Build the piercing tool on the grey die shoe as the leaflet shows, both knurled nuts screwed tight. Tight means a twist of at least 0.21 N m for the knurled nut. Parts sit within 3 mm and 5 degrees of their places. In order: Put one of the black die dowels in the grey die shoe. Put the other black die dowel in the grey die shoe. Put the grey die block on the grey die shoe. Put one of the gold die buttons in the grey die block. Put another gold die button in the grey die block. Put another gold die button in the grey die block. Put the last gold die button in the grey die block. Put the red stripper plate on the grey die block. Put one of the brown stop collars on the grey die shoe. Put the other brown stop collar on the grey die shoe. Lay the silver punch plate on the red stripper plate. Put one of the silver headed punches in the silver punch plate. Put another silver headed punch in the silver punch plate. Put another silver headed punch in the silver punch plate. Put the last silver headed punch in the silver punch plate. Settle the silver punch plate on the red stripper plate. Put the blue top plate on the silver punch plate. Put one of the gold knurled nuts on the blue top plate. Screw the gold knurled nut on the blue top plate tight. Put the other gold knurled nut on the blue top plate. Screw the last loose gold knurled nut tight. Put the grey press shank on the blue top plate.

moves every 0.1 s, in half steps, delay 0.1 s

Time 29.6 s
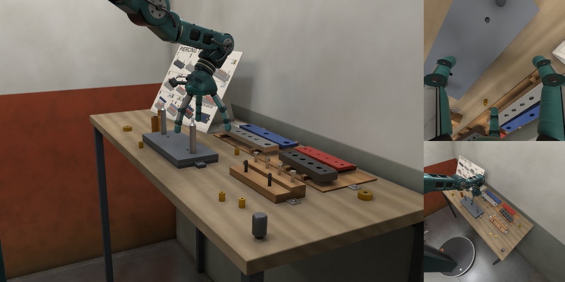C517 R492579564500600500579500562148t500416653i573542653m427542653e460497535

hold
R506498499500504500500t500506500i495497500m505497500
R518492498501512498500t500512500i490494500m510494500
R532486494503522495500t500511500i490494500m510494500
R541480492505532495500t500509500i491495500m509495500
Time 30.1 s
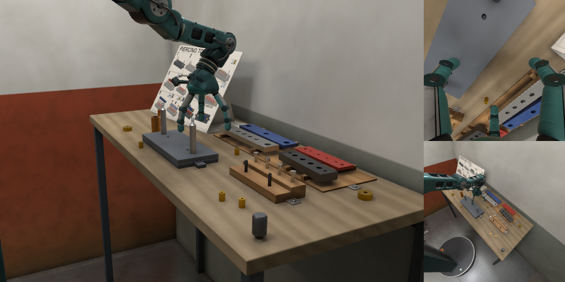C517 R494578564501600500582499557133t500425653i565537653m435537653e461495535

R545476491505538495500t500506500i491495500m509495500
R547474489503540495500t500505500i491495500m509495500
R544474485501538496500t500505500i491495500m509495500
R539474484501538498500t500507500i491495500m509495500
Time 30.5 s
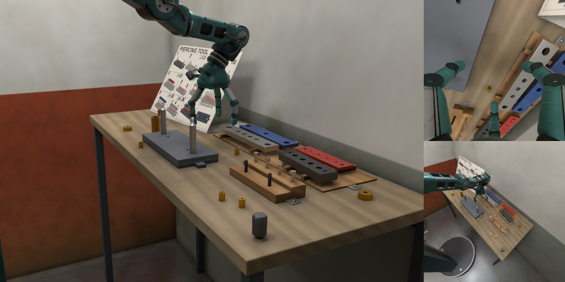C517 R503573562505600502594495533111t500433653i554531653m446531653e465493531

R537476483500540500500t500508500i490494500m510494500
R536476479500540500500t500508500i490494500m510494500
R534476477500540500500t500508500i490494500m510494500
R531480474500540500500t500508500i490494500m510494500
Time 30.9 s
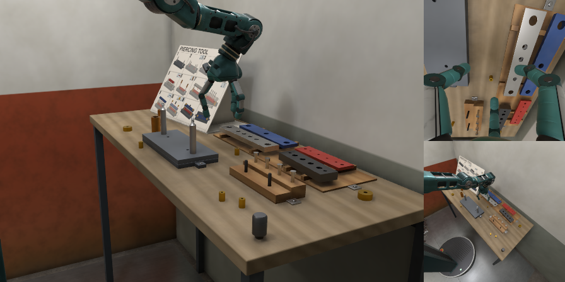C517 R511568558506600500600494506087t500443653i543525653m457525653e471489527

R530480472499540502500t500508500i489494500m511494500
R527484469499540502500t500510500i489494500m511494500
R527484467499540502500t500512500i489493500m511493500
R524488463499538502500t500512500i489493500m511493500
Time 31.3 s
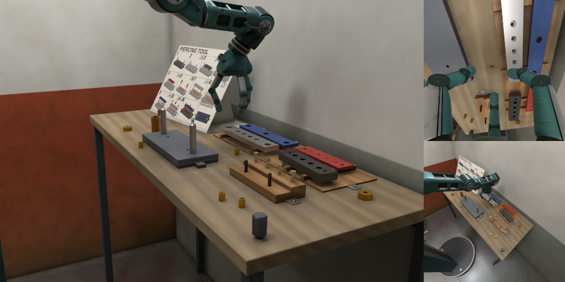C517 R517564552505600498597495477060t500454653i530517653m470517653e474489522

R523488461500538502500t500513499i489494499m511494499
R522492457500540502500t500513499i494497499m506497499
R520494454500540502500t500513500i496497500m504497500
R517496451498540500500t500511500
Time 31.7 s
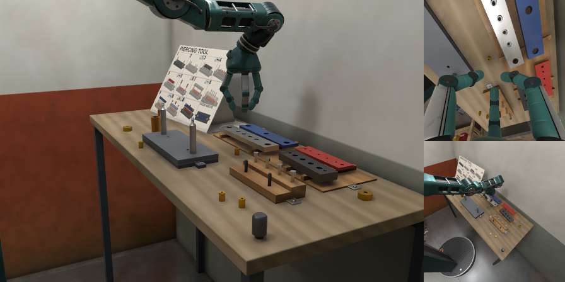C517 R522561543502600497587497450032t500471652i519511652m481511652e475492515

R512500448500540500500t500505498i490494496m510494496
R509502446500540500500t500502500i499499500m501499500
R506504443500538500500t500502500
R504506441500538500500
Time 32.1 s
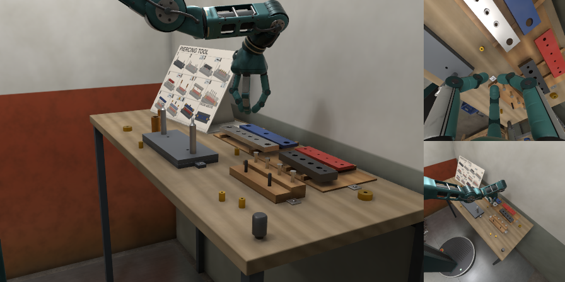C517 R525561532501600496569497428020t500479652i514508651m486508651e473499507

R500510440501540498500
R496512441501540498500
R491514440501540498500
R488516441501540498500
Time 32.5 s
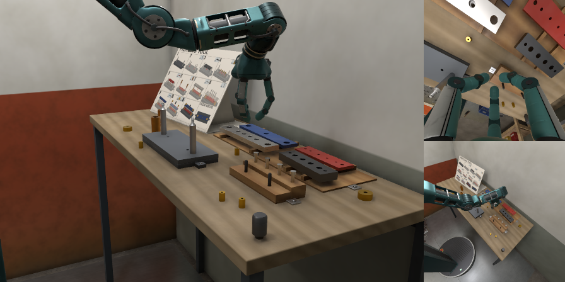C517 R524563520500600497546497411022t500480652i517510653m483510653e468507498

R486518444501540498500
R487520448501538498500
R488524450501538498500
R490530451504540499500
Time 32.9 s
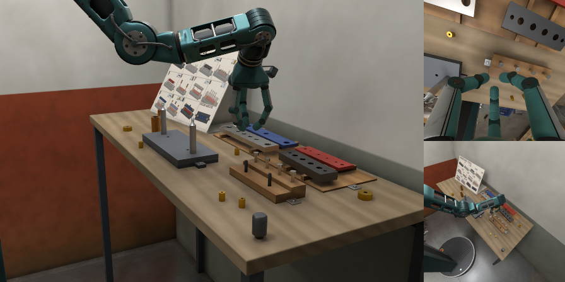C517 R522566508501600498519498402022t500481652i517510653m483510653e460515491

R493534454504540501500
R496536460502538501500
R499534469500530502500
R501528477500522500500
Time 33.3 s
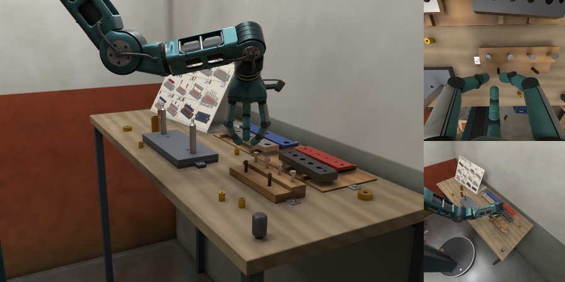C517 R520573499500600500491500400022t500481652i517510653m483510653e454520486

R503518487500512500500
hold
hold
hold
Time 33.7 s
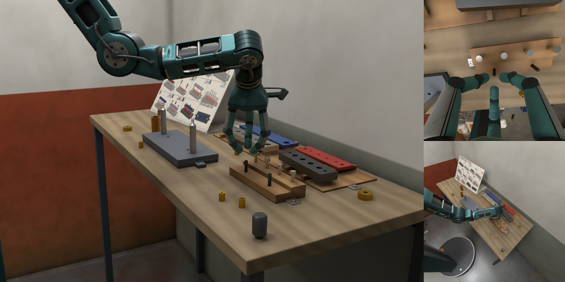C517 R521576497500600500483500401022t500481652i517510653m483510653e452521485

hold
R498522500
R498542500
R498548500
R500540500
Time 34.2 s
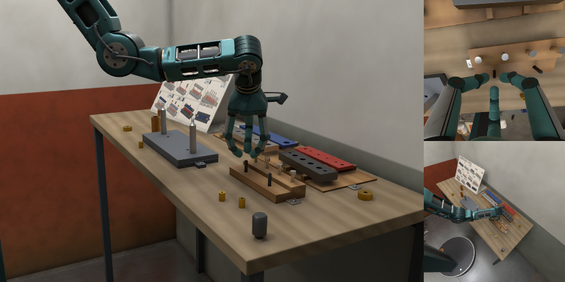C517 R521580497500600500484500401022t500481652i517510653m483510653e452521485

R500524500
hold
hold
hold
Rt500504501i495497500m505497500
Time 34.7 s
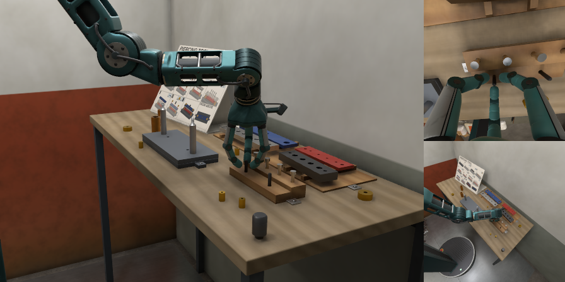C517 R521585497500600500484500401022t500481652i517510653m483510653e452521485

hold
Rt500505500
Rt500506500i495497500m505497500
Rt500506500i495497500m505497500
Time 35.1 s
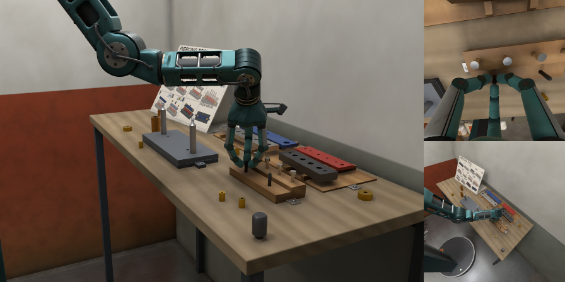C517 R521585497500600500484500401012t500485653i512507653m488507653e452521485

Rt500505500i495497500m505497500
Rt500502499i498499499m502499499
Rt500505497i492496495m508496495
Rt500510494i486492491m514492491
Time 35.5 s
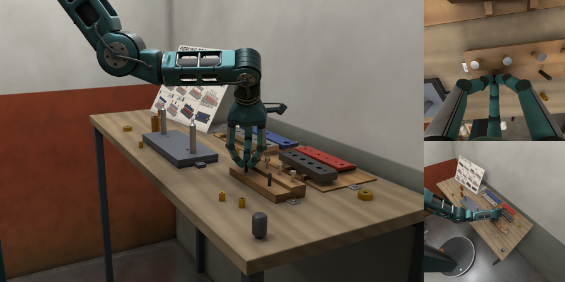C517 R521585497500600500484500401005t500489653i509505653m491505653e452521485

Rt500513492i483490488m517490488
R500490500t500513493i484491489
R498472500m516491489
R497454505500502500500
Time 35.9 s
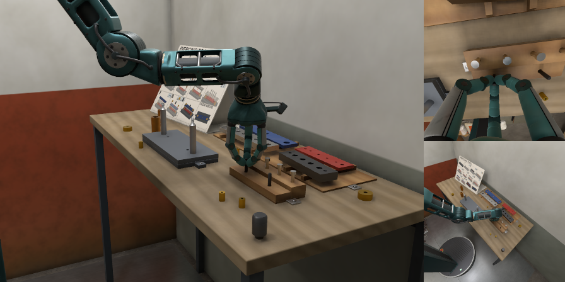C517 R521584497500600500484500401002t500490652i508505652m492505652e452521485

R496442516
R492450541500502500500
R486474576500504500500
R480496602500506500500
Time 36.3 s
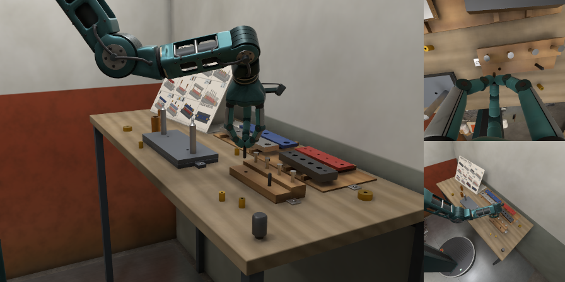C517 R519573503500600500482500402002t500490652i508505652m492505652e451522486

R478504611500506500500
R473504610500506500500
R469504607500506500500
R459504601500506500500
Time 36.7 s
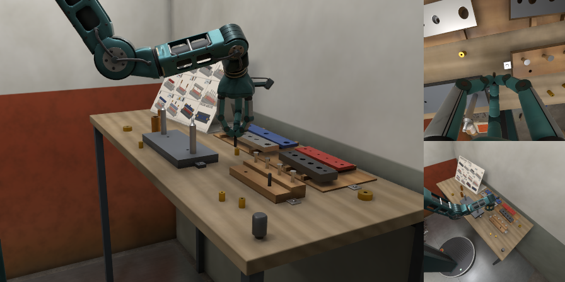C517 R514574525500600500478500403002t500490652i508505652m492505652e447524495

R450504597502506500500
R438504591502506500500
R430504585500506500500
R422504577500506500500
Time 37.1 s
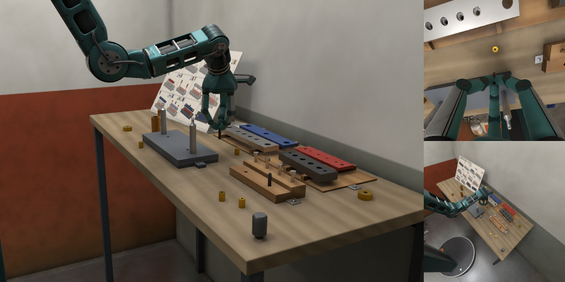C517 R503574545500600500473500404002t500490652i508505652m492505652e440526502

R414504569502506500500
R407506564502506500500
R406504560
R409504555500504500500
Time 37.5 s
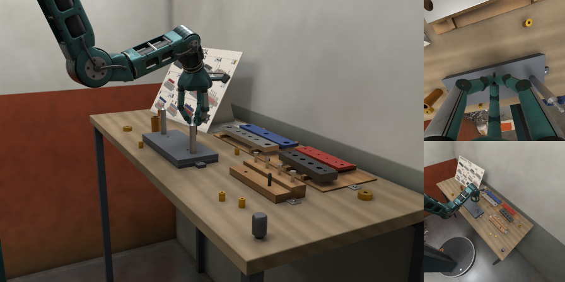C517 R485575559500600500469500405002t500490652i508505652m492505652e429530504

R414504552500504500500
R429504544500504502500
R448504533500504502500
R470502520
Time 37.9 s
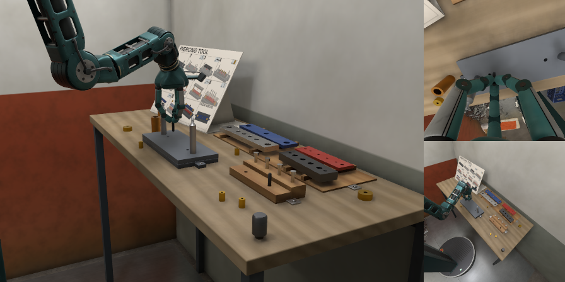C517 R469576569500600500467500406002t500490652i508505652m492505652e420532504

R485502508
hold
hold
hold
hold
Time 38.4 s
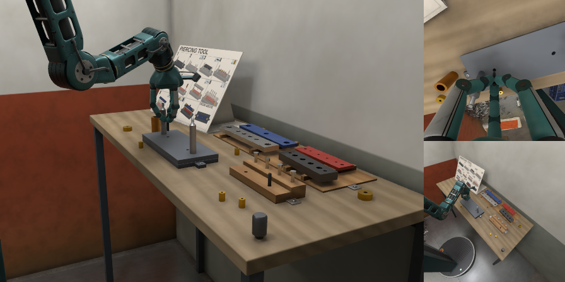C517 R466576571500600500466500406002t500490652i508505652m492505652e419532505

R502508500
R501514498
R500518498
R500516500502498500500
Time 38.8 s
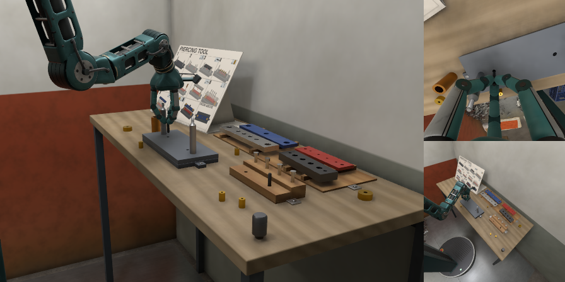C517 R466578571500600500466500406002t500490652i508505652m492505652e419532504

R500514500
R500512500
R498512500
R498512500
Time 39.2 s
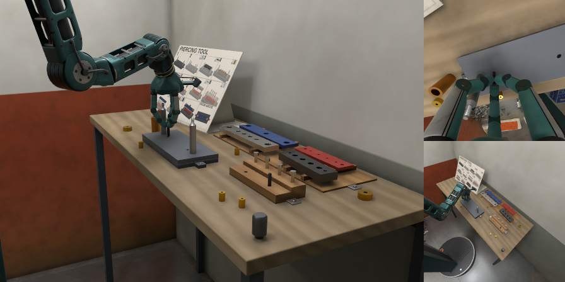C517 R466580571500600501467501406002t500490652i508505652m492505652e418532504

R500516498
R500518500
R500514500
Ri485490490m515490490
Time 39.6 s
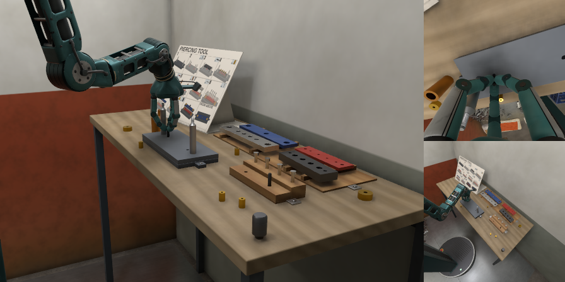C517 R466583571500600501467501406002t500490652i508505652m492505652e418532503

R500502500i485490490m515490490
Ri485490490m515490490
Ri485490490m515490489
Ri485490490m515490489
Ri485490490m515490490
Ri485490490m515490490
Rt500506497i492495496m508495496
Rt500499500i499500500m501500500
Ri501500500m499500500
Rt500499500i501501500m499501500
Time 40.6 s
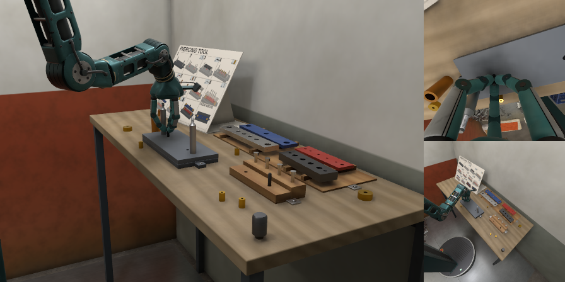C517 R466583571500600501467501406005t500488652i509505653m491505653e418532503

Rt500498499i502501499m498501499
Ri502501499m498501499
Rt500492500i507504500m493504500
Rt500493501
hold
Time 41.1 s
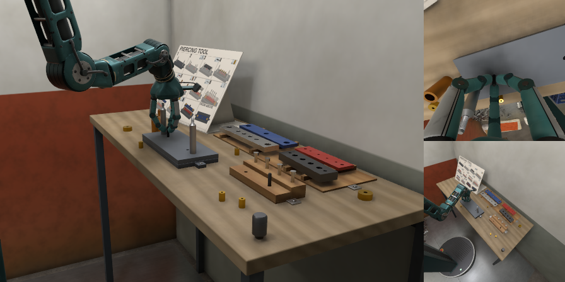C517 R466584571500600501467501406012t500485652i512507652m488507652e418532503

hold
R500490500
R500472500
R500456500
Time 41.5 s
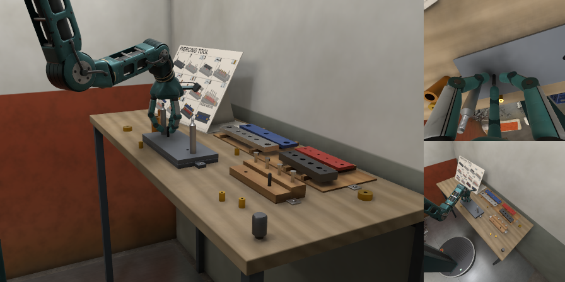C517 R466583571500600501467501406023t500480653i517510653m483510653e418532503

R500448500
R498438500
R496426501498498500500
R484420500498490500500
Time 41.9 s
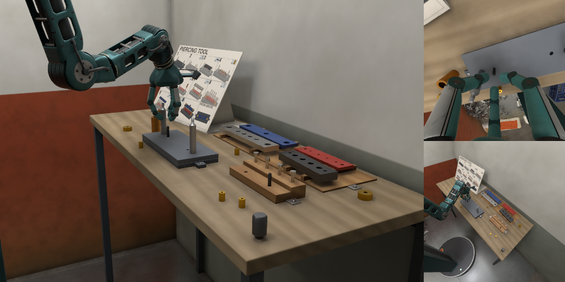C517 R466572571500600501467501406023t500480653i517510653m483510653e419532505

R465420500498480500500
R449436500500472500500
R438462499500466500500
R434488498498464500500
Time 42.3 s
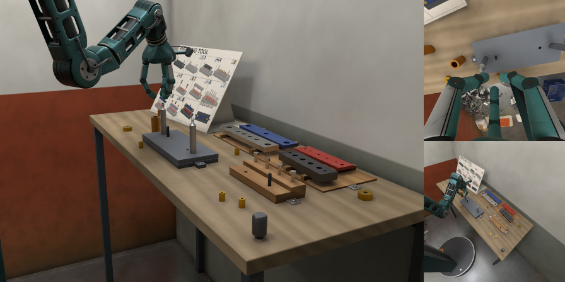C517 R460556571501600501479501402023t500480653i517510653m483510653e420531507

R434498498498462500500
R444510499500468502500
R461524501500478502500
R480526501500488502500
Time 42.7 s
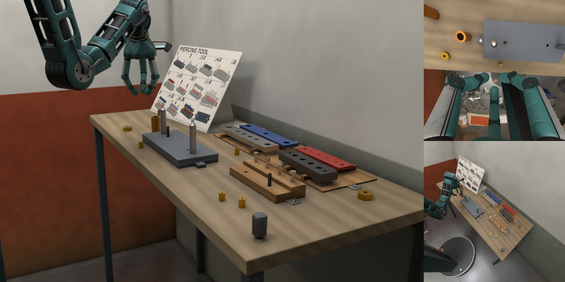C517 R446555570501600501504500400023t500480653i517510653m483510653e416532505

R492516500
hold
R500502500500500500500
hold
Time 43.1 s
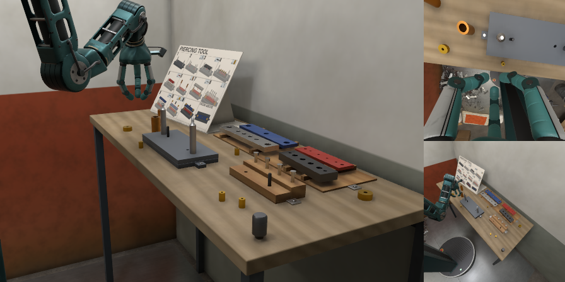C517 R444558570500600501509501400023t500480653i517510653m483510653e415533503

R500500500 B501500498
B502500493
B504500484
B507500475
R502502500 B510500466
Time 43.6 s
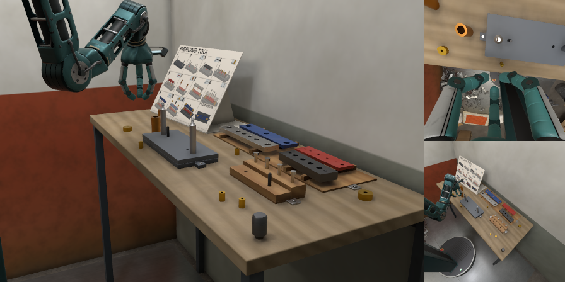C517 R446558570500600501508501400023t500480653i517510653m483510653e416533503

B512500458
B514499450
R502502500 B516499443
B517499438
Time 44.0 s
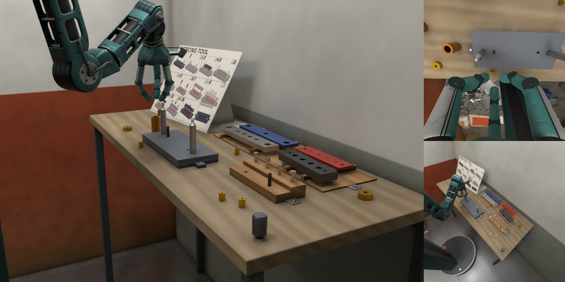C517 R461558565500600501496501400023t500480653i517510653m483510653e423533503

B519499432
B521499427
R502500500 B522498422
B523498418
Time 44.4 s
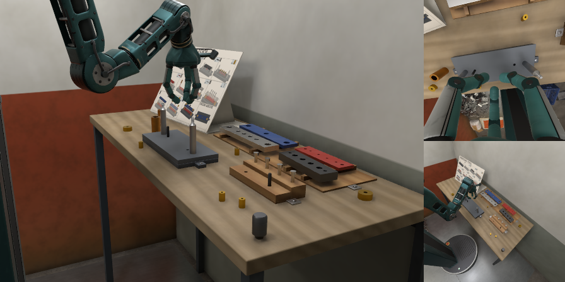C517 R483558554500600500477501403023t500480653i517510653m483510653e434533500

B524498416
B525498415
B524498414
R500502498 B524498414
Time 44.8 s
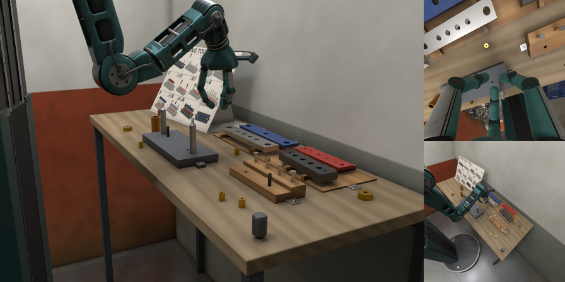C517 R508558535500600500454500411023t500480653i517510653m483510653e447533494

B524498415
B524498416
B523498419
B522498423
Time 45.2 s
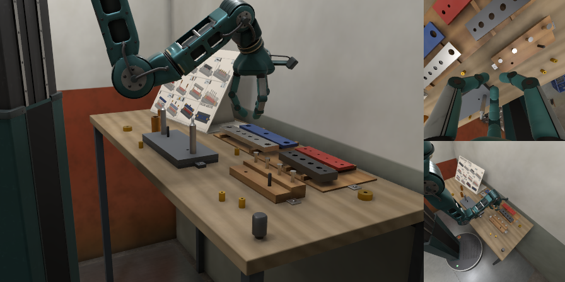C517 R527558509500600500434501425023t500480653i517510653m483510653e458533485

B521498427
B520498432
B518498438
B516499445
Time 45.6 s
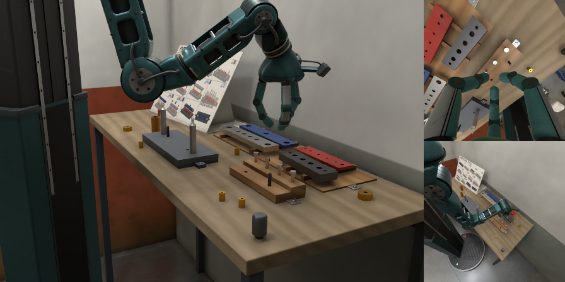C517 R539558484500600500419501441023t500480653i517510653m483510653e466533475

R499500502 B513499452
B511499458
B509499466
B507499475
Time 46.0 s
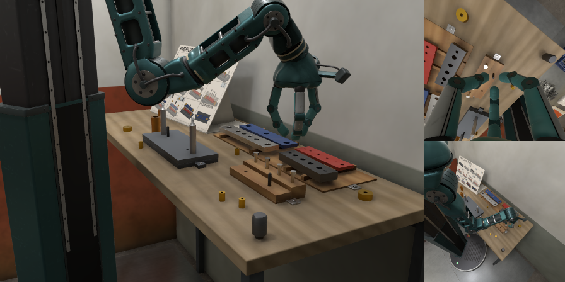C517 R543558466500600500412501453023t500480653i517510653m483510653e470533467

B505499484
R500500502 B502499492
hold
hold
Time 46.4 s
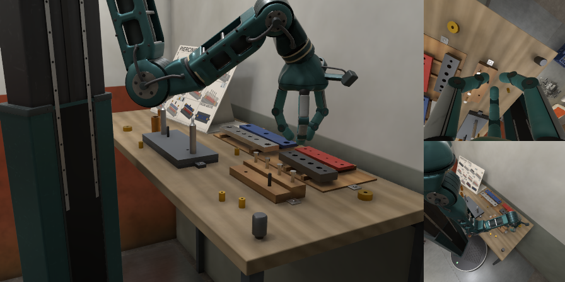C517 R544558459501600500409501458023t500480653i517510653m483510653e471533464

hold
hold
hold
R492514510 B500500500
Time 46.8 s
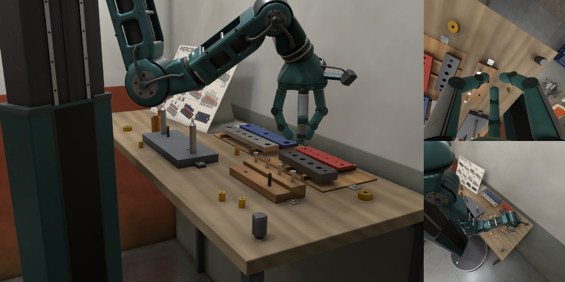C517 R544558459501600500409501458023t500480653i517510653m483510653e471533464

R482528527500498500500
R470546545500496500500
R464556554500496500500
R461560557500496500500
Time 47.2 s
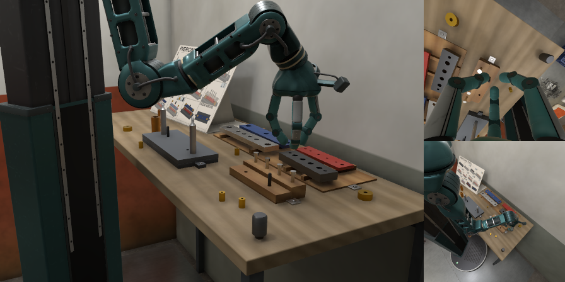C517 R541563464500600500410500457023t500480653i517510653m483510653e465534466

R463556552500496500500
R471546540
R481532525
R491516515502498500500
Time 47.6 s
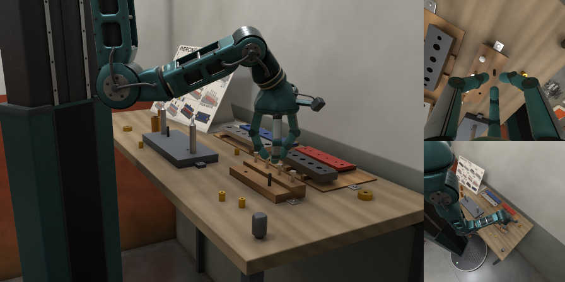C517 R533574475500600500411500455023t500480653i517510653m483510653e454534468

hold
hold
hold
hold
R500520492
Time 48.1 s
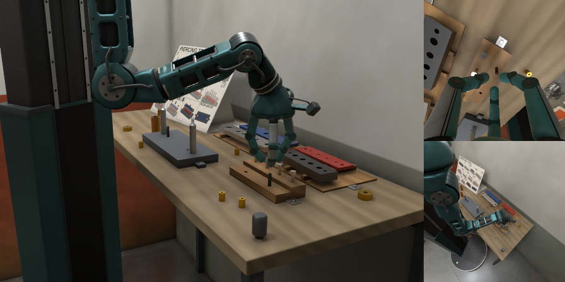C517 R532576476500600500411500454023t500480653i517510653m483510653e452534468

R499538488
R500546490499500502500
R499540496
R500524500
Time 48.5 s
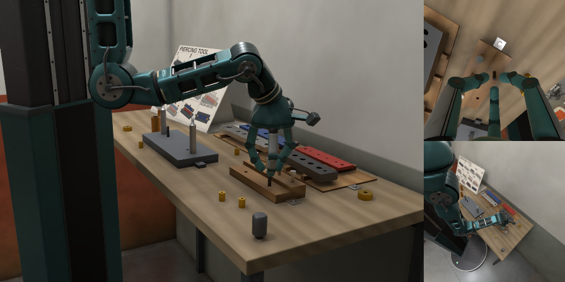C517 R532582475500600500411500454023t500480653i517510653m483510653e451534468

R500510500
hold
hold
Rt500503500i497499500m503499500
Rt500505500i496497500m504497500
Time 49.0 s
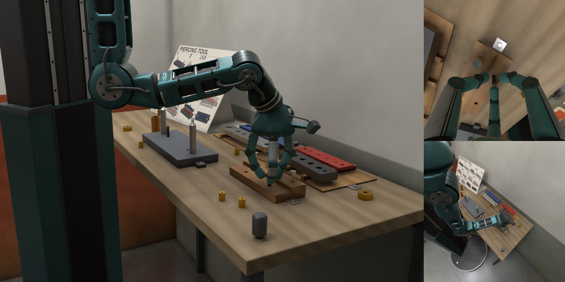C517 R532585475499600500411499454023t500480653i517510653m483510653e451534468

Rt500505500
Rt500505500i495497500m505497500
Rt500505500i495497500m505497500
Rt500505500i495497500m505497500
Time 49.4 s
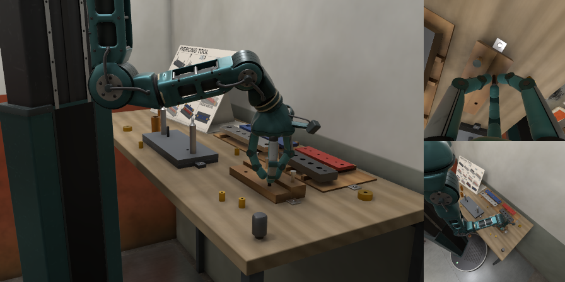C517 R532585475499600500411499454013t500486653i513507653m487507653e451534468

Rt500505500i495497500m505497500
Rt500501499i498499499m502499499
Rt500505497i492496495m508496495
Rt500510494i486492491m514492491
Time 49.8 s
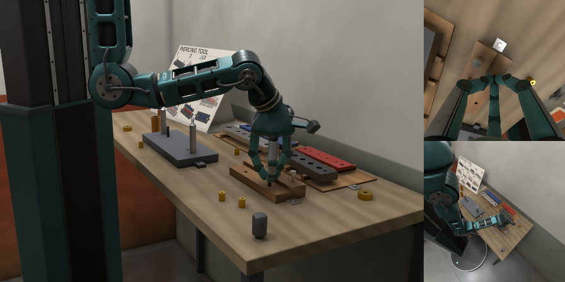C517 R532585475499600500411499454005t500489653i509505654m490506654e451534468

R500498500t500513493i483490489m517490489
R500480500i484491489
R499462502
R491452513500492500500
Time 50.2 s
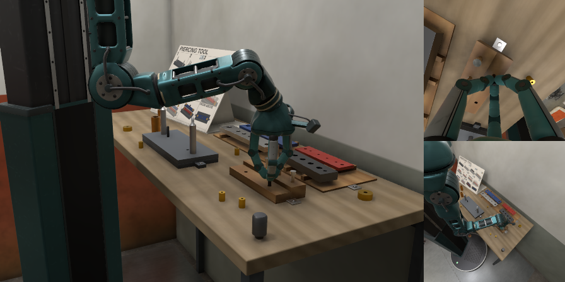C517 R532584475499600500411499454002t500490652i508505652m491505652e451534468

R481454523500484500500i485491490
R468462539500472500500
R459468551500464500500
R455470559500460500500
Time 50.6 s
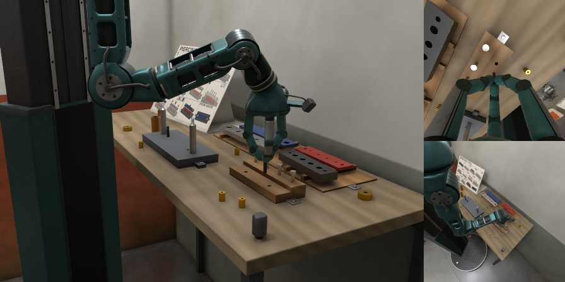C517 R528574479500600500417500445002t500490652i508505652m491505652e450534468

R455472559502460501500
R455472559502460501500
R457472558500462502500
R455472559500460502500
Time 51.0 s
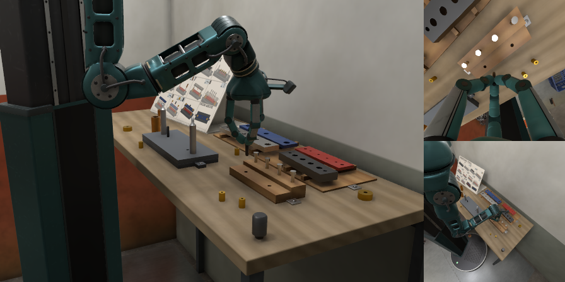C517 R519568491500600500436500423002t500490652i508505652m491505652e447534467

R455472559500460502500
R455472559502460501500
R457472558502460501500
R457472558502460501500
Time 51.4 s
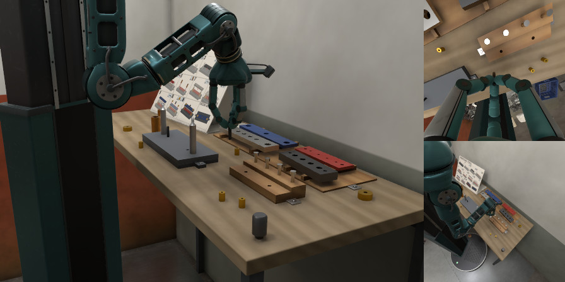C517 R510562503500600499460500408002t500490652i508505652m491505652e448534466

R457472558500460500500
R455472559500460502500
R455470559500462502500
R455470559500462502500
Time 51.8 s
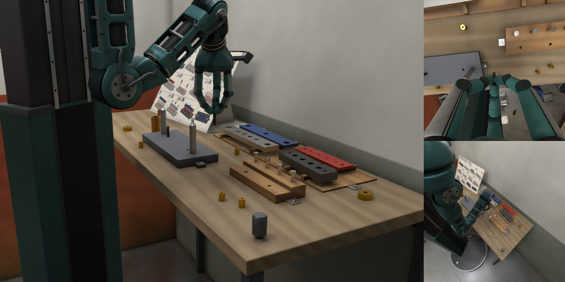C517 R500556515500600499488500401002t500490652i508505652m491505652e453534467

R455472559500460502500
R455472559502460501500
R455472559502460501500
R456476556500460502500
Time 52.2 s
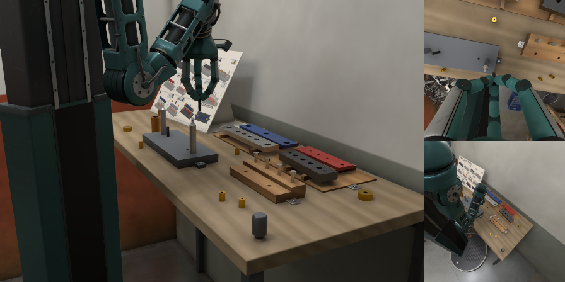C517 R491549528500600500517500401002t500490652i508504652m491505652e459534473

R458486554500464502500
R470512538500474502500
R484536520500486502500
R493532506
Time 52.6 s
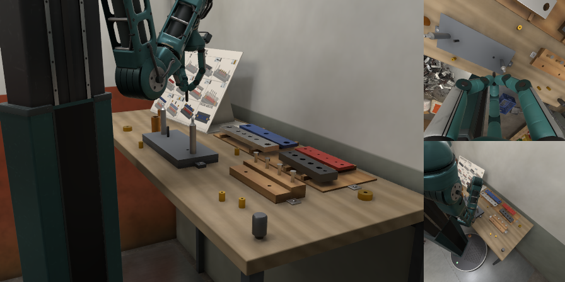C517 R483547538500600500541500409002t500490652i508504652m491505652e462533481

R498514500
R500502498502500500500
hold
Rm516490489
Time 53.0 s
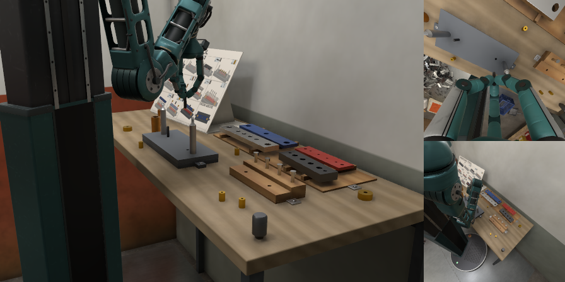C517 R482551539500600500543500410002t500490652i508504652m491505652e461533479

hold
hold
R506520499
R509544496
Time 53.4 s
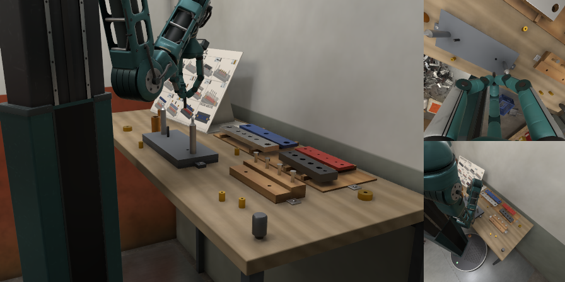C517 R482551539500600500543500410002t500490652i508505652m491505652e461533479

R507568496m516489489
R503578497m516489489
R501580498m516489489
R500572500m516489489
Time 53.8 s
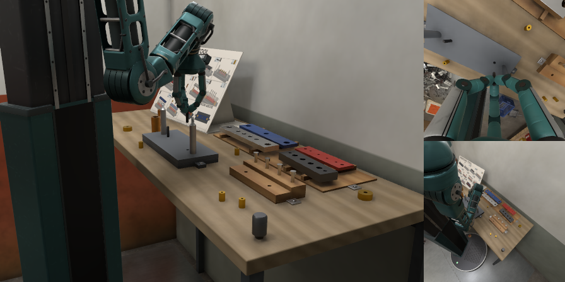C517 R483563538499600500543500410002t500490652i508505652m492505652e458534473

R500556500i486491490m516489489
R500536500m516489489
R500518500m516489489
R500506500m515489489
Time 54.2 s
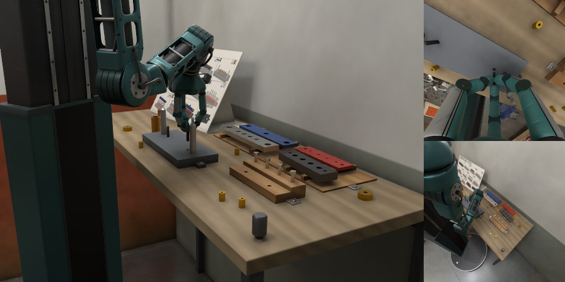C517 R483575538500600500543500410002t500490652i508505652m492505652e455534470

Rm515489489
Rm515489489
Rm515489489
Rm515489489
Rm515489489
Rm515489489
R500502500m515489489
R500510498m515489489
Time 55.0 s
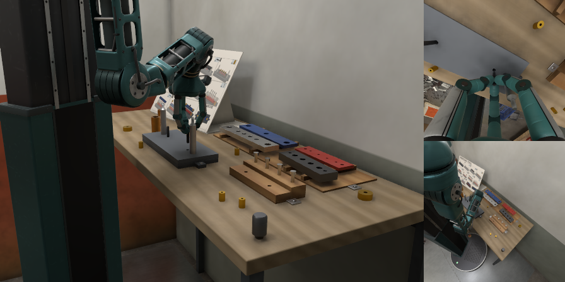C517 R483576538500600500543500410002t500490652i508505652m492505652e455534469

R500518498500498498500m515489489
R500520498m515489489
R500516500m515489489
R500514500m515489489
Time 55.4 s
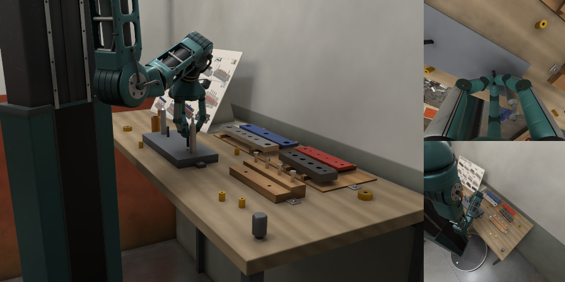C517 R483579538501600500544500410002t500490652i508505652m492505652e454534469

R500512500m515489489
R500510500m515489489
R500512500i486491491m515489490
R500516500i486491491m515489489
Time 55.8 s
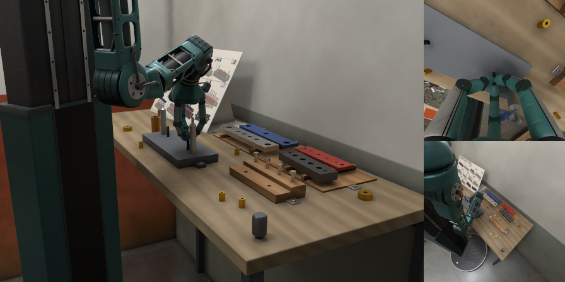C517 R483581538501600500544500410002t500490652i508505652m492505652e454534468

R500520500m515489489
R500514500i486491490m515489489
Ri486491490m515489489
Ri486491491m515489490
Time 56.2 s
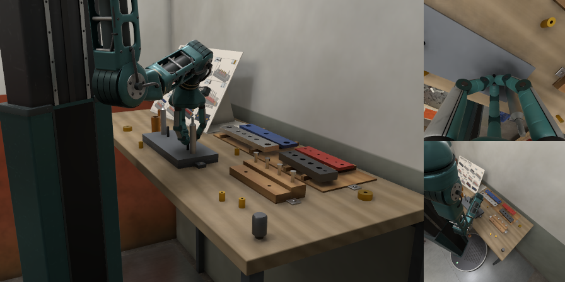C517 R483584538500600500544500410002t500490652i508505652m492505652e454534468

Ri486491491m515489489
Ri486491491m515489489
Ri486491491m515489489
Rt500509495i489493493m511491492
Rt500503499i496498498m504497498
Rt500499500i501500500m499500500
Rt500499500i501501500
Rt500498500i501501500m499501500
Rt500498500i502501500m498501500
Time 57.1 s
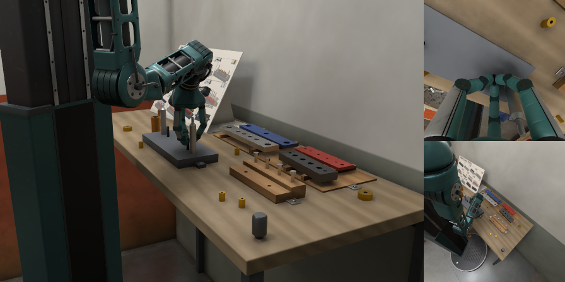C517 R483584538501600500544500410006t500489652i510506652m490506652e454534468

Rt500494500i505503500m495503500
Rt500493500i507504500m494504500
hold
Rt500497500
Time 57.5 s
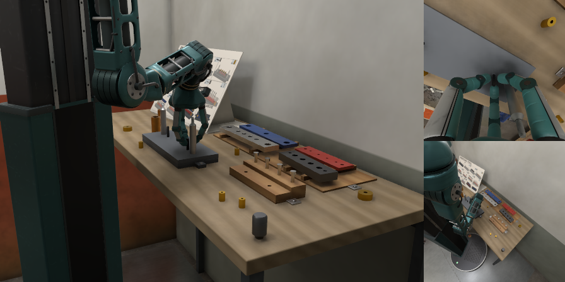C517 R483584538501600500544500410018t500482652i515509652m485509652e454534468

hold
hold
hold
R500482500t500494500i505503500m495503500
R500462500t500489500i510506500m490506500
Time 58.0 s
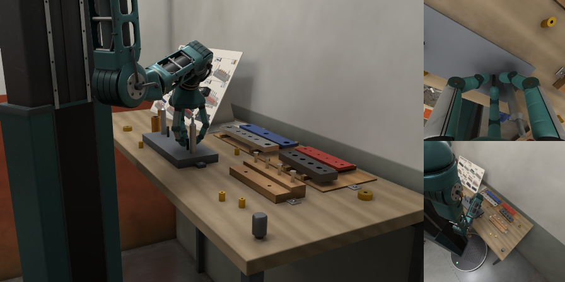C517 R483584538500600500544500410023t500480652i517510652m483510652e454534468

R500448500t500484500i514508500m486508500
R500444498t500483500i515509500m484509500
R500442500t500483500i516509500m484509500
R502438501500502500500t500483500i516509500m484509500
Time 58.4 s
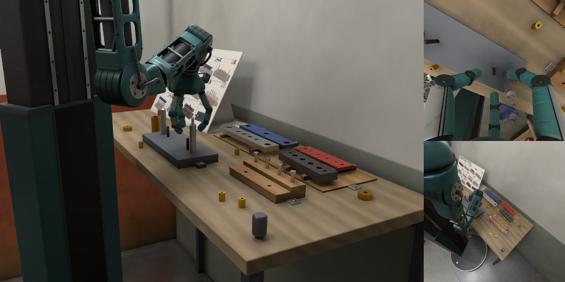C517 R483572538501600500544500410060t500461652i533519652m467519652e455534469

R511428501500504500500
R525424502500510502500
R552448510500522502500
R576484514498532500500
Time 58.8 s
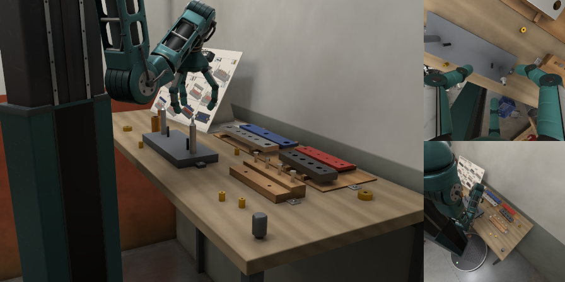C517 R487558538500600501539501408089t500447652i546526652m455526652e459534475

R591520517498536500500
R593542516500538500500
R593552516500538500500
R591554517500538498500
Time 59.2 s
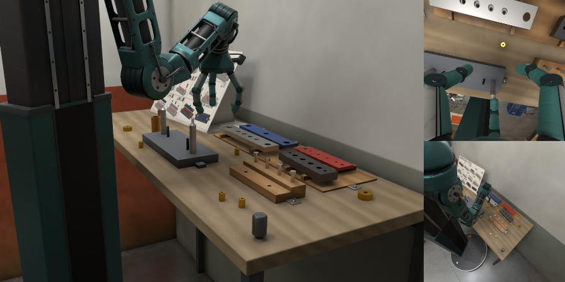C517 R505562542499600500513500401089t500447652i546527652m454526652e466533481

R586552516500536498500
R578548514501534498500
R561538512501526498500
R541526508501518498500
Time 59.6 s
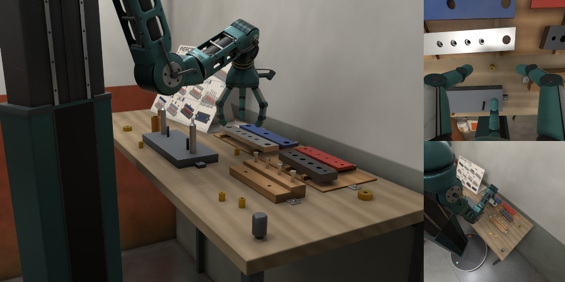C517 R522572545499600500488500401089t500447652i546527652m454526652e472531484

R521514503
hold
R500502500500500498500
R498502500
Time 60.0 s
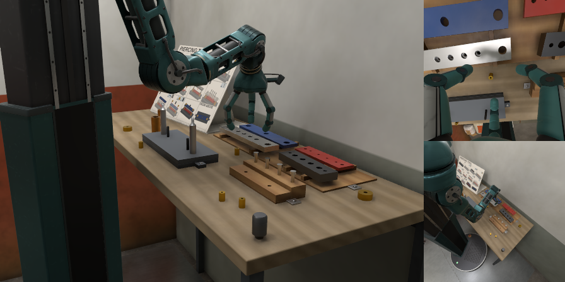C517 R526574546500600500483500401089t500447652i546527652m454526652e474530486

hold
hold
hold
B497500496
B489500484
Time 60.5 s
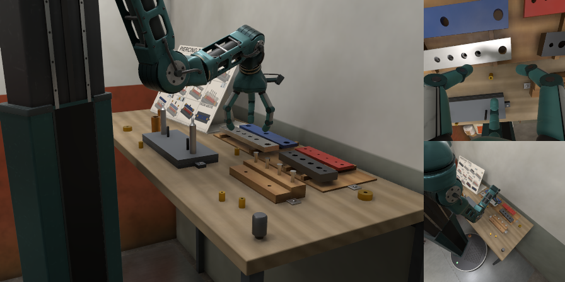C517 R526574546500600500483500401089t500447652i546527652m454526652e474530486

B477501467
R496500501 B466502450
B457502438
R494500501 B451503432
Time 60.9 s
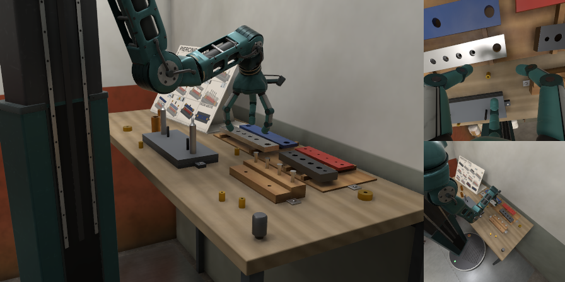C517 R525575542500600500475500403089t500447652i546527652m454526652e468530487

B449503428
R502502500 B451503430
B457503438
R504502499 B465502450
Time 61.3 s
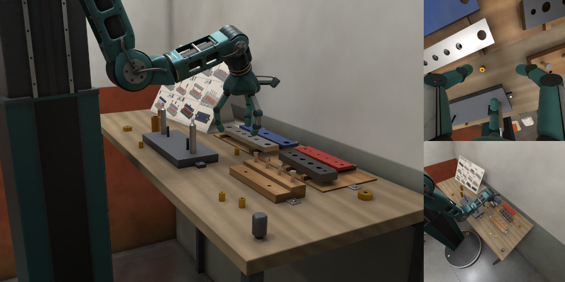C517 R519574536500600500456500410089t500447652i546527652m454526652e453530493

B476501467
R502502500 B488500485
hold
R503502497
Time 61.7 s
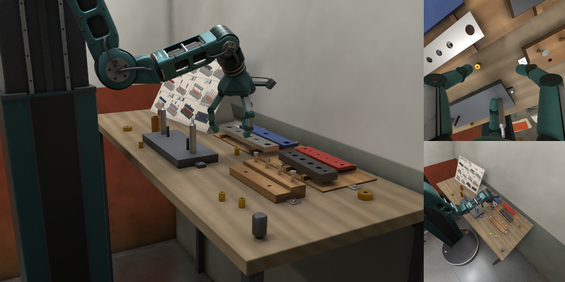C517 R516574534500600500446500416089t500447652i546527652m454526652e446530498

hold
hold
hold
hold
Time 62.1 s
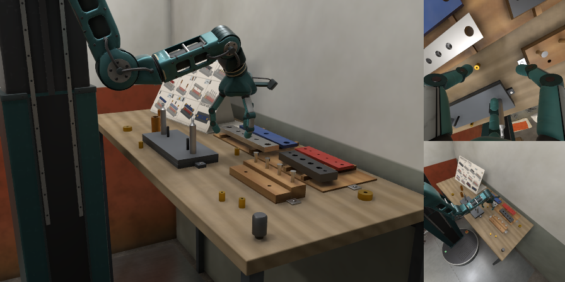C517 R517575534500600500447500415089t500447652i546527652m454526652e446530498

hold
hold
R517504486500506500500
R534506471500514500500
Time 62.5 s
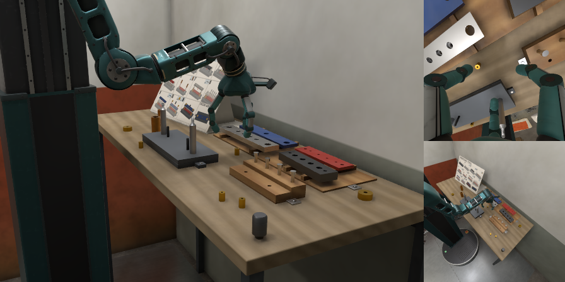C517 R516574534500600500447500415089t500447652i546527652m454526652e446530498

R553508456500524500500
R569508444500532500500
R579510435500536500500
R584510432500536498500
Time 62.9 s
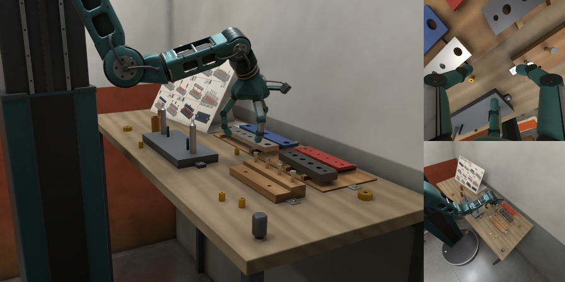C517 R526576526500600500434500425089t500447652i546527652m454526652e452528497

R584512430500538498500
R580512433500538498500
R577510436500534498500
R568508442500530498500
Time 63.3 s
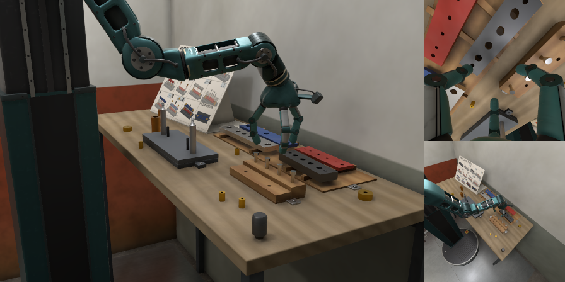C517 R543578511499600500416500445089t500447652i546527652m454526652e463523494

R553506456500524498500
R536506471500518498500
R517504486
hold
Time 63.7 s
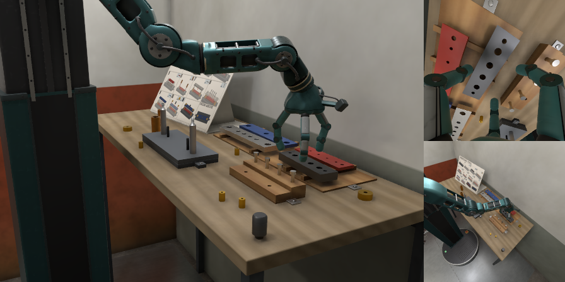C517 R555580502500600500408500461089t500447652i546527652m454526652e473516492

hold
hold
R500500500
hold
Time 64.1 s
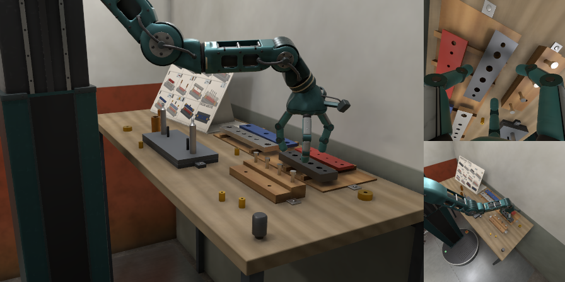C517 R556580501500600500408500462089t500447652i546527652m454526652e473516492

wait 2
R498514509500498502500
R498528515
R499536513
R499534506
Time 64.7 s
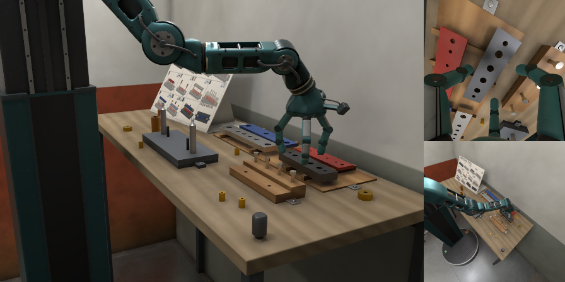C517 R555582503499600500408500461089t500447652i546527652m454526652e474515492

R500532502
R500528500
R500518498
hold
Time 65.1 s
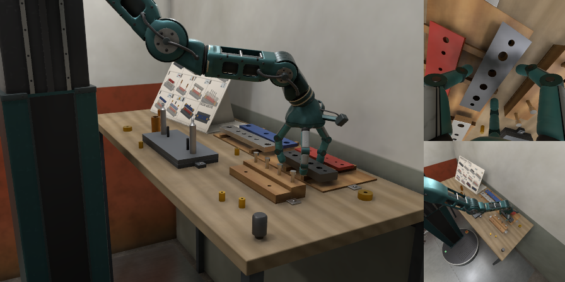C517 R555589504499600500408499461089t500447652i546527652m454526652e476514493

hold
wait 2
Rt500506500i495497500m505497500
Rt500511500i490494500m510494500
Rt500512500i490494500m510494500
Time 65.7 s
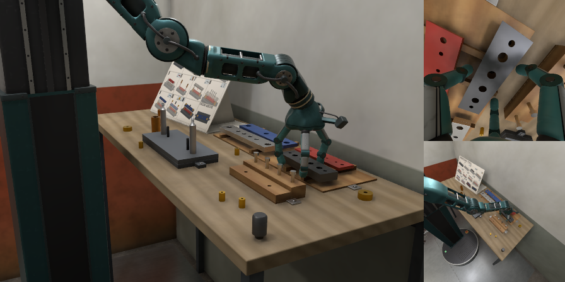C517 R555589503500600500408500461087t500448652i545526652m455526652e476514493

Ri490494500m510494500
Rt500498500i490494500m510494500
Rt500502500i499500500m501500500
Rt500513498i491495497m510494497
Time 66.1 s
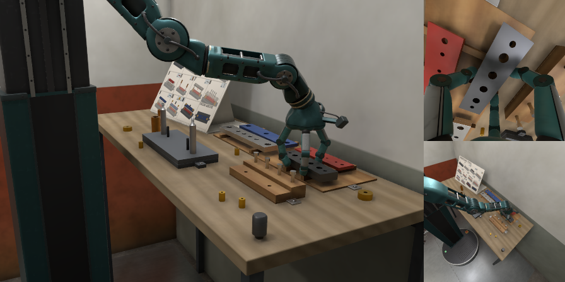C517 R556589504500600500408500461064t500455653i533519653m467519653e476514493

Rt500523494i479488491m521488491
Rt500529491i472484487m528484486
Rt500529491i476486489m524486488
R500494500i481488491m520488490
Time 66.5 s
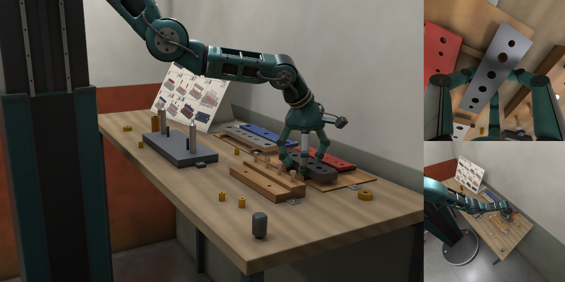C517 R555590503500600500408500461053t500455653i526515650m474515650e476514493

R502482501i483489492m517489492
R502470501i485490492m516489492
R504460501i485489492m515489492
R502462500i485489492m515488492
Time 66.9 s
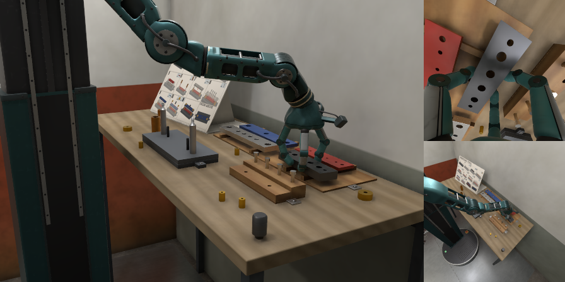C517 R555588504499600500408499461051t500453653i523513650m476514650e475515493

R498468500i486488492m514488492
Ri486488492m514487492
Ri486487492m514487492
Ri487487492m513486492
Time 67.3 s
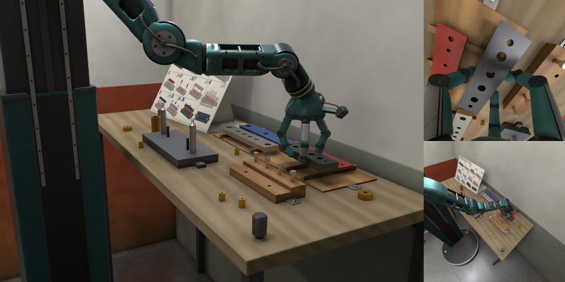C517 R555583504499600500408499461051t500453653i523514650m476514650e474515493

Rt500531490i487486492m513486492
Ri487486492m513485492
R498490499i488485492m512485492
Ri488485492m512485492
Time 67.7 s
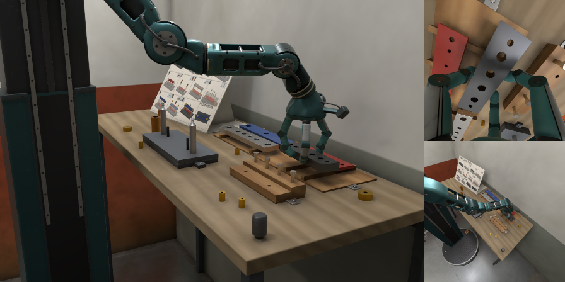C517 R555584504499600500408499461051t500453653i523513650m476514650e474515493

Ri488485492m512485492
R498490500i489485493m511485493
R491476506501498498500i489485493m511484493
R479464515501494498500i490485493m510484493
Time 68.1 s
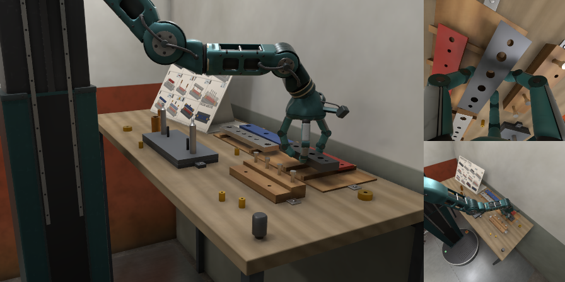C517 R555583504499600500408499461051t500453653i523514650m476514650e474515493

R458464529501490498500i490484493m510484493
R436476542500486498500i490484493m510484493
R424482552500484498500i491484493m509484493
R423480554500482498500i491484493m509484493
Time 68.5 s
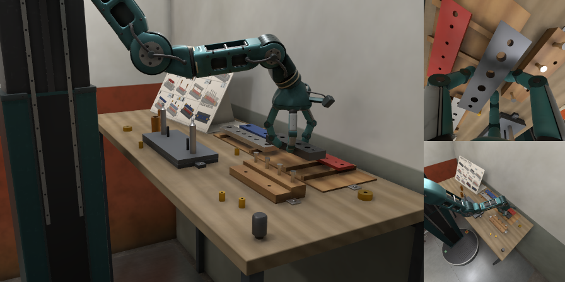C517 R546578510499600500411499454051t500453653i523514650m476514650e466521494

R423478554501482498500i491484493m509484494
R425480554502482500500i492484493m508483494
R425482554502484500500i492483494m508483494
R426482551502484500500i493483494m508483494
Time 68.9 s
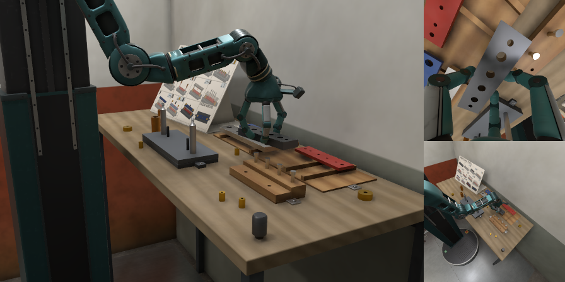C517 R530576521500600500418499443051t500453653i523514650m476514650e453527496

R433482547502484500500i493483494m507483494
R442484541501486498500i493483494m507483494
R456486531500490498500i494483494m506483494
R468488520500494500500i494483494m506482494
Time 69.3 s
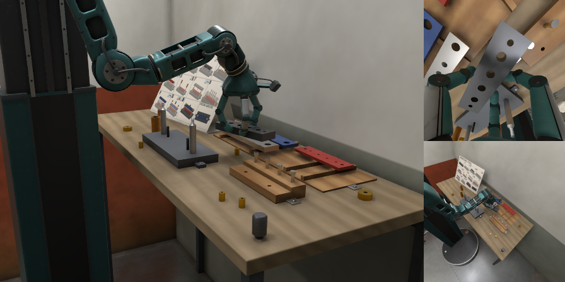C517 R517574531500600500424500435051t500453653i523514650m476514650e444531497

R484492510i495483495m505482495
Ri496483495m505483495
Ri496483495m504483495
Rt500532490i495482494m504483495
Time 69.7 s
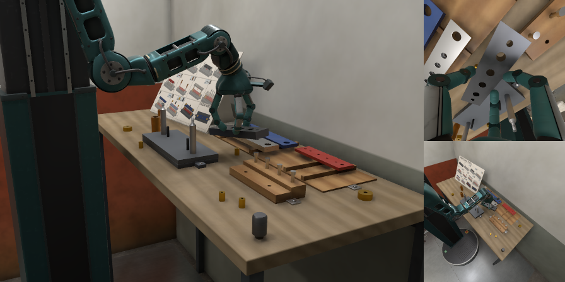C517 R514574533499600499426499433050t500453653i523513650m477513650e441531498

Ri495482494m504483495 B499500500
Ri495482494m504483495 B493500496
Ri495482495m504483495 B482500490
Ri495482495m504483495 B468501481
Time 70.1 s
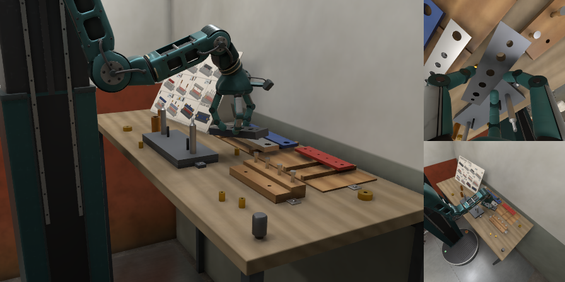C517 R514574533499600499425499434050t500453653i523513650m477513650e441531498

R493490506i495482494m504483495 B456501473
Ri495482494m504483495 B446502468
R493490506i495482494m504483495 B439502465
Ri495482494m504483495 B435502463
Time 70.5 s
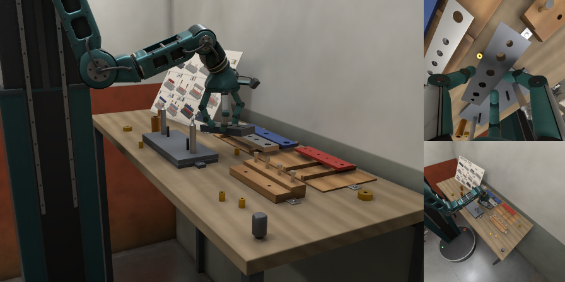C517 R505574541499600499420499439050t500453653i523513650m477513650e431531510

Ri495482494m504483495 B434502463
Ri495482494m504483495 B436502464
R500494498501500498500i495482494m504483495 B441502467
Ri495482494m504483495 B449502472
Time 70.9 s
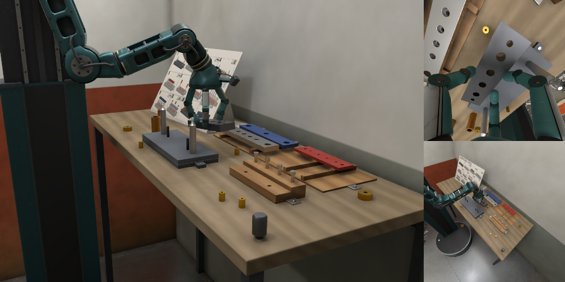C517 R494574554499600499415499448050t500453653i523513650m477513650e417531530

Ri495482494m504483495 B460501478
Ri495482494m504483495 B472501486
R503494495i495483494m504483495 B486501493
Rt500532489i496483494m504483495
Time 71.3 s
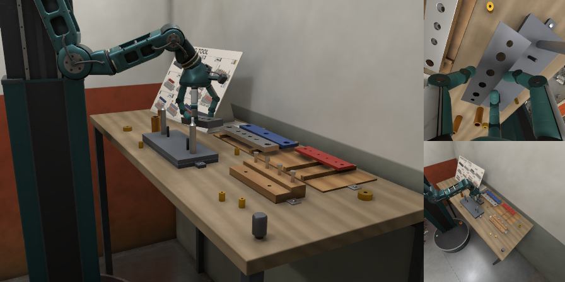C517 R488574562500600499412500453050t500453653i523513650m477513650e409531544

Ri496483494m504483495
Ri496483494m504483495
Ri496483495m504483496
Ri496483495m503483496
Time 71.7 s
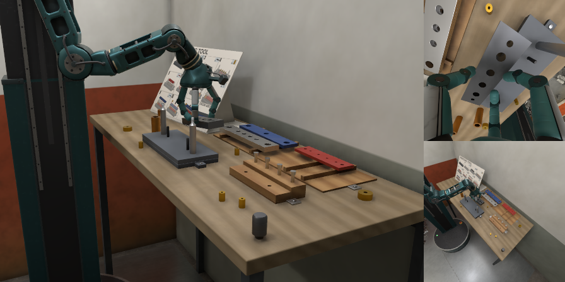C517 R488574561500600500412500453050t500453652i523513649m477513650e409531545

Ri496483495m503483495
Ri496483495m503483495
Ri496483495m503483495
Ri496483495m503483495
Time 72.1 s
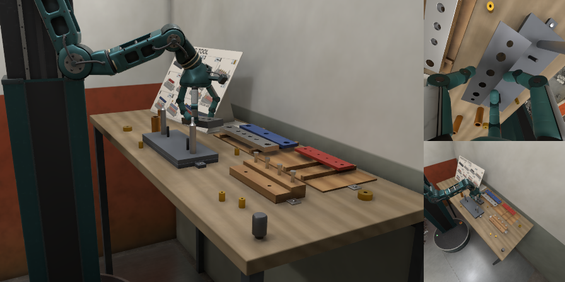C517 R488574562500600500412499453050t500453652i523513649m477513650e409531545

Ri496483495m503483495
R496486501i496483495m503483495 B500500500
R496472501i496483495m503483495
R498454500i496483495m503483495
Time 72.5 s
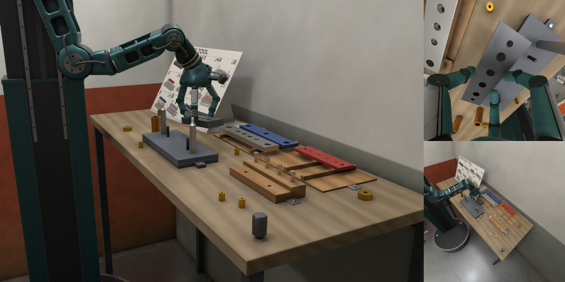C517 R488573562500600500412499453050t500453652i523513649m477513650e409531545

R500436500i496483495m503483495
R500432500i496483495m503483495
R499438502t500530491i481489490m519489489
R499452504
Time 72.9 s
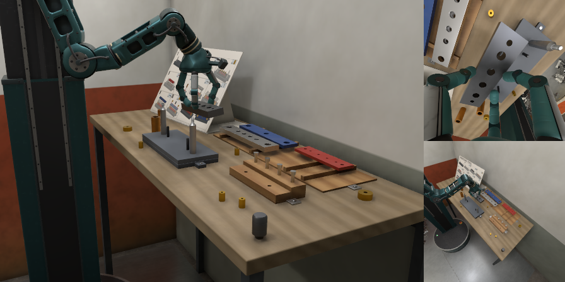C517 R488562562500600500412500453050t500454652i523513649m477513650e412531545

R499470504
hold
hold
hold
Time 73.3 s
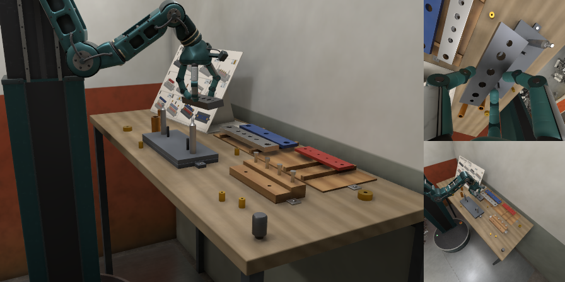C517 R488558562500600499412499453049t500453652i522513650m478513650e414530546

Rt500528492m509495495
R496510499499500502500t500516496i486492493m508496498
Rt500488508i518511510m480512512
Ri520511511
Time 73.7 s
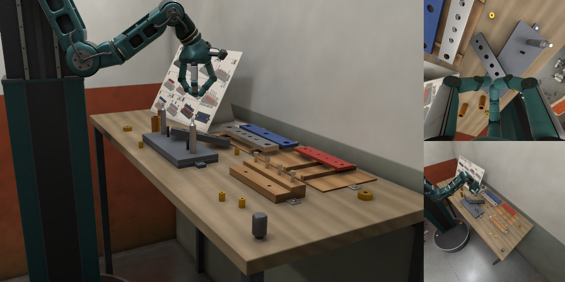C517 R488558562500600499412500453002t500487644i507504643m494504642e414530546

hold
Rt500496501
hold
R500500500500496500500t500497500i503502500m497502500
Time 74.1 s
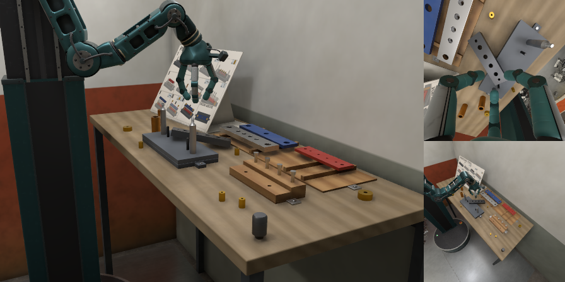C517 R488558562500600499412499453043t500471652i526515653m474515652e414530546

R502502501500490502500t500491501i507504500m492504500
R506504501501482504500t500486501i512507500m488507500
R506506499501474506500t500483500i515508500m485508500
R506508499501468506500t500485500i514508500m486508500
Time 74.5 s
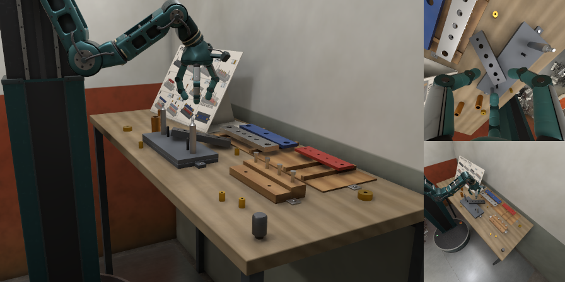C517 R489558562498600500416498445064t500459653i535520653m465520652e416529546

R506508501502466508500
R508508500500464508500
R508508500500464508500
R508508500502464508500
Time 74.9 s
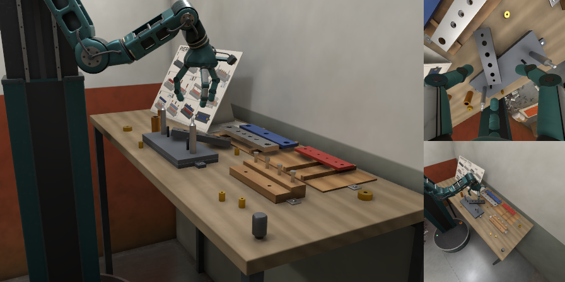C517 R490560562493600499433494426089t500447653i546526653m454526652e421527545

R506508501502464508500
R506508501502464508500
R506508501502464508500
R508508500502464508500
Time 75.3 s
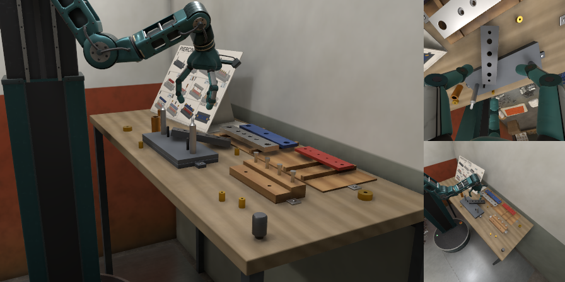C517 R491561562487599497455492411089t500447653i546526653m454527652e427524545

R508508500500464508500
R509508502500464508500
R507512502502464508500
R504530501501466506500
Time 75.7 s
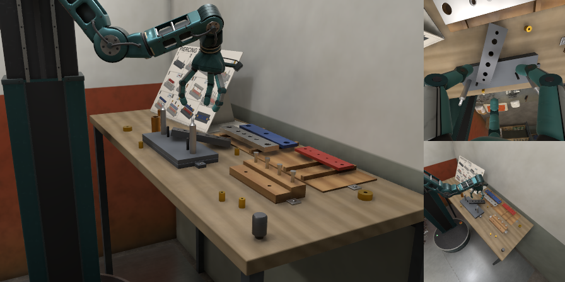C517 R493563562483598494480490403089t500447653i546526653m454527652e434520545

R504560499501470506500
R504574501501478504500
R502568500500490502500
R502546500
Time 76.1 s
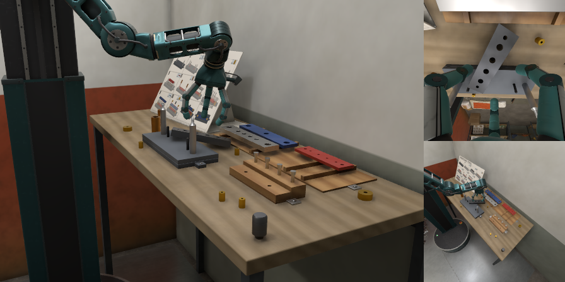C517 R494575563480598491499491400089t500447653i546526653m454527652e439516546

R500522500
R500506500
hold
hold
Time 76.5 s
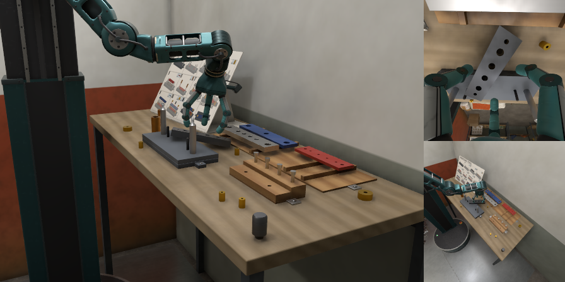C517 R494579562480598491499491400089t500447653i546526653m454527652e439516546

hold
R496514499500498500500
R491526498
R491534496
R493532498498500500500
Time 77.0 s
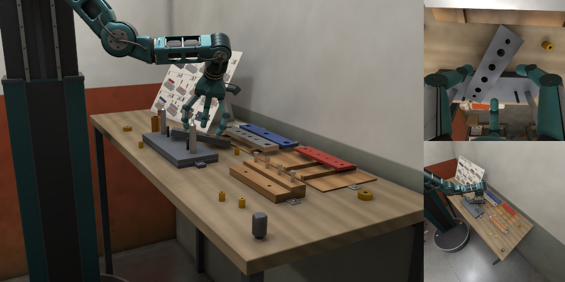C517 R493582562480598491500491400089t500447653i546526653m454527652e439517546

R493530498
R495526497
R497516497
hold
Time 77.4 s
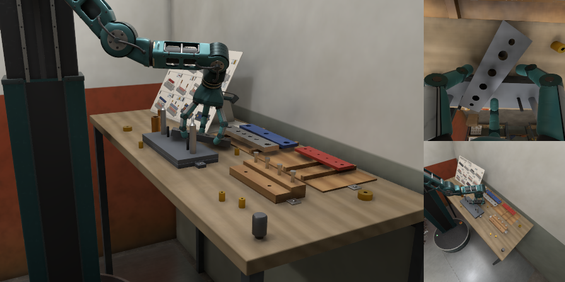C517 R491588562480597490500490401089t500447653i546526653m454527652e438517546

hold
Rt500503500i498499500m503499500
Rt500508500i493496500m507496500
Rt500512500i490494500m510494500
Rt500512500i490494500m510494500
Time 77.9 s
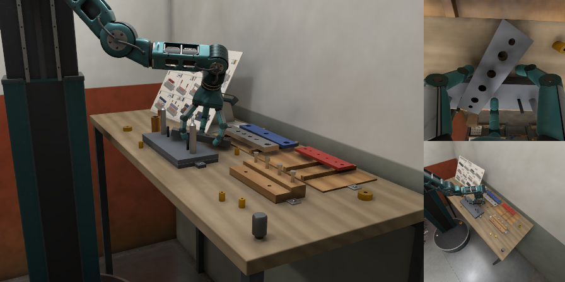C517 R491588561480598490500490401084t500451653i544525653m456525652e438517545

Rt500499500i489494500m510494500
Rt500497499i489494500m510494500
Rt500506499i497498499m502499500
Rt500518497i488493495m511493496
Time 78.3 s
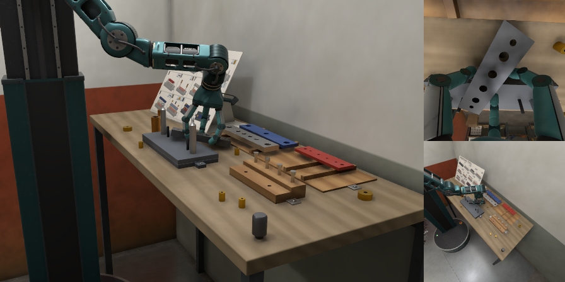C517 R491588562480598490500490401063t500453653i531518653m469518652e438517546

Rt500527493i479488489m521488490
Rt500530491i474485487m526485487
R500498500i477487489m522487489
R500488502i481488491m519489491
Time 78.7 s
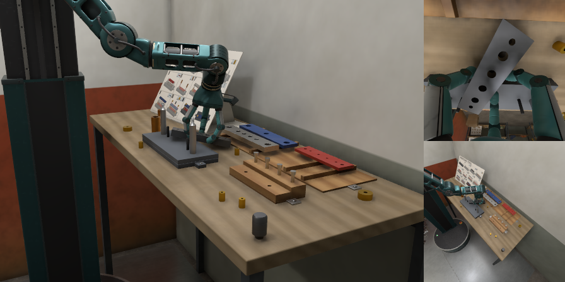C517 R491588561480597490500490401052t500454653i525514650m475514650e438517545

R500476502i482489491m517490491
R500466502t500532490i484489491
R502462501i485490492m515490492
R500466502i486489492m515489492
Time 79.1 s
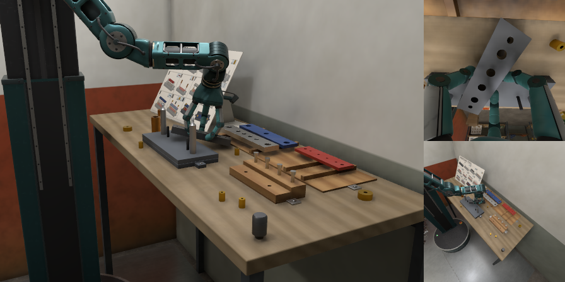C517 R491586561480597490500489401049t500453653i522513650m477513650e437518545

Ri486489492m514489492
R500488500i486489492m514488492
Ri487488492m514488492
Ri487488492m513488492
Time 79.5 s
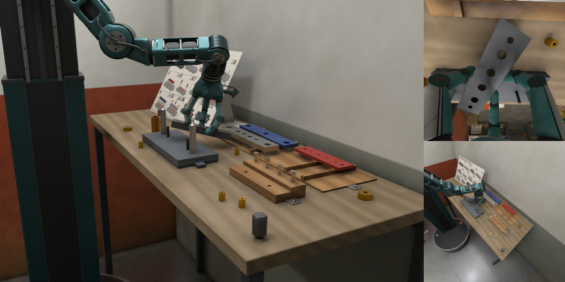C517 R491582562480597489500489401049t500453653i522513650m477513650e437518546

Ri487487492m513487492
Ri488487492m513487492
Ri488487492m513486492
R500490500i488486492m512486492
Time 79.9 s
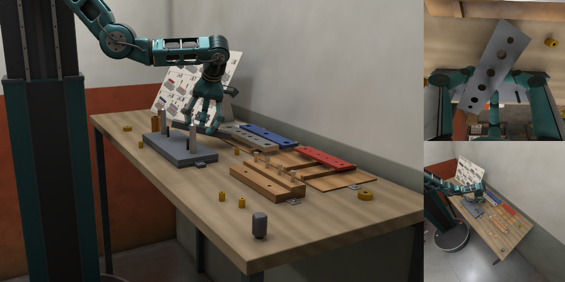C517 R491582562480597489500489401049t500453653i522513650m477513650e437518546

R498474500502502500500i489486493m512486493
R498456499501504498500i489486493m512486493
R491446496503514495500i489486493m511485493
R482446492503524495500i490486493m511485493
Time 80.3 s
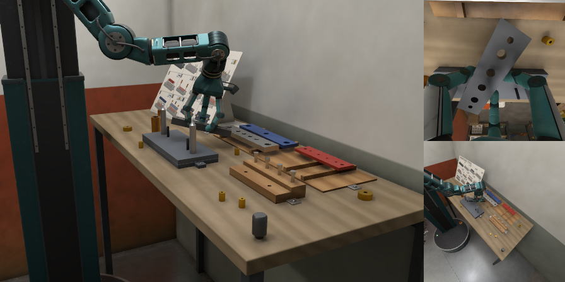C517 R492578561480598490499489401049t500453653i522513650m477513650e436518545

R473452490501532494500i490486493m511485493
R473460490500534492500i490485493m510485493
R473466490501536489500i491485493m510485493
R475466490501536489500i491485493m510485493
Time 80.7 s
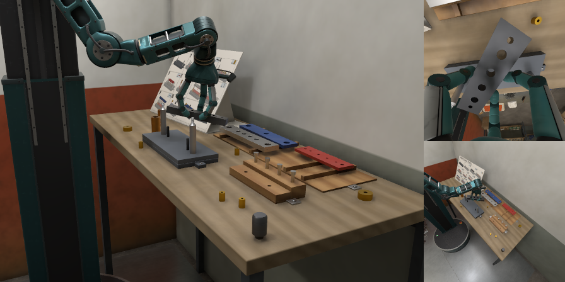C517 R487570560483598493478490403050t500453653i522513650m477513650e428524544

R472466488500536492500i491485493m509485493
R473466490500536492500i492485493m509485493
R473468490500536490500i492485494m509484494
R475468490500536490500i492485494m508484494
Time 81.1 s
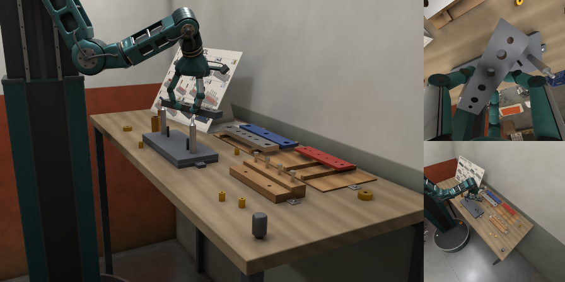C517 R482564558488599497453492412050t500453653i522513650m477513650e418528543

R475466490501536489500i493485494m508484494
R473466490501536489500i493485494m508484493
R472468488500536492500i493484494m508484493
R473474490500536492500t500533489i494484494m507484493
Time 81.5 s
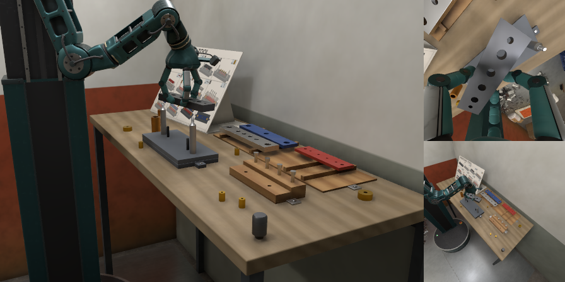C517 R477559555495600499431496428050t500453653i522513650m477513650e409531542

R473488490500536490500i494484494m507484494
R473510492500534490500i494484494m507483494
R478540493500526492500i495484494m506483494
R484564496499518494500i495484495m506483495
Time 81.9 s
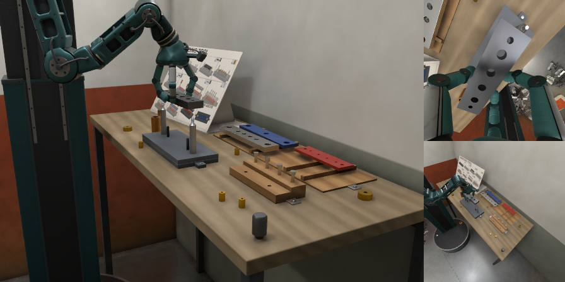C517 R472558553500600499415500448050t500453653i522513650m477513650e399533543

R491570498i495484495m506483495
R498558500i495484495m505483495
R500542502501500498500i496484495m506483494
R500528502i496484495m506483494
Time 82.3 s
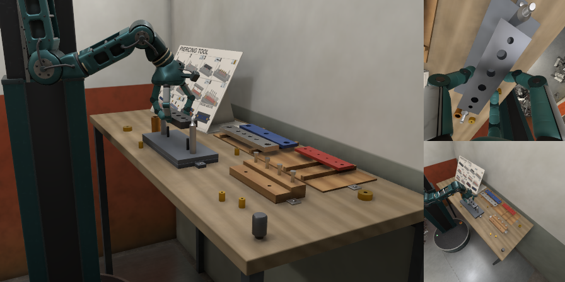C517 R470572553502600498411501455050t500453653i522513650m477514650e390534542

R498512500i496484495m506483494
Ri496484495m506483494
Ri496484495m505483494
Ri496484495m505483494
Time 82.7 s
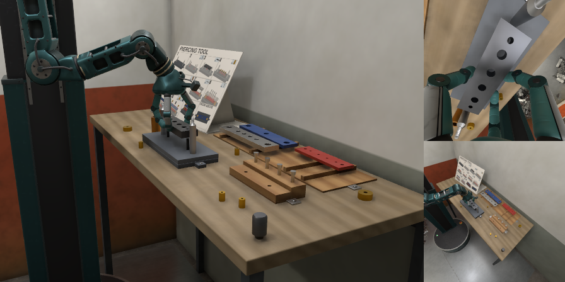C517 R470577553502600499411501455050t500453653i522513650m477514650e389534542

Ri496484495m505483495
Ri496484495m505483495
Ri496484495m505483495
Ri496484495m505483495
Ri496484495m505483495
R500494500500500498500i496484495m505483495
R500496500498500499500i496484495m505483495
R500498502i496484495m505483495
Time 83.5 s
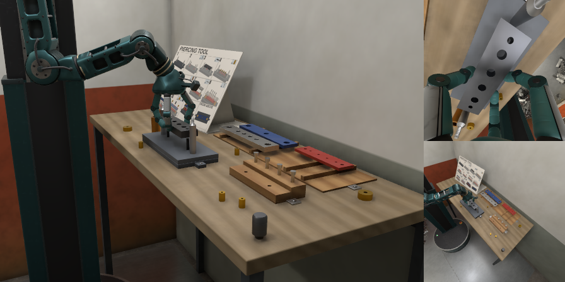C517 R470577553502600499411501455050t500453653i522513650m477514650e389534542

R499500502i496484495m505483495
R498500500i496484495m505483495
R498502499i496484495m505483495
R498504499i496484496m505483495
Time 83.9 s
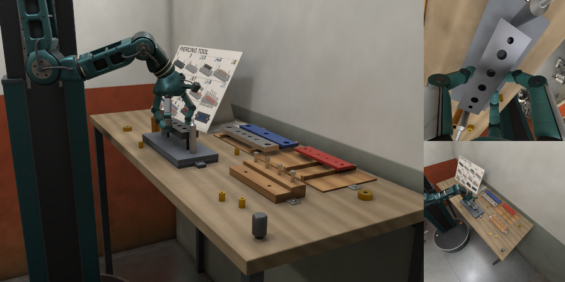C517 R470579553502600497411500455050t500453653i522513650m477514650e389534542

R498504500i496484496m505483495
Ri496484495m505483495
Ri496484495m505483495
Ri496484495m505483495
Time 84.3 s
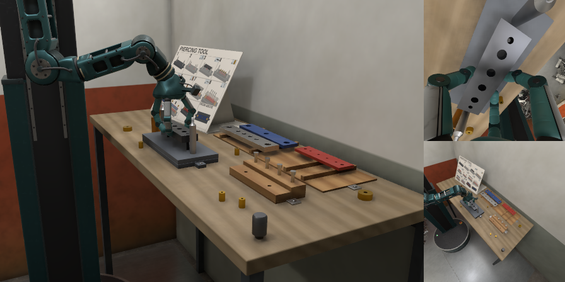C517 R470581553502600497411500455050t500453653i523513650m476514650e388534542

Ri496484495m505483495
Ri496484495m505483495
Ri496484495m505483495
Ri496484495m505483495
Ri496484495m505483495
R498494500i496484495m505483495
R498498500i496484495m505483495
R498506500i496484495m505483495
R498512500i496484495m505483495
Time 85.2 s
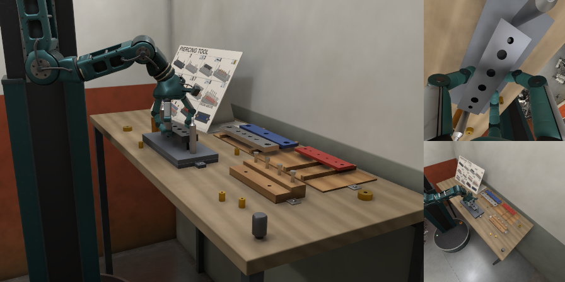C517 R470581553502600497411500455050t500453653i523513650m476514650e388534542

R498514500i496484495m505483495
R500516500i496484495m505483495
R500514500501500496500i496484495m505483495
R498508500i496484495m505483495
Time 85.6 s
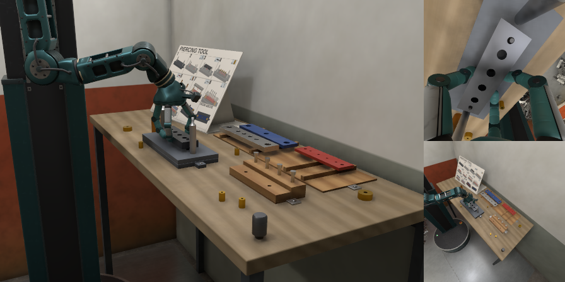C517 R470586553502600498411500455050t500453653i523513650m476514650e388534542

R498500500i496484495m505483495
R498496500i496484495m505483495
Ri496484495m505483495
Ri496484495m505483495
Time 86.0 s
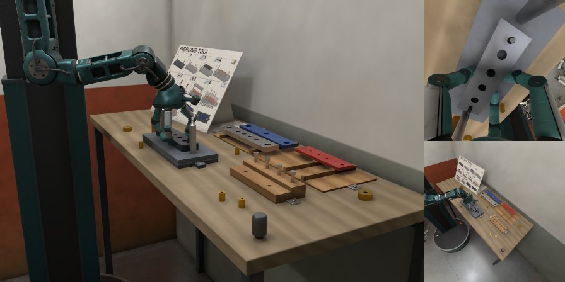C517 R470587553503600498411501455050t500453653i523513650m476514650e387534542

Ri496484495m505483495
Ri496484495m505483495
Ri496484495m505483495
R500500500500500500500t500525493i494491497m507491497
Rt500509498i499496499m501496499
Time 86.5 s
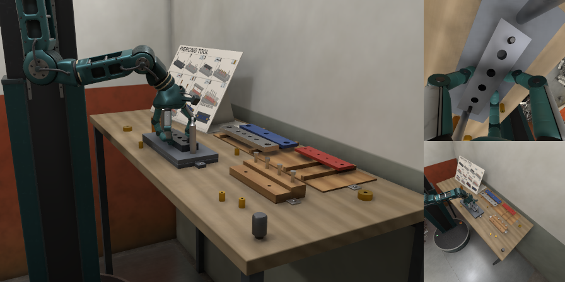C517 R470587553503600498411501455050t500453653i523513650m476514650e387534542

Rt500499500i501500500m499500500
Rt500499500i501501500m499501500
R500500500t500499500i502501500m498501500
Rt500499500i502501500m498501500
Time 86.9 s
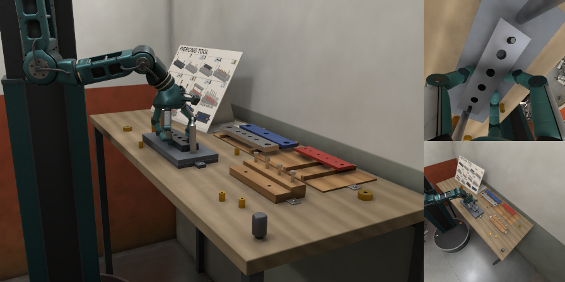C517 R470587553503600498411501455054t500450653i524514650m475514650e387534542

Rt500495500i507504501m493504501
Rt500490500i521512502m480511502
Rt500490500i527516501m474515501
Rt500495500i517510501m483510501
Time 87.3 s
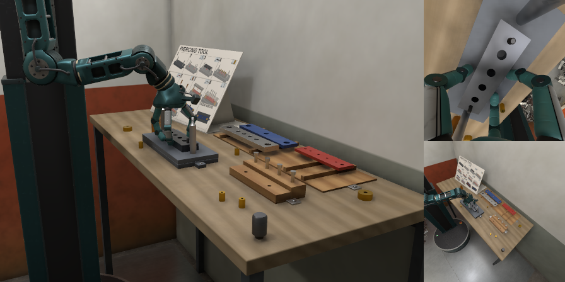C517 R471587553503600498411502455070t500445653i532519651m467519651e387534542

Rt500500499i506503500
Rt500503499
Rt500504500
Rt500504500
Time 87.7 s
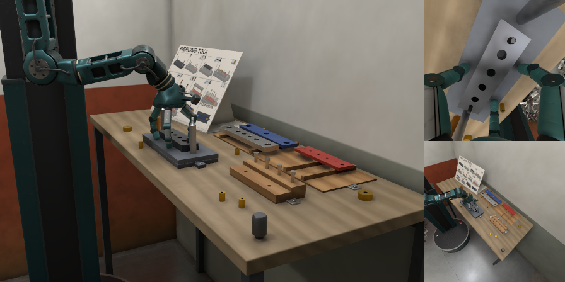C517 R470587553503600498411501455097t500442652i549528652m451528652e387534542

R498500500
R498490500t500501500
R498476500m500500501
R500466498m502499500
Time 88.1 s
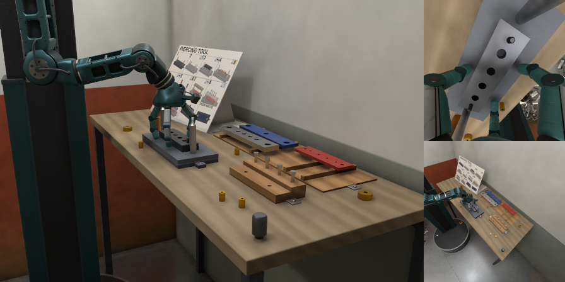C517 R470586553503600498411501455096t500445652i548528652m450529652e387534542

R500462500
R500466500
R500472500
R500484500
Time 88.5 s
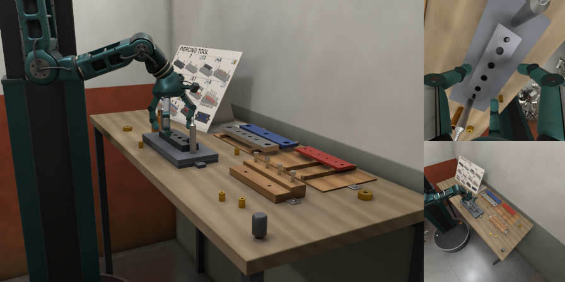C517 R470578553503600498411501455094t500445652i548528652m452528652e388534542

hold
hold
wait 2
R494484501500494500500t500506500i495497500m505497500
R489470505500486500500t500511500i490494500m510494500
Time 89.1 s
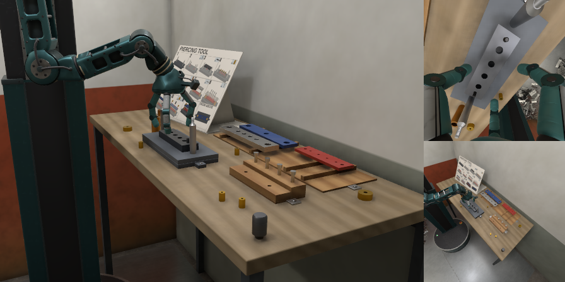C517 R470577553503600498411501455094t500445652i548528652m452528652e389534542

R477470508500476502500t500512500i489494500m510494500
R470482512500468502500t500512500i490494500m510494500
R466486513500462502500t500512500i490494500m510494500
R466488513500462502500t500512500i490494500m510494500
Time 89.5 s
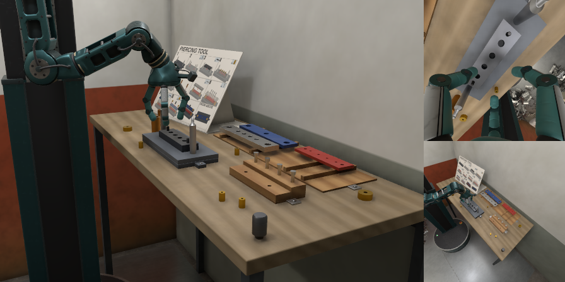C517 R466571555503600498419501442069t500458652i537522652m462522653e387534542

R464488513500462502500t500512500i490494500m511494500
R464488513500462502500t500512500i490494500m511494500
R466488513500462502500t500505500i491495500m506496500
R466488514501462504500t500504500i496497500m505497500
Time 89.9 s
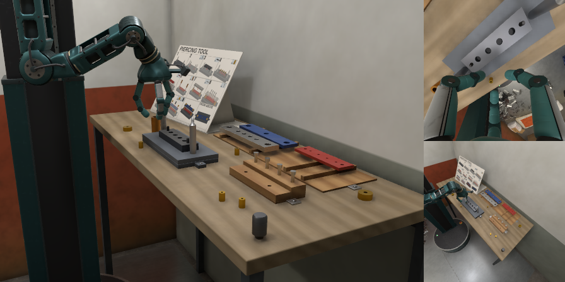C517 R459569557502600499438501422040t500474652i526515653m475514653e385534542

R466490514501462504500t500501500m502499500
R466492513501462504500t500507498i494496497m508496497
R466506513500462502500t500501500i498499500m502499500
R466526513500464502500t500503499i495497498m505497498
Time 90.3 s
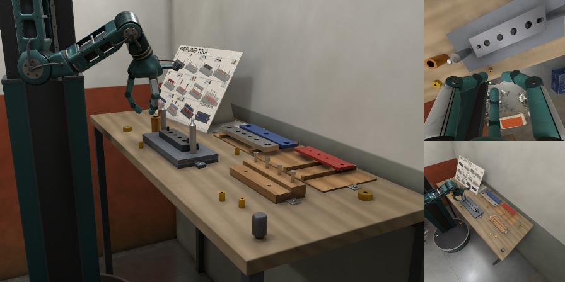C517 R452566560501600500462500408028t500478652i520512652m481511652e384534542

R474558511500472502500t500497501i501501501m498501501
R483580506500482502500t500498501
R490576502
R496556501
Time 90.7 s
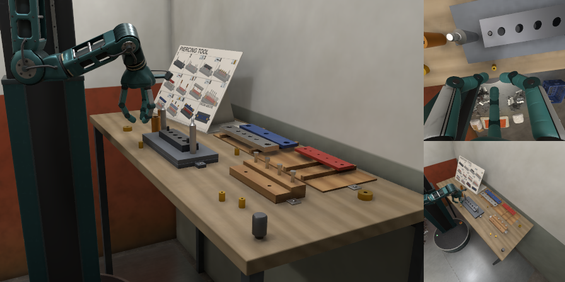C517 R446576562500600500482500402025t500478652i518510652m482510652e379534542

R500530500
hold
hold
hold
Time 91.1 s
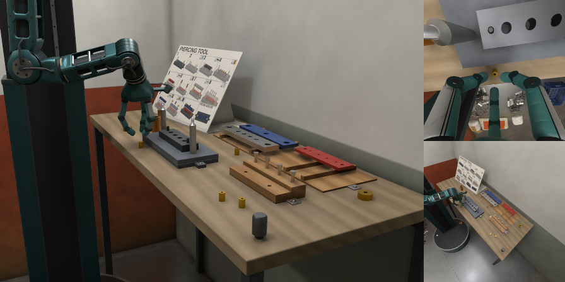C517 R446584563500600500482500402027t500478653i519511652m481511652e377534542

hold
R502520500
R504540499502500500500
R504546499
R502536500
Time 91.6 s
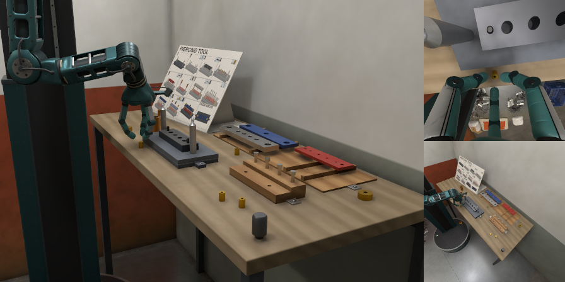C517 R446588562500600500482500402027t500478653i519511652m481511652e377534542

R500522500
hold
hold
hold
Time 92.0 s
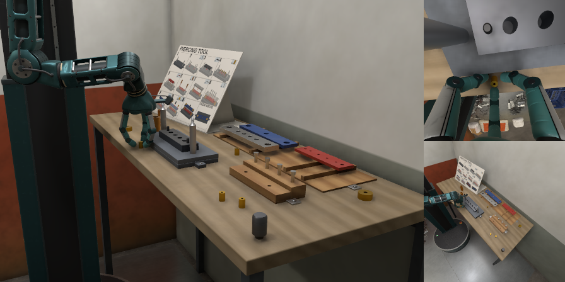C517 R446592562500600501482501402027t500478653i519511652m481511652e377534542

Rt500505500i497498500m504498500
hold
Rt500506500i496498500m504498500
Rt500505500i496498500m504498500
Rt500505500i496498500m504498500
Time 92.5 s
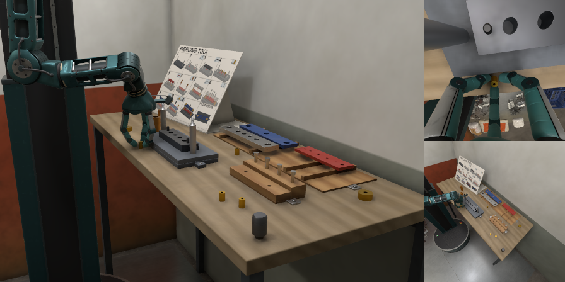C517 R446592562500600501482501402019t500483653i516509652m484509652e377534542

Rt500505500i496498500m504498500
Rt500506500i496498500m504498500
Rt500502499i499499499m502499499
Rt500504497i495497497m506497497
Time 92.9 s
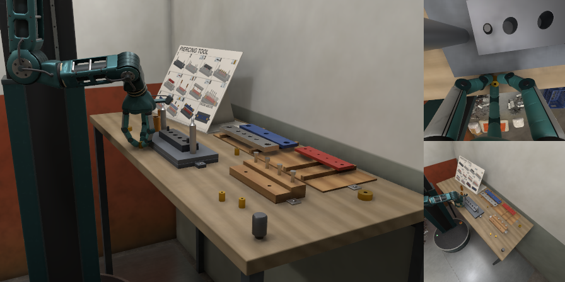C517 R446592562500600501482501402011t500488653i513507653m487507653e377534542

Rt500507495i491495494m510494494
Rt500509495i489494494m511494493
hold
R500492500
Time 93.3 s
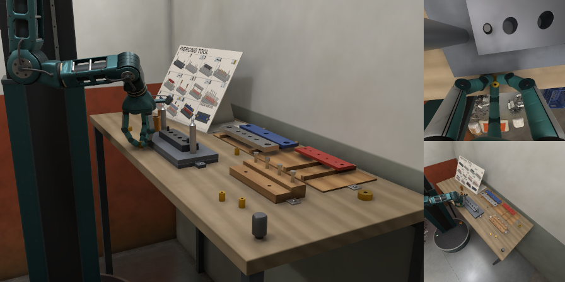C517 R446592562500600501482501402009t500489652i512507652m488507652e377534542

R500474500
R500458500
R500450500
R504440501
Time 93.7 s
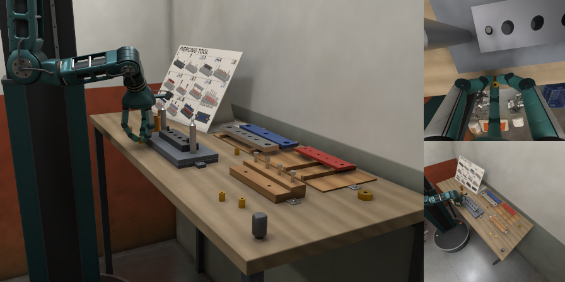C517 R446588562500600501482501402009t500489652i512507652m488507652e377534542

R513426501500504500500
R530426505500514500500
R549438508500524502500
R564460511500532502500
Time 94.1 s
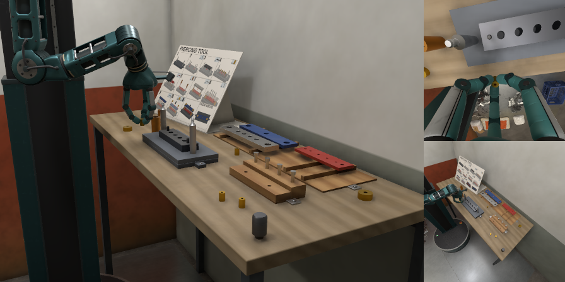C517 R449573563501600501478501402009t500489652i512507652m488507652e381534542

R571484511499534502500
R567512512498532500500
R558538510500528500500
R541552506501522498500
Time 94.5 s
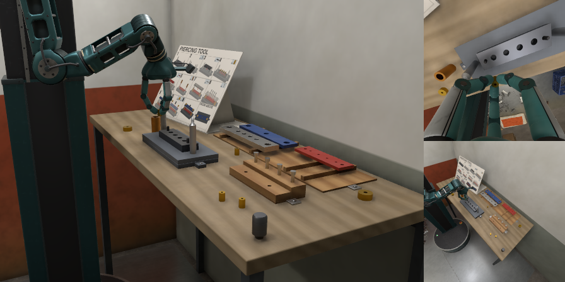C517 R463569565499600500457500410009t500489652i512507652m488507652e394534543

R519554503500512498500
R504540501500504498500
R500520500
hold
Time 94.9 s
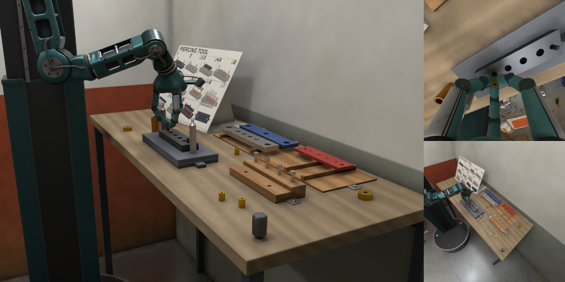C517 R468579566499600500447500415009t500489652i512507652m488507652e395534543

hold
hold
hold
R500504502
R503508503
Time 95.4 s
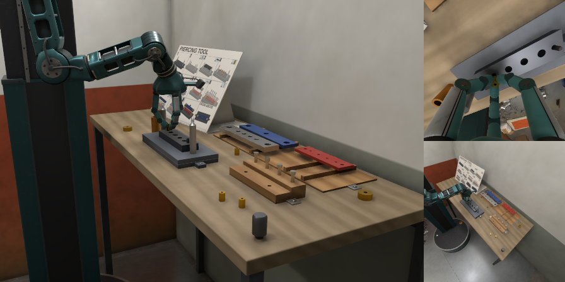C517 R468579566500600500447500415009t500489652i512507652m488507652e395534543

R503510503
R500510502
R500510500
R500512498
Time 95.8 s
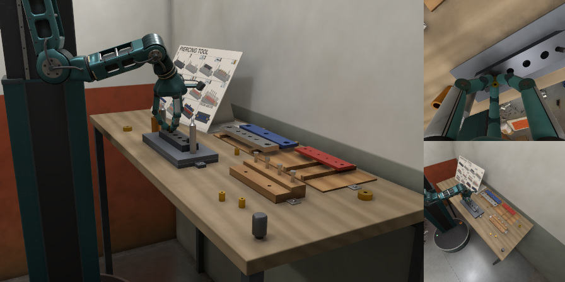C517 R469581567500600500447500415009t500489652i512507652m488507652e395534543

R500508498
hold
hold
Rt500506497i492496496m508496496
Rt500502499i497499499m503499499
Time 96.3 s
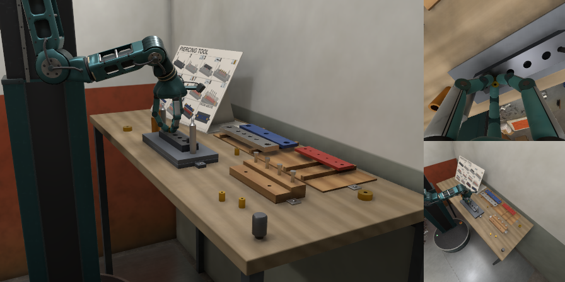C517 R469582567500600500447500415009t500489652i512507652m488507652e395534543

Rt500499500i501500500m499500500
Rt500499500i501501500
Rt500498500i502501500m499501500
Rt500498500m498501500
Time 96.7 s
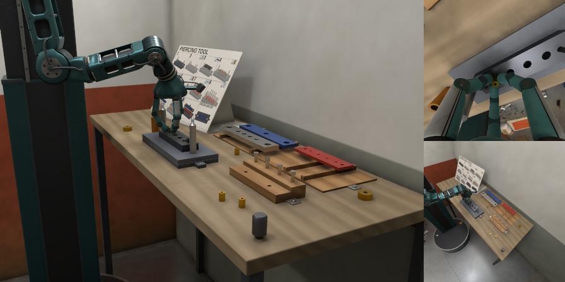C517 R469582567500600500447500415012t500487652i513508652m487508652e395534543

Rt500493500i505503500m495503500
Rt500492500i505503500m495503500
R500502500
Rt500497500
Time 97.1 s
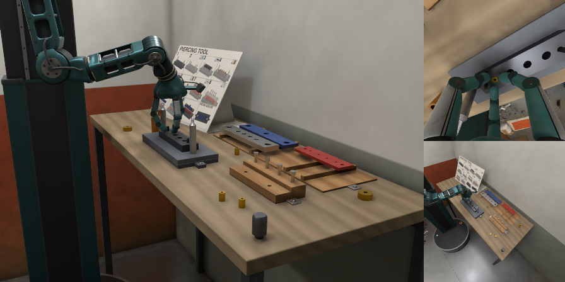C517 R469582567500600500447500415024t500480652i518510652m482510652e395534543

R500498500
R503480497500502500500t500499500
R512464489
R534462469500504500500
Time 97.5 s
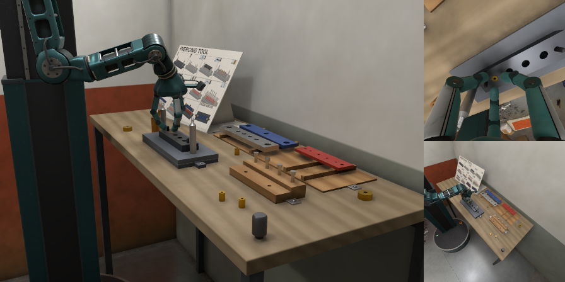C517 R469580566500600500447500415027t500478652i519511652m481511652e395534543

R552472450500506500500
R552482450500508500500
R538490464
R518494483
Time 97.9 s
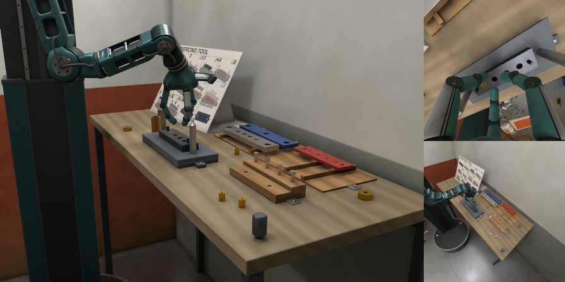C517 R478574557500600501443501418027t500478652i519511652m481511652e403533542

R505498495
hold
hold
hold
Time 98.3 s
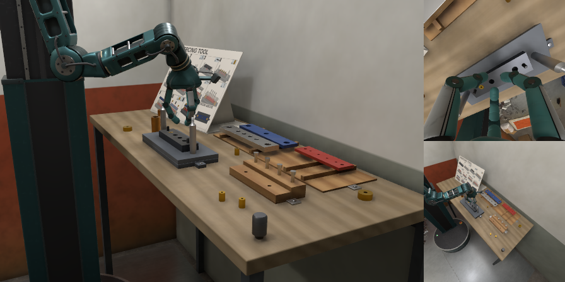C517 R480574556500600501443501418027t500478652i519511652m481511652e406532542

hold
R502502500
hold
R500502500
hold
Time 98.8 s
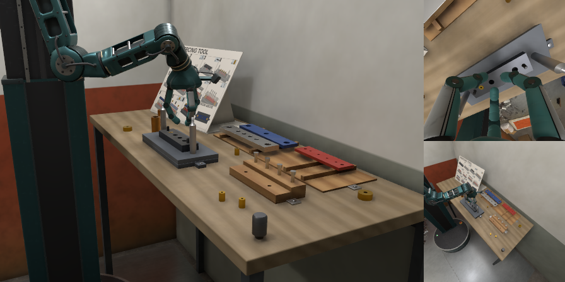C517 R480574556500600501443501418027t500478652i519511652m481511652e406532542

hold
B503500503
B511500511
B523500523
R501502498 B535501535
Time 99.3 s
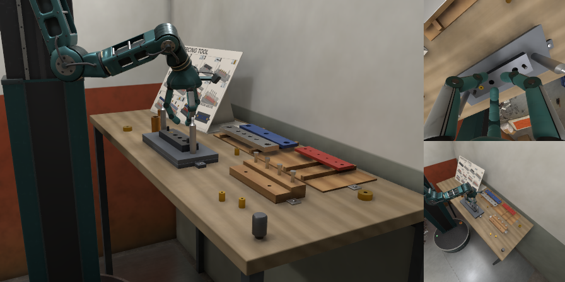C517 R480574556500600500444500417027t500478652i519511652m481511652e406532541

B546502546
B555503555
B562503560
B566504564
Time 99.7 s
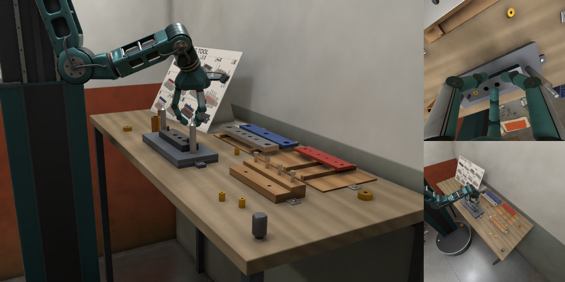C517 R487574552500600500455501411027t500478652i519511652m481511652e416532528

B569504568
B568504568
B565504564
B561504560
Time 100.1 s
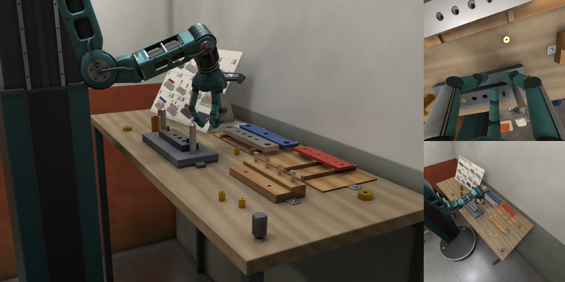C517 R500574548500600501472501404027t500478652i519511652m481511652e434532511

B554503552
B544502541
B533501531
B521501520
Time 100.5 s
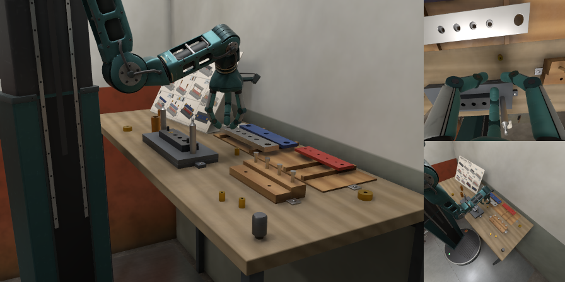C517 R511574546500600501488501401027t500478652i519511652m481511652e451532500

B509501510
R496500501
hold
hold
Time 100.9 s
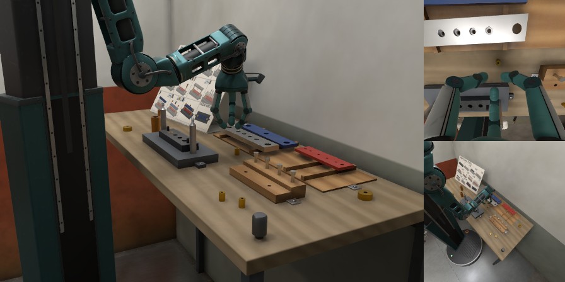C517 R513574546500600501491501400027t500478652i519511652m481511652e455532497

hold
hold
hold
hold
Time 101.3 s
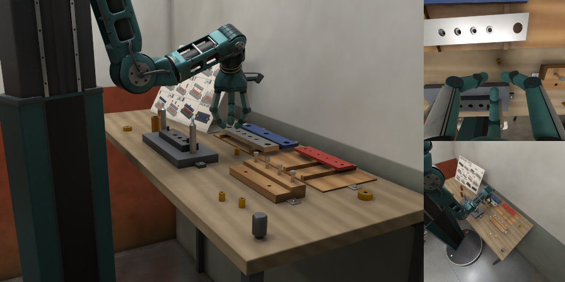C517 R513574546500600501491501400027t500478652i519511652m481511652e455532497

hold
R512518497500502500500 B500500500
R525536494498504500500
R527548493498506500500
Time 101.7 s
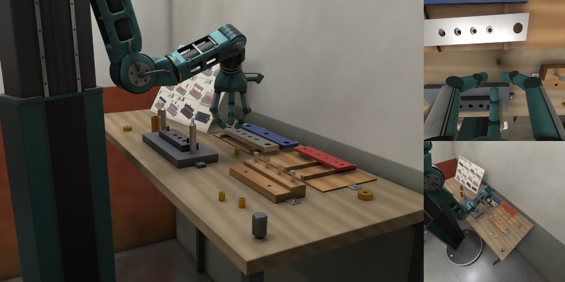C517 R513575546500600501491501400027t500478652i519511652m481511652e456532497

R519546495
R508532498
R502512500
hold
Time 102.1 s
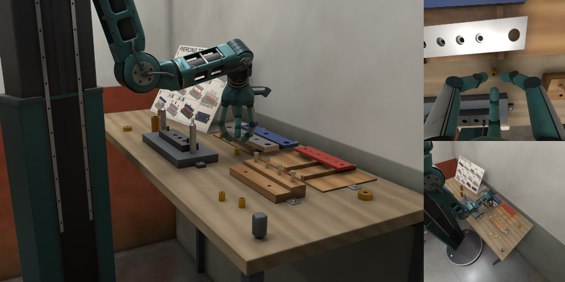C517 R518584545499600500488500401027t500478652i519511652m481511652e457532498

hold
hold
R500520500
R500538502501500498500
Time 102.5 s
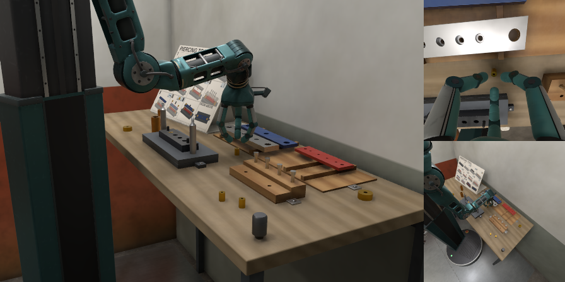C517 R517584545500600500488500401027t500478652i519511652m481511652e457532498

R500544502
R500538500
R500522500
hold
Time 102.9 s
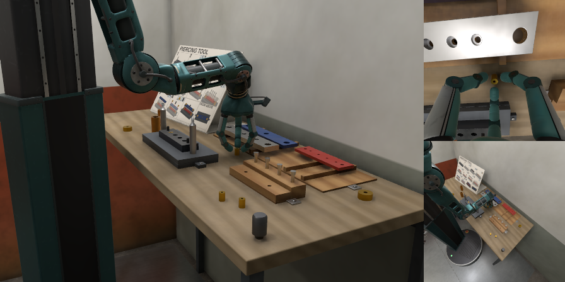C517 R518591546501600500488500401027t500478652i519511652m481511652e457532497

R500502500
hold
Rt500502500i498499500m502499500
Rt500505500i496498500m504498500
hold
Rt500505500i496498500m504498500
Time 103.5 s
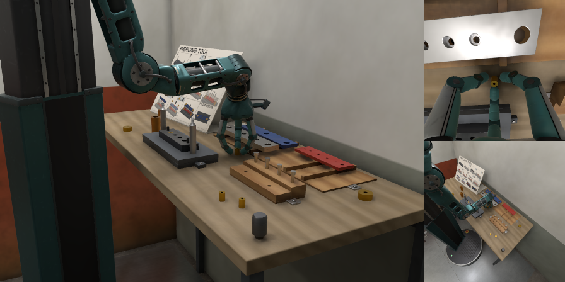C517 R518593546501600500489500401024t500480652i518510652m483510652e457532497

Rt500505500i496498500m504498500
Rt500505500i496498500m504498500
Rt500505500i496498500m504498500
Rt500503500i496498500m504497500
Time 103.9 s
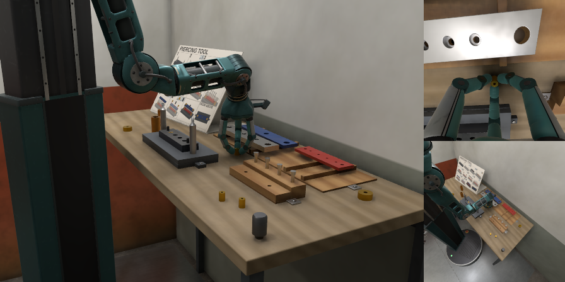C517 R518593546501600500488500401013t500486652i513508652m487508653e457532497

Rt500502499i497498498m503498498
Rt500505497i493496496m507496496
Rt500508495i489494493m511494493
hold
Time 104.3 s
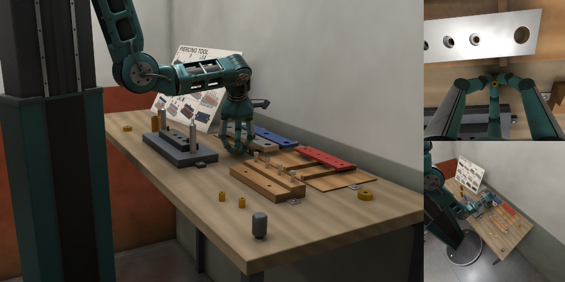C517 R518593546501600500488500401010t500488652i512507652m488507653e457532497

R500498500
R494480501
R483462504
R452458514
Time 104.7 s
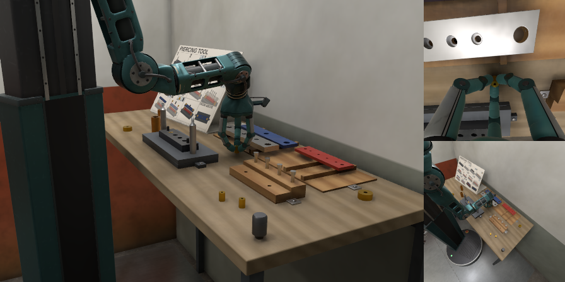C517 R517590546501600501488501401009t500488652i511507652m489507652e456532497

R421464522
R400466529
R396466530
R396466530
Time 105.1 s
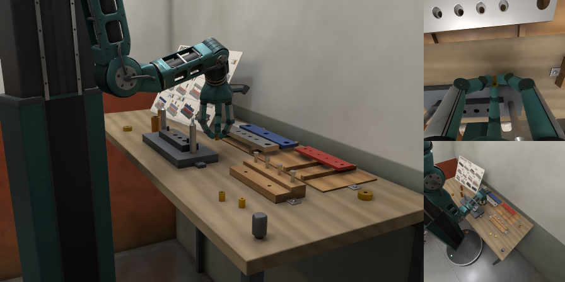C517 R500582551501600500488500401009t500488652i511507652m489507652e447534494

R398468527
R400472529
R406482527
R433510519
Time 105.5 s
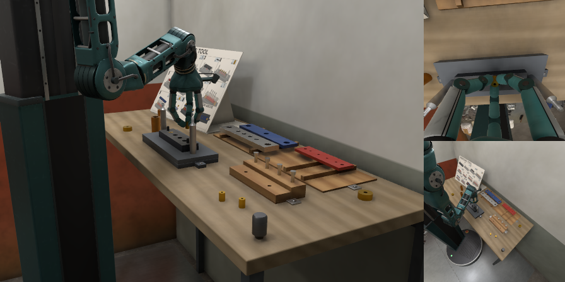C517 R480575557502600500488500401009t500488652i511507652m489507652e439534488

R463534509
R488530503
R498512500500500502500
R502502501
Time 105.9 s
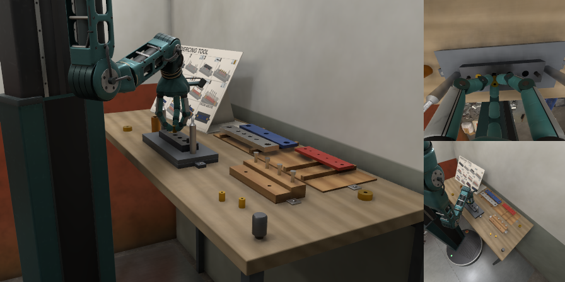C517 R472579558501600500488500401009t500488652i511507652m489507652e437534485

hold
hold
hold
R500504500
R502506501500500502500
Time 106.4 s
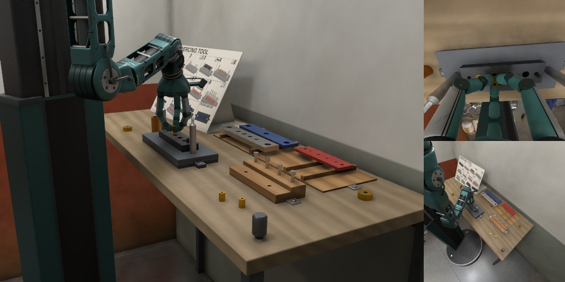C517 R472579559501600500488500401009t500488652i511507652m489507652e437534485

R502508501
R500510502
R500512500
R500514500
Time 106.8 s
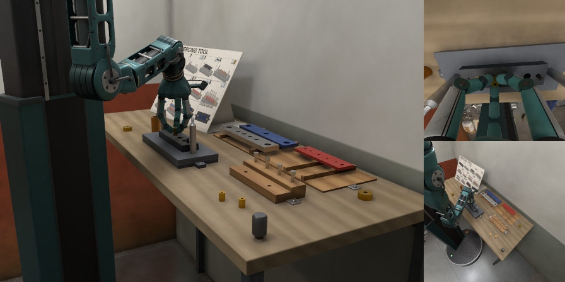C517 R473581559500600500488500401009t500488652i511507652m489507652e437534486

hold
hold
hold
Rt500505498i493496497m508495496
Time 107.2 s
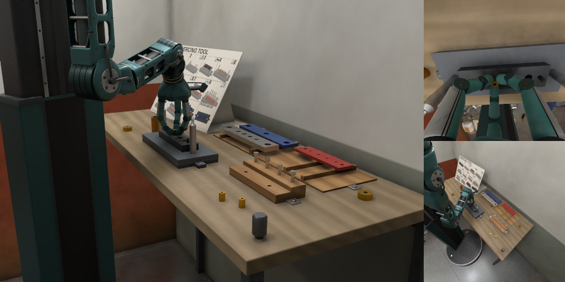C517 R473582559500600500488500401009t500488652i511507652m489507652e437534485

Rt500502500i498499499m503498499
Rt500499500i501500500m499500500
Rm499501500
Rt500498499i501501499m498501499
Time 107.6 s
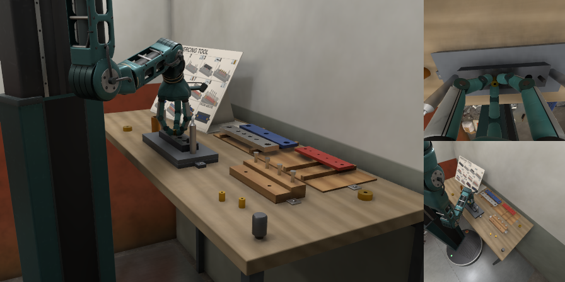C517 R473582559500600500488500401012t500487652i513507652m487507653e437534485

Rt500498499i502501499
Rt500494500i505503500m495503500
Rt500493501i505503501
Rm496503501
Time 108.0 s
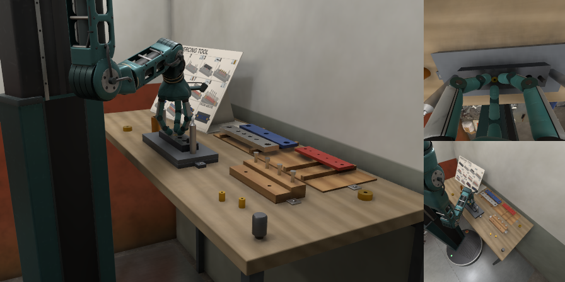C517 R473582559500600500488500401020t500482652i516509652m484509652e437534485

hold
R500498500i501501500
R500480498t500499500
R503456497
R521436486500504500500
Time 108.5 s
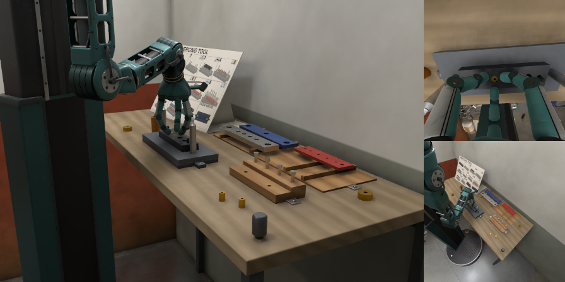C517 R473581559500600500488500401026t500478652i519511652m481511653e437534485

R543432473500508500500
R568458458498512500500
R586490448498514500500
R595512442498516500500
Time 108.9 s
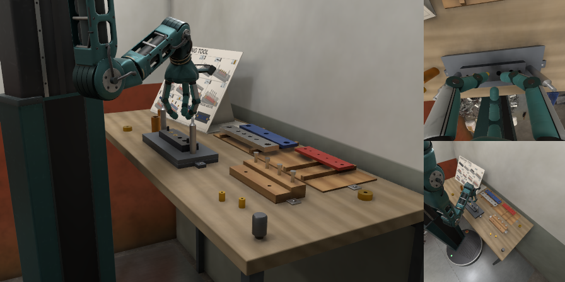C517 R481569554500600501483501401027t500478652i519511652m481511653e439534488

R596516439500518500500
R593518434500518498500
R588520429498518499500
R575522420498518499500
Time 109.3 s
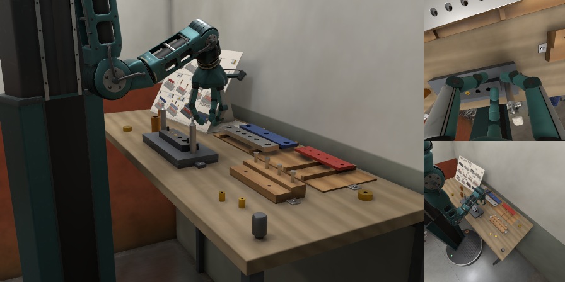C517 R500571541499600501471501404027t500478652i519511652m481511653e442534490

R562522410500520498500
R545522400500520498500
R529520394498518499500
R508520391498518500500
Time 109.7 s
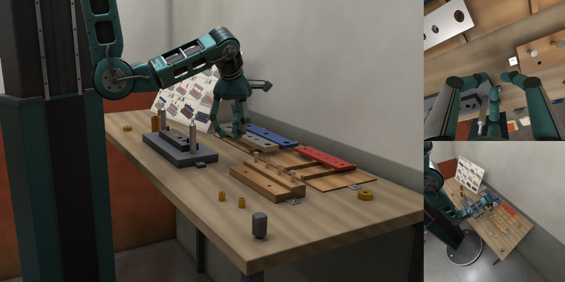C517 R514576523500600501459501409027t500478652i519511652m481511653e445534490

R494520390498518500500
R481518391498516499500
R475518391498514499500
R471516392498514500500
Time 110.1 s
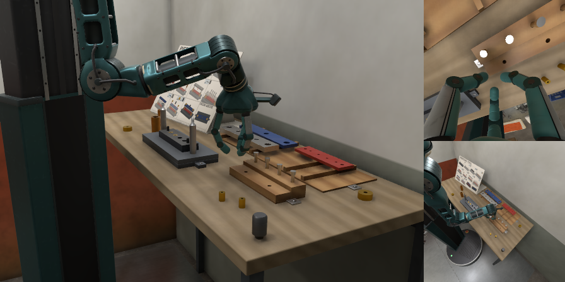C517 R514579500500600501448501415027t500478652i519511652m481511653e440534488

R469516392498514500500
R470516396498514500500
R475516405498514500500
R480514427498510500500
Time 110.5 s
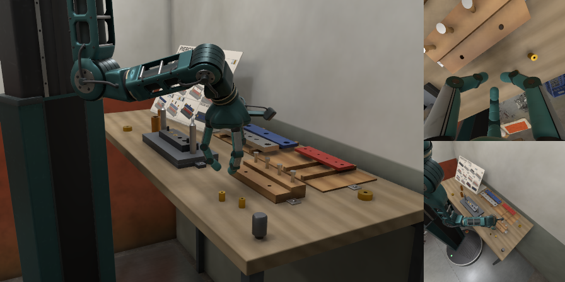C517 R508582478500600501439501421027t500478652i519511652m481511653e437534488

R486508452498506500500
R492504477
R498502492
hold
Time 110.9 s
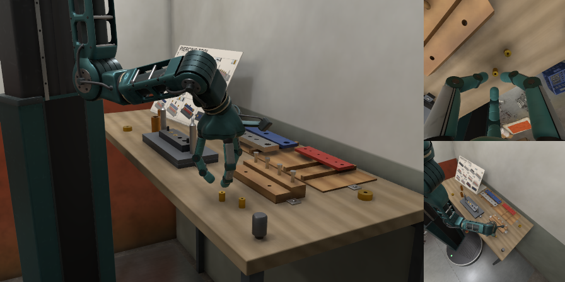C517 R505584467501600501435501424027t500478652i519511652m481511653e438534488

hold
hold
R504520499498502500500
R506538499
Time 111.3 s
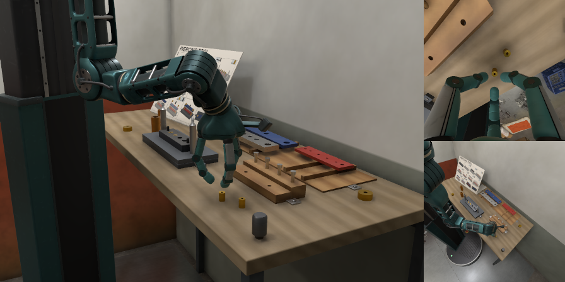C517 R505584467500600501435501424027t500478652i519511652m481511653e438534488

R504542499499500502500
R502536500
R502522500
hold
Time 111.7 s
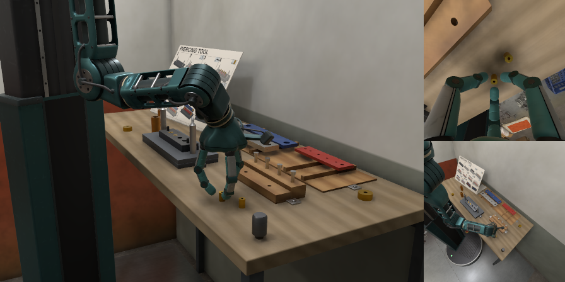C517 R506592466499600500435499424027t500478652i519511652m481511653e439534488

R500500500500500498500
hold
Rt500503500i498499500m503498500
Rt500505500i496498500m505497500
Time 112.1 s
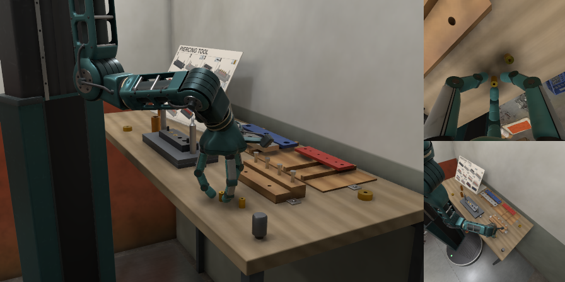C517 R506592466500600499435499424027t500478652i519511652m481511653e438534488

R500502500t500505500
Rt500505500i496498500m505497499
Rt500505500i496498500m505497499
Rt500505500i496498500m505497500
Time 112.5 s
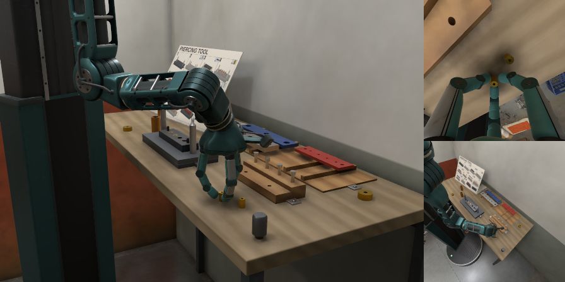C517 R506592466500600499435499424017t500484652i515509652m486508653e438534488

Rt500505500i496498500
Rt500502499i498499499m502499499
Rt500504497i494496496m506497496
Rt500507495i490494493m510494493
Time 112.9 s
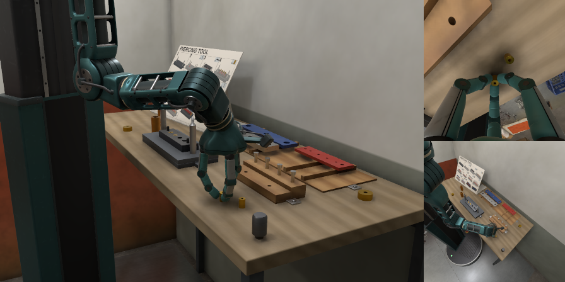C517 R506592466500600499435499424011t500487653i513508653m489506653e438534488

R500498500t500508496i489494494m511494494
R497480505500498500500
R496462516500494500500
R486452545500486500500m509495494
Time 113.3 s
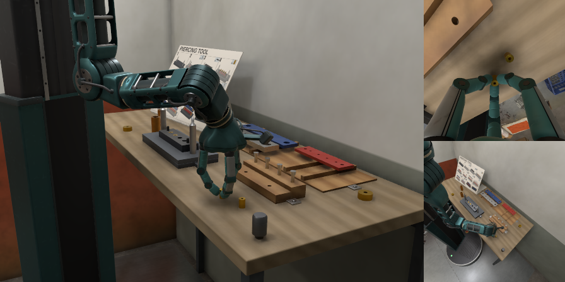C517 R505590467500600499435499424009t500487652i512507652m490506652e438534488

R477452574500476500500
R470454594500468502500
R469454598500468502500
R469454598502468500500
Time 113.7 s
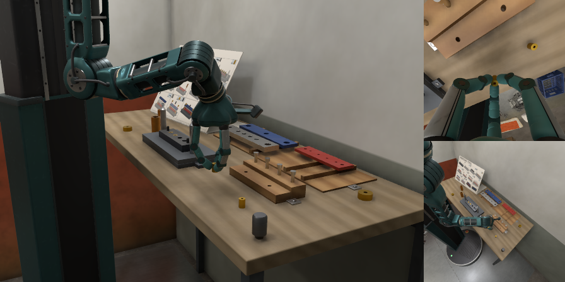C517 R501580482499600499450499413009t500487652i512507652m490506651e432534490

R468454596502468500500
R468454596502466501500
R469454598502466501500
R471454598502468501500
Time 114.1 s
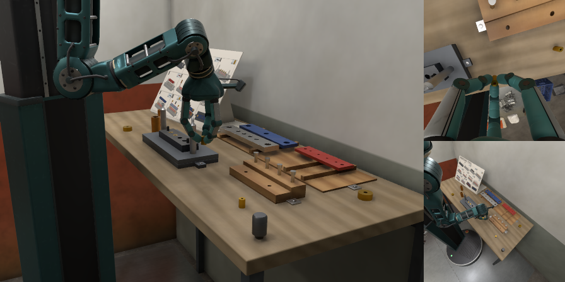C517 R494570502500600499472499404009t500487652i512507652m490506651e427534489

R471452598502468501500
R471452598502466501500
R469456600502466501500
R470464602502466501500
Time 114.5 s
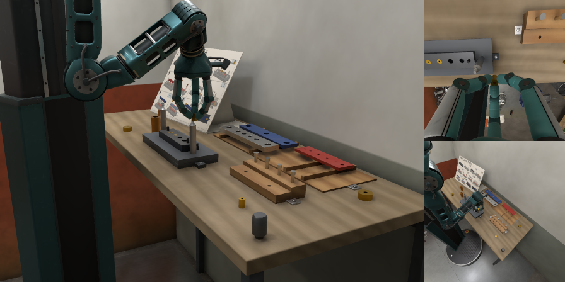C517 R487560522500600499495499400009t500487652i512507652m491505651e431534486

R471482600502468501500i490494495m508495496
R475524584502472501500
R482568560502480501500
R491596529502490501500
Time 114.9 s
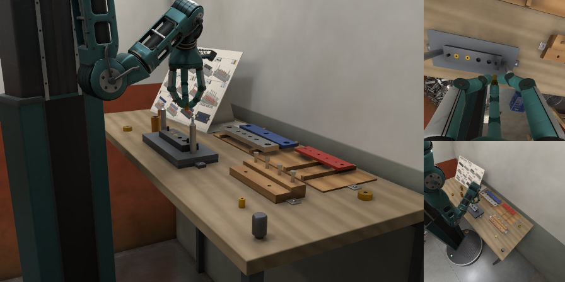C517 R482560541500600499517499401009t500487652i512507652m491505651e440534489

R496598509
R500580500
R502554500t500509496i490493495
R502528501i490493495m507495496
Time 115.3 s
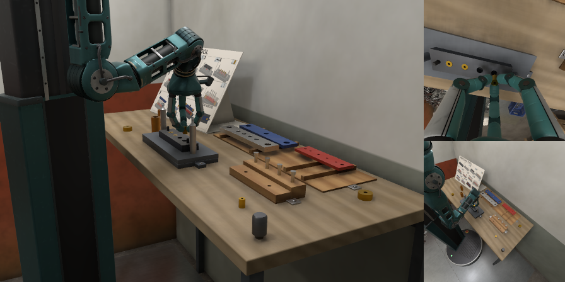C517 R481577543499600499519499402009t500487652i512507652m491505651e435534485

R500512500i490493494
Ri490493494
Ri490493494
R500500500i491493494
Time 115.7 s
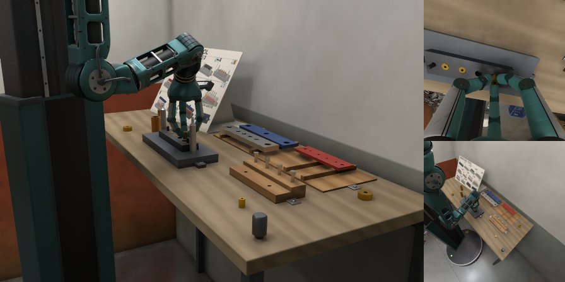C517 R481580543499600500519500402009t500487652i512507652m490506651e435534485

Ri491493494m507495496
Ri491493494m507495496
Ri491492494m507495496
Ri491492494m507495496
R498502499500498500500i491492494m507495496
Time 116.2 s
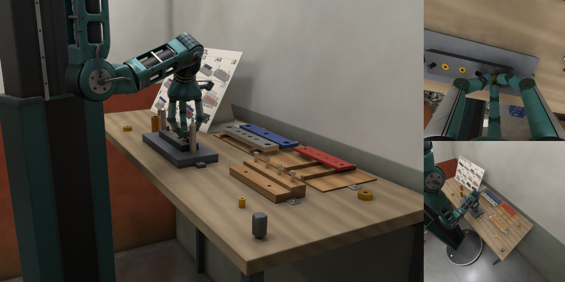C517 R481580543499600500519500402009t500487652i512507652m490506651e435534485

R494504499501498498500i491492494m507495496
R494508499i491492494m507495496
R498510500i491492494m507495496
R500512500i491492494m507495496
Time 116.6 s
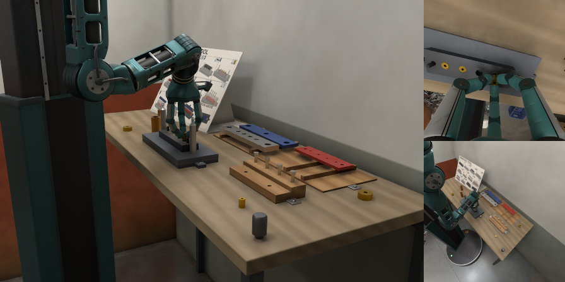C517 R480580543500600500520500402009t500487652i512507652m490506651e434534484

R502514500i491492494m507495496
Rt500509495i491492494m507495496
R500504500i491492494m507495496
Ri491492494m507495496
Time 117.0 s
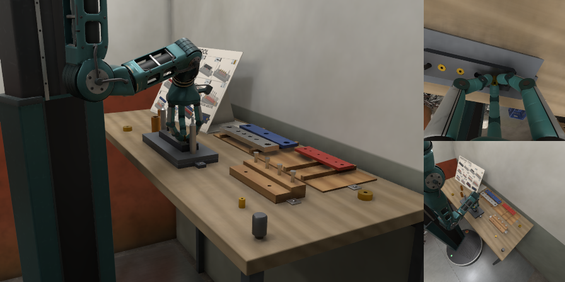C517 R480582543500600500520500402009t500487652i512507652m490506651e433534484

Ri491492495
Ri491492495
Ri491492495
Rt500507497i493494496m505496497
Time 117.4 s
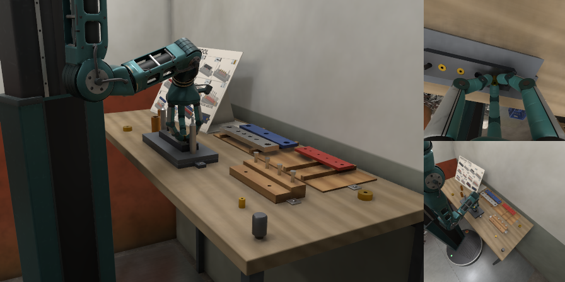C517 R480582543500600500520500402009t500487652i512507652m490506651e433534484

Rt500502499i498498499m502499499
Rt500499500i501500500m499500500
Rt500499500i501501500m499501500
Rt500498500i501501500m498501500
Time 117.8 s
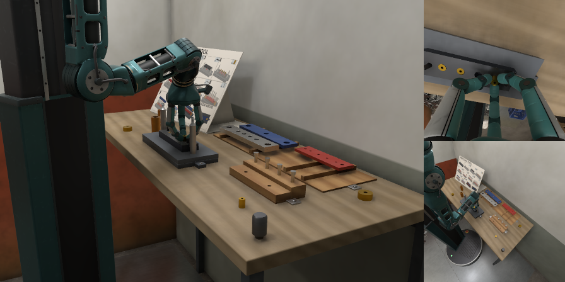C517 R480582543500600500520500402012t500486652i514508652m489506652e433534484

Ri502501500m498501500
Rt500495500i505503500m494503500
Rt500494500m493504501
hold
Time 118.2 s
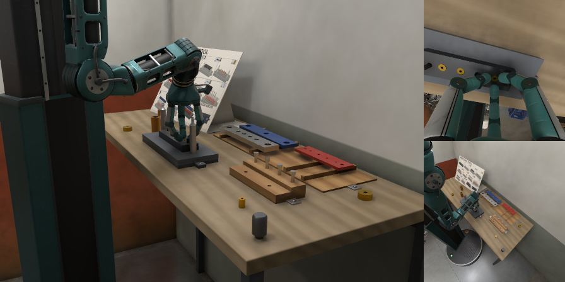C517 R480582543500600500520500402019t500482652i517510652m486508652e433534484

R500502500t500497500
R500498500
R500482500
R500462500
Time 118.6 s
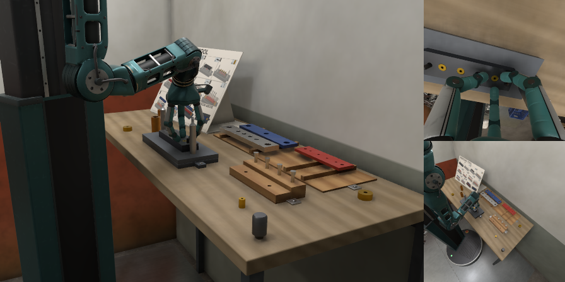C517 R480582543500600500520500402027t500478652i519511652m482511652e433534484

R500448500
R500442500
R501432496
R505424486499502502500
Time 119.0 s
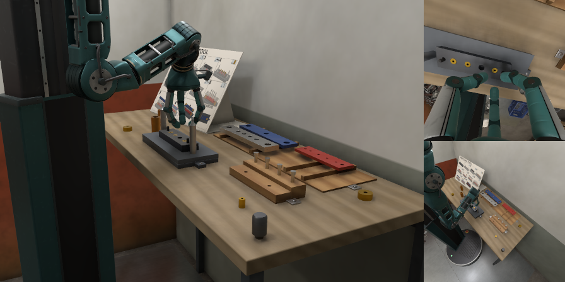C517 R480571543501600501520500402027t500478652i519511652m482511652e435534485

R517430461499510502500
R531444433498518500500
R538476412500524500500
R542508403500526500500
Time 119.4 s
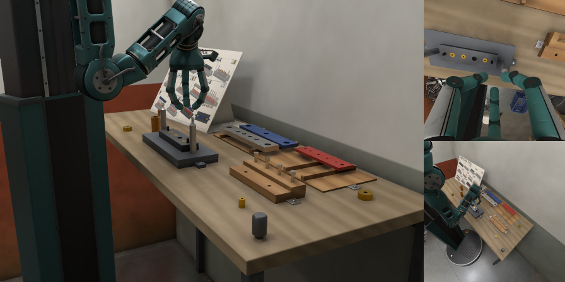C517 R484557534500600501511500401027t500478652i519511652m481511652e438534487

R543530397498526500500
R543536397498526500500
R543536399498526500500
R543536401498526499500
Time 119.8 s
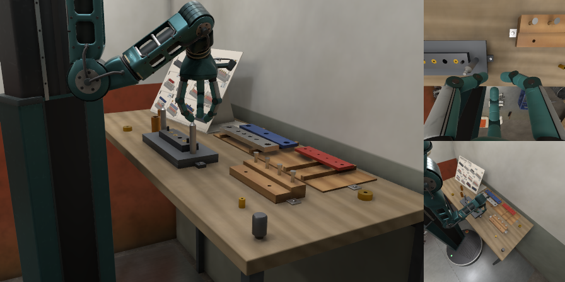C517 R493562513500600501493501400027t500478652i519511652m481511652e434534487

R545536398498526499500
R544536396498526499500
R543536397498526500500
R543536399498526500500
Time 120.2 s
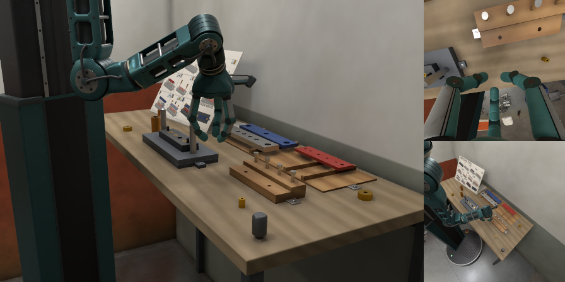C517 R502569492500600501474501403027t500478652i519511652m481511652e436534488

R543536399498526499500
R543536399498526499500
R543536401498526500500
R541536406498526500500
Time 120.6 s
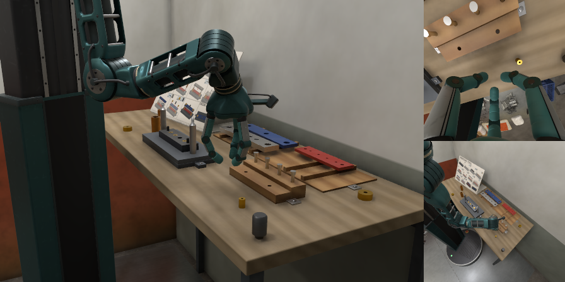C517 R511576471500600501457501410027t500478652i519511652m481511652e445534485

R530540429498520499500
R518542456498512499500
R508528482
hold
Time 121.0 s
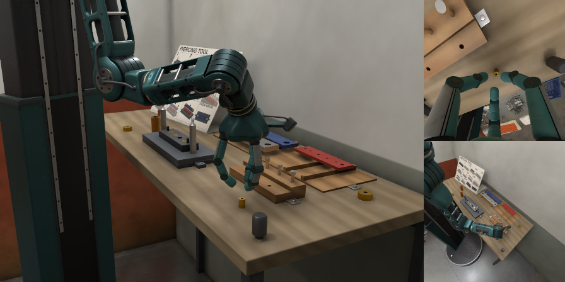C517 R516584459500600501446501416027t500478652i519511652m481511652e451533479

R500502500
hold
hold
R498522499
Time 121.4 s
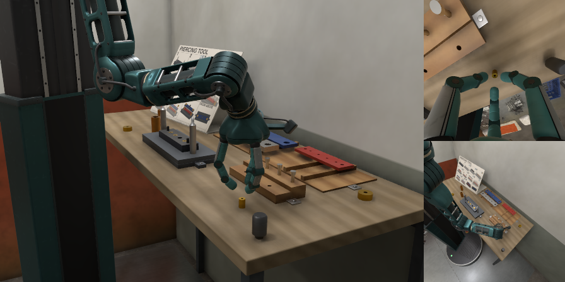C517 R516584458500600500446501416027t500478652i519511652m481511652e452533479

R496540499
R496546499
R498536500498500500500
R500522500
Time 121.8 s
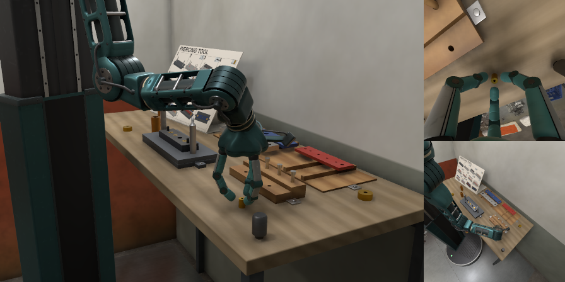C517 R516591458500600500446500416027t500478652i519511652m481511652e451533479

hold
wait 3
Rt500503500i498499500m502499500
Rt500505500i496498500m504498500
Rt500505500i496498500m504497500
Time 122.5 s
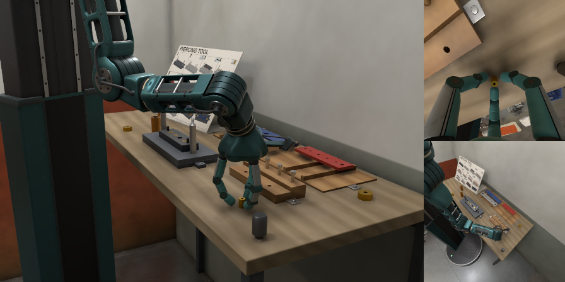C517 R516593458500600500446500416026t500478652i519511652m482511653e451533480

Rt500505500i496497500m504497500
Rt500505500i496497500m505497500
Rt500505500i496497500m505497500
Rt500505500i495497500m505497500
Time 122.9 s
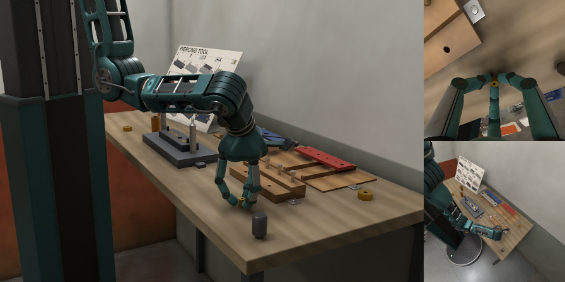C517 R516593458500600500446500416014t500485653i514508653m487508653e451533480

Rt500501499i498499499m502499499
Rt500504497i494497496m506496496
Rt500507496i490494494m510494494
R500498500t500509496i489494494m512493493
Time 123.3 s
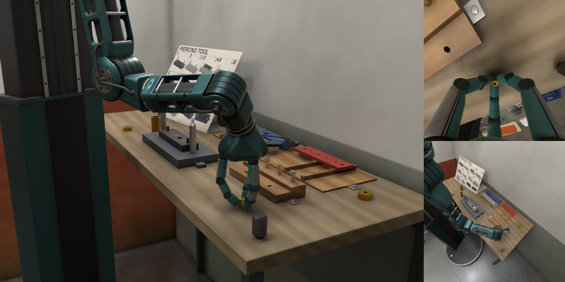C517 R516593458500600500446500416011t500487652i512507653m489507653e451533480

R500476500
R503452503
R512428516m511494494
R525416533500498500500
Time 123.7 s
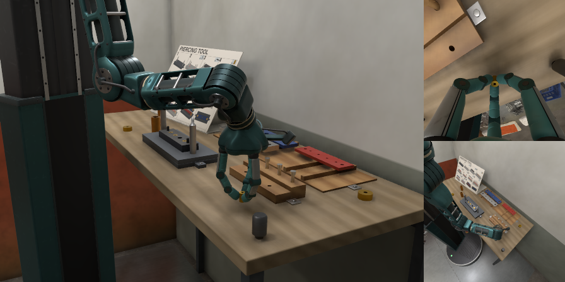C517 R516588458500600500446500416009t500488652i512507652m489506652e451533480

R545432559500496502500
R560460578500494502500
R568484590502492500500
R569496594502492500500
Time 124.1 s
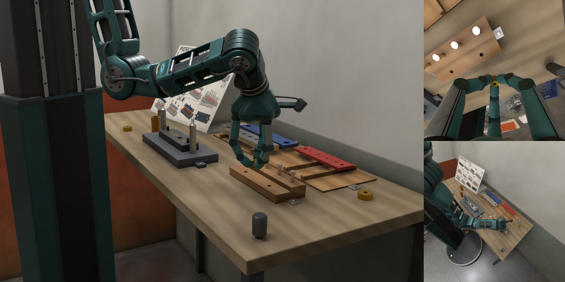C517 R524574469500600499449499414009t500488652i512507652m489506652e457532480

R571502594502494500500
R570504592500494500500
R567504595501492498500
R563504598501492498500
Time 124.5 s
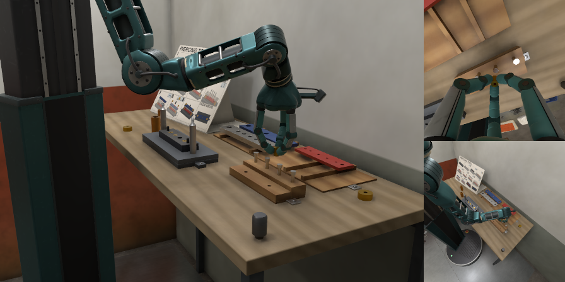C517 R539574489499600499453499412009t500488652i512507652m489506652e467529483

R552504603501492498500
R537504606502490500500
R506504610502490500500
R477504609501490498500
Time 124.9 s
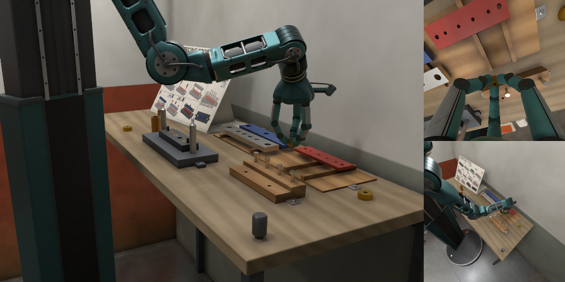C517 R549574510499600500459499409009t500488652i512507652m489506652e477525490

R443504596500490498500
R420504577500490500500
R401504559502490500500
R394504547502492500500
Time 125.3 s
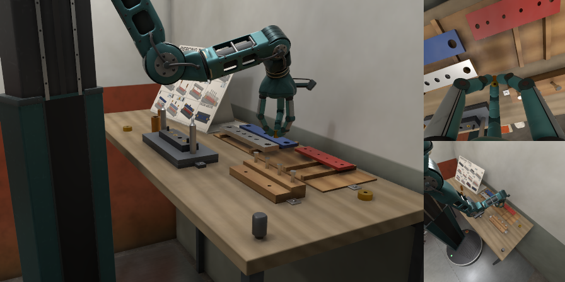C517 R540575530500600499465499406009t500488652i512507652m489506652e471527497

R390504539500494500500
R391502535500494502500
R389504534500494502500
R388504532500494502500
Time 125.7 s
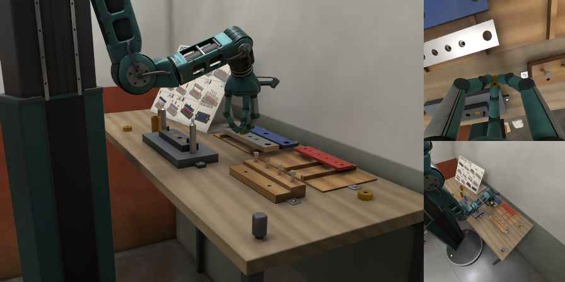C517 R517575539500600499470500405009t500488652i512507652m489506652e454533495

R388504532500494500500
R388502532502494500500
R388502532500494502500
R394506530500494502500
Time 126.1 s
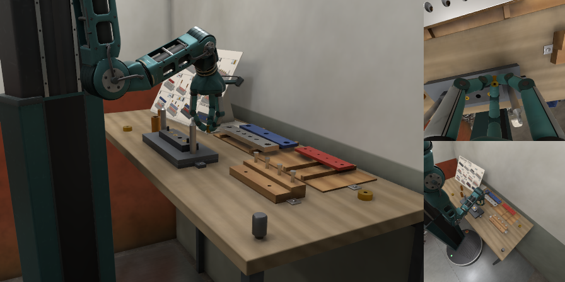C517 R494576546501600500474500403009t500488652i512507652m489506652e439534489

R421518524500494502500
R450528514
R477522508
hold
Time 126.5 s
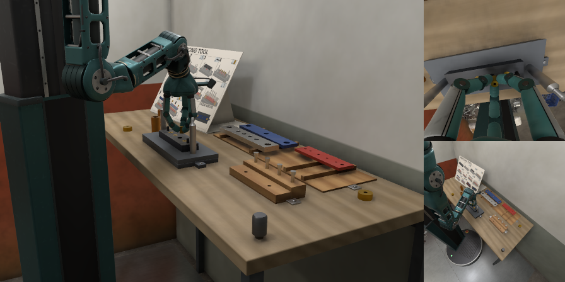C517 R477579550500600499478499402009t500488652i512507652m489506652e434534482

hold
hold
hold
R500504500502500500500
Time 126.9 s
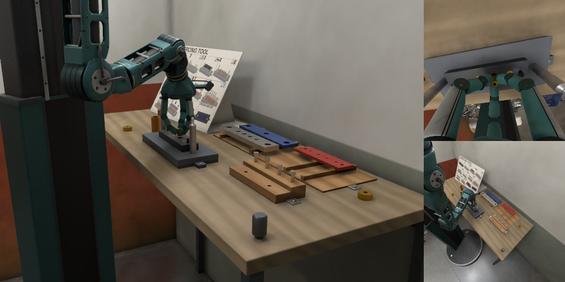C517 R476580551500600500478500402009t500488652i512507652m489506652e434534482

R500506500
R498510500
R500510502
R500512500
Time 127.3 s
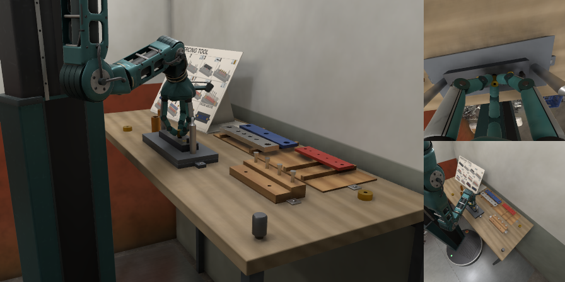C517 R476581551500600500478500402009t500488652i512507652m489506652e433534481

R500510500
R500508500
hold
hold
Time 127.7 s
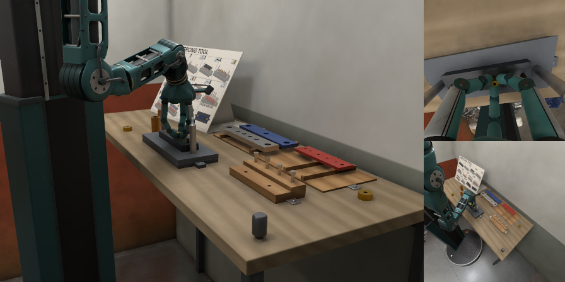C517 R476583551500600500478500402009t500488652i512507652m489506652e433534481

Rt500506497i492495496m508495495
Rt500502499i497498499m503498499
Rt500499500i501500500m499500500
Rt500499500i501501500m499501500
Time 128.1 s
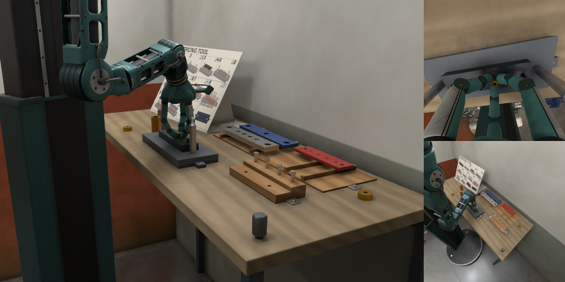C517 R476582551500600500478500402010t500487652i512507653m489506653e433534481

Rt500498500i502501500m498501500
Rt500498500i502501500m498501500
Rt500495500i505503500m494503500
Rt500493500i508504500m491505500
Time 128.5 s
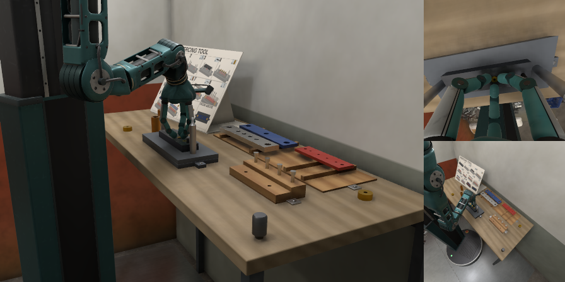C517 R476582551500600500478500402015t500484652i514508652m487507652e433534481

Ri506503500m493504500
Rm497502500
Ri501500500
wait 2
R502478500t500494500i505503500m495503500
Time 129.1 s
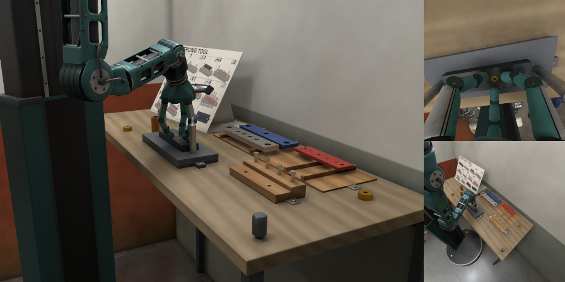C517 R476583551500600500478500402029t500478652i520512652m480511652e433534481

R510458498500502500500t500488500i510506500m490506500
R543458489500510500500t500484500i514508500m486508500
R577476479500520500500t500487500i511507500m488507500
R602494473500528500500m493504500
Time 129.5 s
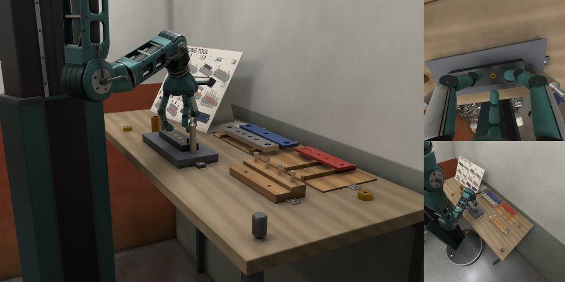C517 R479576550500600501475501403050t500466653i529517652m472516652e434534483

R610506471498530500500
R615510472498530500500
R615512472500530498500
R614512470500530498500
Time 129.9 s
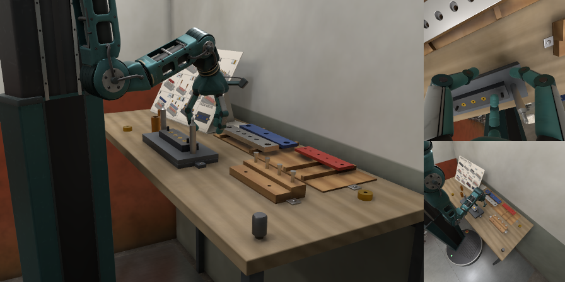C517 R502576544499600501456500410065t500459653i535520652m465520652e442534491

R612510470500530498500
R613510472500530498500
R612512470500530498500
R612510470500532498500
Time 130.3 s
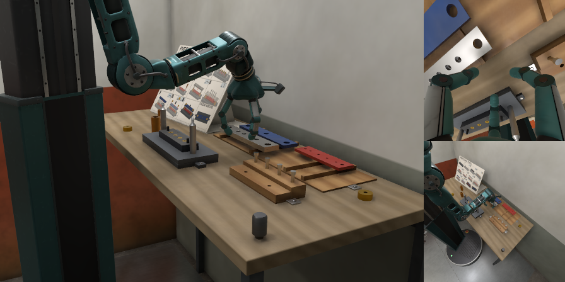C517 R525578538499600501438500422065t500459653i535520652m465520652e456532496

R613510472500532498500
R613510472500530498500
R613512472500530498500
R608510471500528498500
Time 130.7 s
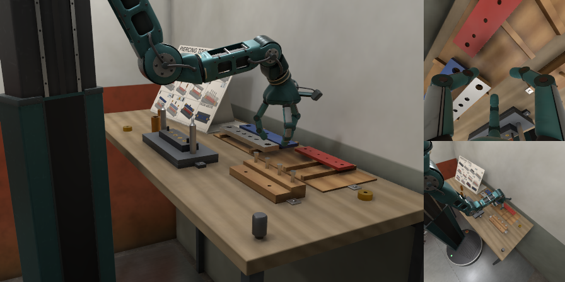C517 R549580532499600501422500437065t500459653i535520652m465520652e473526500

R599510476500526498500
R576506481500520498500
R550504488500514498500
R525502494
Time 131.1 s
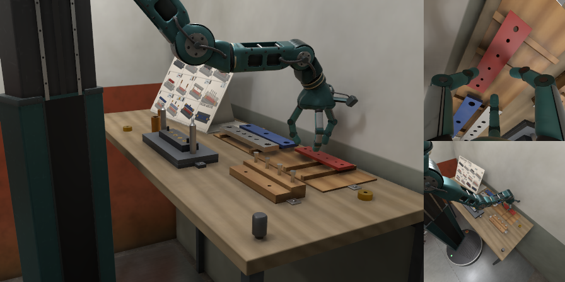C517 R569582527499600501412499453065t500459653i535520652m465520652e490516502

R506502501500502498500
hold
hold
Rt500499500i506504501m494504501
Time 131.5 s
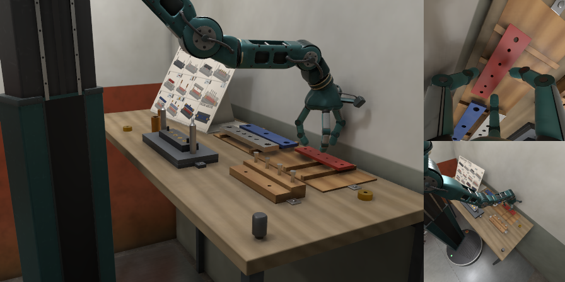C517 R572582526500600500411500455065t500459653i535520652m465520652e493513502

hold
Rt500499500i506504501m494504501
Ri506504500m494504500
Ri506504500m494504500
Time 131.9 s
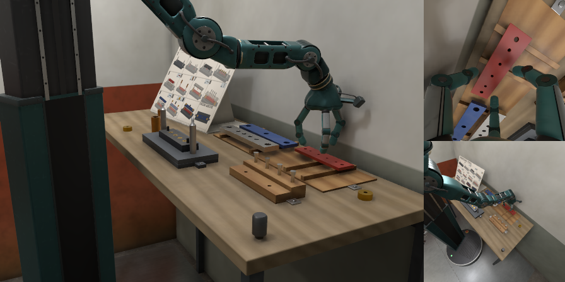C517 R572582526500600500411500455074t500458653i541524653m459524653e493513502

Ri506504500m494504500
Ri506504500m494504500
Ri506504500m494504500
Ri505503499m495503499
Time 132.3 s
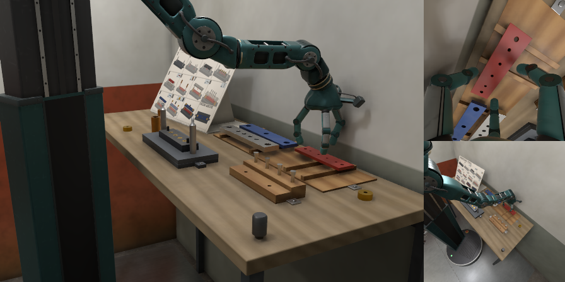C517 R572582526500600500411500455086t500458653i548528653m452528654e493513502

Ri505503499m495503499
hold
hold
R500522498500502500500
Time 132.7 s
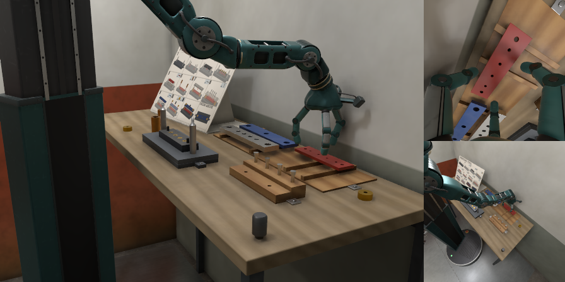C517 R572582526500600500411500455095t500458653i554531653m446531653e493513502

R500540498
R500546498
R502536500
R500522498
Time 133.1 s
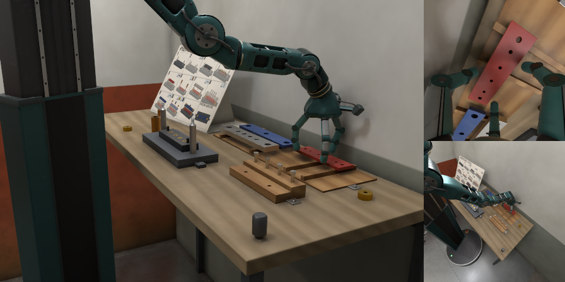C517 R572589526500600500410500456096t500458653i555532652m445532653e495512502

hold
hold
hold
R500502500
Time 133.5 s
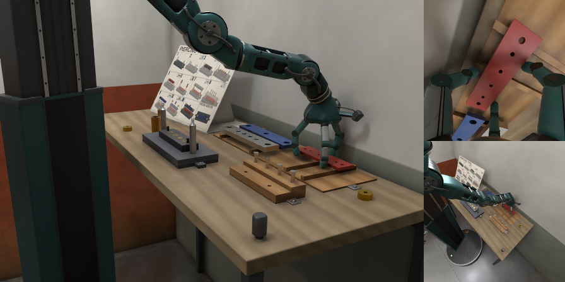C517 R572591526500600500410500456096t500458653i555532652m445532653e496511503

Rt500510500i493496500m506496500
Rt500507504
hold
Rm503498500
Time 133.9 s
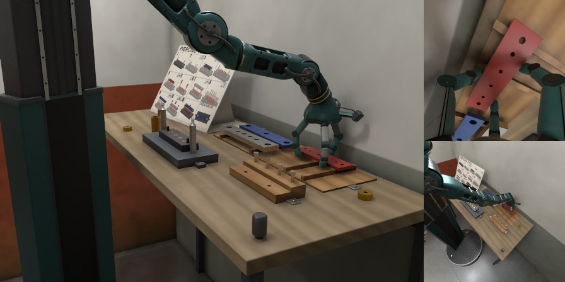C517 R572591526500600500410500456085t500464655i550529652m450529653e496511503

Ri496498500m504497500
Ri496497500m505497500
Ri495497500m506497500
hold
hold
Ri498499500m502499499
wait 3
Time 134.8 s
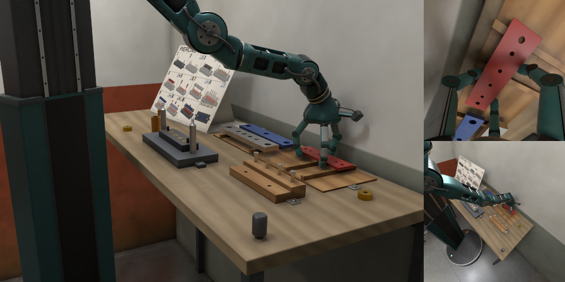C517 R571591526500600500410500456080t500463657i547527653m454527652e496511503

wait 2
R502498500
R502488500
R502476500
R500470500
R498472500i502501500m497502501
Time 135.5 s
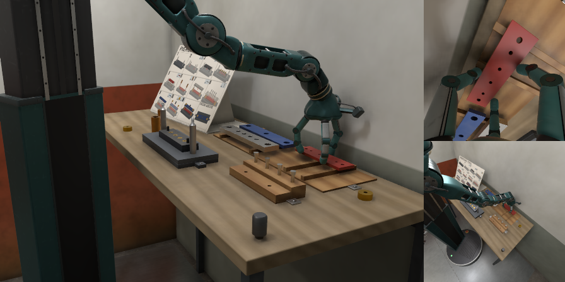C517 R572588526500600500410501456078t500464657i546527653m455526652e495512502

R498486500
hold
R500502500
hold
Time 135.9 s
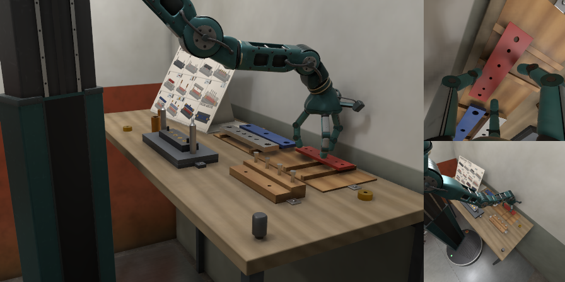C517 R572585526500600500410500456082t500464657i548528653m452528653e494513502

hold
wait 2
R500490500t500495496i487493500m513493500
R500482502
R500486502
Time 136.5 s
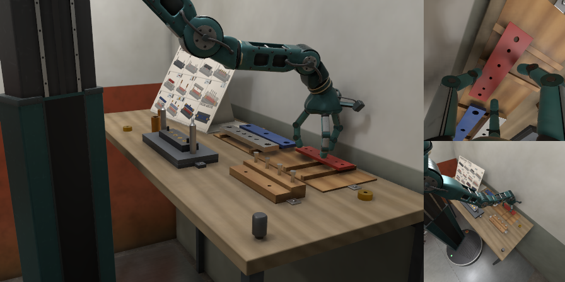C517 R572584526500600500410500456079t500464656i546527653m454527653e493513502

Rt500498499
hold
hold
Rt500498500i515509501m485509501
hold
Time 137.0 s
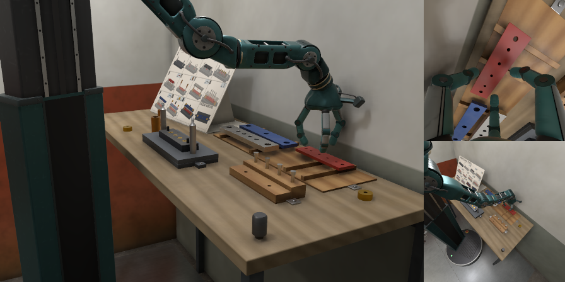C517 R572582526500600500410500456066t500459653i536521653m464521653e493513502

Ri515508500m486508500
Ri508505499m492505499
Rm495503499
hold
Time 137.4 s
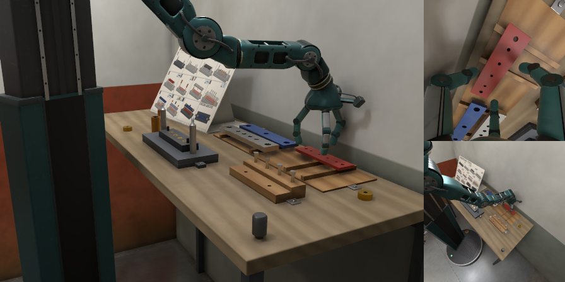C517 R572582526500600500410500456092t500457653i552530653m448530653e493513502

hold
hold
hold
R500522500500502500500
R500540500
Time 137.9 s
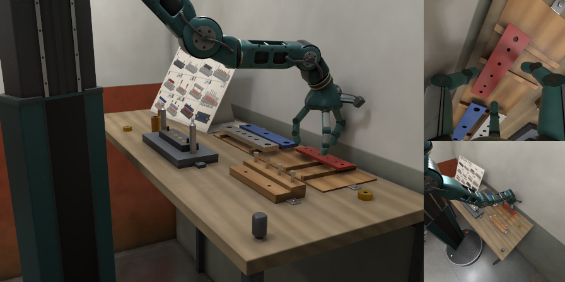C517 R572583526500600500410500456096t500457653i554531653m445532653e493513502

R500546500
R502538500
R500522500
R500508500
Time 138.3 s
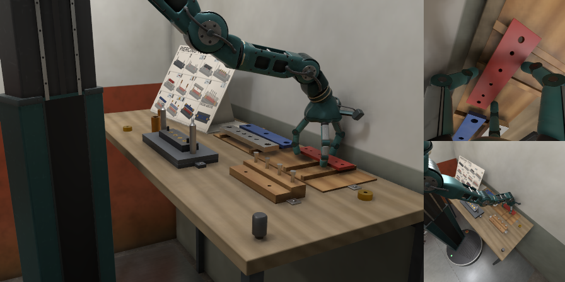C517 R572591526500600500410500457096t500458653i554531653m445532653e496510503

hold
Rt500501500
Rt500501499
hold
Rt500502500i494497500m506496500
Rt500510503
hold
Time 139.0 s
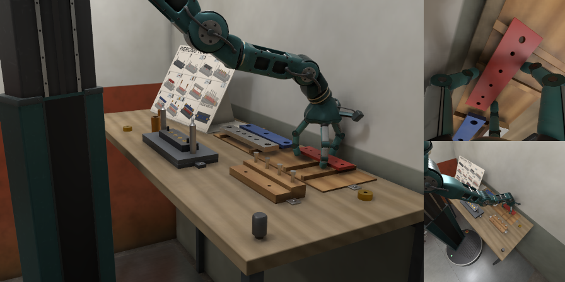C517 R572591526500600500410500457090t500460652i552530653m448530653e496510503

hold
Rt500505499i497498499m504498499
Ri496498499m505497499
Rt500504499i495497499m506496499
Ri495497499m507496499
Ri495497500
Rm506497500
hold
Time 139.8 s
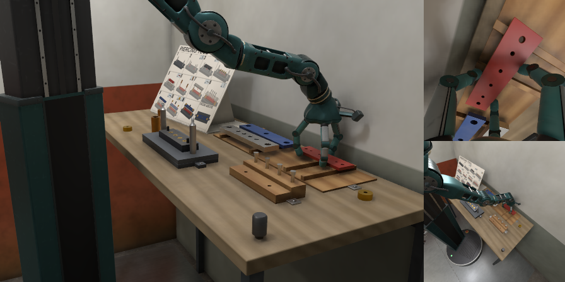C517 R572591526500600500410500457080t500465655i547527652m453527652e496510503

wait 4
R500500500
R500488500
R502476500
R502470501
R500470500
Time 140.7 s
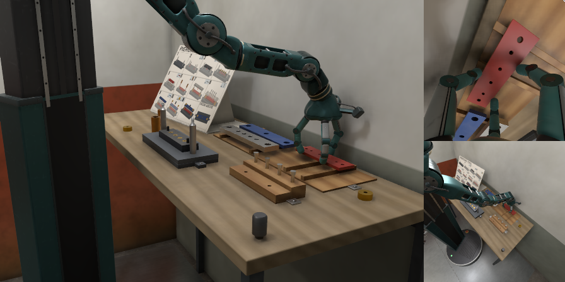C517 R572588526500600500410500457075t500466655i545526652m456526652e495511503

Rt500502500i504502501m494503501
R498496500498500500500m494503501
R500502500i504502500
hold
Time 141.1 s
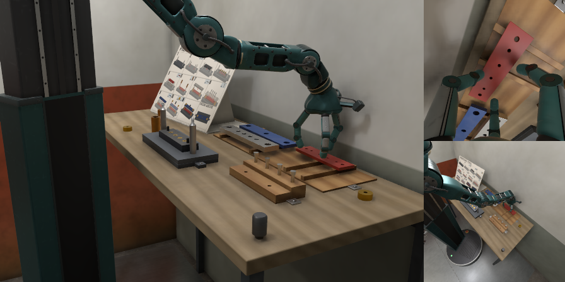C517 R572585526500600500410500457077t500470655i548527653m452527653e494512502

hold
hold
hold
R498492500502500500500t500489498i487493500m513493500
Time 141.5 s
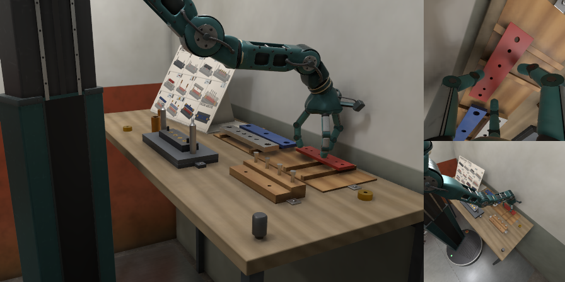C517 R572585526500600500410500457078t500470655i549528652m452528653e494512503

R499484502502502500500
R500486500
hold
R500500500
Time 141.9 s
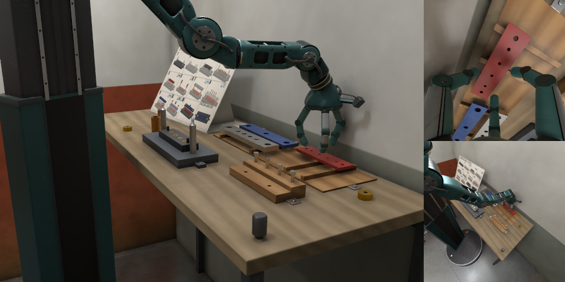C517 R572583527500600500409500458067t500459653i537521652m464521653e493513502

hold
Rt500499500i511506500m489506500
Ri515509501m485509501
Rt500498500i515509500m485509500
Rt500498500i511506500m489506499
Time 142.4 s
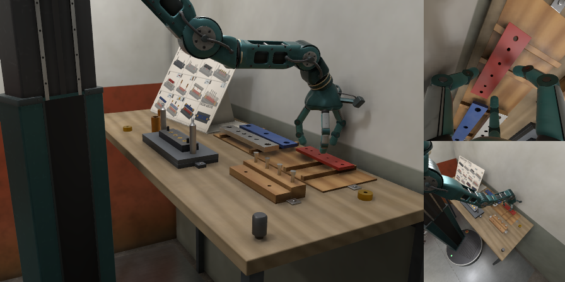C517 R572582527500600500409500458079t500458653i544526653m456525653e493513502

Rt500497500i506503499
hold
hold
Rt500499499
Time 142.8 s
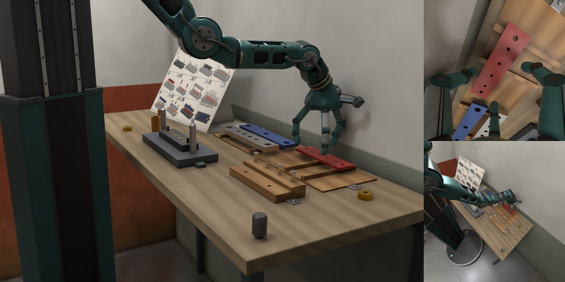C517 R572583527500600500409500458096t500457652i555532652m446531653e493513502

Rt500501499
Rt500502499
Rt500502500
Rt500502500
Rt500501501
R500504500t500499501
R502522500t500497501
R502540500t500496501
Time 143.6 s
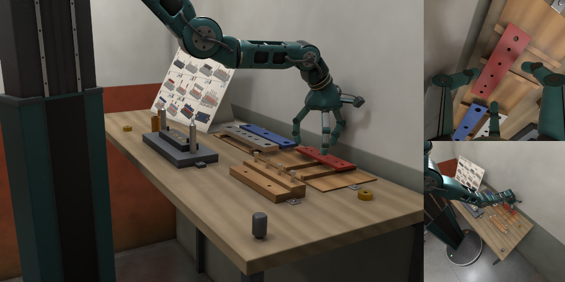C517 R572583527501600500409501458095t500459653i555532652m445531653e493513502

R502544500t500496500
R502536500t500496499
R502522501
Rt500499498
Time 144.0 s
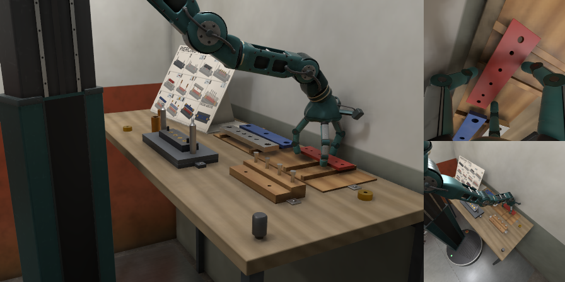C517 R572591526501600501409501458097t500456653i555532652m445531653e496511503

R503502503499500502500t500501499
Rt500502499
Rt500502500
Rt500501501
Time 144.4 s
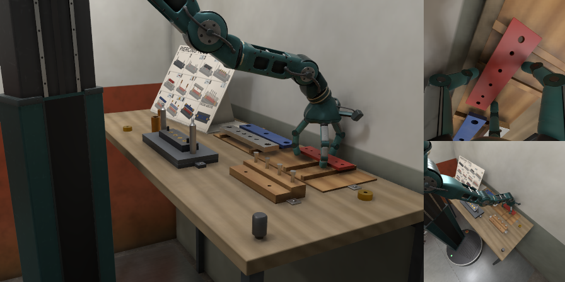C517 R572591526501600501409501458095t500459651i555532652m445531653e496510503

R502502501t500499502i493496500m506496500
Rt500509503
Rt500507504i495497500
Rt500507504i497498500m504498500
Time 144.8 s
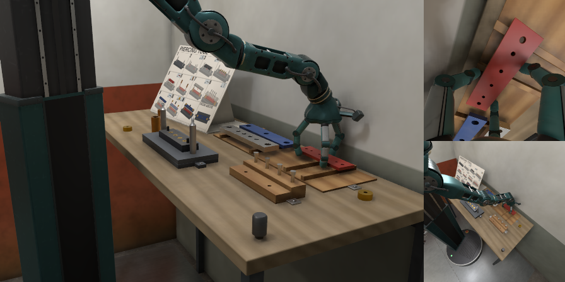C517 R572591527500600500409500458085t500464654i550529652m449529652e497510503

Rt500508503i495497500m506497500
Rt500508502i493496500m507496499
Rt500511501i492496500m508495499
Rt500512499i492495500
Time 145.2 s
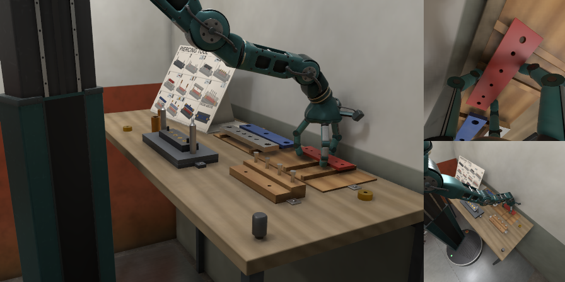C517 R572591527500600500409500458081t500466659i549528652m452528652e497509503

Ri492495500m508496500
hold
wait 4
R500500500
R500490500
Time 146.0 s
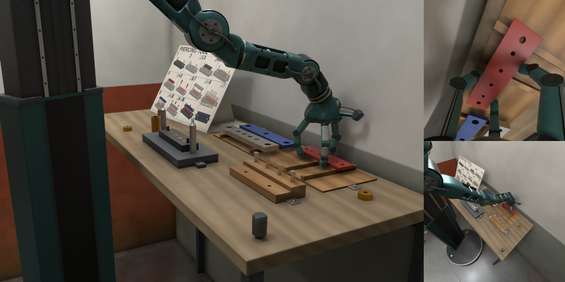C517 R572591527500600500409500458080t500467660i548528653m452528652e497510503

R500478500
R502468501
R502466500
R500474500
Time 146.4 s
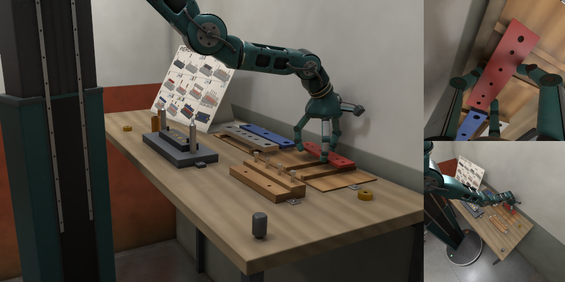C517 R572587527500600500409500458079t500466660i547527653m453527652e495511503

hold
hold
hold
hold
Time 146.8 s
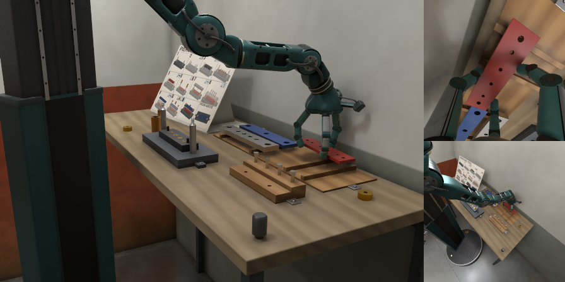C517 R572585527499600500409500458078t500466660i547527653m453527652e494512503

hold
hold
hold
hold
R500496498
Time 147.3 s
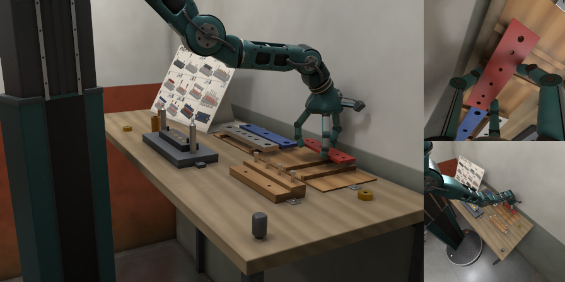C517 R572585527499600500409500458078t500466660i547527653m453527652e494512503

hold
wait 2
R484490504500494500500
R469482508500490498500
R453476511500486498500
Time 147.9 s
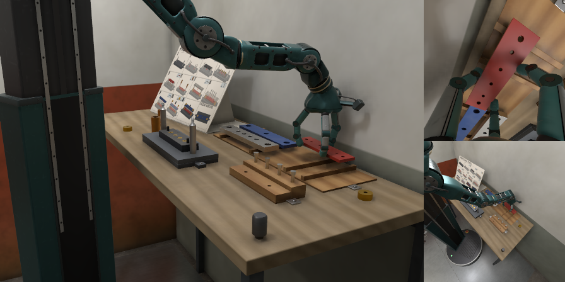C517 R571584527499600500411500455078t500466660i547527653m453527652e493513502

R443470512500482500500
R433466514500478500500
R428462518500476500500
R424460519500476500500
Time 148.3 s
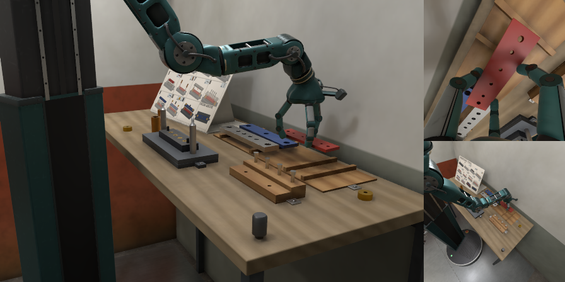C517 R559578530501600500417501444078t500466660i547527653m453527652e482521501

R424460519499476502500
R424462519499476502500
R429462520500476500500
R438468515500480500500
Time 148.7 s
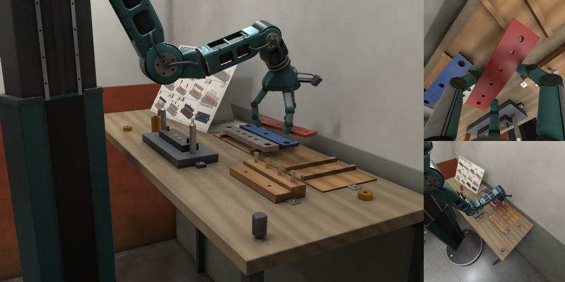C517 R543570534500600500428500430078t500466660i547527653m453527652e471527500

R448472513500484502500
R459478510500488502500
R471484507500490500500
R484492504
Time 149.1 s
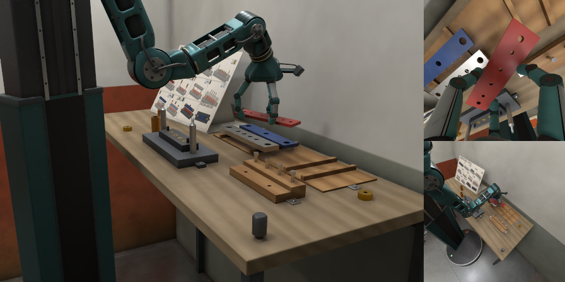C517 R533565536500600500436500423078t500466660i547527653m453527652e465530499

R494496501
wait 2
B500500499
B500500489
B500500471
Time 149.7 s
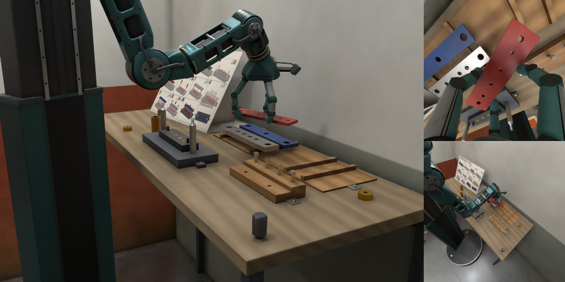C517 R532565537500600500437500422078t500466660i547527653m453527652e464530499

R500496498500500500500 B500500453
R499496496 B500500446
B500500451
R500498498 B500500466
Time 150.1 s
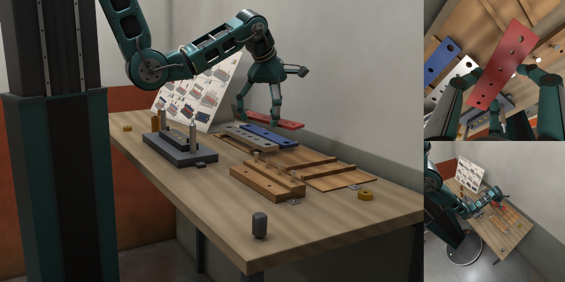C517 R535565524500600500429500429078t500466660i547527653m453527652e463530494

B499500485
R499498504 B493500496
B483500496
B471500490
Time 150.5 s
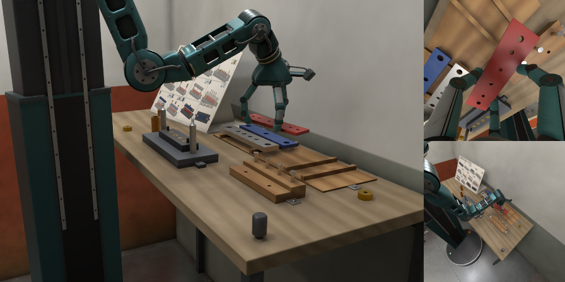C517 R536565517500600500425500434078t500466660i547527653m453527652e462530492

B460501484
B450501480
B443501478
R497496503 B437501476
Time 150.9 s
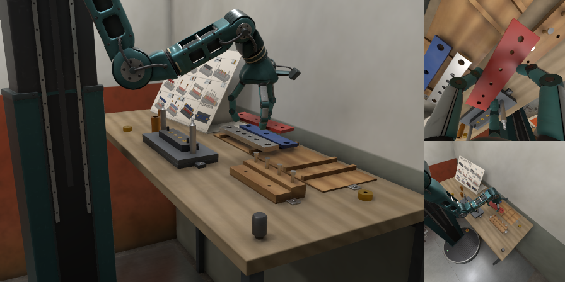C517 R527565524500600500422500437078t500466660i547527653m453527652e452530502

B433502473
B430502472
B430502473
B430502473
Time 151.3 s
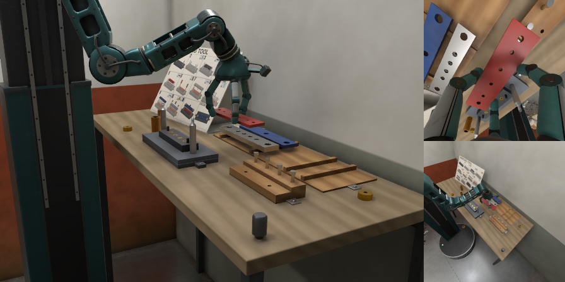C517 R511565538500600500418500443078t500466660i547527653m453527652e435530521

B434502474
B440501477
B447501480
B455501483
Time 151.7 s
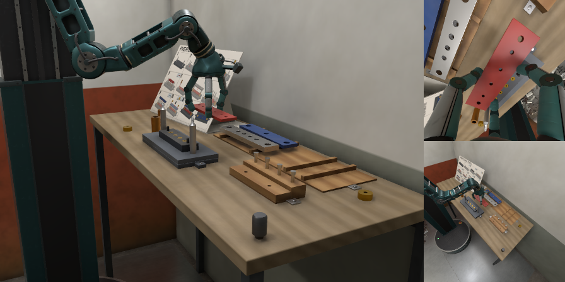C517 R496565553500600500414500450078t500466660i547527653m453527652e419530541

B465501486
B477500492
B488500496
hold
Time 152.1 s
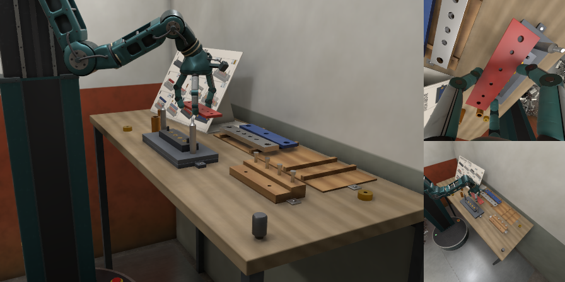C517 R488565562500600500412500453078t500466660i547527653m453527652e411530553

hold
hold
hold
hold
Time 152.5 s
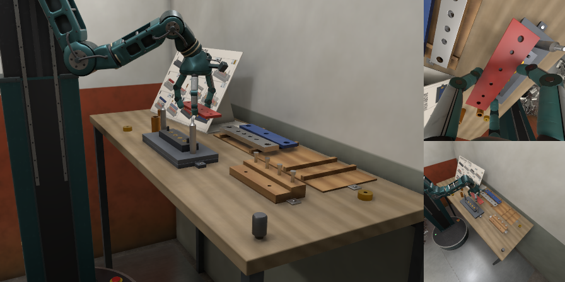C517 R488565561500600500412500453078t500466660i547527653m453527652e410530554

hold
hold
hold
R500496498
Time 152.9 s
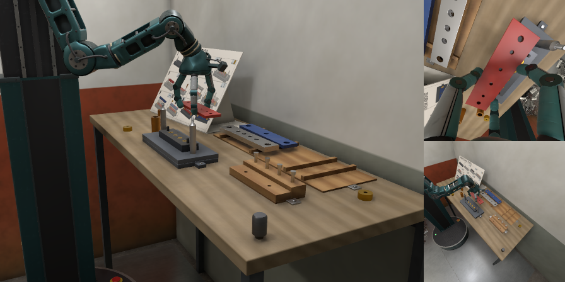C517 R488565562500600500412500453078t500466660i547527653m453527652e410530554

R500484500
R499470502
R499464504
R501468504500502500500
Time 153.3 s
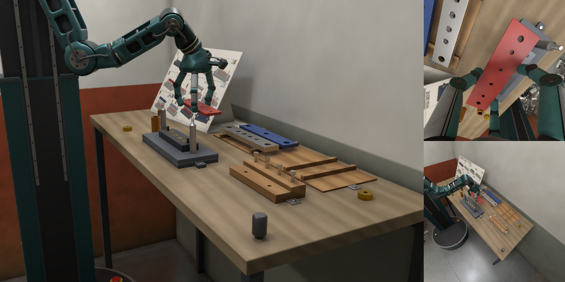C517 R488562562500600500412500453078t500466660i547527653m453527652e411530554

hold
R500492500
hold
hold
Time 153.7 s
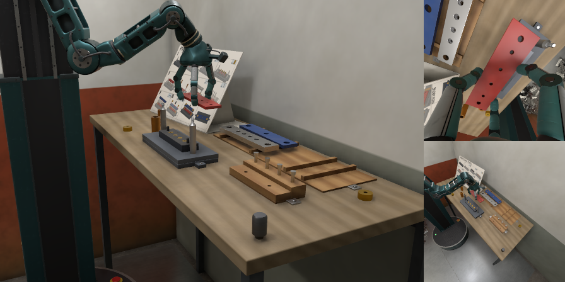C517 R488559562499600500411500454078t500466660i547527653m453527652e413529554

hold
R491486498
R480476495498500499500
R460484487496500499500
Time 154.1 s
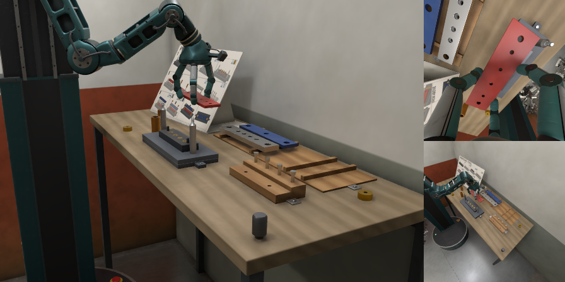C517 R487557562500600500411500454078t500466660i547527653m453527652e413529554

R442502481496500499500
R433524479496500499500
R437540480496500499500
R458556488496500501500
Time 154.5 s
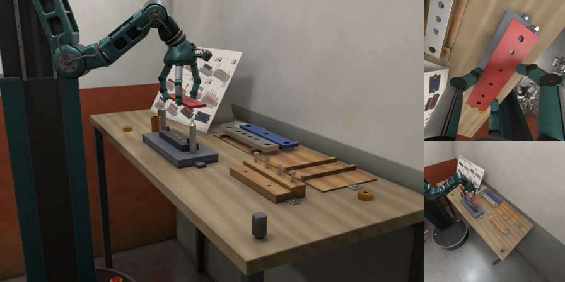C517 R476559558501600497411499454078t500466660i547527653m453527652e404532554

R480566493
R495566497498500500500
R500556500
R500542502
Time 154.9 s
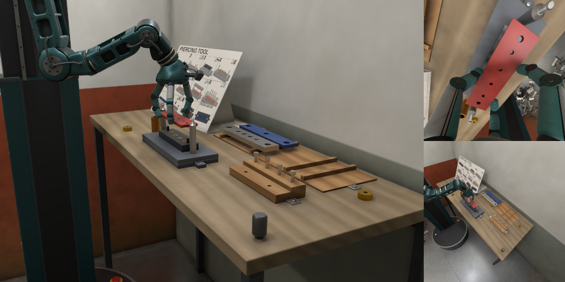C517 R472572557500600496411498454078t500466660i547527653m453527652e394534554

R498528500
R498514499
hold
R500498500
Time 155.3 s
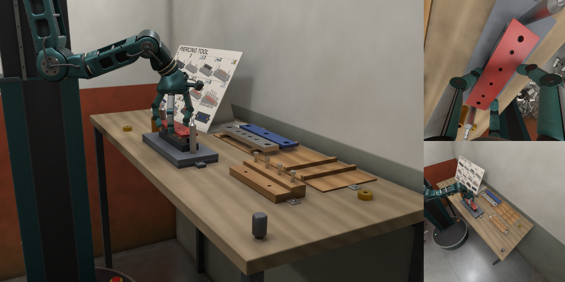C517 R472578557500600496411498454078t500466660i547527653m453527652e392534554

hold
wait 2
R498498500
R500500500500500498500
R500504500
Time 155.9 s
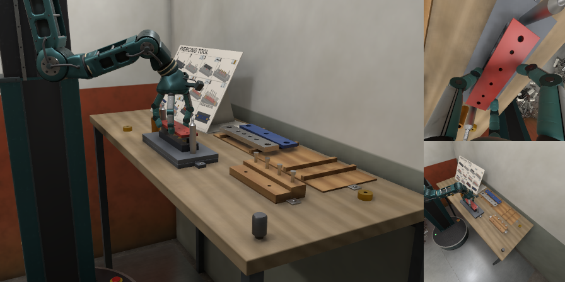C517 R472578557500600496411498454078t500466660i547527653m453527652e392534554

R500506500
R498506500
R498508500
R500508500
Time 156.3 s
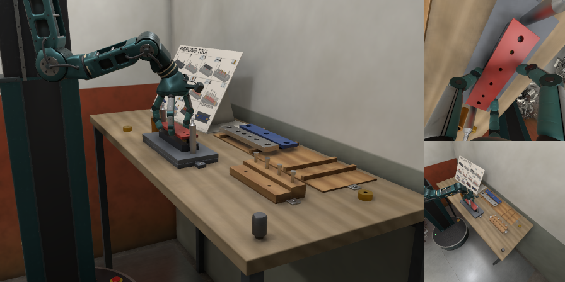C517 R472580557501600496411499454078t500466660i547527653m453527652e391534554

R500508500
hold
hold
hold
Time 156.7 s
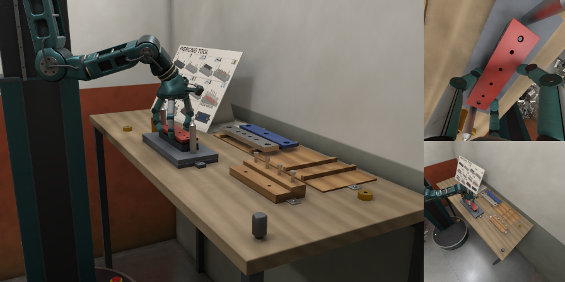C517 R472582557501600496411499454078t500466660i547527653m453527652e391534554

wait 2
R500504500
R500508500
R498510500
R498508500
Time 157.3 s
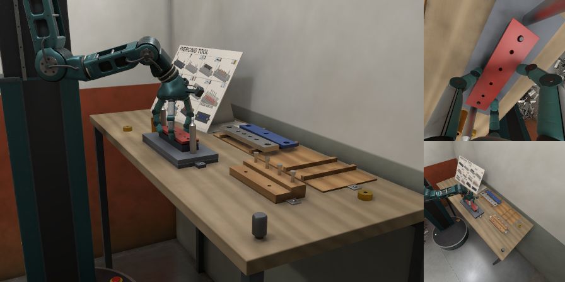C517 R472583557501600496411499454078t500465660i546527653m453527652e391534554

hold
hold
hold
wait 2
R496502499
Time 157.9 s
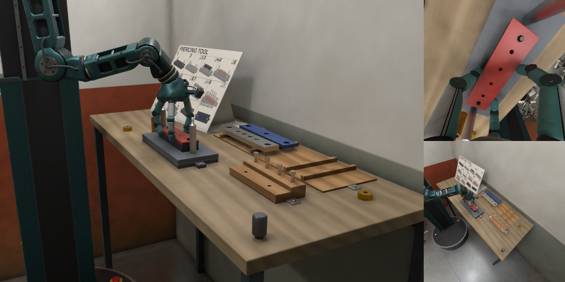C517 R472583557501600495411499454078t500465660i546526653m454527652e390534554

R491502498502502500500
hold
Ri504502500m497502500
Ri508504499m495503500
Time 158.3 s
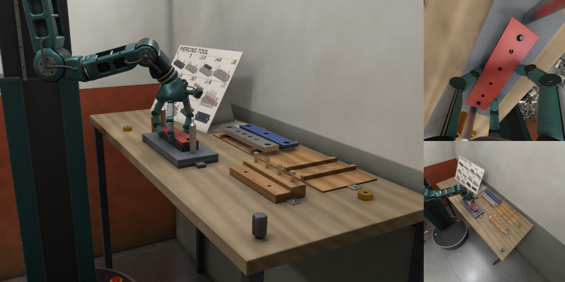C517 R472583557502600496411499455077t500465661i545526653m454527652e390534554

R498500499i510506499m493504500
Ri509505499m494503500
Ri504502500m498501501
R495504497i497498501m503498501
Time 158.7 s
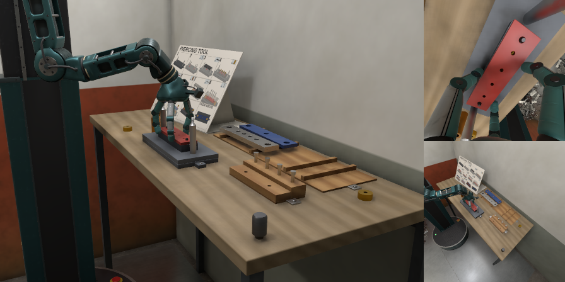C517 R472583557501600496411499455089t500467660i555532652m447531652e390534554

Ri494496501m508495500
Ri493496501m511494500
R493500498i490494500m511493499
R495500497i488493499m511493499
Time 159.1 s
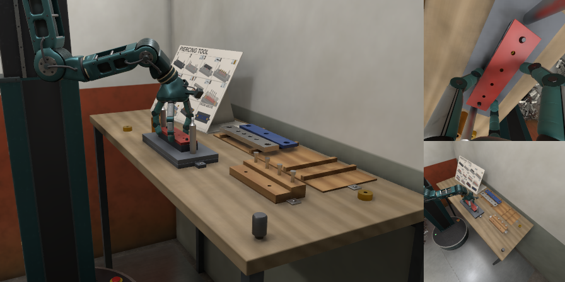C517 R472583557502600496411500455083t500467660i551530653m450529653e390534554

Ri488493499m511494499
Ri489494499m509495499
Ri491495499m507496499
Ri494497500m504498500
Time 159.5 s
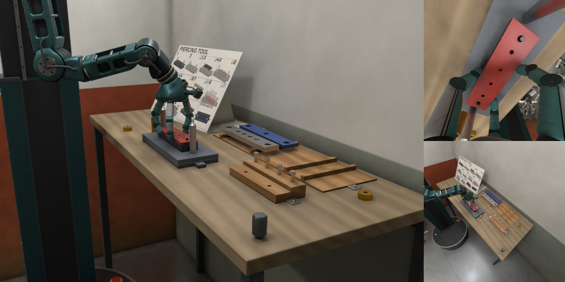C517 R472583557501600496411499455077t500465660i546526652m454526652e390534554

hold
R500504500t500512498i503502501m497502501
Rt500505499i501501500m499500500
Rt500499500i499500500m501500500
Rt500498500i499499500m501500500
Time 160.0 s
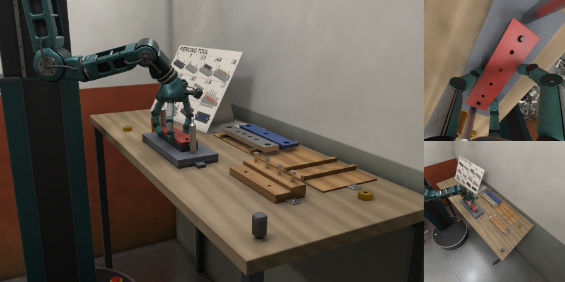C517 R472584557501600496411499455080t500464660i547527652m453527652e390534554

Rt500498500i500500499m499500500
R500502500t500498500i501501500m498501500
Rt500497499i503502500m497502500
Rt500499495i508505500m491505500
Rt500494494i512507500m488507500
Rt500488494i514508500m486508500
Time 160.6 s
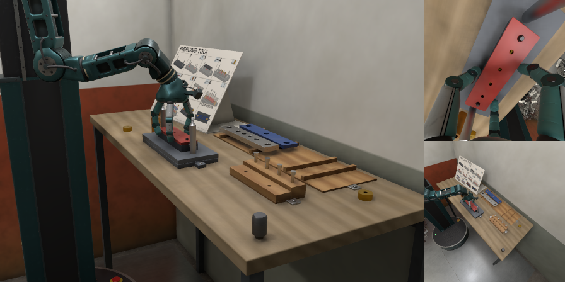C517 R471584557501600496411499455088t500461659i550529652m449529653e390534554

Rt500480496i515509500m486508500
Rt500480498i514508500m487508500
R500500500
R500490500i503502500
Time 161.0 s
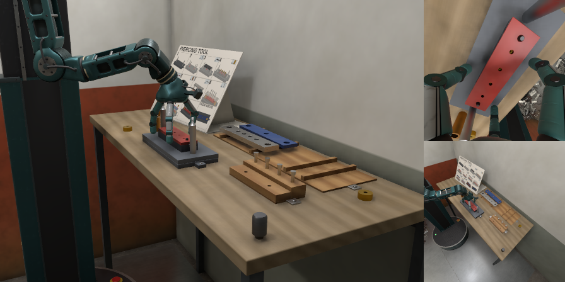C517 R471584557501600496411499455129t500441653i569540653m431540653e390534554

R500474500i499499500m501499500
R500464500i497498500m503498500
R500466498i497498500m504498500
R500478498t500501500i497498500m503498500
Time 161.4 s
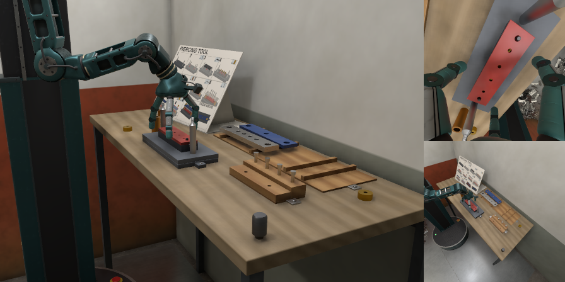C517 R471579557501600496411499455136t500435653i571541653m429541653e390534554

Rt500502500i497498500m503498500
Ri496498500m503498500
Ri496498500m504498500
Ri496498500m504498500
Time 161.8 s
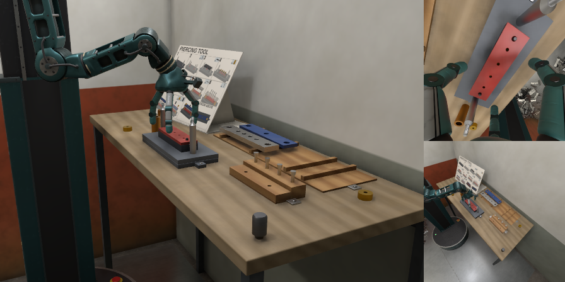C517 R471576557501600496411499455126t500437652i565538653m435538653e391534554

Rt500499500i497498500m504498500
Ri497498500m503498500
Ri496498500m503498500
Ri496498500m504498500
Ri496498500m504498500
Ri496498500m504498500
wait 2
R500476502t500501500i497499500m502499500
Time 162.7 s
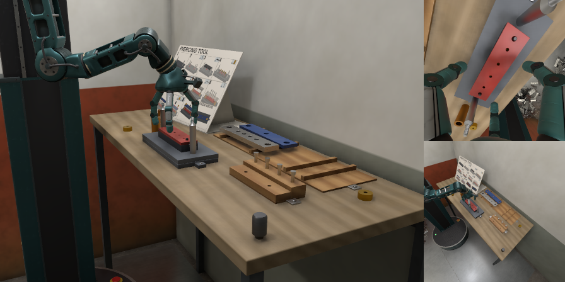C517 R471576557501600496411499455113t500436653i556533653m443533653e391534554

R499448506500498500500t500507500i493496500m507496500
R495424522500494500500t500510500i490494500m509495500
R490418542500488502500t500509500i490494500m509495500
R483436572500482502500t500506500i490494500m510494500
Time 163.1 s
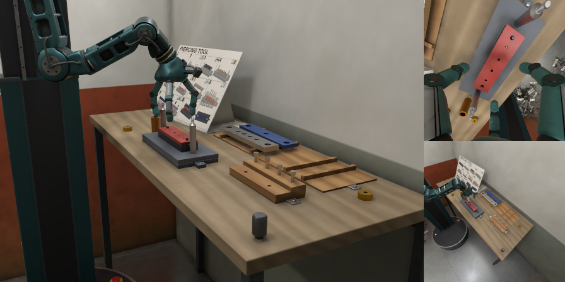C517 R471567558502600496412499453100t500442653i550529653m449529653e393534554

R476464596503476503500t500504500i490494500m510494500
R472490612503472503500t500505500i490494500m510494500
R472504614502472501500t500508500i489494500m510494500
R472510612502472501500t500512500i489494500m511494500
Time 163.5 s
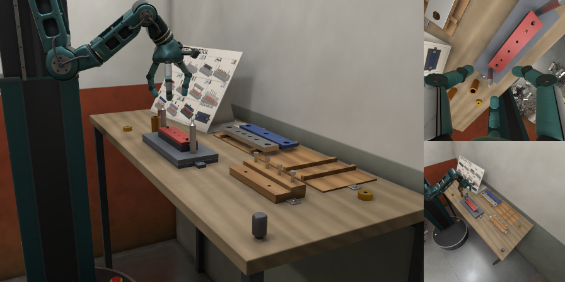C517 R467558576501600497420499440077t500449653i538522653m461523653e396533557

R472510612504472501500t500512500i495497500m510494500
R472512614504472501500t500512500i495497500m505497500
R472512612502472501500t500503499i495497498m505497498
R472510614502470501500t500510497i484491494m515491494
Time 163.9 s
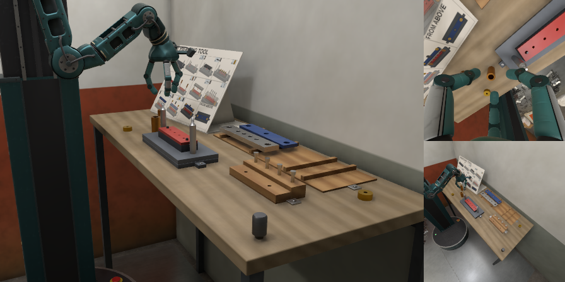C517 R461560600501600498434499425051t500464653i529517653m472516653e397533561

R474514611505472503500t500504500i499500500m501500500
R475530601505474503500t500507499i494496498m507496498
R478548586504478501500t500499502i507504503m493504503
R485560555502486500500t500498501
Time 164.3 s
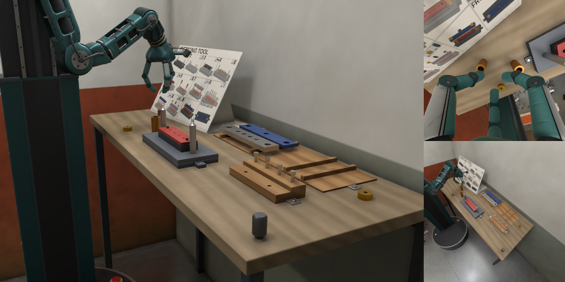C517 R455563622500600499450499414036t500471651i521512651m479512651e400531569

R494556524502494500500
R499536504
hold
hold
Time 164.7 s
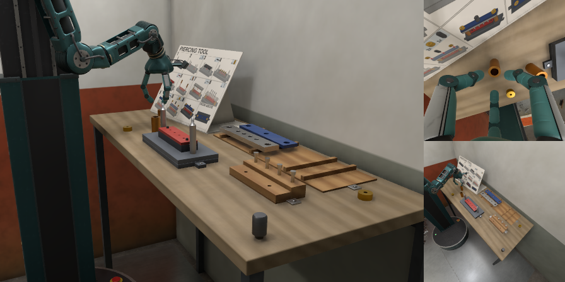C517 R453573630499600499456499410044t500469652i526515653m474515653e399531570

hold
R500502500
hold
hold
R504514499
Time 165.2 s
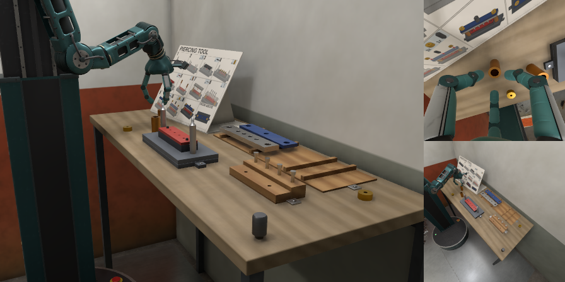C517 R453573630500600500455500410045t500469652i526515653m474515653e399531570

R508528500
R506538501
R504540501
R500538500
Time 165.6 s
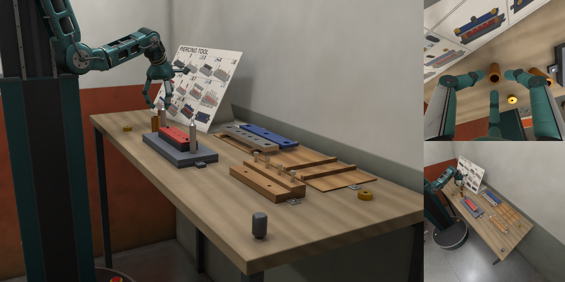C517 R454579630500600500455500410045t500469652i526515653m474515653e399531570

R500528500
R500516500
hold
hold
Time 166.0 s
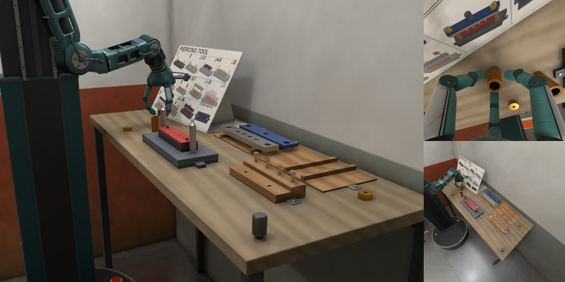C517 R455584630500600500456500410045t500469652i526515653m474515653e399532569

hold
Rt500505500i495497500m505497500
hold
Rt500505500m505497500
Rt500505500i495497500m505497500
Rt500505500i495497500m505497500
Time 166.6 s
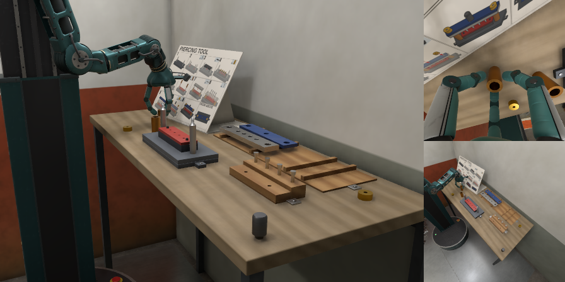C517 R455584630500600500455500410035t500474652i522513653m478513653e399532569

Rt500505500i495497500m505497500
Rt500505500i495497500m501500499
Rt500505500i499500499
R500502500t500503499i494496497m508495497
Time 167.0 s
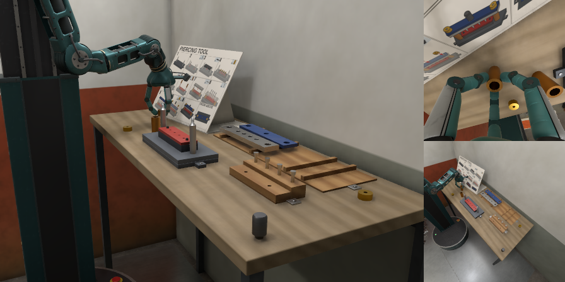C517 R454584630500600500455500410026t500479653i518511653m480511654e399532569

Rt500509496i486492493m516491493
Rt500511494i483491491m518489491
hold
R501488498
R502468493i483491491m517490491
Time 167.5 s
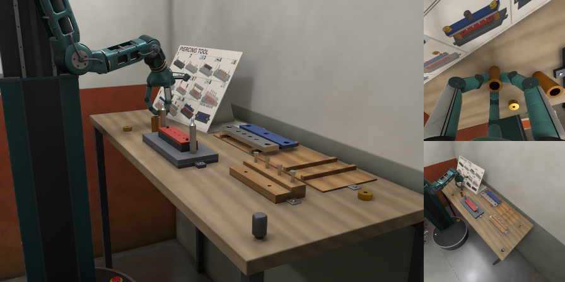C517 R454584630500600500455500410023t500481652i517510653m482510653e399532569

R504450474502502500500t500512494i482490490m519490490
R508440442500506500500
R510436417500508500500t500514493i480489489m520489489
R512434408500508500500t500515493i479488488m522488488
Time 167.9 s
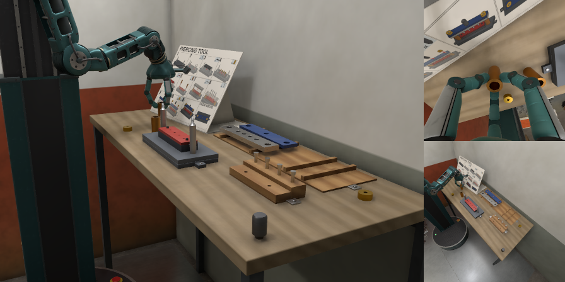C517 R455575624500600501454500411023t500481652i517510652m482510653e398532567

R514436406500508500500
R516436405498510500500
R514436408498510500500
R514436408498510500500
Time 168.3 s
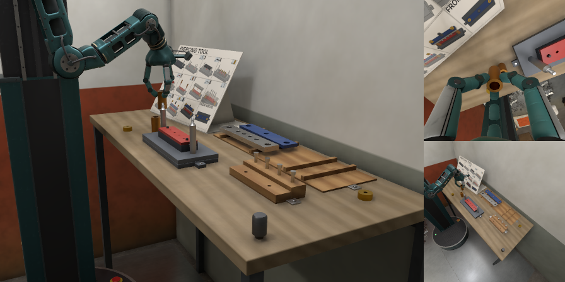C517 R458562605500600501448501414023t500481652i517510652m482510653e396533561

R514438408498508500500
R514440406498508500500
R511466421498508500500
R508506449
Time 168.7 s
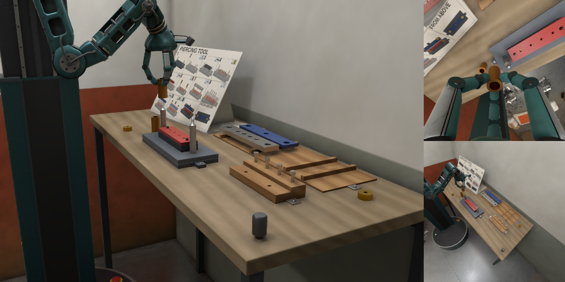C517 R461549586500600501443501418023t500481652i517510652m482510653e400533559

R504526476
R502518493
hold
R500502500498502500500
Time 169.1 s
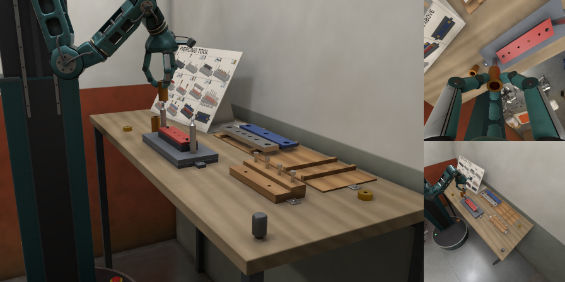C517 R462551579500600501441501419023t500481652i517510652m482510653e399533557

hold
hold
hold
R498500499
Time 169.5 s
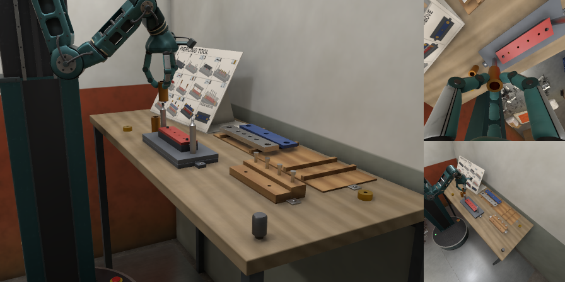C517 R462551579500600500441500420023t500481652i517510652m482510653e399533557

R496500499499500502500
R496504499
R500508500
R500510500i478489487m522489488
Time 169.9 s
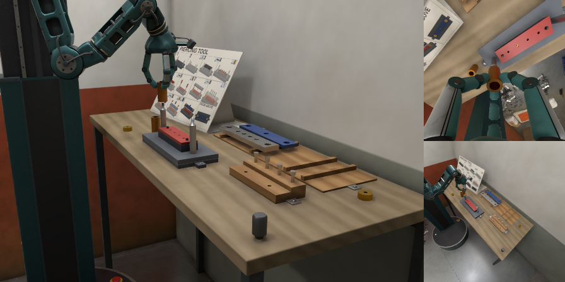C517 R461552579499600499441499420023t500481652i517510652m482510653e399533557

R500510500
R498514500
R500518500
R500524500i478489487m522489488
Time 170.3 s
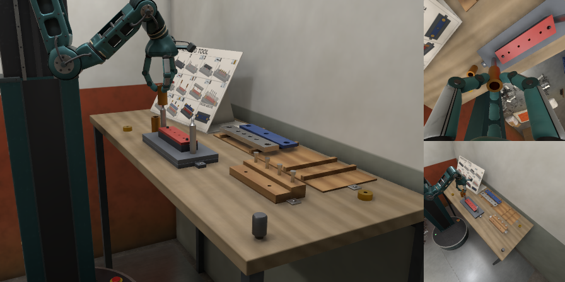C517 R461554579499600499441499420023t500481652i517510652m482510653e398533557

R500532500i478489487m522489488
R500540500i478489487m522489488
R500548500i478489487m522489488
R500552500i478489487m522489488
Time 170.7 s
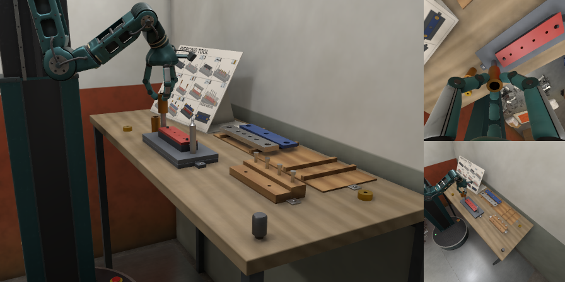C517 R462561579499600499441499420023t500481652i517510652m482510653e394534556

R498556500i478489487m522489488
R500556500i478489487m522489488
R500554500i478489487m522489488
R500536500i478489487m522489488
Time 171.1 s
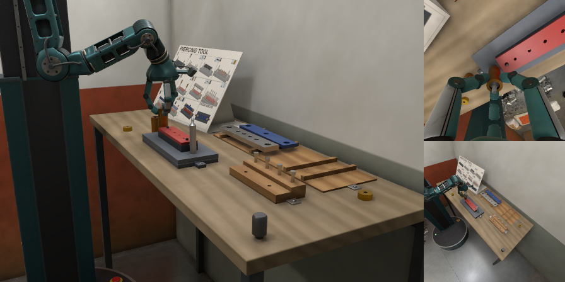C517 R462573579499600499441498420023t500481652i517510652m482510653e390534555

R498518500t500515492i478489487m522489488
R500508500i478489487m522489488
R500506500i478489487m522489488
Ri478489488m522489489
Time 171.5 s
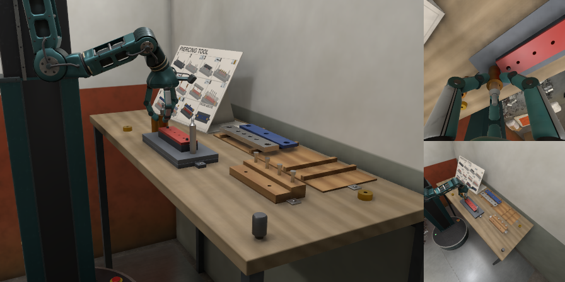C517 R462577579499600499441499420023t500481652i517510652m482510653e388534555

Rt500515493i478489488m522489489
Ri478489487m522489488
Ri478489488m522489488
R500500500i478489488m522489488
Ri478489488m522489488
Rt500511495i483492491m517492492
Rt500504499i494497498m506497498
Rt500499500i501500500m499500500
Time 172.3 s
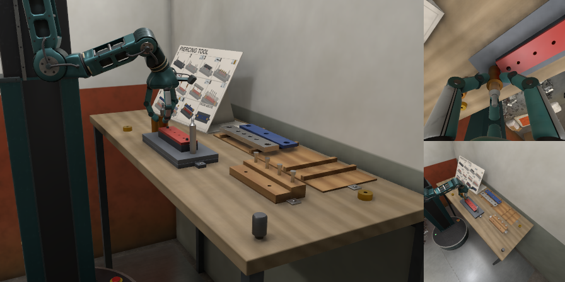C517 R462578579499600499441499420023t500481652i517510652m482510653e388534555

Rt500499500
R500502500t500499499i501501499m499501499
Rt500498499i502501499m498501499
Rt500494500i505503500m495503500
Rt500491500i508504500m492504500
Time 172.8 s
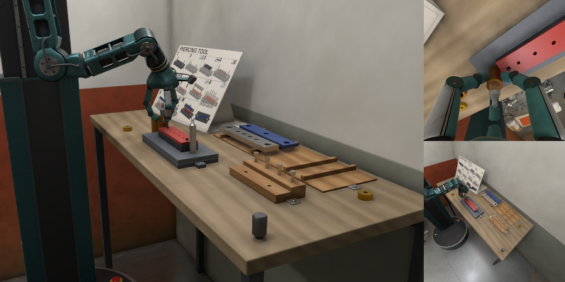C517 R462578579499600499441499420028t500478652i519511652m480512653e388534555

Rm494503500
hold
R500498500t500499501i501501500
R498482500
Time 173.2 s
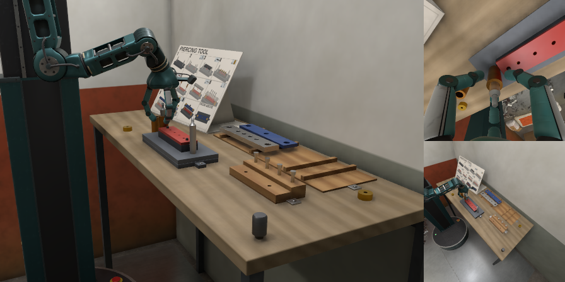C517 R462578579499600499441499420045t500469652i527515652m473515653e388534555

R500466500
R500460500
R500464500500498500500
R498472500498492499500
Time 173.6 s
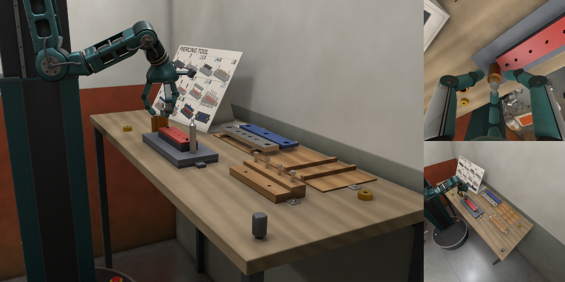C517 R462572579499600499441499420045t500469653i527515652m473516653e390534555

R499476504495486497500
R496472507490476494500
R494468510487468491500
R494468510485466489500
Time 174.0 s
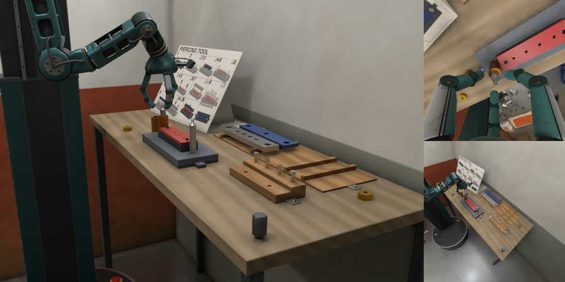C517 R461566580502600496449497414045t500469653i527515652m473516653e392534556

R496470509485466489500
R498474509485464489500
R498478507485464489500
R498482509485464489500
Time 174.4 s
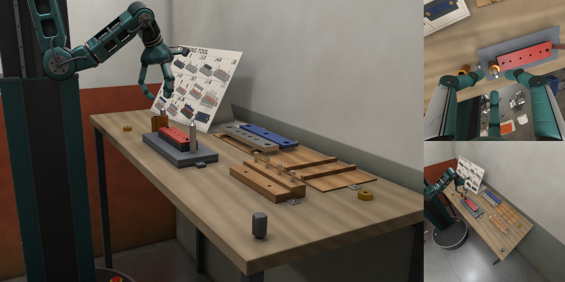C517 R461559581512598487472491405045t500469653i527515652m473516653e393534557

R500486508485466489500
R502488508485466489500
R504492507485464489500
R504494509485464491500
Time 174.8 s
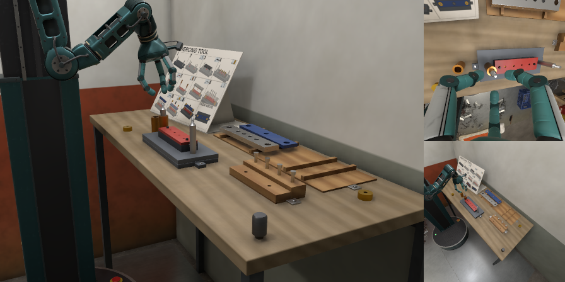C517 R461556583525595481495481402045t500469653i527515652m473516653e394534558

R507496511485464491500
R507498511485466489500
R507502511485464489500
R509504512485464489500
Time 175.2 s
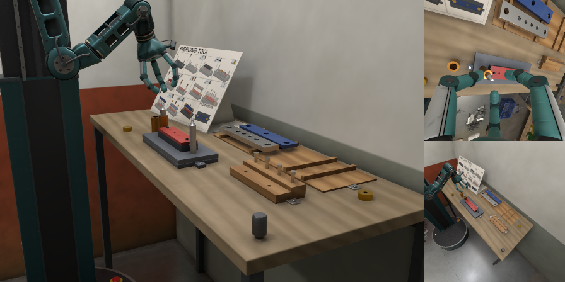C517 R463554585537591479518470406045t500469653i527515652m473516653e394534559

R509504512485464491500
R510504514485464491500
R510504514485464489500
R510506516485464489500
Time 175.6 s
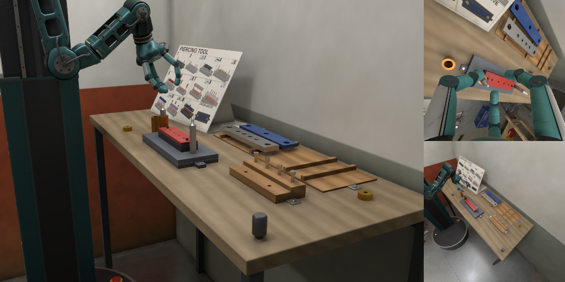C517 R465555587548585480539459418045t500469653i527515652m473516653e394534560

R510508514485464491500
R510510516487464491500
R510510516487464491500
R508510517485464491500
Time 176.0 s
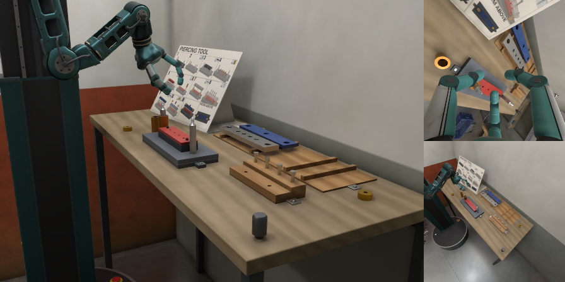C517 R467556591559580486555448435045t500469653i527515652m473516653e393534560

R508508515485464491500
R508508517485464491500
R508508517485464491500
R506510517485464491500
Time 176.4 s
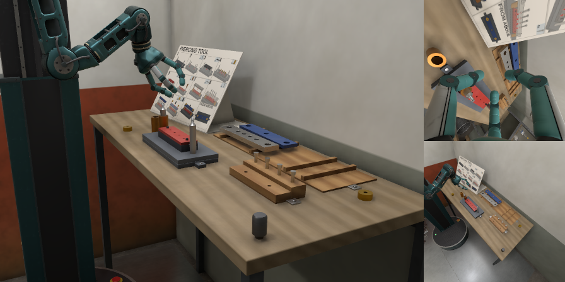C517 R469557594567574495566438457045t500469653i527515652m473516653e392534560

R506510517486464493500
R506508517486464493500
R504506517486464493500
R502508516486464493500
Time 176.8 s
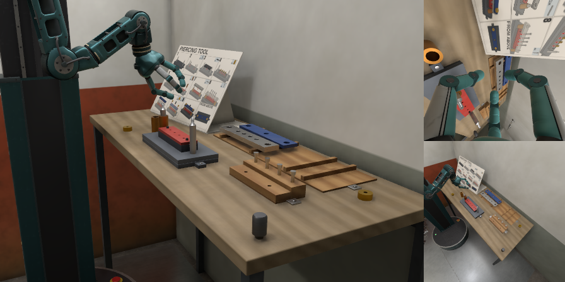C517 R471559598571571505570431482045t500469653i527515652m473516653e392534560

R501508514486466493500
R500506508491478496500
R501502504
hold
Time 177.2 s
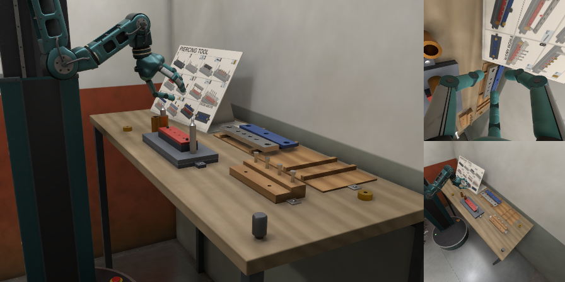C517 R471560602571568515569427504045t500469653i527515652m473516653e392534560

hold
R499504504495486497500
R499506511488470495500
R499506515484464494500
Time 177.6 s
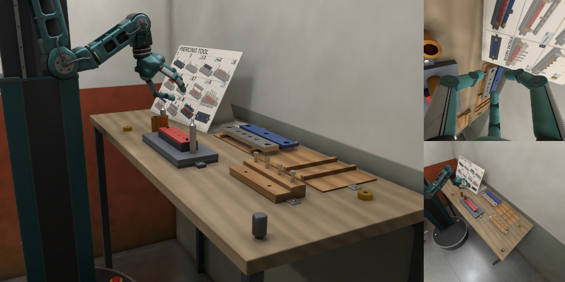C517 R471560602571568517568427508045t500469653i527515652m473516653e392534560

R499504515484464494500
R497506513484464496500
R495506512484462496500
R495506512484462496500
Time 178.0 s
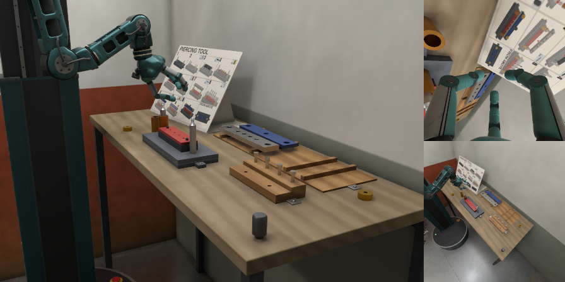C517 R471561605568568528560427533045t500469653i527515652m473516653e392534560

R494504510483464496500
R494504510483464496500
R494504508483464496500
R493504506483464498500
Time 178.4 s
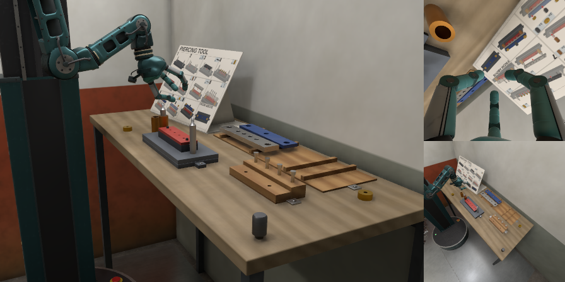C517 R470562608561570537545431556045t500469653i527515652m473516653e392534561

R491502504483466498500
R490502502483466498500
R490502502481464498500
R490502502481464498500
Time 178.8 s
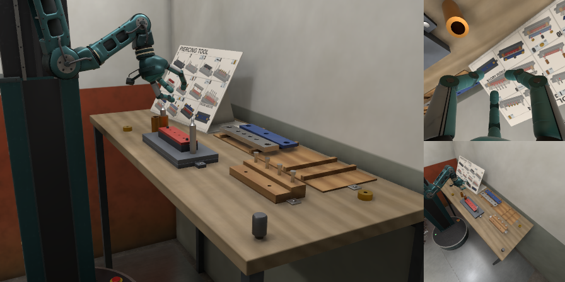C517 R468563609552574543528438573045t500469653i527515652m473516653e393534561

R488502501481464498500
R487502499482466500500
R489502499482466500500
R489502497480466501500
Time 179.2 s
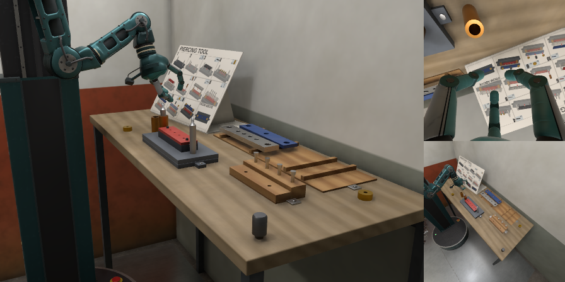C517 R465563609541580544507449586045t500469653i527515652m473516653e393533562

R488502495480466501500
R486504495480466501500
R486504495480466501500
R486506493480466501500
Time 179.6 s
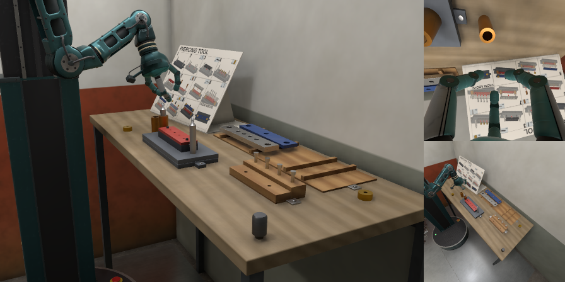C517 R462564608530586541485462591045t500469653i527515652m473516653e394533563

R488506493480466503500
R487508491478466503500
R487508491478466503500
R488510493478466503500
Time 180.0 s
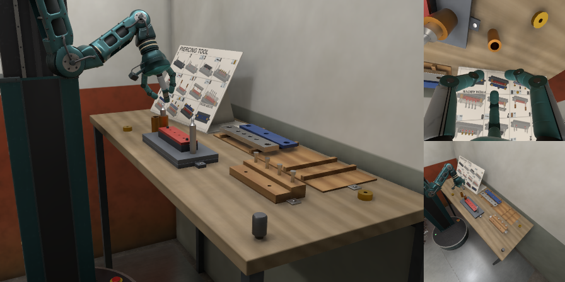C517 R459565606519592534463475589045t500469653i527515652m473516653e395533564

R488512493478466503500
R488514493478466503500
R487516491479468505500
R489518490479468505500
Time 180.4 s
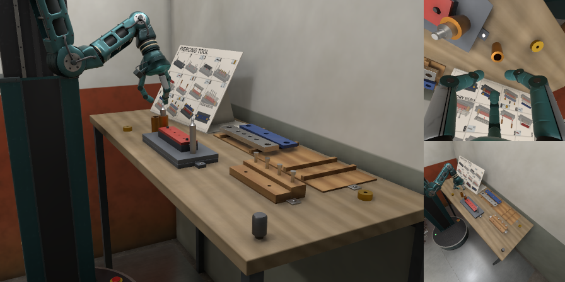C517 R456567604509597522442487580045t500469653i527515652m473516653e395533565

R490518492480466503500
R490520492480468503500
R490520492481470505500
R492518494484478504500
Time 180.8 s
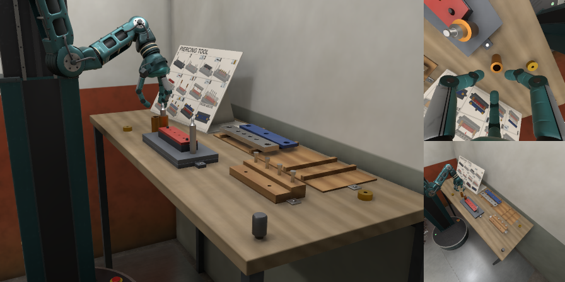C517 R454571602503600509425496566045t500469653i527515652m473516653e394533565

R495512497490486500500
R498508499496492501500
hold
R500500500500500500500
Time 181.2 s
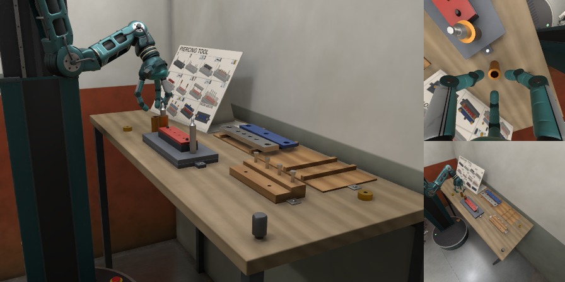C517 R453573601500600500417500556045t500469653i527515652m473516653e393533565

hold
hold
hold
R500524500
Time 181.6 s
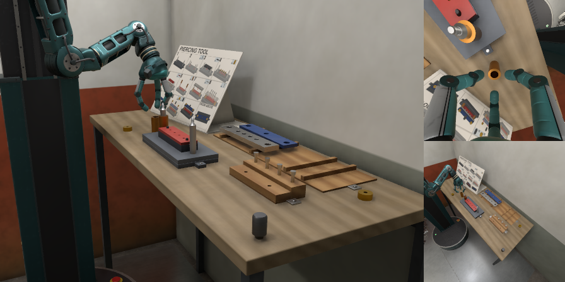C517 R453573601500600500417500556045t500469653i527515652m473516653e394533565

R498546500
R498554499
R498546500
R500528500
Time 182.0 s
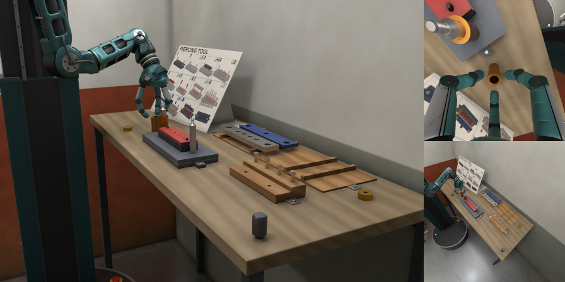C517 R452580601500600500417500556045t500469653i527515652m473516653e393533564

hold
hold
hold
Rt500506500i496498500m505497500
hold
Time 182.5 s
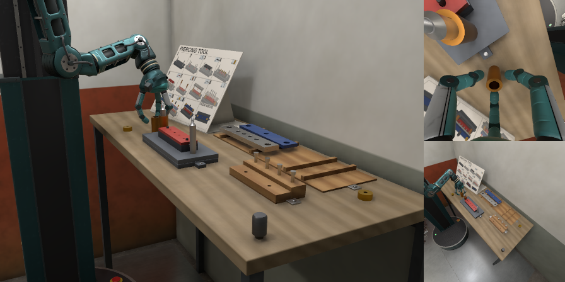C517 R452584601500600500417500556045t500470653i527515652m473516653e392533564

Rt500506500i496498500m505497500
Rt500506500i496498500m505497500
Rt500506500i496498500m505497500
Rt500506500i496498500m505497500
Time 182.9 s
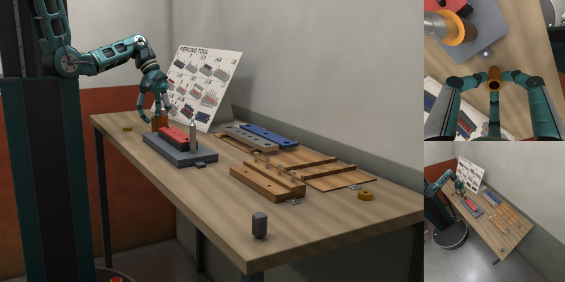C517 R452584601500600500417500556031t500478653i522513652m480512653e392533564

Rt500501499i496498500m505497499
Ri496498500m501500499
Rt500505498i497498499m505497498
Rt500512496i490494495m512493494
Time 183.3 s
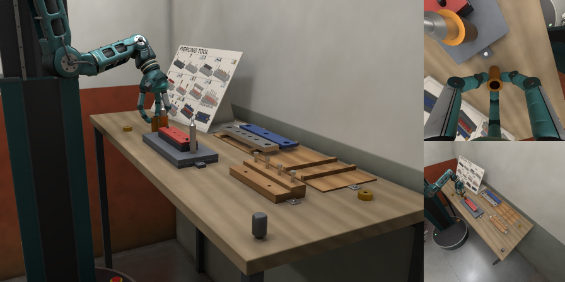C517 R453584601500600500417500556026t500479653i519511653m481511653e392533564

Rt500515494i486492492m517490491
Rm516491492
R500488500
R500466498t500512495
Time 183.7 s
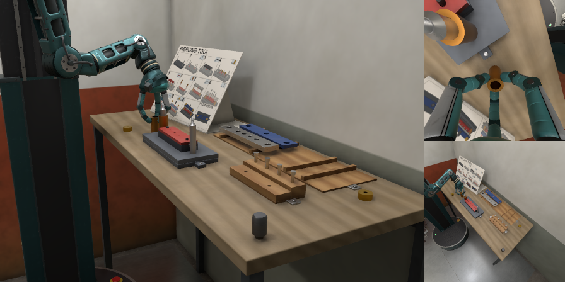C517 R452584601500600500417500556023t500482652i519511652m483510652e392533564

R500440492
R499416478
R497412455t500514494i483490491m516490491
R495424429t500515493i481489489m518489490
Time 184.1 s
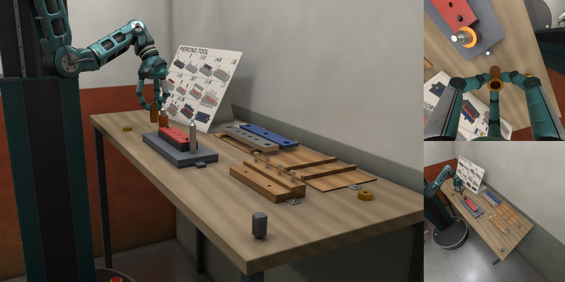C517 R452570598500600501417500556023t500482652i519511652m483510652e393533564

R492444409t500517492i479488488m520488488
R493460397
R500472393
R511476392t500516492
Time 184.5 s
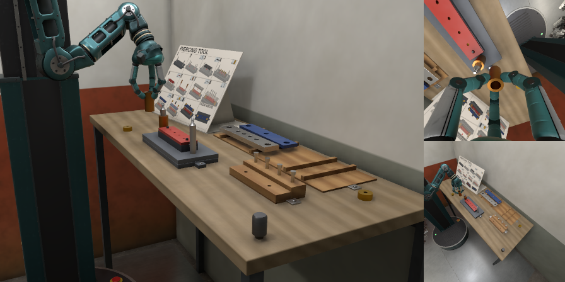C517 R451559579500600501417499556022t500482652i519511652m483510652e389534559

R526478397
R543478401
R559478407
R570478415
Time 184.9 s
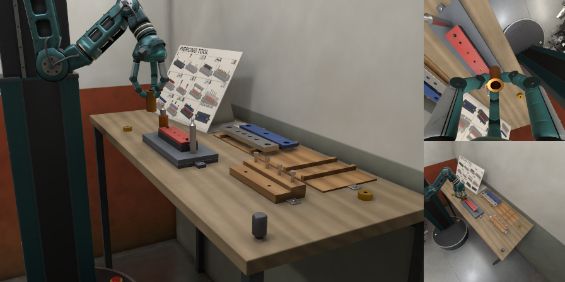C517 R457554558500600501417499556022t500482652i519511652m483510652e389534556

R579480421
R583480426
R583480428
R579480429
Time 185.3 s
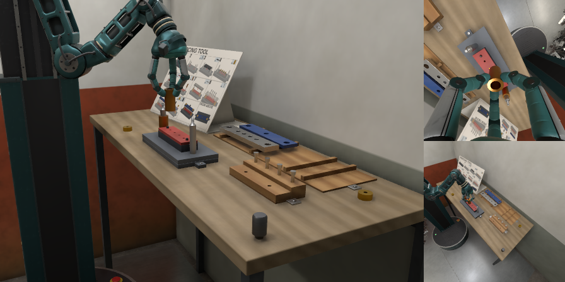C517 R474550542499600501417499556022t500482652i519511652m483510652e404532554

R567492438
R547510457
R528518479
R511510493
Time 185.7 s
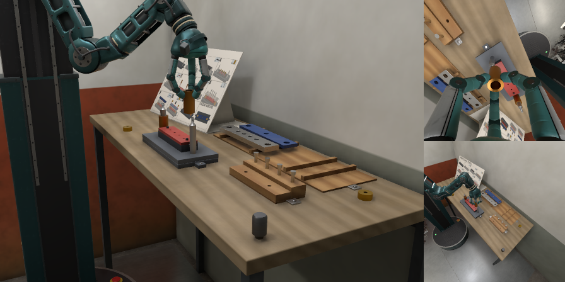C517 R486550530499600501417499556022t500482652i519511652m483510652e416527549

hold
Ri479487487m520490489
hold
hold
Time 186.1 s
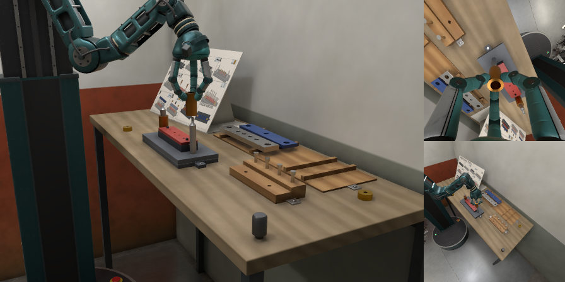C517 R487551530500600501417500556022t500482652i518511652m483510652e417527549

R502502501498502499500
R503504503496502499500
R503506503m520490489
R500508502m520490489
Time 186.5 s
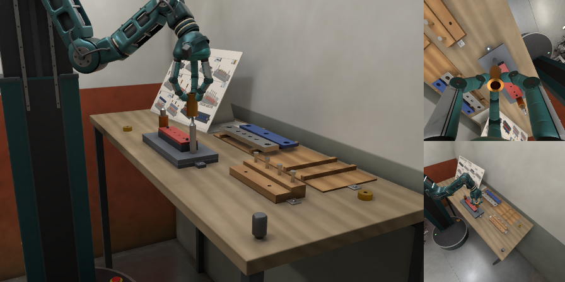C517 R487551530500600499418501557022t500482652i518511652m483510652e416528549

R500510500m520490489
R500512500m520490489
R500514500m520490489
R498516500m520490489
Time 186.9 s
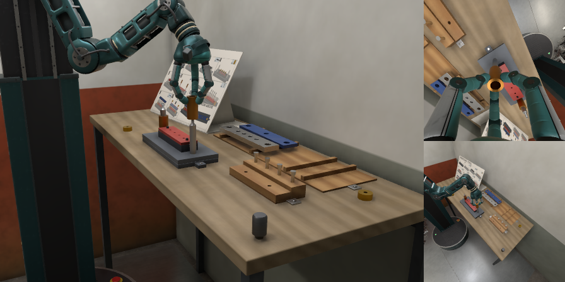C517 R487554530500600499418501557022t500482652i518511652m483510652e416528550

R498524500m520490489
R500532500m520490489
R500540500m520490489
R500546498i479487487m520490489
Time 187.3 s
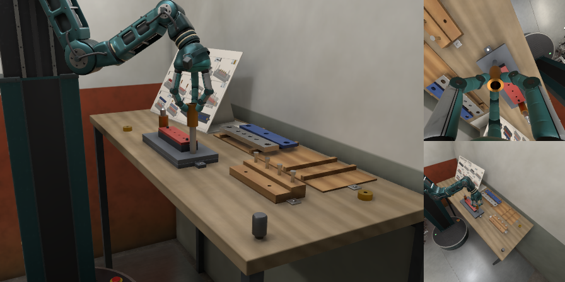C517 R487559530500600499418501557022t500482652i518511652m483510652e413529550

R498554499m520490489
R498558500i479487487m520490489
R500558500i479487487m520491489
R500554498m520491489
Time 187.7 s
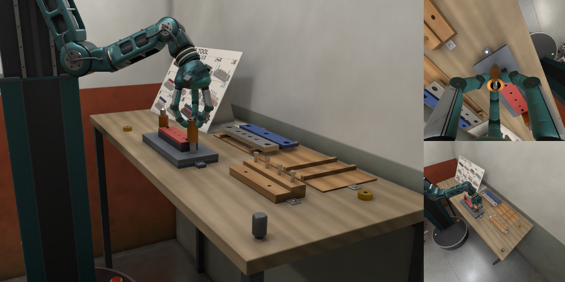C517 R487571530500600499418501557022t500482652i518511652m483510652e410530550

R500536498m520491489
R500516500i479487487m520491489
R500506500i479487487m520491489
R500506500m520491489
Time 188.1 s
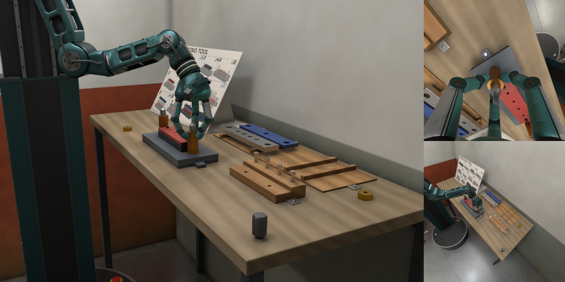C517 R487577530500600499418501557022t500482652i518511652m483510652e408530551

Rm520491489
Rm520491489
Rm520491489
Rm520491489
Ri479487487m520491489
Ri479487487m520491489
R500502498t500512495i484490491m516493493
Rt500504498i494496497m506498498
Rt500499500i501500500m499500500
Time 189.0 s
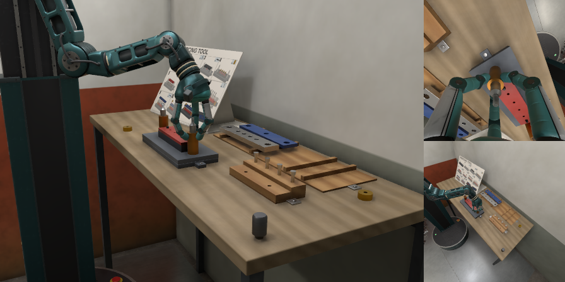C517 R487578530500600499418501557022t500482652i519511652m483510652e408531551

Rt500499500
Rt500498500i501501500m499501500
Rt500498500i502501500m499501500
Rt500493500i505503500m496503500
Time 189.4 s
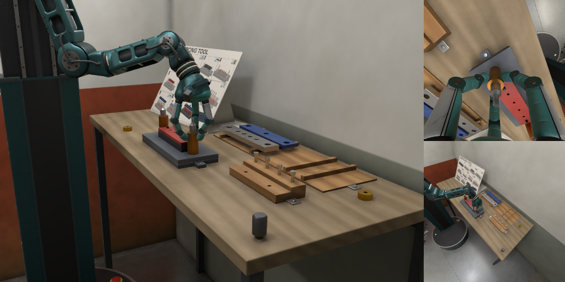C517 R487578530500600499418501557027t500480653i521512652m481511653e408531551

Rt500490500i508505500m491505499
Ri505503500
Ri502501500m496502500
hold
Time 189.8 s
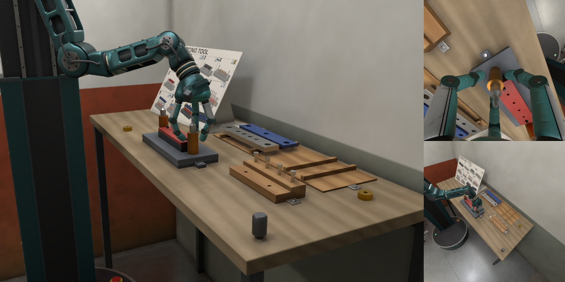C517 R487578530500600499418501557045t500470653i527516652m473515652e408531551

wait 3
R500484500t500495500i504503500m496502500
R500466500t500489500i509505500m491505500
R500450500t500485500i513508500m487508500
R500444502t500483500i515509500m485509500
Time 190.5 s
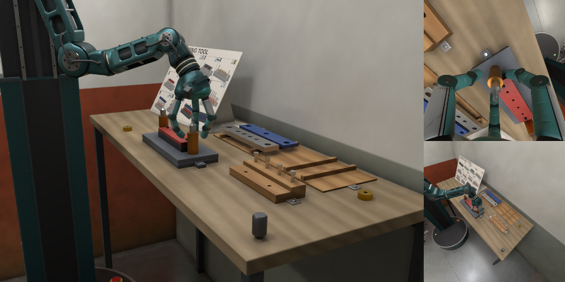C517 R487574530500600499418501557054t500464653i530518653m470517653e409530550

R503434505500506500500t500488500i512507500m488507500
R507430511500512502500
R510440514500514502500
R510460514500514502500
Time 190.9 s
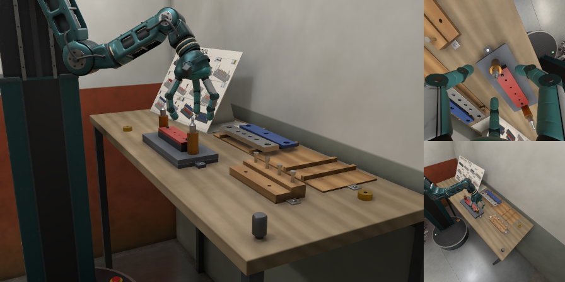C517 R488561531501600499420501560088t500448653i545526653m455526653e413529550

R507482511500510500500
R503494503500504500500
hold
hold
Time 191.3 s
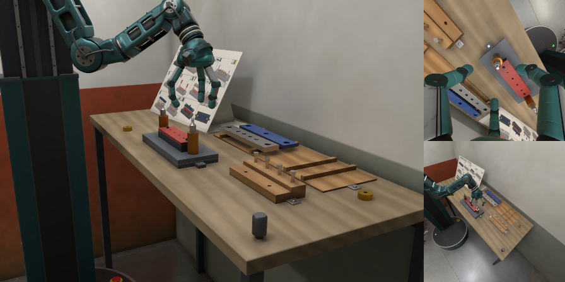C517 R489556533500600499425501566090t500447653i546527653m454527653e417527551

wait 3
R500502500
hold
R500502500
hold
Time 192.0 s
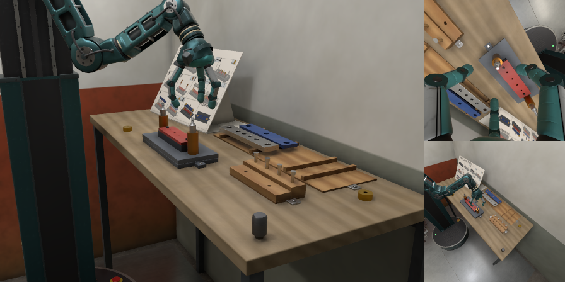C517 R489556533500600499425501566090t500447653i546527653m454527653e417527551

hold
B502500501
B508500502
B517500505
B527500508
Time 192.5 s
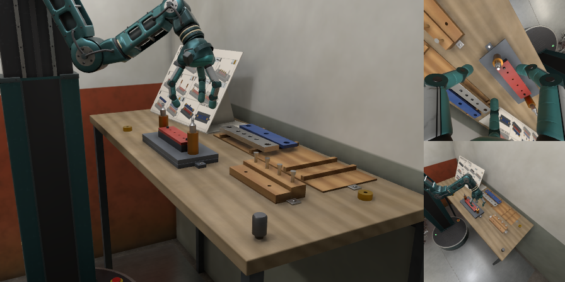C517 R490555532500600498424501565090t500447653i546527653m454527653e418527550

B536500511
B545501513
B552501515
B559501516
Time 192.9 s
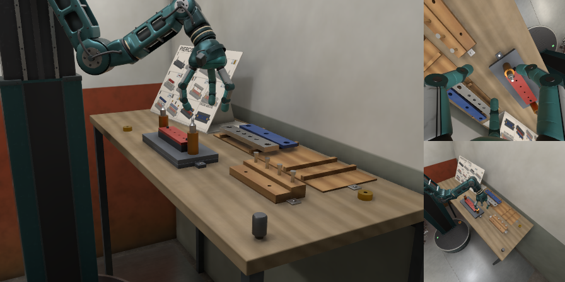C517 R499556522500600499422501563090t500447653i546527653m454527653e425527539

B563501516
B567501518
B570501519
B573501520
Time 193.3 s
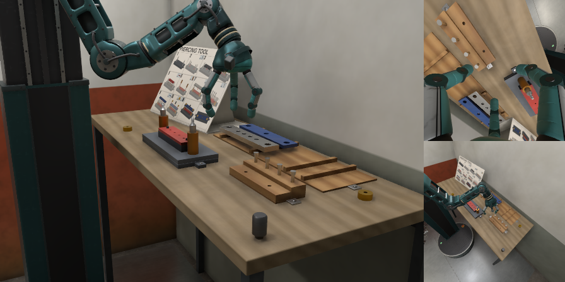C517 R514556504500600499419501559090t500447653i546527653m454527653e439527519

B574502521
B572502520
B570501518
B567501516
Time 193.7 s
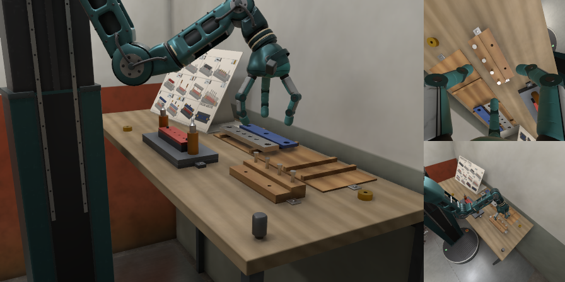C517 R533556486500600499416501554090t500447653i546527653m454527653e456527497

B563501517
B556501516
B549501513
B542501511
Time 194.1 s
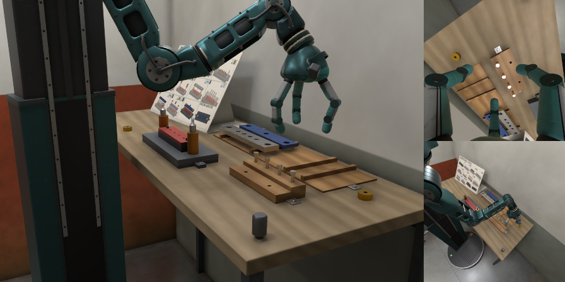C517 R549556472500600499414501550090t500447653i546527653m454527653e473527478

B534500508
B525500505
B515500504
hold
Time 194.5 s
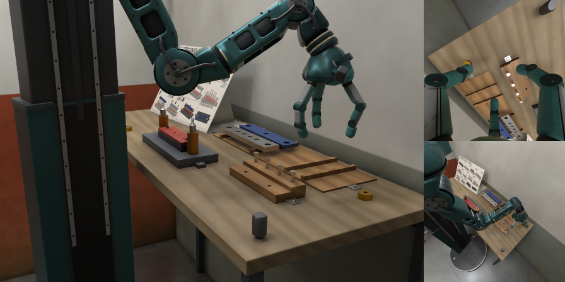C517 R558556464500600499412501548090t500447653i546527653m454527653e482527468

B501500507
B499500516
B500500529
B500500540
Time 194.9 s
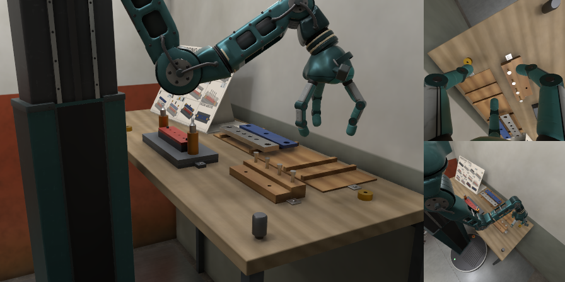C517 R558556468500600499411501546090t500447653i546527653m454527653e484527467

R502502500 B500500551
R502502501 B500500560
B500500567
B500500573
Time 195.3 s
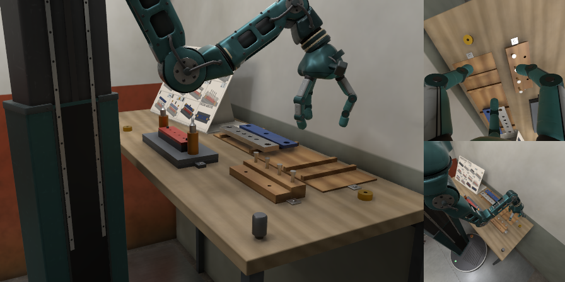C517 R559556486500600499405501532090t500447653i546527653m454527653e484527474

B500500578
B500500581
R500502500 B500500583
B500500583
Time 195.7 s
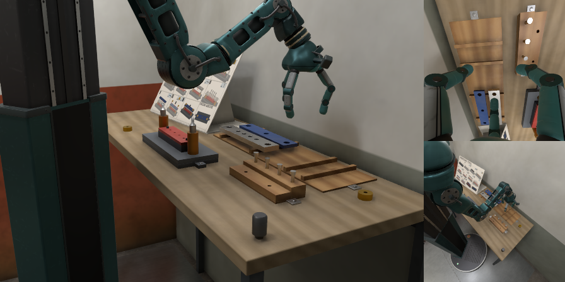C517 R553556514501600499400501509090t500447653i546527653m454527653e484527485

B500500581
B500500577
B500500572
B500500565
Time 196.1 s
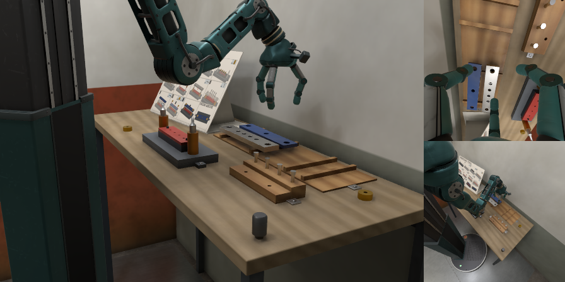C517 R542556540501600499401501486090t500447653i546527653m454527653e481527496

B500500556
R501500498 B500500547
B500500536
B500500526
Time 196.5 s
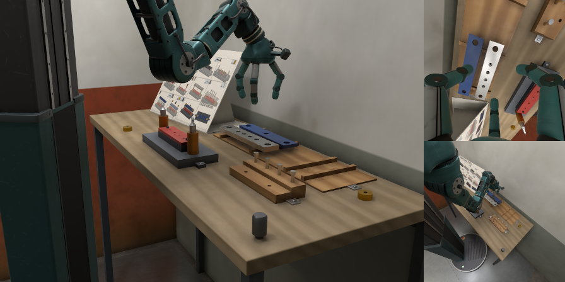C517 R531556555501600499404501471090t500447653i546527653m454527653e478527503

B500500514
R501502498
hold
hold
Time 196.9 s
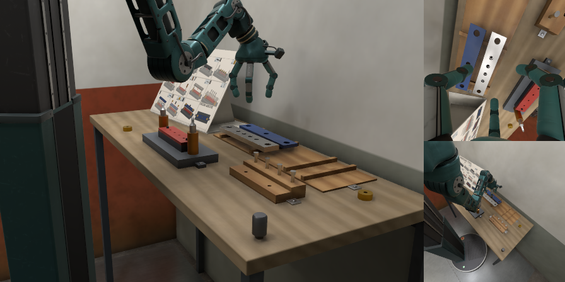C517 R528556559501600499405501468090t500447653i546527653m454527653e476527505

hold
hold
R493516512500494500500
R485534524500488500500
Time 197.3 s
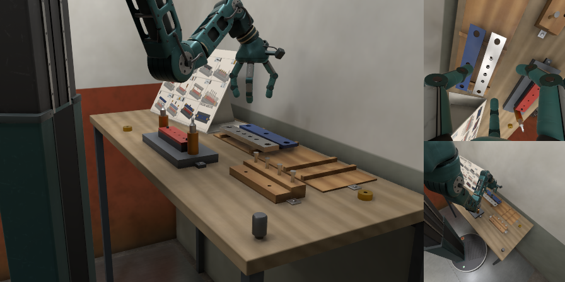C517 R528556559501600499405501468090t500447653i546527653m454527653e476527505

R481558533500482502500
R480572536500482502500
R484582529502486501500
R488580519502490500500
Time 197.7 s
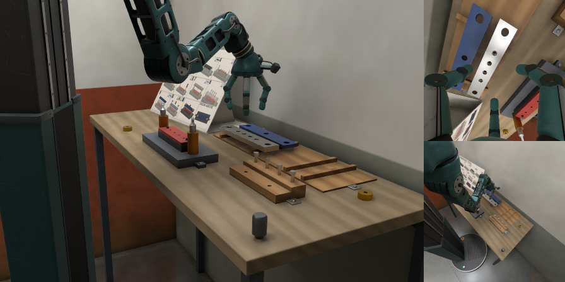C517 R524568565500600499410500457090t500447653i546527653m454527653e474528505

R494566508
R499546502
R500524500
hold
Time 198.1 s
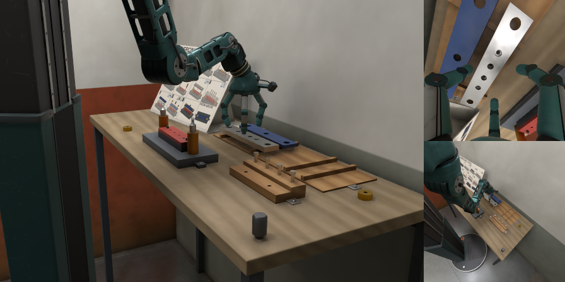C517 R524580567500600499411500454090t500447653i546527653m454527653e473529503

hold
hold
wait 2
R501516504500498500500
R499530506500496502500
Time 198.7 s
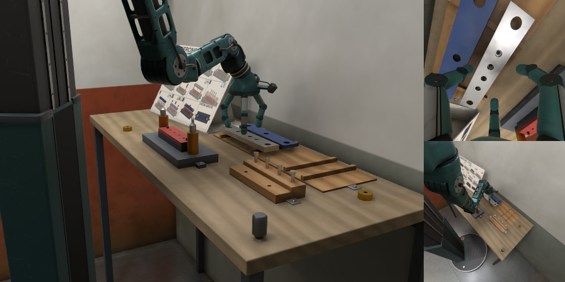C517 R523581567500600500411500454090t500447653i546527653m454527653e473529503

R499536506
R499534504
R500530500
R500524498
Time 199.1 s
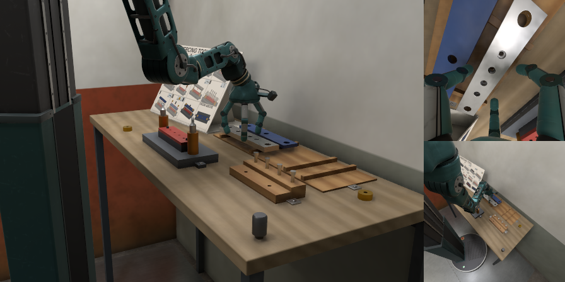C517 R523587568499600500412499452090t500447653i546527653m454527653e473528504

R500516498
hold
hold
hold
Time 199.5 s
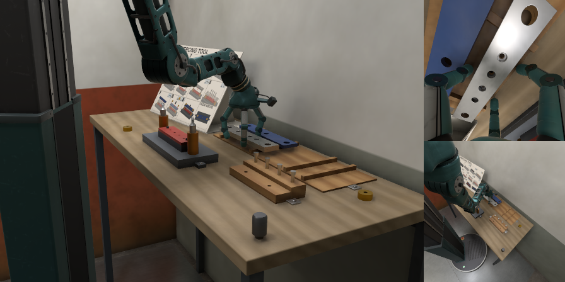C517 R523591568499600500412500452090t500447653i546527653m454527653e473528504

hold
Rt500502500i498499500m502499500
Rt500508500i493496500m507496500
Rt500512500i490494500m510494500
Rt500512500i490494500m510494500
Rt500499500i490494500m511494500
Rt500498499i489494500m511494500
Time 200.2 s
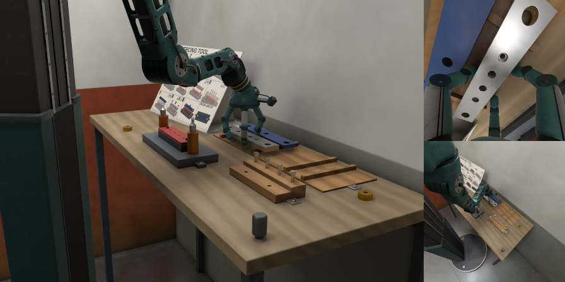C517 R524590568500600500412500452071t500455653i538522653m463522653e473528504

Rt500506498i497498499m503498499
Rt500518496i488493495m511493495
Rt500527493i478488489m521488489
Rt500531491i475485487m525485487
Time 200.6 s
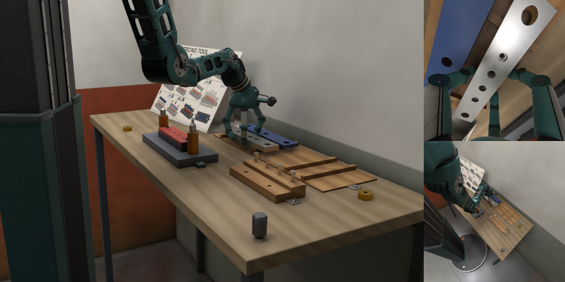C517 R523591568500600500412500452058t500454653i529517652m471517652e473528504

R500498500i478487489m522487489
R500486502i481488491m519489491
R502474501i483489492m517490492
R502466501i484490492m515490492
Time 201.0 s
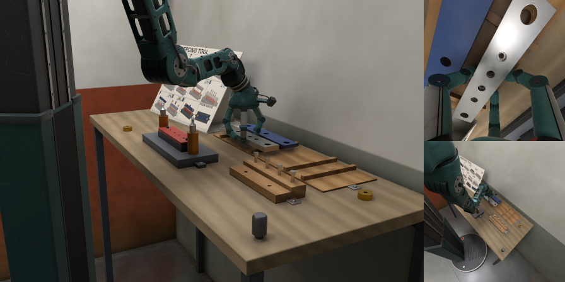C517 R523590568500600500412500452050t500453653i523513649m477513649e473529503

R503460503i485489492m515490492
R500460502t500532490i485489492m514489492
Ri485489492m514489493
Ri486488493m514489493
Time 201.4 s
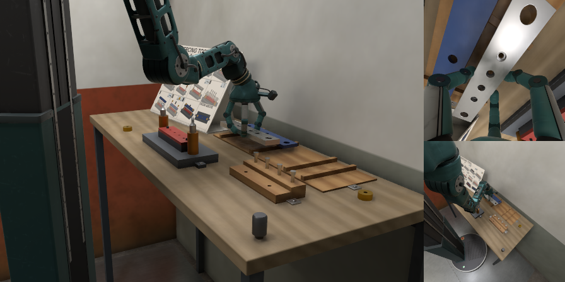C517 R523585568499600500412499452050t500453653i523513649m477513649e473528504

Ri486488493m514488493
R500492500i486487492m513488492
R500490498501500498500i486487492m513487492
R498490499i486487492m513487492
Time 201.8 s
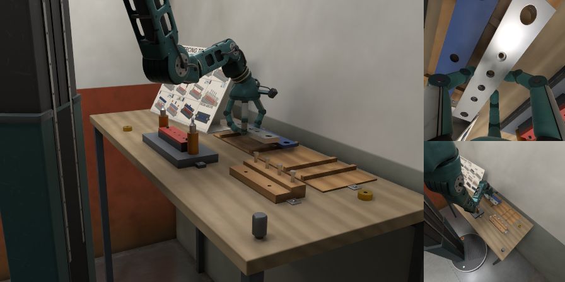C517 R524584568499600499412499452050t500453653i523513650m477513650e473528504

Ri487486492m513487492
R498492499i487486492m512486492
Ri487486493m512486493
R500492498501500498500i488485493m512486493
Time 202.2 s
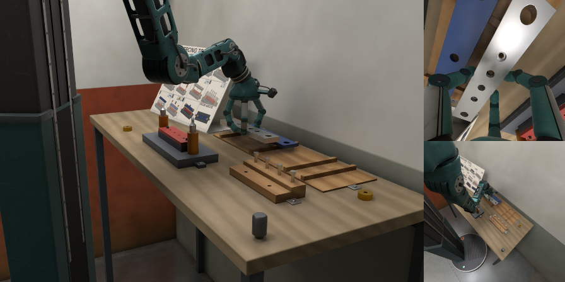C517 R523584568499600500412499452050t500453653i523513650m477513650e473528504

R500490498i488485493m511486493
R498490499i488485493m511486493
Ri488485493m511486493
Ri489485493m511486493
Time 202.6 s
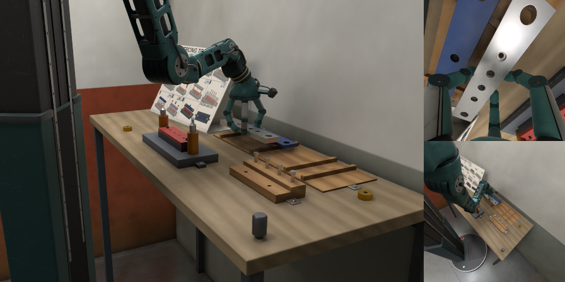C517 R523584568499600500412499452050t500453653i523514650m477513650e473528504

R500492498501500498500i489485492m510485493
R498482499i489485492m510485493
R493462498i489484492m510485493
R482446494i490484493m509485494
R464442488i490484493m509485493
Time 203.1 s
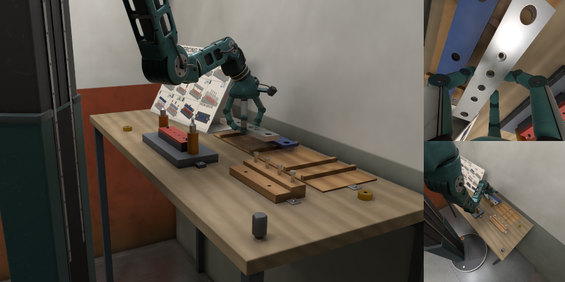C517 R523582568500600500412500452050t500453653i523513650m477513650e473529503

R442446481t500533489i491484493m509485493
R428450476501502498500i491484493m508485493
R421456474i491484493m508485494
R420458475i491484493m508485494
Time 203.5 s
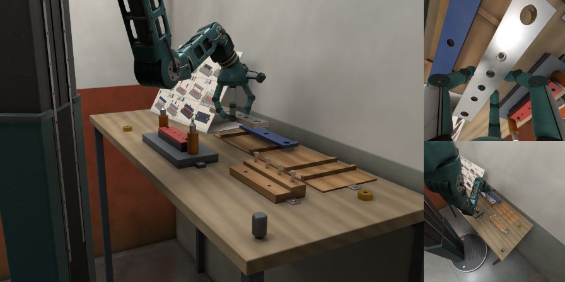C517 R513572565500600500412500453050t500453653i523514650m477513650e468531499

R420460475502500500500i492484493m508485494
R420460475i492484493m507484494
R420462475i492484494m507484494
R420460475501502498500i492483494m507484494
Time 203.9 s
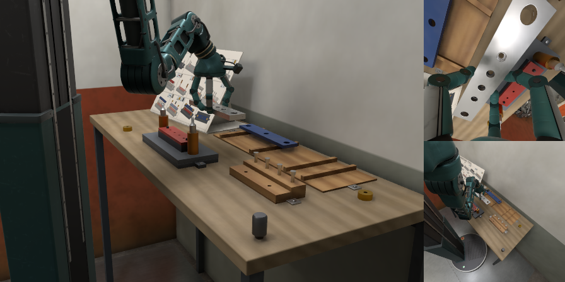C517 R496565560500600501412501453050t500453653i524514650m477513650e462533493

R420462475i493483494m506484494
R420462475i493483494m506484495
R426470477i493483494m506484495
R437484478i493483494m506484495
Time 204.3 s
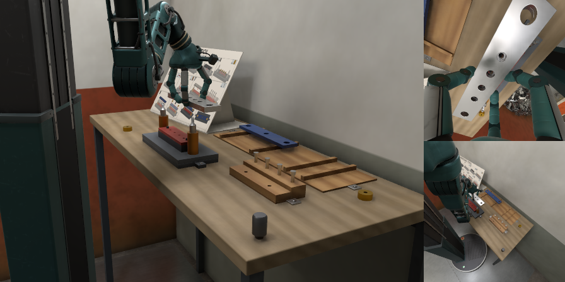C517 R480559555501600501411502454051t500453653i524514650m477513650e458534489

R457502484i494483495m506484495
R479516491i494483495m505483495
R493516498i494483495m506483495
R500508500i494483494m506483495
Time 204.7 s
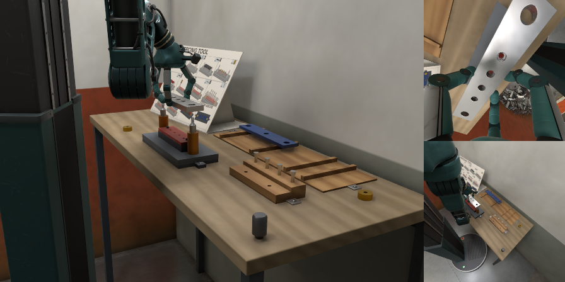C517 R470559552501600501411502454051t500454653i524514650m477514650e456534485

R500496500i493483494m506483495
Ri494483494m506483494
Ri494483494m506483494
Ri494483495m506483495
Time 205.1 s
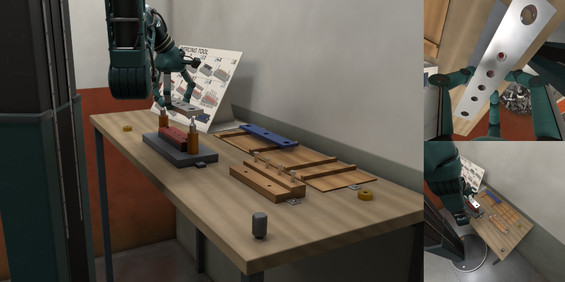C517 R470561552501600501411501454051t500454653i524514650m477514650e456534484

Ri494483495m505483495
Ri494483495m505483495
Ri494483495m505483495
R500492500502500500500i494483495m505483495
R502494500504500501500i494483495m505483495
R502496500i494483495m505483495
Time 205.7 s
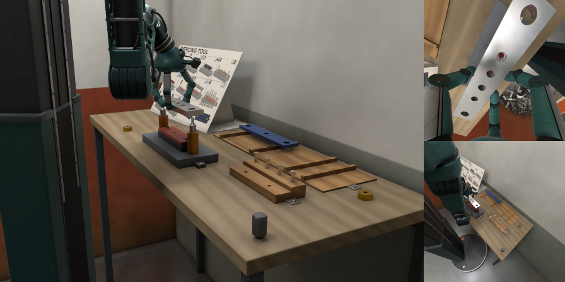C517 R470561552501600501411501454051t500454653i524514650m477514650e456534484

R501498498i494483495m505483495
R500500498i494483494m505483495
R500502498i494483494m505483495
R500504498i494483494m505483495
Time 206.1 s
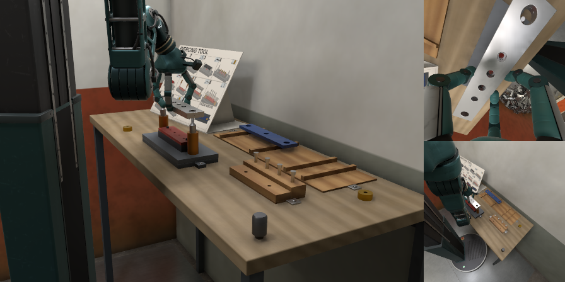C517 R471562552500600502411501454051t500454653i524514650m477514650e456534483

R500506498i494483495m505483495
R500508498i494483495m505483495
R500510498i494483495m505483495
R500510500i494483495m505483495
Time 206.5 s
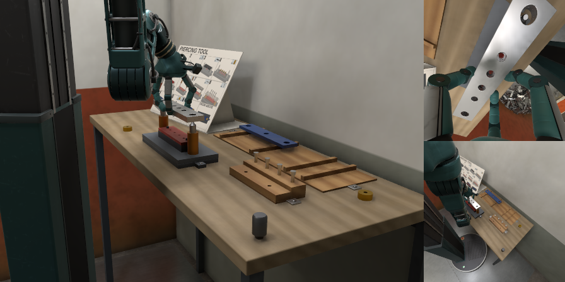C517 R471565552500600502411501454051t500454653i524514650m477514650e456534482

R498510500i494483495m505483495
R498510499i494483495m505483495
R500512498i494483495m505483495
R500510498i494483495m505483495
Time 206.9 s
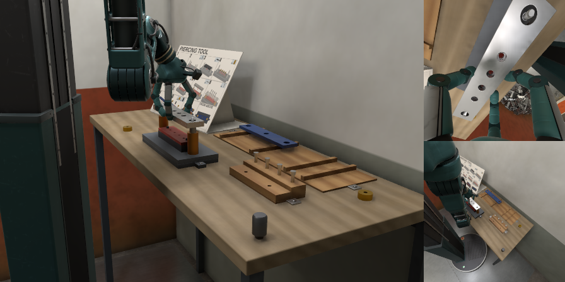C517 R471569552500600502411501454051t500454653i524514650m476514650e456534481

R500508498i494483495m505483495
R500504498i494483494m505483495
R500500498i494483494m505483495
R500496500i494483495m505483495
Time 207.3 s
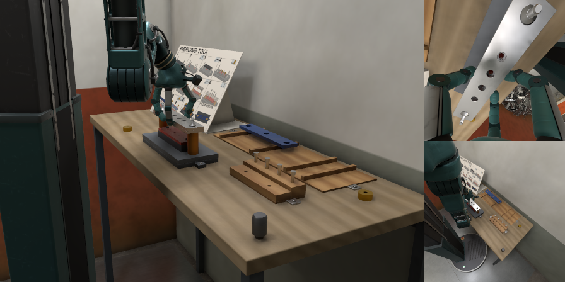C517 R471573552500600502411501454051t500454653i524514650m476514650e456534480

Ri494483495m505483495
Ri494483495m505483495
R500492498i494483495m505483495
Ri494483495m505483495
Ri494483495m505483495
Ri494483495m505483495
Ri494483495m505483495
Ri494483495m505483495
R500500498500500500500t500517496i495494498m504494498
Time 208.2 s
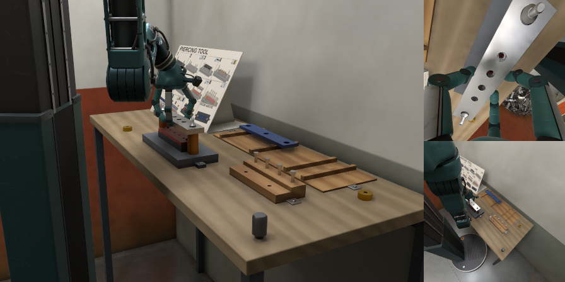C517 R471573552500600502411501454051t500454653i524514650m476514650e456534479

Rt500499500i499500500m501500500
Ri501500500m499500500
Rt500499500i502501500m498501500
Rt500499500i502501500m498501500
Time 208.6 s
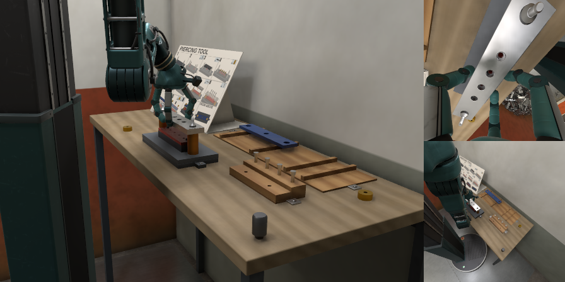C517 R471573552500600503411501454054t500450653i525514651m476514651e456534480

Rt500499500i502501500m498501500
Rt500493500i513508501m487508501
Rt500489500i523513501m476514501
Rt500493500m480511501
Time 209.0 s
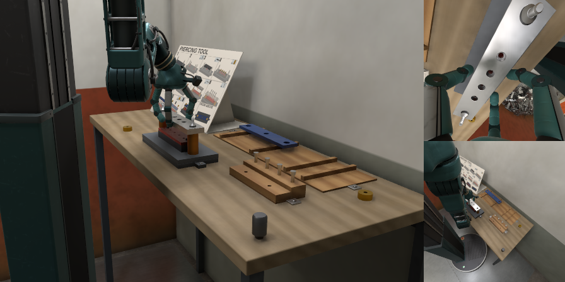C517 R471573552500600503411501454070t500446653i533519651m468519651e456534480

Rt500499499i510506500m490506500
Rt500503499i501501500m499501500
Rt500504500
Rt500504500
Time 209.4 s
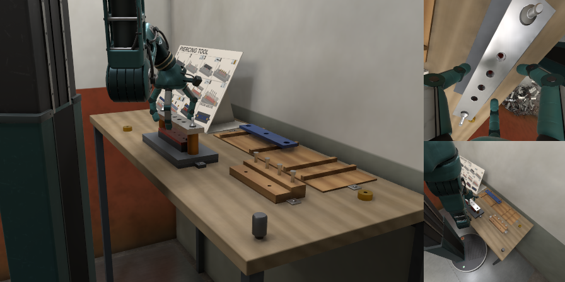C517 R471573552500600502411501454093t500443652i547527652m453527652e456534479

hold
R500490500
R500472500
R500458500
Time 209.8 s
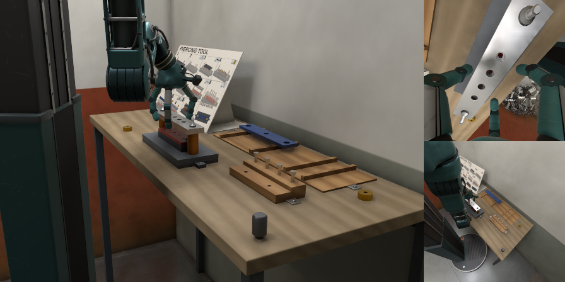C517 R471572552500600502411501454090t500446652i546527652m454527652e456534480

R500458500
R500468500
hold
hold
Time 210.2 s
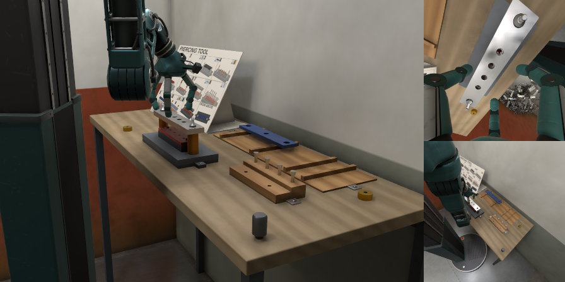C517 R471564552500600503411501454090t500446652i546527652m454527652e456534483

hold
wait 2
R503474497500502500500t500506500i495497500m505497500
R512452489500506500500t500511500i490494500m510494500
R533454465500516500500t500512500i489494500m510494500
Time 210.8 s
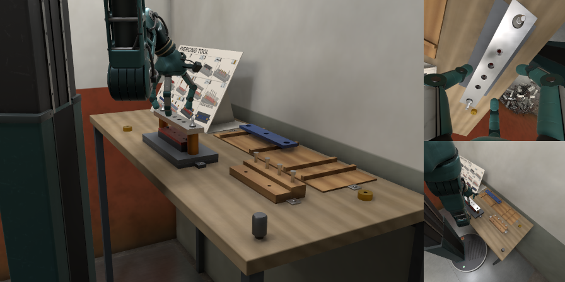C517 R471562552500600502411501454088t500448652i545526652m455526652e456534483

R555474439498526500500t500512500i490494500m510494500
R572496423498532500500t500512500i490494500m510494500
R576514417498534500500t500512500i490494500m510494500
R576524417498536500500t500512500i490494500m510494500
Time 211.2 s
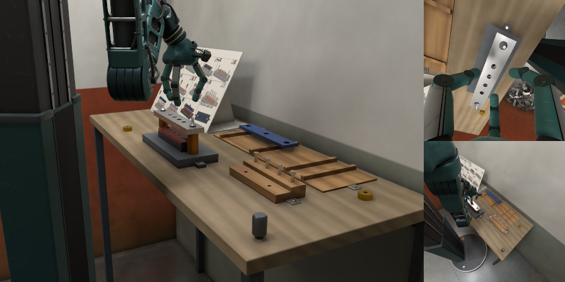C517 R481556541500600502405500469058t500464652i533519652m467519652e457534480

R576526417498536500500t500511500i490494500m510494500
R577526419500536498500t500503499i497498499m504498499
R577524419500534498500t500510496i487492494m513492494
R576524417498534499500t500502500i497498500m503498500
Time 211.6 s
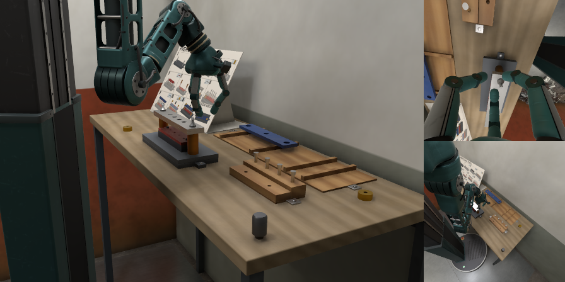C517 R497560524499600502400499494033t500477652i522513652m478513652e453534471

R576526417498536499500t500505499i494497498m506497498
R578526417498536499500t500511495i486492493m514492493
R579526419498536499500t500499501i502501501m499501501
R579524419498534499500t500503499i495497498m505497498
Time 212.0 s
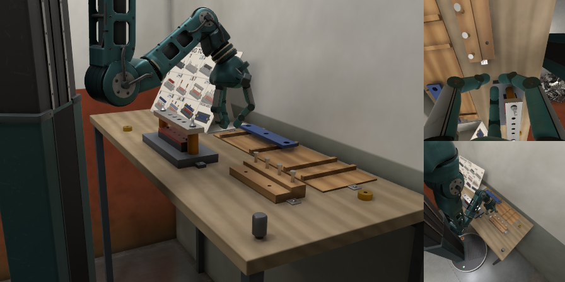C517 R512565507499600502402498519013t500484649i512507648m488507648e449534471

R579524419497534497500t500492504i509505505m491505505
R577524419497536497500i506504504m493504504
R577524419498536499500
R575524422498534499500
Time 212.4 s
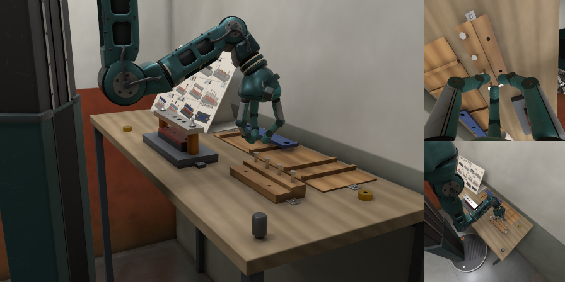C517 R528570490499600501410499543020t500481652i515509651m485509651e454534476

R569522427498530499500
R554518443498524499500
R536512464498516499500
R518506483
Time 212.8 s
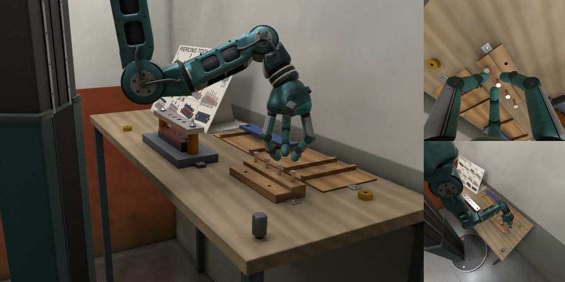C517 R542574476499600501421499561026t500479652i518510652m482511653e465534478

hold
hold
hold
hold
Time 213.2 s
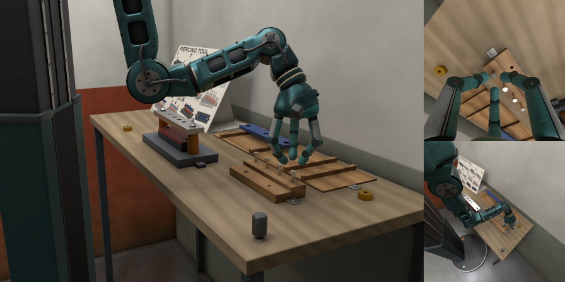C517 R544575473500600500423500564026t500479652i518510652m482511653e467534478

hold
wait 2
R500502502
hold
hold
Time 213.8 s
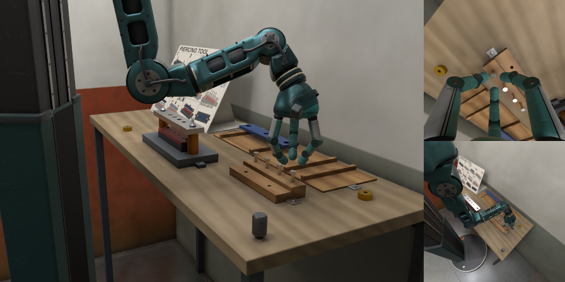C517 R544575474500600500423500564026t500479652i518510652m482511653e467534478

hold
R502514501
R505530503
R503540503
R502540501
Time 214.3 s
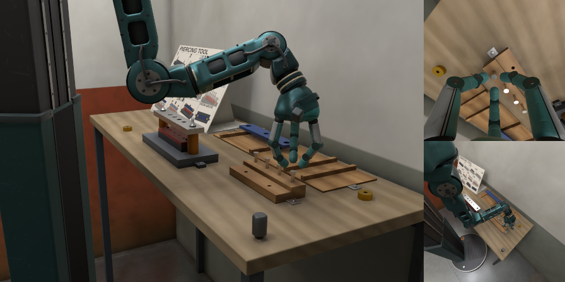C517 R545578474500600500423500564026t500479652i518510652m482511653e467534478

R500534500
R500526500
R500516500
R500506500
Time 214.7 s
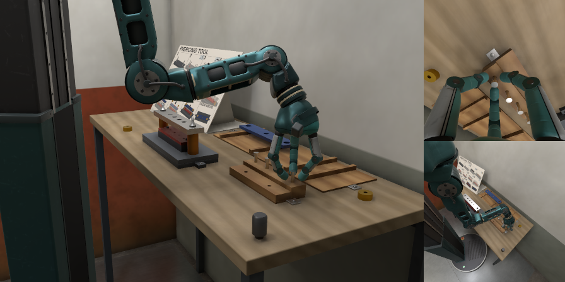C517 R545585474500600500423500564026t500479652i518510652m482511653e466534478

hold
hold
Rt500502500i498499500m503498500
Rt500505500i496498500m505497500
Ri496497500
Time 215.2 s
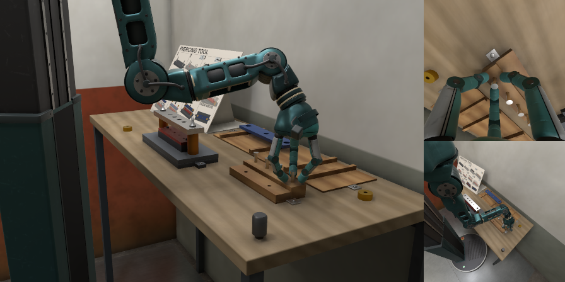C517 R545585474500600500423500564023t500480652i517510653m483510653e466534478

Rt500505500i495497500m505497500
Rt500505500i495497500m505497500
Rt500505500i495497500m505497500
Rt500505500i495497500m505497500
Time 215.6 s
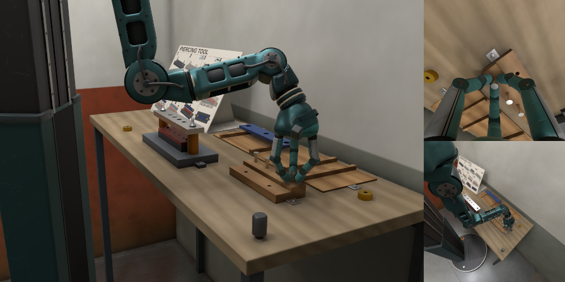C517 R545585474500600500423500564010t500487652i512507653m489507653e466534478

Rt500505500i495497500m505497500
Rt500501499i497498498m503498498
Rt500505497i492495495m508495495
Rt500509494i487493491m513492491
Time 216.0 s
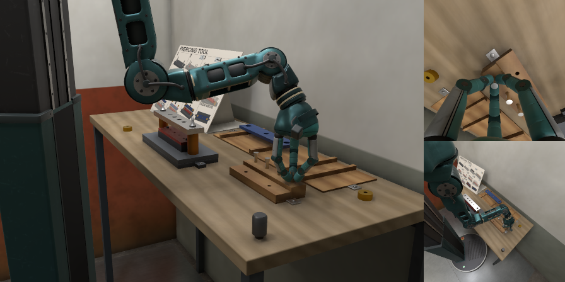C517 R545585474500600500423500564005t500489653i509505653m491505653e466534478

Rt500510495i486492491m514492491
R500498500m514492491
R500482500
R500464500t500509495
R500448500
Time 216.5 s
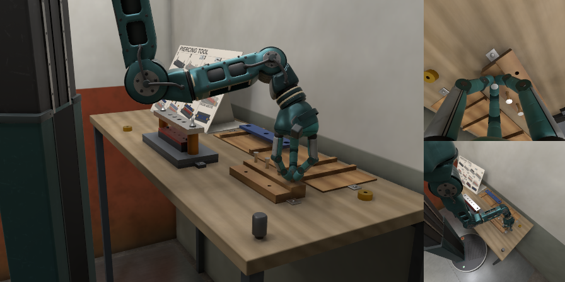C517 R545584474500600500423500564003t500490652i508505652m492505652e466534478

R497444503
R482442521500490500500
R463446542500480502500
R443460561500470502500
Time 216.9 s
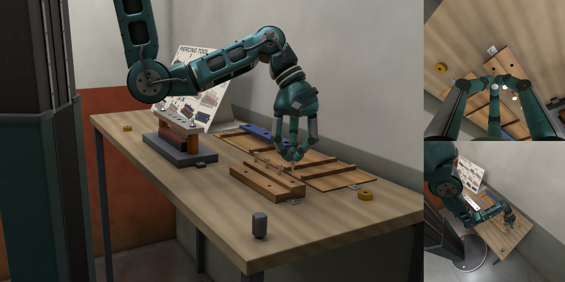C517 R544572476500600500422500562003t500490652i509505652m492505652e467534478

R431470573500466502500
R425478578500462502500
R427478578500462502500
R427478578501462504500
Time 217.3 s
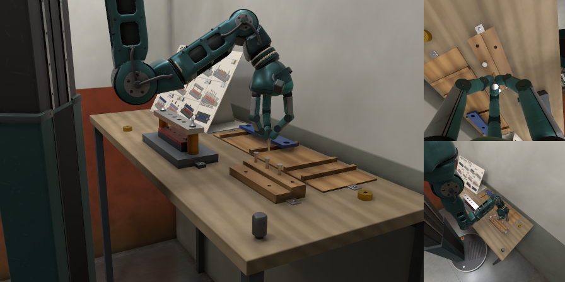C517 R530565490500600500409500542003t500490652i509505652m492505652e458534477

R428478577501462504500
R427480578501462504500
R427480580503462503500
R427478580503464503500
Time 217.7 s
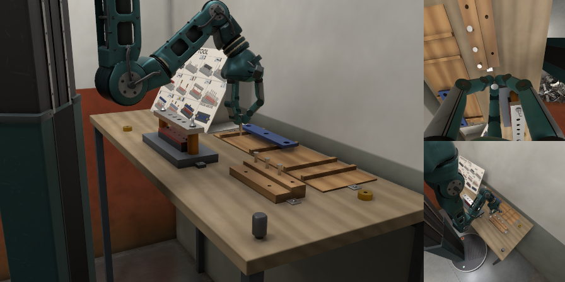C517 R515560506499600499401499516003t500490651i509505652m492505652e453534474

R427478578501464504500
R428478577500462502500
R427478580501462504500
R427478580501462504500
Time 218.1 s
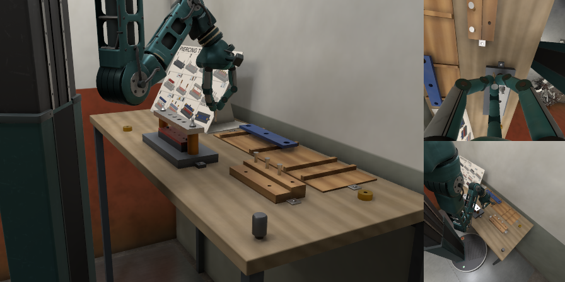C517 R500555522498600499401498490003t500490651i509505652m492505652e455534475

R427482580501462504500
R432502574501464504500
R442524564503470503500
R463542540502482501500
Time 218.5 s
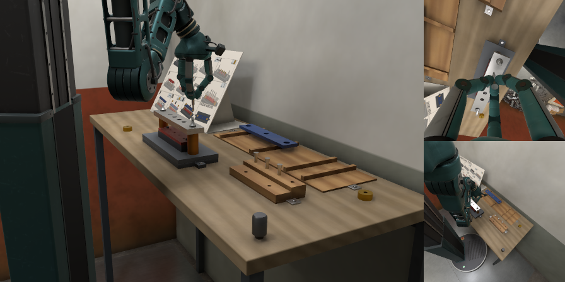C517 R485552537497600498407497464003t500490651i509505652m492505652e458534482

R484548518500492502500
R497534505
hold
hold
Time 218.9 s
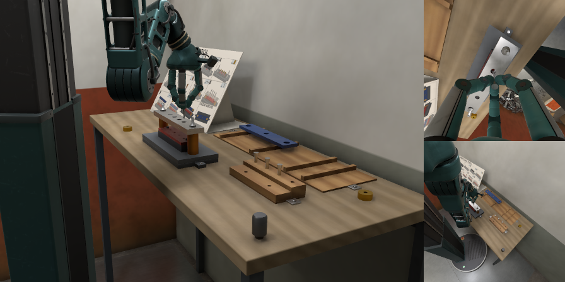C517 R480559543497600498410496456003t500490651i509505652m492505652e457534480

R498502500502500500500
hold
R500500500
hold
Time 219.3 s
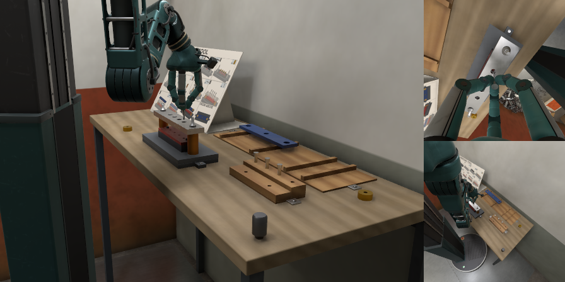C517 R480560543497600498410496456003t500490651i509505652m492505652e457534479

hold
R500504502498500500500
R501508504496498501500
R501510504
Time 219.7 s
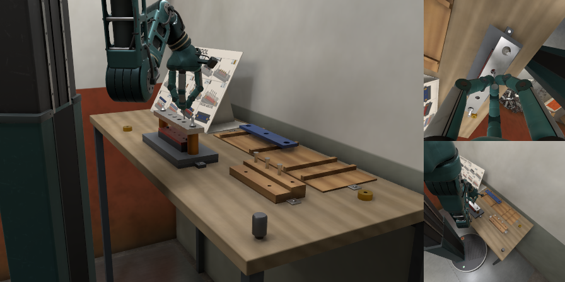C517 R480560543497600498410496456003t500490651i509505652m492505652e457534480

R500510502
R500510500
R500512498
R500516498
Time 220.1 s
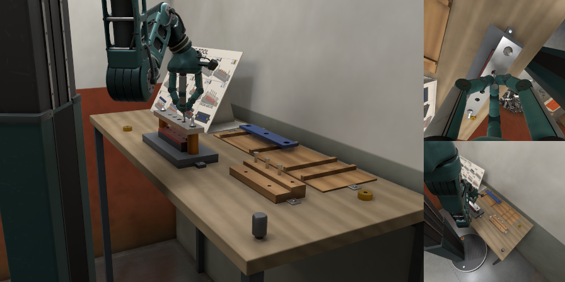C517 R481562544496600497411495455003t500490651i509505652m492505652e457534480

R500520498
R500524500
R498528500
R500524500
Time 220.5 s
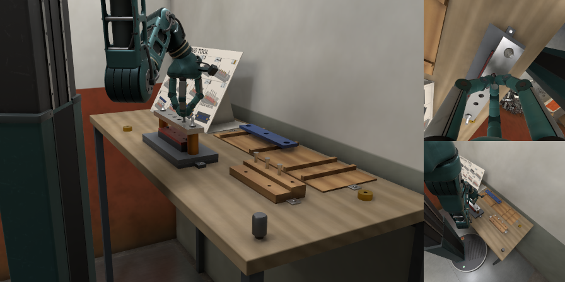C517 R480565543496600497411495455003t500490651i509505652m492505652e457534478

R500514500
hold
R500502500
hold
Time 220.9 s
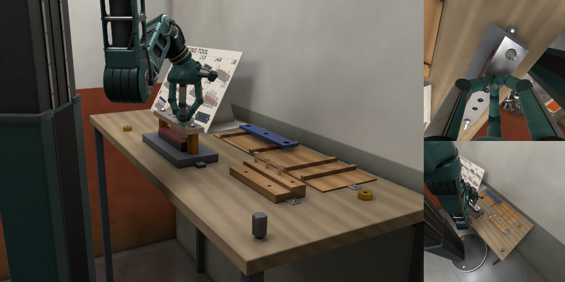C517 R480569543496600497411495455003t500490651i509505652m492505652e456534477

hold
Rt500504498i493496496m507496496
Rt500501500i499500500m501500500
Rt500499500i501500500m499500500
Rt500499500i501501500m499501500
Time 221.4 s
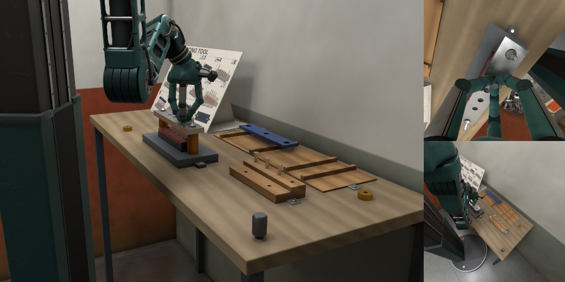C517 R480569543496600497411495455005t500489652i510506653m491505653e456534477

Rt500498499i501501499m498501499
Rt500497499i502501499m498501499
Rt500491500i508504500m491505500
Rt500491501
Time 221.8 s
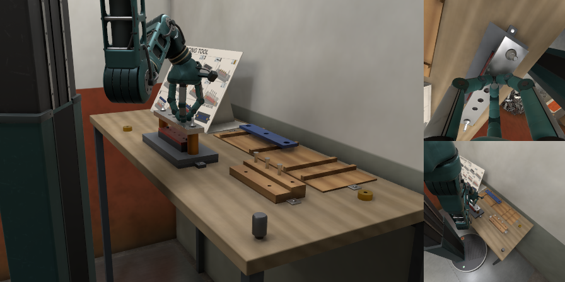C517 R480569543496600497411495455010t500486651i512507652m489506652e456534477

hold
hold
R500490500
R502468500t500498501
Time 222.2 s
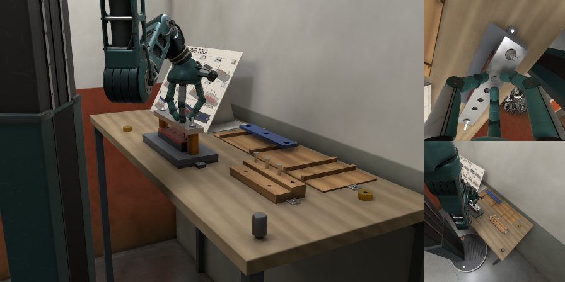C517 R480569543496600497411495455026t500479652i518510653m481511653e456534477

R512452489500508500500t500500501
R530450470500518500500t500501500
R550466451500528498500
R563494439500534498500
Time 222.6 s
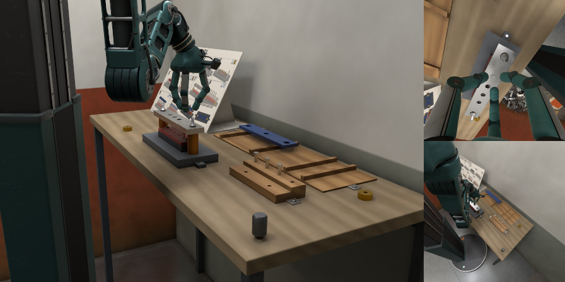C517 R484559540496600498407496463026t500479653i518511653m481511653e457534479

R568516434500538498500
R568522434500538498500
R568522434500538498500
R568524432497538497500
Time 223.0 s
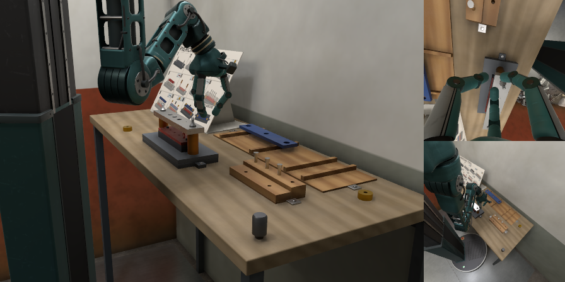C517 R498561526496600499401496489026t500479653i518511653m481511653e455534474

R568524434497538497500
R570524433499540496500
R570522433499540496500
R570522431499538496500
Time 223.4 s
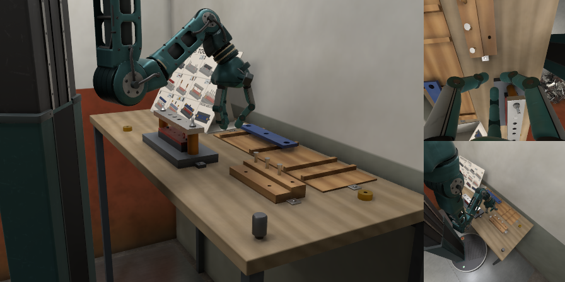C517 R513566512497600499401497517026t500479653i518511653m481511653e453534473

R570522433500538498500
R570524433500538498500
R570522433499540496500
R570522433499540496500
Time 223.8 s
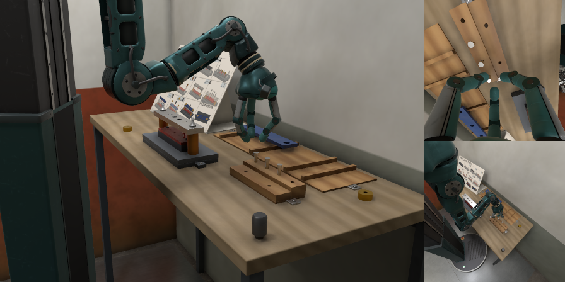C517 R527570498498600500410498543026t500479653i518511653m481511653e456534477

R564534441499534496500
R550556453497526497500
R532564471498518499500
R514558488
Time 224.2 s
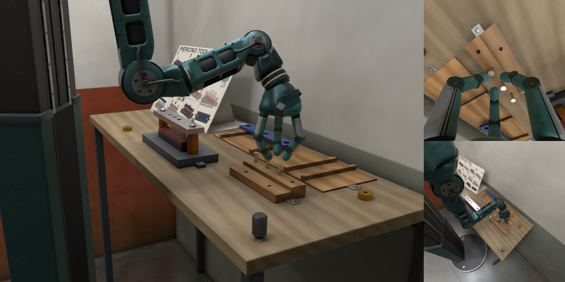C517 R538579487499600500422499562026t500479653i518511653m481511653e463534479

R504538499
R498520500
hold
hold
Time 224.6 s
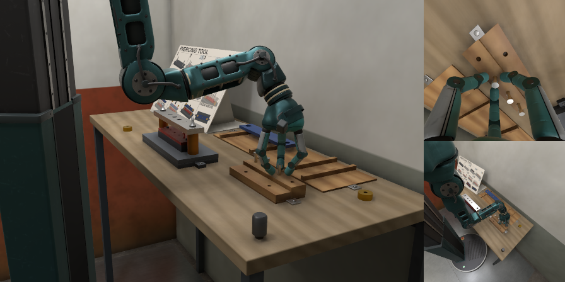C517 R539585486499600500423500564026t500479653i518511653m481511653e463534479

hold
Rt500505500i495497500m505497500
hold
Rt500505500i495497500m505497500
Rt500505500i495497500m505497500
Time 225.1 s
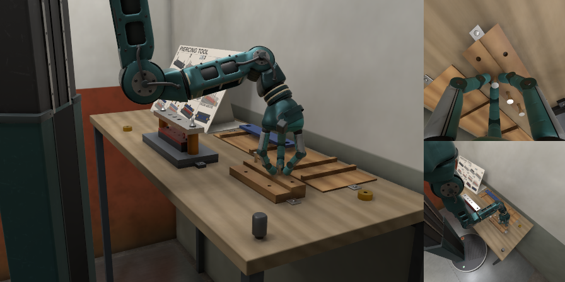C517 R539585486500600500423500564017t500483653i514508653m485509653e463534479

Rt500505500i495497500m505497500
Rt500505500i495497500m505497500
Rt500505500i494497499m505497499
Rt500500499i499499499m505497500
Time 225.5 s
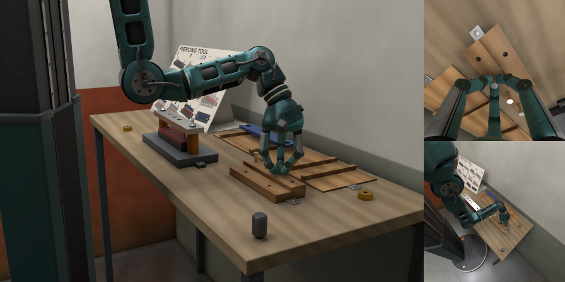C517 R539585486500600500423500564006t500488653i510506654m491505653e463534479

Rt500502499i497498498m503498499
Rt500506497i492495495m506497496
Rt500510496i487492493m509495494
Rm509495494
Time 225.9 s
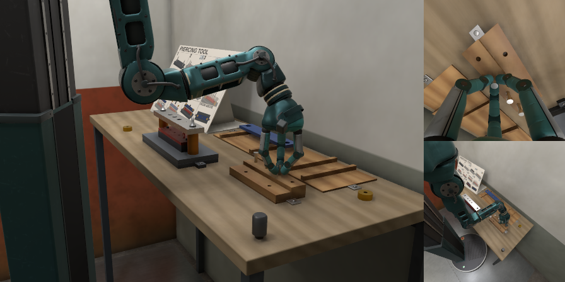C517 R539585486500600500423500564004t500489653i510506653m493504653e463534479

R500490500
R500472500
R500456502
R500446502
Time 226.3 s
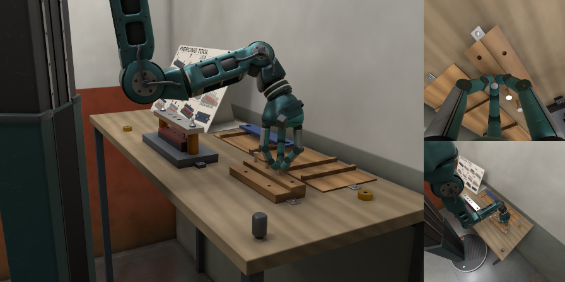C517 R539582486500600500423500564003t500490653i509505653m493504652e463534479

R490444511500494500500
R472446530500484500500
R452456549500474502500
R439468562500468502500t500510495i487491492m510494494
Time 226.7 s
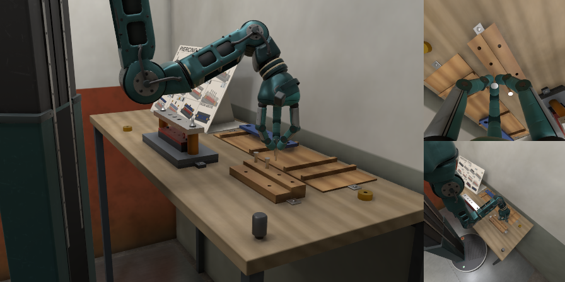C517 R536570490500600500419500558003t500490653i509505653m493504652e463534479

R430478569500464502500t500512494i485490491m512493492
R429482571500462502500i485490490
R431484571500462502500i485490490
R433484570501462504500i485490490
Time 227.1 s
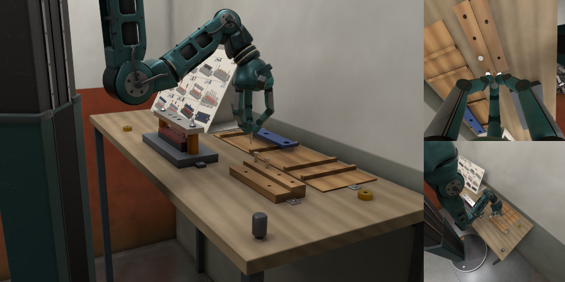C517 R522565504500600499406500535002t500490653i509505653m493504652e457534477

R433482572501462504500i485490490
R431482573501462504500i485490490
R429484573503462503500i485490491
R429484573502462501500i485490491
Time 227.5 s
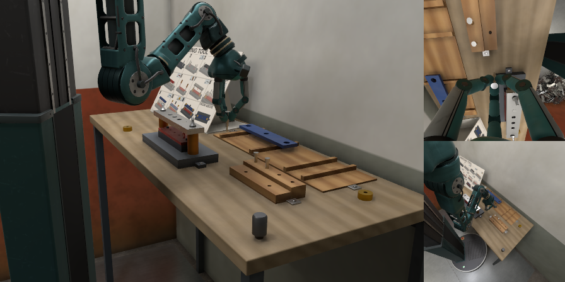C517 R508561519499600499400499509002t500490653i509505653m493504652e455534475

R431482573500462502500i485490491
R431482573501464504500i485490490
R431482573501464504500i485490490
R431482573501462504500i485489490
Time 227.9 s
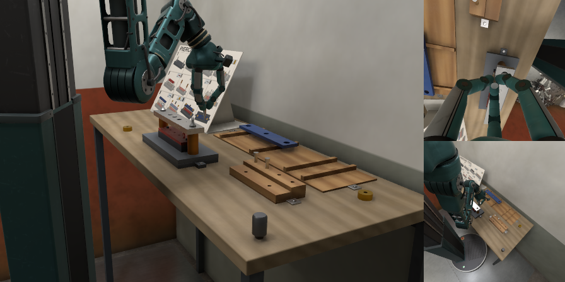C517 R493557533498600499402498482002t500490653i509505653m493504652e457534478

R431486573501462504500i485489490
R433494572501464504500i485489490
R448512556500472502500i485489490
R469532532502482501500i485489490
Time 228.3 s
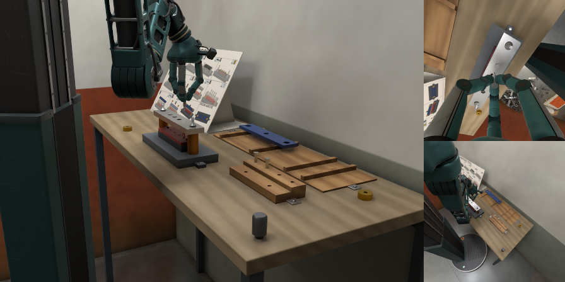C517 R479555548497600498410496457002t500490653i509505653m493504652e458534487

R487536514i485489490
R497522503i486489490
Rt500510495i488490492m510494494
Rt500509495i490491493m508495495
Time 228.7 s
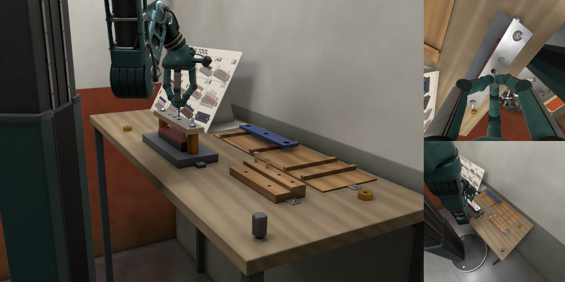C517 R476560551497600498412496453002t500490653i509505653m493504652e457534486

Ri490491493m507495495
R500500500i489491493
Ri489491493
Ri489491493
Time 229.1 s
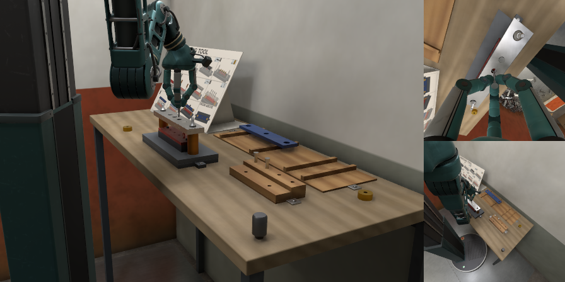C517 R476560551497600499412496453003t500490652i509505653m493504652e457534486

Ri489491493m508495496
R500502500500500498500i489491493
R499504502496500493500i489491493
R497506503496498491500i489491493
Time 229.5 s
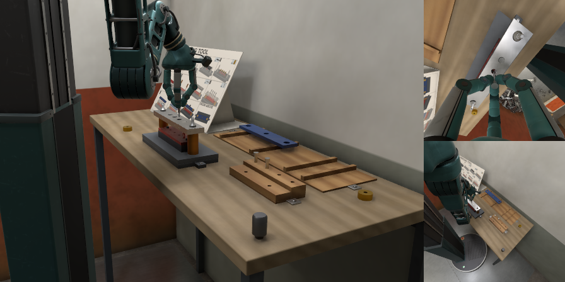C517 R476560551498600498412497453003t500490652i509505653m493504652e457534486

R496508501i489491493
R500512498i489491493
R500512500i489491493
R500514500i489491493
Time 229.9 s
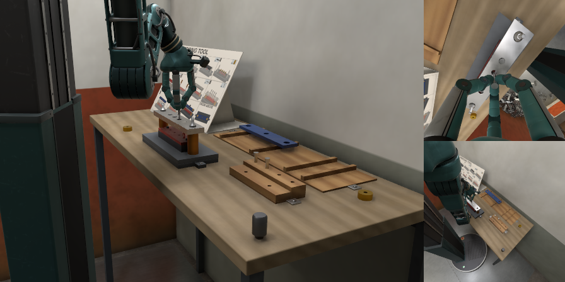C517 R476562551501600497412499452003t500490652i509505653m493504652e457534486

R500516500i489491493
R500522500i489491493
R500528500i489491493
R500526500i489491493
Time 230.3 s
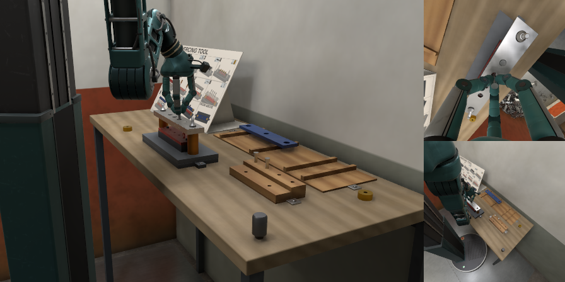C517 R476565551501600496412499452003t500490652i509505653m493504652e457534485

R500518500i489491493
R500510500i489491493
Ri489491493
Ri489491493
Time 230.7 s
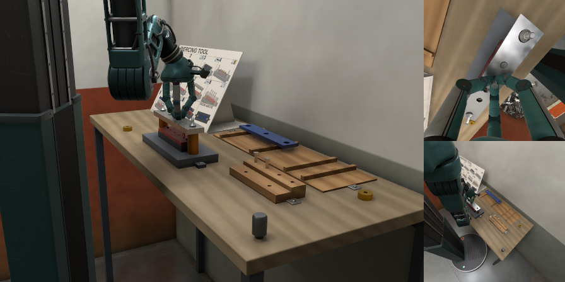C517 R476569551501600497412499452003t500490652i509505653m493504652e457534483

Ri489491493
Ri490491493
Ri490491493
Ri489490493
Rt500505498i495495497m504497498
Rt500501500i500500501m501500500
Rt500499500i501500500m499500500
Rt500499500i501501500m499501500
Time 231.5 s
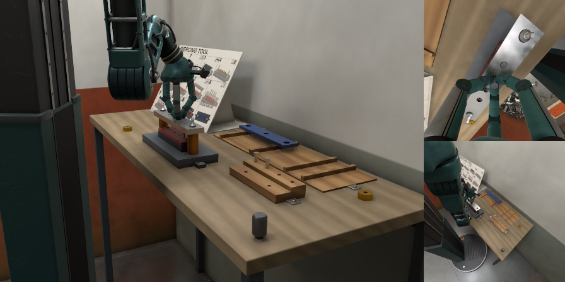C517 R476569551501600497412499452005t500489653i510506654m492505653e457534483

Rt500498499i502501499m498501499
Rt500497499i503502499m497502499
Rt500491500i508505500m492505500
Rt500488500i508505500m491505501
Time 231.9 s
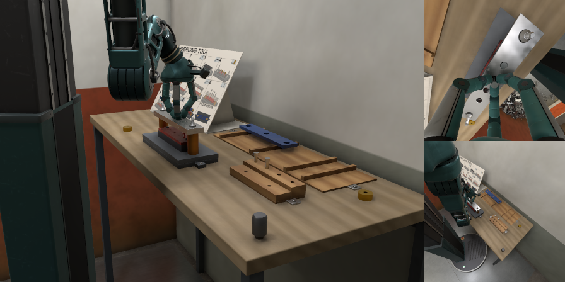C517 R476569551501600497412499452010t500486652i512507653m489506652e457534483

Rt500490500i505503500
Rt500494500m496502500
R502492500500502500500t500501500
R506474499500504500500t500504500m497501500
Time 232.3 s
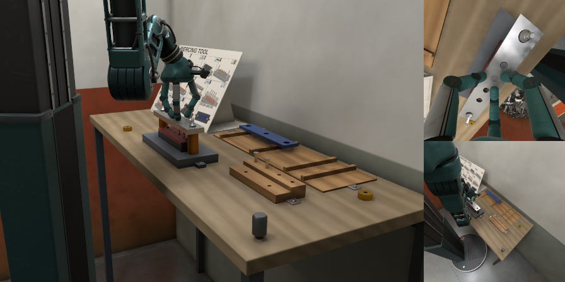C517 R476569551501600497412499452028t500475652i518511653m483510652e457534483

R527470493500510500500m499501500
R560488483500522500500
R587504477500532500500m501500500
R600512473502536500500
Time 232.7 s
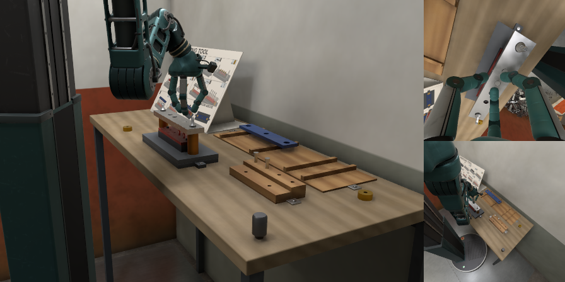C517 R484565549501600497407499462027t500479652i518511653m481511652e457534485

R600512471502538500500
R597514468501538498500
R592512463500538498500
R584512457500538498500
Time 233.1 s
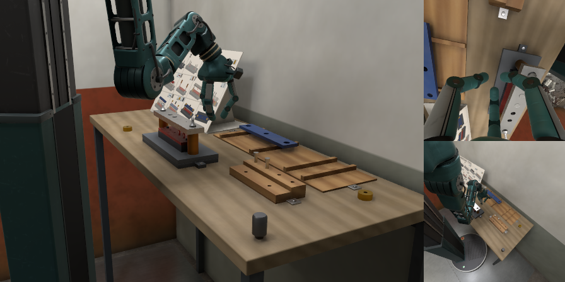C517 R505567542499600498401499488026t500479652i518511653m482511652e460534486

R576512448501538498500
R568512440501538498500
R559512430500538498500
R551512422500538498500
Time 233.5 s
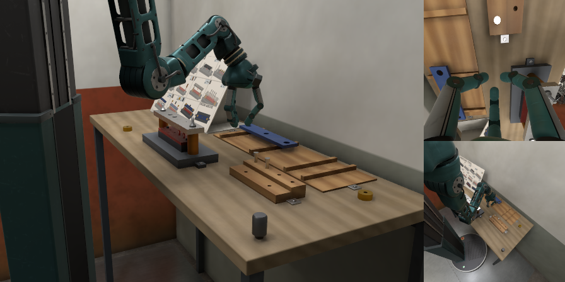C517 R520569531499600499401499515026t500479652i518511653m482511652e464534486

R541514416500536498500
R536514411500536498500
R533512407500538498500
R530512404500538498500
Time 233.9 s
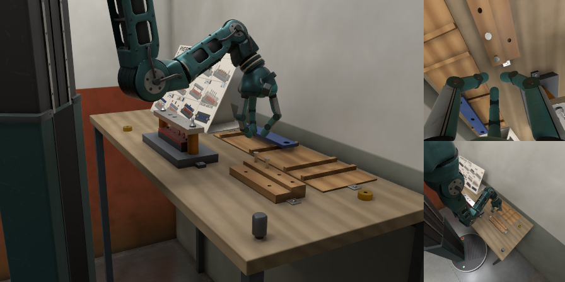C517 R528572514499600500409499541026t500479652i518511653m482511652e464534483

R526526415500534498500
R521548435500526498500
R513560462500514498500
R504556483
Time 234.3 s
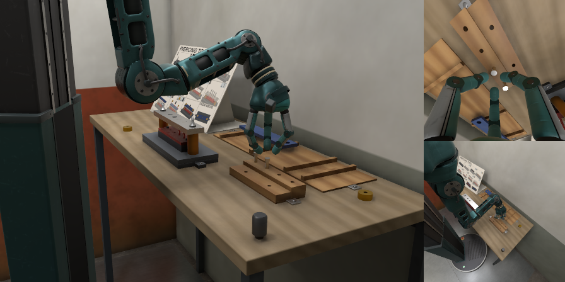C517 R534579498500600500420499560026t500479652i519511653m482511652e462534480

R499536496
R498516500
R500504502
R500502502500502500500
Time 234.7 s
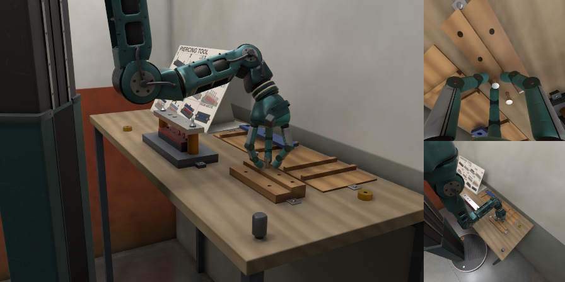C517 R534585497500600500420500560026t500479652i519511653m482511652e460534479

hold
R500500500
Rt500504500i495497499m504498500
hold
Rt500504500i495497500m504498500
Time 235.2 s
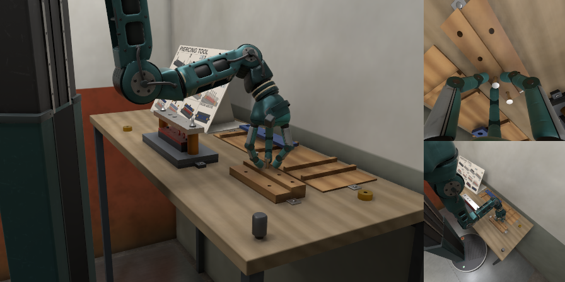C517 R534585497500600500421500561024t500480652i518510653m482510652e461534479

Rt500504500i496498500m504498500
Rt500504500i496498500m504498500
Rt500504500i496498500m504498500
Rt500504500i496498500m504498500
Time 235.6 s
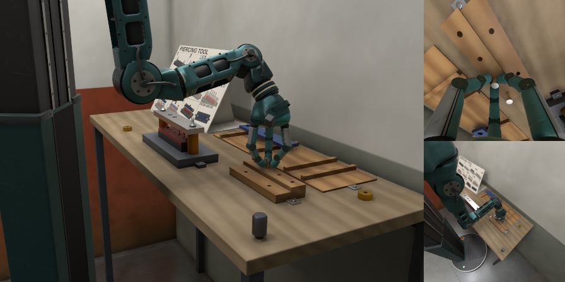C517 R534585497500600500421500561012t500485652i512507652m487507652e461534479

Rt500504500i496498500m504497500
Ri499500500m505497500
Rt500502498i496498497m504498497
Rt500506496i490494494m509495494
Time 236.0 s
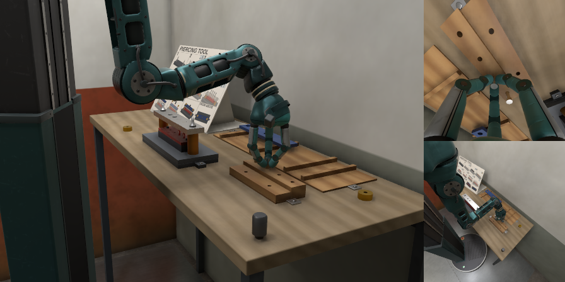C517 R534585497500600500421500561006t500489653i510506653m490506654e461534479

Rt500507496i489494493m509495493
R500490500i490494495m508495495
R502470500t500505498
R502452501
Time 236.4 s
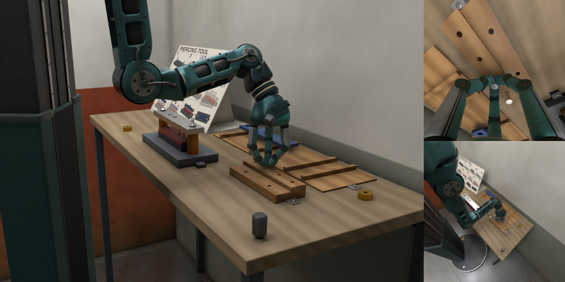C517 R534584497500600500421500561004t500490651i509505652m491505652e461534479

R500442502
R485440514498492500500
R462446536498478500500
R442458558500468502500t500507497i489494494m510495495
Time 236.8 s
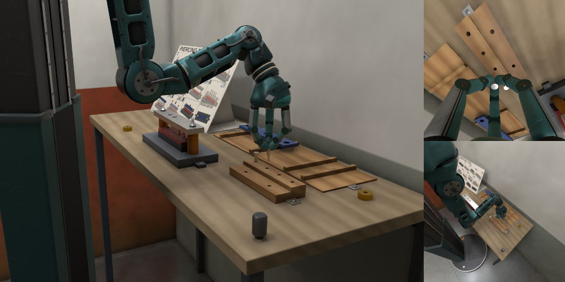C517 R533573498500600500420500560004t500490652i509505652m491505652e462534480

R430470569500464502500t500508496i488493492m511494493
R426478574500460502500i487492491m512493492
R424482576501460504500
R426482576501460504500t500508496
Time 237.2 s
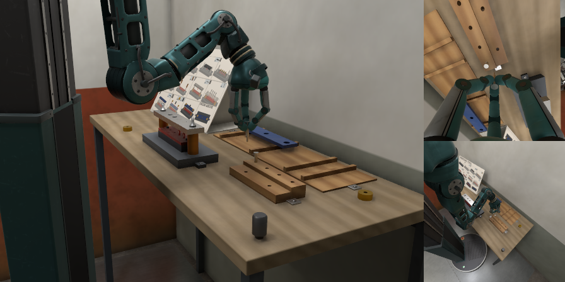C517 R520565511501600499408501538003t500490651i508505652m491505652e458534478

R426482576501460504500
R426482576501458504500
R426482576501460504500
R426480576501460504500
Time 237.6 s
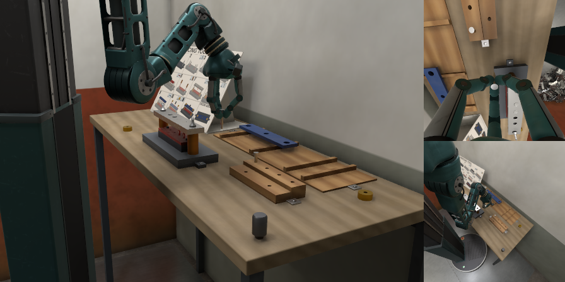C517 R504561526499600499401499510003t500490651i508505652m491505652e457534479

R426480576501460504500
R426480576501460504500
R424482576500460502500
R426484576500460502500
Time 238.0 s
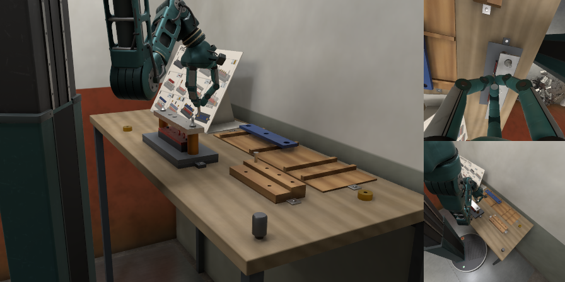C517 R489557542498600498402498482003t500490651i508505652m491505652e459534485

R428490575501460504500
R441506562503468503500
R462532536502480501500
R483538514500490502500
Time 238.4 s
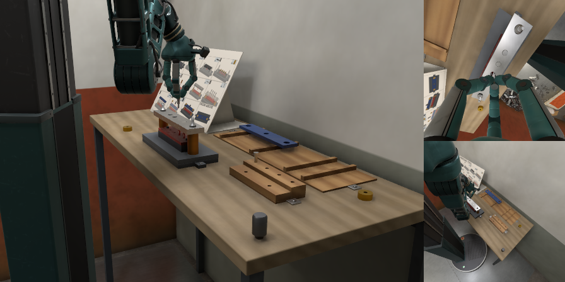C517 R475555556498600498410497456003t500490651i508505652m491505652e457533494

hold
R502506500t500506496i489493493m510495494
Rt500505498i491495495m508496496
Rm508496496
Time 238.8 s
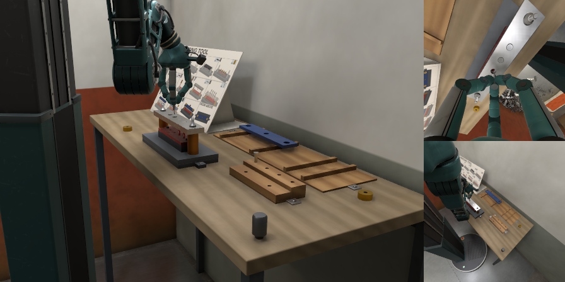C517 R472560558497600498412496452003t500490651i508505652m491505652e457533493

Rm508496496
Rt500505497m509496495
hold
hold
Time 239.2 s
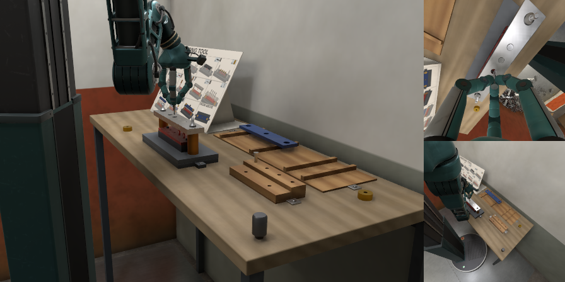C517 R473560558497600498412496452003t500490652i508505652m491505652e457533493

R498504500500500498500
R499506502499500496500
R499508502
R498510500
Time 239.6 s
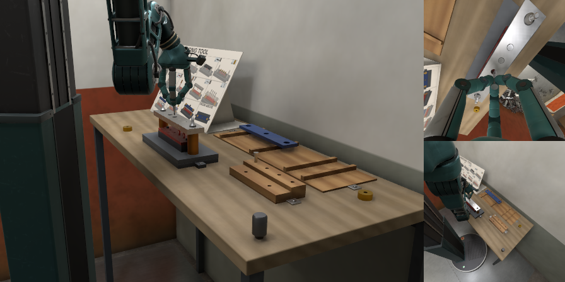C517 R472560558498600498412497452003t500490651i508505652m491505652e457533493

R500512500
R500512500
R500514500
R500518500m509496496
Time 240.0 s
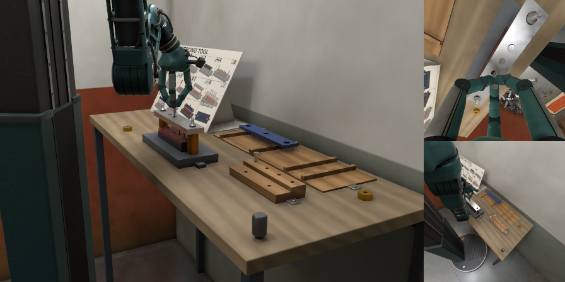C517 R472562559499600498412498452003t500490651i508505652m491505652e457533492

R500526500m509496496
R500530500m509496496
R500524498m509496495
R500514500
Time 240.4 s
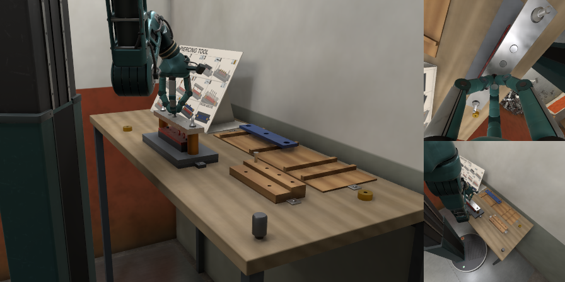C517 R472567559499600497412498452003t500490651i508505652m491505652e457533490

hold
Rm509497495
hold
Rm509497495
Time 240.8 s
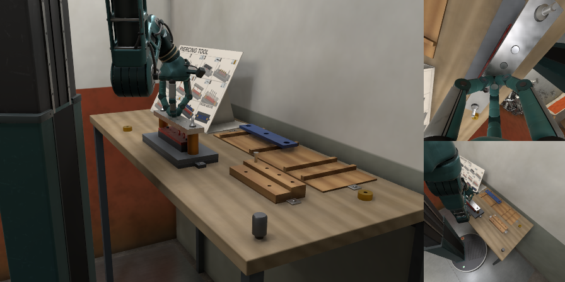C517 R472569559499600498412498452003t500490651i508505652m491505652e457533490

Rm509497495
Ri491494494m509497495
Rt500504499i493496496m507497497
Rt500501500i498498499m502499499
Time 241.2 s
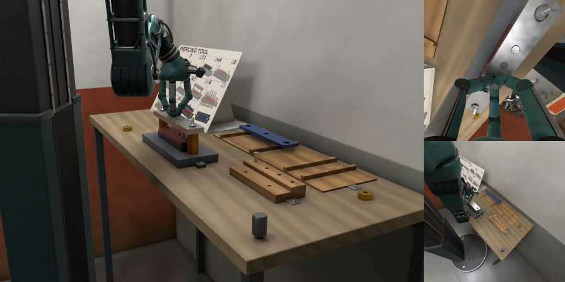C517 R472569559499600498412498452003t500490651i508505652m491505652e457533490

Rt500499500i501500500m499500500
hold
Rt500498499i501501499m499501499
Rt500498500i502501500m498501500
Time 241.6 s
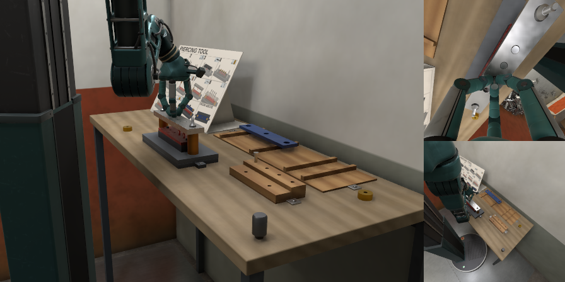C517 R472569559499600498412498452007t500488652i510506652m490506652e457533490

Rt500494500i506504500m494503500
Rt500492500i508504500m493504500
Rt500493500
Rt500496501
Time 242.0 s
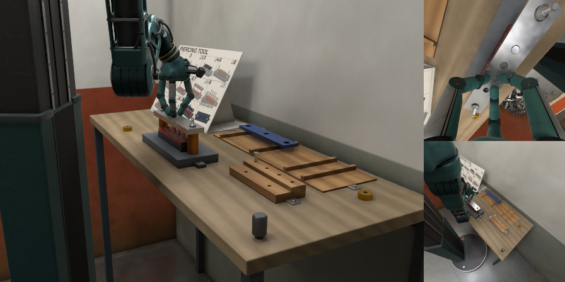C517 R472569559499600498412498452020t500481651i516509652m484509652e457533490

R500498500m498501501
R501482498
R505464495500502500500
R527462475500506498500
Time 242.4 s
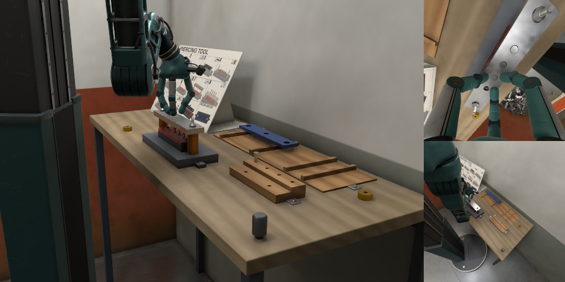C517 R473566558499600498412498452026t500479652i518511652m482511653e457533490

R550472453500510498500
R567490436500512500500
R575504428500514500500
R578512425500514500500
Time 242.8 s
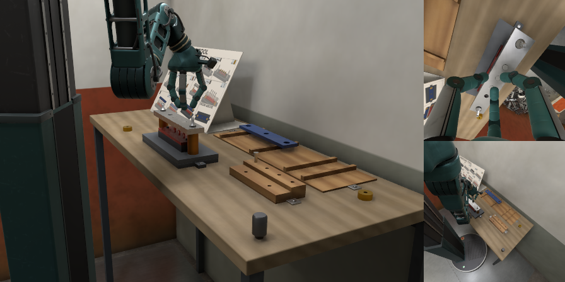C517 R483561549499600498409498459026t500479652i518511652m481511653e458534486

R577512427501514498500
R577512429501514498500
R577512427500514498500
R579510427500514498500
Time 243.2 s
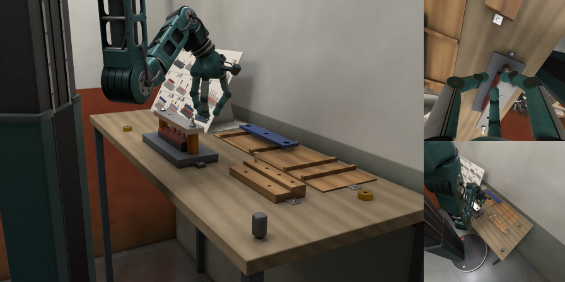C517 R499564533499600499405498468026t500479652i518511652m481511653e456534476

R579510427501514498500
R579512427501514498500
R577514427500514498500
R574520432500514498500
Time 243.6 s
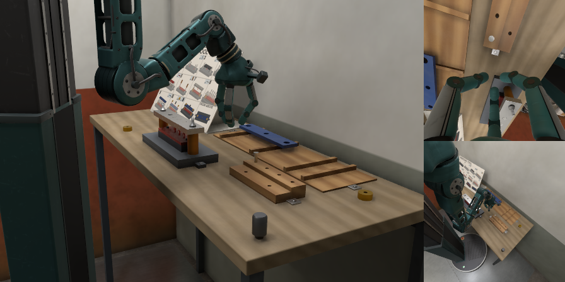C517 R515566518499600500402499478026t500479652i518511652m481511653e453534474

R566528441499512496500
R546540460499508496500
R522544480500504498500
R505532495
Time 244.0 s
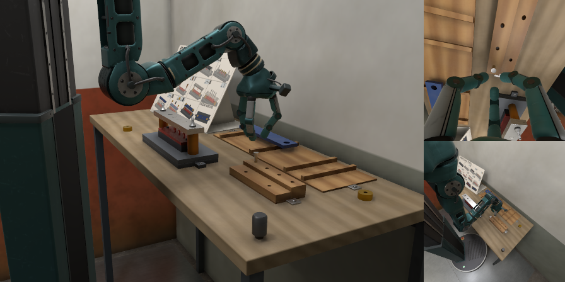C517 R527572507500600500401500485026t500479652i518511652m481511653e454534476

hold
hold
hold
hold
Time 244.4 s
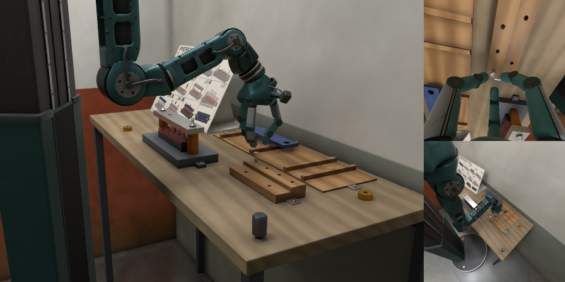C517 R527575507500600500401500486026t500479652i518511652m481511653e453534475

R502516501
R502530501
R500540502
R500540502
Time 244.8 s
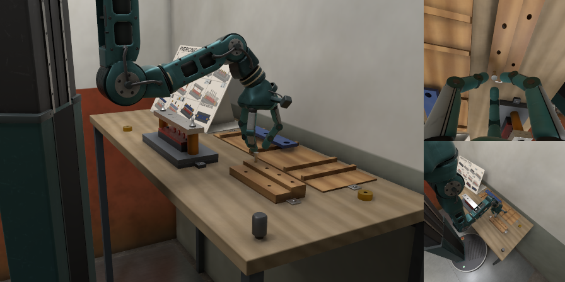C517 R528578507500600500401500486026t500479652i518511652m481511653e453534475

R500534500
R500526500
R500516500
hold
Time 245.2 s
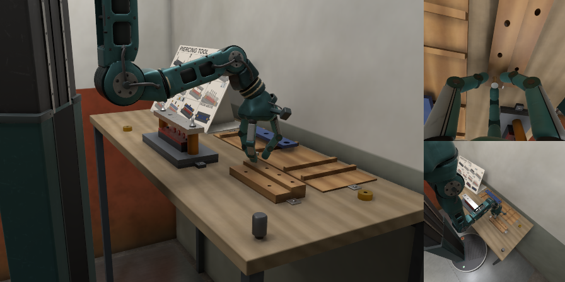C517 R528585508500600500401500486026t500479652i518511652m481511653e452534475

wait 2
Rt500505500i497498501m505497500
hold
Rt500505500i496498500m505497500
Rt500505500i495497500m505497500
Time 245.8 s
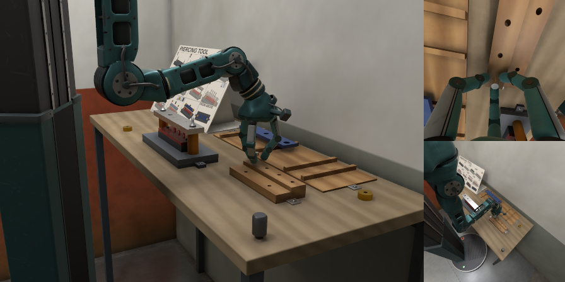C517 R528585508500600500401500486020t500482653i517510653m485509653e452534475

Rt500505500i495497500m505497500
Rt500505500i495497500m505497500
Rt500505500i495497500m506497500
Rt500505500i495497499m506497499
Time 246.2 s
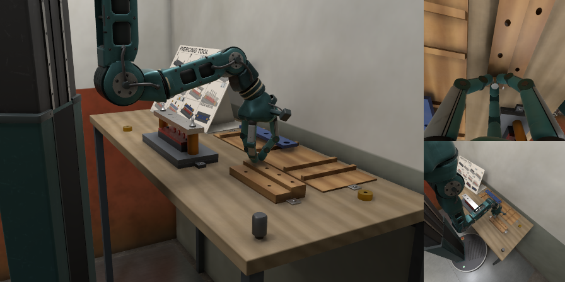C517 R528585508500600500401500486008t500488653i511506653m490506653e452534475

Rt500502498i496498497m504497497
Rt500506496i491495494m509495493
Rt500510494i486492491m514492490
Ri486492491m514492491
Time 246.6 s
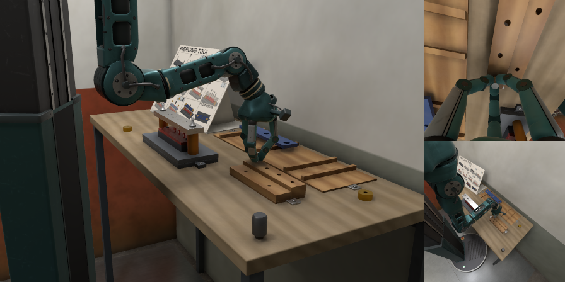C517 R528585508500600500401500486004t500490652i510506653m492505653e452534475

R500490498
R500470498
R498452500
R499440502
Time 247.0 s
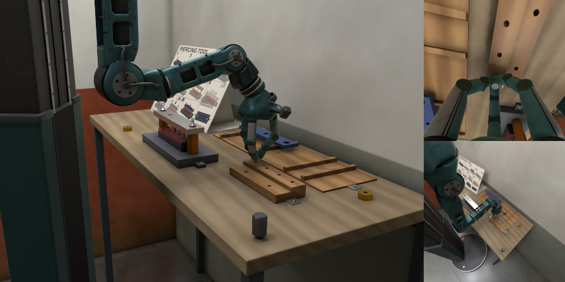C517 R528582507500600500401500486003t500491652i509505652m492505652e452534475

R485438516500496500500
R461444541500492500500
R437456563499490502500
R424468574499488502500
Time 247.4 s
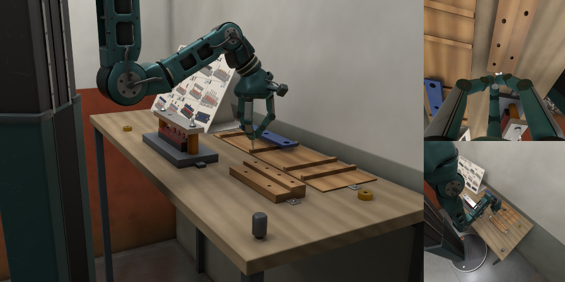C517 R524570511501600500401501483003t500491652i509505652m492505652e453534475

R421476579500486502500
R419478580500486502500
R419478582501486504500
R417478582499486504500
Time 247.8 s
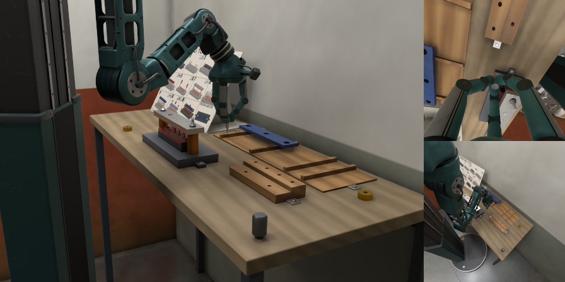C517 R508564527500600500403500474003t500491652i509505652m492505652e455534475

R417478582499486504500
R418478584500486502500
R418478584500486502500
R417478582501486504500
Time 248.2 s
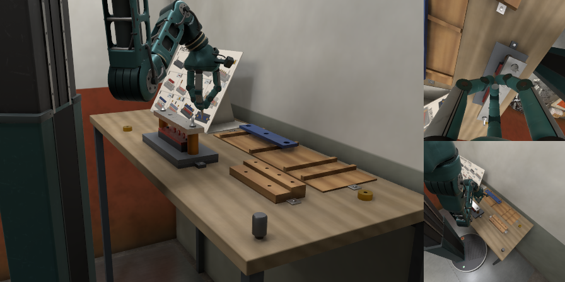C517 R491559544499600499406499465003t500491652i509505652m492505652e458534483

R419480580499486504500
R421484579499486504500
R434502566500488502500
R460530539
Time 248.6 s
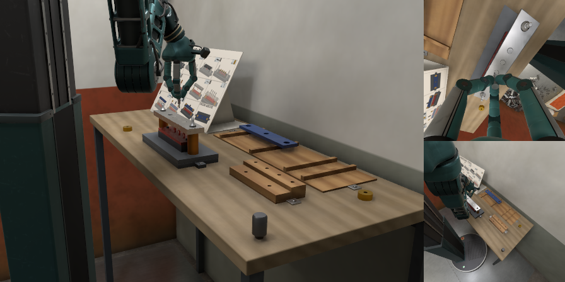C517 R474555560498600498411497455003t500491652i509505652m492505652e457532498

R483538516500498502500
R497522503
hold
hold
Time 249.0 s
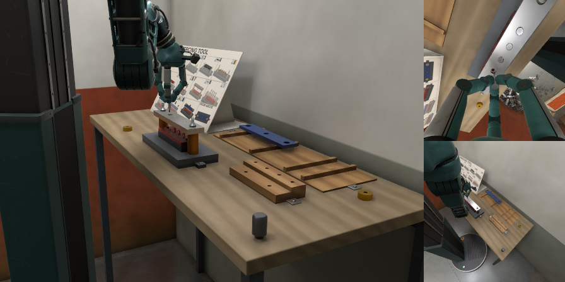C517 R468560566497600498412497453003t500491652i509505652m492505652e456531500

R500502500
hold
hold
hold
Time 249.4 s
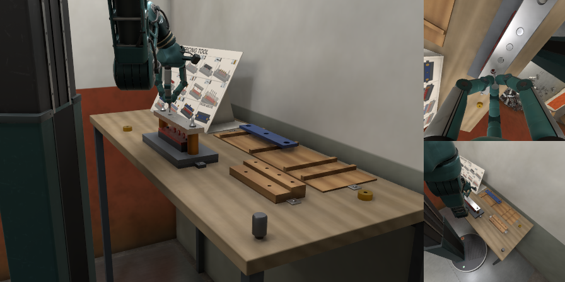C517 R468560566497600498412497453003t500491652i509505652m492505652e456531499

hold
hold
R499504504500498498500
R499506506499498496500
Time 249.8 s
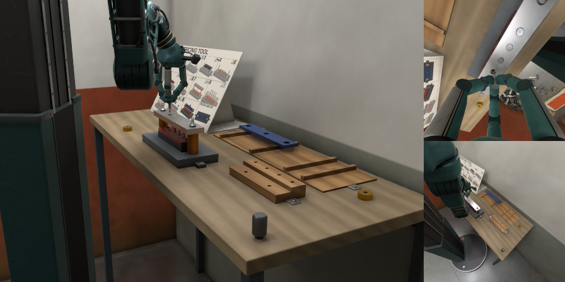C517 R468560566497600498412497453003t500491652i509505652m492505652e456531499

R501508504
R500508502
R500510500
R500512500
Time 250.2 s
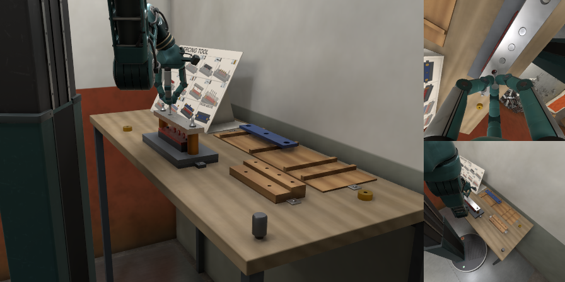C517 R469561566499600498412498452003t500491652i509505652m492505652e456531500

R500516500
R500518500
R500524498
R500528500
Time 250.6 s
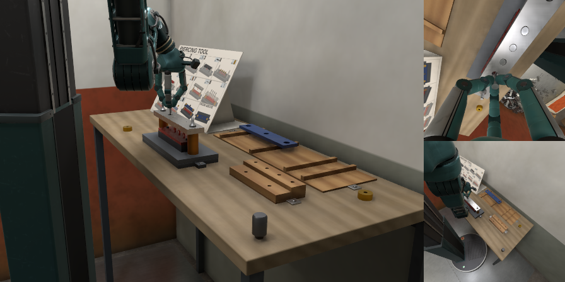C517 R468564567499600498412498452003t500491652i509505652m492505652e456532499

R500524500
R500514500
Rt500509495i486493492m514493492
Ri486493492m514493492
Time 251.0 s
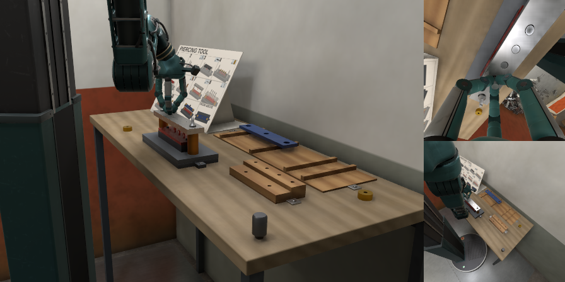C517 R468568566499600498412498452003t500491652i509505652m492505652e456532497

Ri486493492m514493492
Rm514493491
Rm514493491
Rm514493491
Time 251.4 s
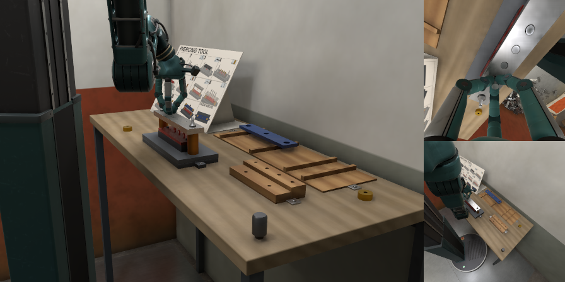C517 R468569566499600498412498452003t500491652i509505652m492505652e456532497

Rt500507497i489494494m511495494
Rt500502499i496498498m504498498
Rt500499500i501500500m499500500
Rt500499500m499501500
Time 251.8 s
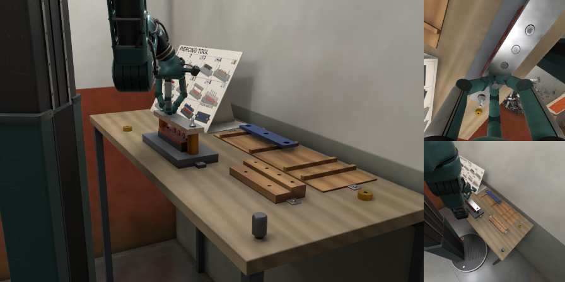C517 R468569566499600498412498452003t500491652i510506652m492505653e456532497

Rt500498500i501501500m499501500
Rt500498499i502501499m498501499
Rt500494499i505503499m494503499
Rt500491500i507504500m492505500
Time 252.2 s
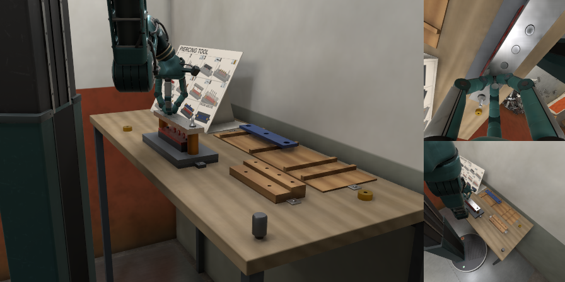C517 R468569566499600498412498452008t500488652i512507652m490506653e456532497

hold
Rt500496501
hold
hold
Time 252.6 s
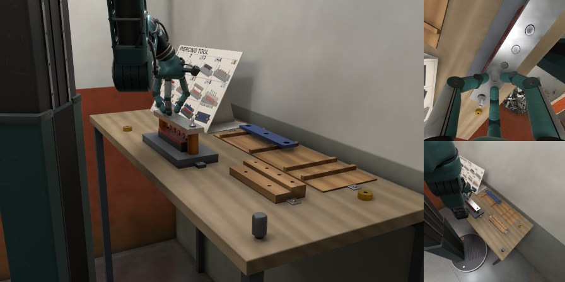C517 R468569566499600498412498452025t500479652i518511652m482510653e456532497

R501484496t500494500i505503500m495503500
R503468487t500489500i509505500m490506500
R507474461501502498500t500484500i513508500m486508500
R511496436503504497500t500483500i515509500m485509500
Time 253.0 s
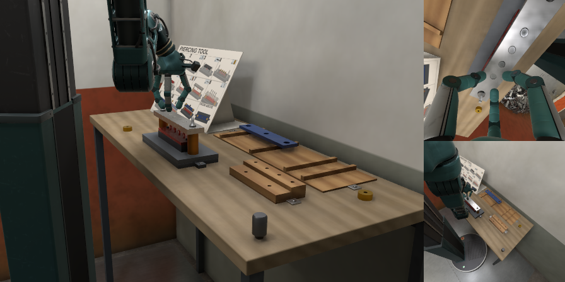C517 R469564565499600499412498452040t500471652i524514653m476514653e456532497

R512506433t500483500i516509500m484509500
R509504452502504500500t500484500i515509500m485509500
R504504476
hold
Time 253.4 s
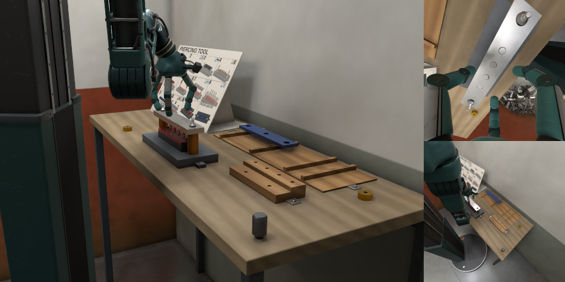C517 R471565553500600501411500455083t500450653i543525653m457525653e456534485

R500502502
hold
hold
hold
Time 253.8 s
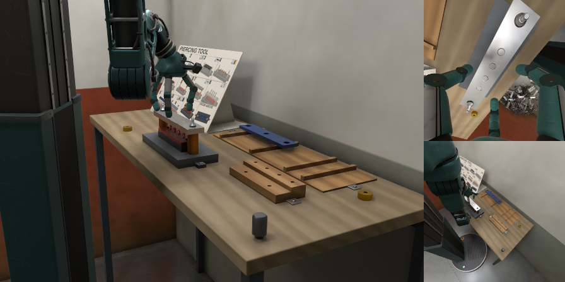C517 R471565553500600500411500455090t500447652i546526653m454527653e456534484

hold
R498520500500498500500
R498538500
R498546500
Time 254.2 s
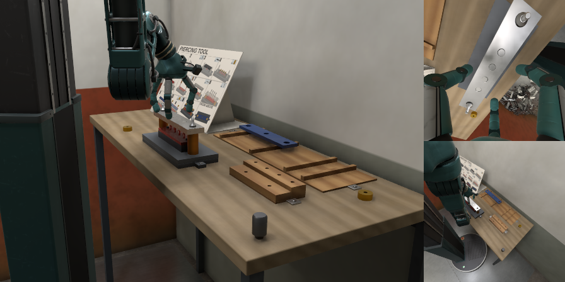C517 R471567553500600500411500454090t500447652i546526653m454527653e456534484

R500538500
R500524498
hold
hold
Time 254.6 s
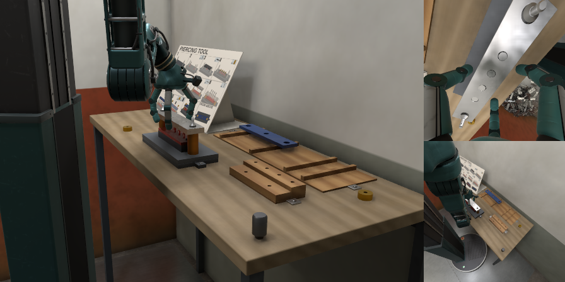C517 R471574553500600500411500454090t500447652i546526653m454527653e456534481

hold
Rt500506500i495497500m505497500
Rt500511500i490494500m510495500
Rt500512500i490494500m510494500
Rt500499500i490494500m510494500
Ri489494500m511494500
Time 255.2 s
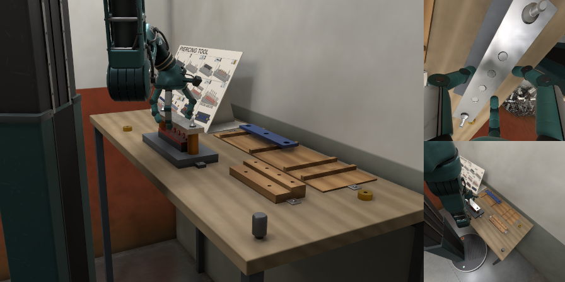C517 R471574553500600500411500454073t500453653i538522653m462522653e456534481

Rt500502499i499499499m501499499
Rt500512498i493496497m507496497
Rt500522496i484491493m517490493
Rt500530492i473485487m527484487
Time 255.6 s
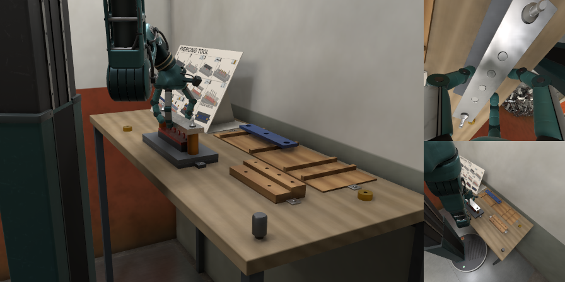C517 R471574553500600500411500454062t500453652i531518652m469518652e456534481

Rt500530491i475485488
R500496500501500498500i478487490m521488490
R500492500503500495500i483489492m517490492
R500486500503500495500i485490493m515490493
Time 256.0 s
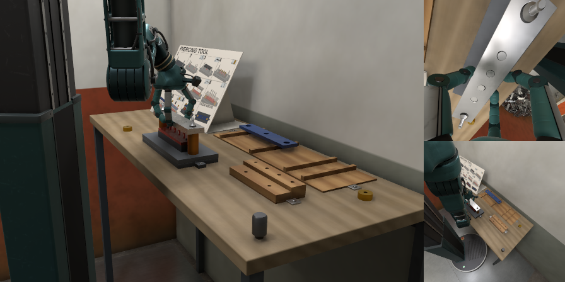C517 R470574553501600500411501454048t500453652i522513649m478513649e456534481

R500480500i485490492m514490493
R500476502i485489492m514489493
R500476500i486488492m514489492
R500472500i486488492m514488492
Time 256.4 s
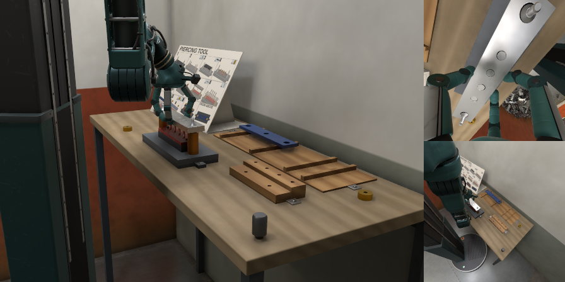C517 R471572553502600501411502454049t500452653i522513649m478513649e456534481

Ri486487492m513488492
Ri486487492m513487492
R500498500i487486492m513487492
R500502500i487486492m512486492
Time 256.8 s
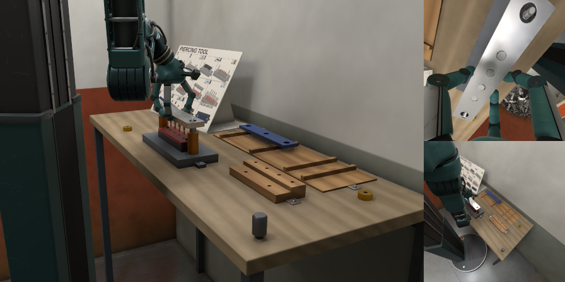C517 R470569553502600501411502454049t500452653i522513650m478513649e456534482

R502502500i487485492m512486492
R501500498i488485492m512486492
R502500500i488485492m511486493
R500500500i488485492m511485493
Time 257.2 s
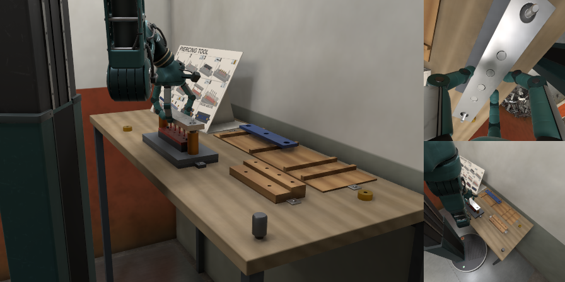C517 R470571553502600501411502454049t500452653i522513650m478513649e456534481

R500500500i489485492m511485492
R500500500i489484492m510485492
R501502498i490484492m510485492
R501500498i490484492m509485493
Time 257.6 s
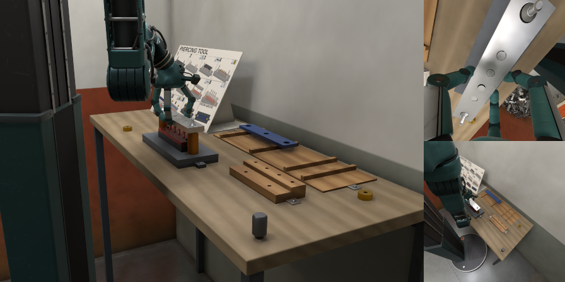C517 R470573553502600501411502454049t500452653i522513650m478513649e456534481

Ri490484492m509485493
Ri491484493m509485494
Rt500532490i491484493m508485493
Ri492484493m508484494
Ri492483493m507484494
Ri492483493m507484494
Ri492483493m507484494
Ri493483493m506484494
R502492500i493483493m506484494
R502486500i493483494m506484494
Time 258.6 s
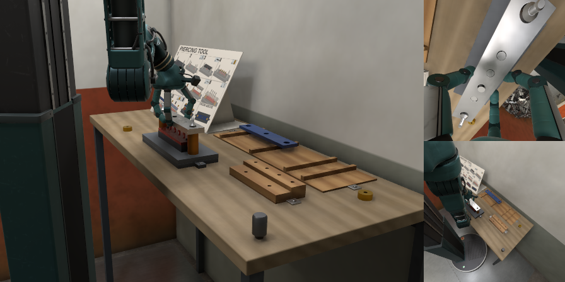C517 R471573553502600501411503454049t500453653i522513649m478513649e456534480

R502478501i494482494m506483494
R502474501i494482494m505483495
R502474501i494482494m505483495
R502476501i494482494m505483495
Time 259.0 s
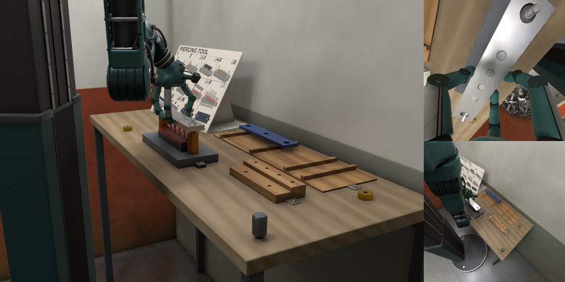C517 R471571553502600501411502454049t500453653i522513650m478513650e456534481

R502480501i494482494m505483494
Ri494482494m505483494
R502490501i494482494m505483494
R502496501i494482494m505483494
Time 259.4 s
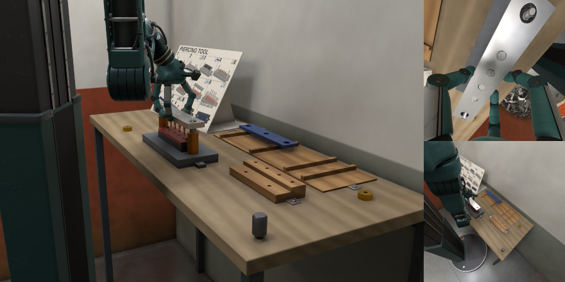C517 R471570553502600501411502454049t500453653i522513650m478513650e456534482

R502498501t500532490i494482494m505483495
R502500501i494482494m505483495
R502500501i494482494m505483495
R502500501i494482494m505483495
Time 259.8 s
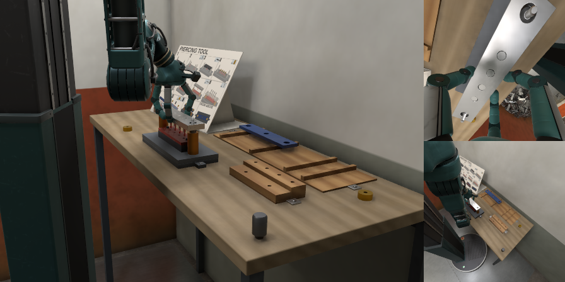C517 R471571553502600501411502454049t500453653i522513650m478513649e456534481

R502500501i494482494m505483495
R502500501i494482494m505483495
R502502501i494482494m505483495
R502502501i494482494m505483495
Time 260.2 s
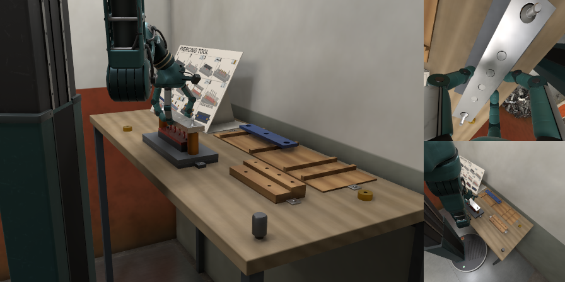C517 R471573553502600501411502454049t500453653i522513650m478513650e456534481

R502500501i494482494m505483495
Ri494482494m505483495
Ri494482494m505483495
R502496501501500498500i494482494m505483495
Ri494482494m505483495
Ri494482494m505483495
Ri494482494m505483495
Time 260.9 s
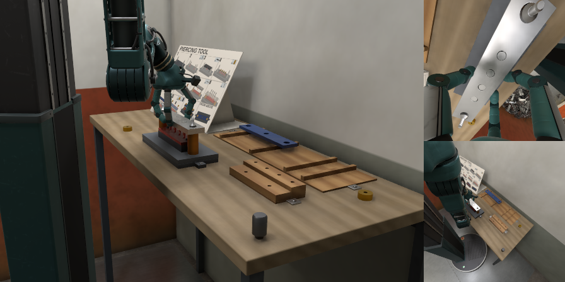C517 R471574553502600501411503454049t500453653i522513650m478513649e456534480

Ri494482494m505483495
Ri494482494m505483495
R502504501t500517497i495494498m504494498
Rt500499500i499500500m501500500
Ri501500500m499500500
Rt500499500i502501500m498501500
Rt500499500i502501500m498501500
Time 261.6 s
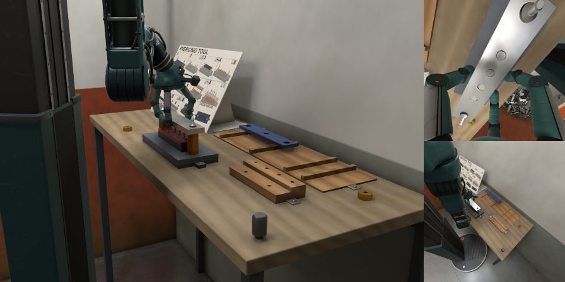C517 R471574553503600502411504454052t500450653i523513650m477513650e456534480

Rt500498500i502501500m497501500
Rt500492500i514508502m486508502
Rt500490500i524514502m476514502
Rt500494500i526515501m474515501
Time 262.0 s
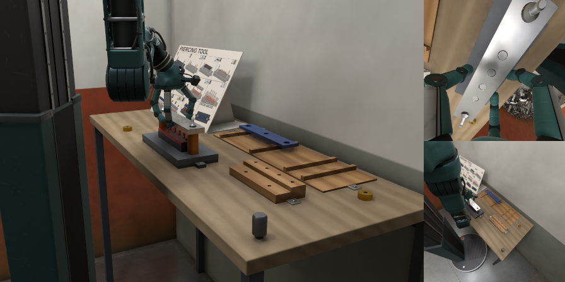C517 R471573553504600502411504454069t500445653i532518651m468519651e456534480

Rt500499499i512507500m488507500
Rt500503500i501501500m499501500
R498502499t500504500
Rt500504500
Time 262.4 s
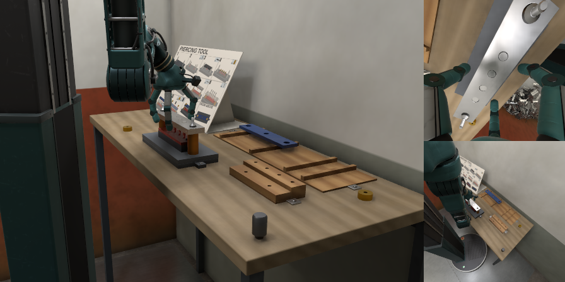C517 R471574553503600502411504454096t500443652i548528652m452528652e456534480

Rt500503500m502499500
hold
hold
R500490500
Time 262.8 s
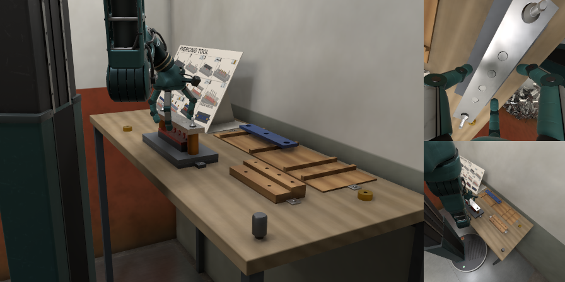C517 R471574553503600502411504454091t500446653i547527652m454527652e456534480

R500472500499500502500
R500460500497500505500
R500458500497500505500
R500468500
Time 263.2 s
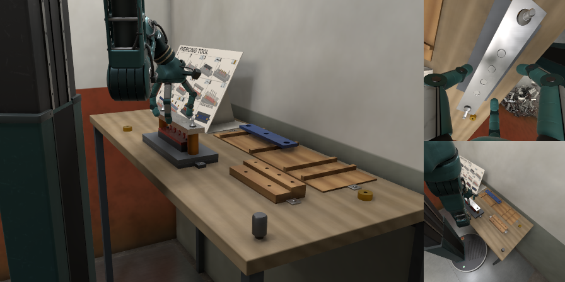C517 R471568553501600501411501454091t500446653i547527652m454527652e456534482

hold
R500498500
hold
hold
hold
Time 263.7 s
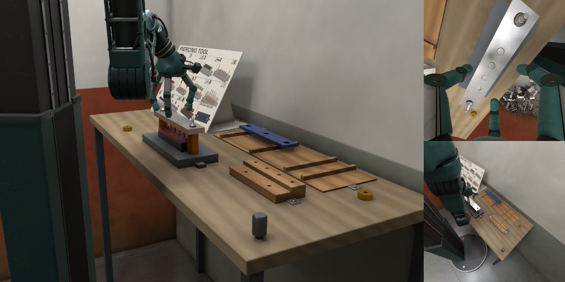C517 R471565553501600500411501454091t500446653i547527652m454527652e456534484

R516490506
R536482514
R563494523
R586514532
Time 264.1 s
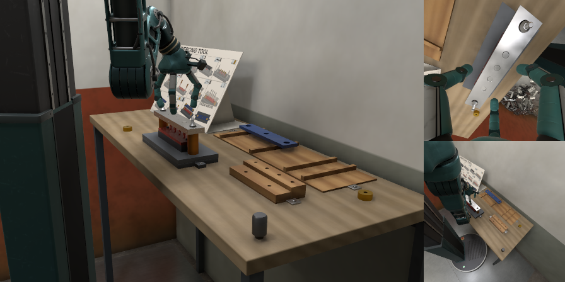C517 R476563555500600500411500454091t500446653i547527652m454527652e457534487

R597526536
R600526537500502500500
R599526535
R599526535
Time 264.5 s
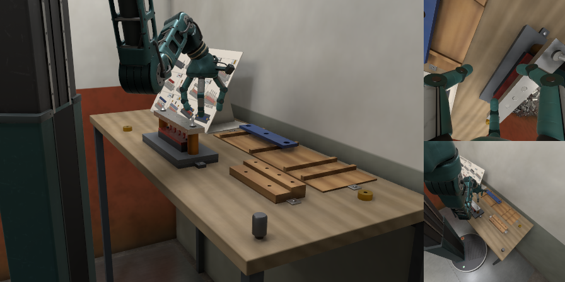C517 R495567562499600499411499455091t500446653i547527652m454527652e461533494

R599526535
R600526537
R600526537
R600526537
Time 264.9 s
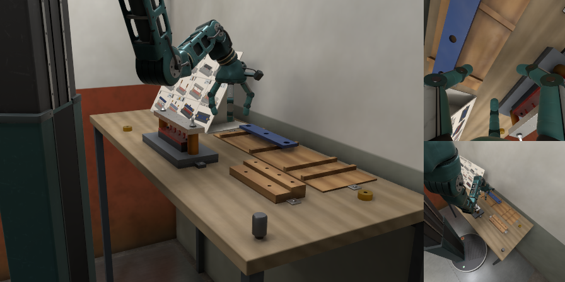C517 R516572570499600499411499455091t500446653i547527652m454527652e470529503

R597526536
R591526533
R566532525
R539536515
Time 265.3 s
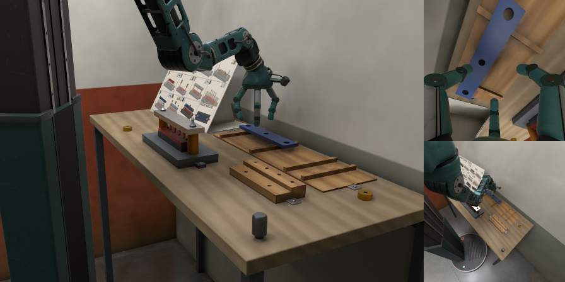C517 R536578577499600499411499455091t500446653i547527652m454527652e481522514

R516526506
hold
hold
hold
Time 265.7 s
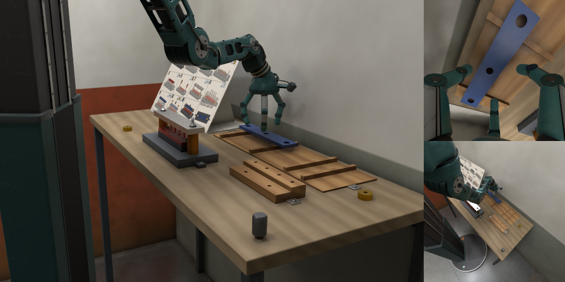C517 R539582578500600500411500455091t500446653i547527652m454527652e485519517

hold
R500502500500502500500
hold
hold
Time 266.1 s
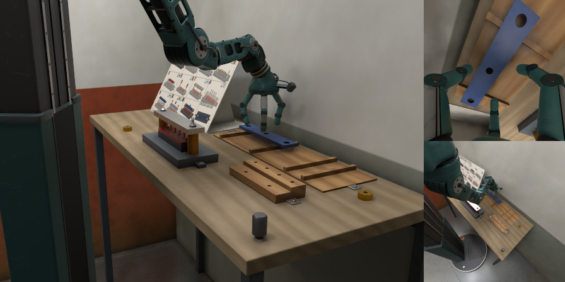C517 R539582578500600500410500455091t500446653i547527652m454527652e485519516

R501522496
R502542493500502500500
R502548493
R502538500
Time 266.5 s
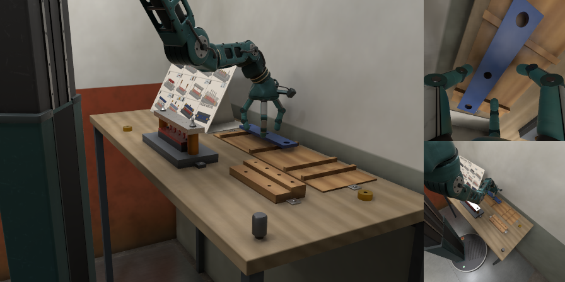C517 R539587577500600500410500456091t500446653i547527652m454527652e485519517

R500522500
hold
R500500500502500500500
hold
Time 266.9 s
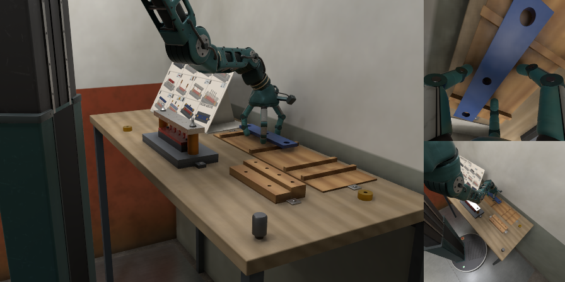C517 R539591577500600500410500456091t500446653i547527652m454527652e486518517

hold
R500502500t500505500i495497500m505497500
Rt500511500i490494500m510494500
Rt500512500i489494500m510494500
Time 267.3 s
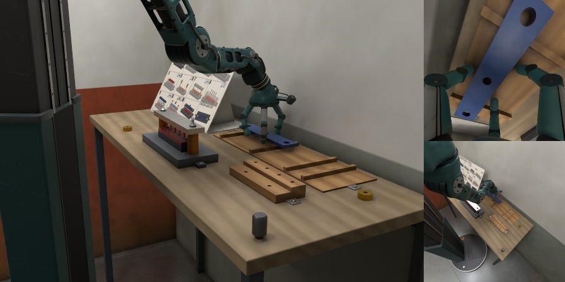C517 R539591577500600500410500456085t500449653i544526652m456525652e485519517

Rt500512500i490494500m510494500
Rt500499500i490494500m510494500
Rt500501499i493496500m507496500
Rt500512497i490494497m510494497
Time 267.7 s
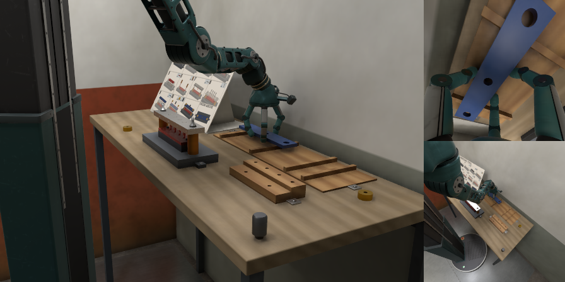C517 R539591577500600500410500456064t500455653i533519653m467519653e486519517

Rt500524493i482489492m518489492
Rt500532490i475485487m525485487
Ri478486489m523486489
R500492500t500529491i480487490m520486490
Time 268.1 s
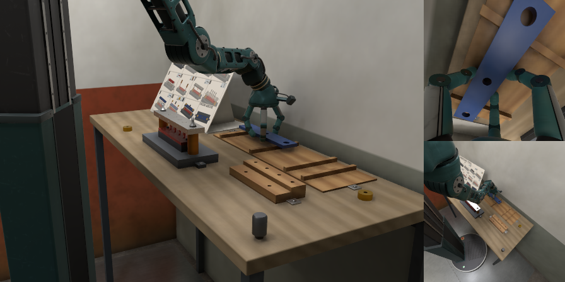C517 R539591577500600500410500456055t500455652i527516650m473516650e485519517

R502480500i482487491m519487491
R502470501i483487492m517487492
R503462503i485487492m516487492
R500462500i485486492m515486492
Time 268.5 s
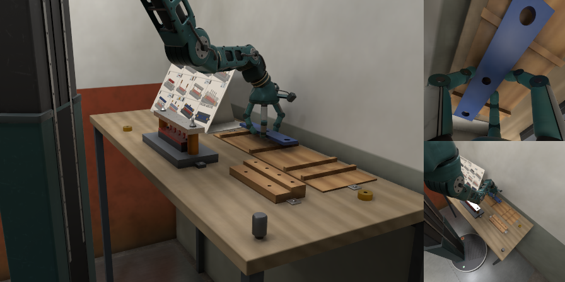C517 R539588577500600500410500456052t500454652i525514650m475514650e485519516

R498474499i479488490m521488490
hold
hold
Ri482489491m517490491
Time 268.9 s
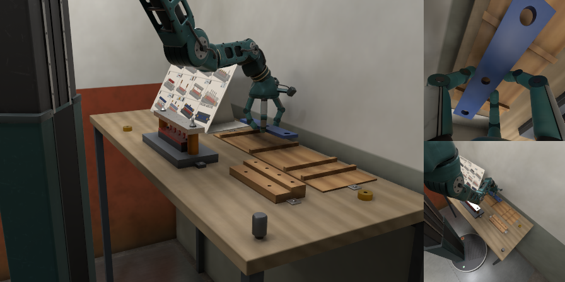C517 R539585577500600500410500456050t500453653i523513649m478513650e485520516

hold
hold
hold
hold
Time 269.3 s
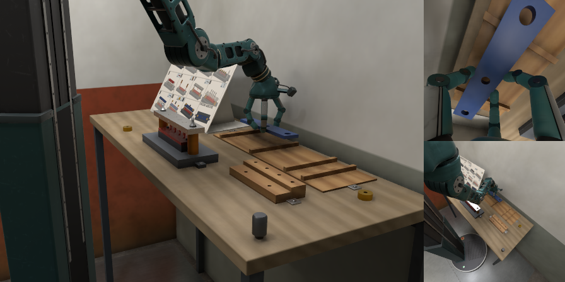C517 R539585577499600500410500456049t500453653i523513649m478513650e485520516

Ri483489491m516490491
Ri484489491m516489491
Ri484488491m516489491
R500492498501500498500i484488491m515489491
Ri484488491m515489491
R498494499i484488491m515489491
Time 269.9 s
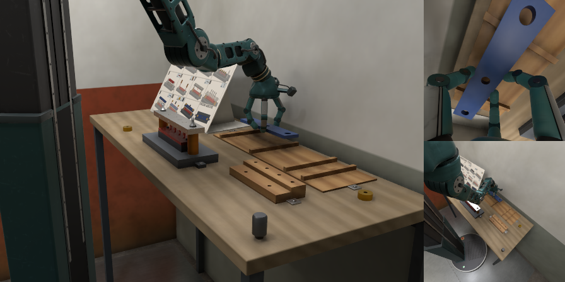C517 R539585577500600500410500456049t500453653i523513649m478513649e485520516

R496494499i484488491m515489491
R482488494i484487491m515488492
R466480488i484487491m515488492
R448474480i485487491m515488492
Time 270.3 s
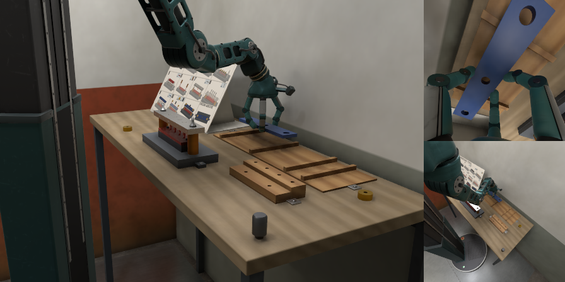C517 R537584576500600500410500456049t500453653i523513649m478513649e484521515

R436468475i485487491m514488491
R425464471i485487491m514488491
R419460471502498500500i485486491m514487491
R417460471i485486491m514487492
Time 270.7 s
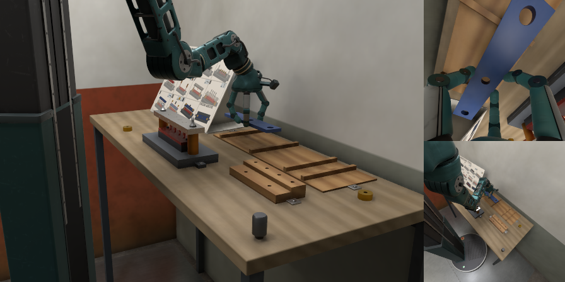C517 R524578571500600501410501456049t500453653i523513649m478513649e475527508

R419460471i485486491m514487492
R416460469502500500500i486486491m514487492
R416460469i486486491m514487492
R416460467i486485491m513487491
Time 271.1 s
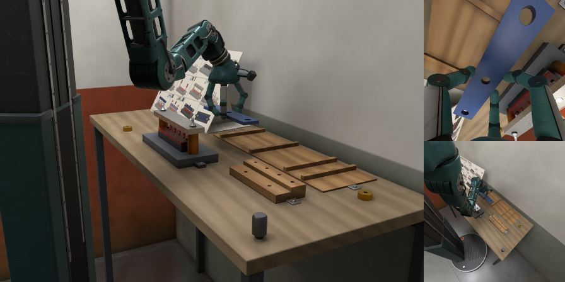C517 R507571565501600502410502455049t500453653i523513649m478513649e466531499

R416462469500498500500i486485491m513487491
R416462469i486485492m513487492
R417462471502498501500i486485491m513487492
R418462469i486485491m513487492
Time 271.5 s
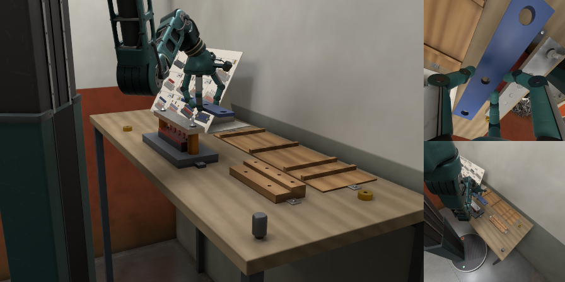C517 R489563559501600502411502455049t500453653i523513649m478513649e460533492

R420464468i487485491m512487492
R427474473i487485491m512487492
R439490478i487485492m512487493
R462510487500498500500i487485492m512486493
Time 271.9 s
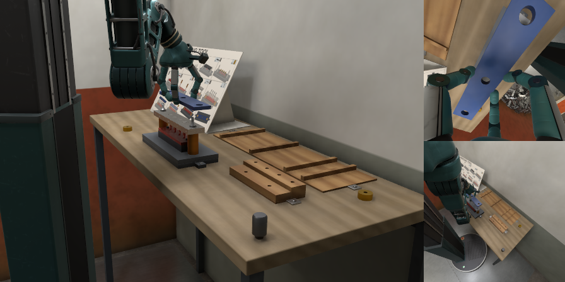C517 R474558553500600503411502454049t500453653i523513649m478513649e457534486

R484522494i487485492m512486493
R498518499500500500500i487485492m512486493
Ri488485492m512486493
Ri488485492m512486493
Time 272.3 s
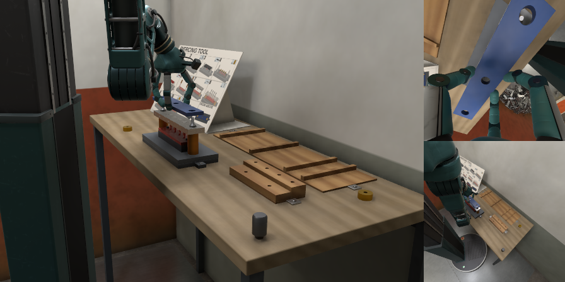C517 R470562552500600503411502454049t500453653i523513649m478513649e456534483

Ri488485492m511486492
Ri488485492m511486492
Ri488485492m511486492
Ri488484492m511486493
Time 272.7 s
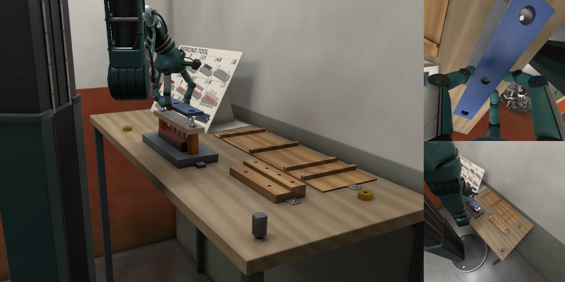C517 R470562552500600503411501454049t500453653i523513649m478513649e456534483

Ri488484492m511486493
Ri488484492m510486493
R500498500i489484492m510486493
R502500500501500498500i489484492m510486493
R502502500i489484492m510486493
R500504498i489484492m510486493
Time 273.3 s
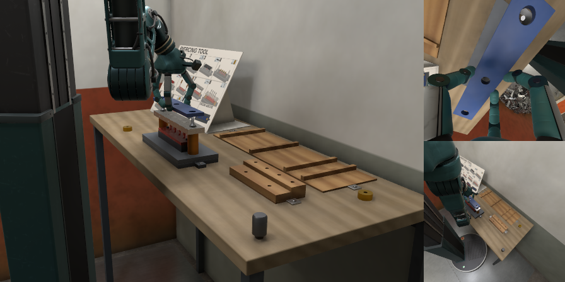C517 R471563552500600503411502454049t500453653i523513649m478513649e456534483

R500504498i489484492m510486493
R500504498i489484492m510486493
R500506500i489484492m509486493
R500510500i490484492m509486493
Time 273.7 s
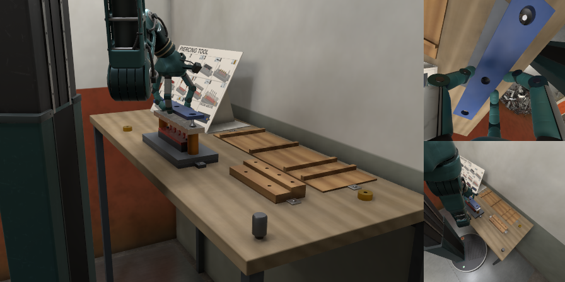C517 R471564552501600503411502454049t500453653i523513649m478513649e456534482

R500514498i490484492m509485493
R500514498i490484493m509485494
R500512498t500532490i490484493m509485494
R500510500i490484493m509485494
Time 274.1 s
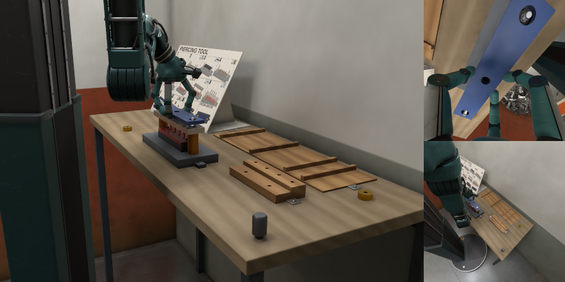C517 R471568552501600503411502454049t500453653i523513649m478513649e456534480

R500506498i490483493m509485494
R500502498i490483493m509485494
Ri490483493m508485494
Ri490483493m508485494
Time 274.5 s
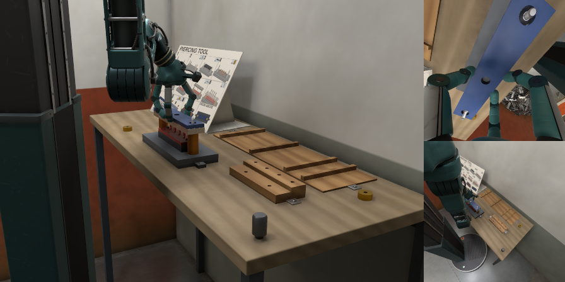C517 R471570552501600503411502454050t500453653i523513649m477513649e456534480

Ri490483493m508485494
R500496500i491483493m508485494
Ri491483493m508485494
Ri491483493m508485494
Ri491483493m508485494
Ri491483493m508485494
R500502500t500525494i491491496m508492496
Rt500509499i498495499m502496499
R500500498500500500500t500499500i501500500m499500500
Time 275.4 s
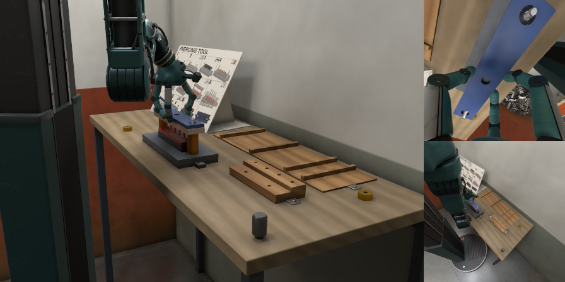C517 R471570552501600504411502454050t500453653i523513649m477513649e456534480

Rt500499500m499501500
Rt500499500i502501500m498501500
Rt500499500i502501500m498501500
Rt500496500i507504501m493504501
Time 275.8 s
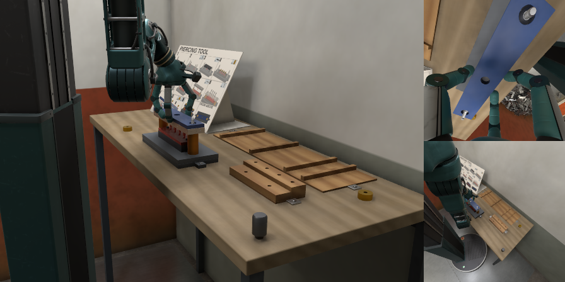C517 R471570552501600504411502454055t500450653i525514649m476514650e456534479

Rt500489499i521512502m479512502
R500502500t500489499i524514502m476514502
Rt500494499i516509501m484509501
Rt500501500
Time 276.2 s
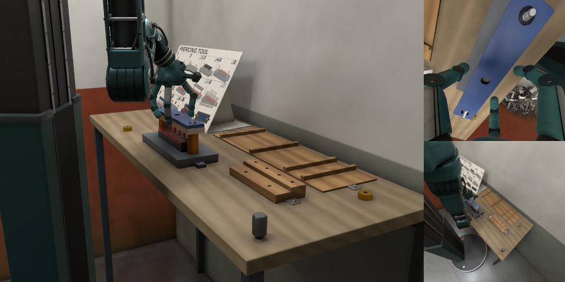C517 R471570552501600504411502454093t500439652i545526652m455526652e456534479

Rt500504500
R500498500t500505500
R500484500
R500468500i500500501
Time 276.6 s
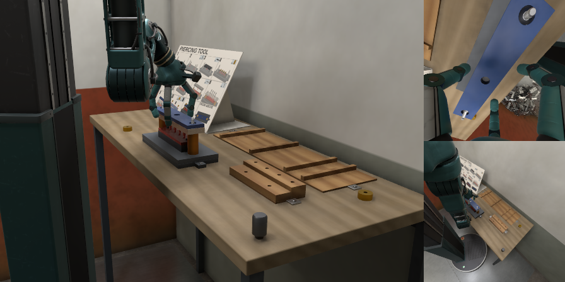C517 R471570552501600504411502454095t500443652i548528652m452527652e456534480

R500462500
R500468500
R500480500
hold
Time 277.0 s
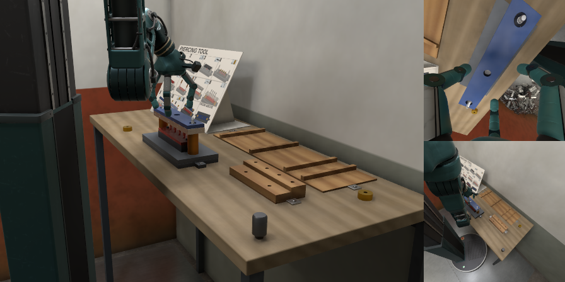C517 R471563552501600504411502454094t500444652i548528653m452527652e456534482

hold
hold
hold
R505476497t500506501i496497500m505497501
R514454490500502500500t500512501i491495500m510494501
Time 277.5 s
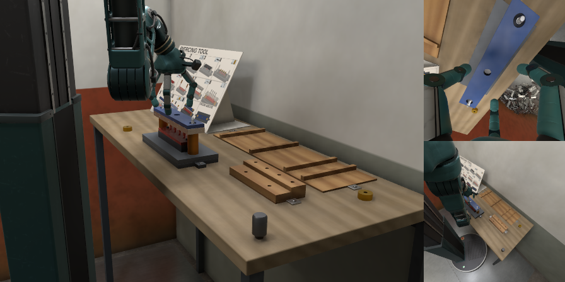C517 R471562552501600503411502454094t500444652i548528653m452527652e456534483

R538456472500508500500t500512500i490494499m511494500
R565476453498514500500t500512500i490494500m510494500
R584500438498516500500t500512500i490494500m511494500
R589518435500516500500t500511500i490494500m509495500
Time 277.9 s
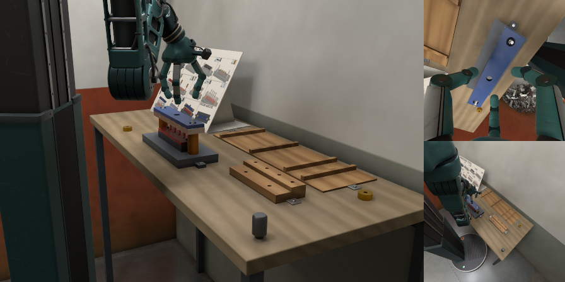C517 R480554545500600503408502460066t500460653i536521652m465520653e457534483

R591528434500516500500t500506498i492495498m508495498
R589528437500518500500t500502500i499499500m502499500
R589528437498518499500t500502499i497498499m503498499
R589530437498518499500t500511497i487493496m513493495
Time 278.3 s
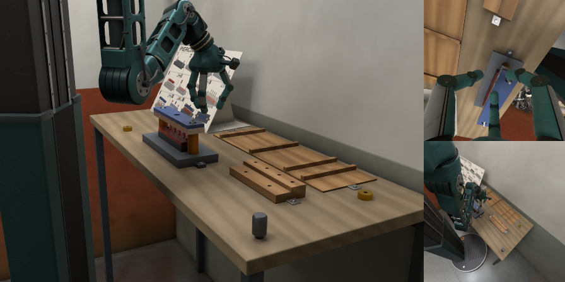C517 R499559532499600503404500471048t500468652i529517652m472516652e455534475

R589530437500516498500t500500501i499500501m500500501
R591528436500516498500m496502502
R591528436498518499500t500494502
R591528436498518499500
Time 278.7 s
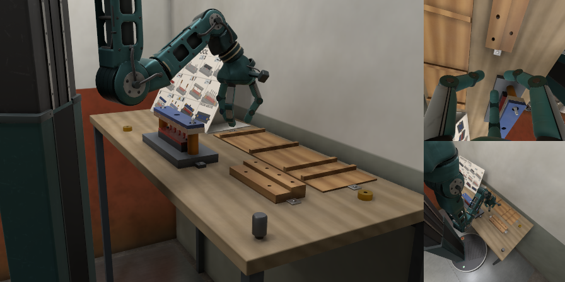C517 R517565519500600503401500483044t500469653i526515652m474515652e454534475

R589530437498516499500
R591528436500516498500
R591528436500518498500
R591528436498518499500
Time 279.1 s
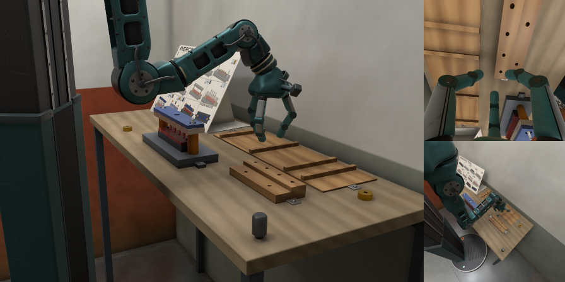C517 R536571505499600502400499495047t500468653i528516653m472516653e460534478

R591530436498516499500
R592528438498516499500
R590528439498518499500
R592528438498518499500
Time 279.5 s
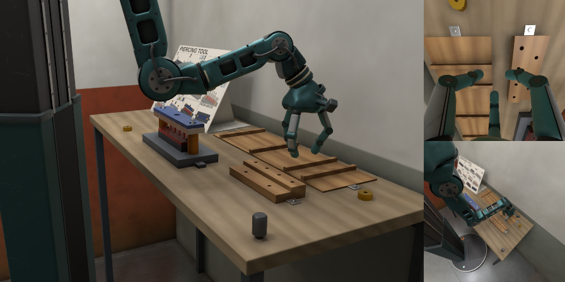C517 R554577492499600501400499507047t500468653i528516653m472516653e472533480

R591528436500516498500
R589526437500516498500
R586526440498516499500
R580524447498516499500
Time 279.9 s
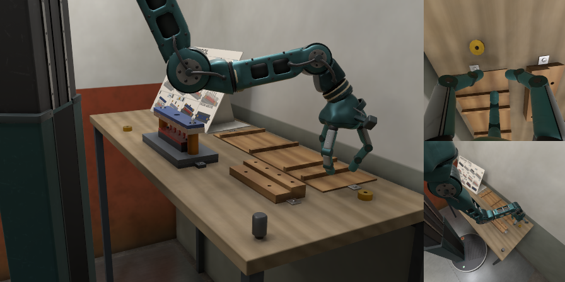C517 R573582479499600501402499520047t500468653i528516653m472516653e488528479

R562518460500512498500
R541512473500508498500
R520506489
hold
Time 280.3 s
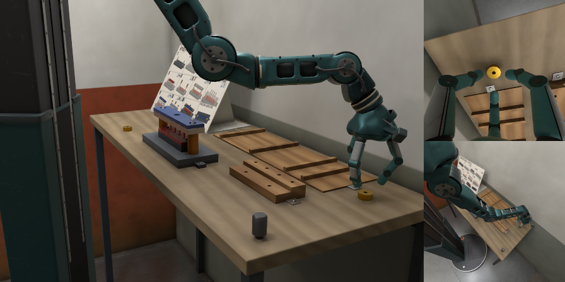C517 R584586471499600501404499527047t500468653i528516653m472516653e501522476

hold
R500502502
hold
hold
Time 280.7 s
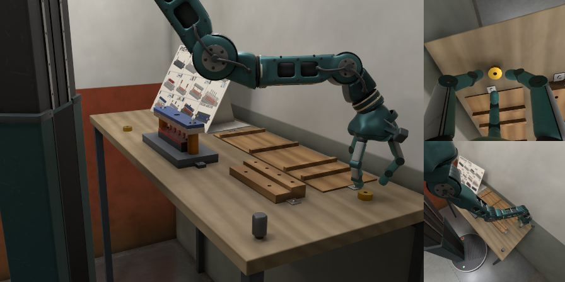C517 R584586471500600501404499527047t500468653i528516653m472516653e502521476

hold
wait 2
R499518496498500499500
R498536492
R497542495
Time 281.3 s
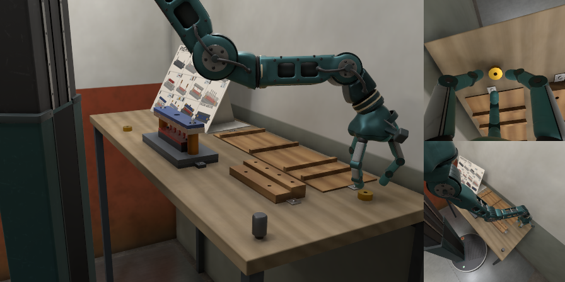C517 R584587470500600500404500527047t500468653i528516653m472516653e502521476

R500534498
R500522500
hold
hold
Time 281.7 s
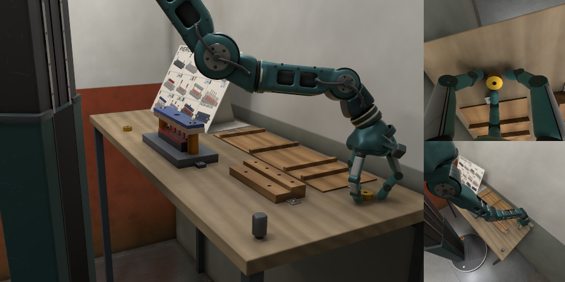C517 R584594470500600500404500527047t500468653i528516653m472516653e503521476

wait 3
R500502500
hold
hold
Rt500505500i495497500m505497500
hold
Rt500505500i495497500
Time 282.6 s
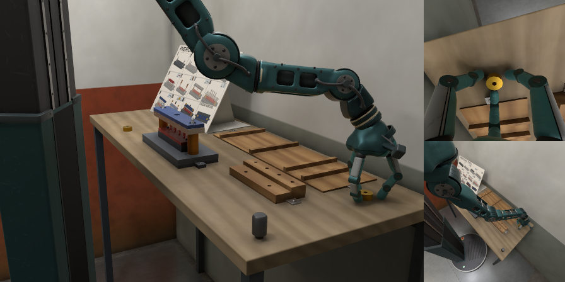C517 R584594470500600500404500527043t500470653i526515653m474515653e503521476

Rt500505500i495497500m505497500
Rt500505500i495497500m505497500
Rt500505500i495497500m505497500
Rt500505500i495497500m505497500
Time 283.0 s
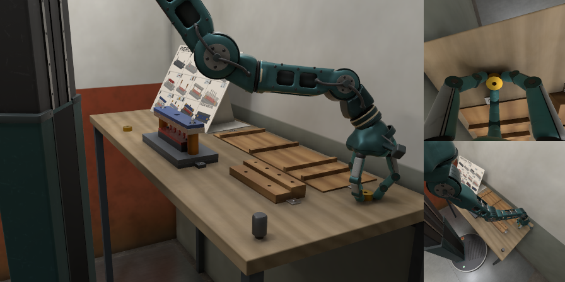C517 R584594470500600500404500527030t500477653i520512653m480512653e503521476

Rt500505500i499499500m501500500
Rt500505498i492495496m508495496
Rt500514493i480489489m519489489
Rt500522487i471483480m529483480
Rt500524487i469483479m530483479
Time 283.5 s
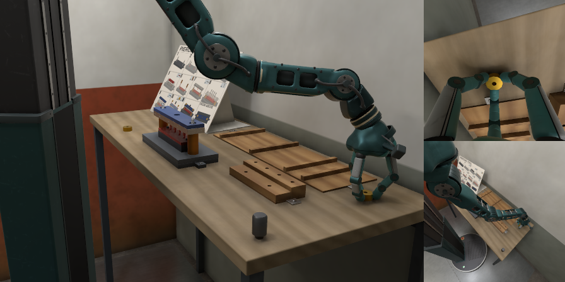C517 R584594470500600500404500527025t500480652i518510653m482511652e503521476

R500490502t500523487
R499470502m529483480
R487456514500498500500i471483480
R464454531500492500500
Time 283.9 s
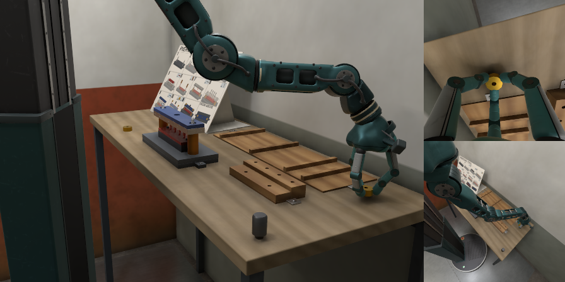C517 R584590470500600499404500527024t500480652i517510652m482510652e502521476

R443462551500486500500
R426468566500480500500
R417474574500476502500
R415478574500476502500
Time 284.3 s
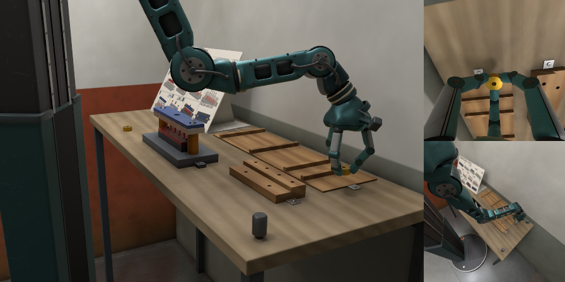C517 R571582481501600499401501516024t500480652i517510652m482510652e490528479

R417480574500476502500
R416480576500474502500
R416480576500472502500
R416480576500470502500
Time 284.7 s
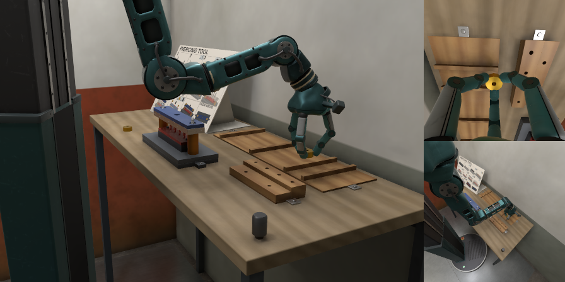C517 R554577497501600499400501498024t500480652i517510652m482510652e475532481

R416478576500468502500
R415478574500468502500
R415480574502468501500
R416480576502466501500
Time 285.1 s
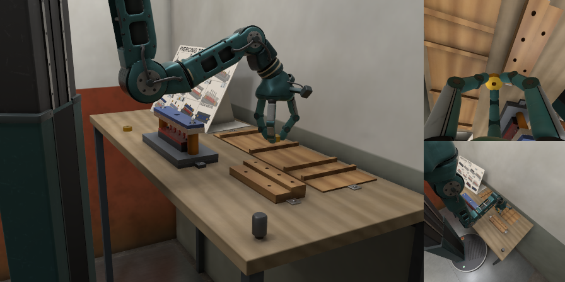C517 R536572512501600499403501476024t500480652i517510652m482510652e464534480

R416480576500466502500
R416480578500466502500
R416480578500466502500
R416480576500466502500
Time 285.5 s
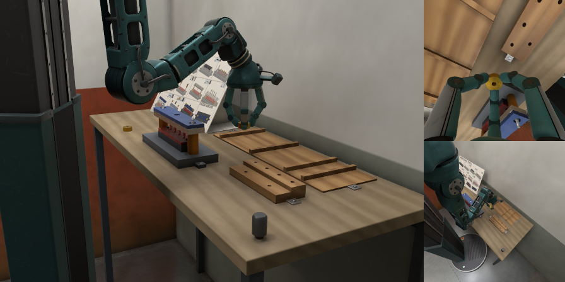C517 R519568528501600499412501453024t500480652i517510652m482510652e458534478

R416480576500466502500
R416478576502466501500
R414478579502466501500
R416478578500466502500
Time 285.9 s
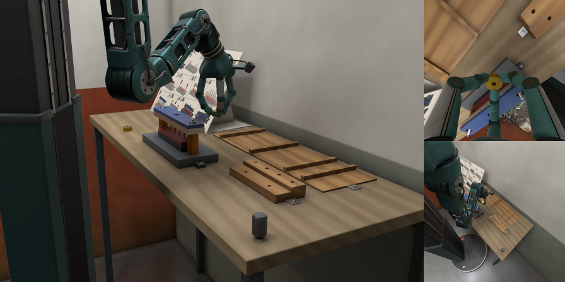C517 R501563543501600499425501433024t500480652i517510652m482510652e458534479

R416480578500466502500
R414478579500466502500
R414478579500468502500
R416478578500468502500
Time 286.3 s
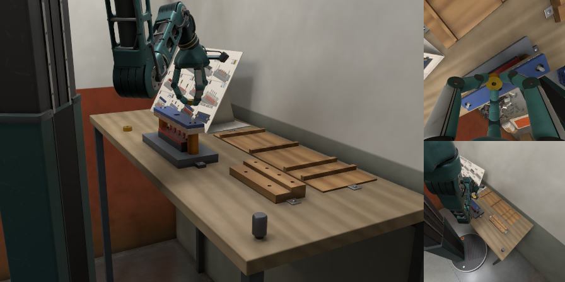C517 R484559559501600499444500417024t500480652i517510652m482510652e459534487

R418480576500470502500
R419480573500470502500
R430482560500474502500
R449486543500482502500
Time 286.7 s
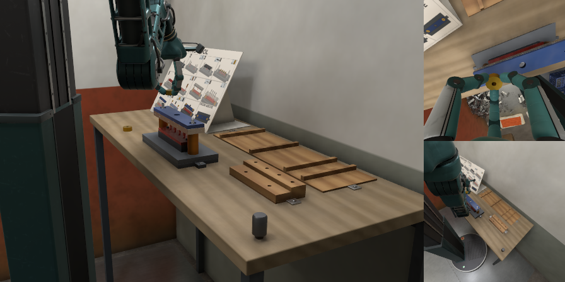C517 R467554574501600499463500407024t500480652i517510652m482510652e458531500

R471492526502490501500m528483481
R488496511
R499498502500498502500
R500500500
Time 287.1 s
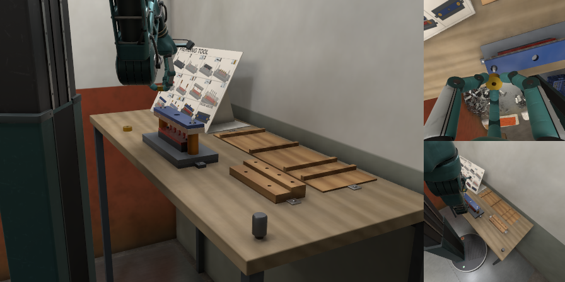C517 R461553579501600500469500405024t500480652i517510652m482510652e456529506

hold
hold
R502514500502500500500
R506528499503500497500
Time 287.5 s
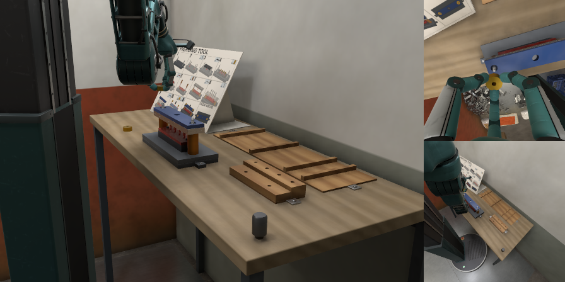C517 R461553579500600499469500405024t500480652i517510652m482510652e456529506

R506536499
R502534500
R500526500
R500518500
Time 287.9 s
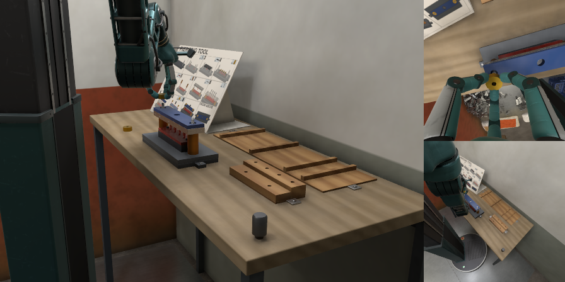C517 R462560579501600501469501405024t500480652i517510652m482510652e456531502

R500512500
R500512500
R500512500
R500512498t500524486
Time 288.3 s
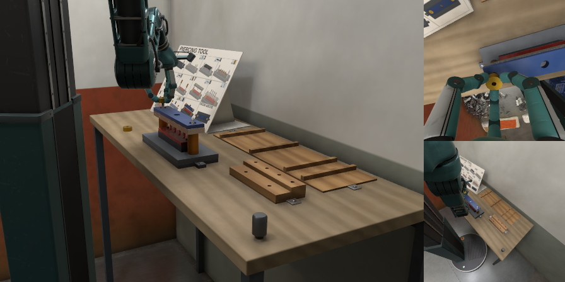C517 R462563579501600501469501405024t500480652i517510652m482510652e456531501

R500510498
hold
R500508500
hold
hold
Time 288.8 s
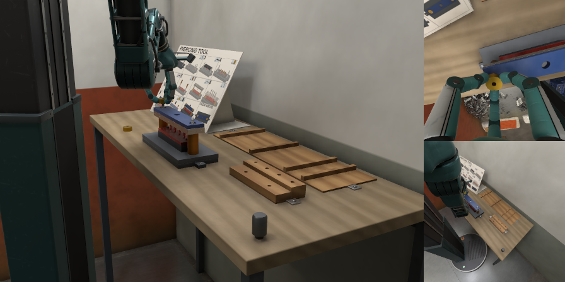C517 R462563579501600501469502405024t500480652i517510652m482510651e456531501

R500494498
R500480500
R500464502
R500458500
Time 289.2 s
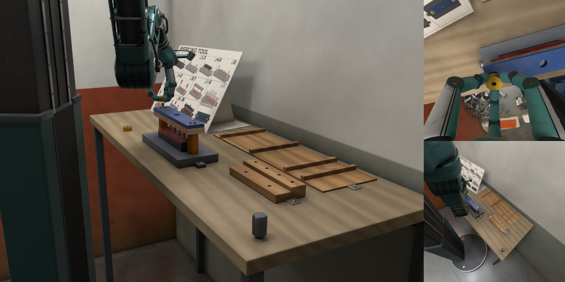C517 R462560579501600501469501405024t500480652i517510652m482510651e456531501

R500458498m528483482
R500466498
R500482500
hold
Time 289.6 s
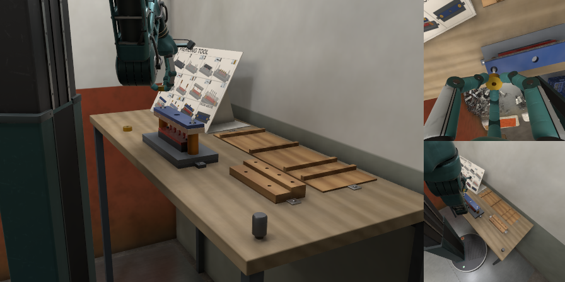C517 R462552579501600501469501405024t500480652i517510652m482510652e456530505

R500500500
hold
hold
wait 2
R500516500500502498500
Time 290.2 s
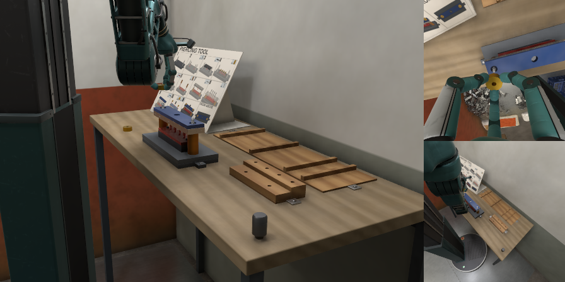C517 R462552579501600501469501405024t500480652i517510652m482510652e456530505

R500530502498502499500
R498536500
R500534500
R500528498
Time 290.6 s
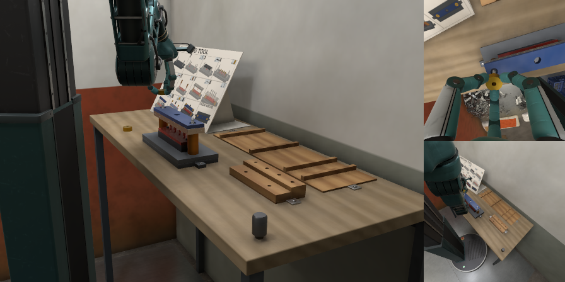C517 R462557579502600500469500405024t500480652i517510652m482510652e456530504

R500520498
R500514500
R500512500
R500512500
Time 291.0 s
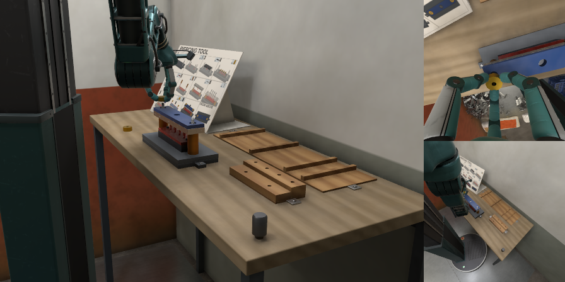C517 R462561579502600500469500405024t500480652i517510652m482510652e456531502

R500512500
hold
hold
hold
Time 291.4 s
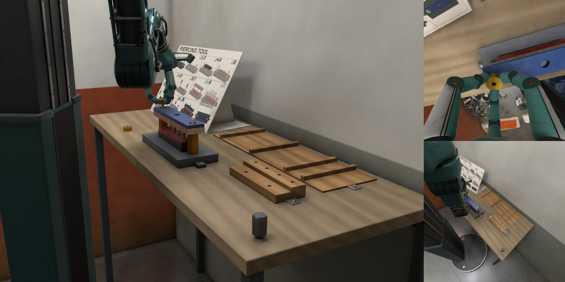C517 R462563579502600500469500405024t500480651i517510652m482510652e456531501

hold
R502506500
R502510500
R500510500
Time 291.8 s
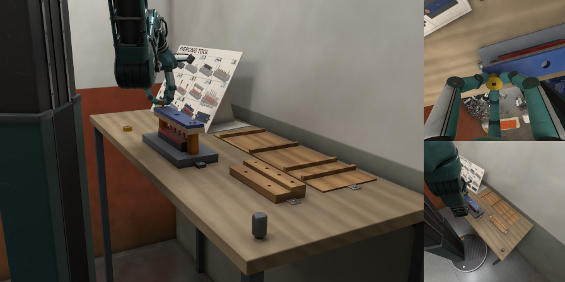C517 R462564579502600500469500405024t500480651i517510652m482510652e456531501

R500506500500506498500
R502504500500534498500
R502502500502566500500
R502500500502582500500
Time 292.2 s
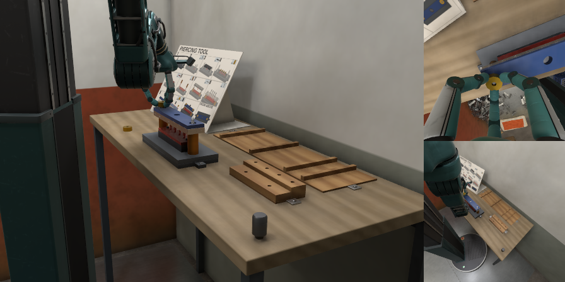C517 R462565579502600499454500411024t500480651i517510652m482510652e456531501

R502500500502586500500
R502500501501586498500
R502500501501588498500
R502500501502586500500
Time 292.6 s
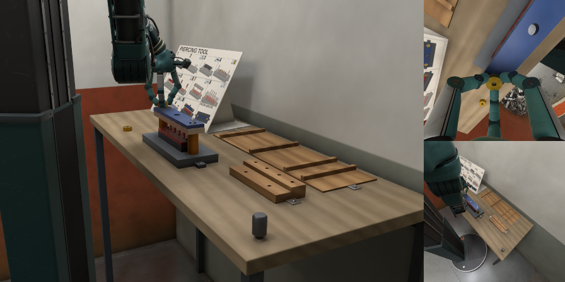C517 R462565579502600500411502454024t500480651i517510652m482510652e453529507

R502500501502580500500
R502500501500552498500
R504500501500522498500
Rm528483482
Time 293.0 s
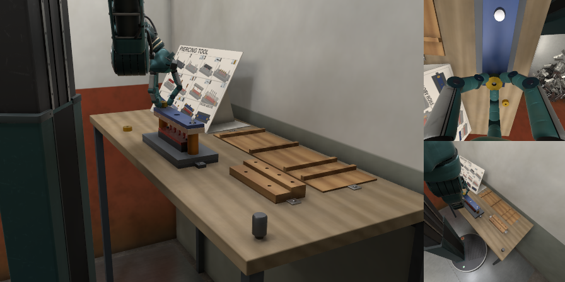C517 R462565579503600499400503498024t500480651i517510652m482510652e451525515

hold
Rt500518491i477487487m522486488
Rt500506498i492495497m508495497
Rt500499500i501500500m499500500
Rt500499500
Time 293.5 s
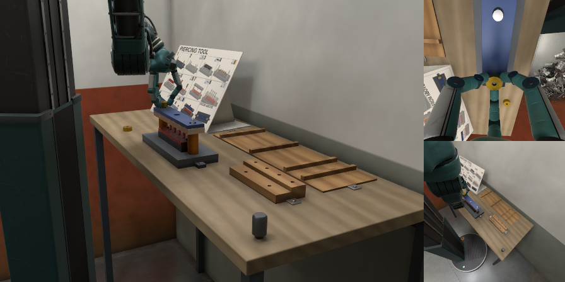C517 R462565579503600500400503499026t500479652i518511653m481511652e451525516

Rt500498499i501500499m499501499
Rt500498499i501500499m499501499
Rt500494500i504503499m496502499
Rt500492501i507504500m493504500
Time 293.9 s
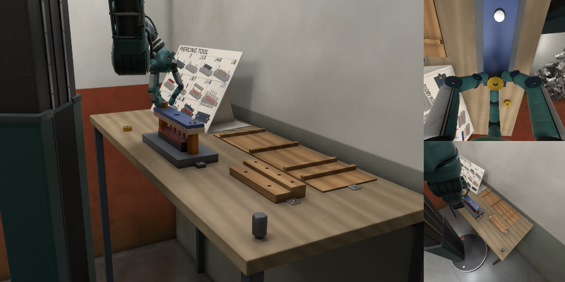C517 R462565579503600500400503499032t500477651i521512652m478512652e451525516

R498502499i507504500
Rt500496501i504502501m497502501
R498500500500492500500i501500500
R498500500499462502500
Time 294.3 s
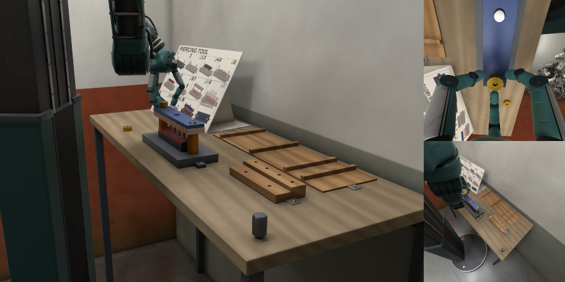C517 R462565579503600500400503499046t500469652i528516653m472516652e451525516

R500502500499430502500
R501502498498414500500
R501500498498410500500
R500500500498410500500
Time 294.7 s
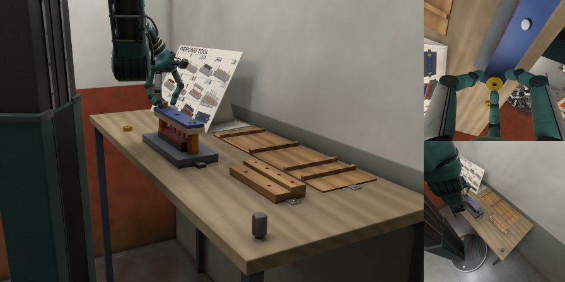C517 R462565579502600499413501452046t500469653i528516652m473516653e452528510

R500502500500416500500
R497502495502446501500
R495500487503480505500
R499500478
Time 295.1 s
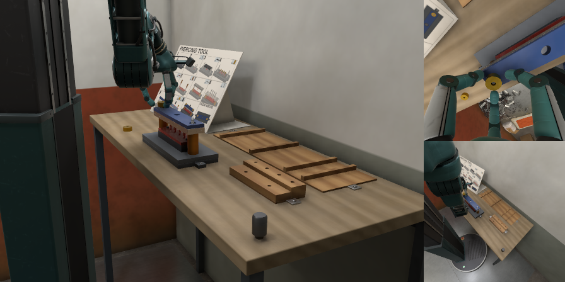C517 R461565578502600500445501416046t500469653i528516652m473516653e455531502

R505502470500500502500
R505502470
R503502470
R495502470t500504499
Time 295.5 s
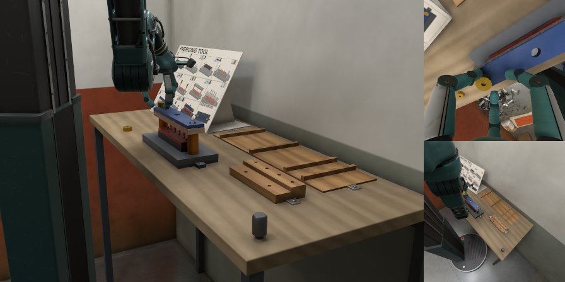C517 R462565573500600501445501416049t500465653i528516652m473516653e455532497

R487504472
R476502479t500506498
R470502487
R465502498t500506498
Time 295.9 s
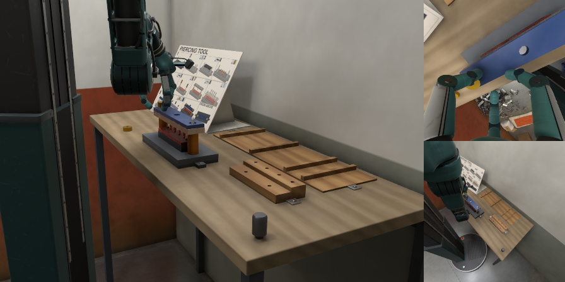C517 R460565568501600500445501417048t500467653i528516652m473516653e455533493

R461502510t500504499
R466502521
R476502527t500497501
R489502530t500495502
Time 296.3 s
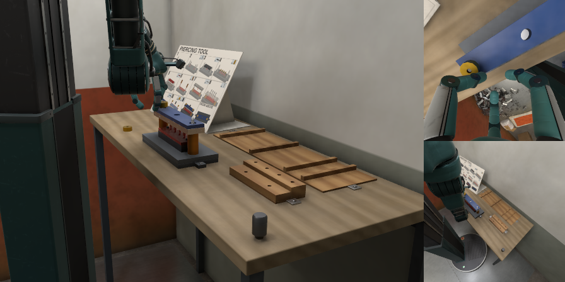C517 R454565569501600501445501416042t500475650i528516652m473516653e454533493

R499502531t500493502
R509502529t500492503
R517502527t500490503
R526502522t500488504
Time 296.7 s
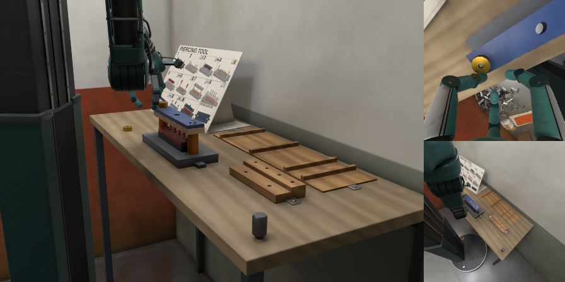C517 R453565574500600501446500416042t500476650i528516652m473516653e453532498

R532504515t500488503
R536504504
R533502494
R523498486t500503499
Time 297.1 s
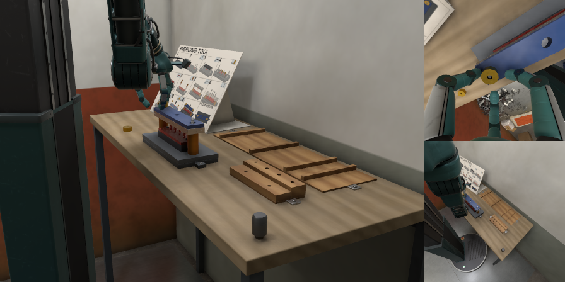C517 R459566577500600500446500416050t500463654i528516652m473516653e454531500

R516500480t500505499
R509502477t500505499
R502502475t500504499
R494502475t500505499
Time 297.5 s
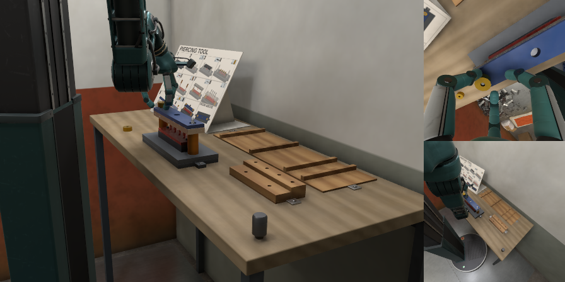C517 R462565573500600501445501416049t500465653i528516652m473516653e455532497

R487502472t500506499
R478502477t500507498
R469502485t500508498
R465502498t500507498
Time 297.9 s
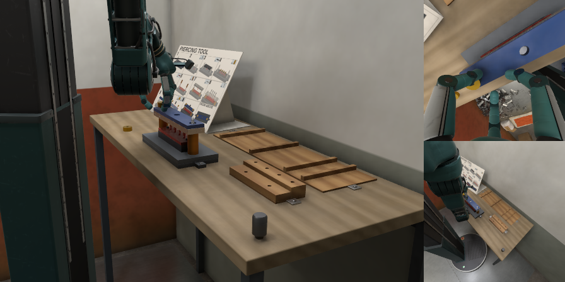C517 R460566568501600500445501417047t500467653i528516652m473516653e455533493

R464500511
R468502520
R478502526t500497501
R488502528t500494502
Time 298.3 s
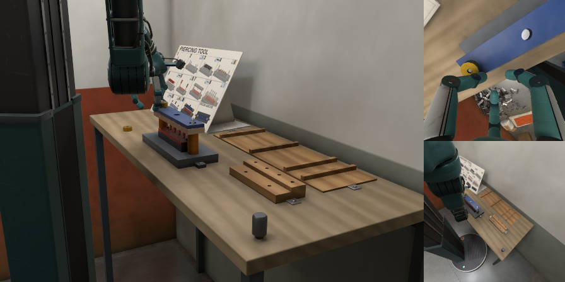C517 R454566569501600501445501416042t500476650i528516652m473516653e454533493

R497502530t500492503
R507502529t500491503
R517502529t500489503
R526502522t500488503
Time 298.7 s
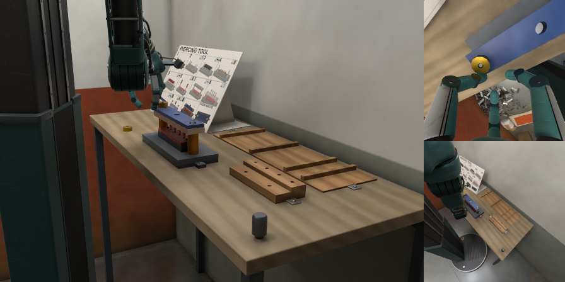C517 R453565574500600501446501416042t500476651i528516652m473516653e453532498

R532504515t500488503
R535504502t500492502
R533502492
R523500486t500503499
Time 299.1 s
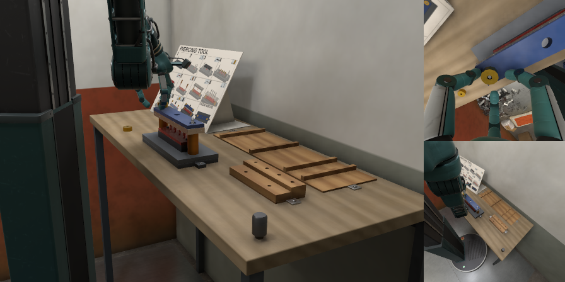C517 R459566577500600500445500416050t500463654i528516652m473516653e454531500

R516500482t500505499
R507500478t500505499
R502502475t500504499
R496502474t500505499
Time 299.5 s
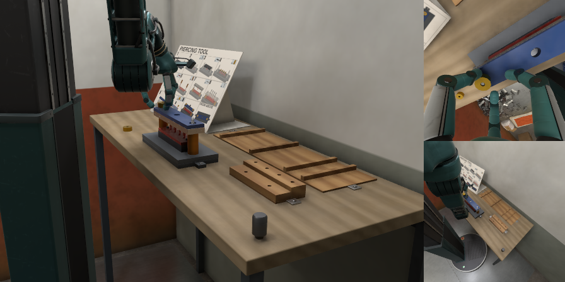C517 R462566573500600501445501416049t500464654i528516652m473516653e455532497

R487502472t500506498
R476502477t500507498
R471502484t500508498
R476502496t500507498
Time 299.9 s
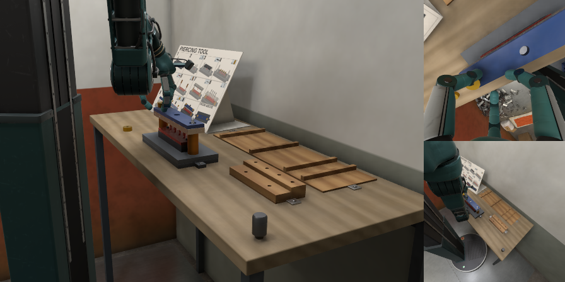C517 R460566568501600500445501417048t500467653i528516652m473516653e455533492

R484500504t500504499
hold
Rt500499501
Rt500497502
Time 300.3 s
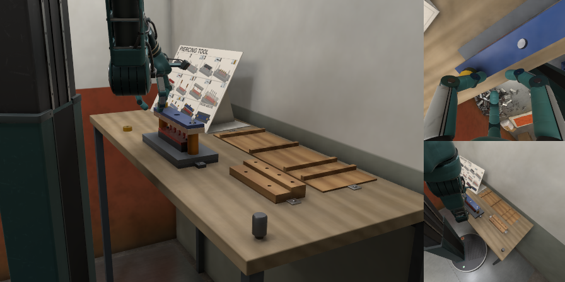C517 R458566567501600500445501417043t500474651i528516652m473516653e455533492

Rt500495502
R485502508t500494502
R476502512t500494502
R474502521t500493502
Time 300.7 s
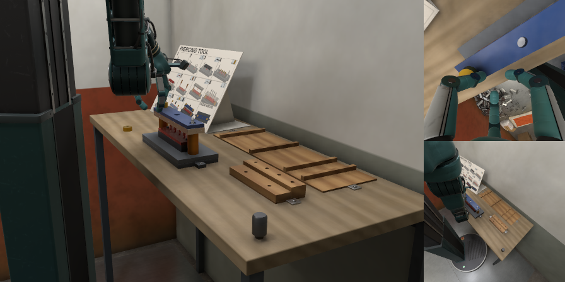C517 R457566567501600500445501417043t500474651i528516652m473516653e455533492

R478502528t500492502
R487502532t500490502
R498502533t500489502
R510502533t500487503
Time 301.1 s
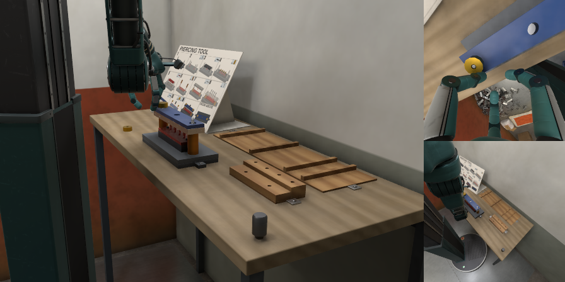C517 R452566572500600500445501416043t500474651i528516652m473516653e453532496

R520502530t500486503
R530504521
R531504511t500492501
R531502501t500498500
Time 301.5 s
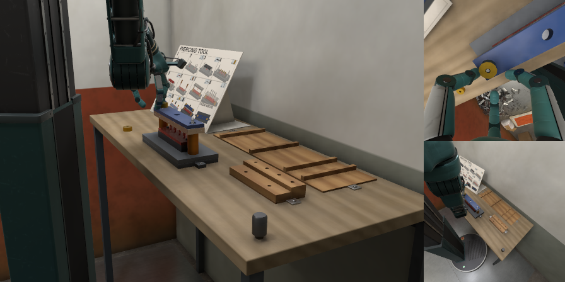C517 R456566577500600500446500416051t500461654i528516652m473516653e453531500

R525498494t500505499
R519500487t500508499
R514500482t500507499
R511502477
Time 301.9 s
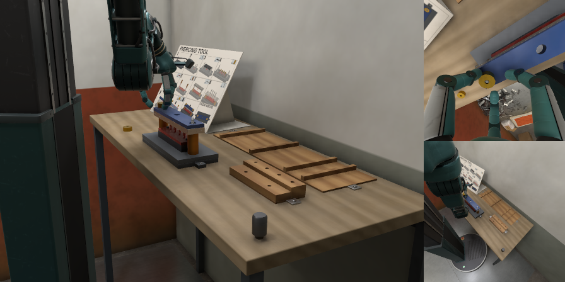C517 R461566575500600501445501416049t500465653i528516652m473516653e455532499

R503502472t500505499
R495502470
R485502473t500506499
R476502479t500507498
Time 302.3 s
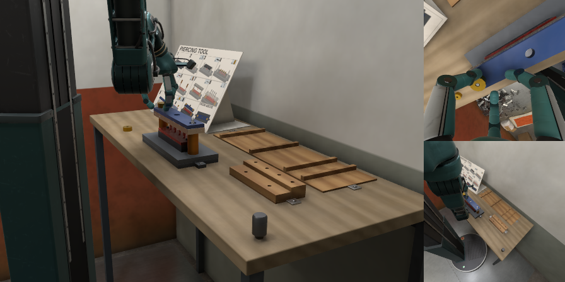C517 R462566570500600501445501416049t500465653i528516652m473516653e455533494

R468502487t500507498
R465502498t500506498
R464500511
R470502520
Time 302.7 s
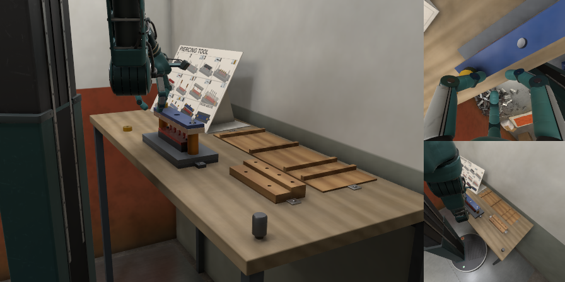C517 R457566567501600501445501417043t500474651i528516652m473516653e455533492

R478502526t500497501
R489502530t500495502
R499500529t500493503
R509502529t500491503
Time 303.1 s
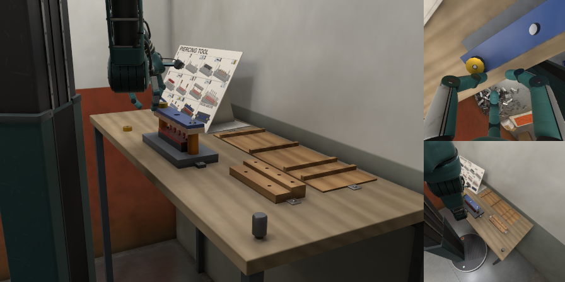C517 R453566572500600500445500416042t500476650i528516652m473516653e453532496

R517502527t500490503
R526502522t500488503
R534502514t500488503
R535502502t500491502
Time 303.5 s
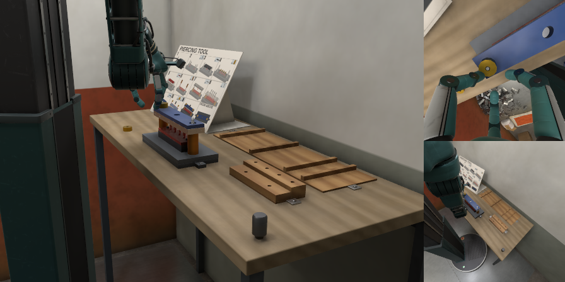C517 R455566577500600501446501416047t500468653i528516652m473516653e453531500

R533502492
R523500484t500502500
R516500480t500505499
R507502478t500505499
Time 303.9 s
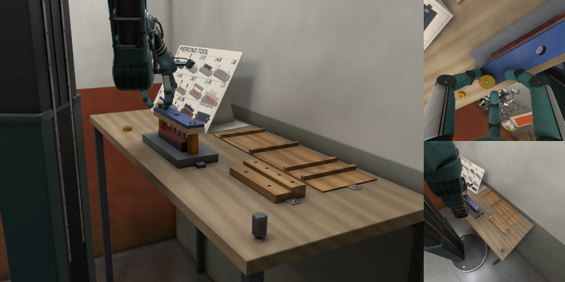C517 R461566575500600501445501416050t500464654i528516652m473516653e455532499

R502502475t500505499
R494502475
R485502473t500506498
R476502479t500507498
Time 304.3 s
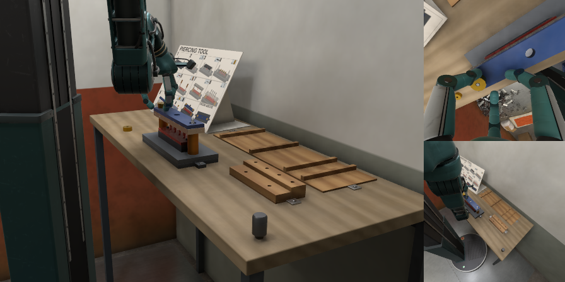C517 R462566571501600501445501416049t500464654i528516652m473516653e455533494

R468502487t500508498
R465500498t500507498
R464500511
R470502520
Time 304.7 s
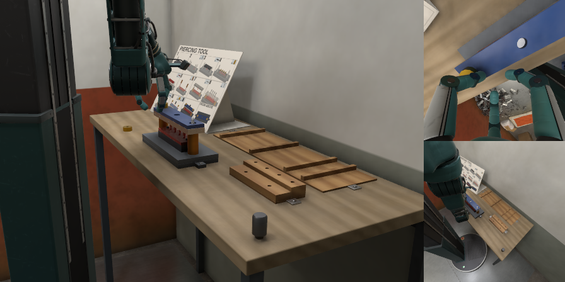C517 R457566567501600501445501417043t500474651i528516652m473516653e455533492

R478502526t500497501
R488502528t500495502
R499500529t500493502
R507500529t500492503
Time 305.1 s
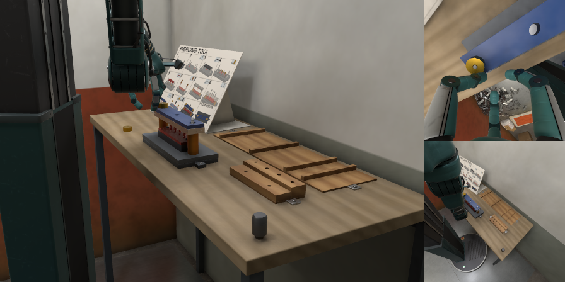C517 R453566572500600500445500416042t500476650i528516652m473516653e453532496

R517502529t500490503
R526502522t500488504
R534502512t500488503
R535502502t500491502
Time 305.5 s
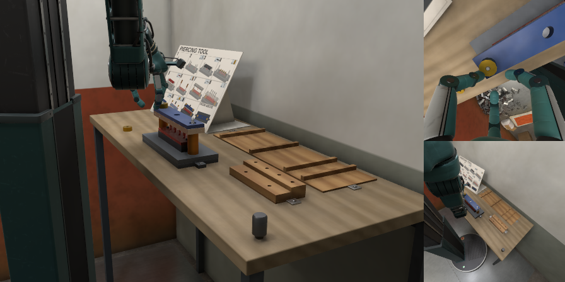C517 R455566577500600501446501416047t500468653i528516652m473516653e453531500

R534502496
R527500500t500502500
R520500507t500505499
R508500515t500505499
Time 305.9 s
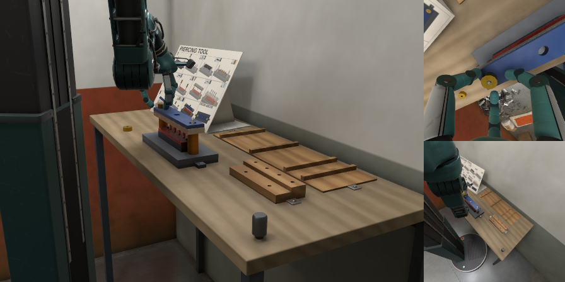C517 R462566577500600501445500416050t500464654i528516652m473516653e455531500

R498502515t500504499
hold
hold
R500500498
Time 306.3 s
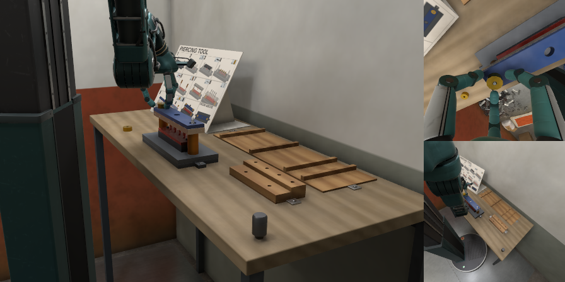C517 R462566579500600500445500416047t500469653i528516652m473516653e455531502

hold
hold
hold
R502502501500466500500t500502500i498499500m502499500
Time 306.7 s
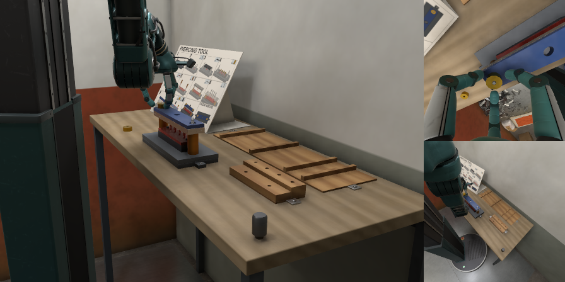C517 R462566579500600500445501416046t500469653i528516652m473516653e455531502

R502502500500436500500t500504498i495497498m505497498
R502502500500448500500t500501500i498499500m502499500
R500502500500478500500
R500502500t500499501
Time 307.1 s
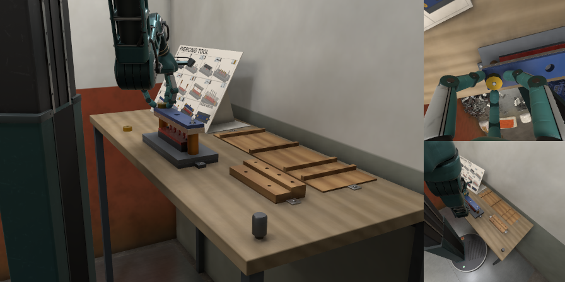C517 R462566579500600500474500404041t500471652i525514652m476514652e456531500

hold
R500502500
hold
Rt500503500i498499500m503498500
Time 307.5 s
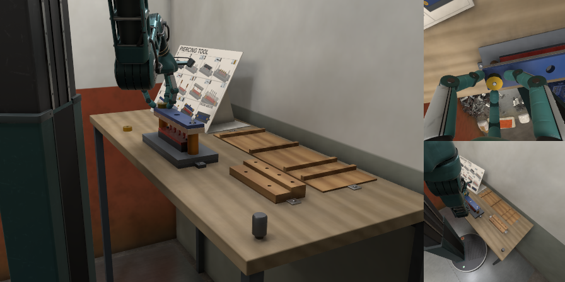C517 R462566579500600500474500403042t500470653i525515652m475515653e457531500

Rt500509500i493496500m508496500
Rt500512500i490494500m511494500
Rt500511500i490494500m500500499
Rt500503497i495497497m509495495
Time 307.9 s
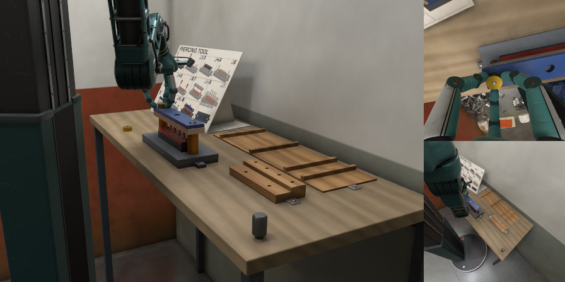C517 R462566579500600500474500403030t500478654i520511653m478513654e457531500

Rt500504496i495497495m510494494
R500504500500506500500t500510496i488493494m514492496
R500502500500536500500t500512497
R500500500500568500500i487492495m513492496
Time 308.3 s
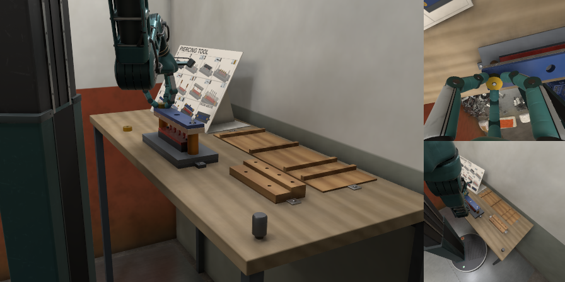C517 R462566579500600500470500404026t500479652i519511652m481511652e457531500

R500502500500586500500t500513495i486491494m514492494
R500504500500590500500t500514494i485491493m515491493
R500504500500592500500i484490492m517490492
R500504500500590500500t500515493i483489491m518490491
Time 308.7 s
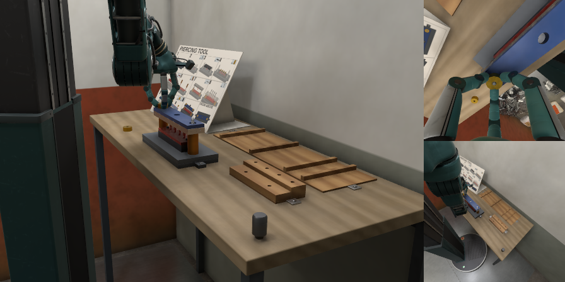C517 R462566579500600501422500438025t500480653i518511653m482511653e454530504

R500502502498590500500t500516492i482489490m519489490
R500502502498586500500t500517492i481488489m520489489
R502502501498556499500t500518492i481488489m520488489
Rt500519491i480487488m520488488
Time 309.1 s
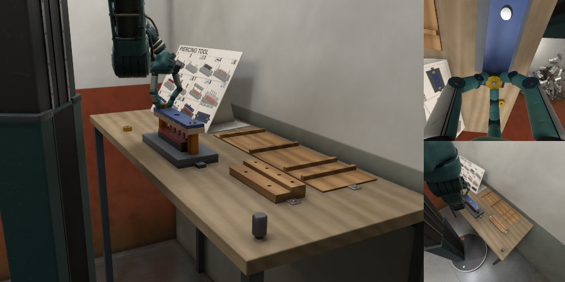C517 R461566579500600501400500494024t500479653i518510652m483510652e452526513

R504502499500504500500t500520490i479486487m521487487
Rt500521490i478485487m522487487
Rt500522489i478485486m523486486
Ri477484485m524486485
Rt500518492i482487490m519489490
Rt500506498i494496497m507496497
Rt500499500i501500500m499500500
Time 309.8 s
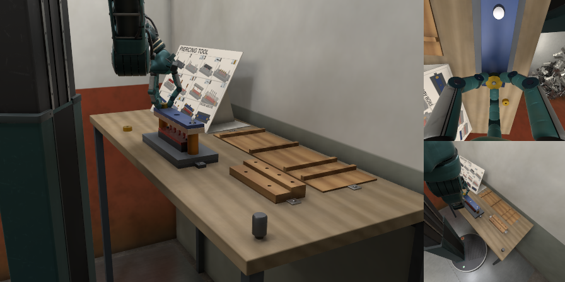C517 R461566579501600501400501498025t500479653i518511653m482510653e452525515

Rt500499500
Rt500498500i501501500m499501500
Rt500498500i501501500m499501500
Rt500494499i504502499m496502499
Rt500490499i509505499m492504499
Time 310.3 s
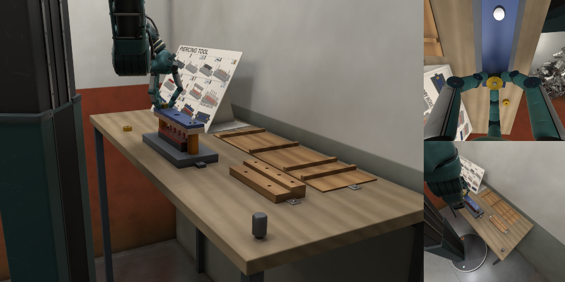C517 R462566579500600500400500499031t500476653i520512653m479512653e452525515

R498502500t500492499
Rt500497500i504502500m496502500
R498500500
R500498500t500501500m501500500
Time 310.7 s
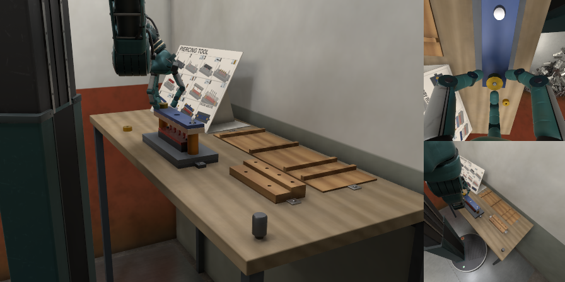C517 R462566579500600500400500498047t500468652i528516652m473516652e452525515

R500494500500494500500
R500496500500464500500
R500500500500432500500
R500502498500414500500
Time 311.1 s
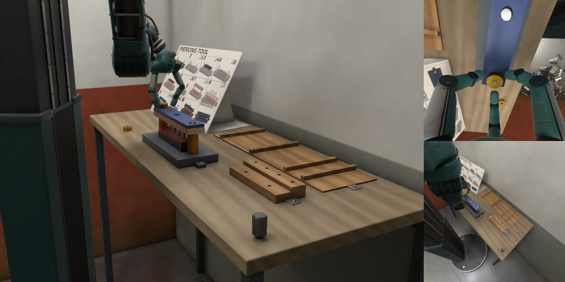C517 R462565579500600500402500482046t500469652i527516652m473515652e452526514

R500500500500410500500
R502500500500410500500
R502502500502410500500
R502502500502410500500
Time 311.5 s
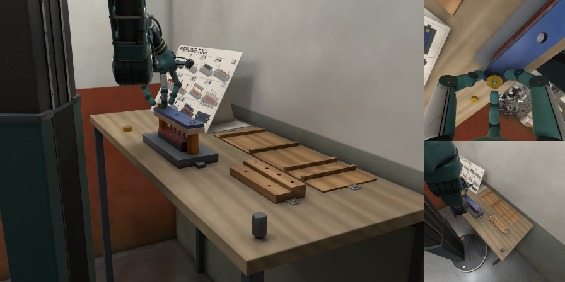C517 R462565579500600500432500426046t500469652i527516652m473515652e454530505

R502502500502416500500
R502504500502448500500
R500508498500480500500
hold
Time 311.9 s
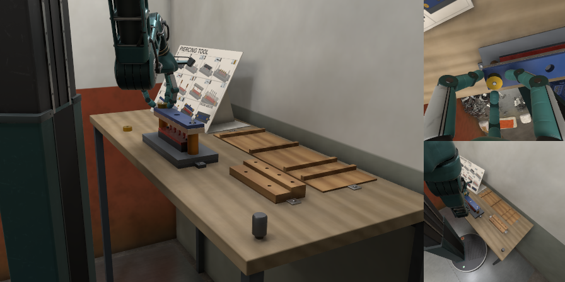C517 R462566579500600501474501404046t500469652i527516652m473515652e456531500

hold
hold
hold
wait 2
Rt500505500i496498500m504497500
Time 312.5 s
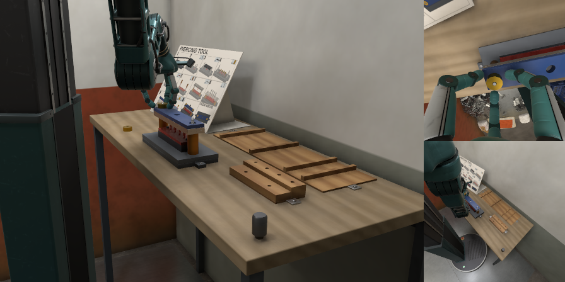C517 R462566579500600500474500403046t500469652i527516652m473515652e457531500

Rt500511500i491495500m509495500
Rt500512500i490494500m510494500
Rt500511500i490494500m510494500
Rt500499500i496498500m501500500
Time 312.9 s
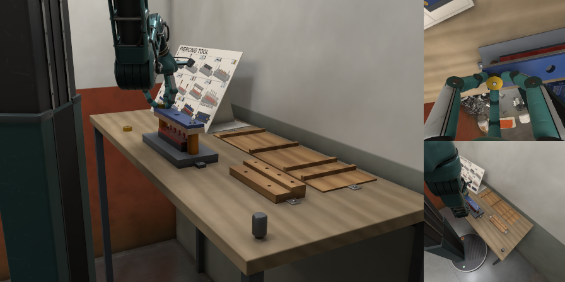C517 R462566579500600500474501403028t500478653i519511652m481511653e457531500

Rt500506497i494497497m507496497
Rt500516492i483490490m518489489
Rt500525487i474485482m528484481
R502502500500518500500t500526486i471483480m530483479
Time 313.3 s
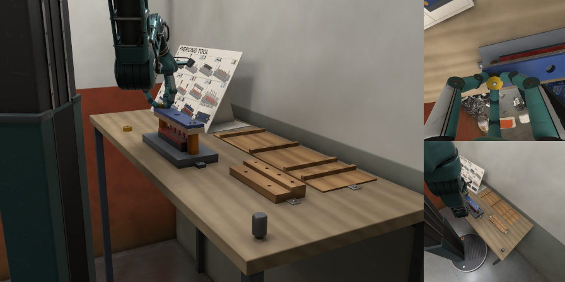C517 R462566579500600500474500403025t500479652i518510652m482511652e457531500

R501500498500554500500m529483480
R501500498500580500500t500524487
R500500498500590500500
R500500498500592500500
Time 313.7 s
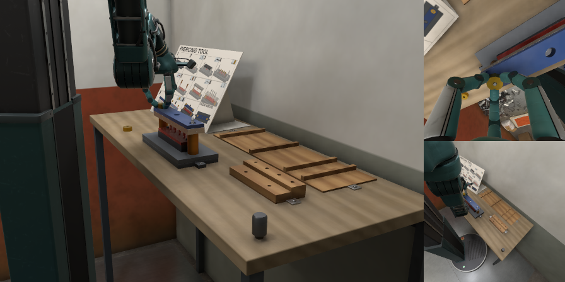C517 R462566579500600500439500421024t500480652i518510652m482510652e455531502

R500500498500592500500
R500500498500592500500
R499500502500592500500
R497500505500574500500i474485482
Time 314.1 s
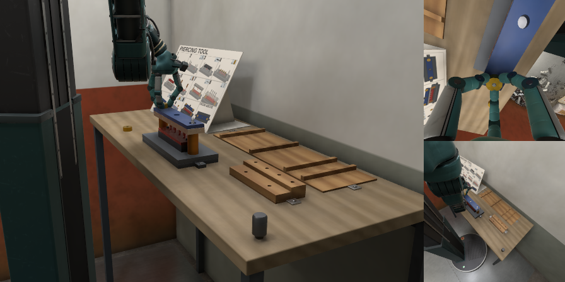C517 R462566578500600501404500473023t500482652i516509651m480511652e453528510

R499500504500540500500
R498500507
hold
hold
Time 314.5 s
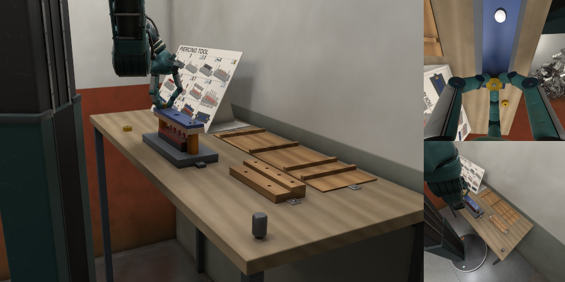C517 R462566578500600500400500497023t500482652i516509651m480512652e452526514

Rt500511495i486492492m517490492
Rt500499500i499500500m501500500
Ri501500500m499500500
Rt500499500i501500500m499501500
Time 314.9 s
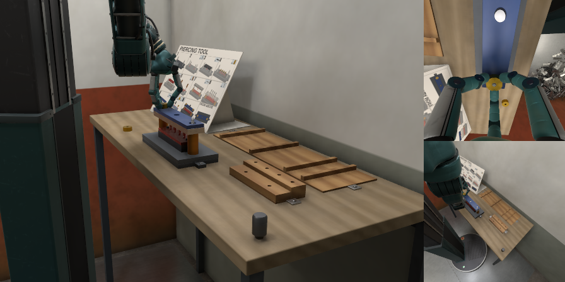C517 R462566578500600500400500497027t500480652i518510652m479512653e452526515

R501502504t500499499i500500499m498501499
Rt500498499i501500499m498501500
Rt500491500i507504499m494504500
Ri508505500m495503500
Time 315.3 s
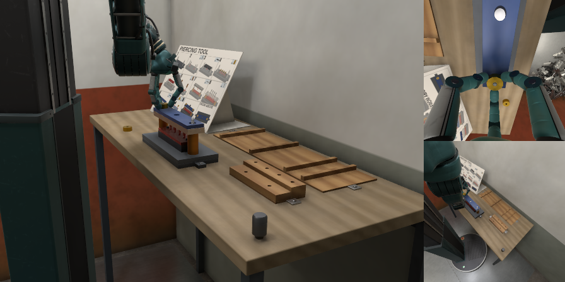C517 R462566579500600500400500498032t500478651i521512652m477513652e452525515

R498500500m497502500
Ri502501501
hold
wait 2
R500494500500494500500t500498500i501500500m499500500
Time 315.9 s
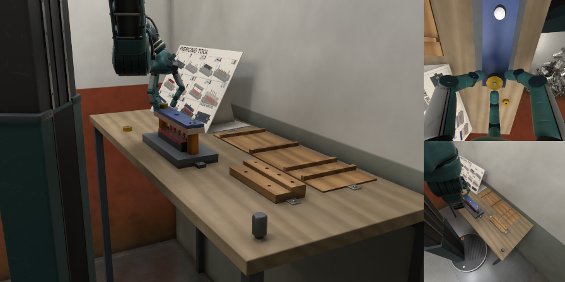C517 R462566579500600501400500498045t500470652i527515653m473515652e452525515

R500486500500486500500
R500480500500482500500
R500478500500480500500
R500478500500480500500
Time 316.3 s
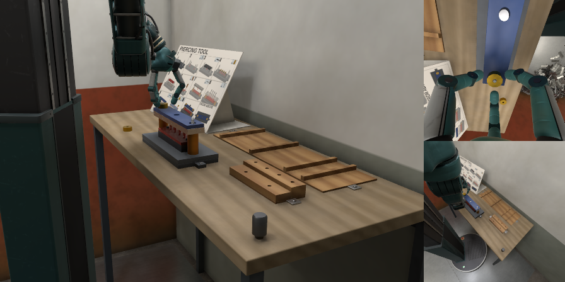C517 R462564579500600500400500490047t500468652i527516653m473516652e452526515

R501478498500480500500
R501478498500480500500
R500478502500478500500
R497482511500474500500
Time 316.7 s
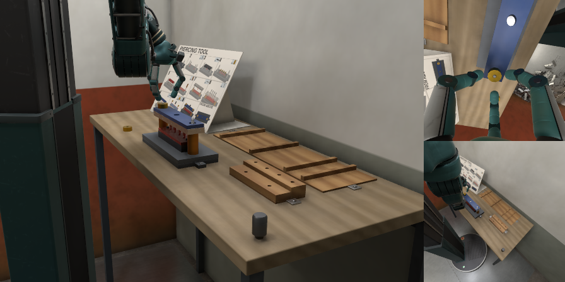C517 R462559579500600501403500476047t500468652i527516653m473516652e452526514

R493488520500470500500
R489502538500466500500
R486514553500462500500
R484520562500460500500
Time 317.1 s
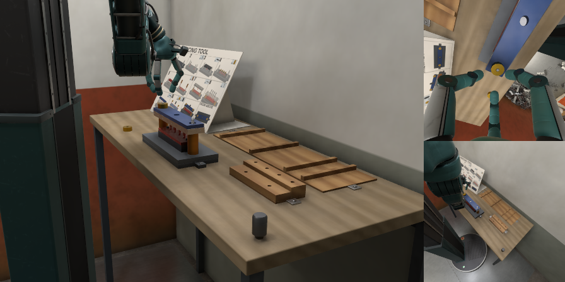C517 R461556583500600500410500456047t500468652i527516653m473516652e452525515

R482522562500462500500
R482520562502462501500
R482522562502462501500
R484526560502460501500
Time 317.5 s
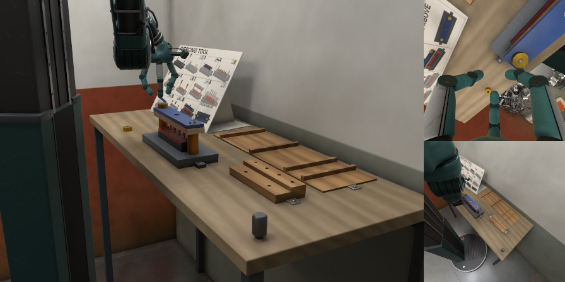C517 R457560596500600499426500433047t500468652i527516653m473516652e451522522

R484532560502462500500
R486556551502468500500
R487578540502474501500
R493578522502484501500
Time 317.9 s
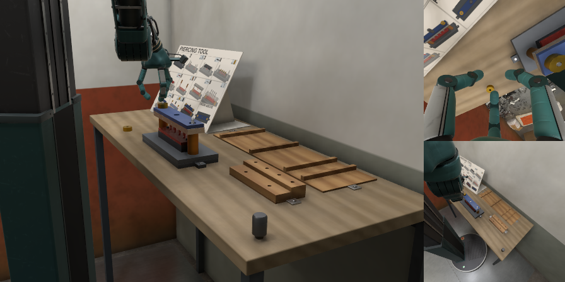C517 R454568608500600500446500416047t500468652i527516653m473516652e451517528

R498560509
R500536500
hold
hold
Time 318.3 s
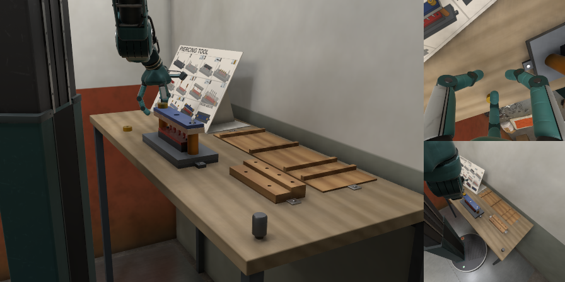C517 R453580611500600500452500412047t500468652i527516653m473516652e451516530

hold
R500502500 B497500499
B488500493
B475500484
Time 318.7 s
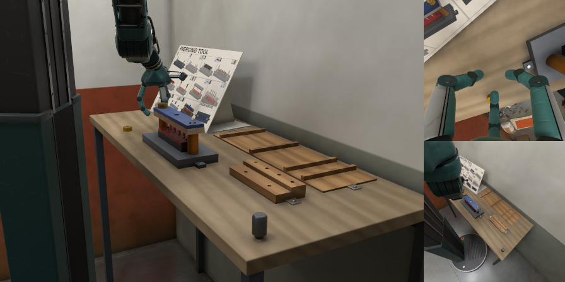C517 R453580611500600501452500412047t500468652i527516653m473516652e451516530

B462501475
B451501468
R492500500 B442502464
B436502460
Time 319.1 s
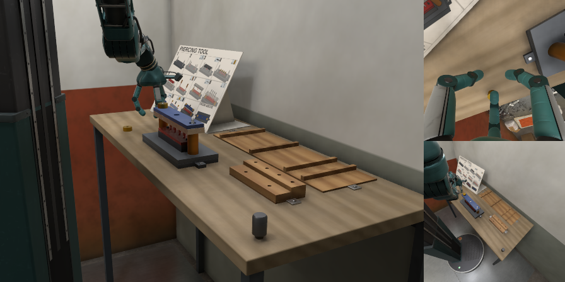C517 R447580611499600501447500415047t500468652i527516653m473516652e440516530

B434503458
B435503460
B438502462
R502502500 B445502468
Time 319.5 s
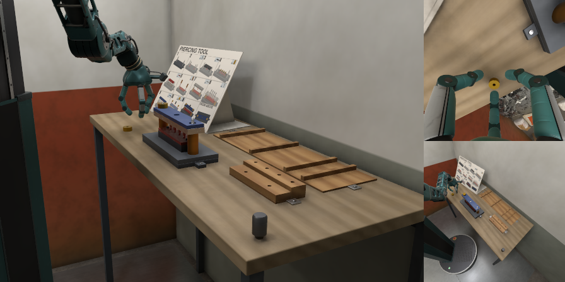C517 R436580611500600501437500422047t500468652i527516653m473516652e419516532

B454501472
B466501479
B479501487
R506502499
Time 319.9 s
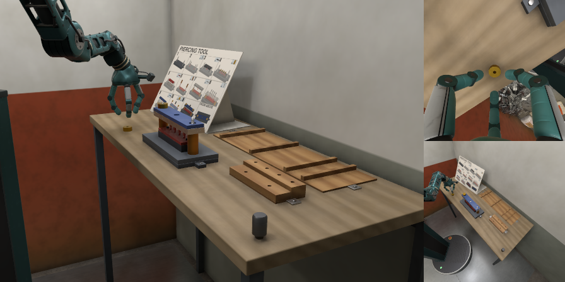C517 R427580613500600501431501428047t500468652i527516653m473516652e404516535

hold
R504500499
hold
hold
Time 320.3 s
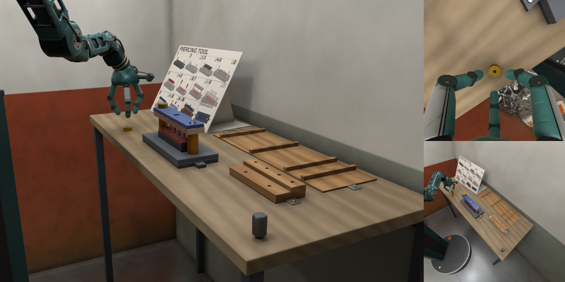C517 R427580613500600501430500428047t500468652i527516653m473516652e403516535

R496504501500492500500
R500508500500486500500
R506522499498484499500
R506532499498488500500
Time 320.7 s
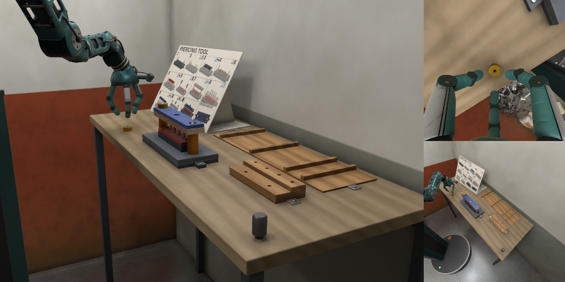C517 R426581613500600501434500425047t500468652i527516653m473516652e403516535

R502524500500492500500
hold
hold
hold
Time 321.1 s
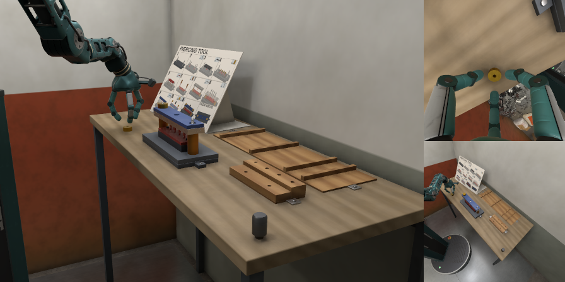C517 R427585613500600500439500421047t500468652i527516653m473516652e404516535

hold
hold
R498522499
R493540498
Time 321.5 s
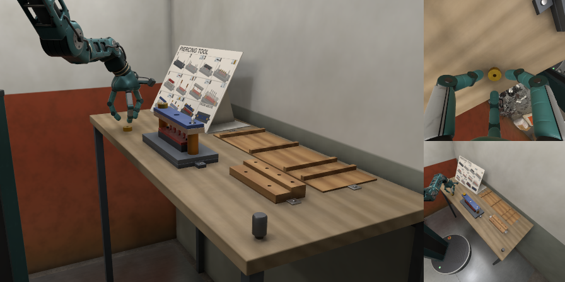C517 R427585613500600500439500421047t500468652i527516653m473516652e404516535

R493544498
R498534500
R500522500
hold
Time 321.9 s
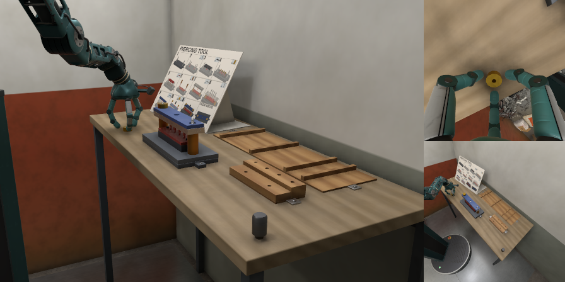C517 R426593613500600500439500421047t500468652i527516653m473516652e404514537

hold
Rt500502500i498499500m502499500
Rt500504500i496498500m504498500
hold
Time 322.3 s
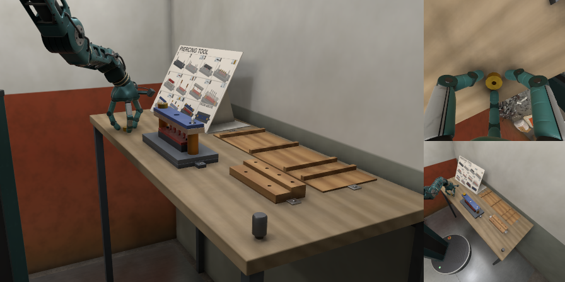C517 R426594613500600500439500421045t500469652i527516652m473515652e404514538

Rt500504500i496497500m504498500
Rt500504500i496497500m504498500
Rt500504500i496497500m504498500
Rt500504500i496497500m504498500
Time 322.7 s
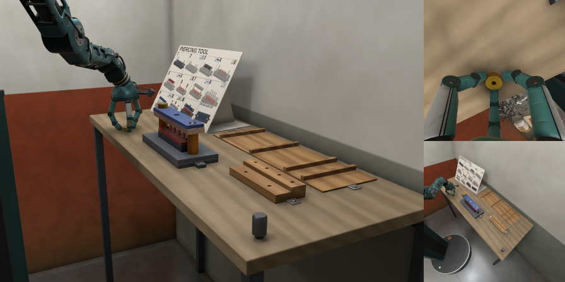C517 R426594613500600500439500421035t500474652i522513653m478513652e404514538

Rt500504500i496497500m504498500
Rt500499500i496497500m504498500
Ri499500500m504498500
Rt500505498i494496497m506497497
Rt500515494i482490490m517490490
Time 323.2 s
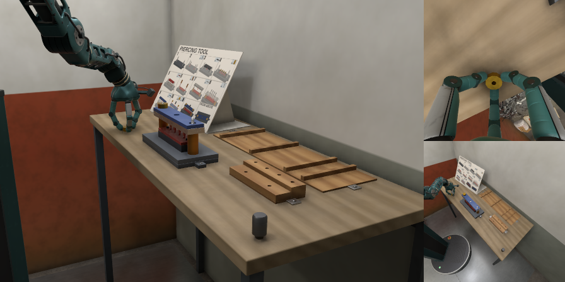C517 R426594613500600500439500421029t500475652i520511653m482511653e404514538

Rt500523489i472484482m526485482
Rt500524488i470483480m528484480
R500496500
R500478500
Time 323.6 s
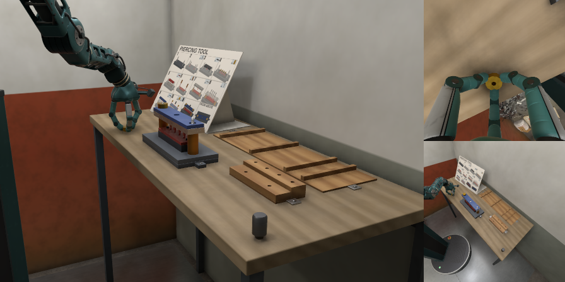C517 R426594613500600500439500421024t500479651i518510652m483510651e404514538

R503456495500502500500
R508438475500504500500
R514432449500508500500
R522446422500512500500
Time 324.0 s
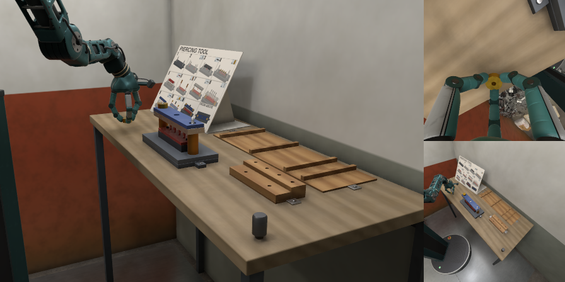C517 R427584610500600500437500422024t500479651i518510652m483510651e403518533

R528462405500516500500
R532474395498518500500
R532476395498518500500
R534478397498518500500
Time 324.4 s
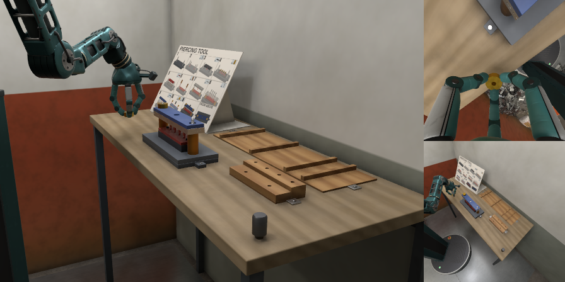C517 R433576590500600501429501430024t500479651i518510652m483510651e403527517

R537476398498520500500
R542476401498520500500i471485481m528484481
R548474402498520500500
R555474406498520500500
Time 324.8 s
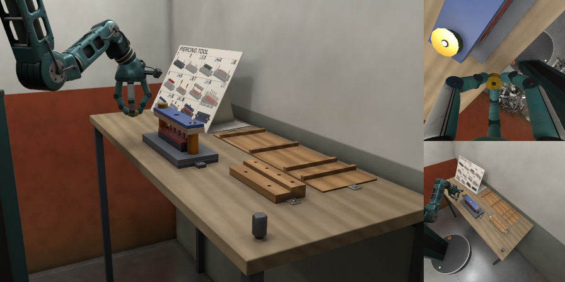C517 R441571570500600501420500440024t500479651i518510652m483510652e402532502

R561472413498520500500i471485481
R568472417498522499500i471485481
R573470422498522499500i471485481
R579472429498522500500i471485481
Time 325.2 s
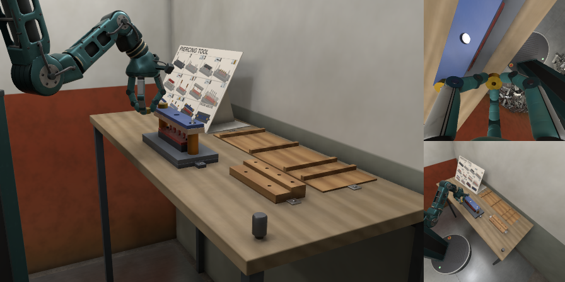C517 R454564552500600501412500453024t500479651i518510652m483510652e402533495

R585470434498522500500i471485481m528485481
R588470441500522498500i471485481m528485481
R589470445500522498500i471485481m528485481
R587470450498520499500i471485481m528485481
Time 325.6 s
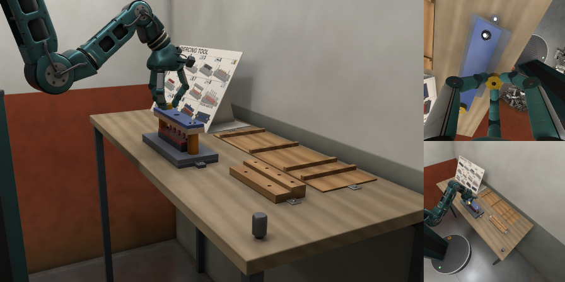C517 R471558539500600501406500467024t500479651i518510652m483510652e408532495

R580472456498518499500i471486481m528485481
R562480466500514498500i471486481m528485481
R541486475500510500500i471486481m528485481
R520494489500506500500i471486481m528485481
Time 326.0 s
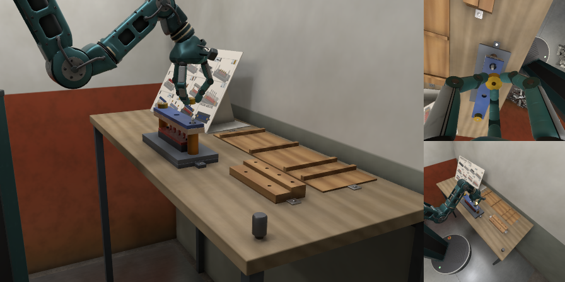C517 R486553530500600501402500478024t500479651i518510652m483510651e419529498

R505498497i471486481m528485481
Ri471486481m528485481
Rt500523488i470486481m528485481
Ri470486481m529485481
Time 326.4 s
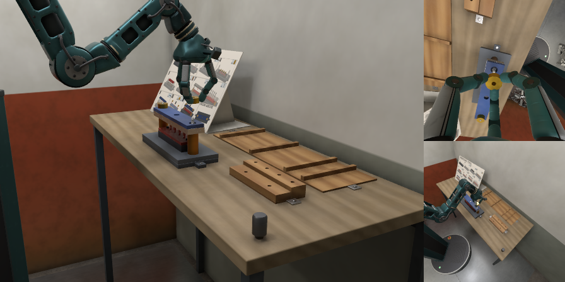C517 R487553529500600500402500480024t500479651i518510652m483510651e421529498

Ri470486481m529485481
Ri470486481m529485481
Ri470486481m529485481
R498502500i470486481m529485481
R497514503498500499500i470487481m529485481
R495528505i470487481m529485481
R495536503500498498500i470487481m529485481
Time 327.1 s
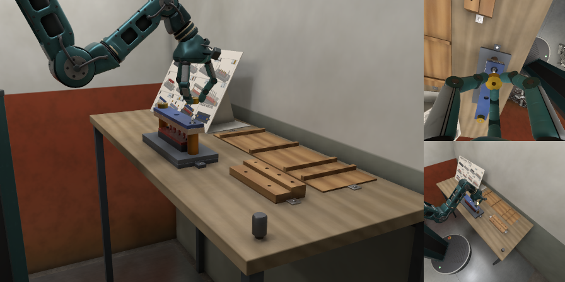C517 R487553530500600500402500480024t500479651i518510652m483510652e420529498

R498534500i470487481m529485481
R500526500500500498500i470487481m529485481
R500518500i470487481m529486481
R500514500i470487481m529486481
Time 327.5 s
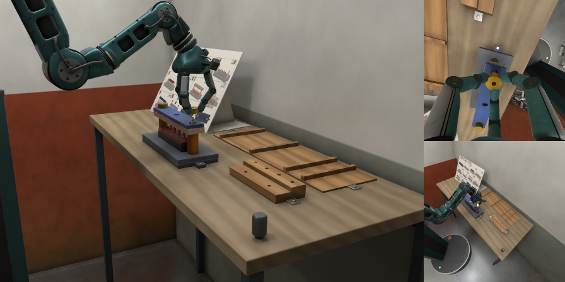C517 R487560530501600499402501480024t500479651i518510652m483510652e417530496

R500512500i470487481m529486481
R500512498i470487481m529486481
R500510498i470487481m529486481
R500508500i470487481m529486481
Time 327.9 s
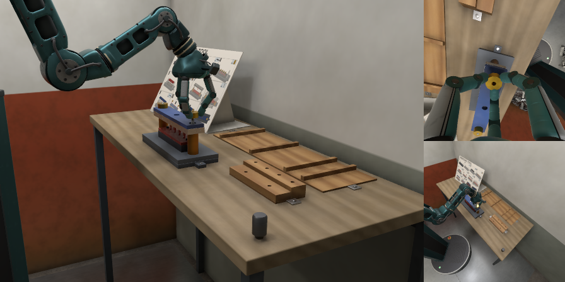C517 R487563530501600499402501480024t500479651i518510652m483510652e416530496

Ri470488481m529486481
Ri470488481m529486481
Ri470488481m529486481
Ri470488481m529486481
Ri470488481m529486481
Ri470488481m529486481
R500504500i470488481m529486481
R500508500i470488481m529486481
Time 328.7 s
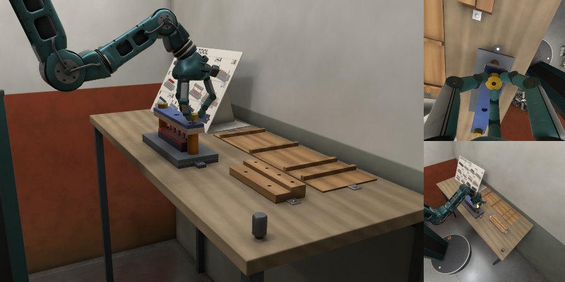C517 R487564530501600499402501480024t500479651i518510652m483510652e416531496

R500510498i470488481m529486481
R500506498500506500500i470488481m529486481
R500504498500534500500i470488481m529486481
R500500498500566500500i470488481m529486481
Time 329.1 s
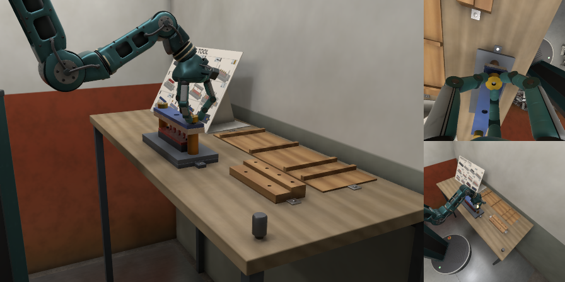C517 R487565530501600499401501483024t500479651i518510652m483510652e415531496

R500500498502584500500i470488481m529486481
R500500498502588500500i470488481m529486481
R500500498500588500500i470488482m529486481
R500500498500586500500i470488482m529486481
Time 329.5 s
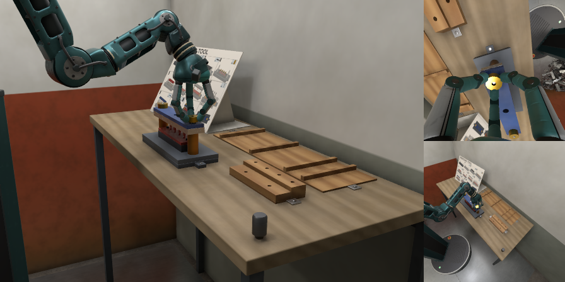C517 R487565530501600500409501541024t500479651i517510652m483510652e418529500

R500500498500586500500i470489482m530486481
R500500498500582500500i470489482m530486481
R500500498500554500500i470489482m529486481
Ri470489482m530486481
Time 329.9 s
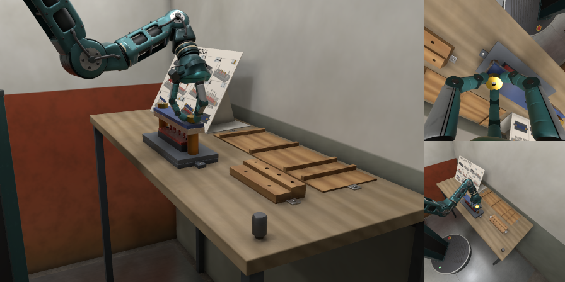C517 R487565530501600500447501585024t500479651i518510652m483510652e425525506

Ri470489482m530486481
Ri470489482m530486481
Rt500517491i477490487m523489486
Rt500506498i491497497m509496497
Rt500499500i501500500m499500500
Rt500499500
Rt500498499i501501499m499501499
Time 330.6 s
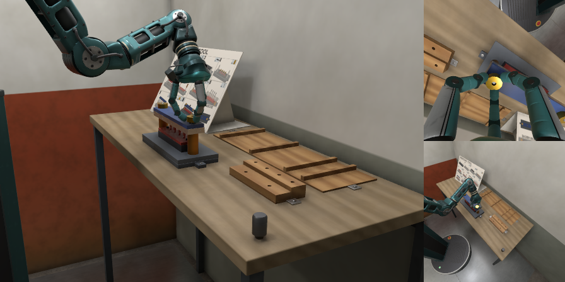C517 R487565530501600499450501587027t500478652i519511652m482511652e426524507

Rt500498500i502501500
Rt500494500i506503500m495503500
Rt500494501i507504501m492504500
Rt500495500
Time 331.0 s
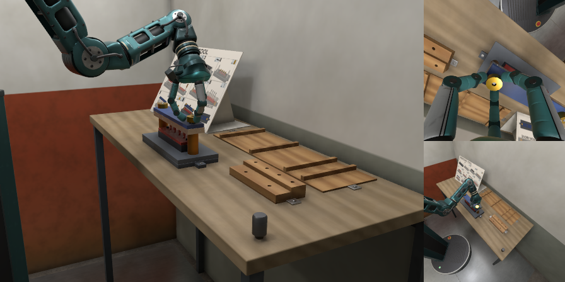C517 R487565530501600499450501587033t500475651i521512652m479512652e426524507

Rt500497500m497502500
R500502500500494500500t500498500
R500502500500464500500t500499501
R500502500498430500500
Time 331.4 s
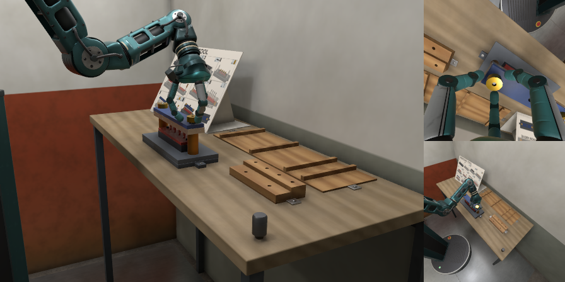C517 R487565530501600499449501586045t500469652i526515653m473516652e426524507

R498502499498410500500
R500500498500408500500
R500500498500408500500
R500500500500414500500
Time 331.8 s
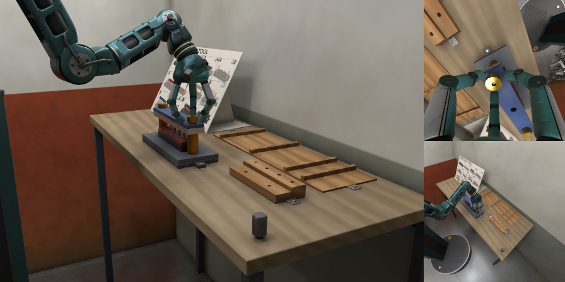C517 R487565530501600499411501545045t500469653i526515653m473516652e420528502

R494500501500444500500
R487500499
R479502491502496501500
R477502481
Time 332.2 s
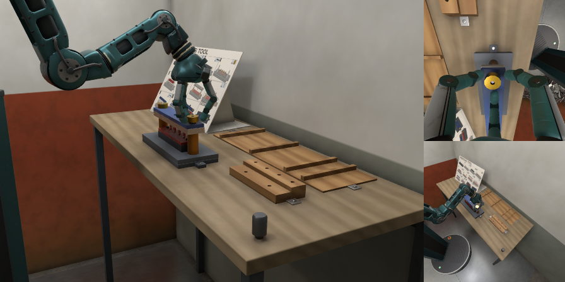C517 R486565530501600499400501505045t500469653i526515653m473516652e416530497

R476500479
R475502481
R473502490t500504499
R471502499t500506498
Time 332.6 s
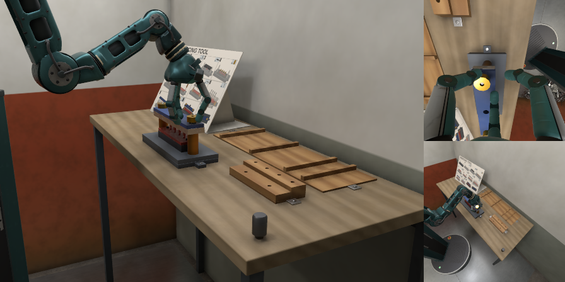C517 R481565526501600500400501505048t500465654i526515653m473516652e411532494

R471502509
R474502519t500507498
R481500530500500500500t500506498
R489500538t500504499
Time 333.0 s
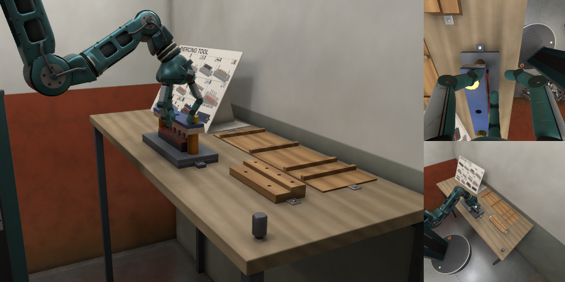C517 R476565526500600500400500506046t500468652i526515653m473516652e408533493

R501502537
R510502533t500498501
R521502526t500496502
R525502517t500494502
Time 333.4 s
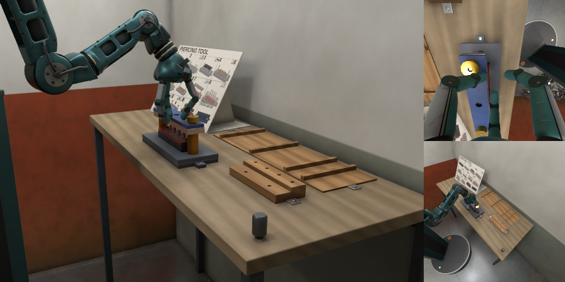C517 R475565533501600500400501505041t500475650i526515653m473516652e409532495

R529502509t500492503
R531502501t500490503
R533502490t500488503
R530504478t500488503
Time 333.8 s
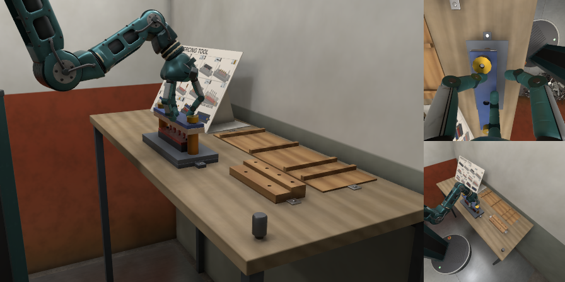C517 R479565536500600500400500504041t500475651i526515653m473516652e413531498

R521504470t500490502
R512502466
R499500471t500501500
R492500475t500505499
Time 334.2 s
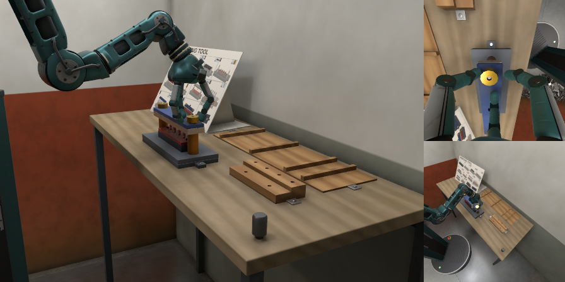C517 R484566531500600500400500505050t500462654i526515653m473516652e414531497

R485500481t500506499
R480500484t500505499
R475502490t500505499
R470504497t500506499
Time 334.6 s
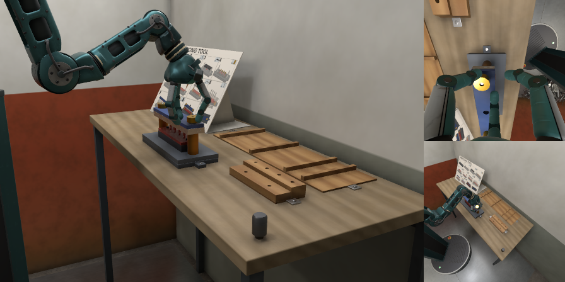C517 R481565526501600500400501505048t500464653i526515653m473516652e411532494

R471502509t500507498
R474502519t500507498
R481500530t500506498
R490500535t500504499
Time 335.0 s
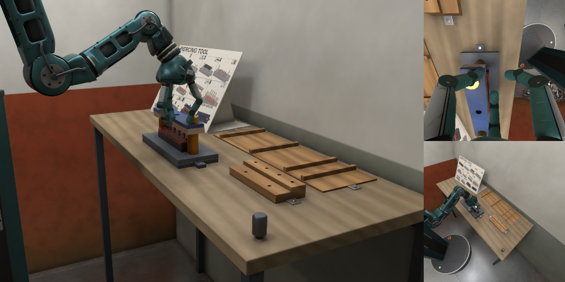C517 R476566526500600499400500506045t500469652i526515653m473516652e408533493

R503502536
R510502533t500497501
R519502526t500495502
R523502517t500493502
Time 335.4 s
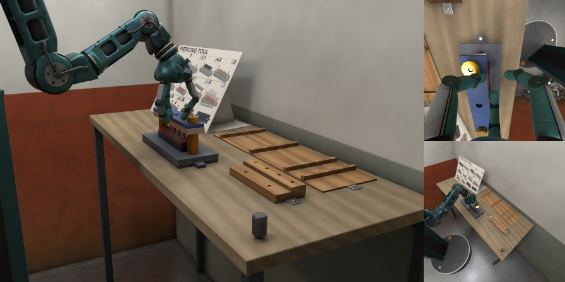C517 R475565533501600500400501505041t500476650i526515653m473516652e409532495

R529502509t500491503
R531502501t500489503
R533502490t500487504
R530504478t500487503
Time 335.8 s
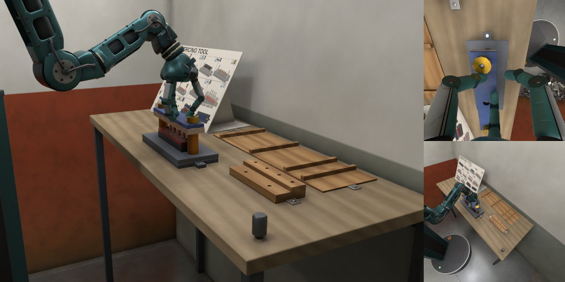C517 R479565536500600500400500505041t500475651i526515653m473516652e413531498

R521504470t500491502
R512502466
R500500473t500502500
R490500478t500505499
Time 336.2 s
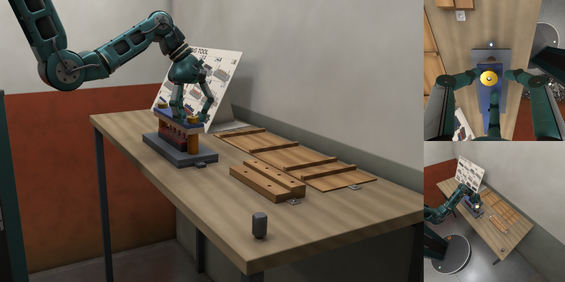C517 R484566531500600500400500505050t500462654i526515653m473516652e414531497

R483502482t500506499
R480502484
R475502490t500506499
R470502497t500507498
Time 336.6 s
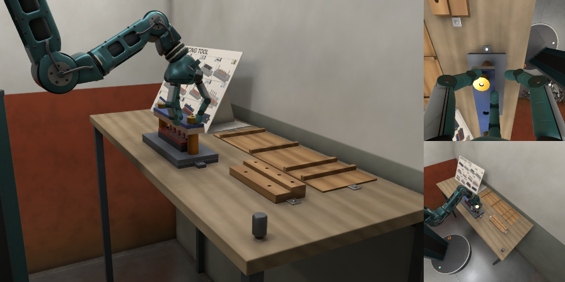C517 R481566526501600500400501505049t500464654i526515653m473516652e411532494

R471502509t500507498
R473502517t500507498
R484500518t500506498
hold
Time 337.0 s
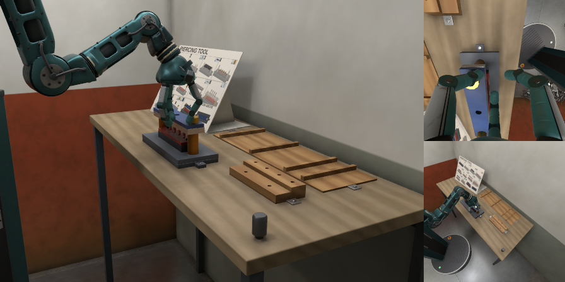C517 R476566526501600500400501506045t500470652i526515653m473516652e408533493

hold
Rt500498501
Rt500496501
R501502506t500495502
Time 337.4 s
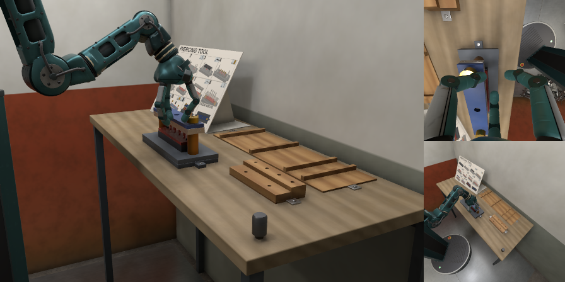C517 R475566528500600500400500506042t500474650i526515653m473516652e408533493

R499502515t500494502
R498502525t500494502
R504502532t500493502
R513502534t500492502
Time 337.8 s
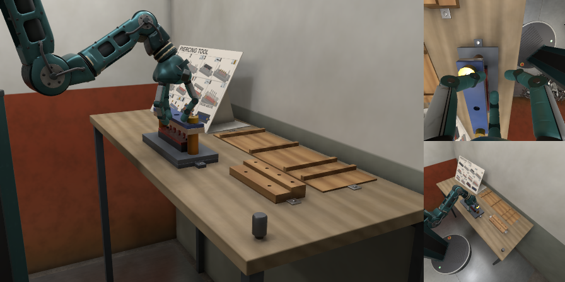C517 R474566529500600500400500506043t500473651i526515653m473516652e408533493

R521502528t500491503
R530502519t500490503
R533502508t500488503
R534504498
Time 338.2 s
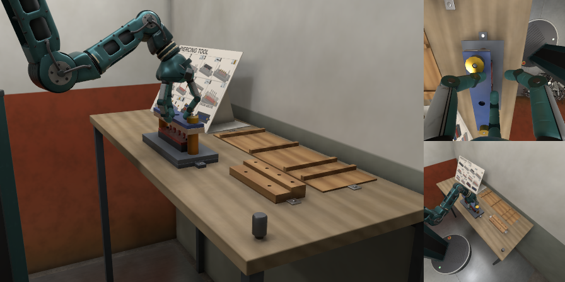C517 R476565535500600500400500505042t500474651i526515653m473516652e411532497

R534502486t500488503
R527502477t500491502
R518502473t500496501
R508500475t500503499
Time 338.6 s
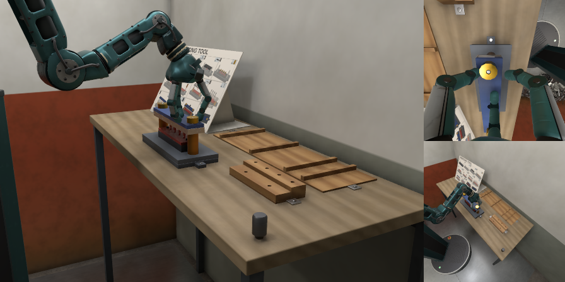C517 R483566533500600500400500505051t500461654i526515653m473516652e414531498

R498500476t500507498
R490500476t500507498
R485502479t500505499
R480502484t500505499
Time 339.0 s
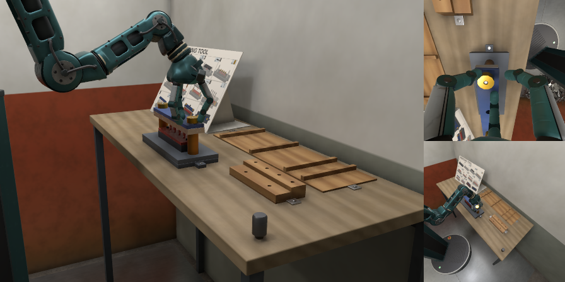C517 R483566528501600500400501505048t500465653i526515653m473516652e413531495

R473502490t500506499
R469502499t500507499
R469502510
R474502521t500507498
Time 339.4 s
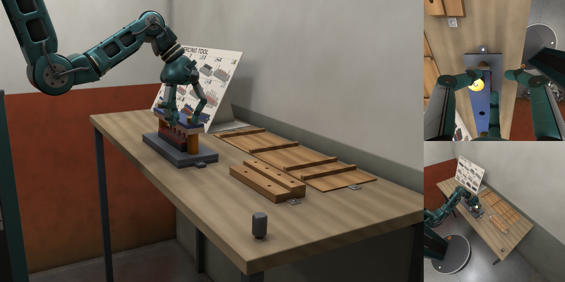C517 R479566525501600500400501506047t500466653i526515653m473516652e409532493

R482500529
R492500535
R504502534t500498500
R512502530t500497501
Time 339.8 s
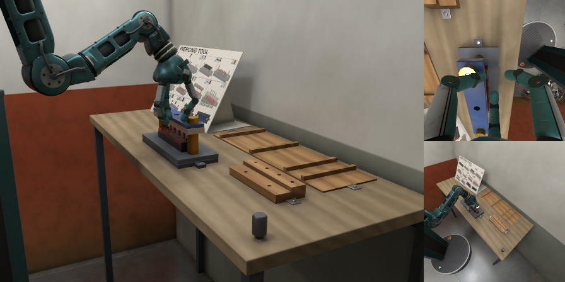C517 R474566529501600500400501506042t500474651i526515653m473516652e408533494

R518502524t500494502
R525502519t500493503
R530502511t500491503
R533502500t500489503
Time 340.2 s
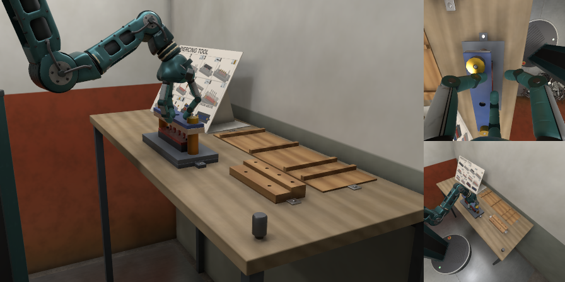C517 R477566535500600500400500505041t500476650i526515653m473516652e411531497

R532502488t500488503
R528502479t500488503
R519502469t500491502
R510500467
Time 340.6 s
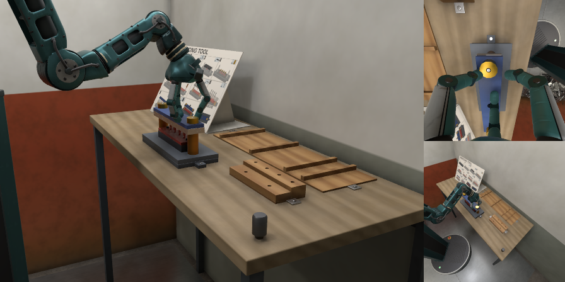C517 R482566534500600500400500505048t500465653i526515653m473516652e414531498

R499500471t500502500
R490500478t500506499
R483502482t500506499
R480502486t500505499
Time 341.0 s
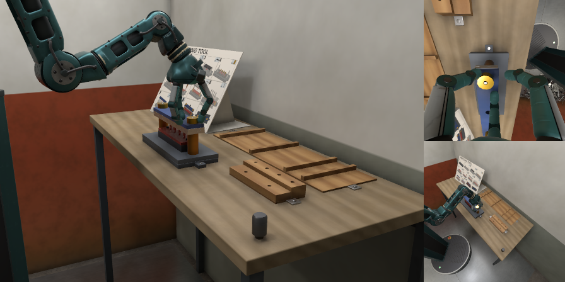C517 R483566528500600500400500505049t500464654i526515653m473516652e413531495

R475502492
R471502499t500506498
R469502510t500507498
R474502519t500507498
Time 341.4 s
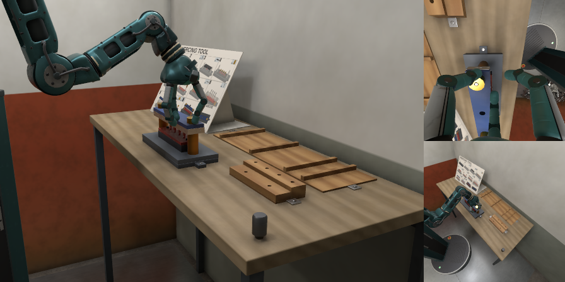C517 R479566525501600500400501506048t500465653i526515653m473516652e409532493

R482500529t500506498
R490500535
R503502536
R512502532t500498501
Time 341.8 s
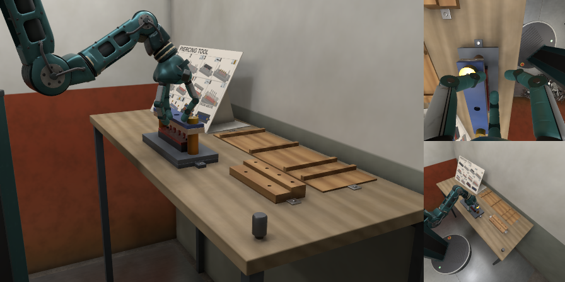C517 R474566529501600500400501506042t500474650i526515653m473516652e408533494

R518500524t500496502
R523500517t500494503
R529502509t500492503
R533502502t500490503
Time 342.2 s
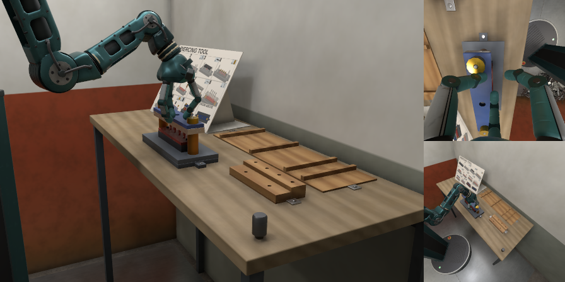C517 R477566534500600500400500505041t500476650i526515653m473516652e411532497

R533502490t500488504
R530502478t500487504
R521502468t500489502
R514502466
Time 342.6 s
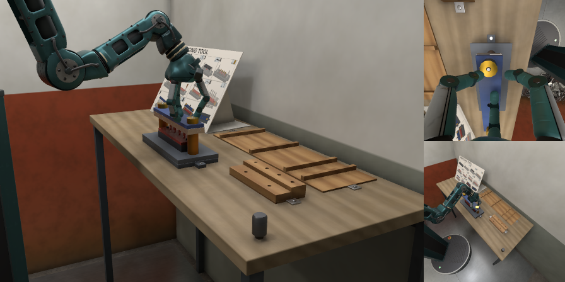C517 R482566535500600500400500505047t500467654i526515653m473516652e414531498

R513500476t500501499
R515500486t500505499
R515500501t500506499
R513502509
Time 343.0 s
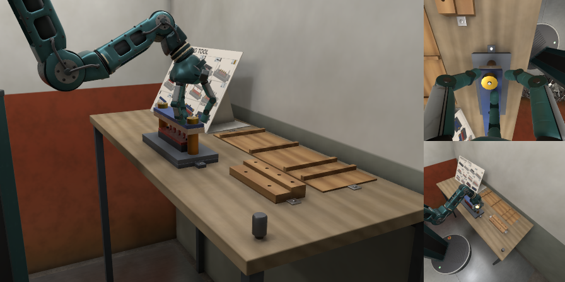C517 R485566529500600500400500505048t500464653i526515653m473516652e415531496

R506502509
hold
hold
hold
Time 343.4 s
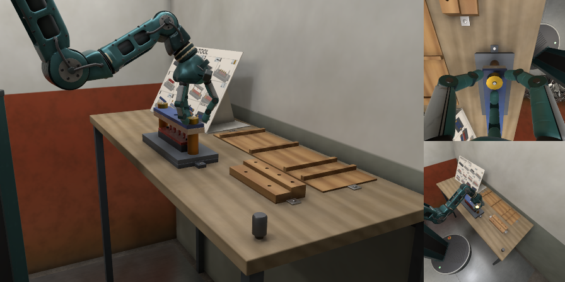C517 R487566530500600500400500505046t500468653i526515653m473516652e417530497

hold
hold
hold
hold
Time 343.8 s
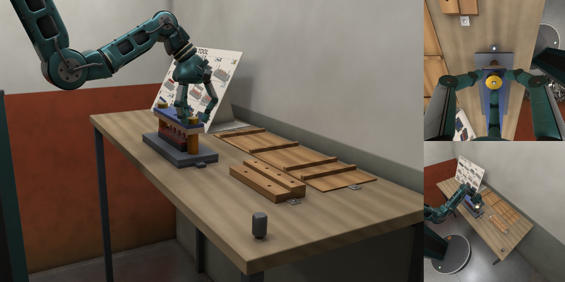C517 R487566530500600500400500505046t500468653i526515653m473516652e416530497

hold
hold
hold
hold
R500500498500464500500t500502500i499499500m502499500
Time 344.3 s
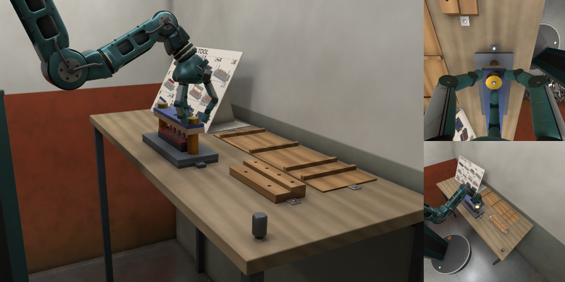C517 R487566530500600500400500505046t500468653i526515653m473516652e416530497

R500500498500436500500t500505499i495497498m504497499
R501502498500448500500t500502500i499499500m501499500
R502504500
hold
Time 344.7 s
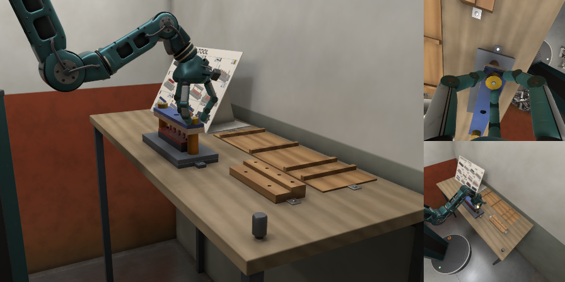C517 R487566530500600500403500475040t500472652i524514652m475514652e416531495

hold
hold
hold
Rt500503500i498499500m502499501
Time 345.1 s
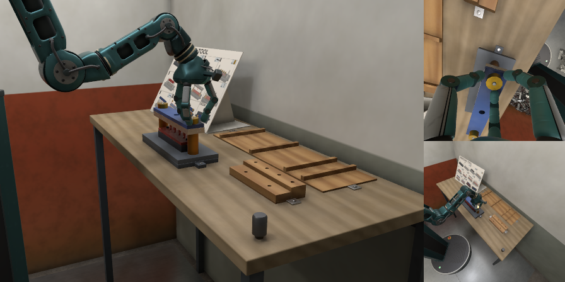C517 R487566530500600500403500474041t500471653i525514652m475515652e416531495

Rt500509500i493496500m506496501
Rt500512500i489494500m510494500
Rt500506500i495497500m506497500
Rt500506497i493496496m508495496
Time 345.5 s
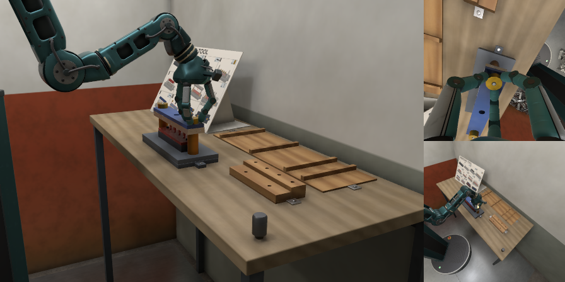C517 R487566530500600500403500474027t500479653i519511653m480511653e416531495

Rt500514492i482489489m519489489
Rt500523486i472484480m528484480
Rt500523487m528484480
R500498500500506500500m528484481
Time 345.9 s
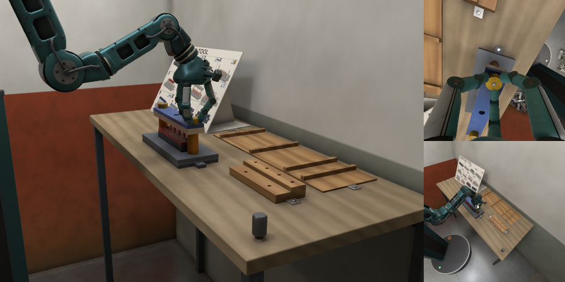C517 R487566530500600500403500474024t500480652i517510651m482511652e415531495

R500498500500536500500
R500498500500570500500
R500498500500586500500
R500498500500592498500
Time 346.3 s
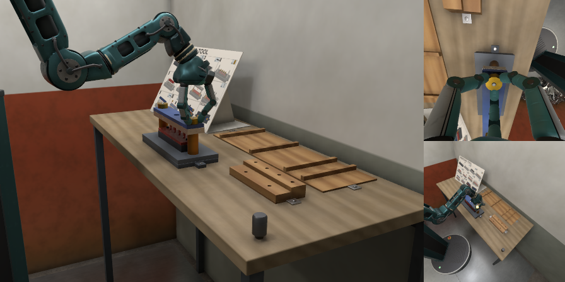C517 R487566530500600500400500507024t500480652i517510651m482511652e416530497

R500498500500592498500
R500498500500592500500
R502498501500592500500
R502498500500586500500
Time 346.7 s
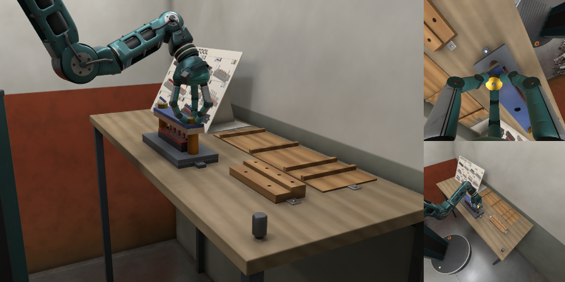C517 R487566530500600500425500566024t500480652i517510651m482511652e421527503

R502498500500556500500
hold
hold
hold
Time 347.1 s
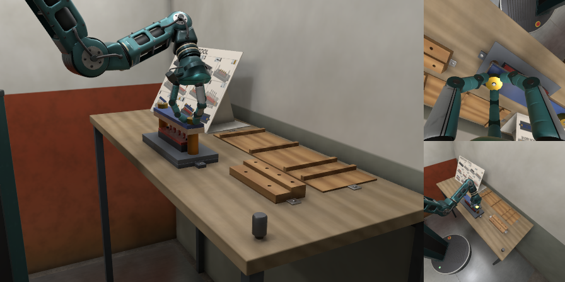C517 R487566530501600500450501586024t500480652i517510651m482510652e426524507

Rt500512494i486492492m515491492
Rt500499500i499500500m501500500
Ri501500500m499500500
Rt500499500i501500500m499501500
Rt500498499i501500499m499501499
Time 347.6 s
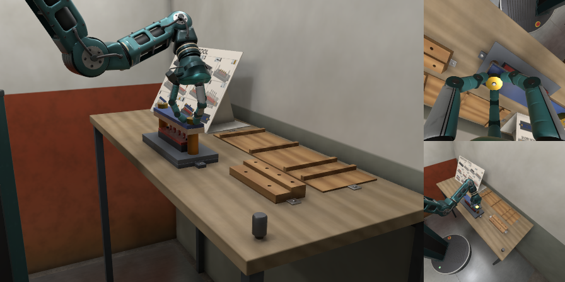C517 R487566530501600500450501586028t500478652i519511652m480511653e426524507

Rt500497500i501501499m499501499
Rt500493501i506503500m494503500
Rt500493501i507504500
Ri505503501
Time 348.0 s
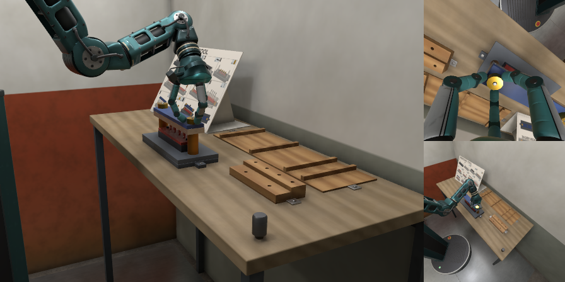C517 R487566530501600500450500587034t500475652i522513652m478513652e426524507

hold
R500500500
R500496500
R500494500500480500500
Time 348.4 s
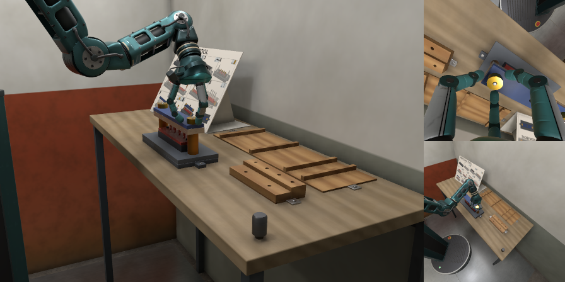C517 R487566530500600500450500586045t500470652i527516653m474515652e426524507

R500498500500446500500
R498502499500420500500
R498502499500410500500
R500500498500408500500
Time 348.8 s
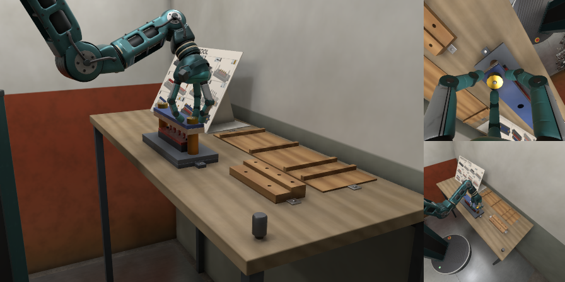C517 R487565530500600500420500559045t500470652i527516653m474515652e423527504

R500500498500410500500
R500502498500410498500
R500502500500410498500
R500502500500428500500
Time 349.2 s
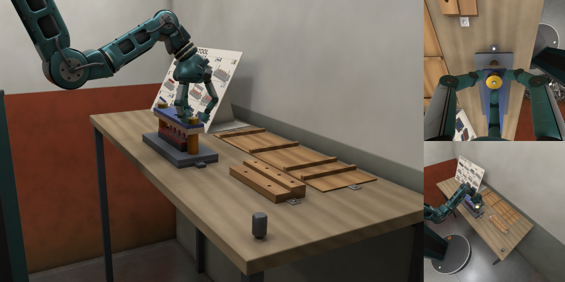C517 R487565530500600499400500498045t500470652i527516653m474515652e417530498

R500506498500464500500
R500506498502490500500
hold
R500502500
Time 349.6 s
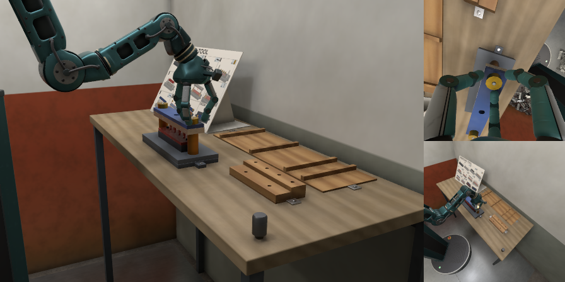C517 R487566530500600500404500474045t500470652i527516653m474515652e416531495

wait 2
Rt500506500i495497500m505497500
Rt500511500i490494500m510494500
Rt500512500i489494500m510494500
Rt500505500i495497500m505497500
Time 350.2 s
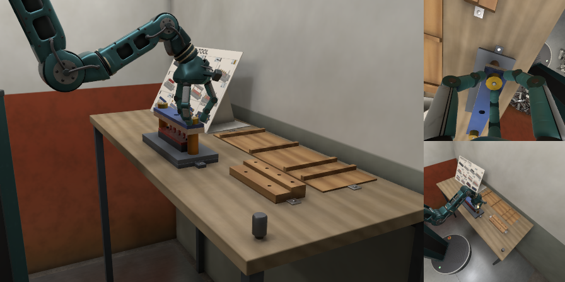C517 R487566530500600500403500474035t500475653i523513653m478513653e415531495

Rt500506497i493496496m509495495
Rt500513493i484491490m518489489
Rt500516491i481489488m521488487
hold
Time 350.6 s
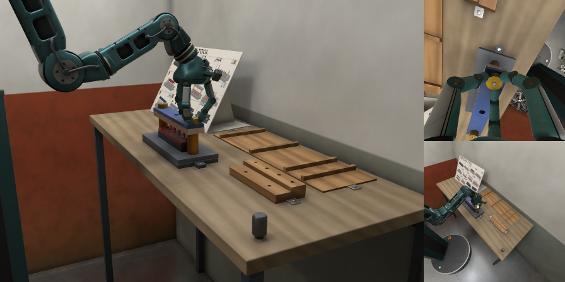C517 R487566530500600500403500474026t500479652i518510652m481511652e415531495

R500500498500520500500
R500500498500554500500
R500498498500580500500t500516492i481489488m521488487
R500498498500590500500t500518491i478487486m523486486
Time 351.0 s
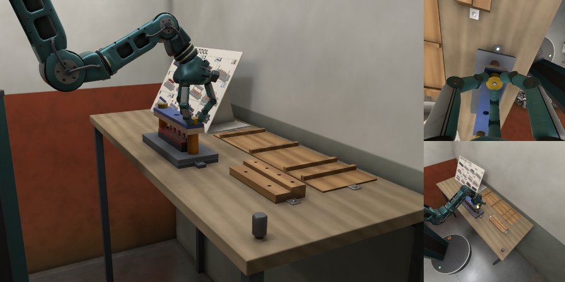C517 R487566530500600500400500490025t500480652i518510652m482511652e416530496

R498498500500594500500t500520489i476486484m527484482
R500498502500594500500t500521489i476486484m529483481
R501498504498594500500
R501498504498594500500t500520489m529483481
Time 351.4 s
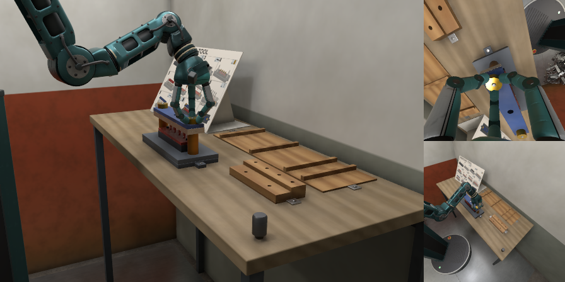C517 R487566529500600501414500551023t500481651i516509651m481511652e420528502

R503498503500576498500
R504500499498544499500
hold
Rt500522488m526484482
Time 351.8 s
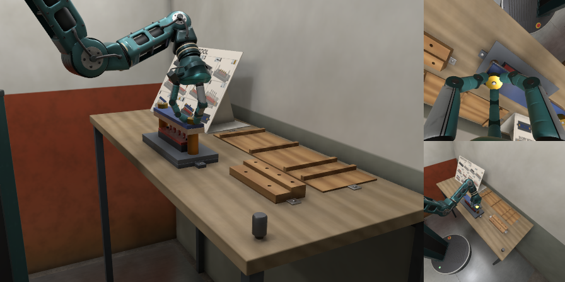C517 R487566530501600500448501585024t500479651i517510651m483510651e426524507

hold
Rt500521489i473485483m526484482
hold
hold
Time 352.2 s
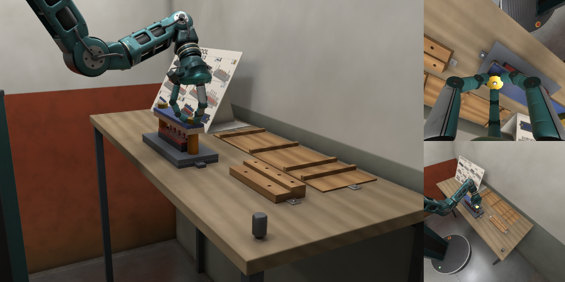C517 R487566530500600499449501586024t500480651i518511651m483510651e426524507

Rt500511495i485492493m514492493
Rt500499500i499500500m501500500
Ri501500500m499500500
Rt500499500i501500500m499501500
Rt500498500i501501500
Rt500497500i502501500m499501500
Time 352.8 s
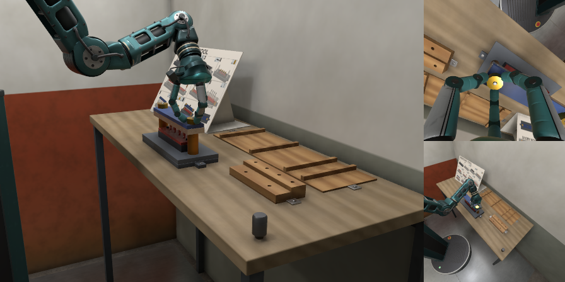C517 R487566530501600499450501587028t500479651i520512652m480512652e427524507

Rt500493500i506503500m494503499
Rt500493501m493504500
Ri504502501
Rm498501501
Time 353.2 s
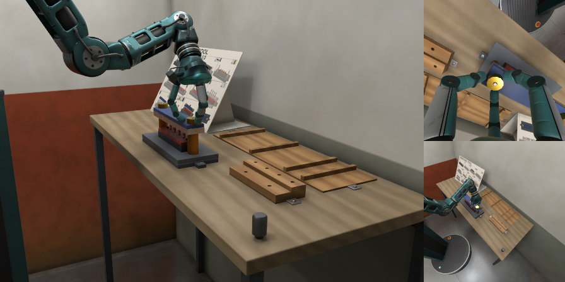C517 R487566530500600499450501587040t500472652i524514652m476514652e427524507

R500500500t500499500
Rt500499500i501500500
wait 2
R500498500
R500494500502494500500
R500496500502464500500
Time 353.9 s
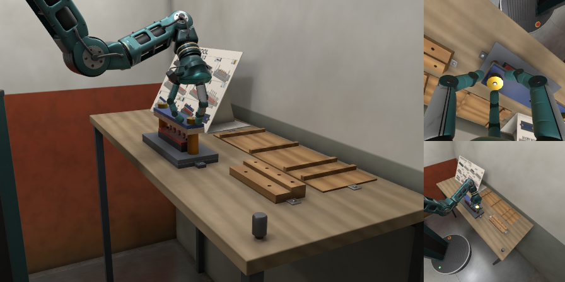C517 R487566530500600499450501586045t500469652i527515652m473515653e427524507

R498500500500430502500
R498502499498412500500
R500500498500408500500
R500500498500410500500
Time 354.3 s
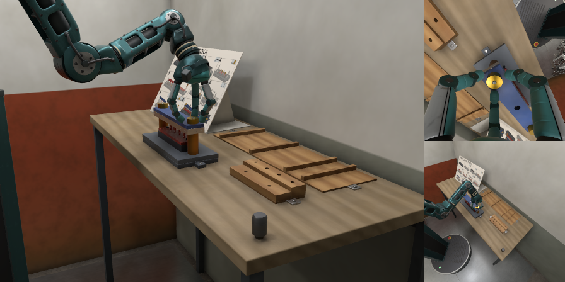C517 R487565530500600499415500553045t500469652i527515652m473515653e422527503

R500500500500410500500
R500502500501410498500
R500502498501414498500
R500504498500444500500
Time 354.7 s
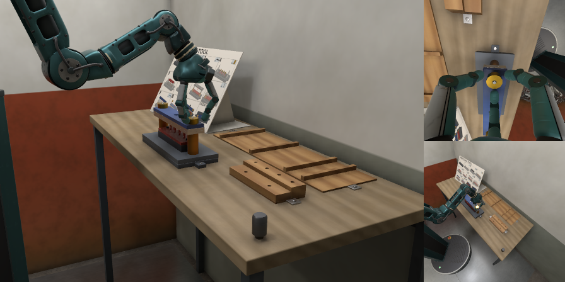C517 R487565530500600500400500490045t500469652i527515652m473515653e417530497

R500506498
R500506500
hold
hold
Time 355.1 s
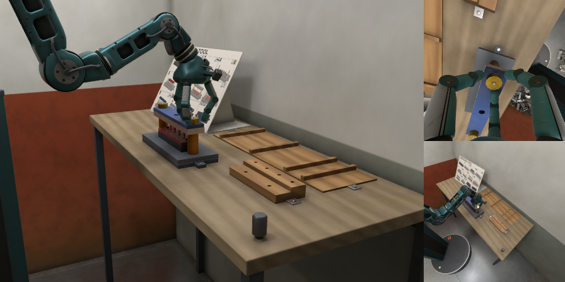C517 R487566530500600499403500474045t500469652i527515652m473515653e416531495

hold
Rt500505500i495497500m505497500
Rt500511500i490494500m510494500
Rt500511500i490494500m511494500
Rt500506500i495497500m505497500
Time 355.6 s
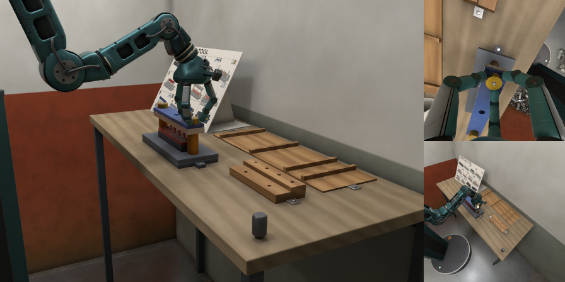C517 R487566530500600500403500474030t500477652i521512653m480512653e416531495

Rt500506497i492496496m509495495
Rt500514492i482490488m520489487
Rt500516491i480489487m521488486
Ri482489489m520488488
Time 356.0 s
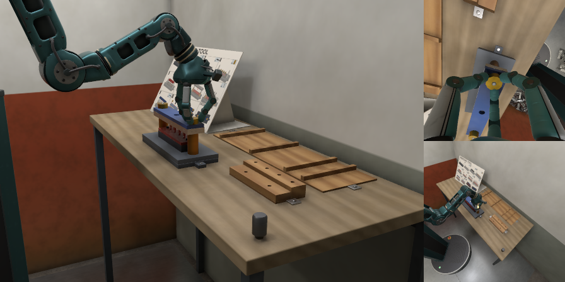C517 R487566530500600499403500474025t500479652i517510651m482511652e416531495

R500500500502518500500t500515493
R500500500502554500500
R500498500500580500500t500516493i481489489m522487487
R500498502500590498500t500518491i479488487m525485484
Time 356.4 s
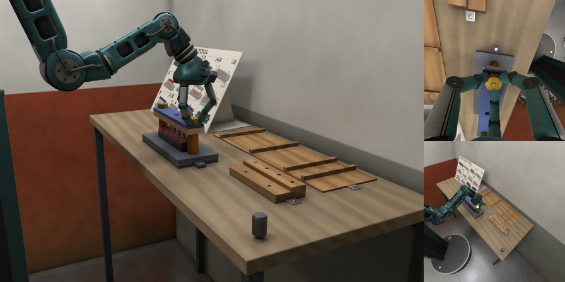C517 R487566530500600500400500498024t500479651i517510651m481511652e416530496

R502500501498594499500t500521488i476486484m526484482
R504500499498596500500t500524487m526484482
R501500496500596502500t500522488i473484482m525485483
R497500497500594500500
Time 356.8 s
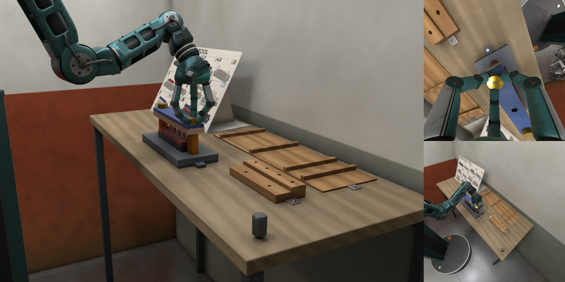C517 R487566530500600500419500558024t500481651i518511651m482510651e421528502

R498500500500576498500t500518490m528483482
R502500501498542499500
Rt500521489i476486484m528483481
R503500495
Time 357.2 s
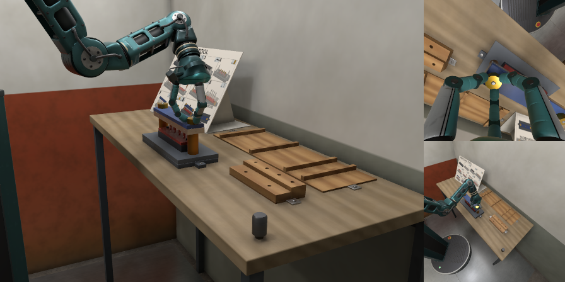C517 R487566531501600499449501586024t500478651i516509651m483510651e426524507

hold
hold
Rt500512495i487492493m514491492
Rt500499500i499500500m501500500
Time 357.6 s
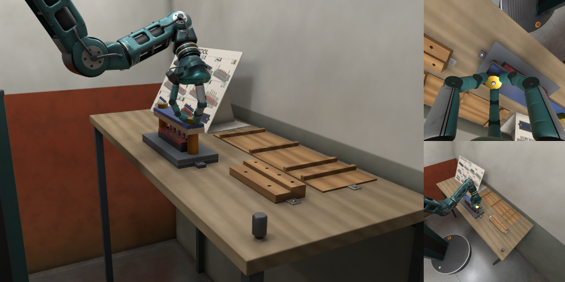C517 R487566531501600499449501586024t500478651i516509651m483510651e426524507

Ri501500500m499500500
Rt500499500i501501500m499501500
Rt500498500i501500499m499500499
Rt500497500i501501499m499500499
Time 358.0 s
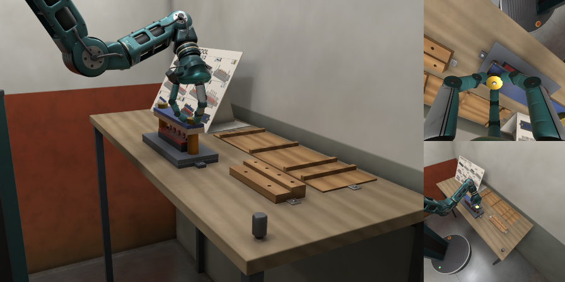C517 R487566530501600500450501587029t500477651i519511652m479512652e426524507

Rt500494501i506504500m495503500
Ri508505501m494504500
Ri506504501
Rm498501501
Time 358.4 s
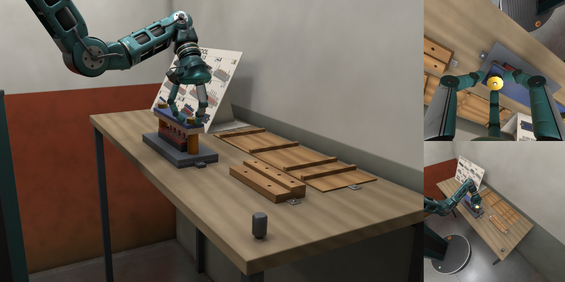C517 R487566530501600500450501587042t500471652i525515652m474515652e426524507

Rt500499500
Rt500499500
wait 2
R500494500500492500500t500501500i499500500m503499499
R500486500500486500500t500505498i494496498m508495497
R500480500500482500500t500501500i499499500m502499499
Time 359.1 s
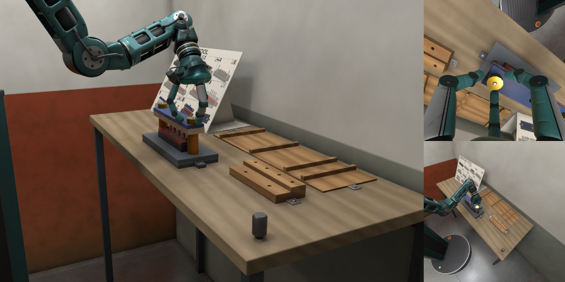C517 R487566530501600500448501586044t500470652i527516652m474515653e426524507

R500478498500480502500t500505499i494496498m506496498
R500478498500480502500t500498501i502501501m496502501
R500478500500480500500
R500478500500480498500
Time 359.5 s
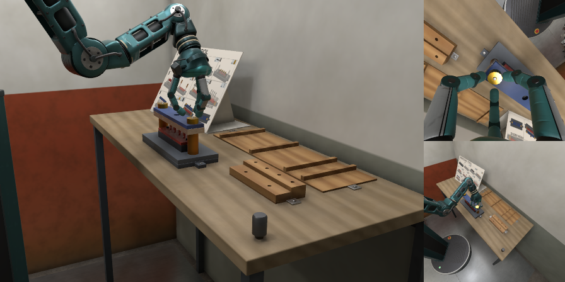C517 R487561530500600500437500578034t500474651i522513651m479512651e426525507

R501480496500480500500m498501501
R506484476500480500500
R515492451500482500500
R523504424500488500500
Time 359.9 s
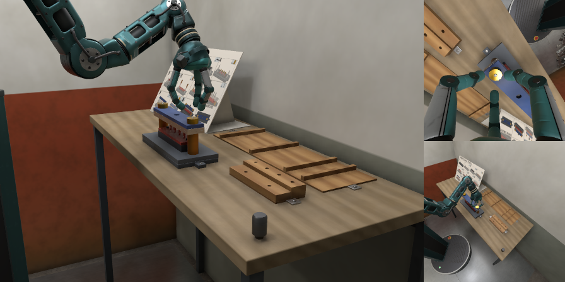C517 R488557528500600500427500568042t500471652i525515652m475515652e425525505

R530516406
R532524395500498500500
R534524395
R532524395
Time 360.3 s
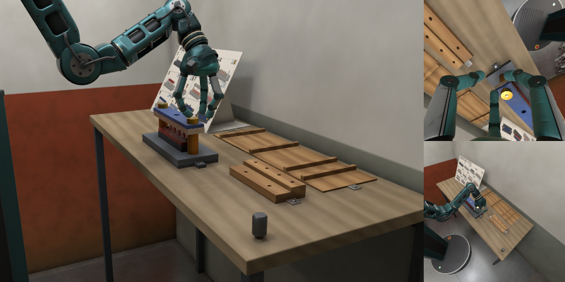C517 R493559510500600500423500564042t500471652i525515652m475515652e425527497

R532524397
R532524397500498500500
R534524395
R534524395
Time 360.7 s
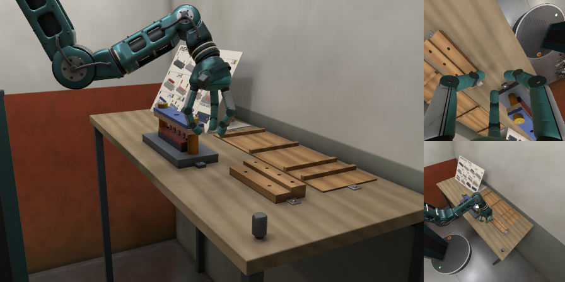C517 R500564489499600500422499563042t500471652i525515652m475515652e426528489

R534524395
R532522397
R532522395500498498500
R532522395
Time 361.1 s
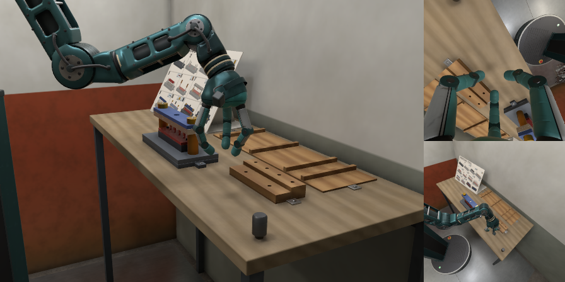C517 R507569467499600501422499563042t500471652i525515652m475515652e430526481

R532524395
R534524397
R535522399498498499500
R531522402
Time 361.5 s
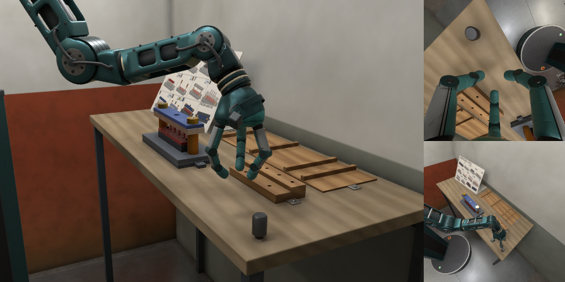C517 R514573446499600501421499562042t500471652i525515652m475515652e437522472

R527520411
R521514433
R514510455
R507506478
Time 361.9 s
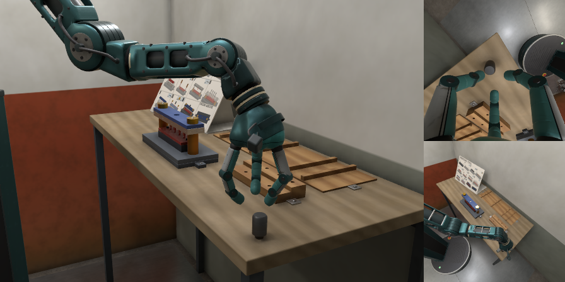C517 R520577427499600501421499561042t500471652i525515652m475515652e445514462

R502502493500500500500
R500500502
hold
hold
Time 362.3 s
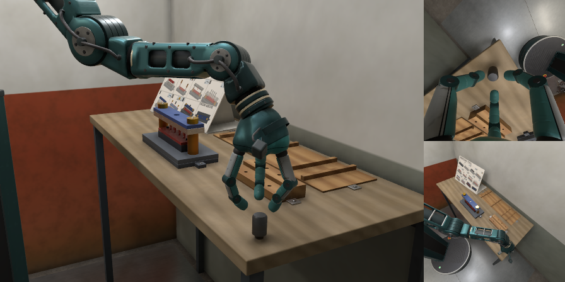C517 R521578424499600501421499561042t500471652i525515652m475515652e447512460

hold
R503514503
R506528509498500499500
R506538509
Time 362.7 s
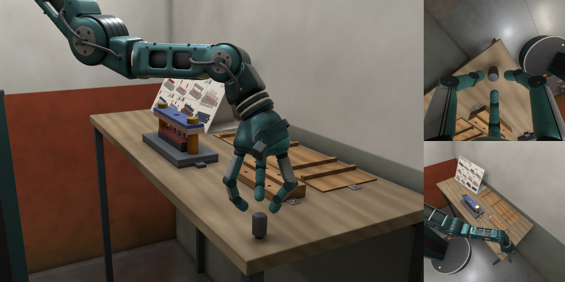C517 R521580425499600500421499561042t500471652i525515652m475515652e447512461

R503538505
R502534500
R500526500
R500516500
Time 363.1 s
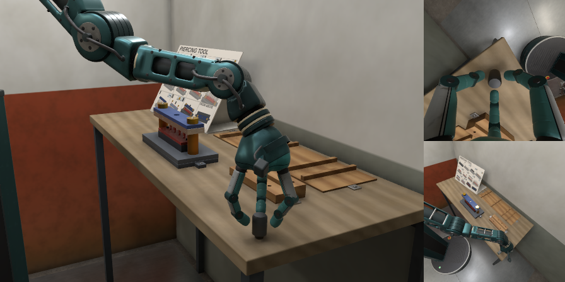C517 R522587426500600500421500561042t500471652i525515652m475515652e449510461

R500506500
hold
hold
Rt500504500i497498500m504498500
hold
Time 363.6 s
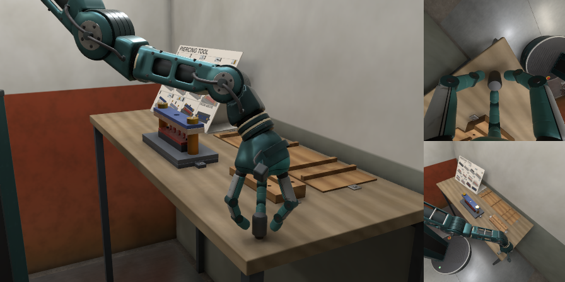C517 R522588426500600500421500561042t500471652i525515652m475515652e450510460

Rt500504500i497498500m504497500
Rt500504500i497498500m504497500
Rt500504500i497498500m504497500
Rt500504500i497498500m504497500
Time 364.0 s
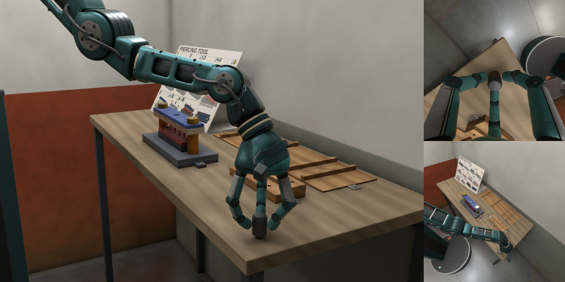C517 R522588426500600500421500561031t500477652i521512652m480512653e450510460

Rt500504500i496498500m505497500
Rt500504500m505497500
Rt500499500i496498500m500500499
Rt500503498i496498498m505497497
Rt500508496i490494495m511493494
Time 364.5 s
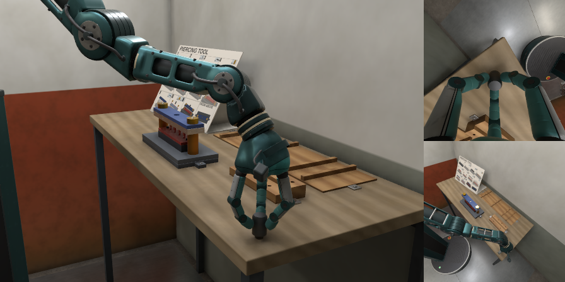C517 R522588426500600500421500561024t500480653i519511653m483510653e450510460

Rt500510496i489494494m513492494
R500488500m512493494
R498466500t500508497
R485454514
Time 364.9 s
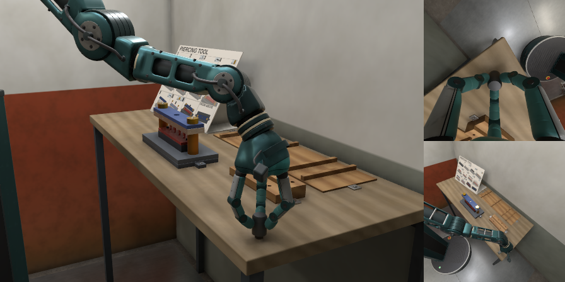C517 R522587426500600500421500561022t500481652i517510652m484509652e449510460

R462454536500498500500
R442464558500496500500t500510496i488493494m514492493
R428474569500496500500t500512495i486492493m515491492
R422482577502496501500i485491492m516490491
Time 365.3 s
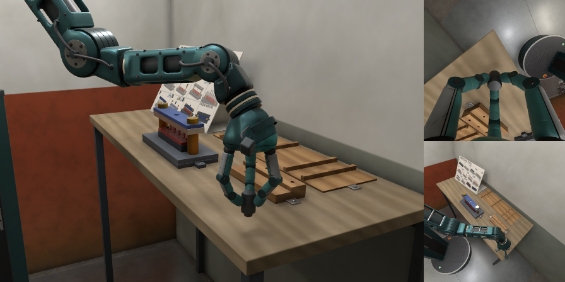C517 R515578432501600499420501560022t500481652i517510652m484509652e439520466

R420486577502496501500
R422486577500496502500
R420488577500496502500
R421486579
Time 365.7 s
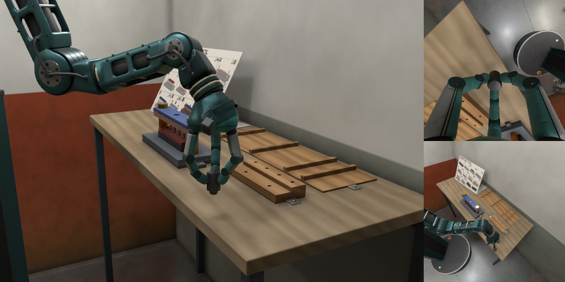C517 R499575448501600499418501558021t500481652i517510652m484509652e421529475

R423486581502496501500
R427484582500496502500
R433484587500496502500
R438484591500496502500
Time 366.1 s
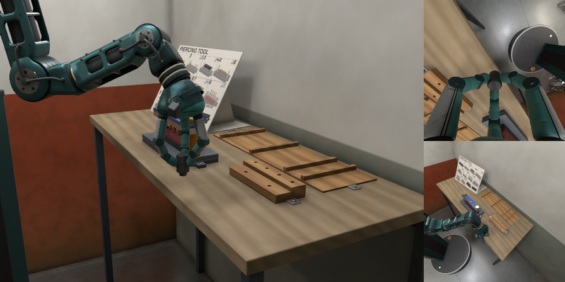C517 R483571464501600499417501555021t500481652i517510652m484509652e406534481

R445484596502496501500
R452484598502496501500
R461482602500494502500
R471482606500494502500
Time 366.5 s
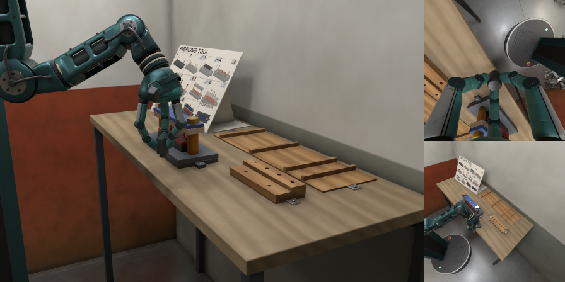C517 R471567484501600500415501553021t500481652i517510652m484509652e396534483

R480480610
R488480610502496500500
R497482612502494501500
R505482612500494502500
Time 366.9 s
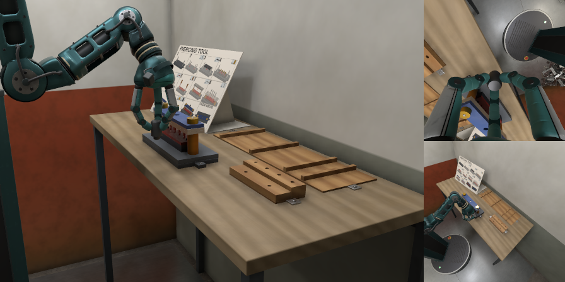C517 R466563505501600499413501550021t500481652i517510652m484509652e399534486

R511480613500496502500
R517478609502496500500
R521478608502494500500t500512494m515490492
R522480606
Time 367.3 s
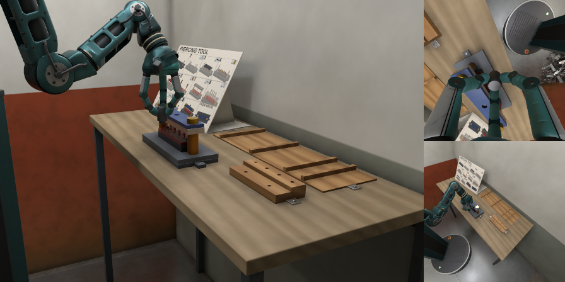C517 R468559528500600499412501547021t500481652i517510652m484509652e409532497

R521482600500496502500
R519484586502496500500
R513486563502496500500
R510490539
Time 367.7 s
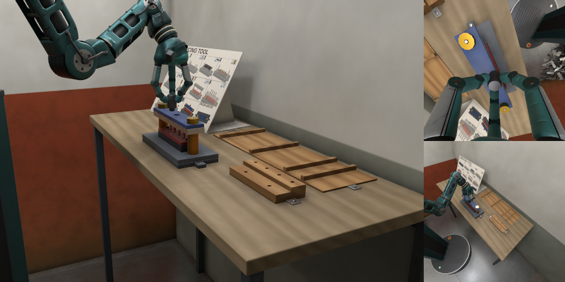C517 R473556549500600499410500544021t500481652i517510652m484509652e418526511

R504496516
R501498504
hold
hold
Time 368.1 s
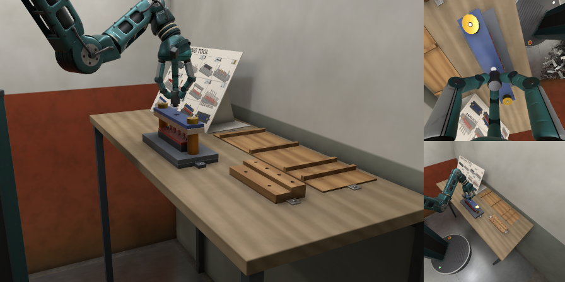C517 R474554554500600500410500543021t500481652i517510652m484509652e420524515

hold
R502514501
R504528501501500498500
R502528500
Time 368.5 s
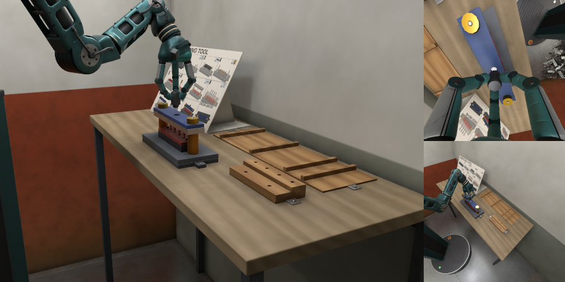C517 R474556555500600500410500543021t500481652i517510652m484509652e420524515

R500518500
R500512500
R500510500
R500510500i486490492m515490492
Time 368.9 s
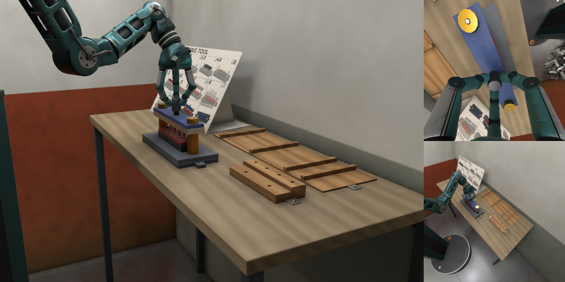C517 R474560555501600500410501543021t500481652i517510652m484509652e419525514

R500510500i486490492m515490492
R500512500i486490492m515490492
R500514498i486490492m515490492
Ri486490492m515490492
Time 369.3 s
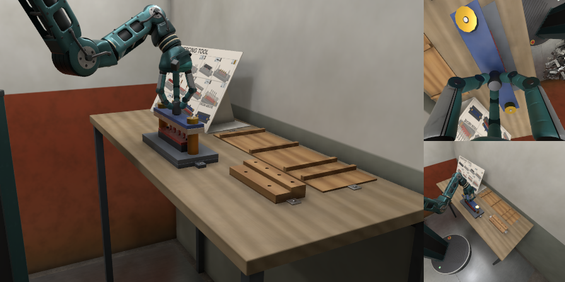C517 R475562555501600500410501543021t500481652i517510652m484509652e418525513

Ri486490492m515490492
R498502500i486490492m515490491
Ri486490492m515490491
Ri486490492m515490492
Ri486490492m515490492
Ri486490492m515490492
Ri486490492m515490492
Rt500508497i490493495m510493495
Rt500502499i497498499m503498499
Rt500499500i501500500m499500500
Rt500499500i501501500m499501500
Rt500499500i502501500m499501500
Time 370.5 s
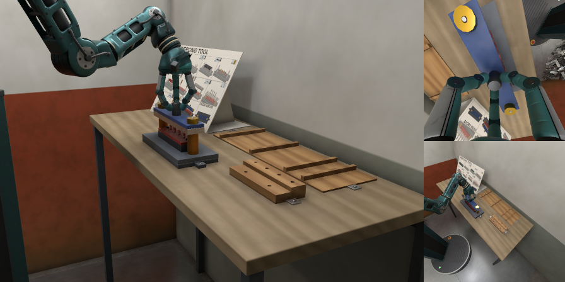C517 R474563555501600500410501543025t500479652i519511652m483510653e418525513

Rt500498500i502501500m498501500
Rt500495500i504502500m494503500
Rt500495500
hold
hold
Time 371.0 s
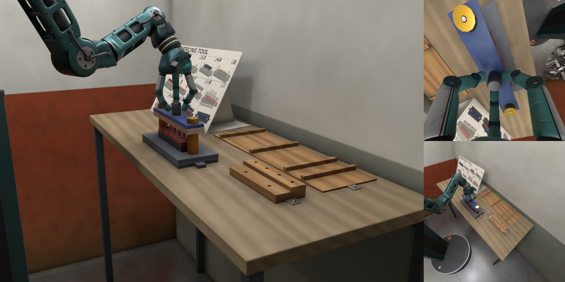C517 R474563555501600500410501543035t500474652i522513652m478513653e418525513

hold
hold
R500480500t500496500i503502500m497502499
R500458500t500491500i508505500m492505499
R500442500500498500500t500489500i510506500m490506500
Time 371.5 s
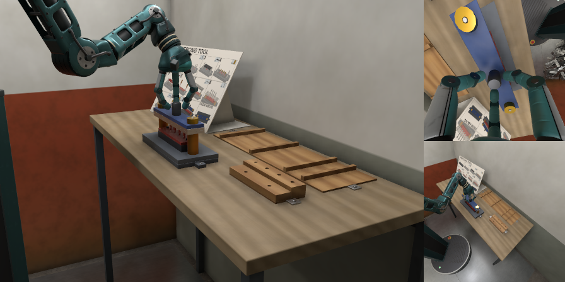C517 R474560555501600501410501543040t500471652i524514652m476514652e418525513

R497436497498494500500
R491442490498482500500
R484456485500470500500
R481468480500462502500
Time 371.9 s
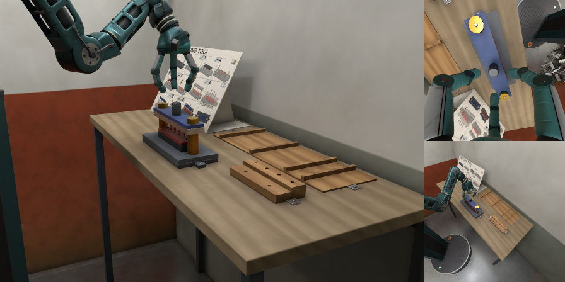C517 R473548554501600500406501535060t500462652i533519652m467519653e420523516

R479474481499460502500
R479476481498460500500
R479478482500460500500
R481478482500462500500
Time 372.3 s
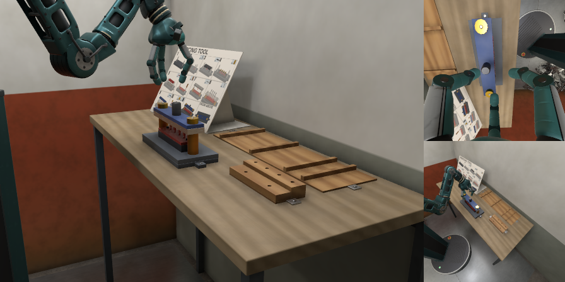C517 R469542550501600500400501507060t500462652i533519652m467519653e418526512

R482480484500464502500
R486484487500472502500
R491490490498482500500
R495496495498492500500
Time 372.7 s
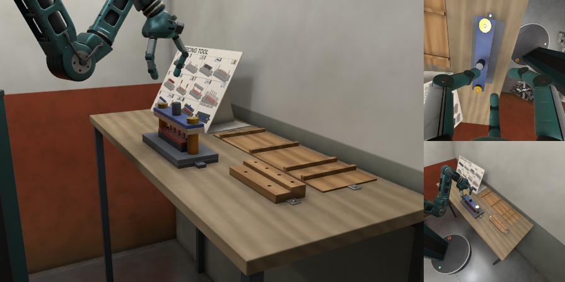C517 R466538547500600500401500484060t500462652i533519652m467519653e417527509

hold
hold
hold
hold
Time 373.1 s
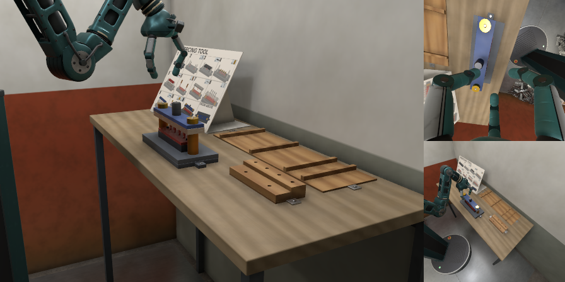C517 R465538546500600499402500482060t500462652i533519652m467519653e417527509

hold
hold
hold
hold
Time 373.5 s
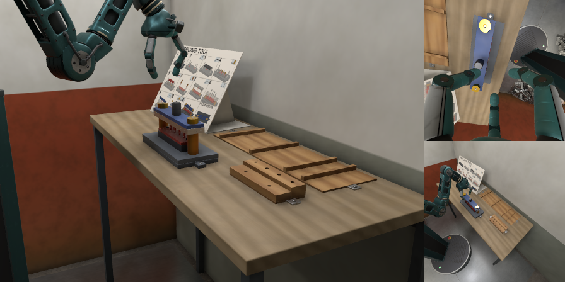C517 R465538546500600500402500482060t500462652i533519652m467519653e417527509

done
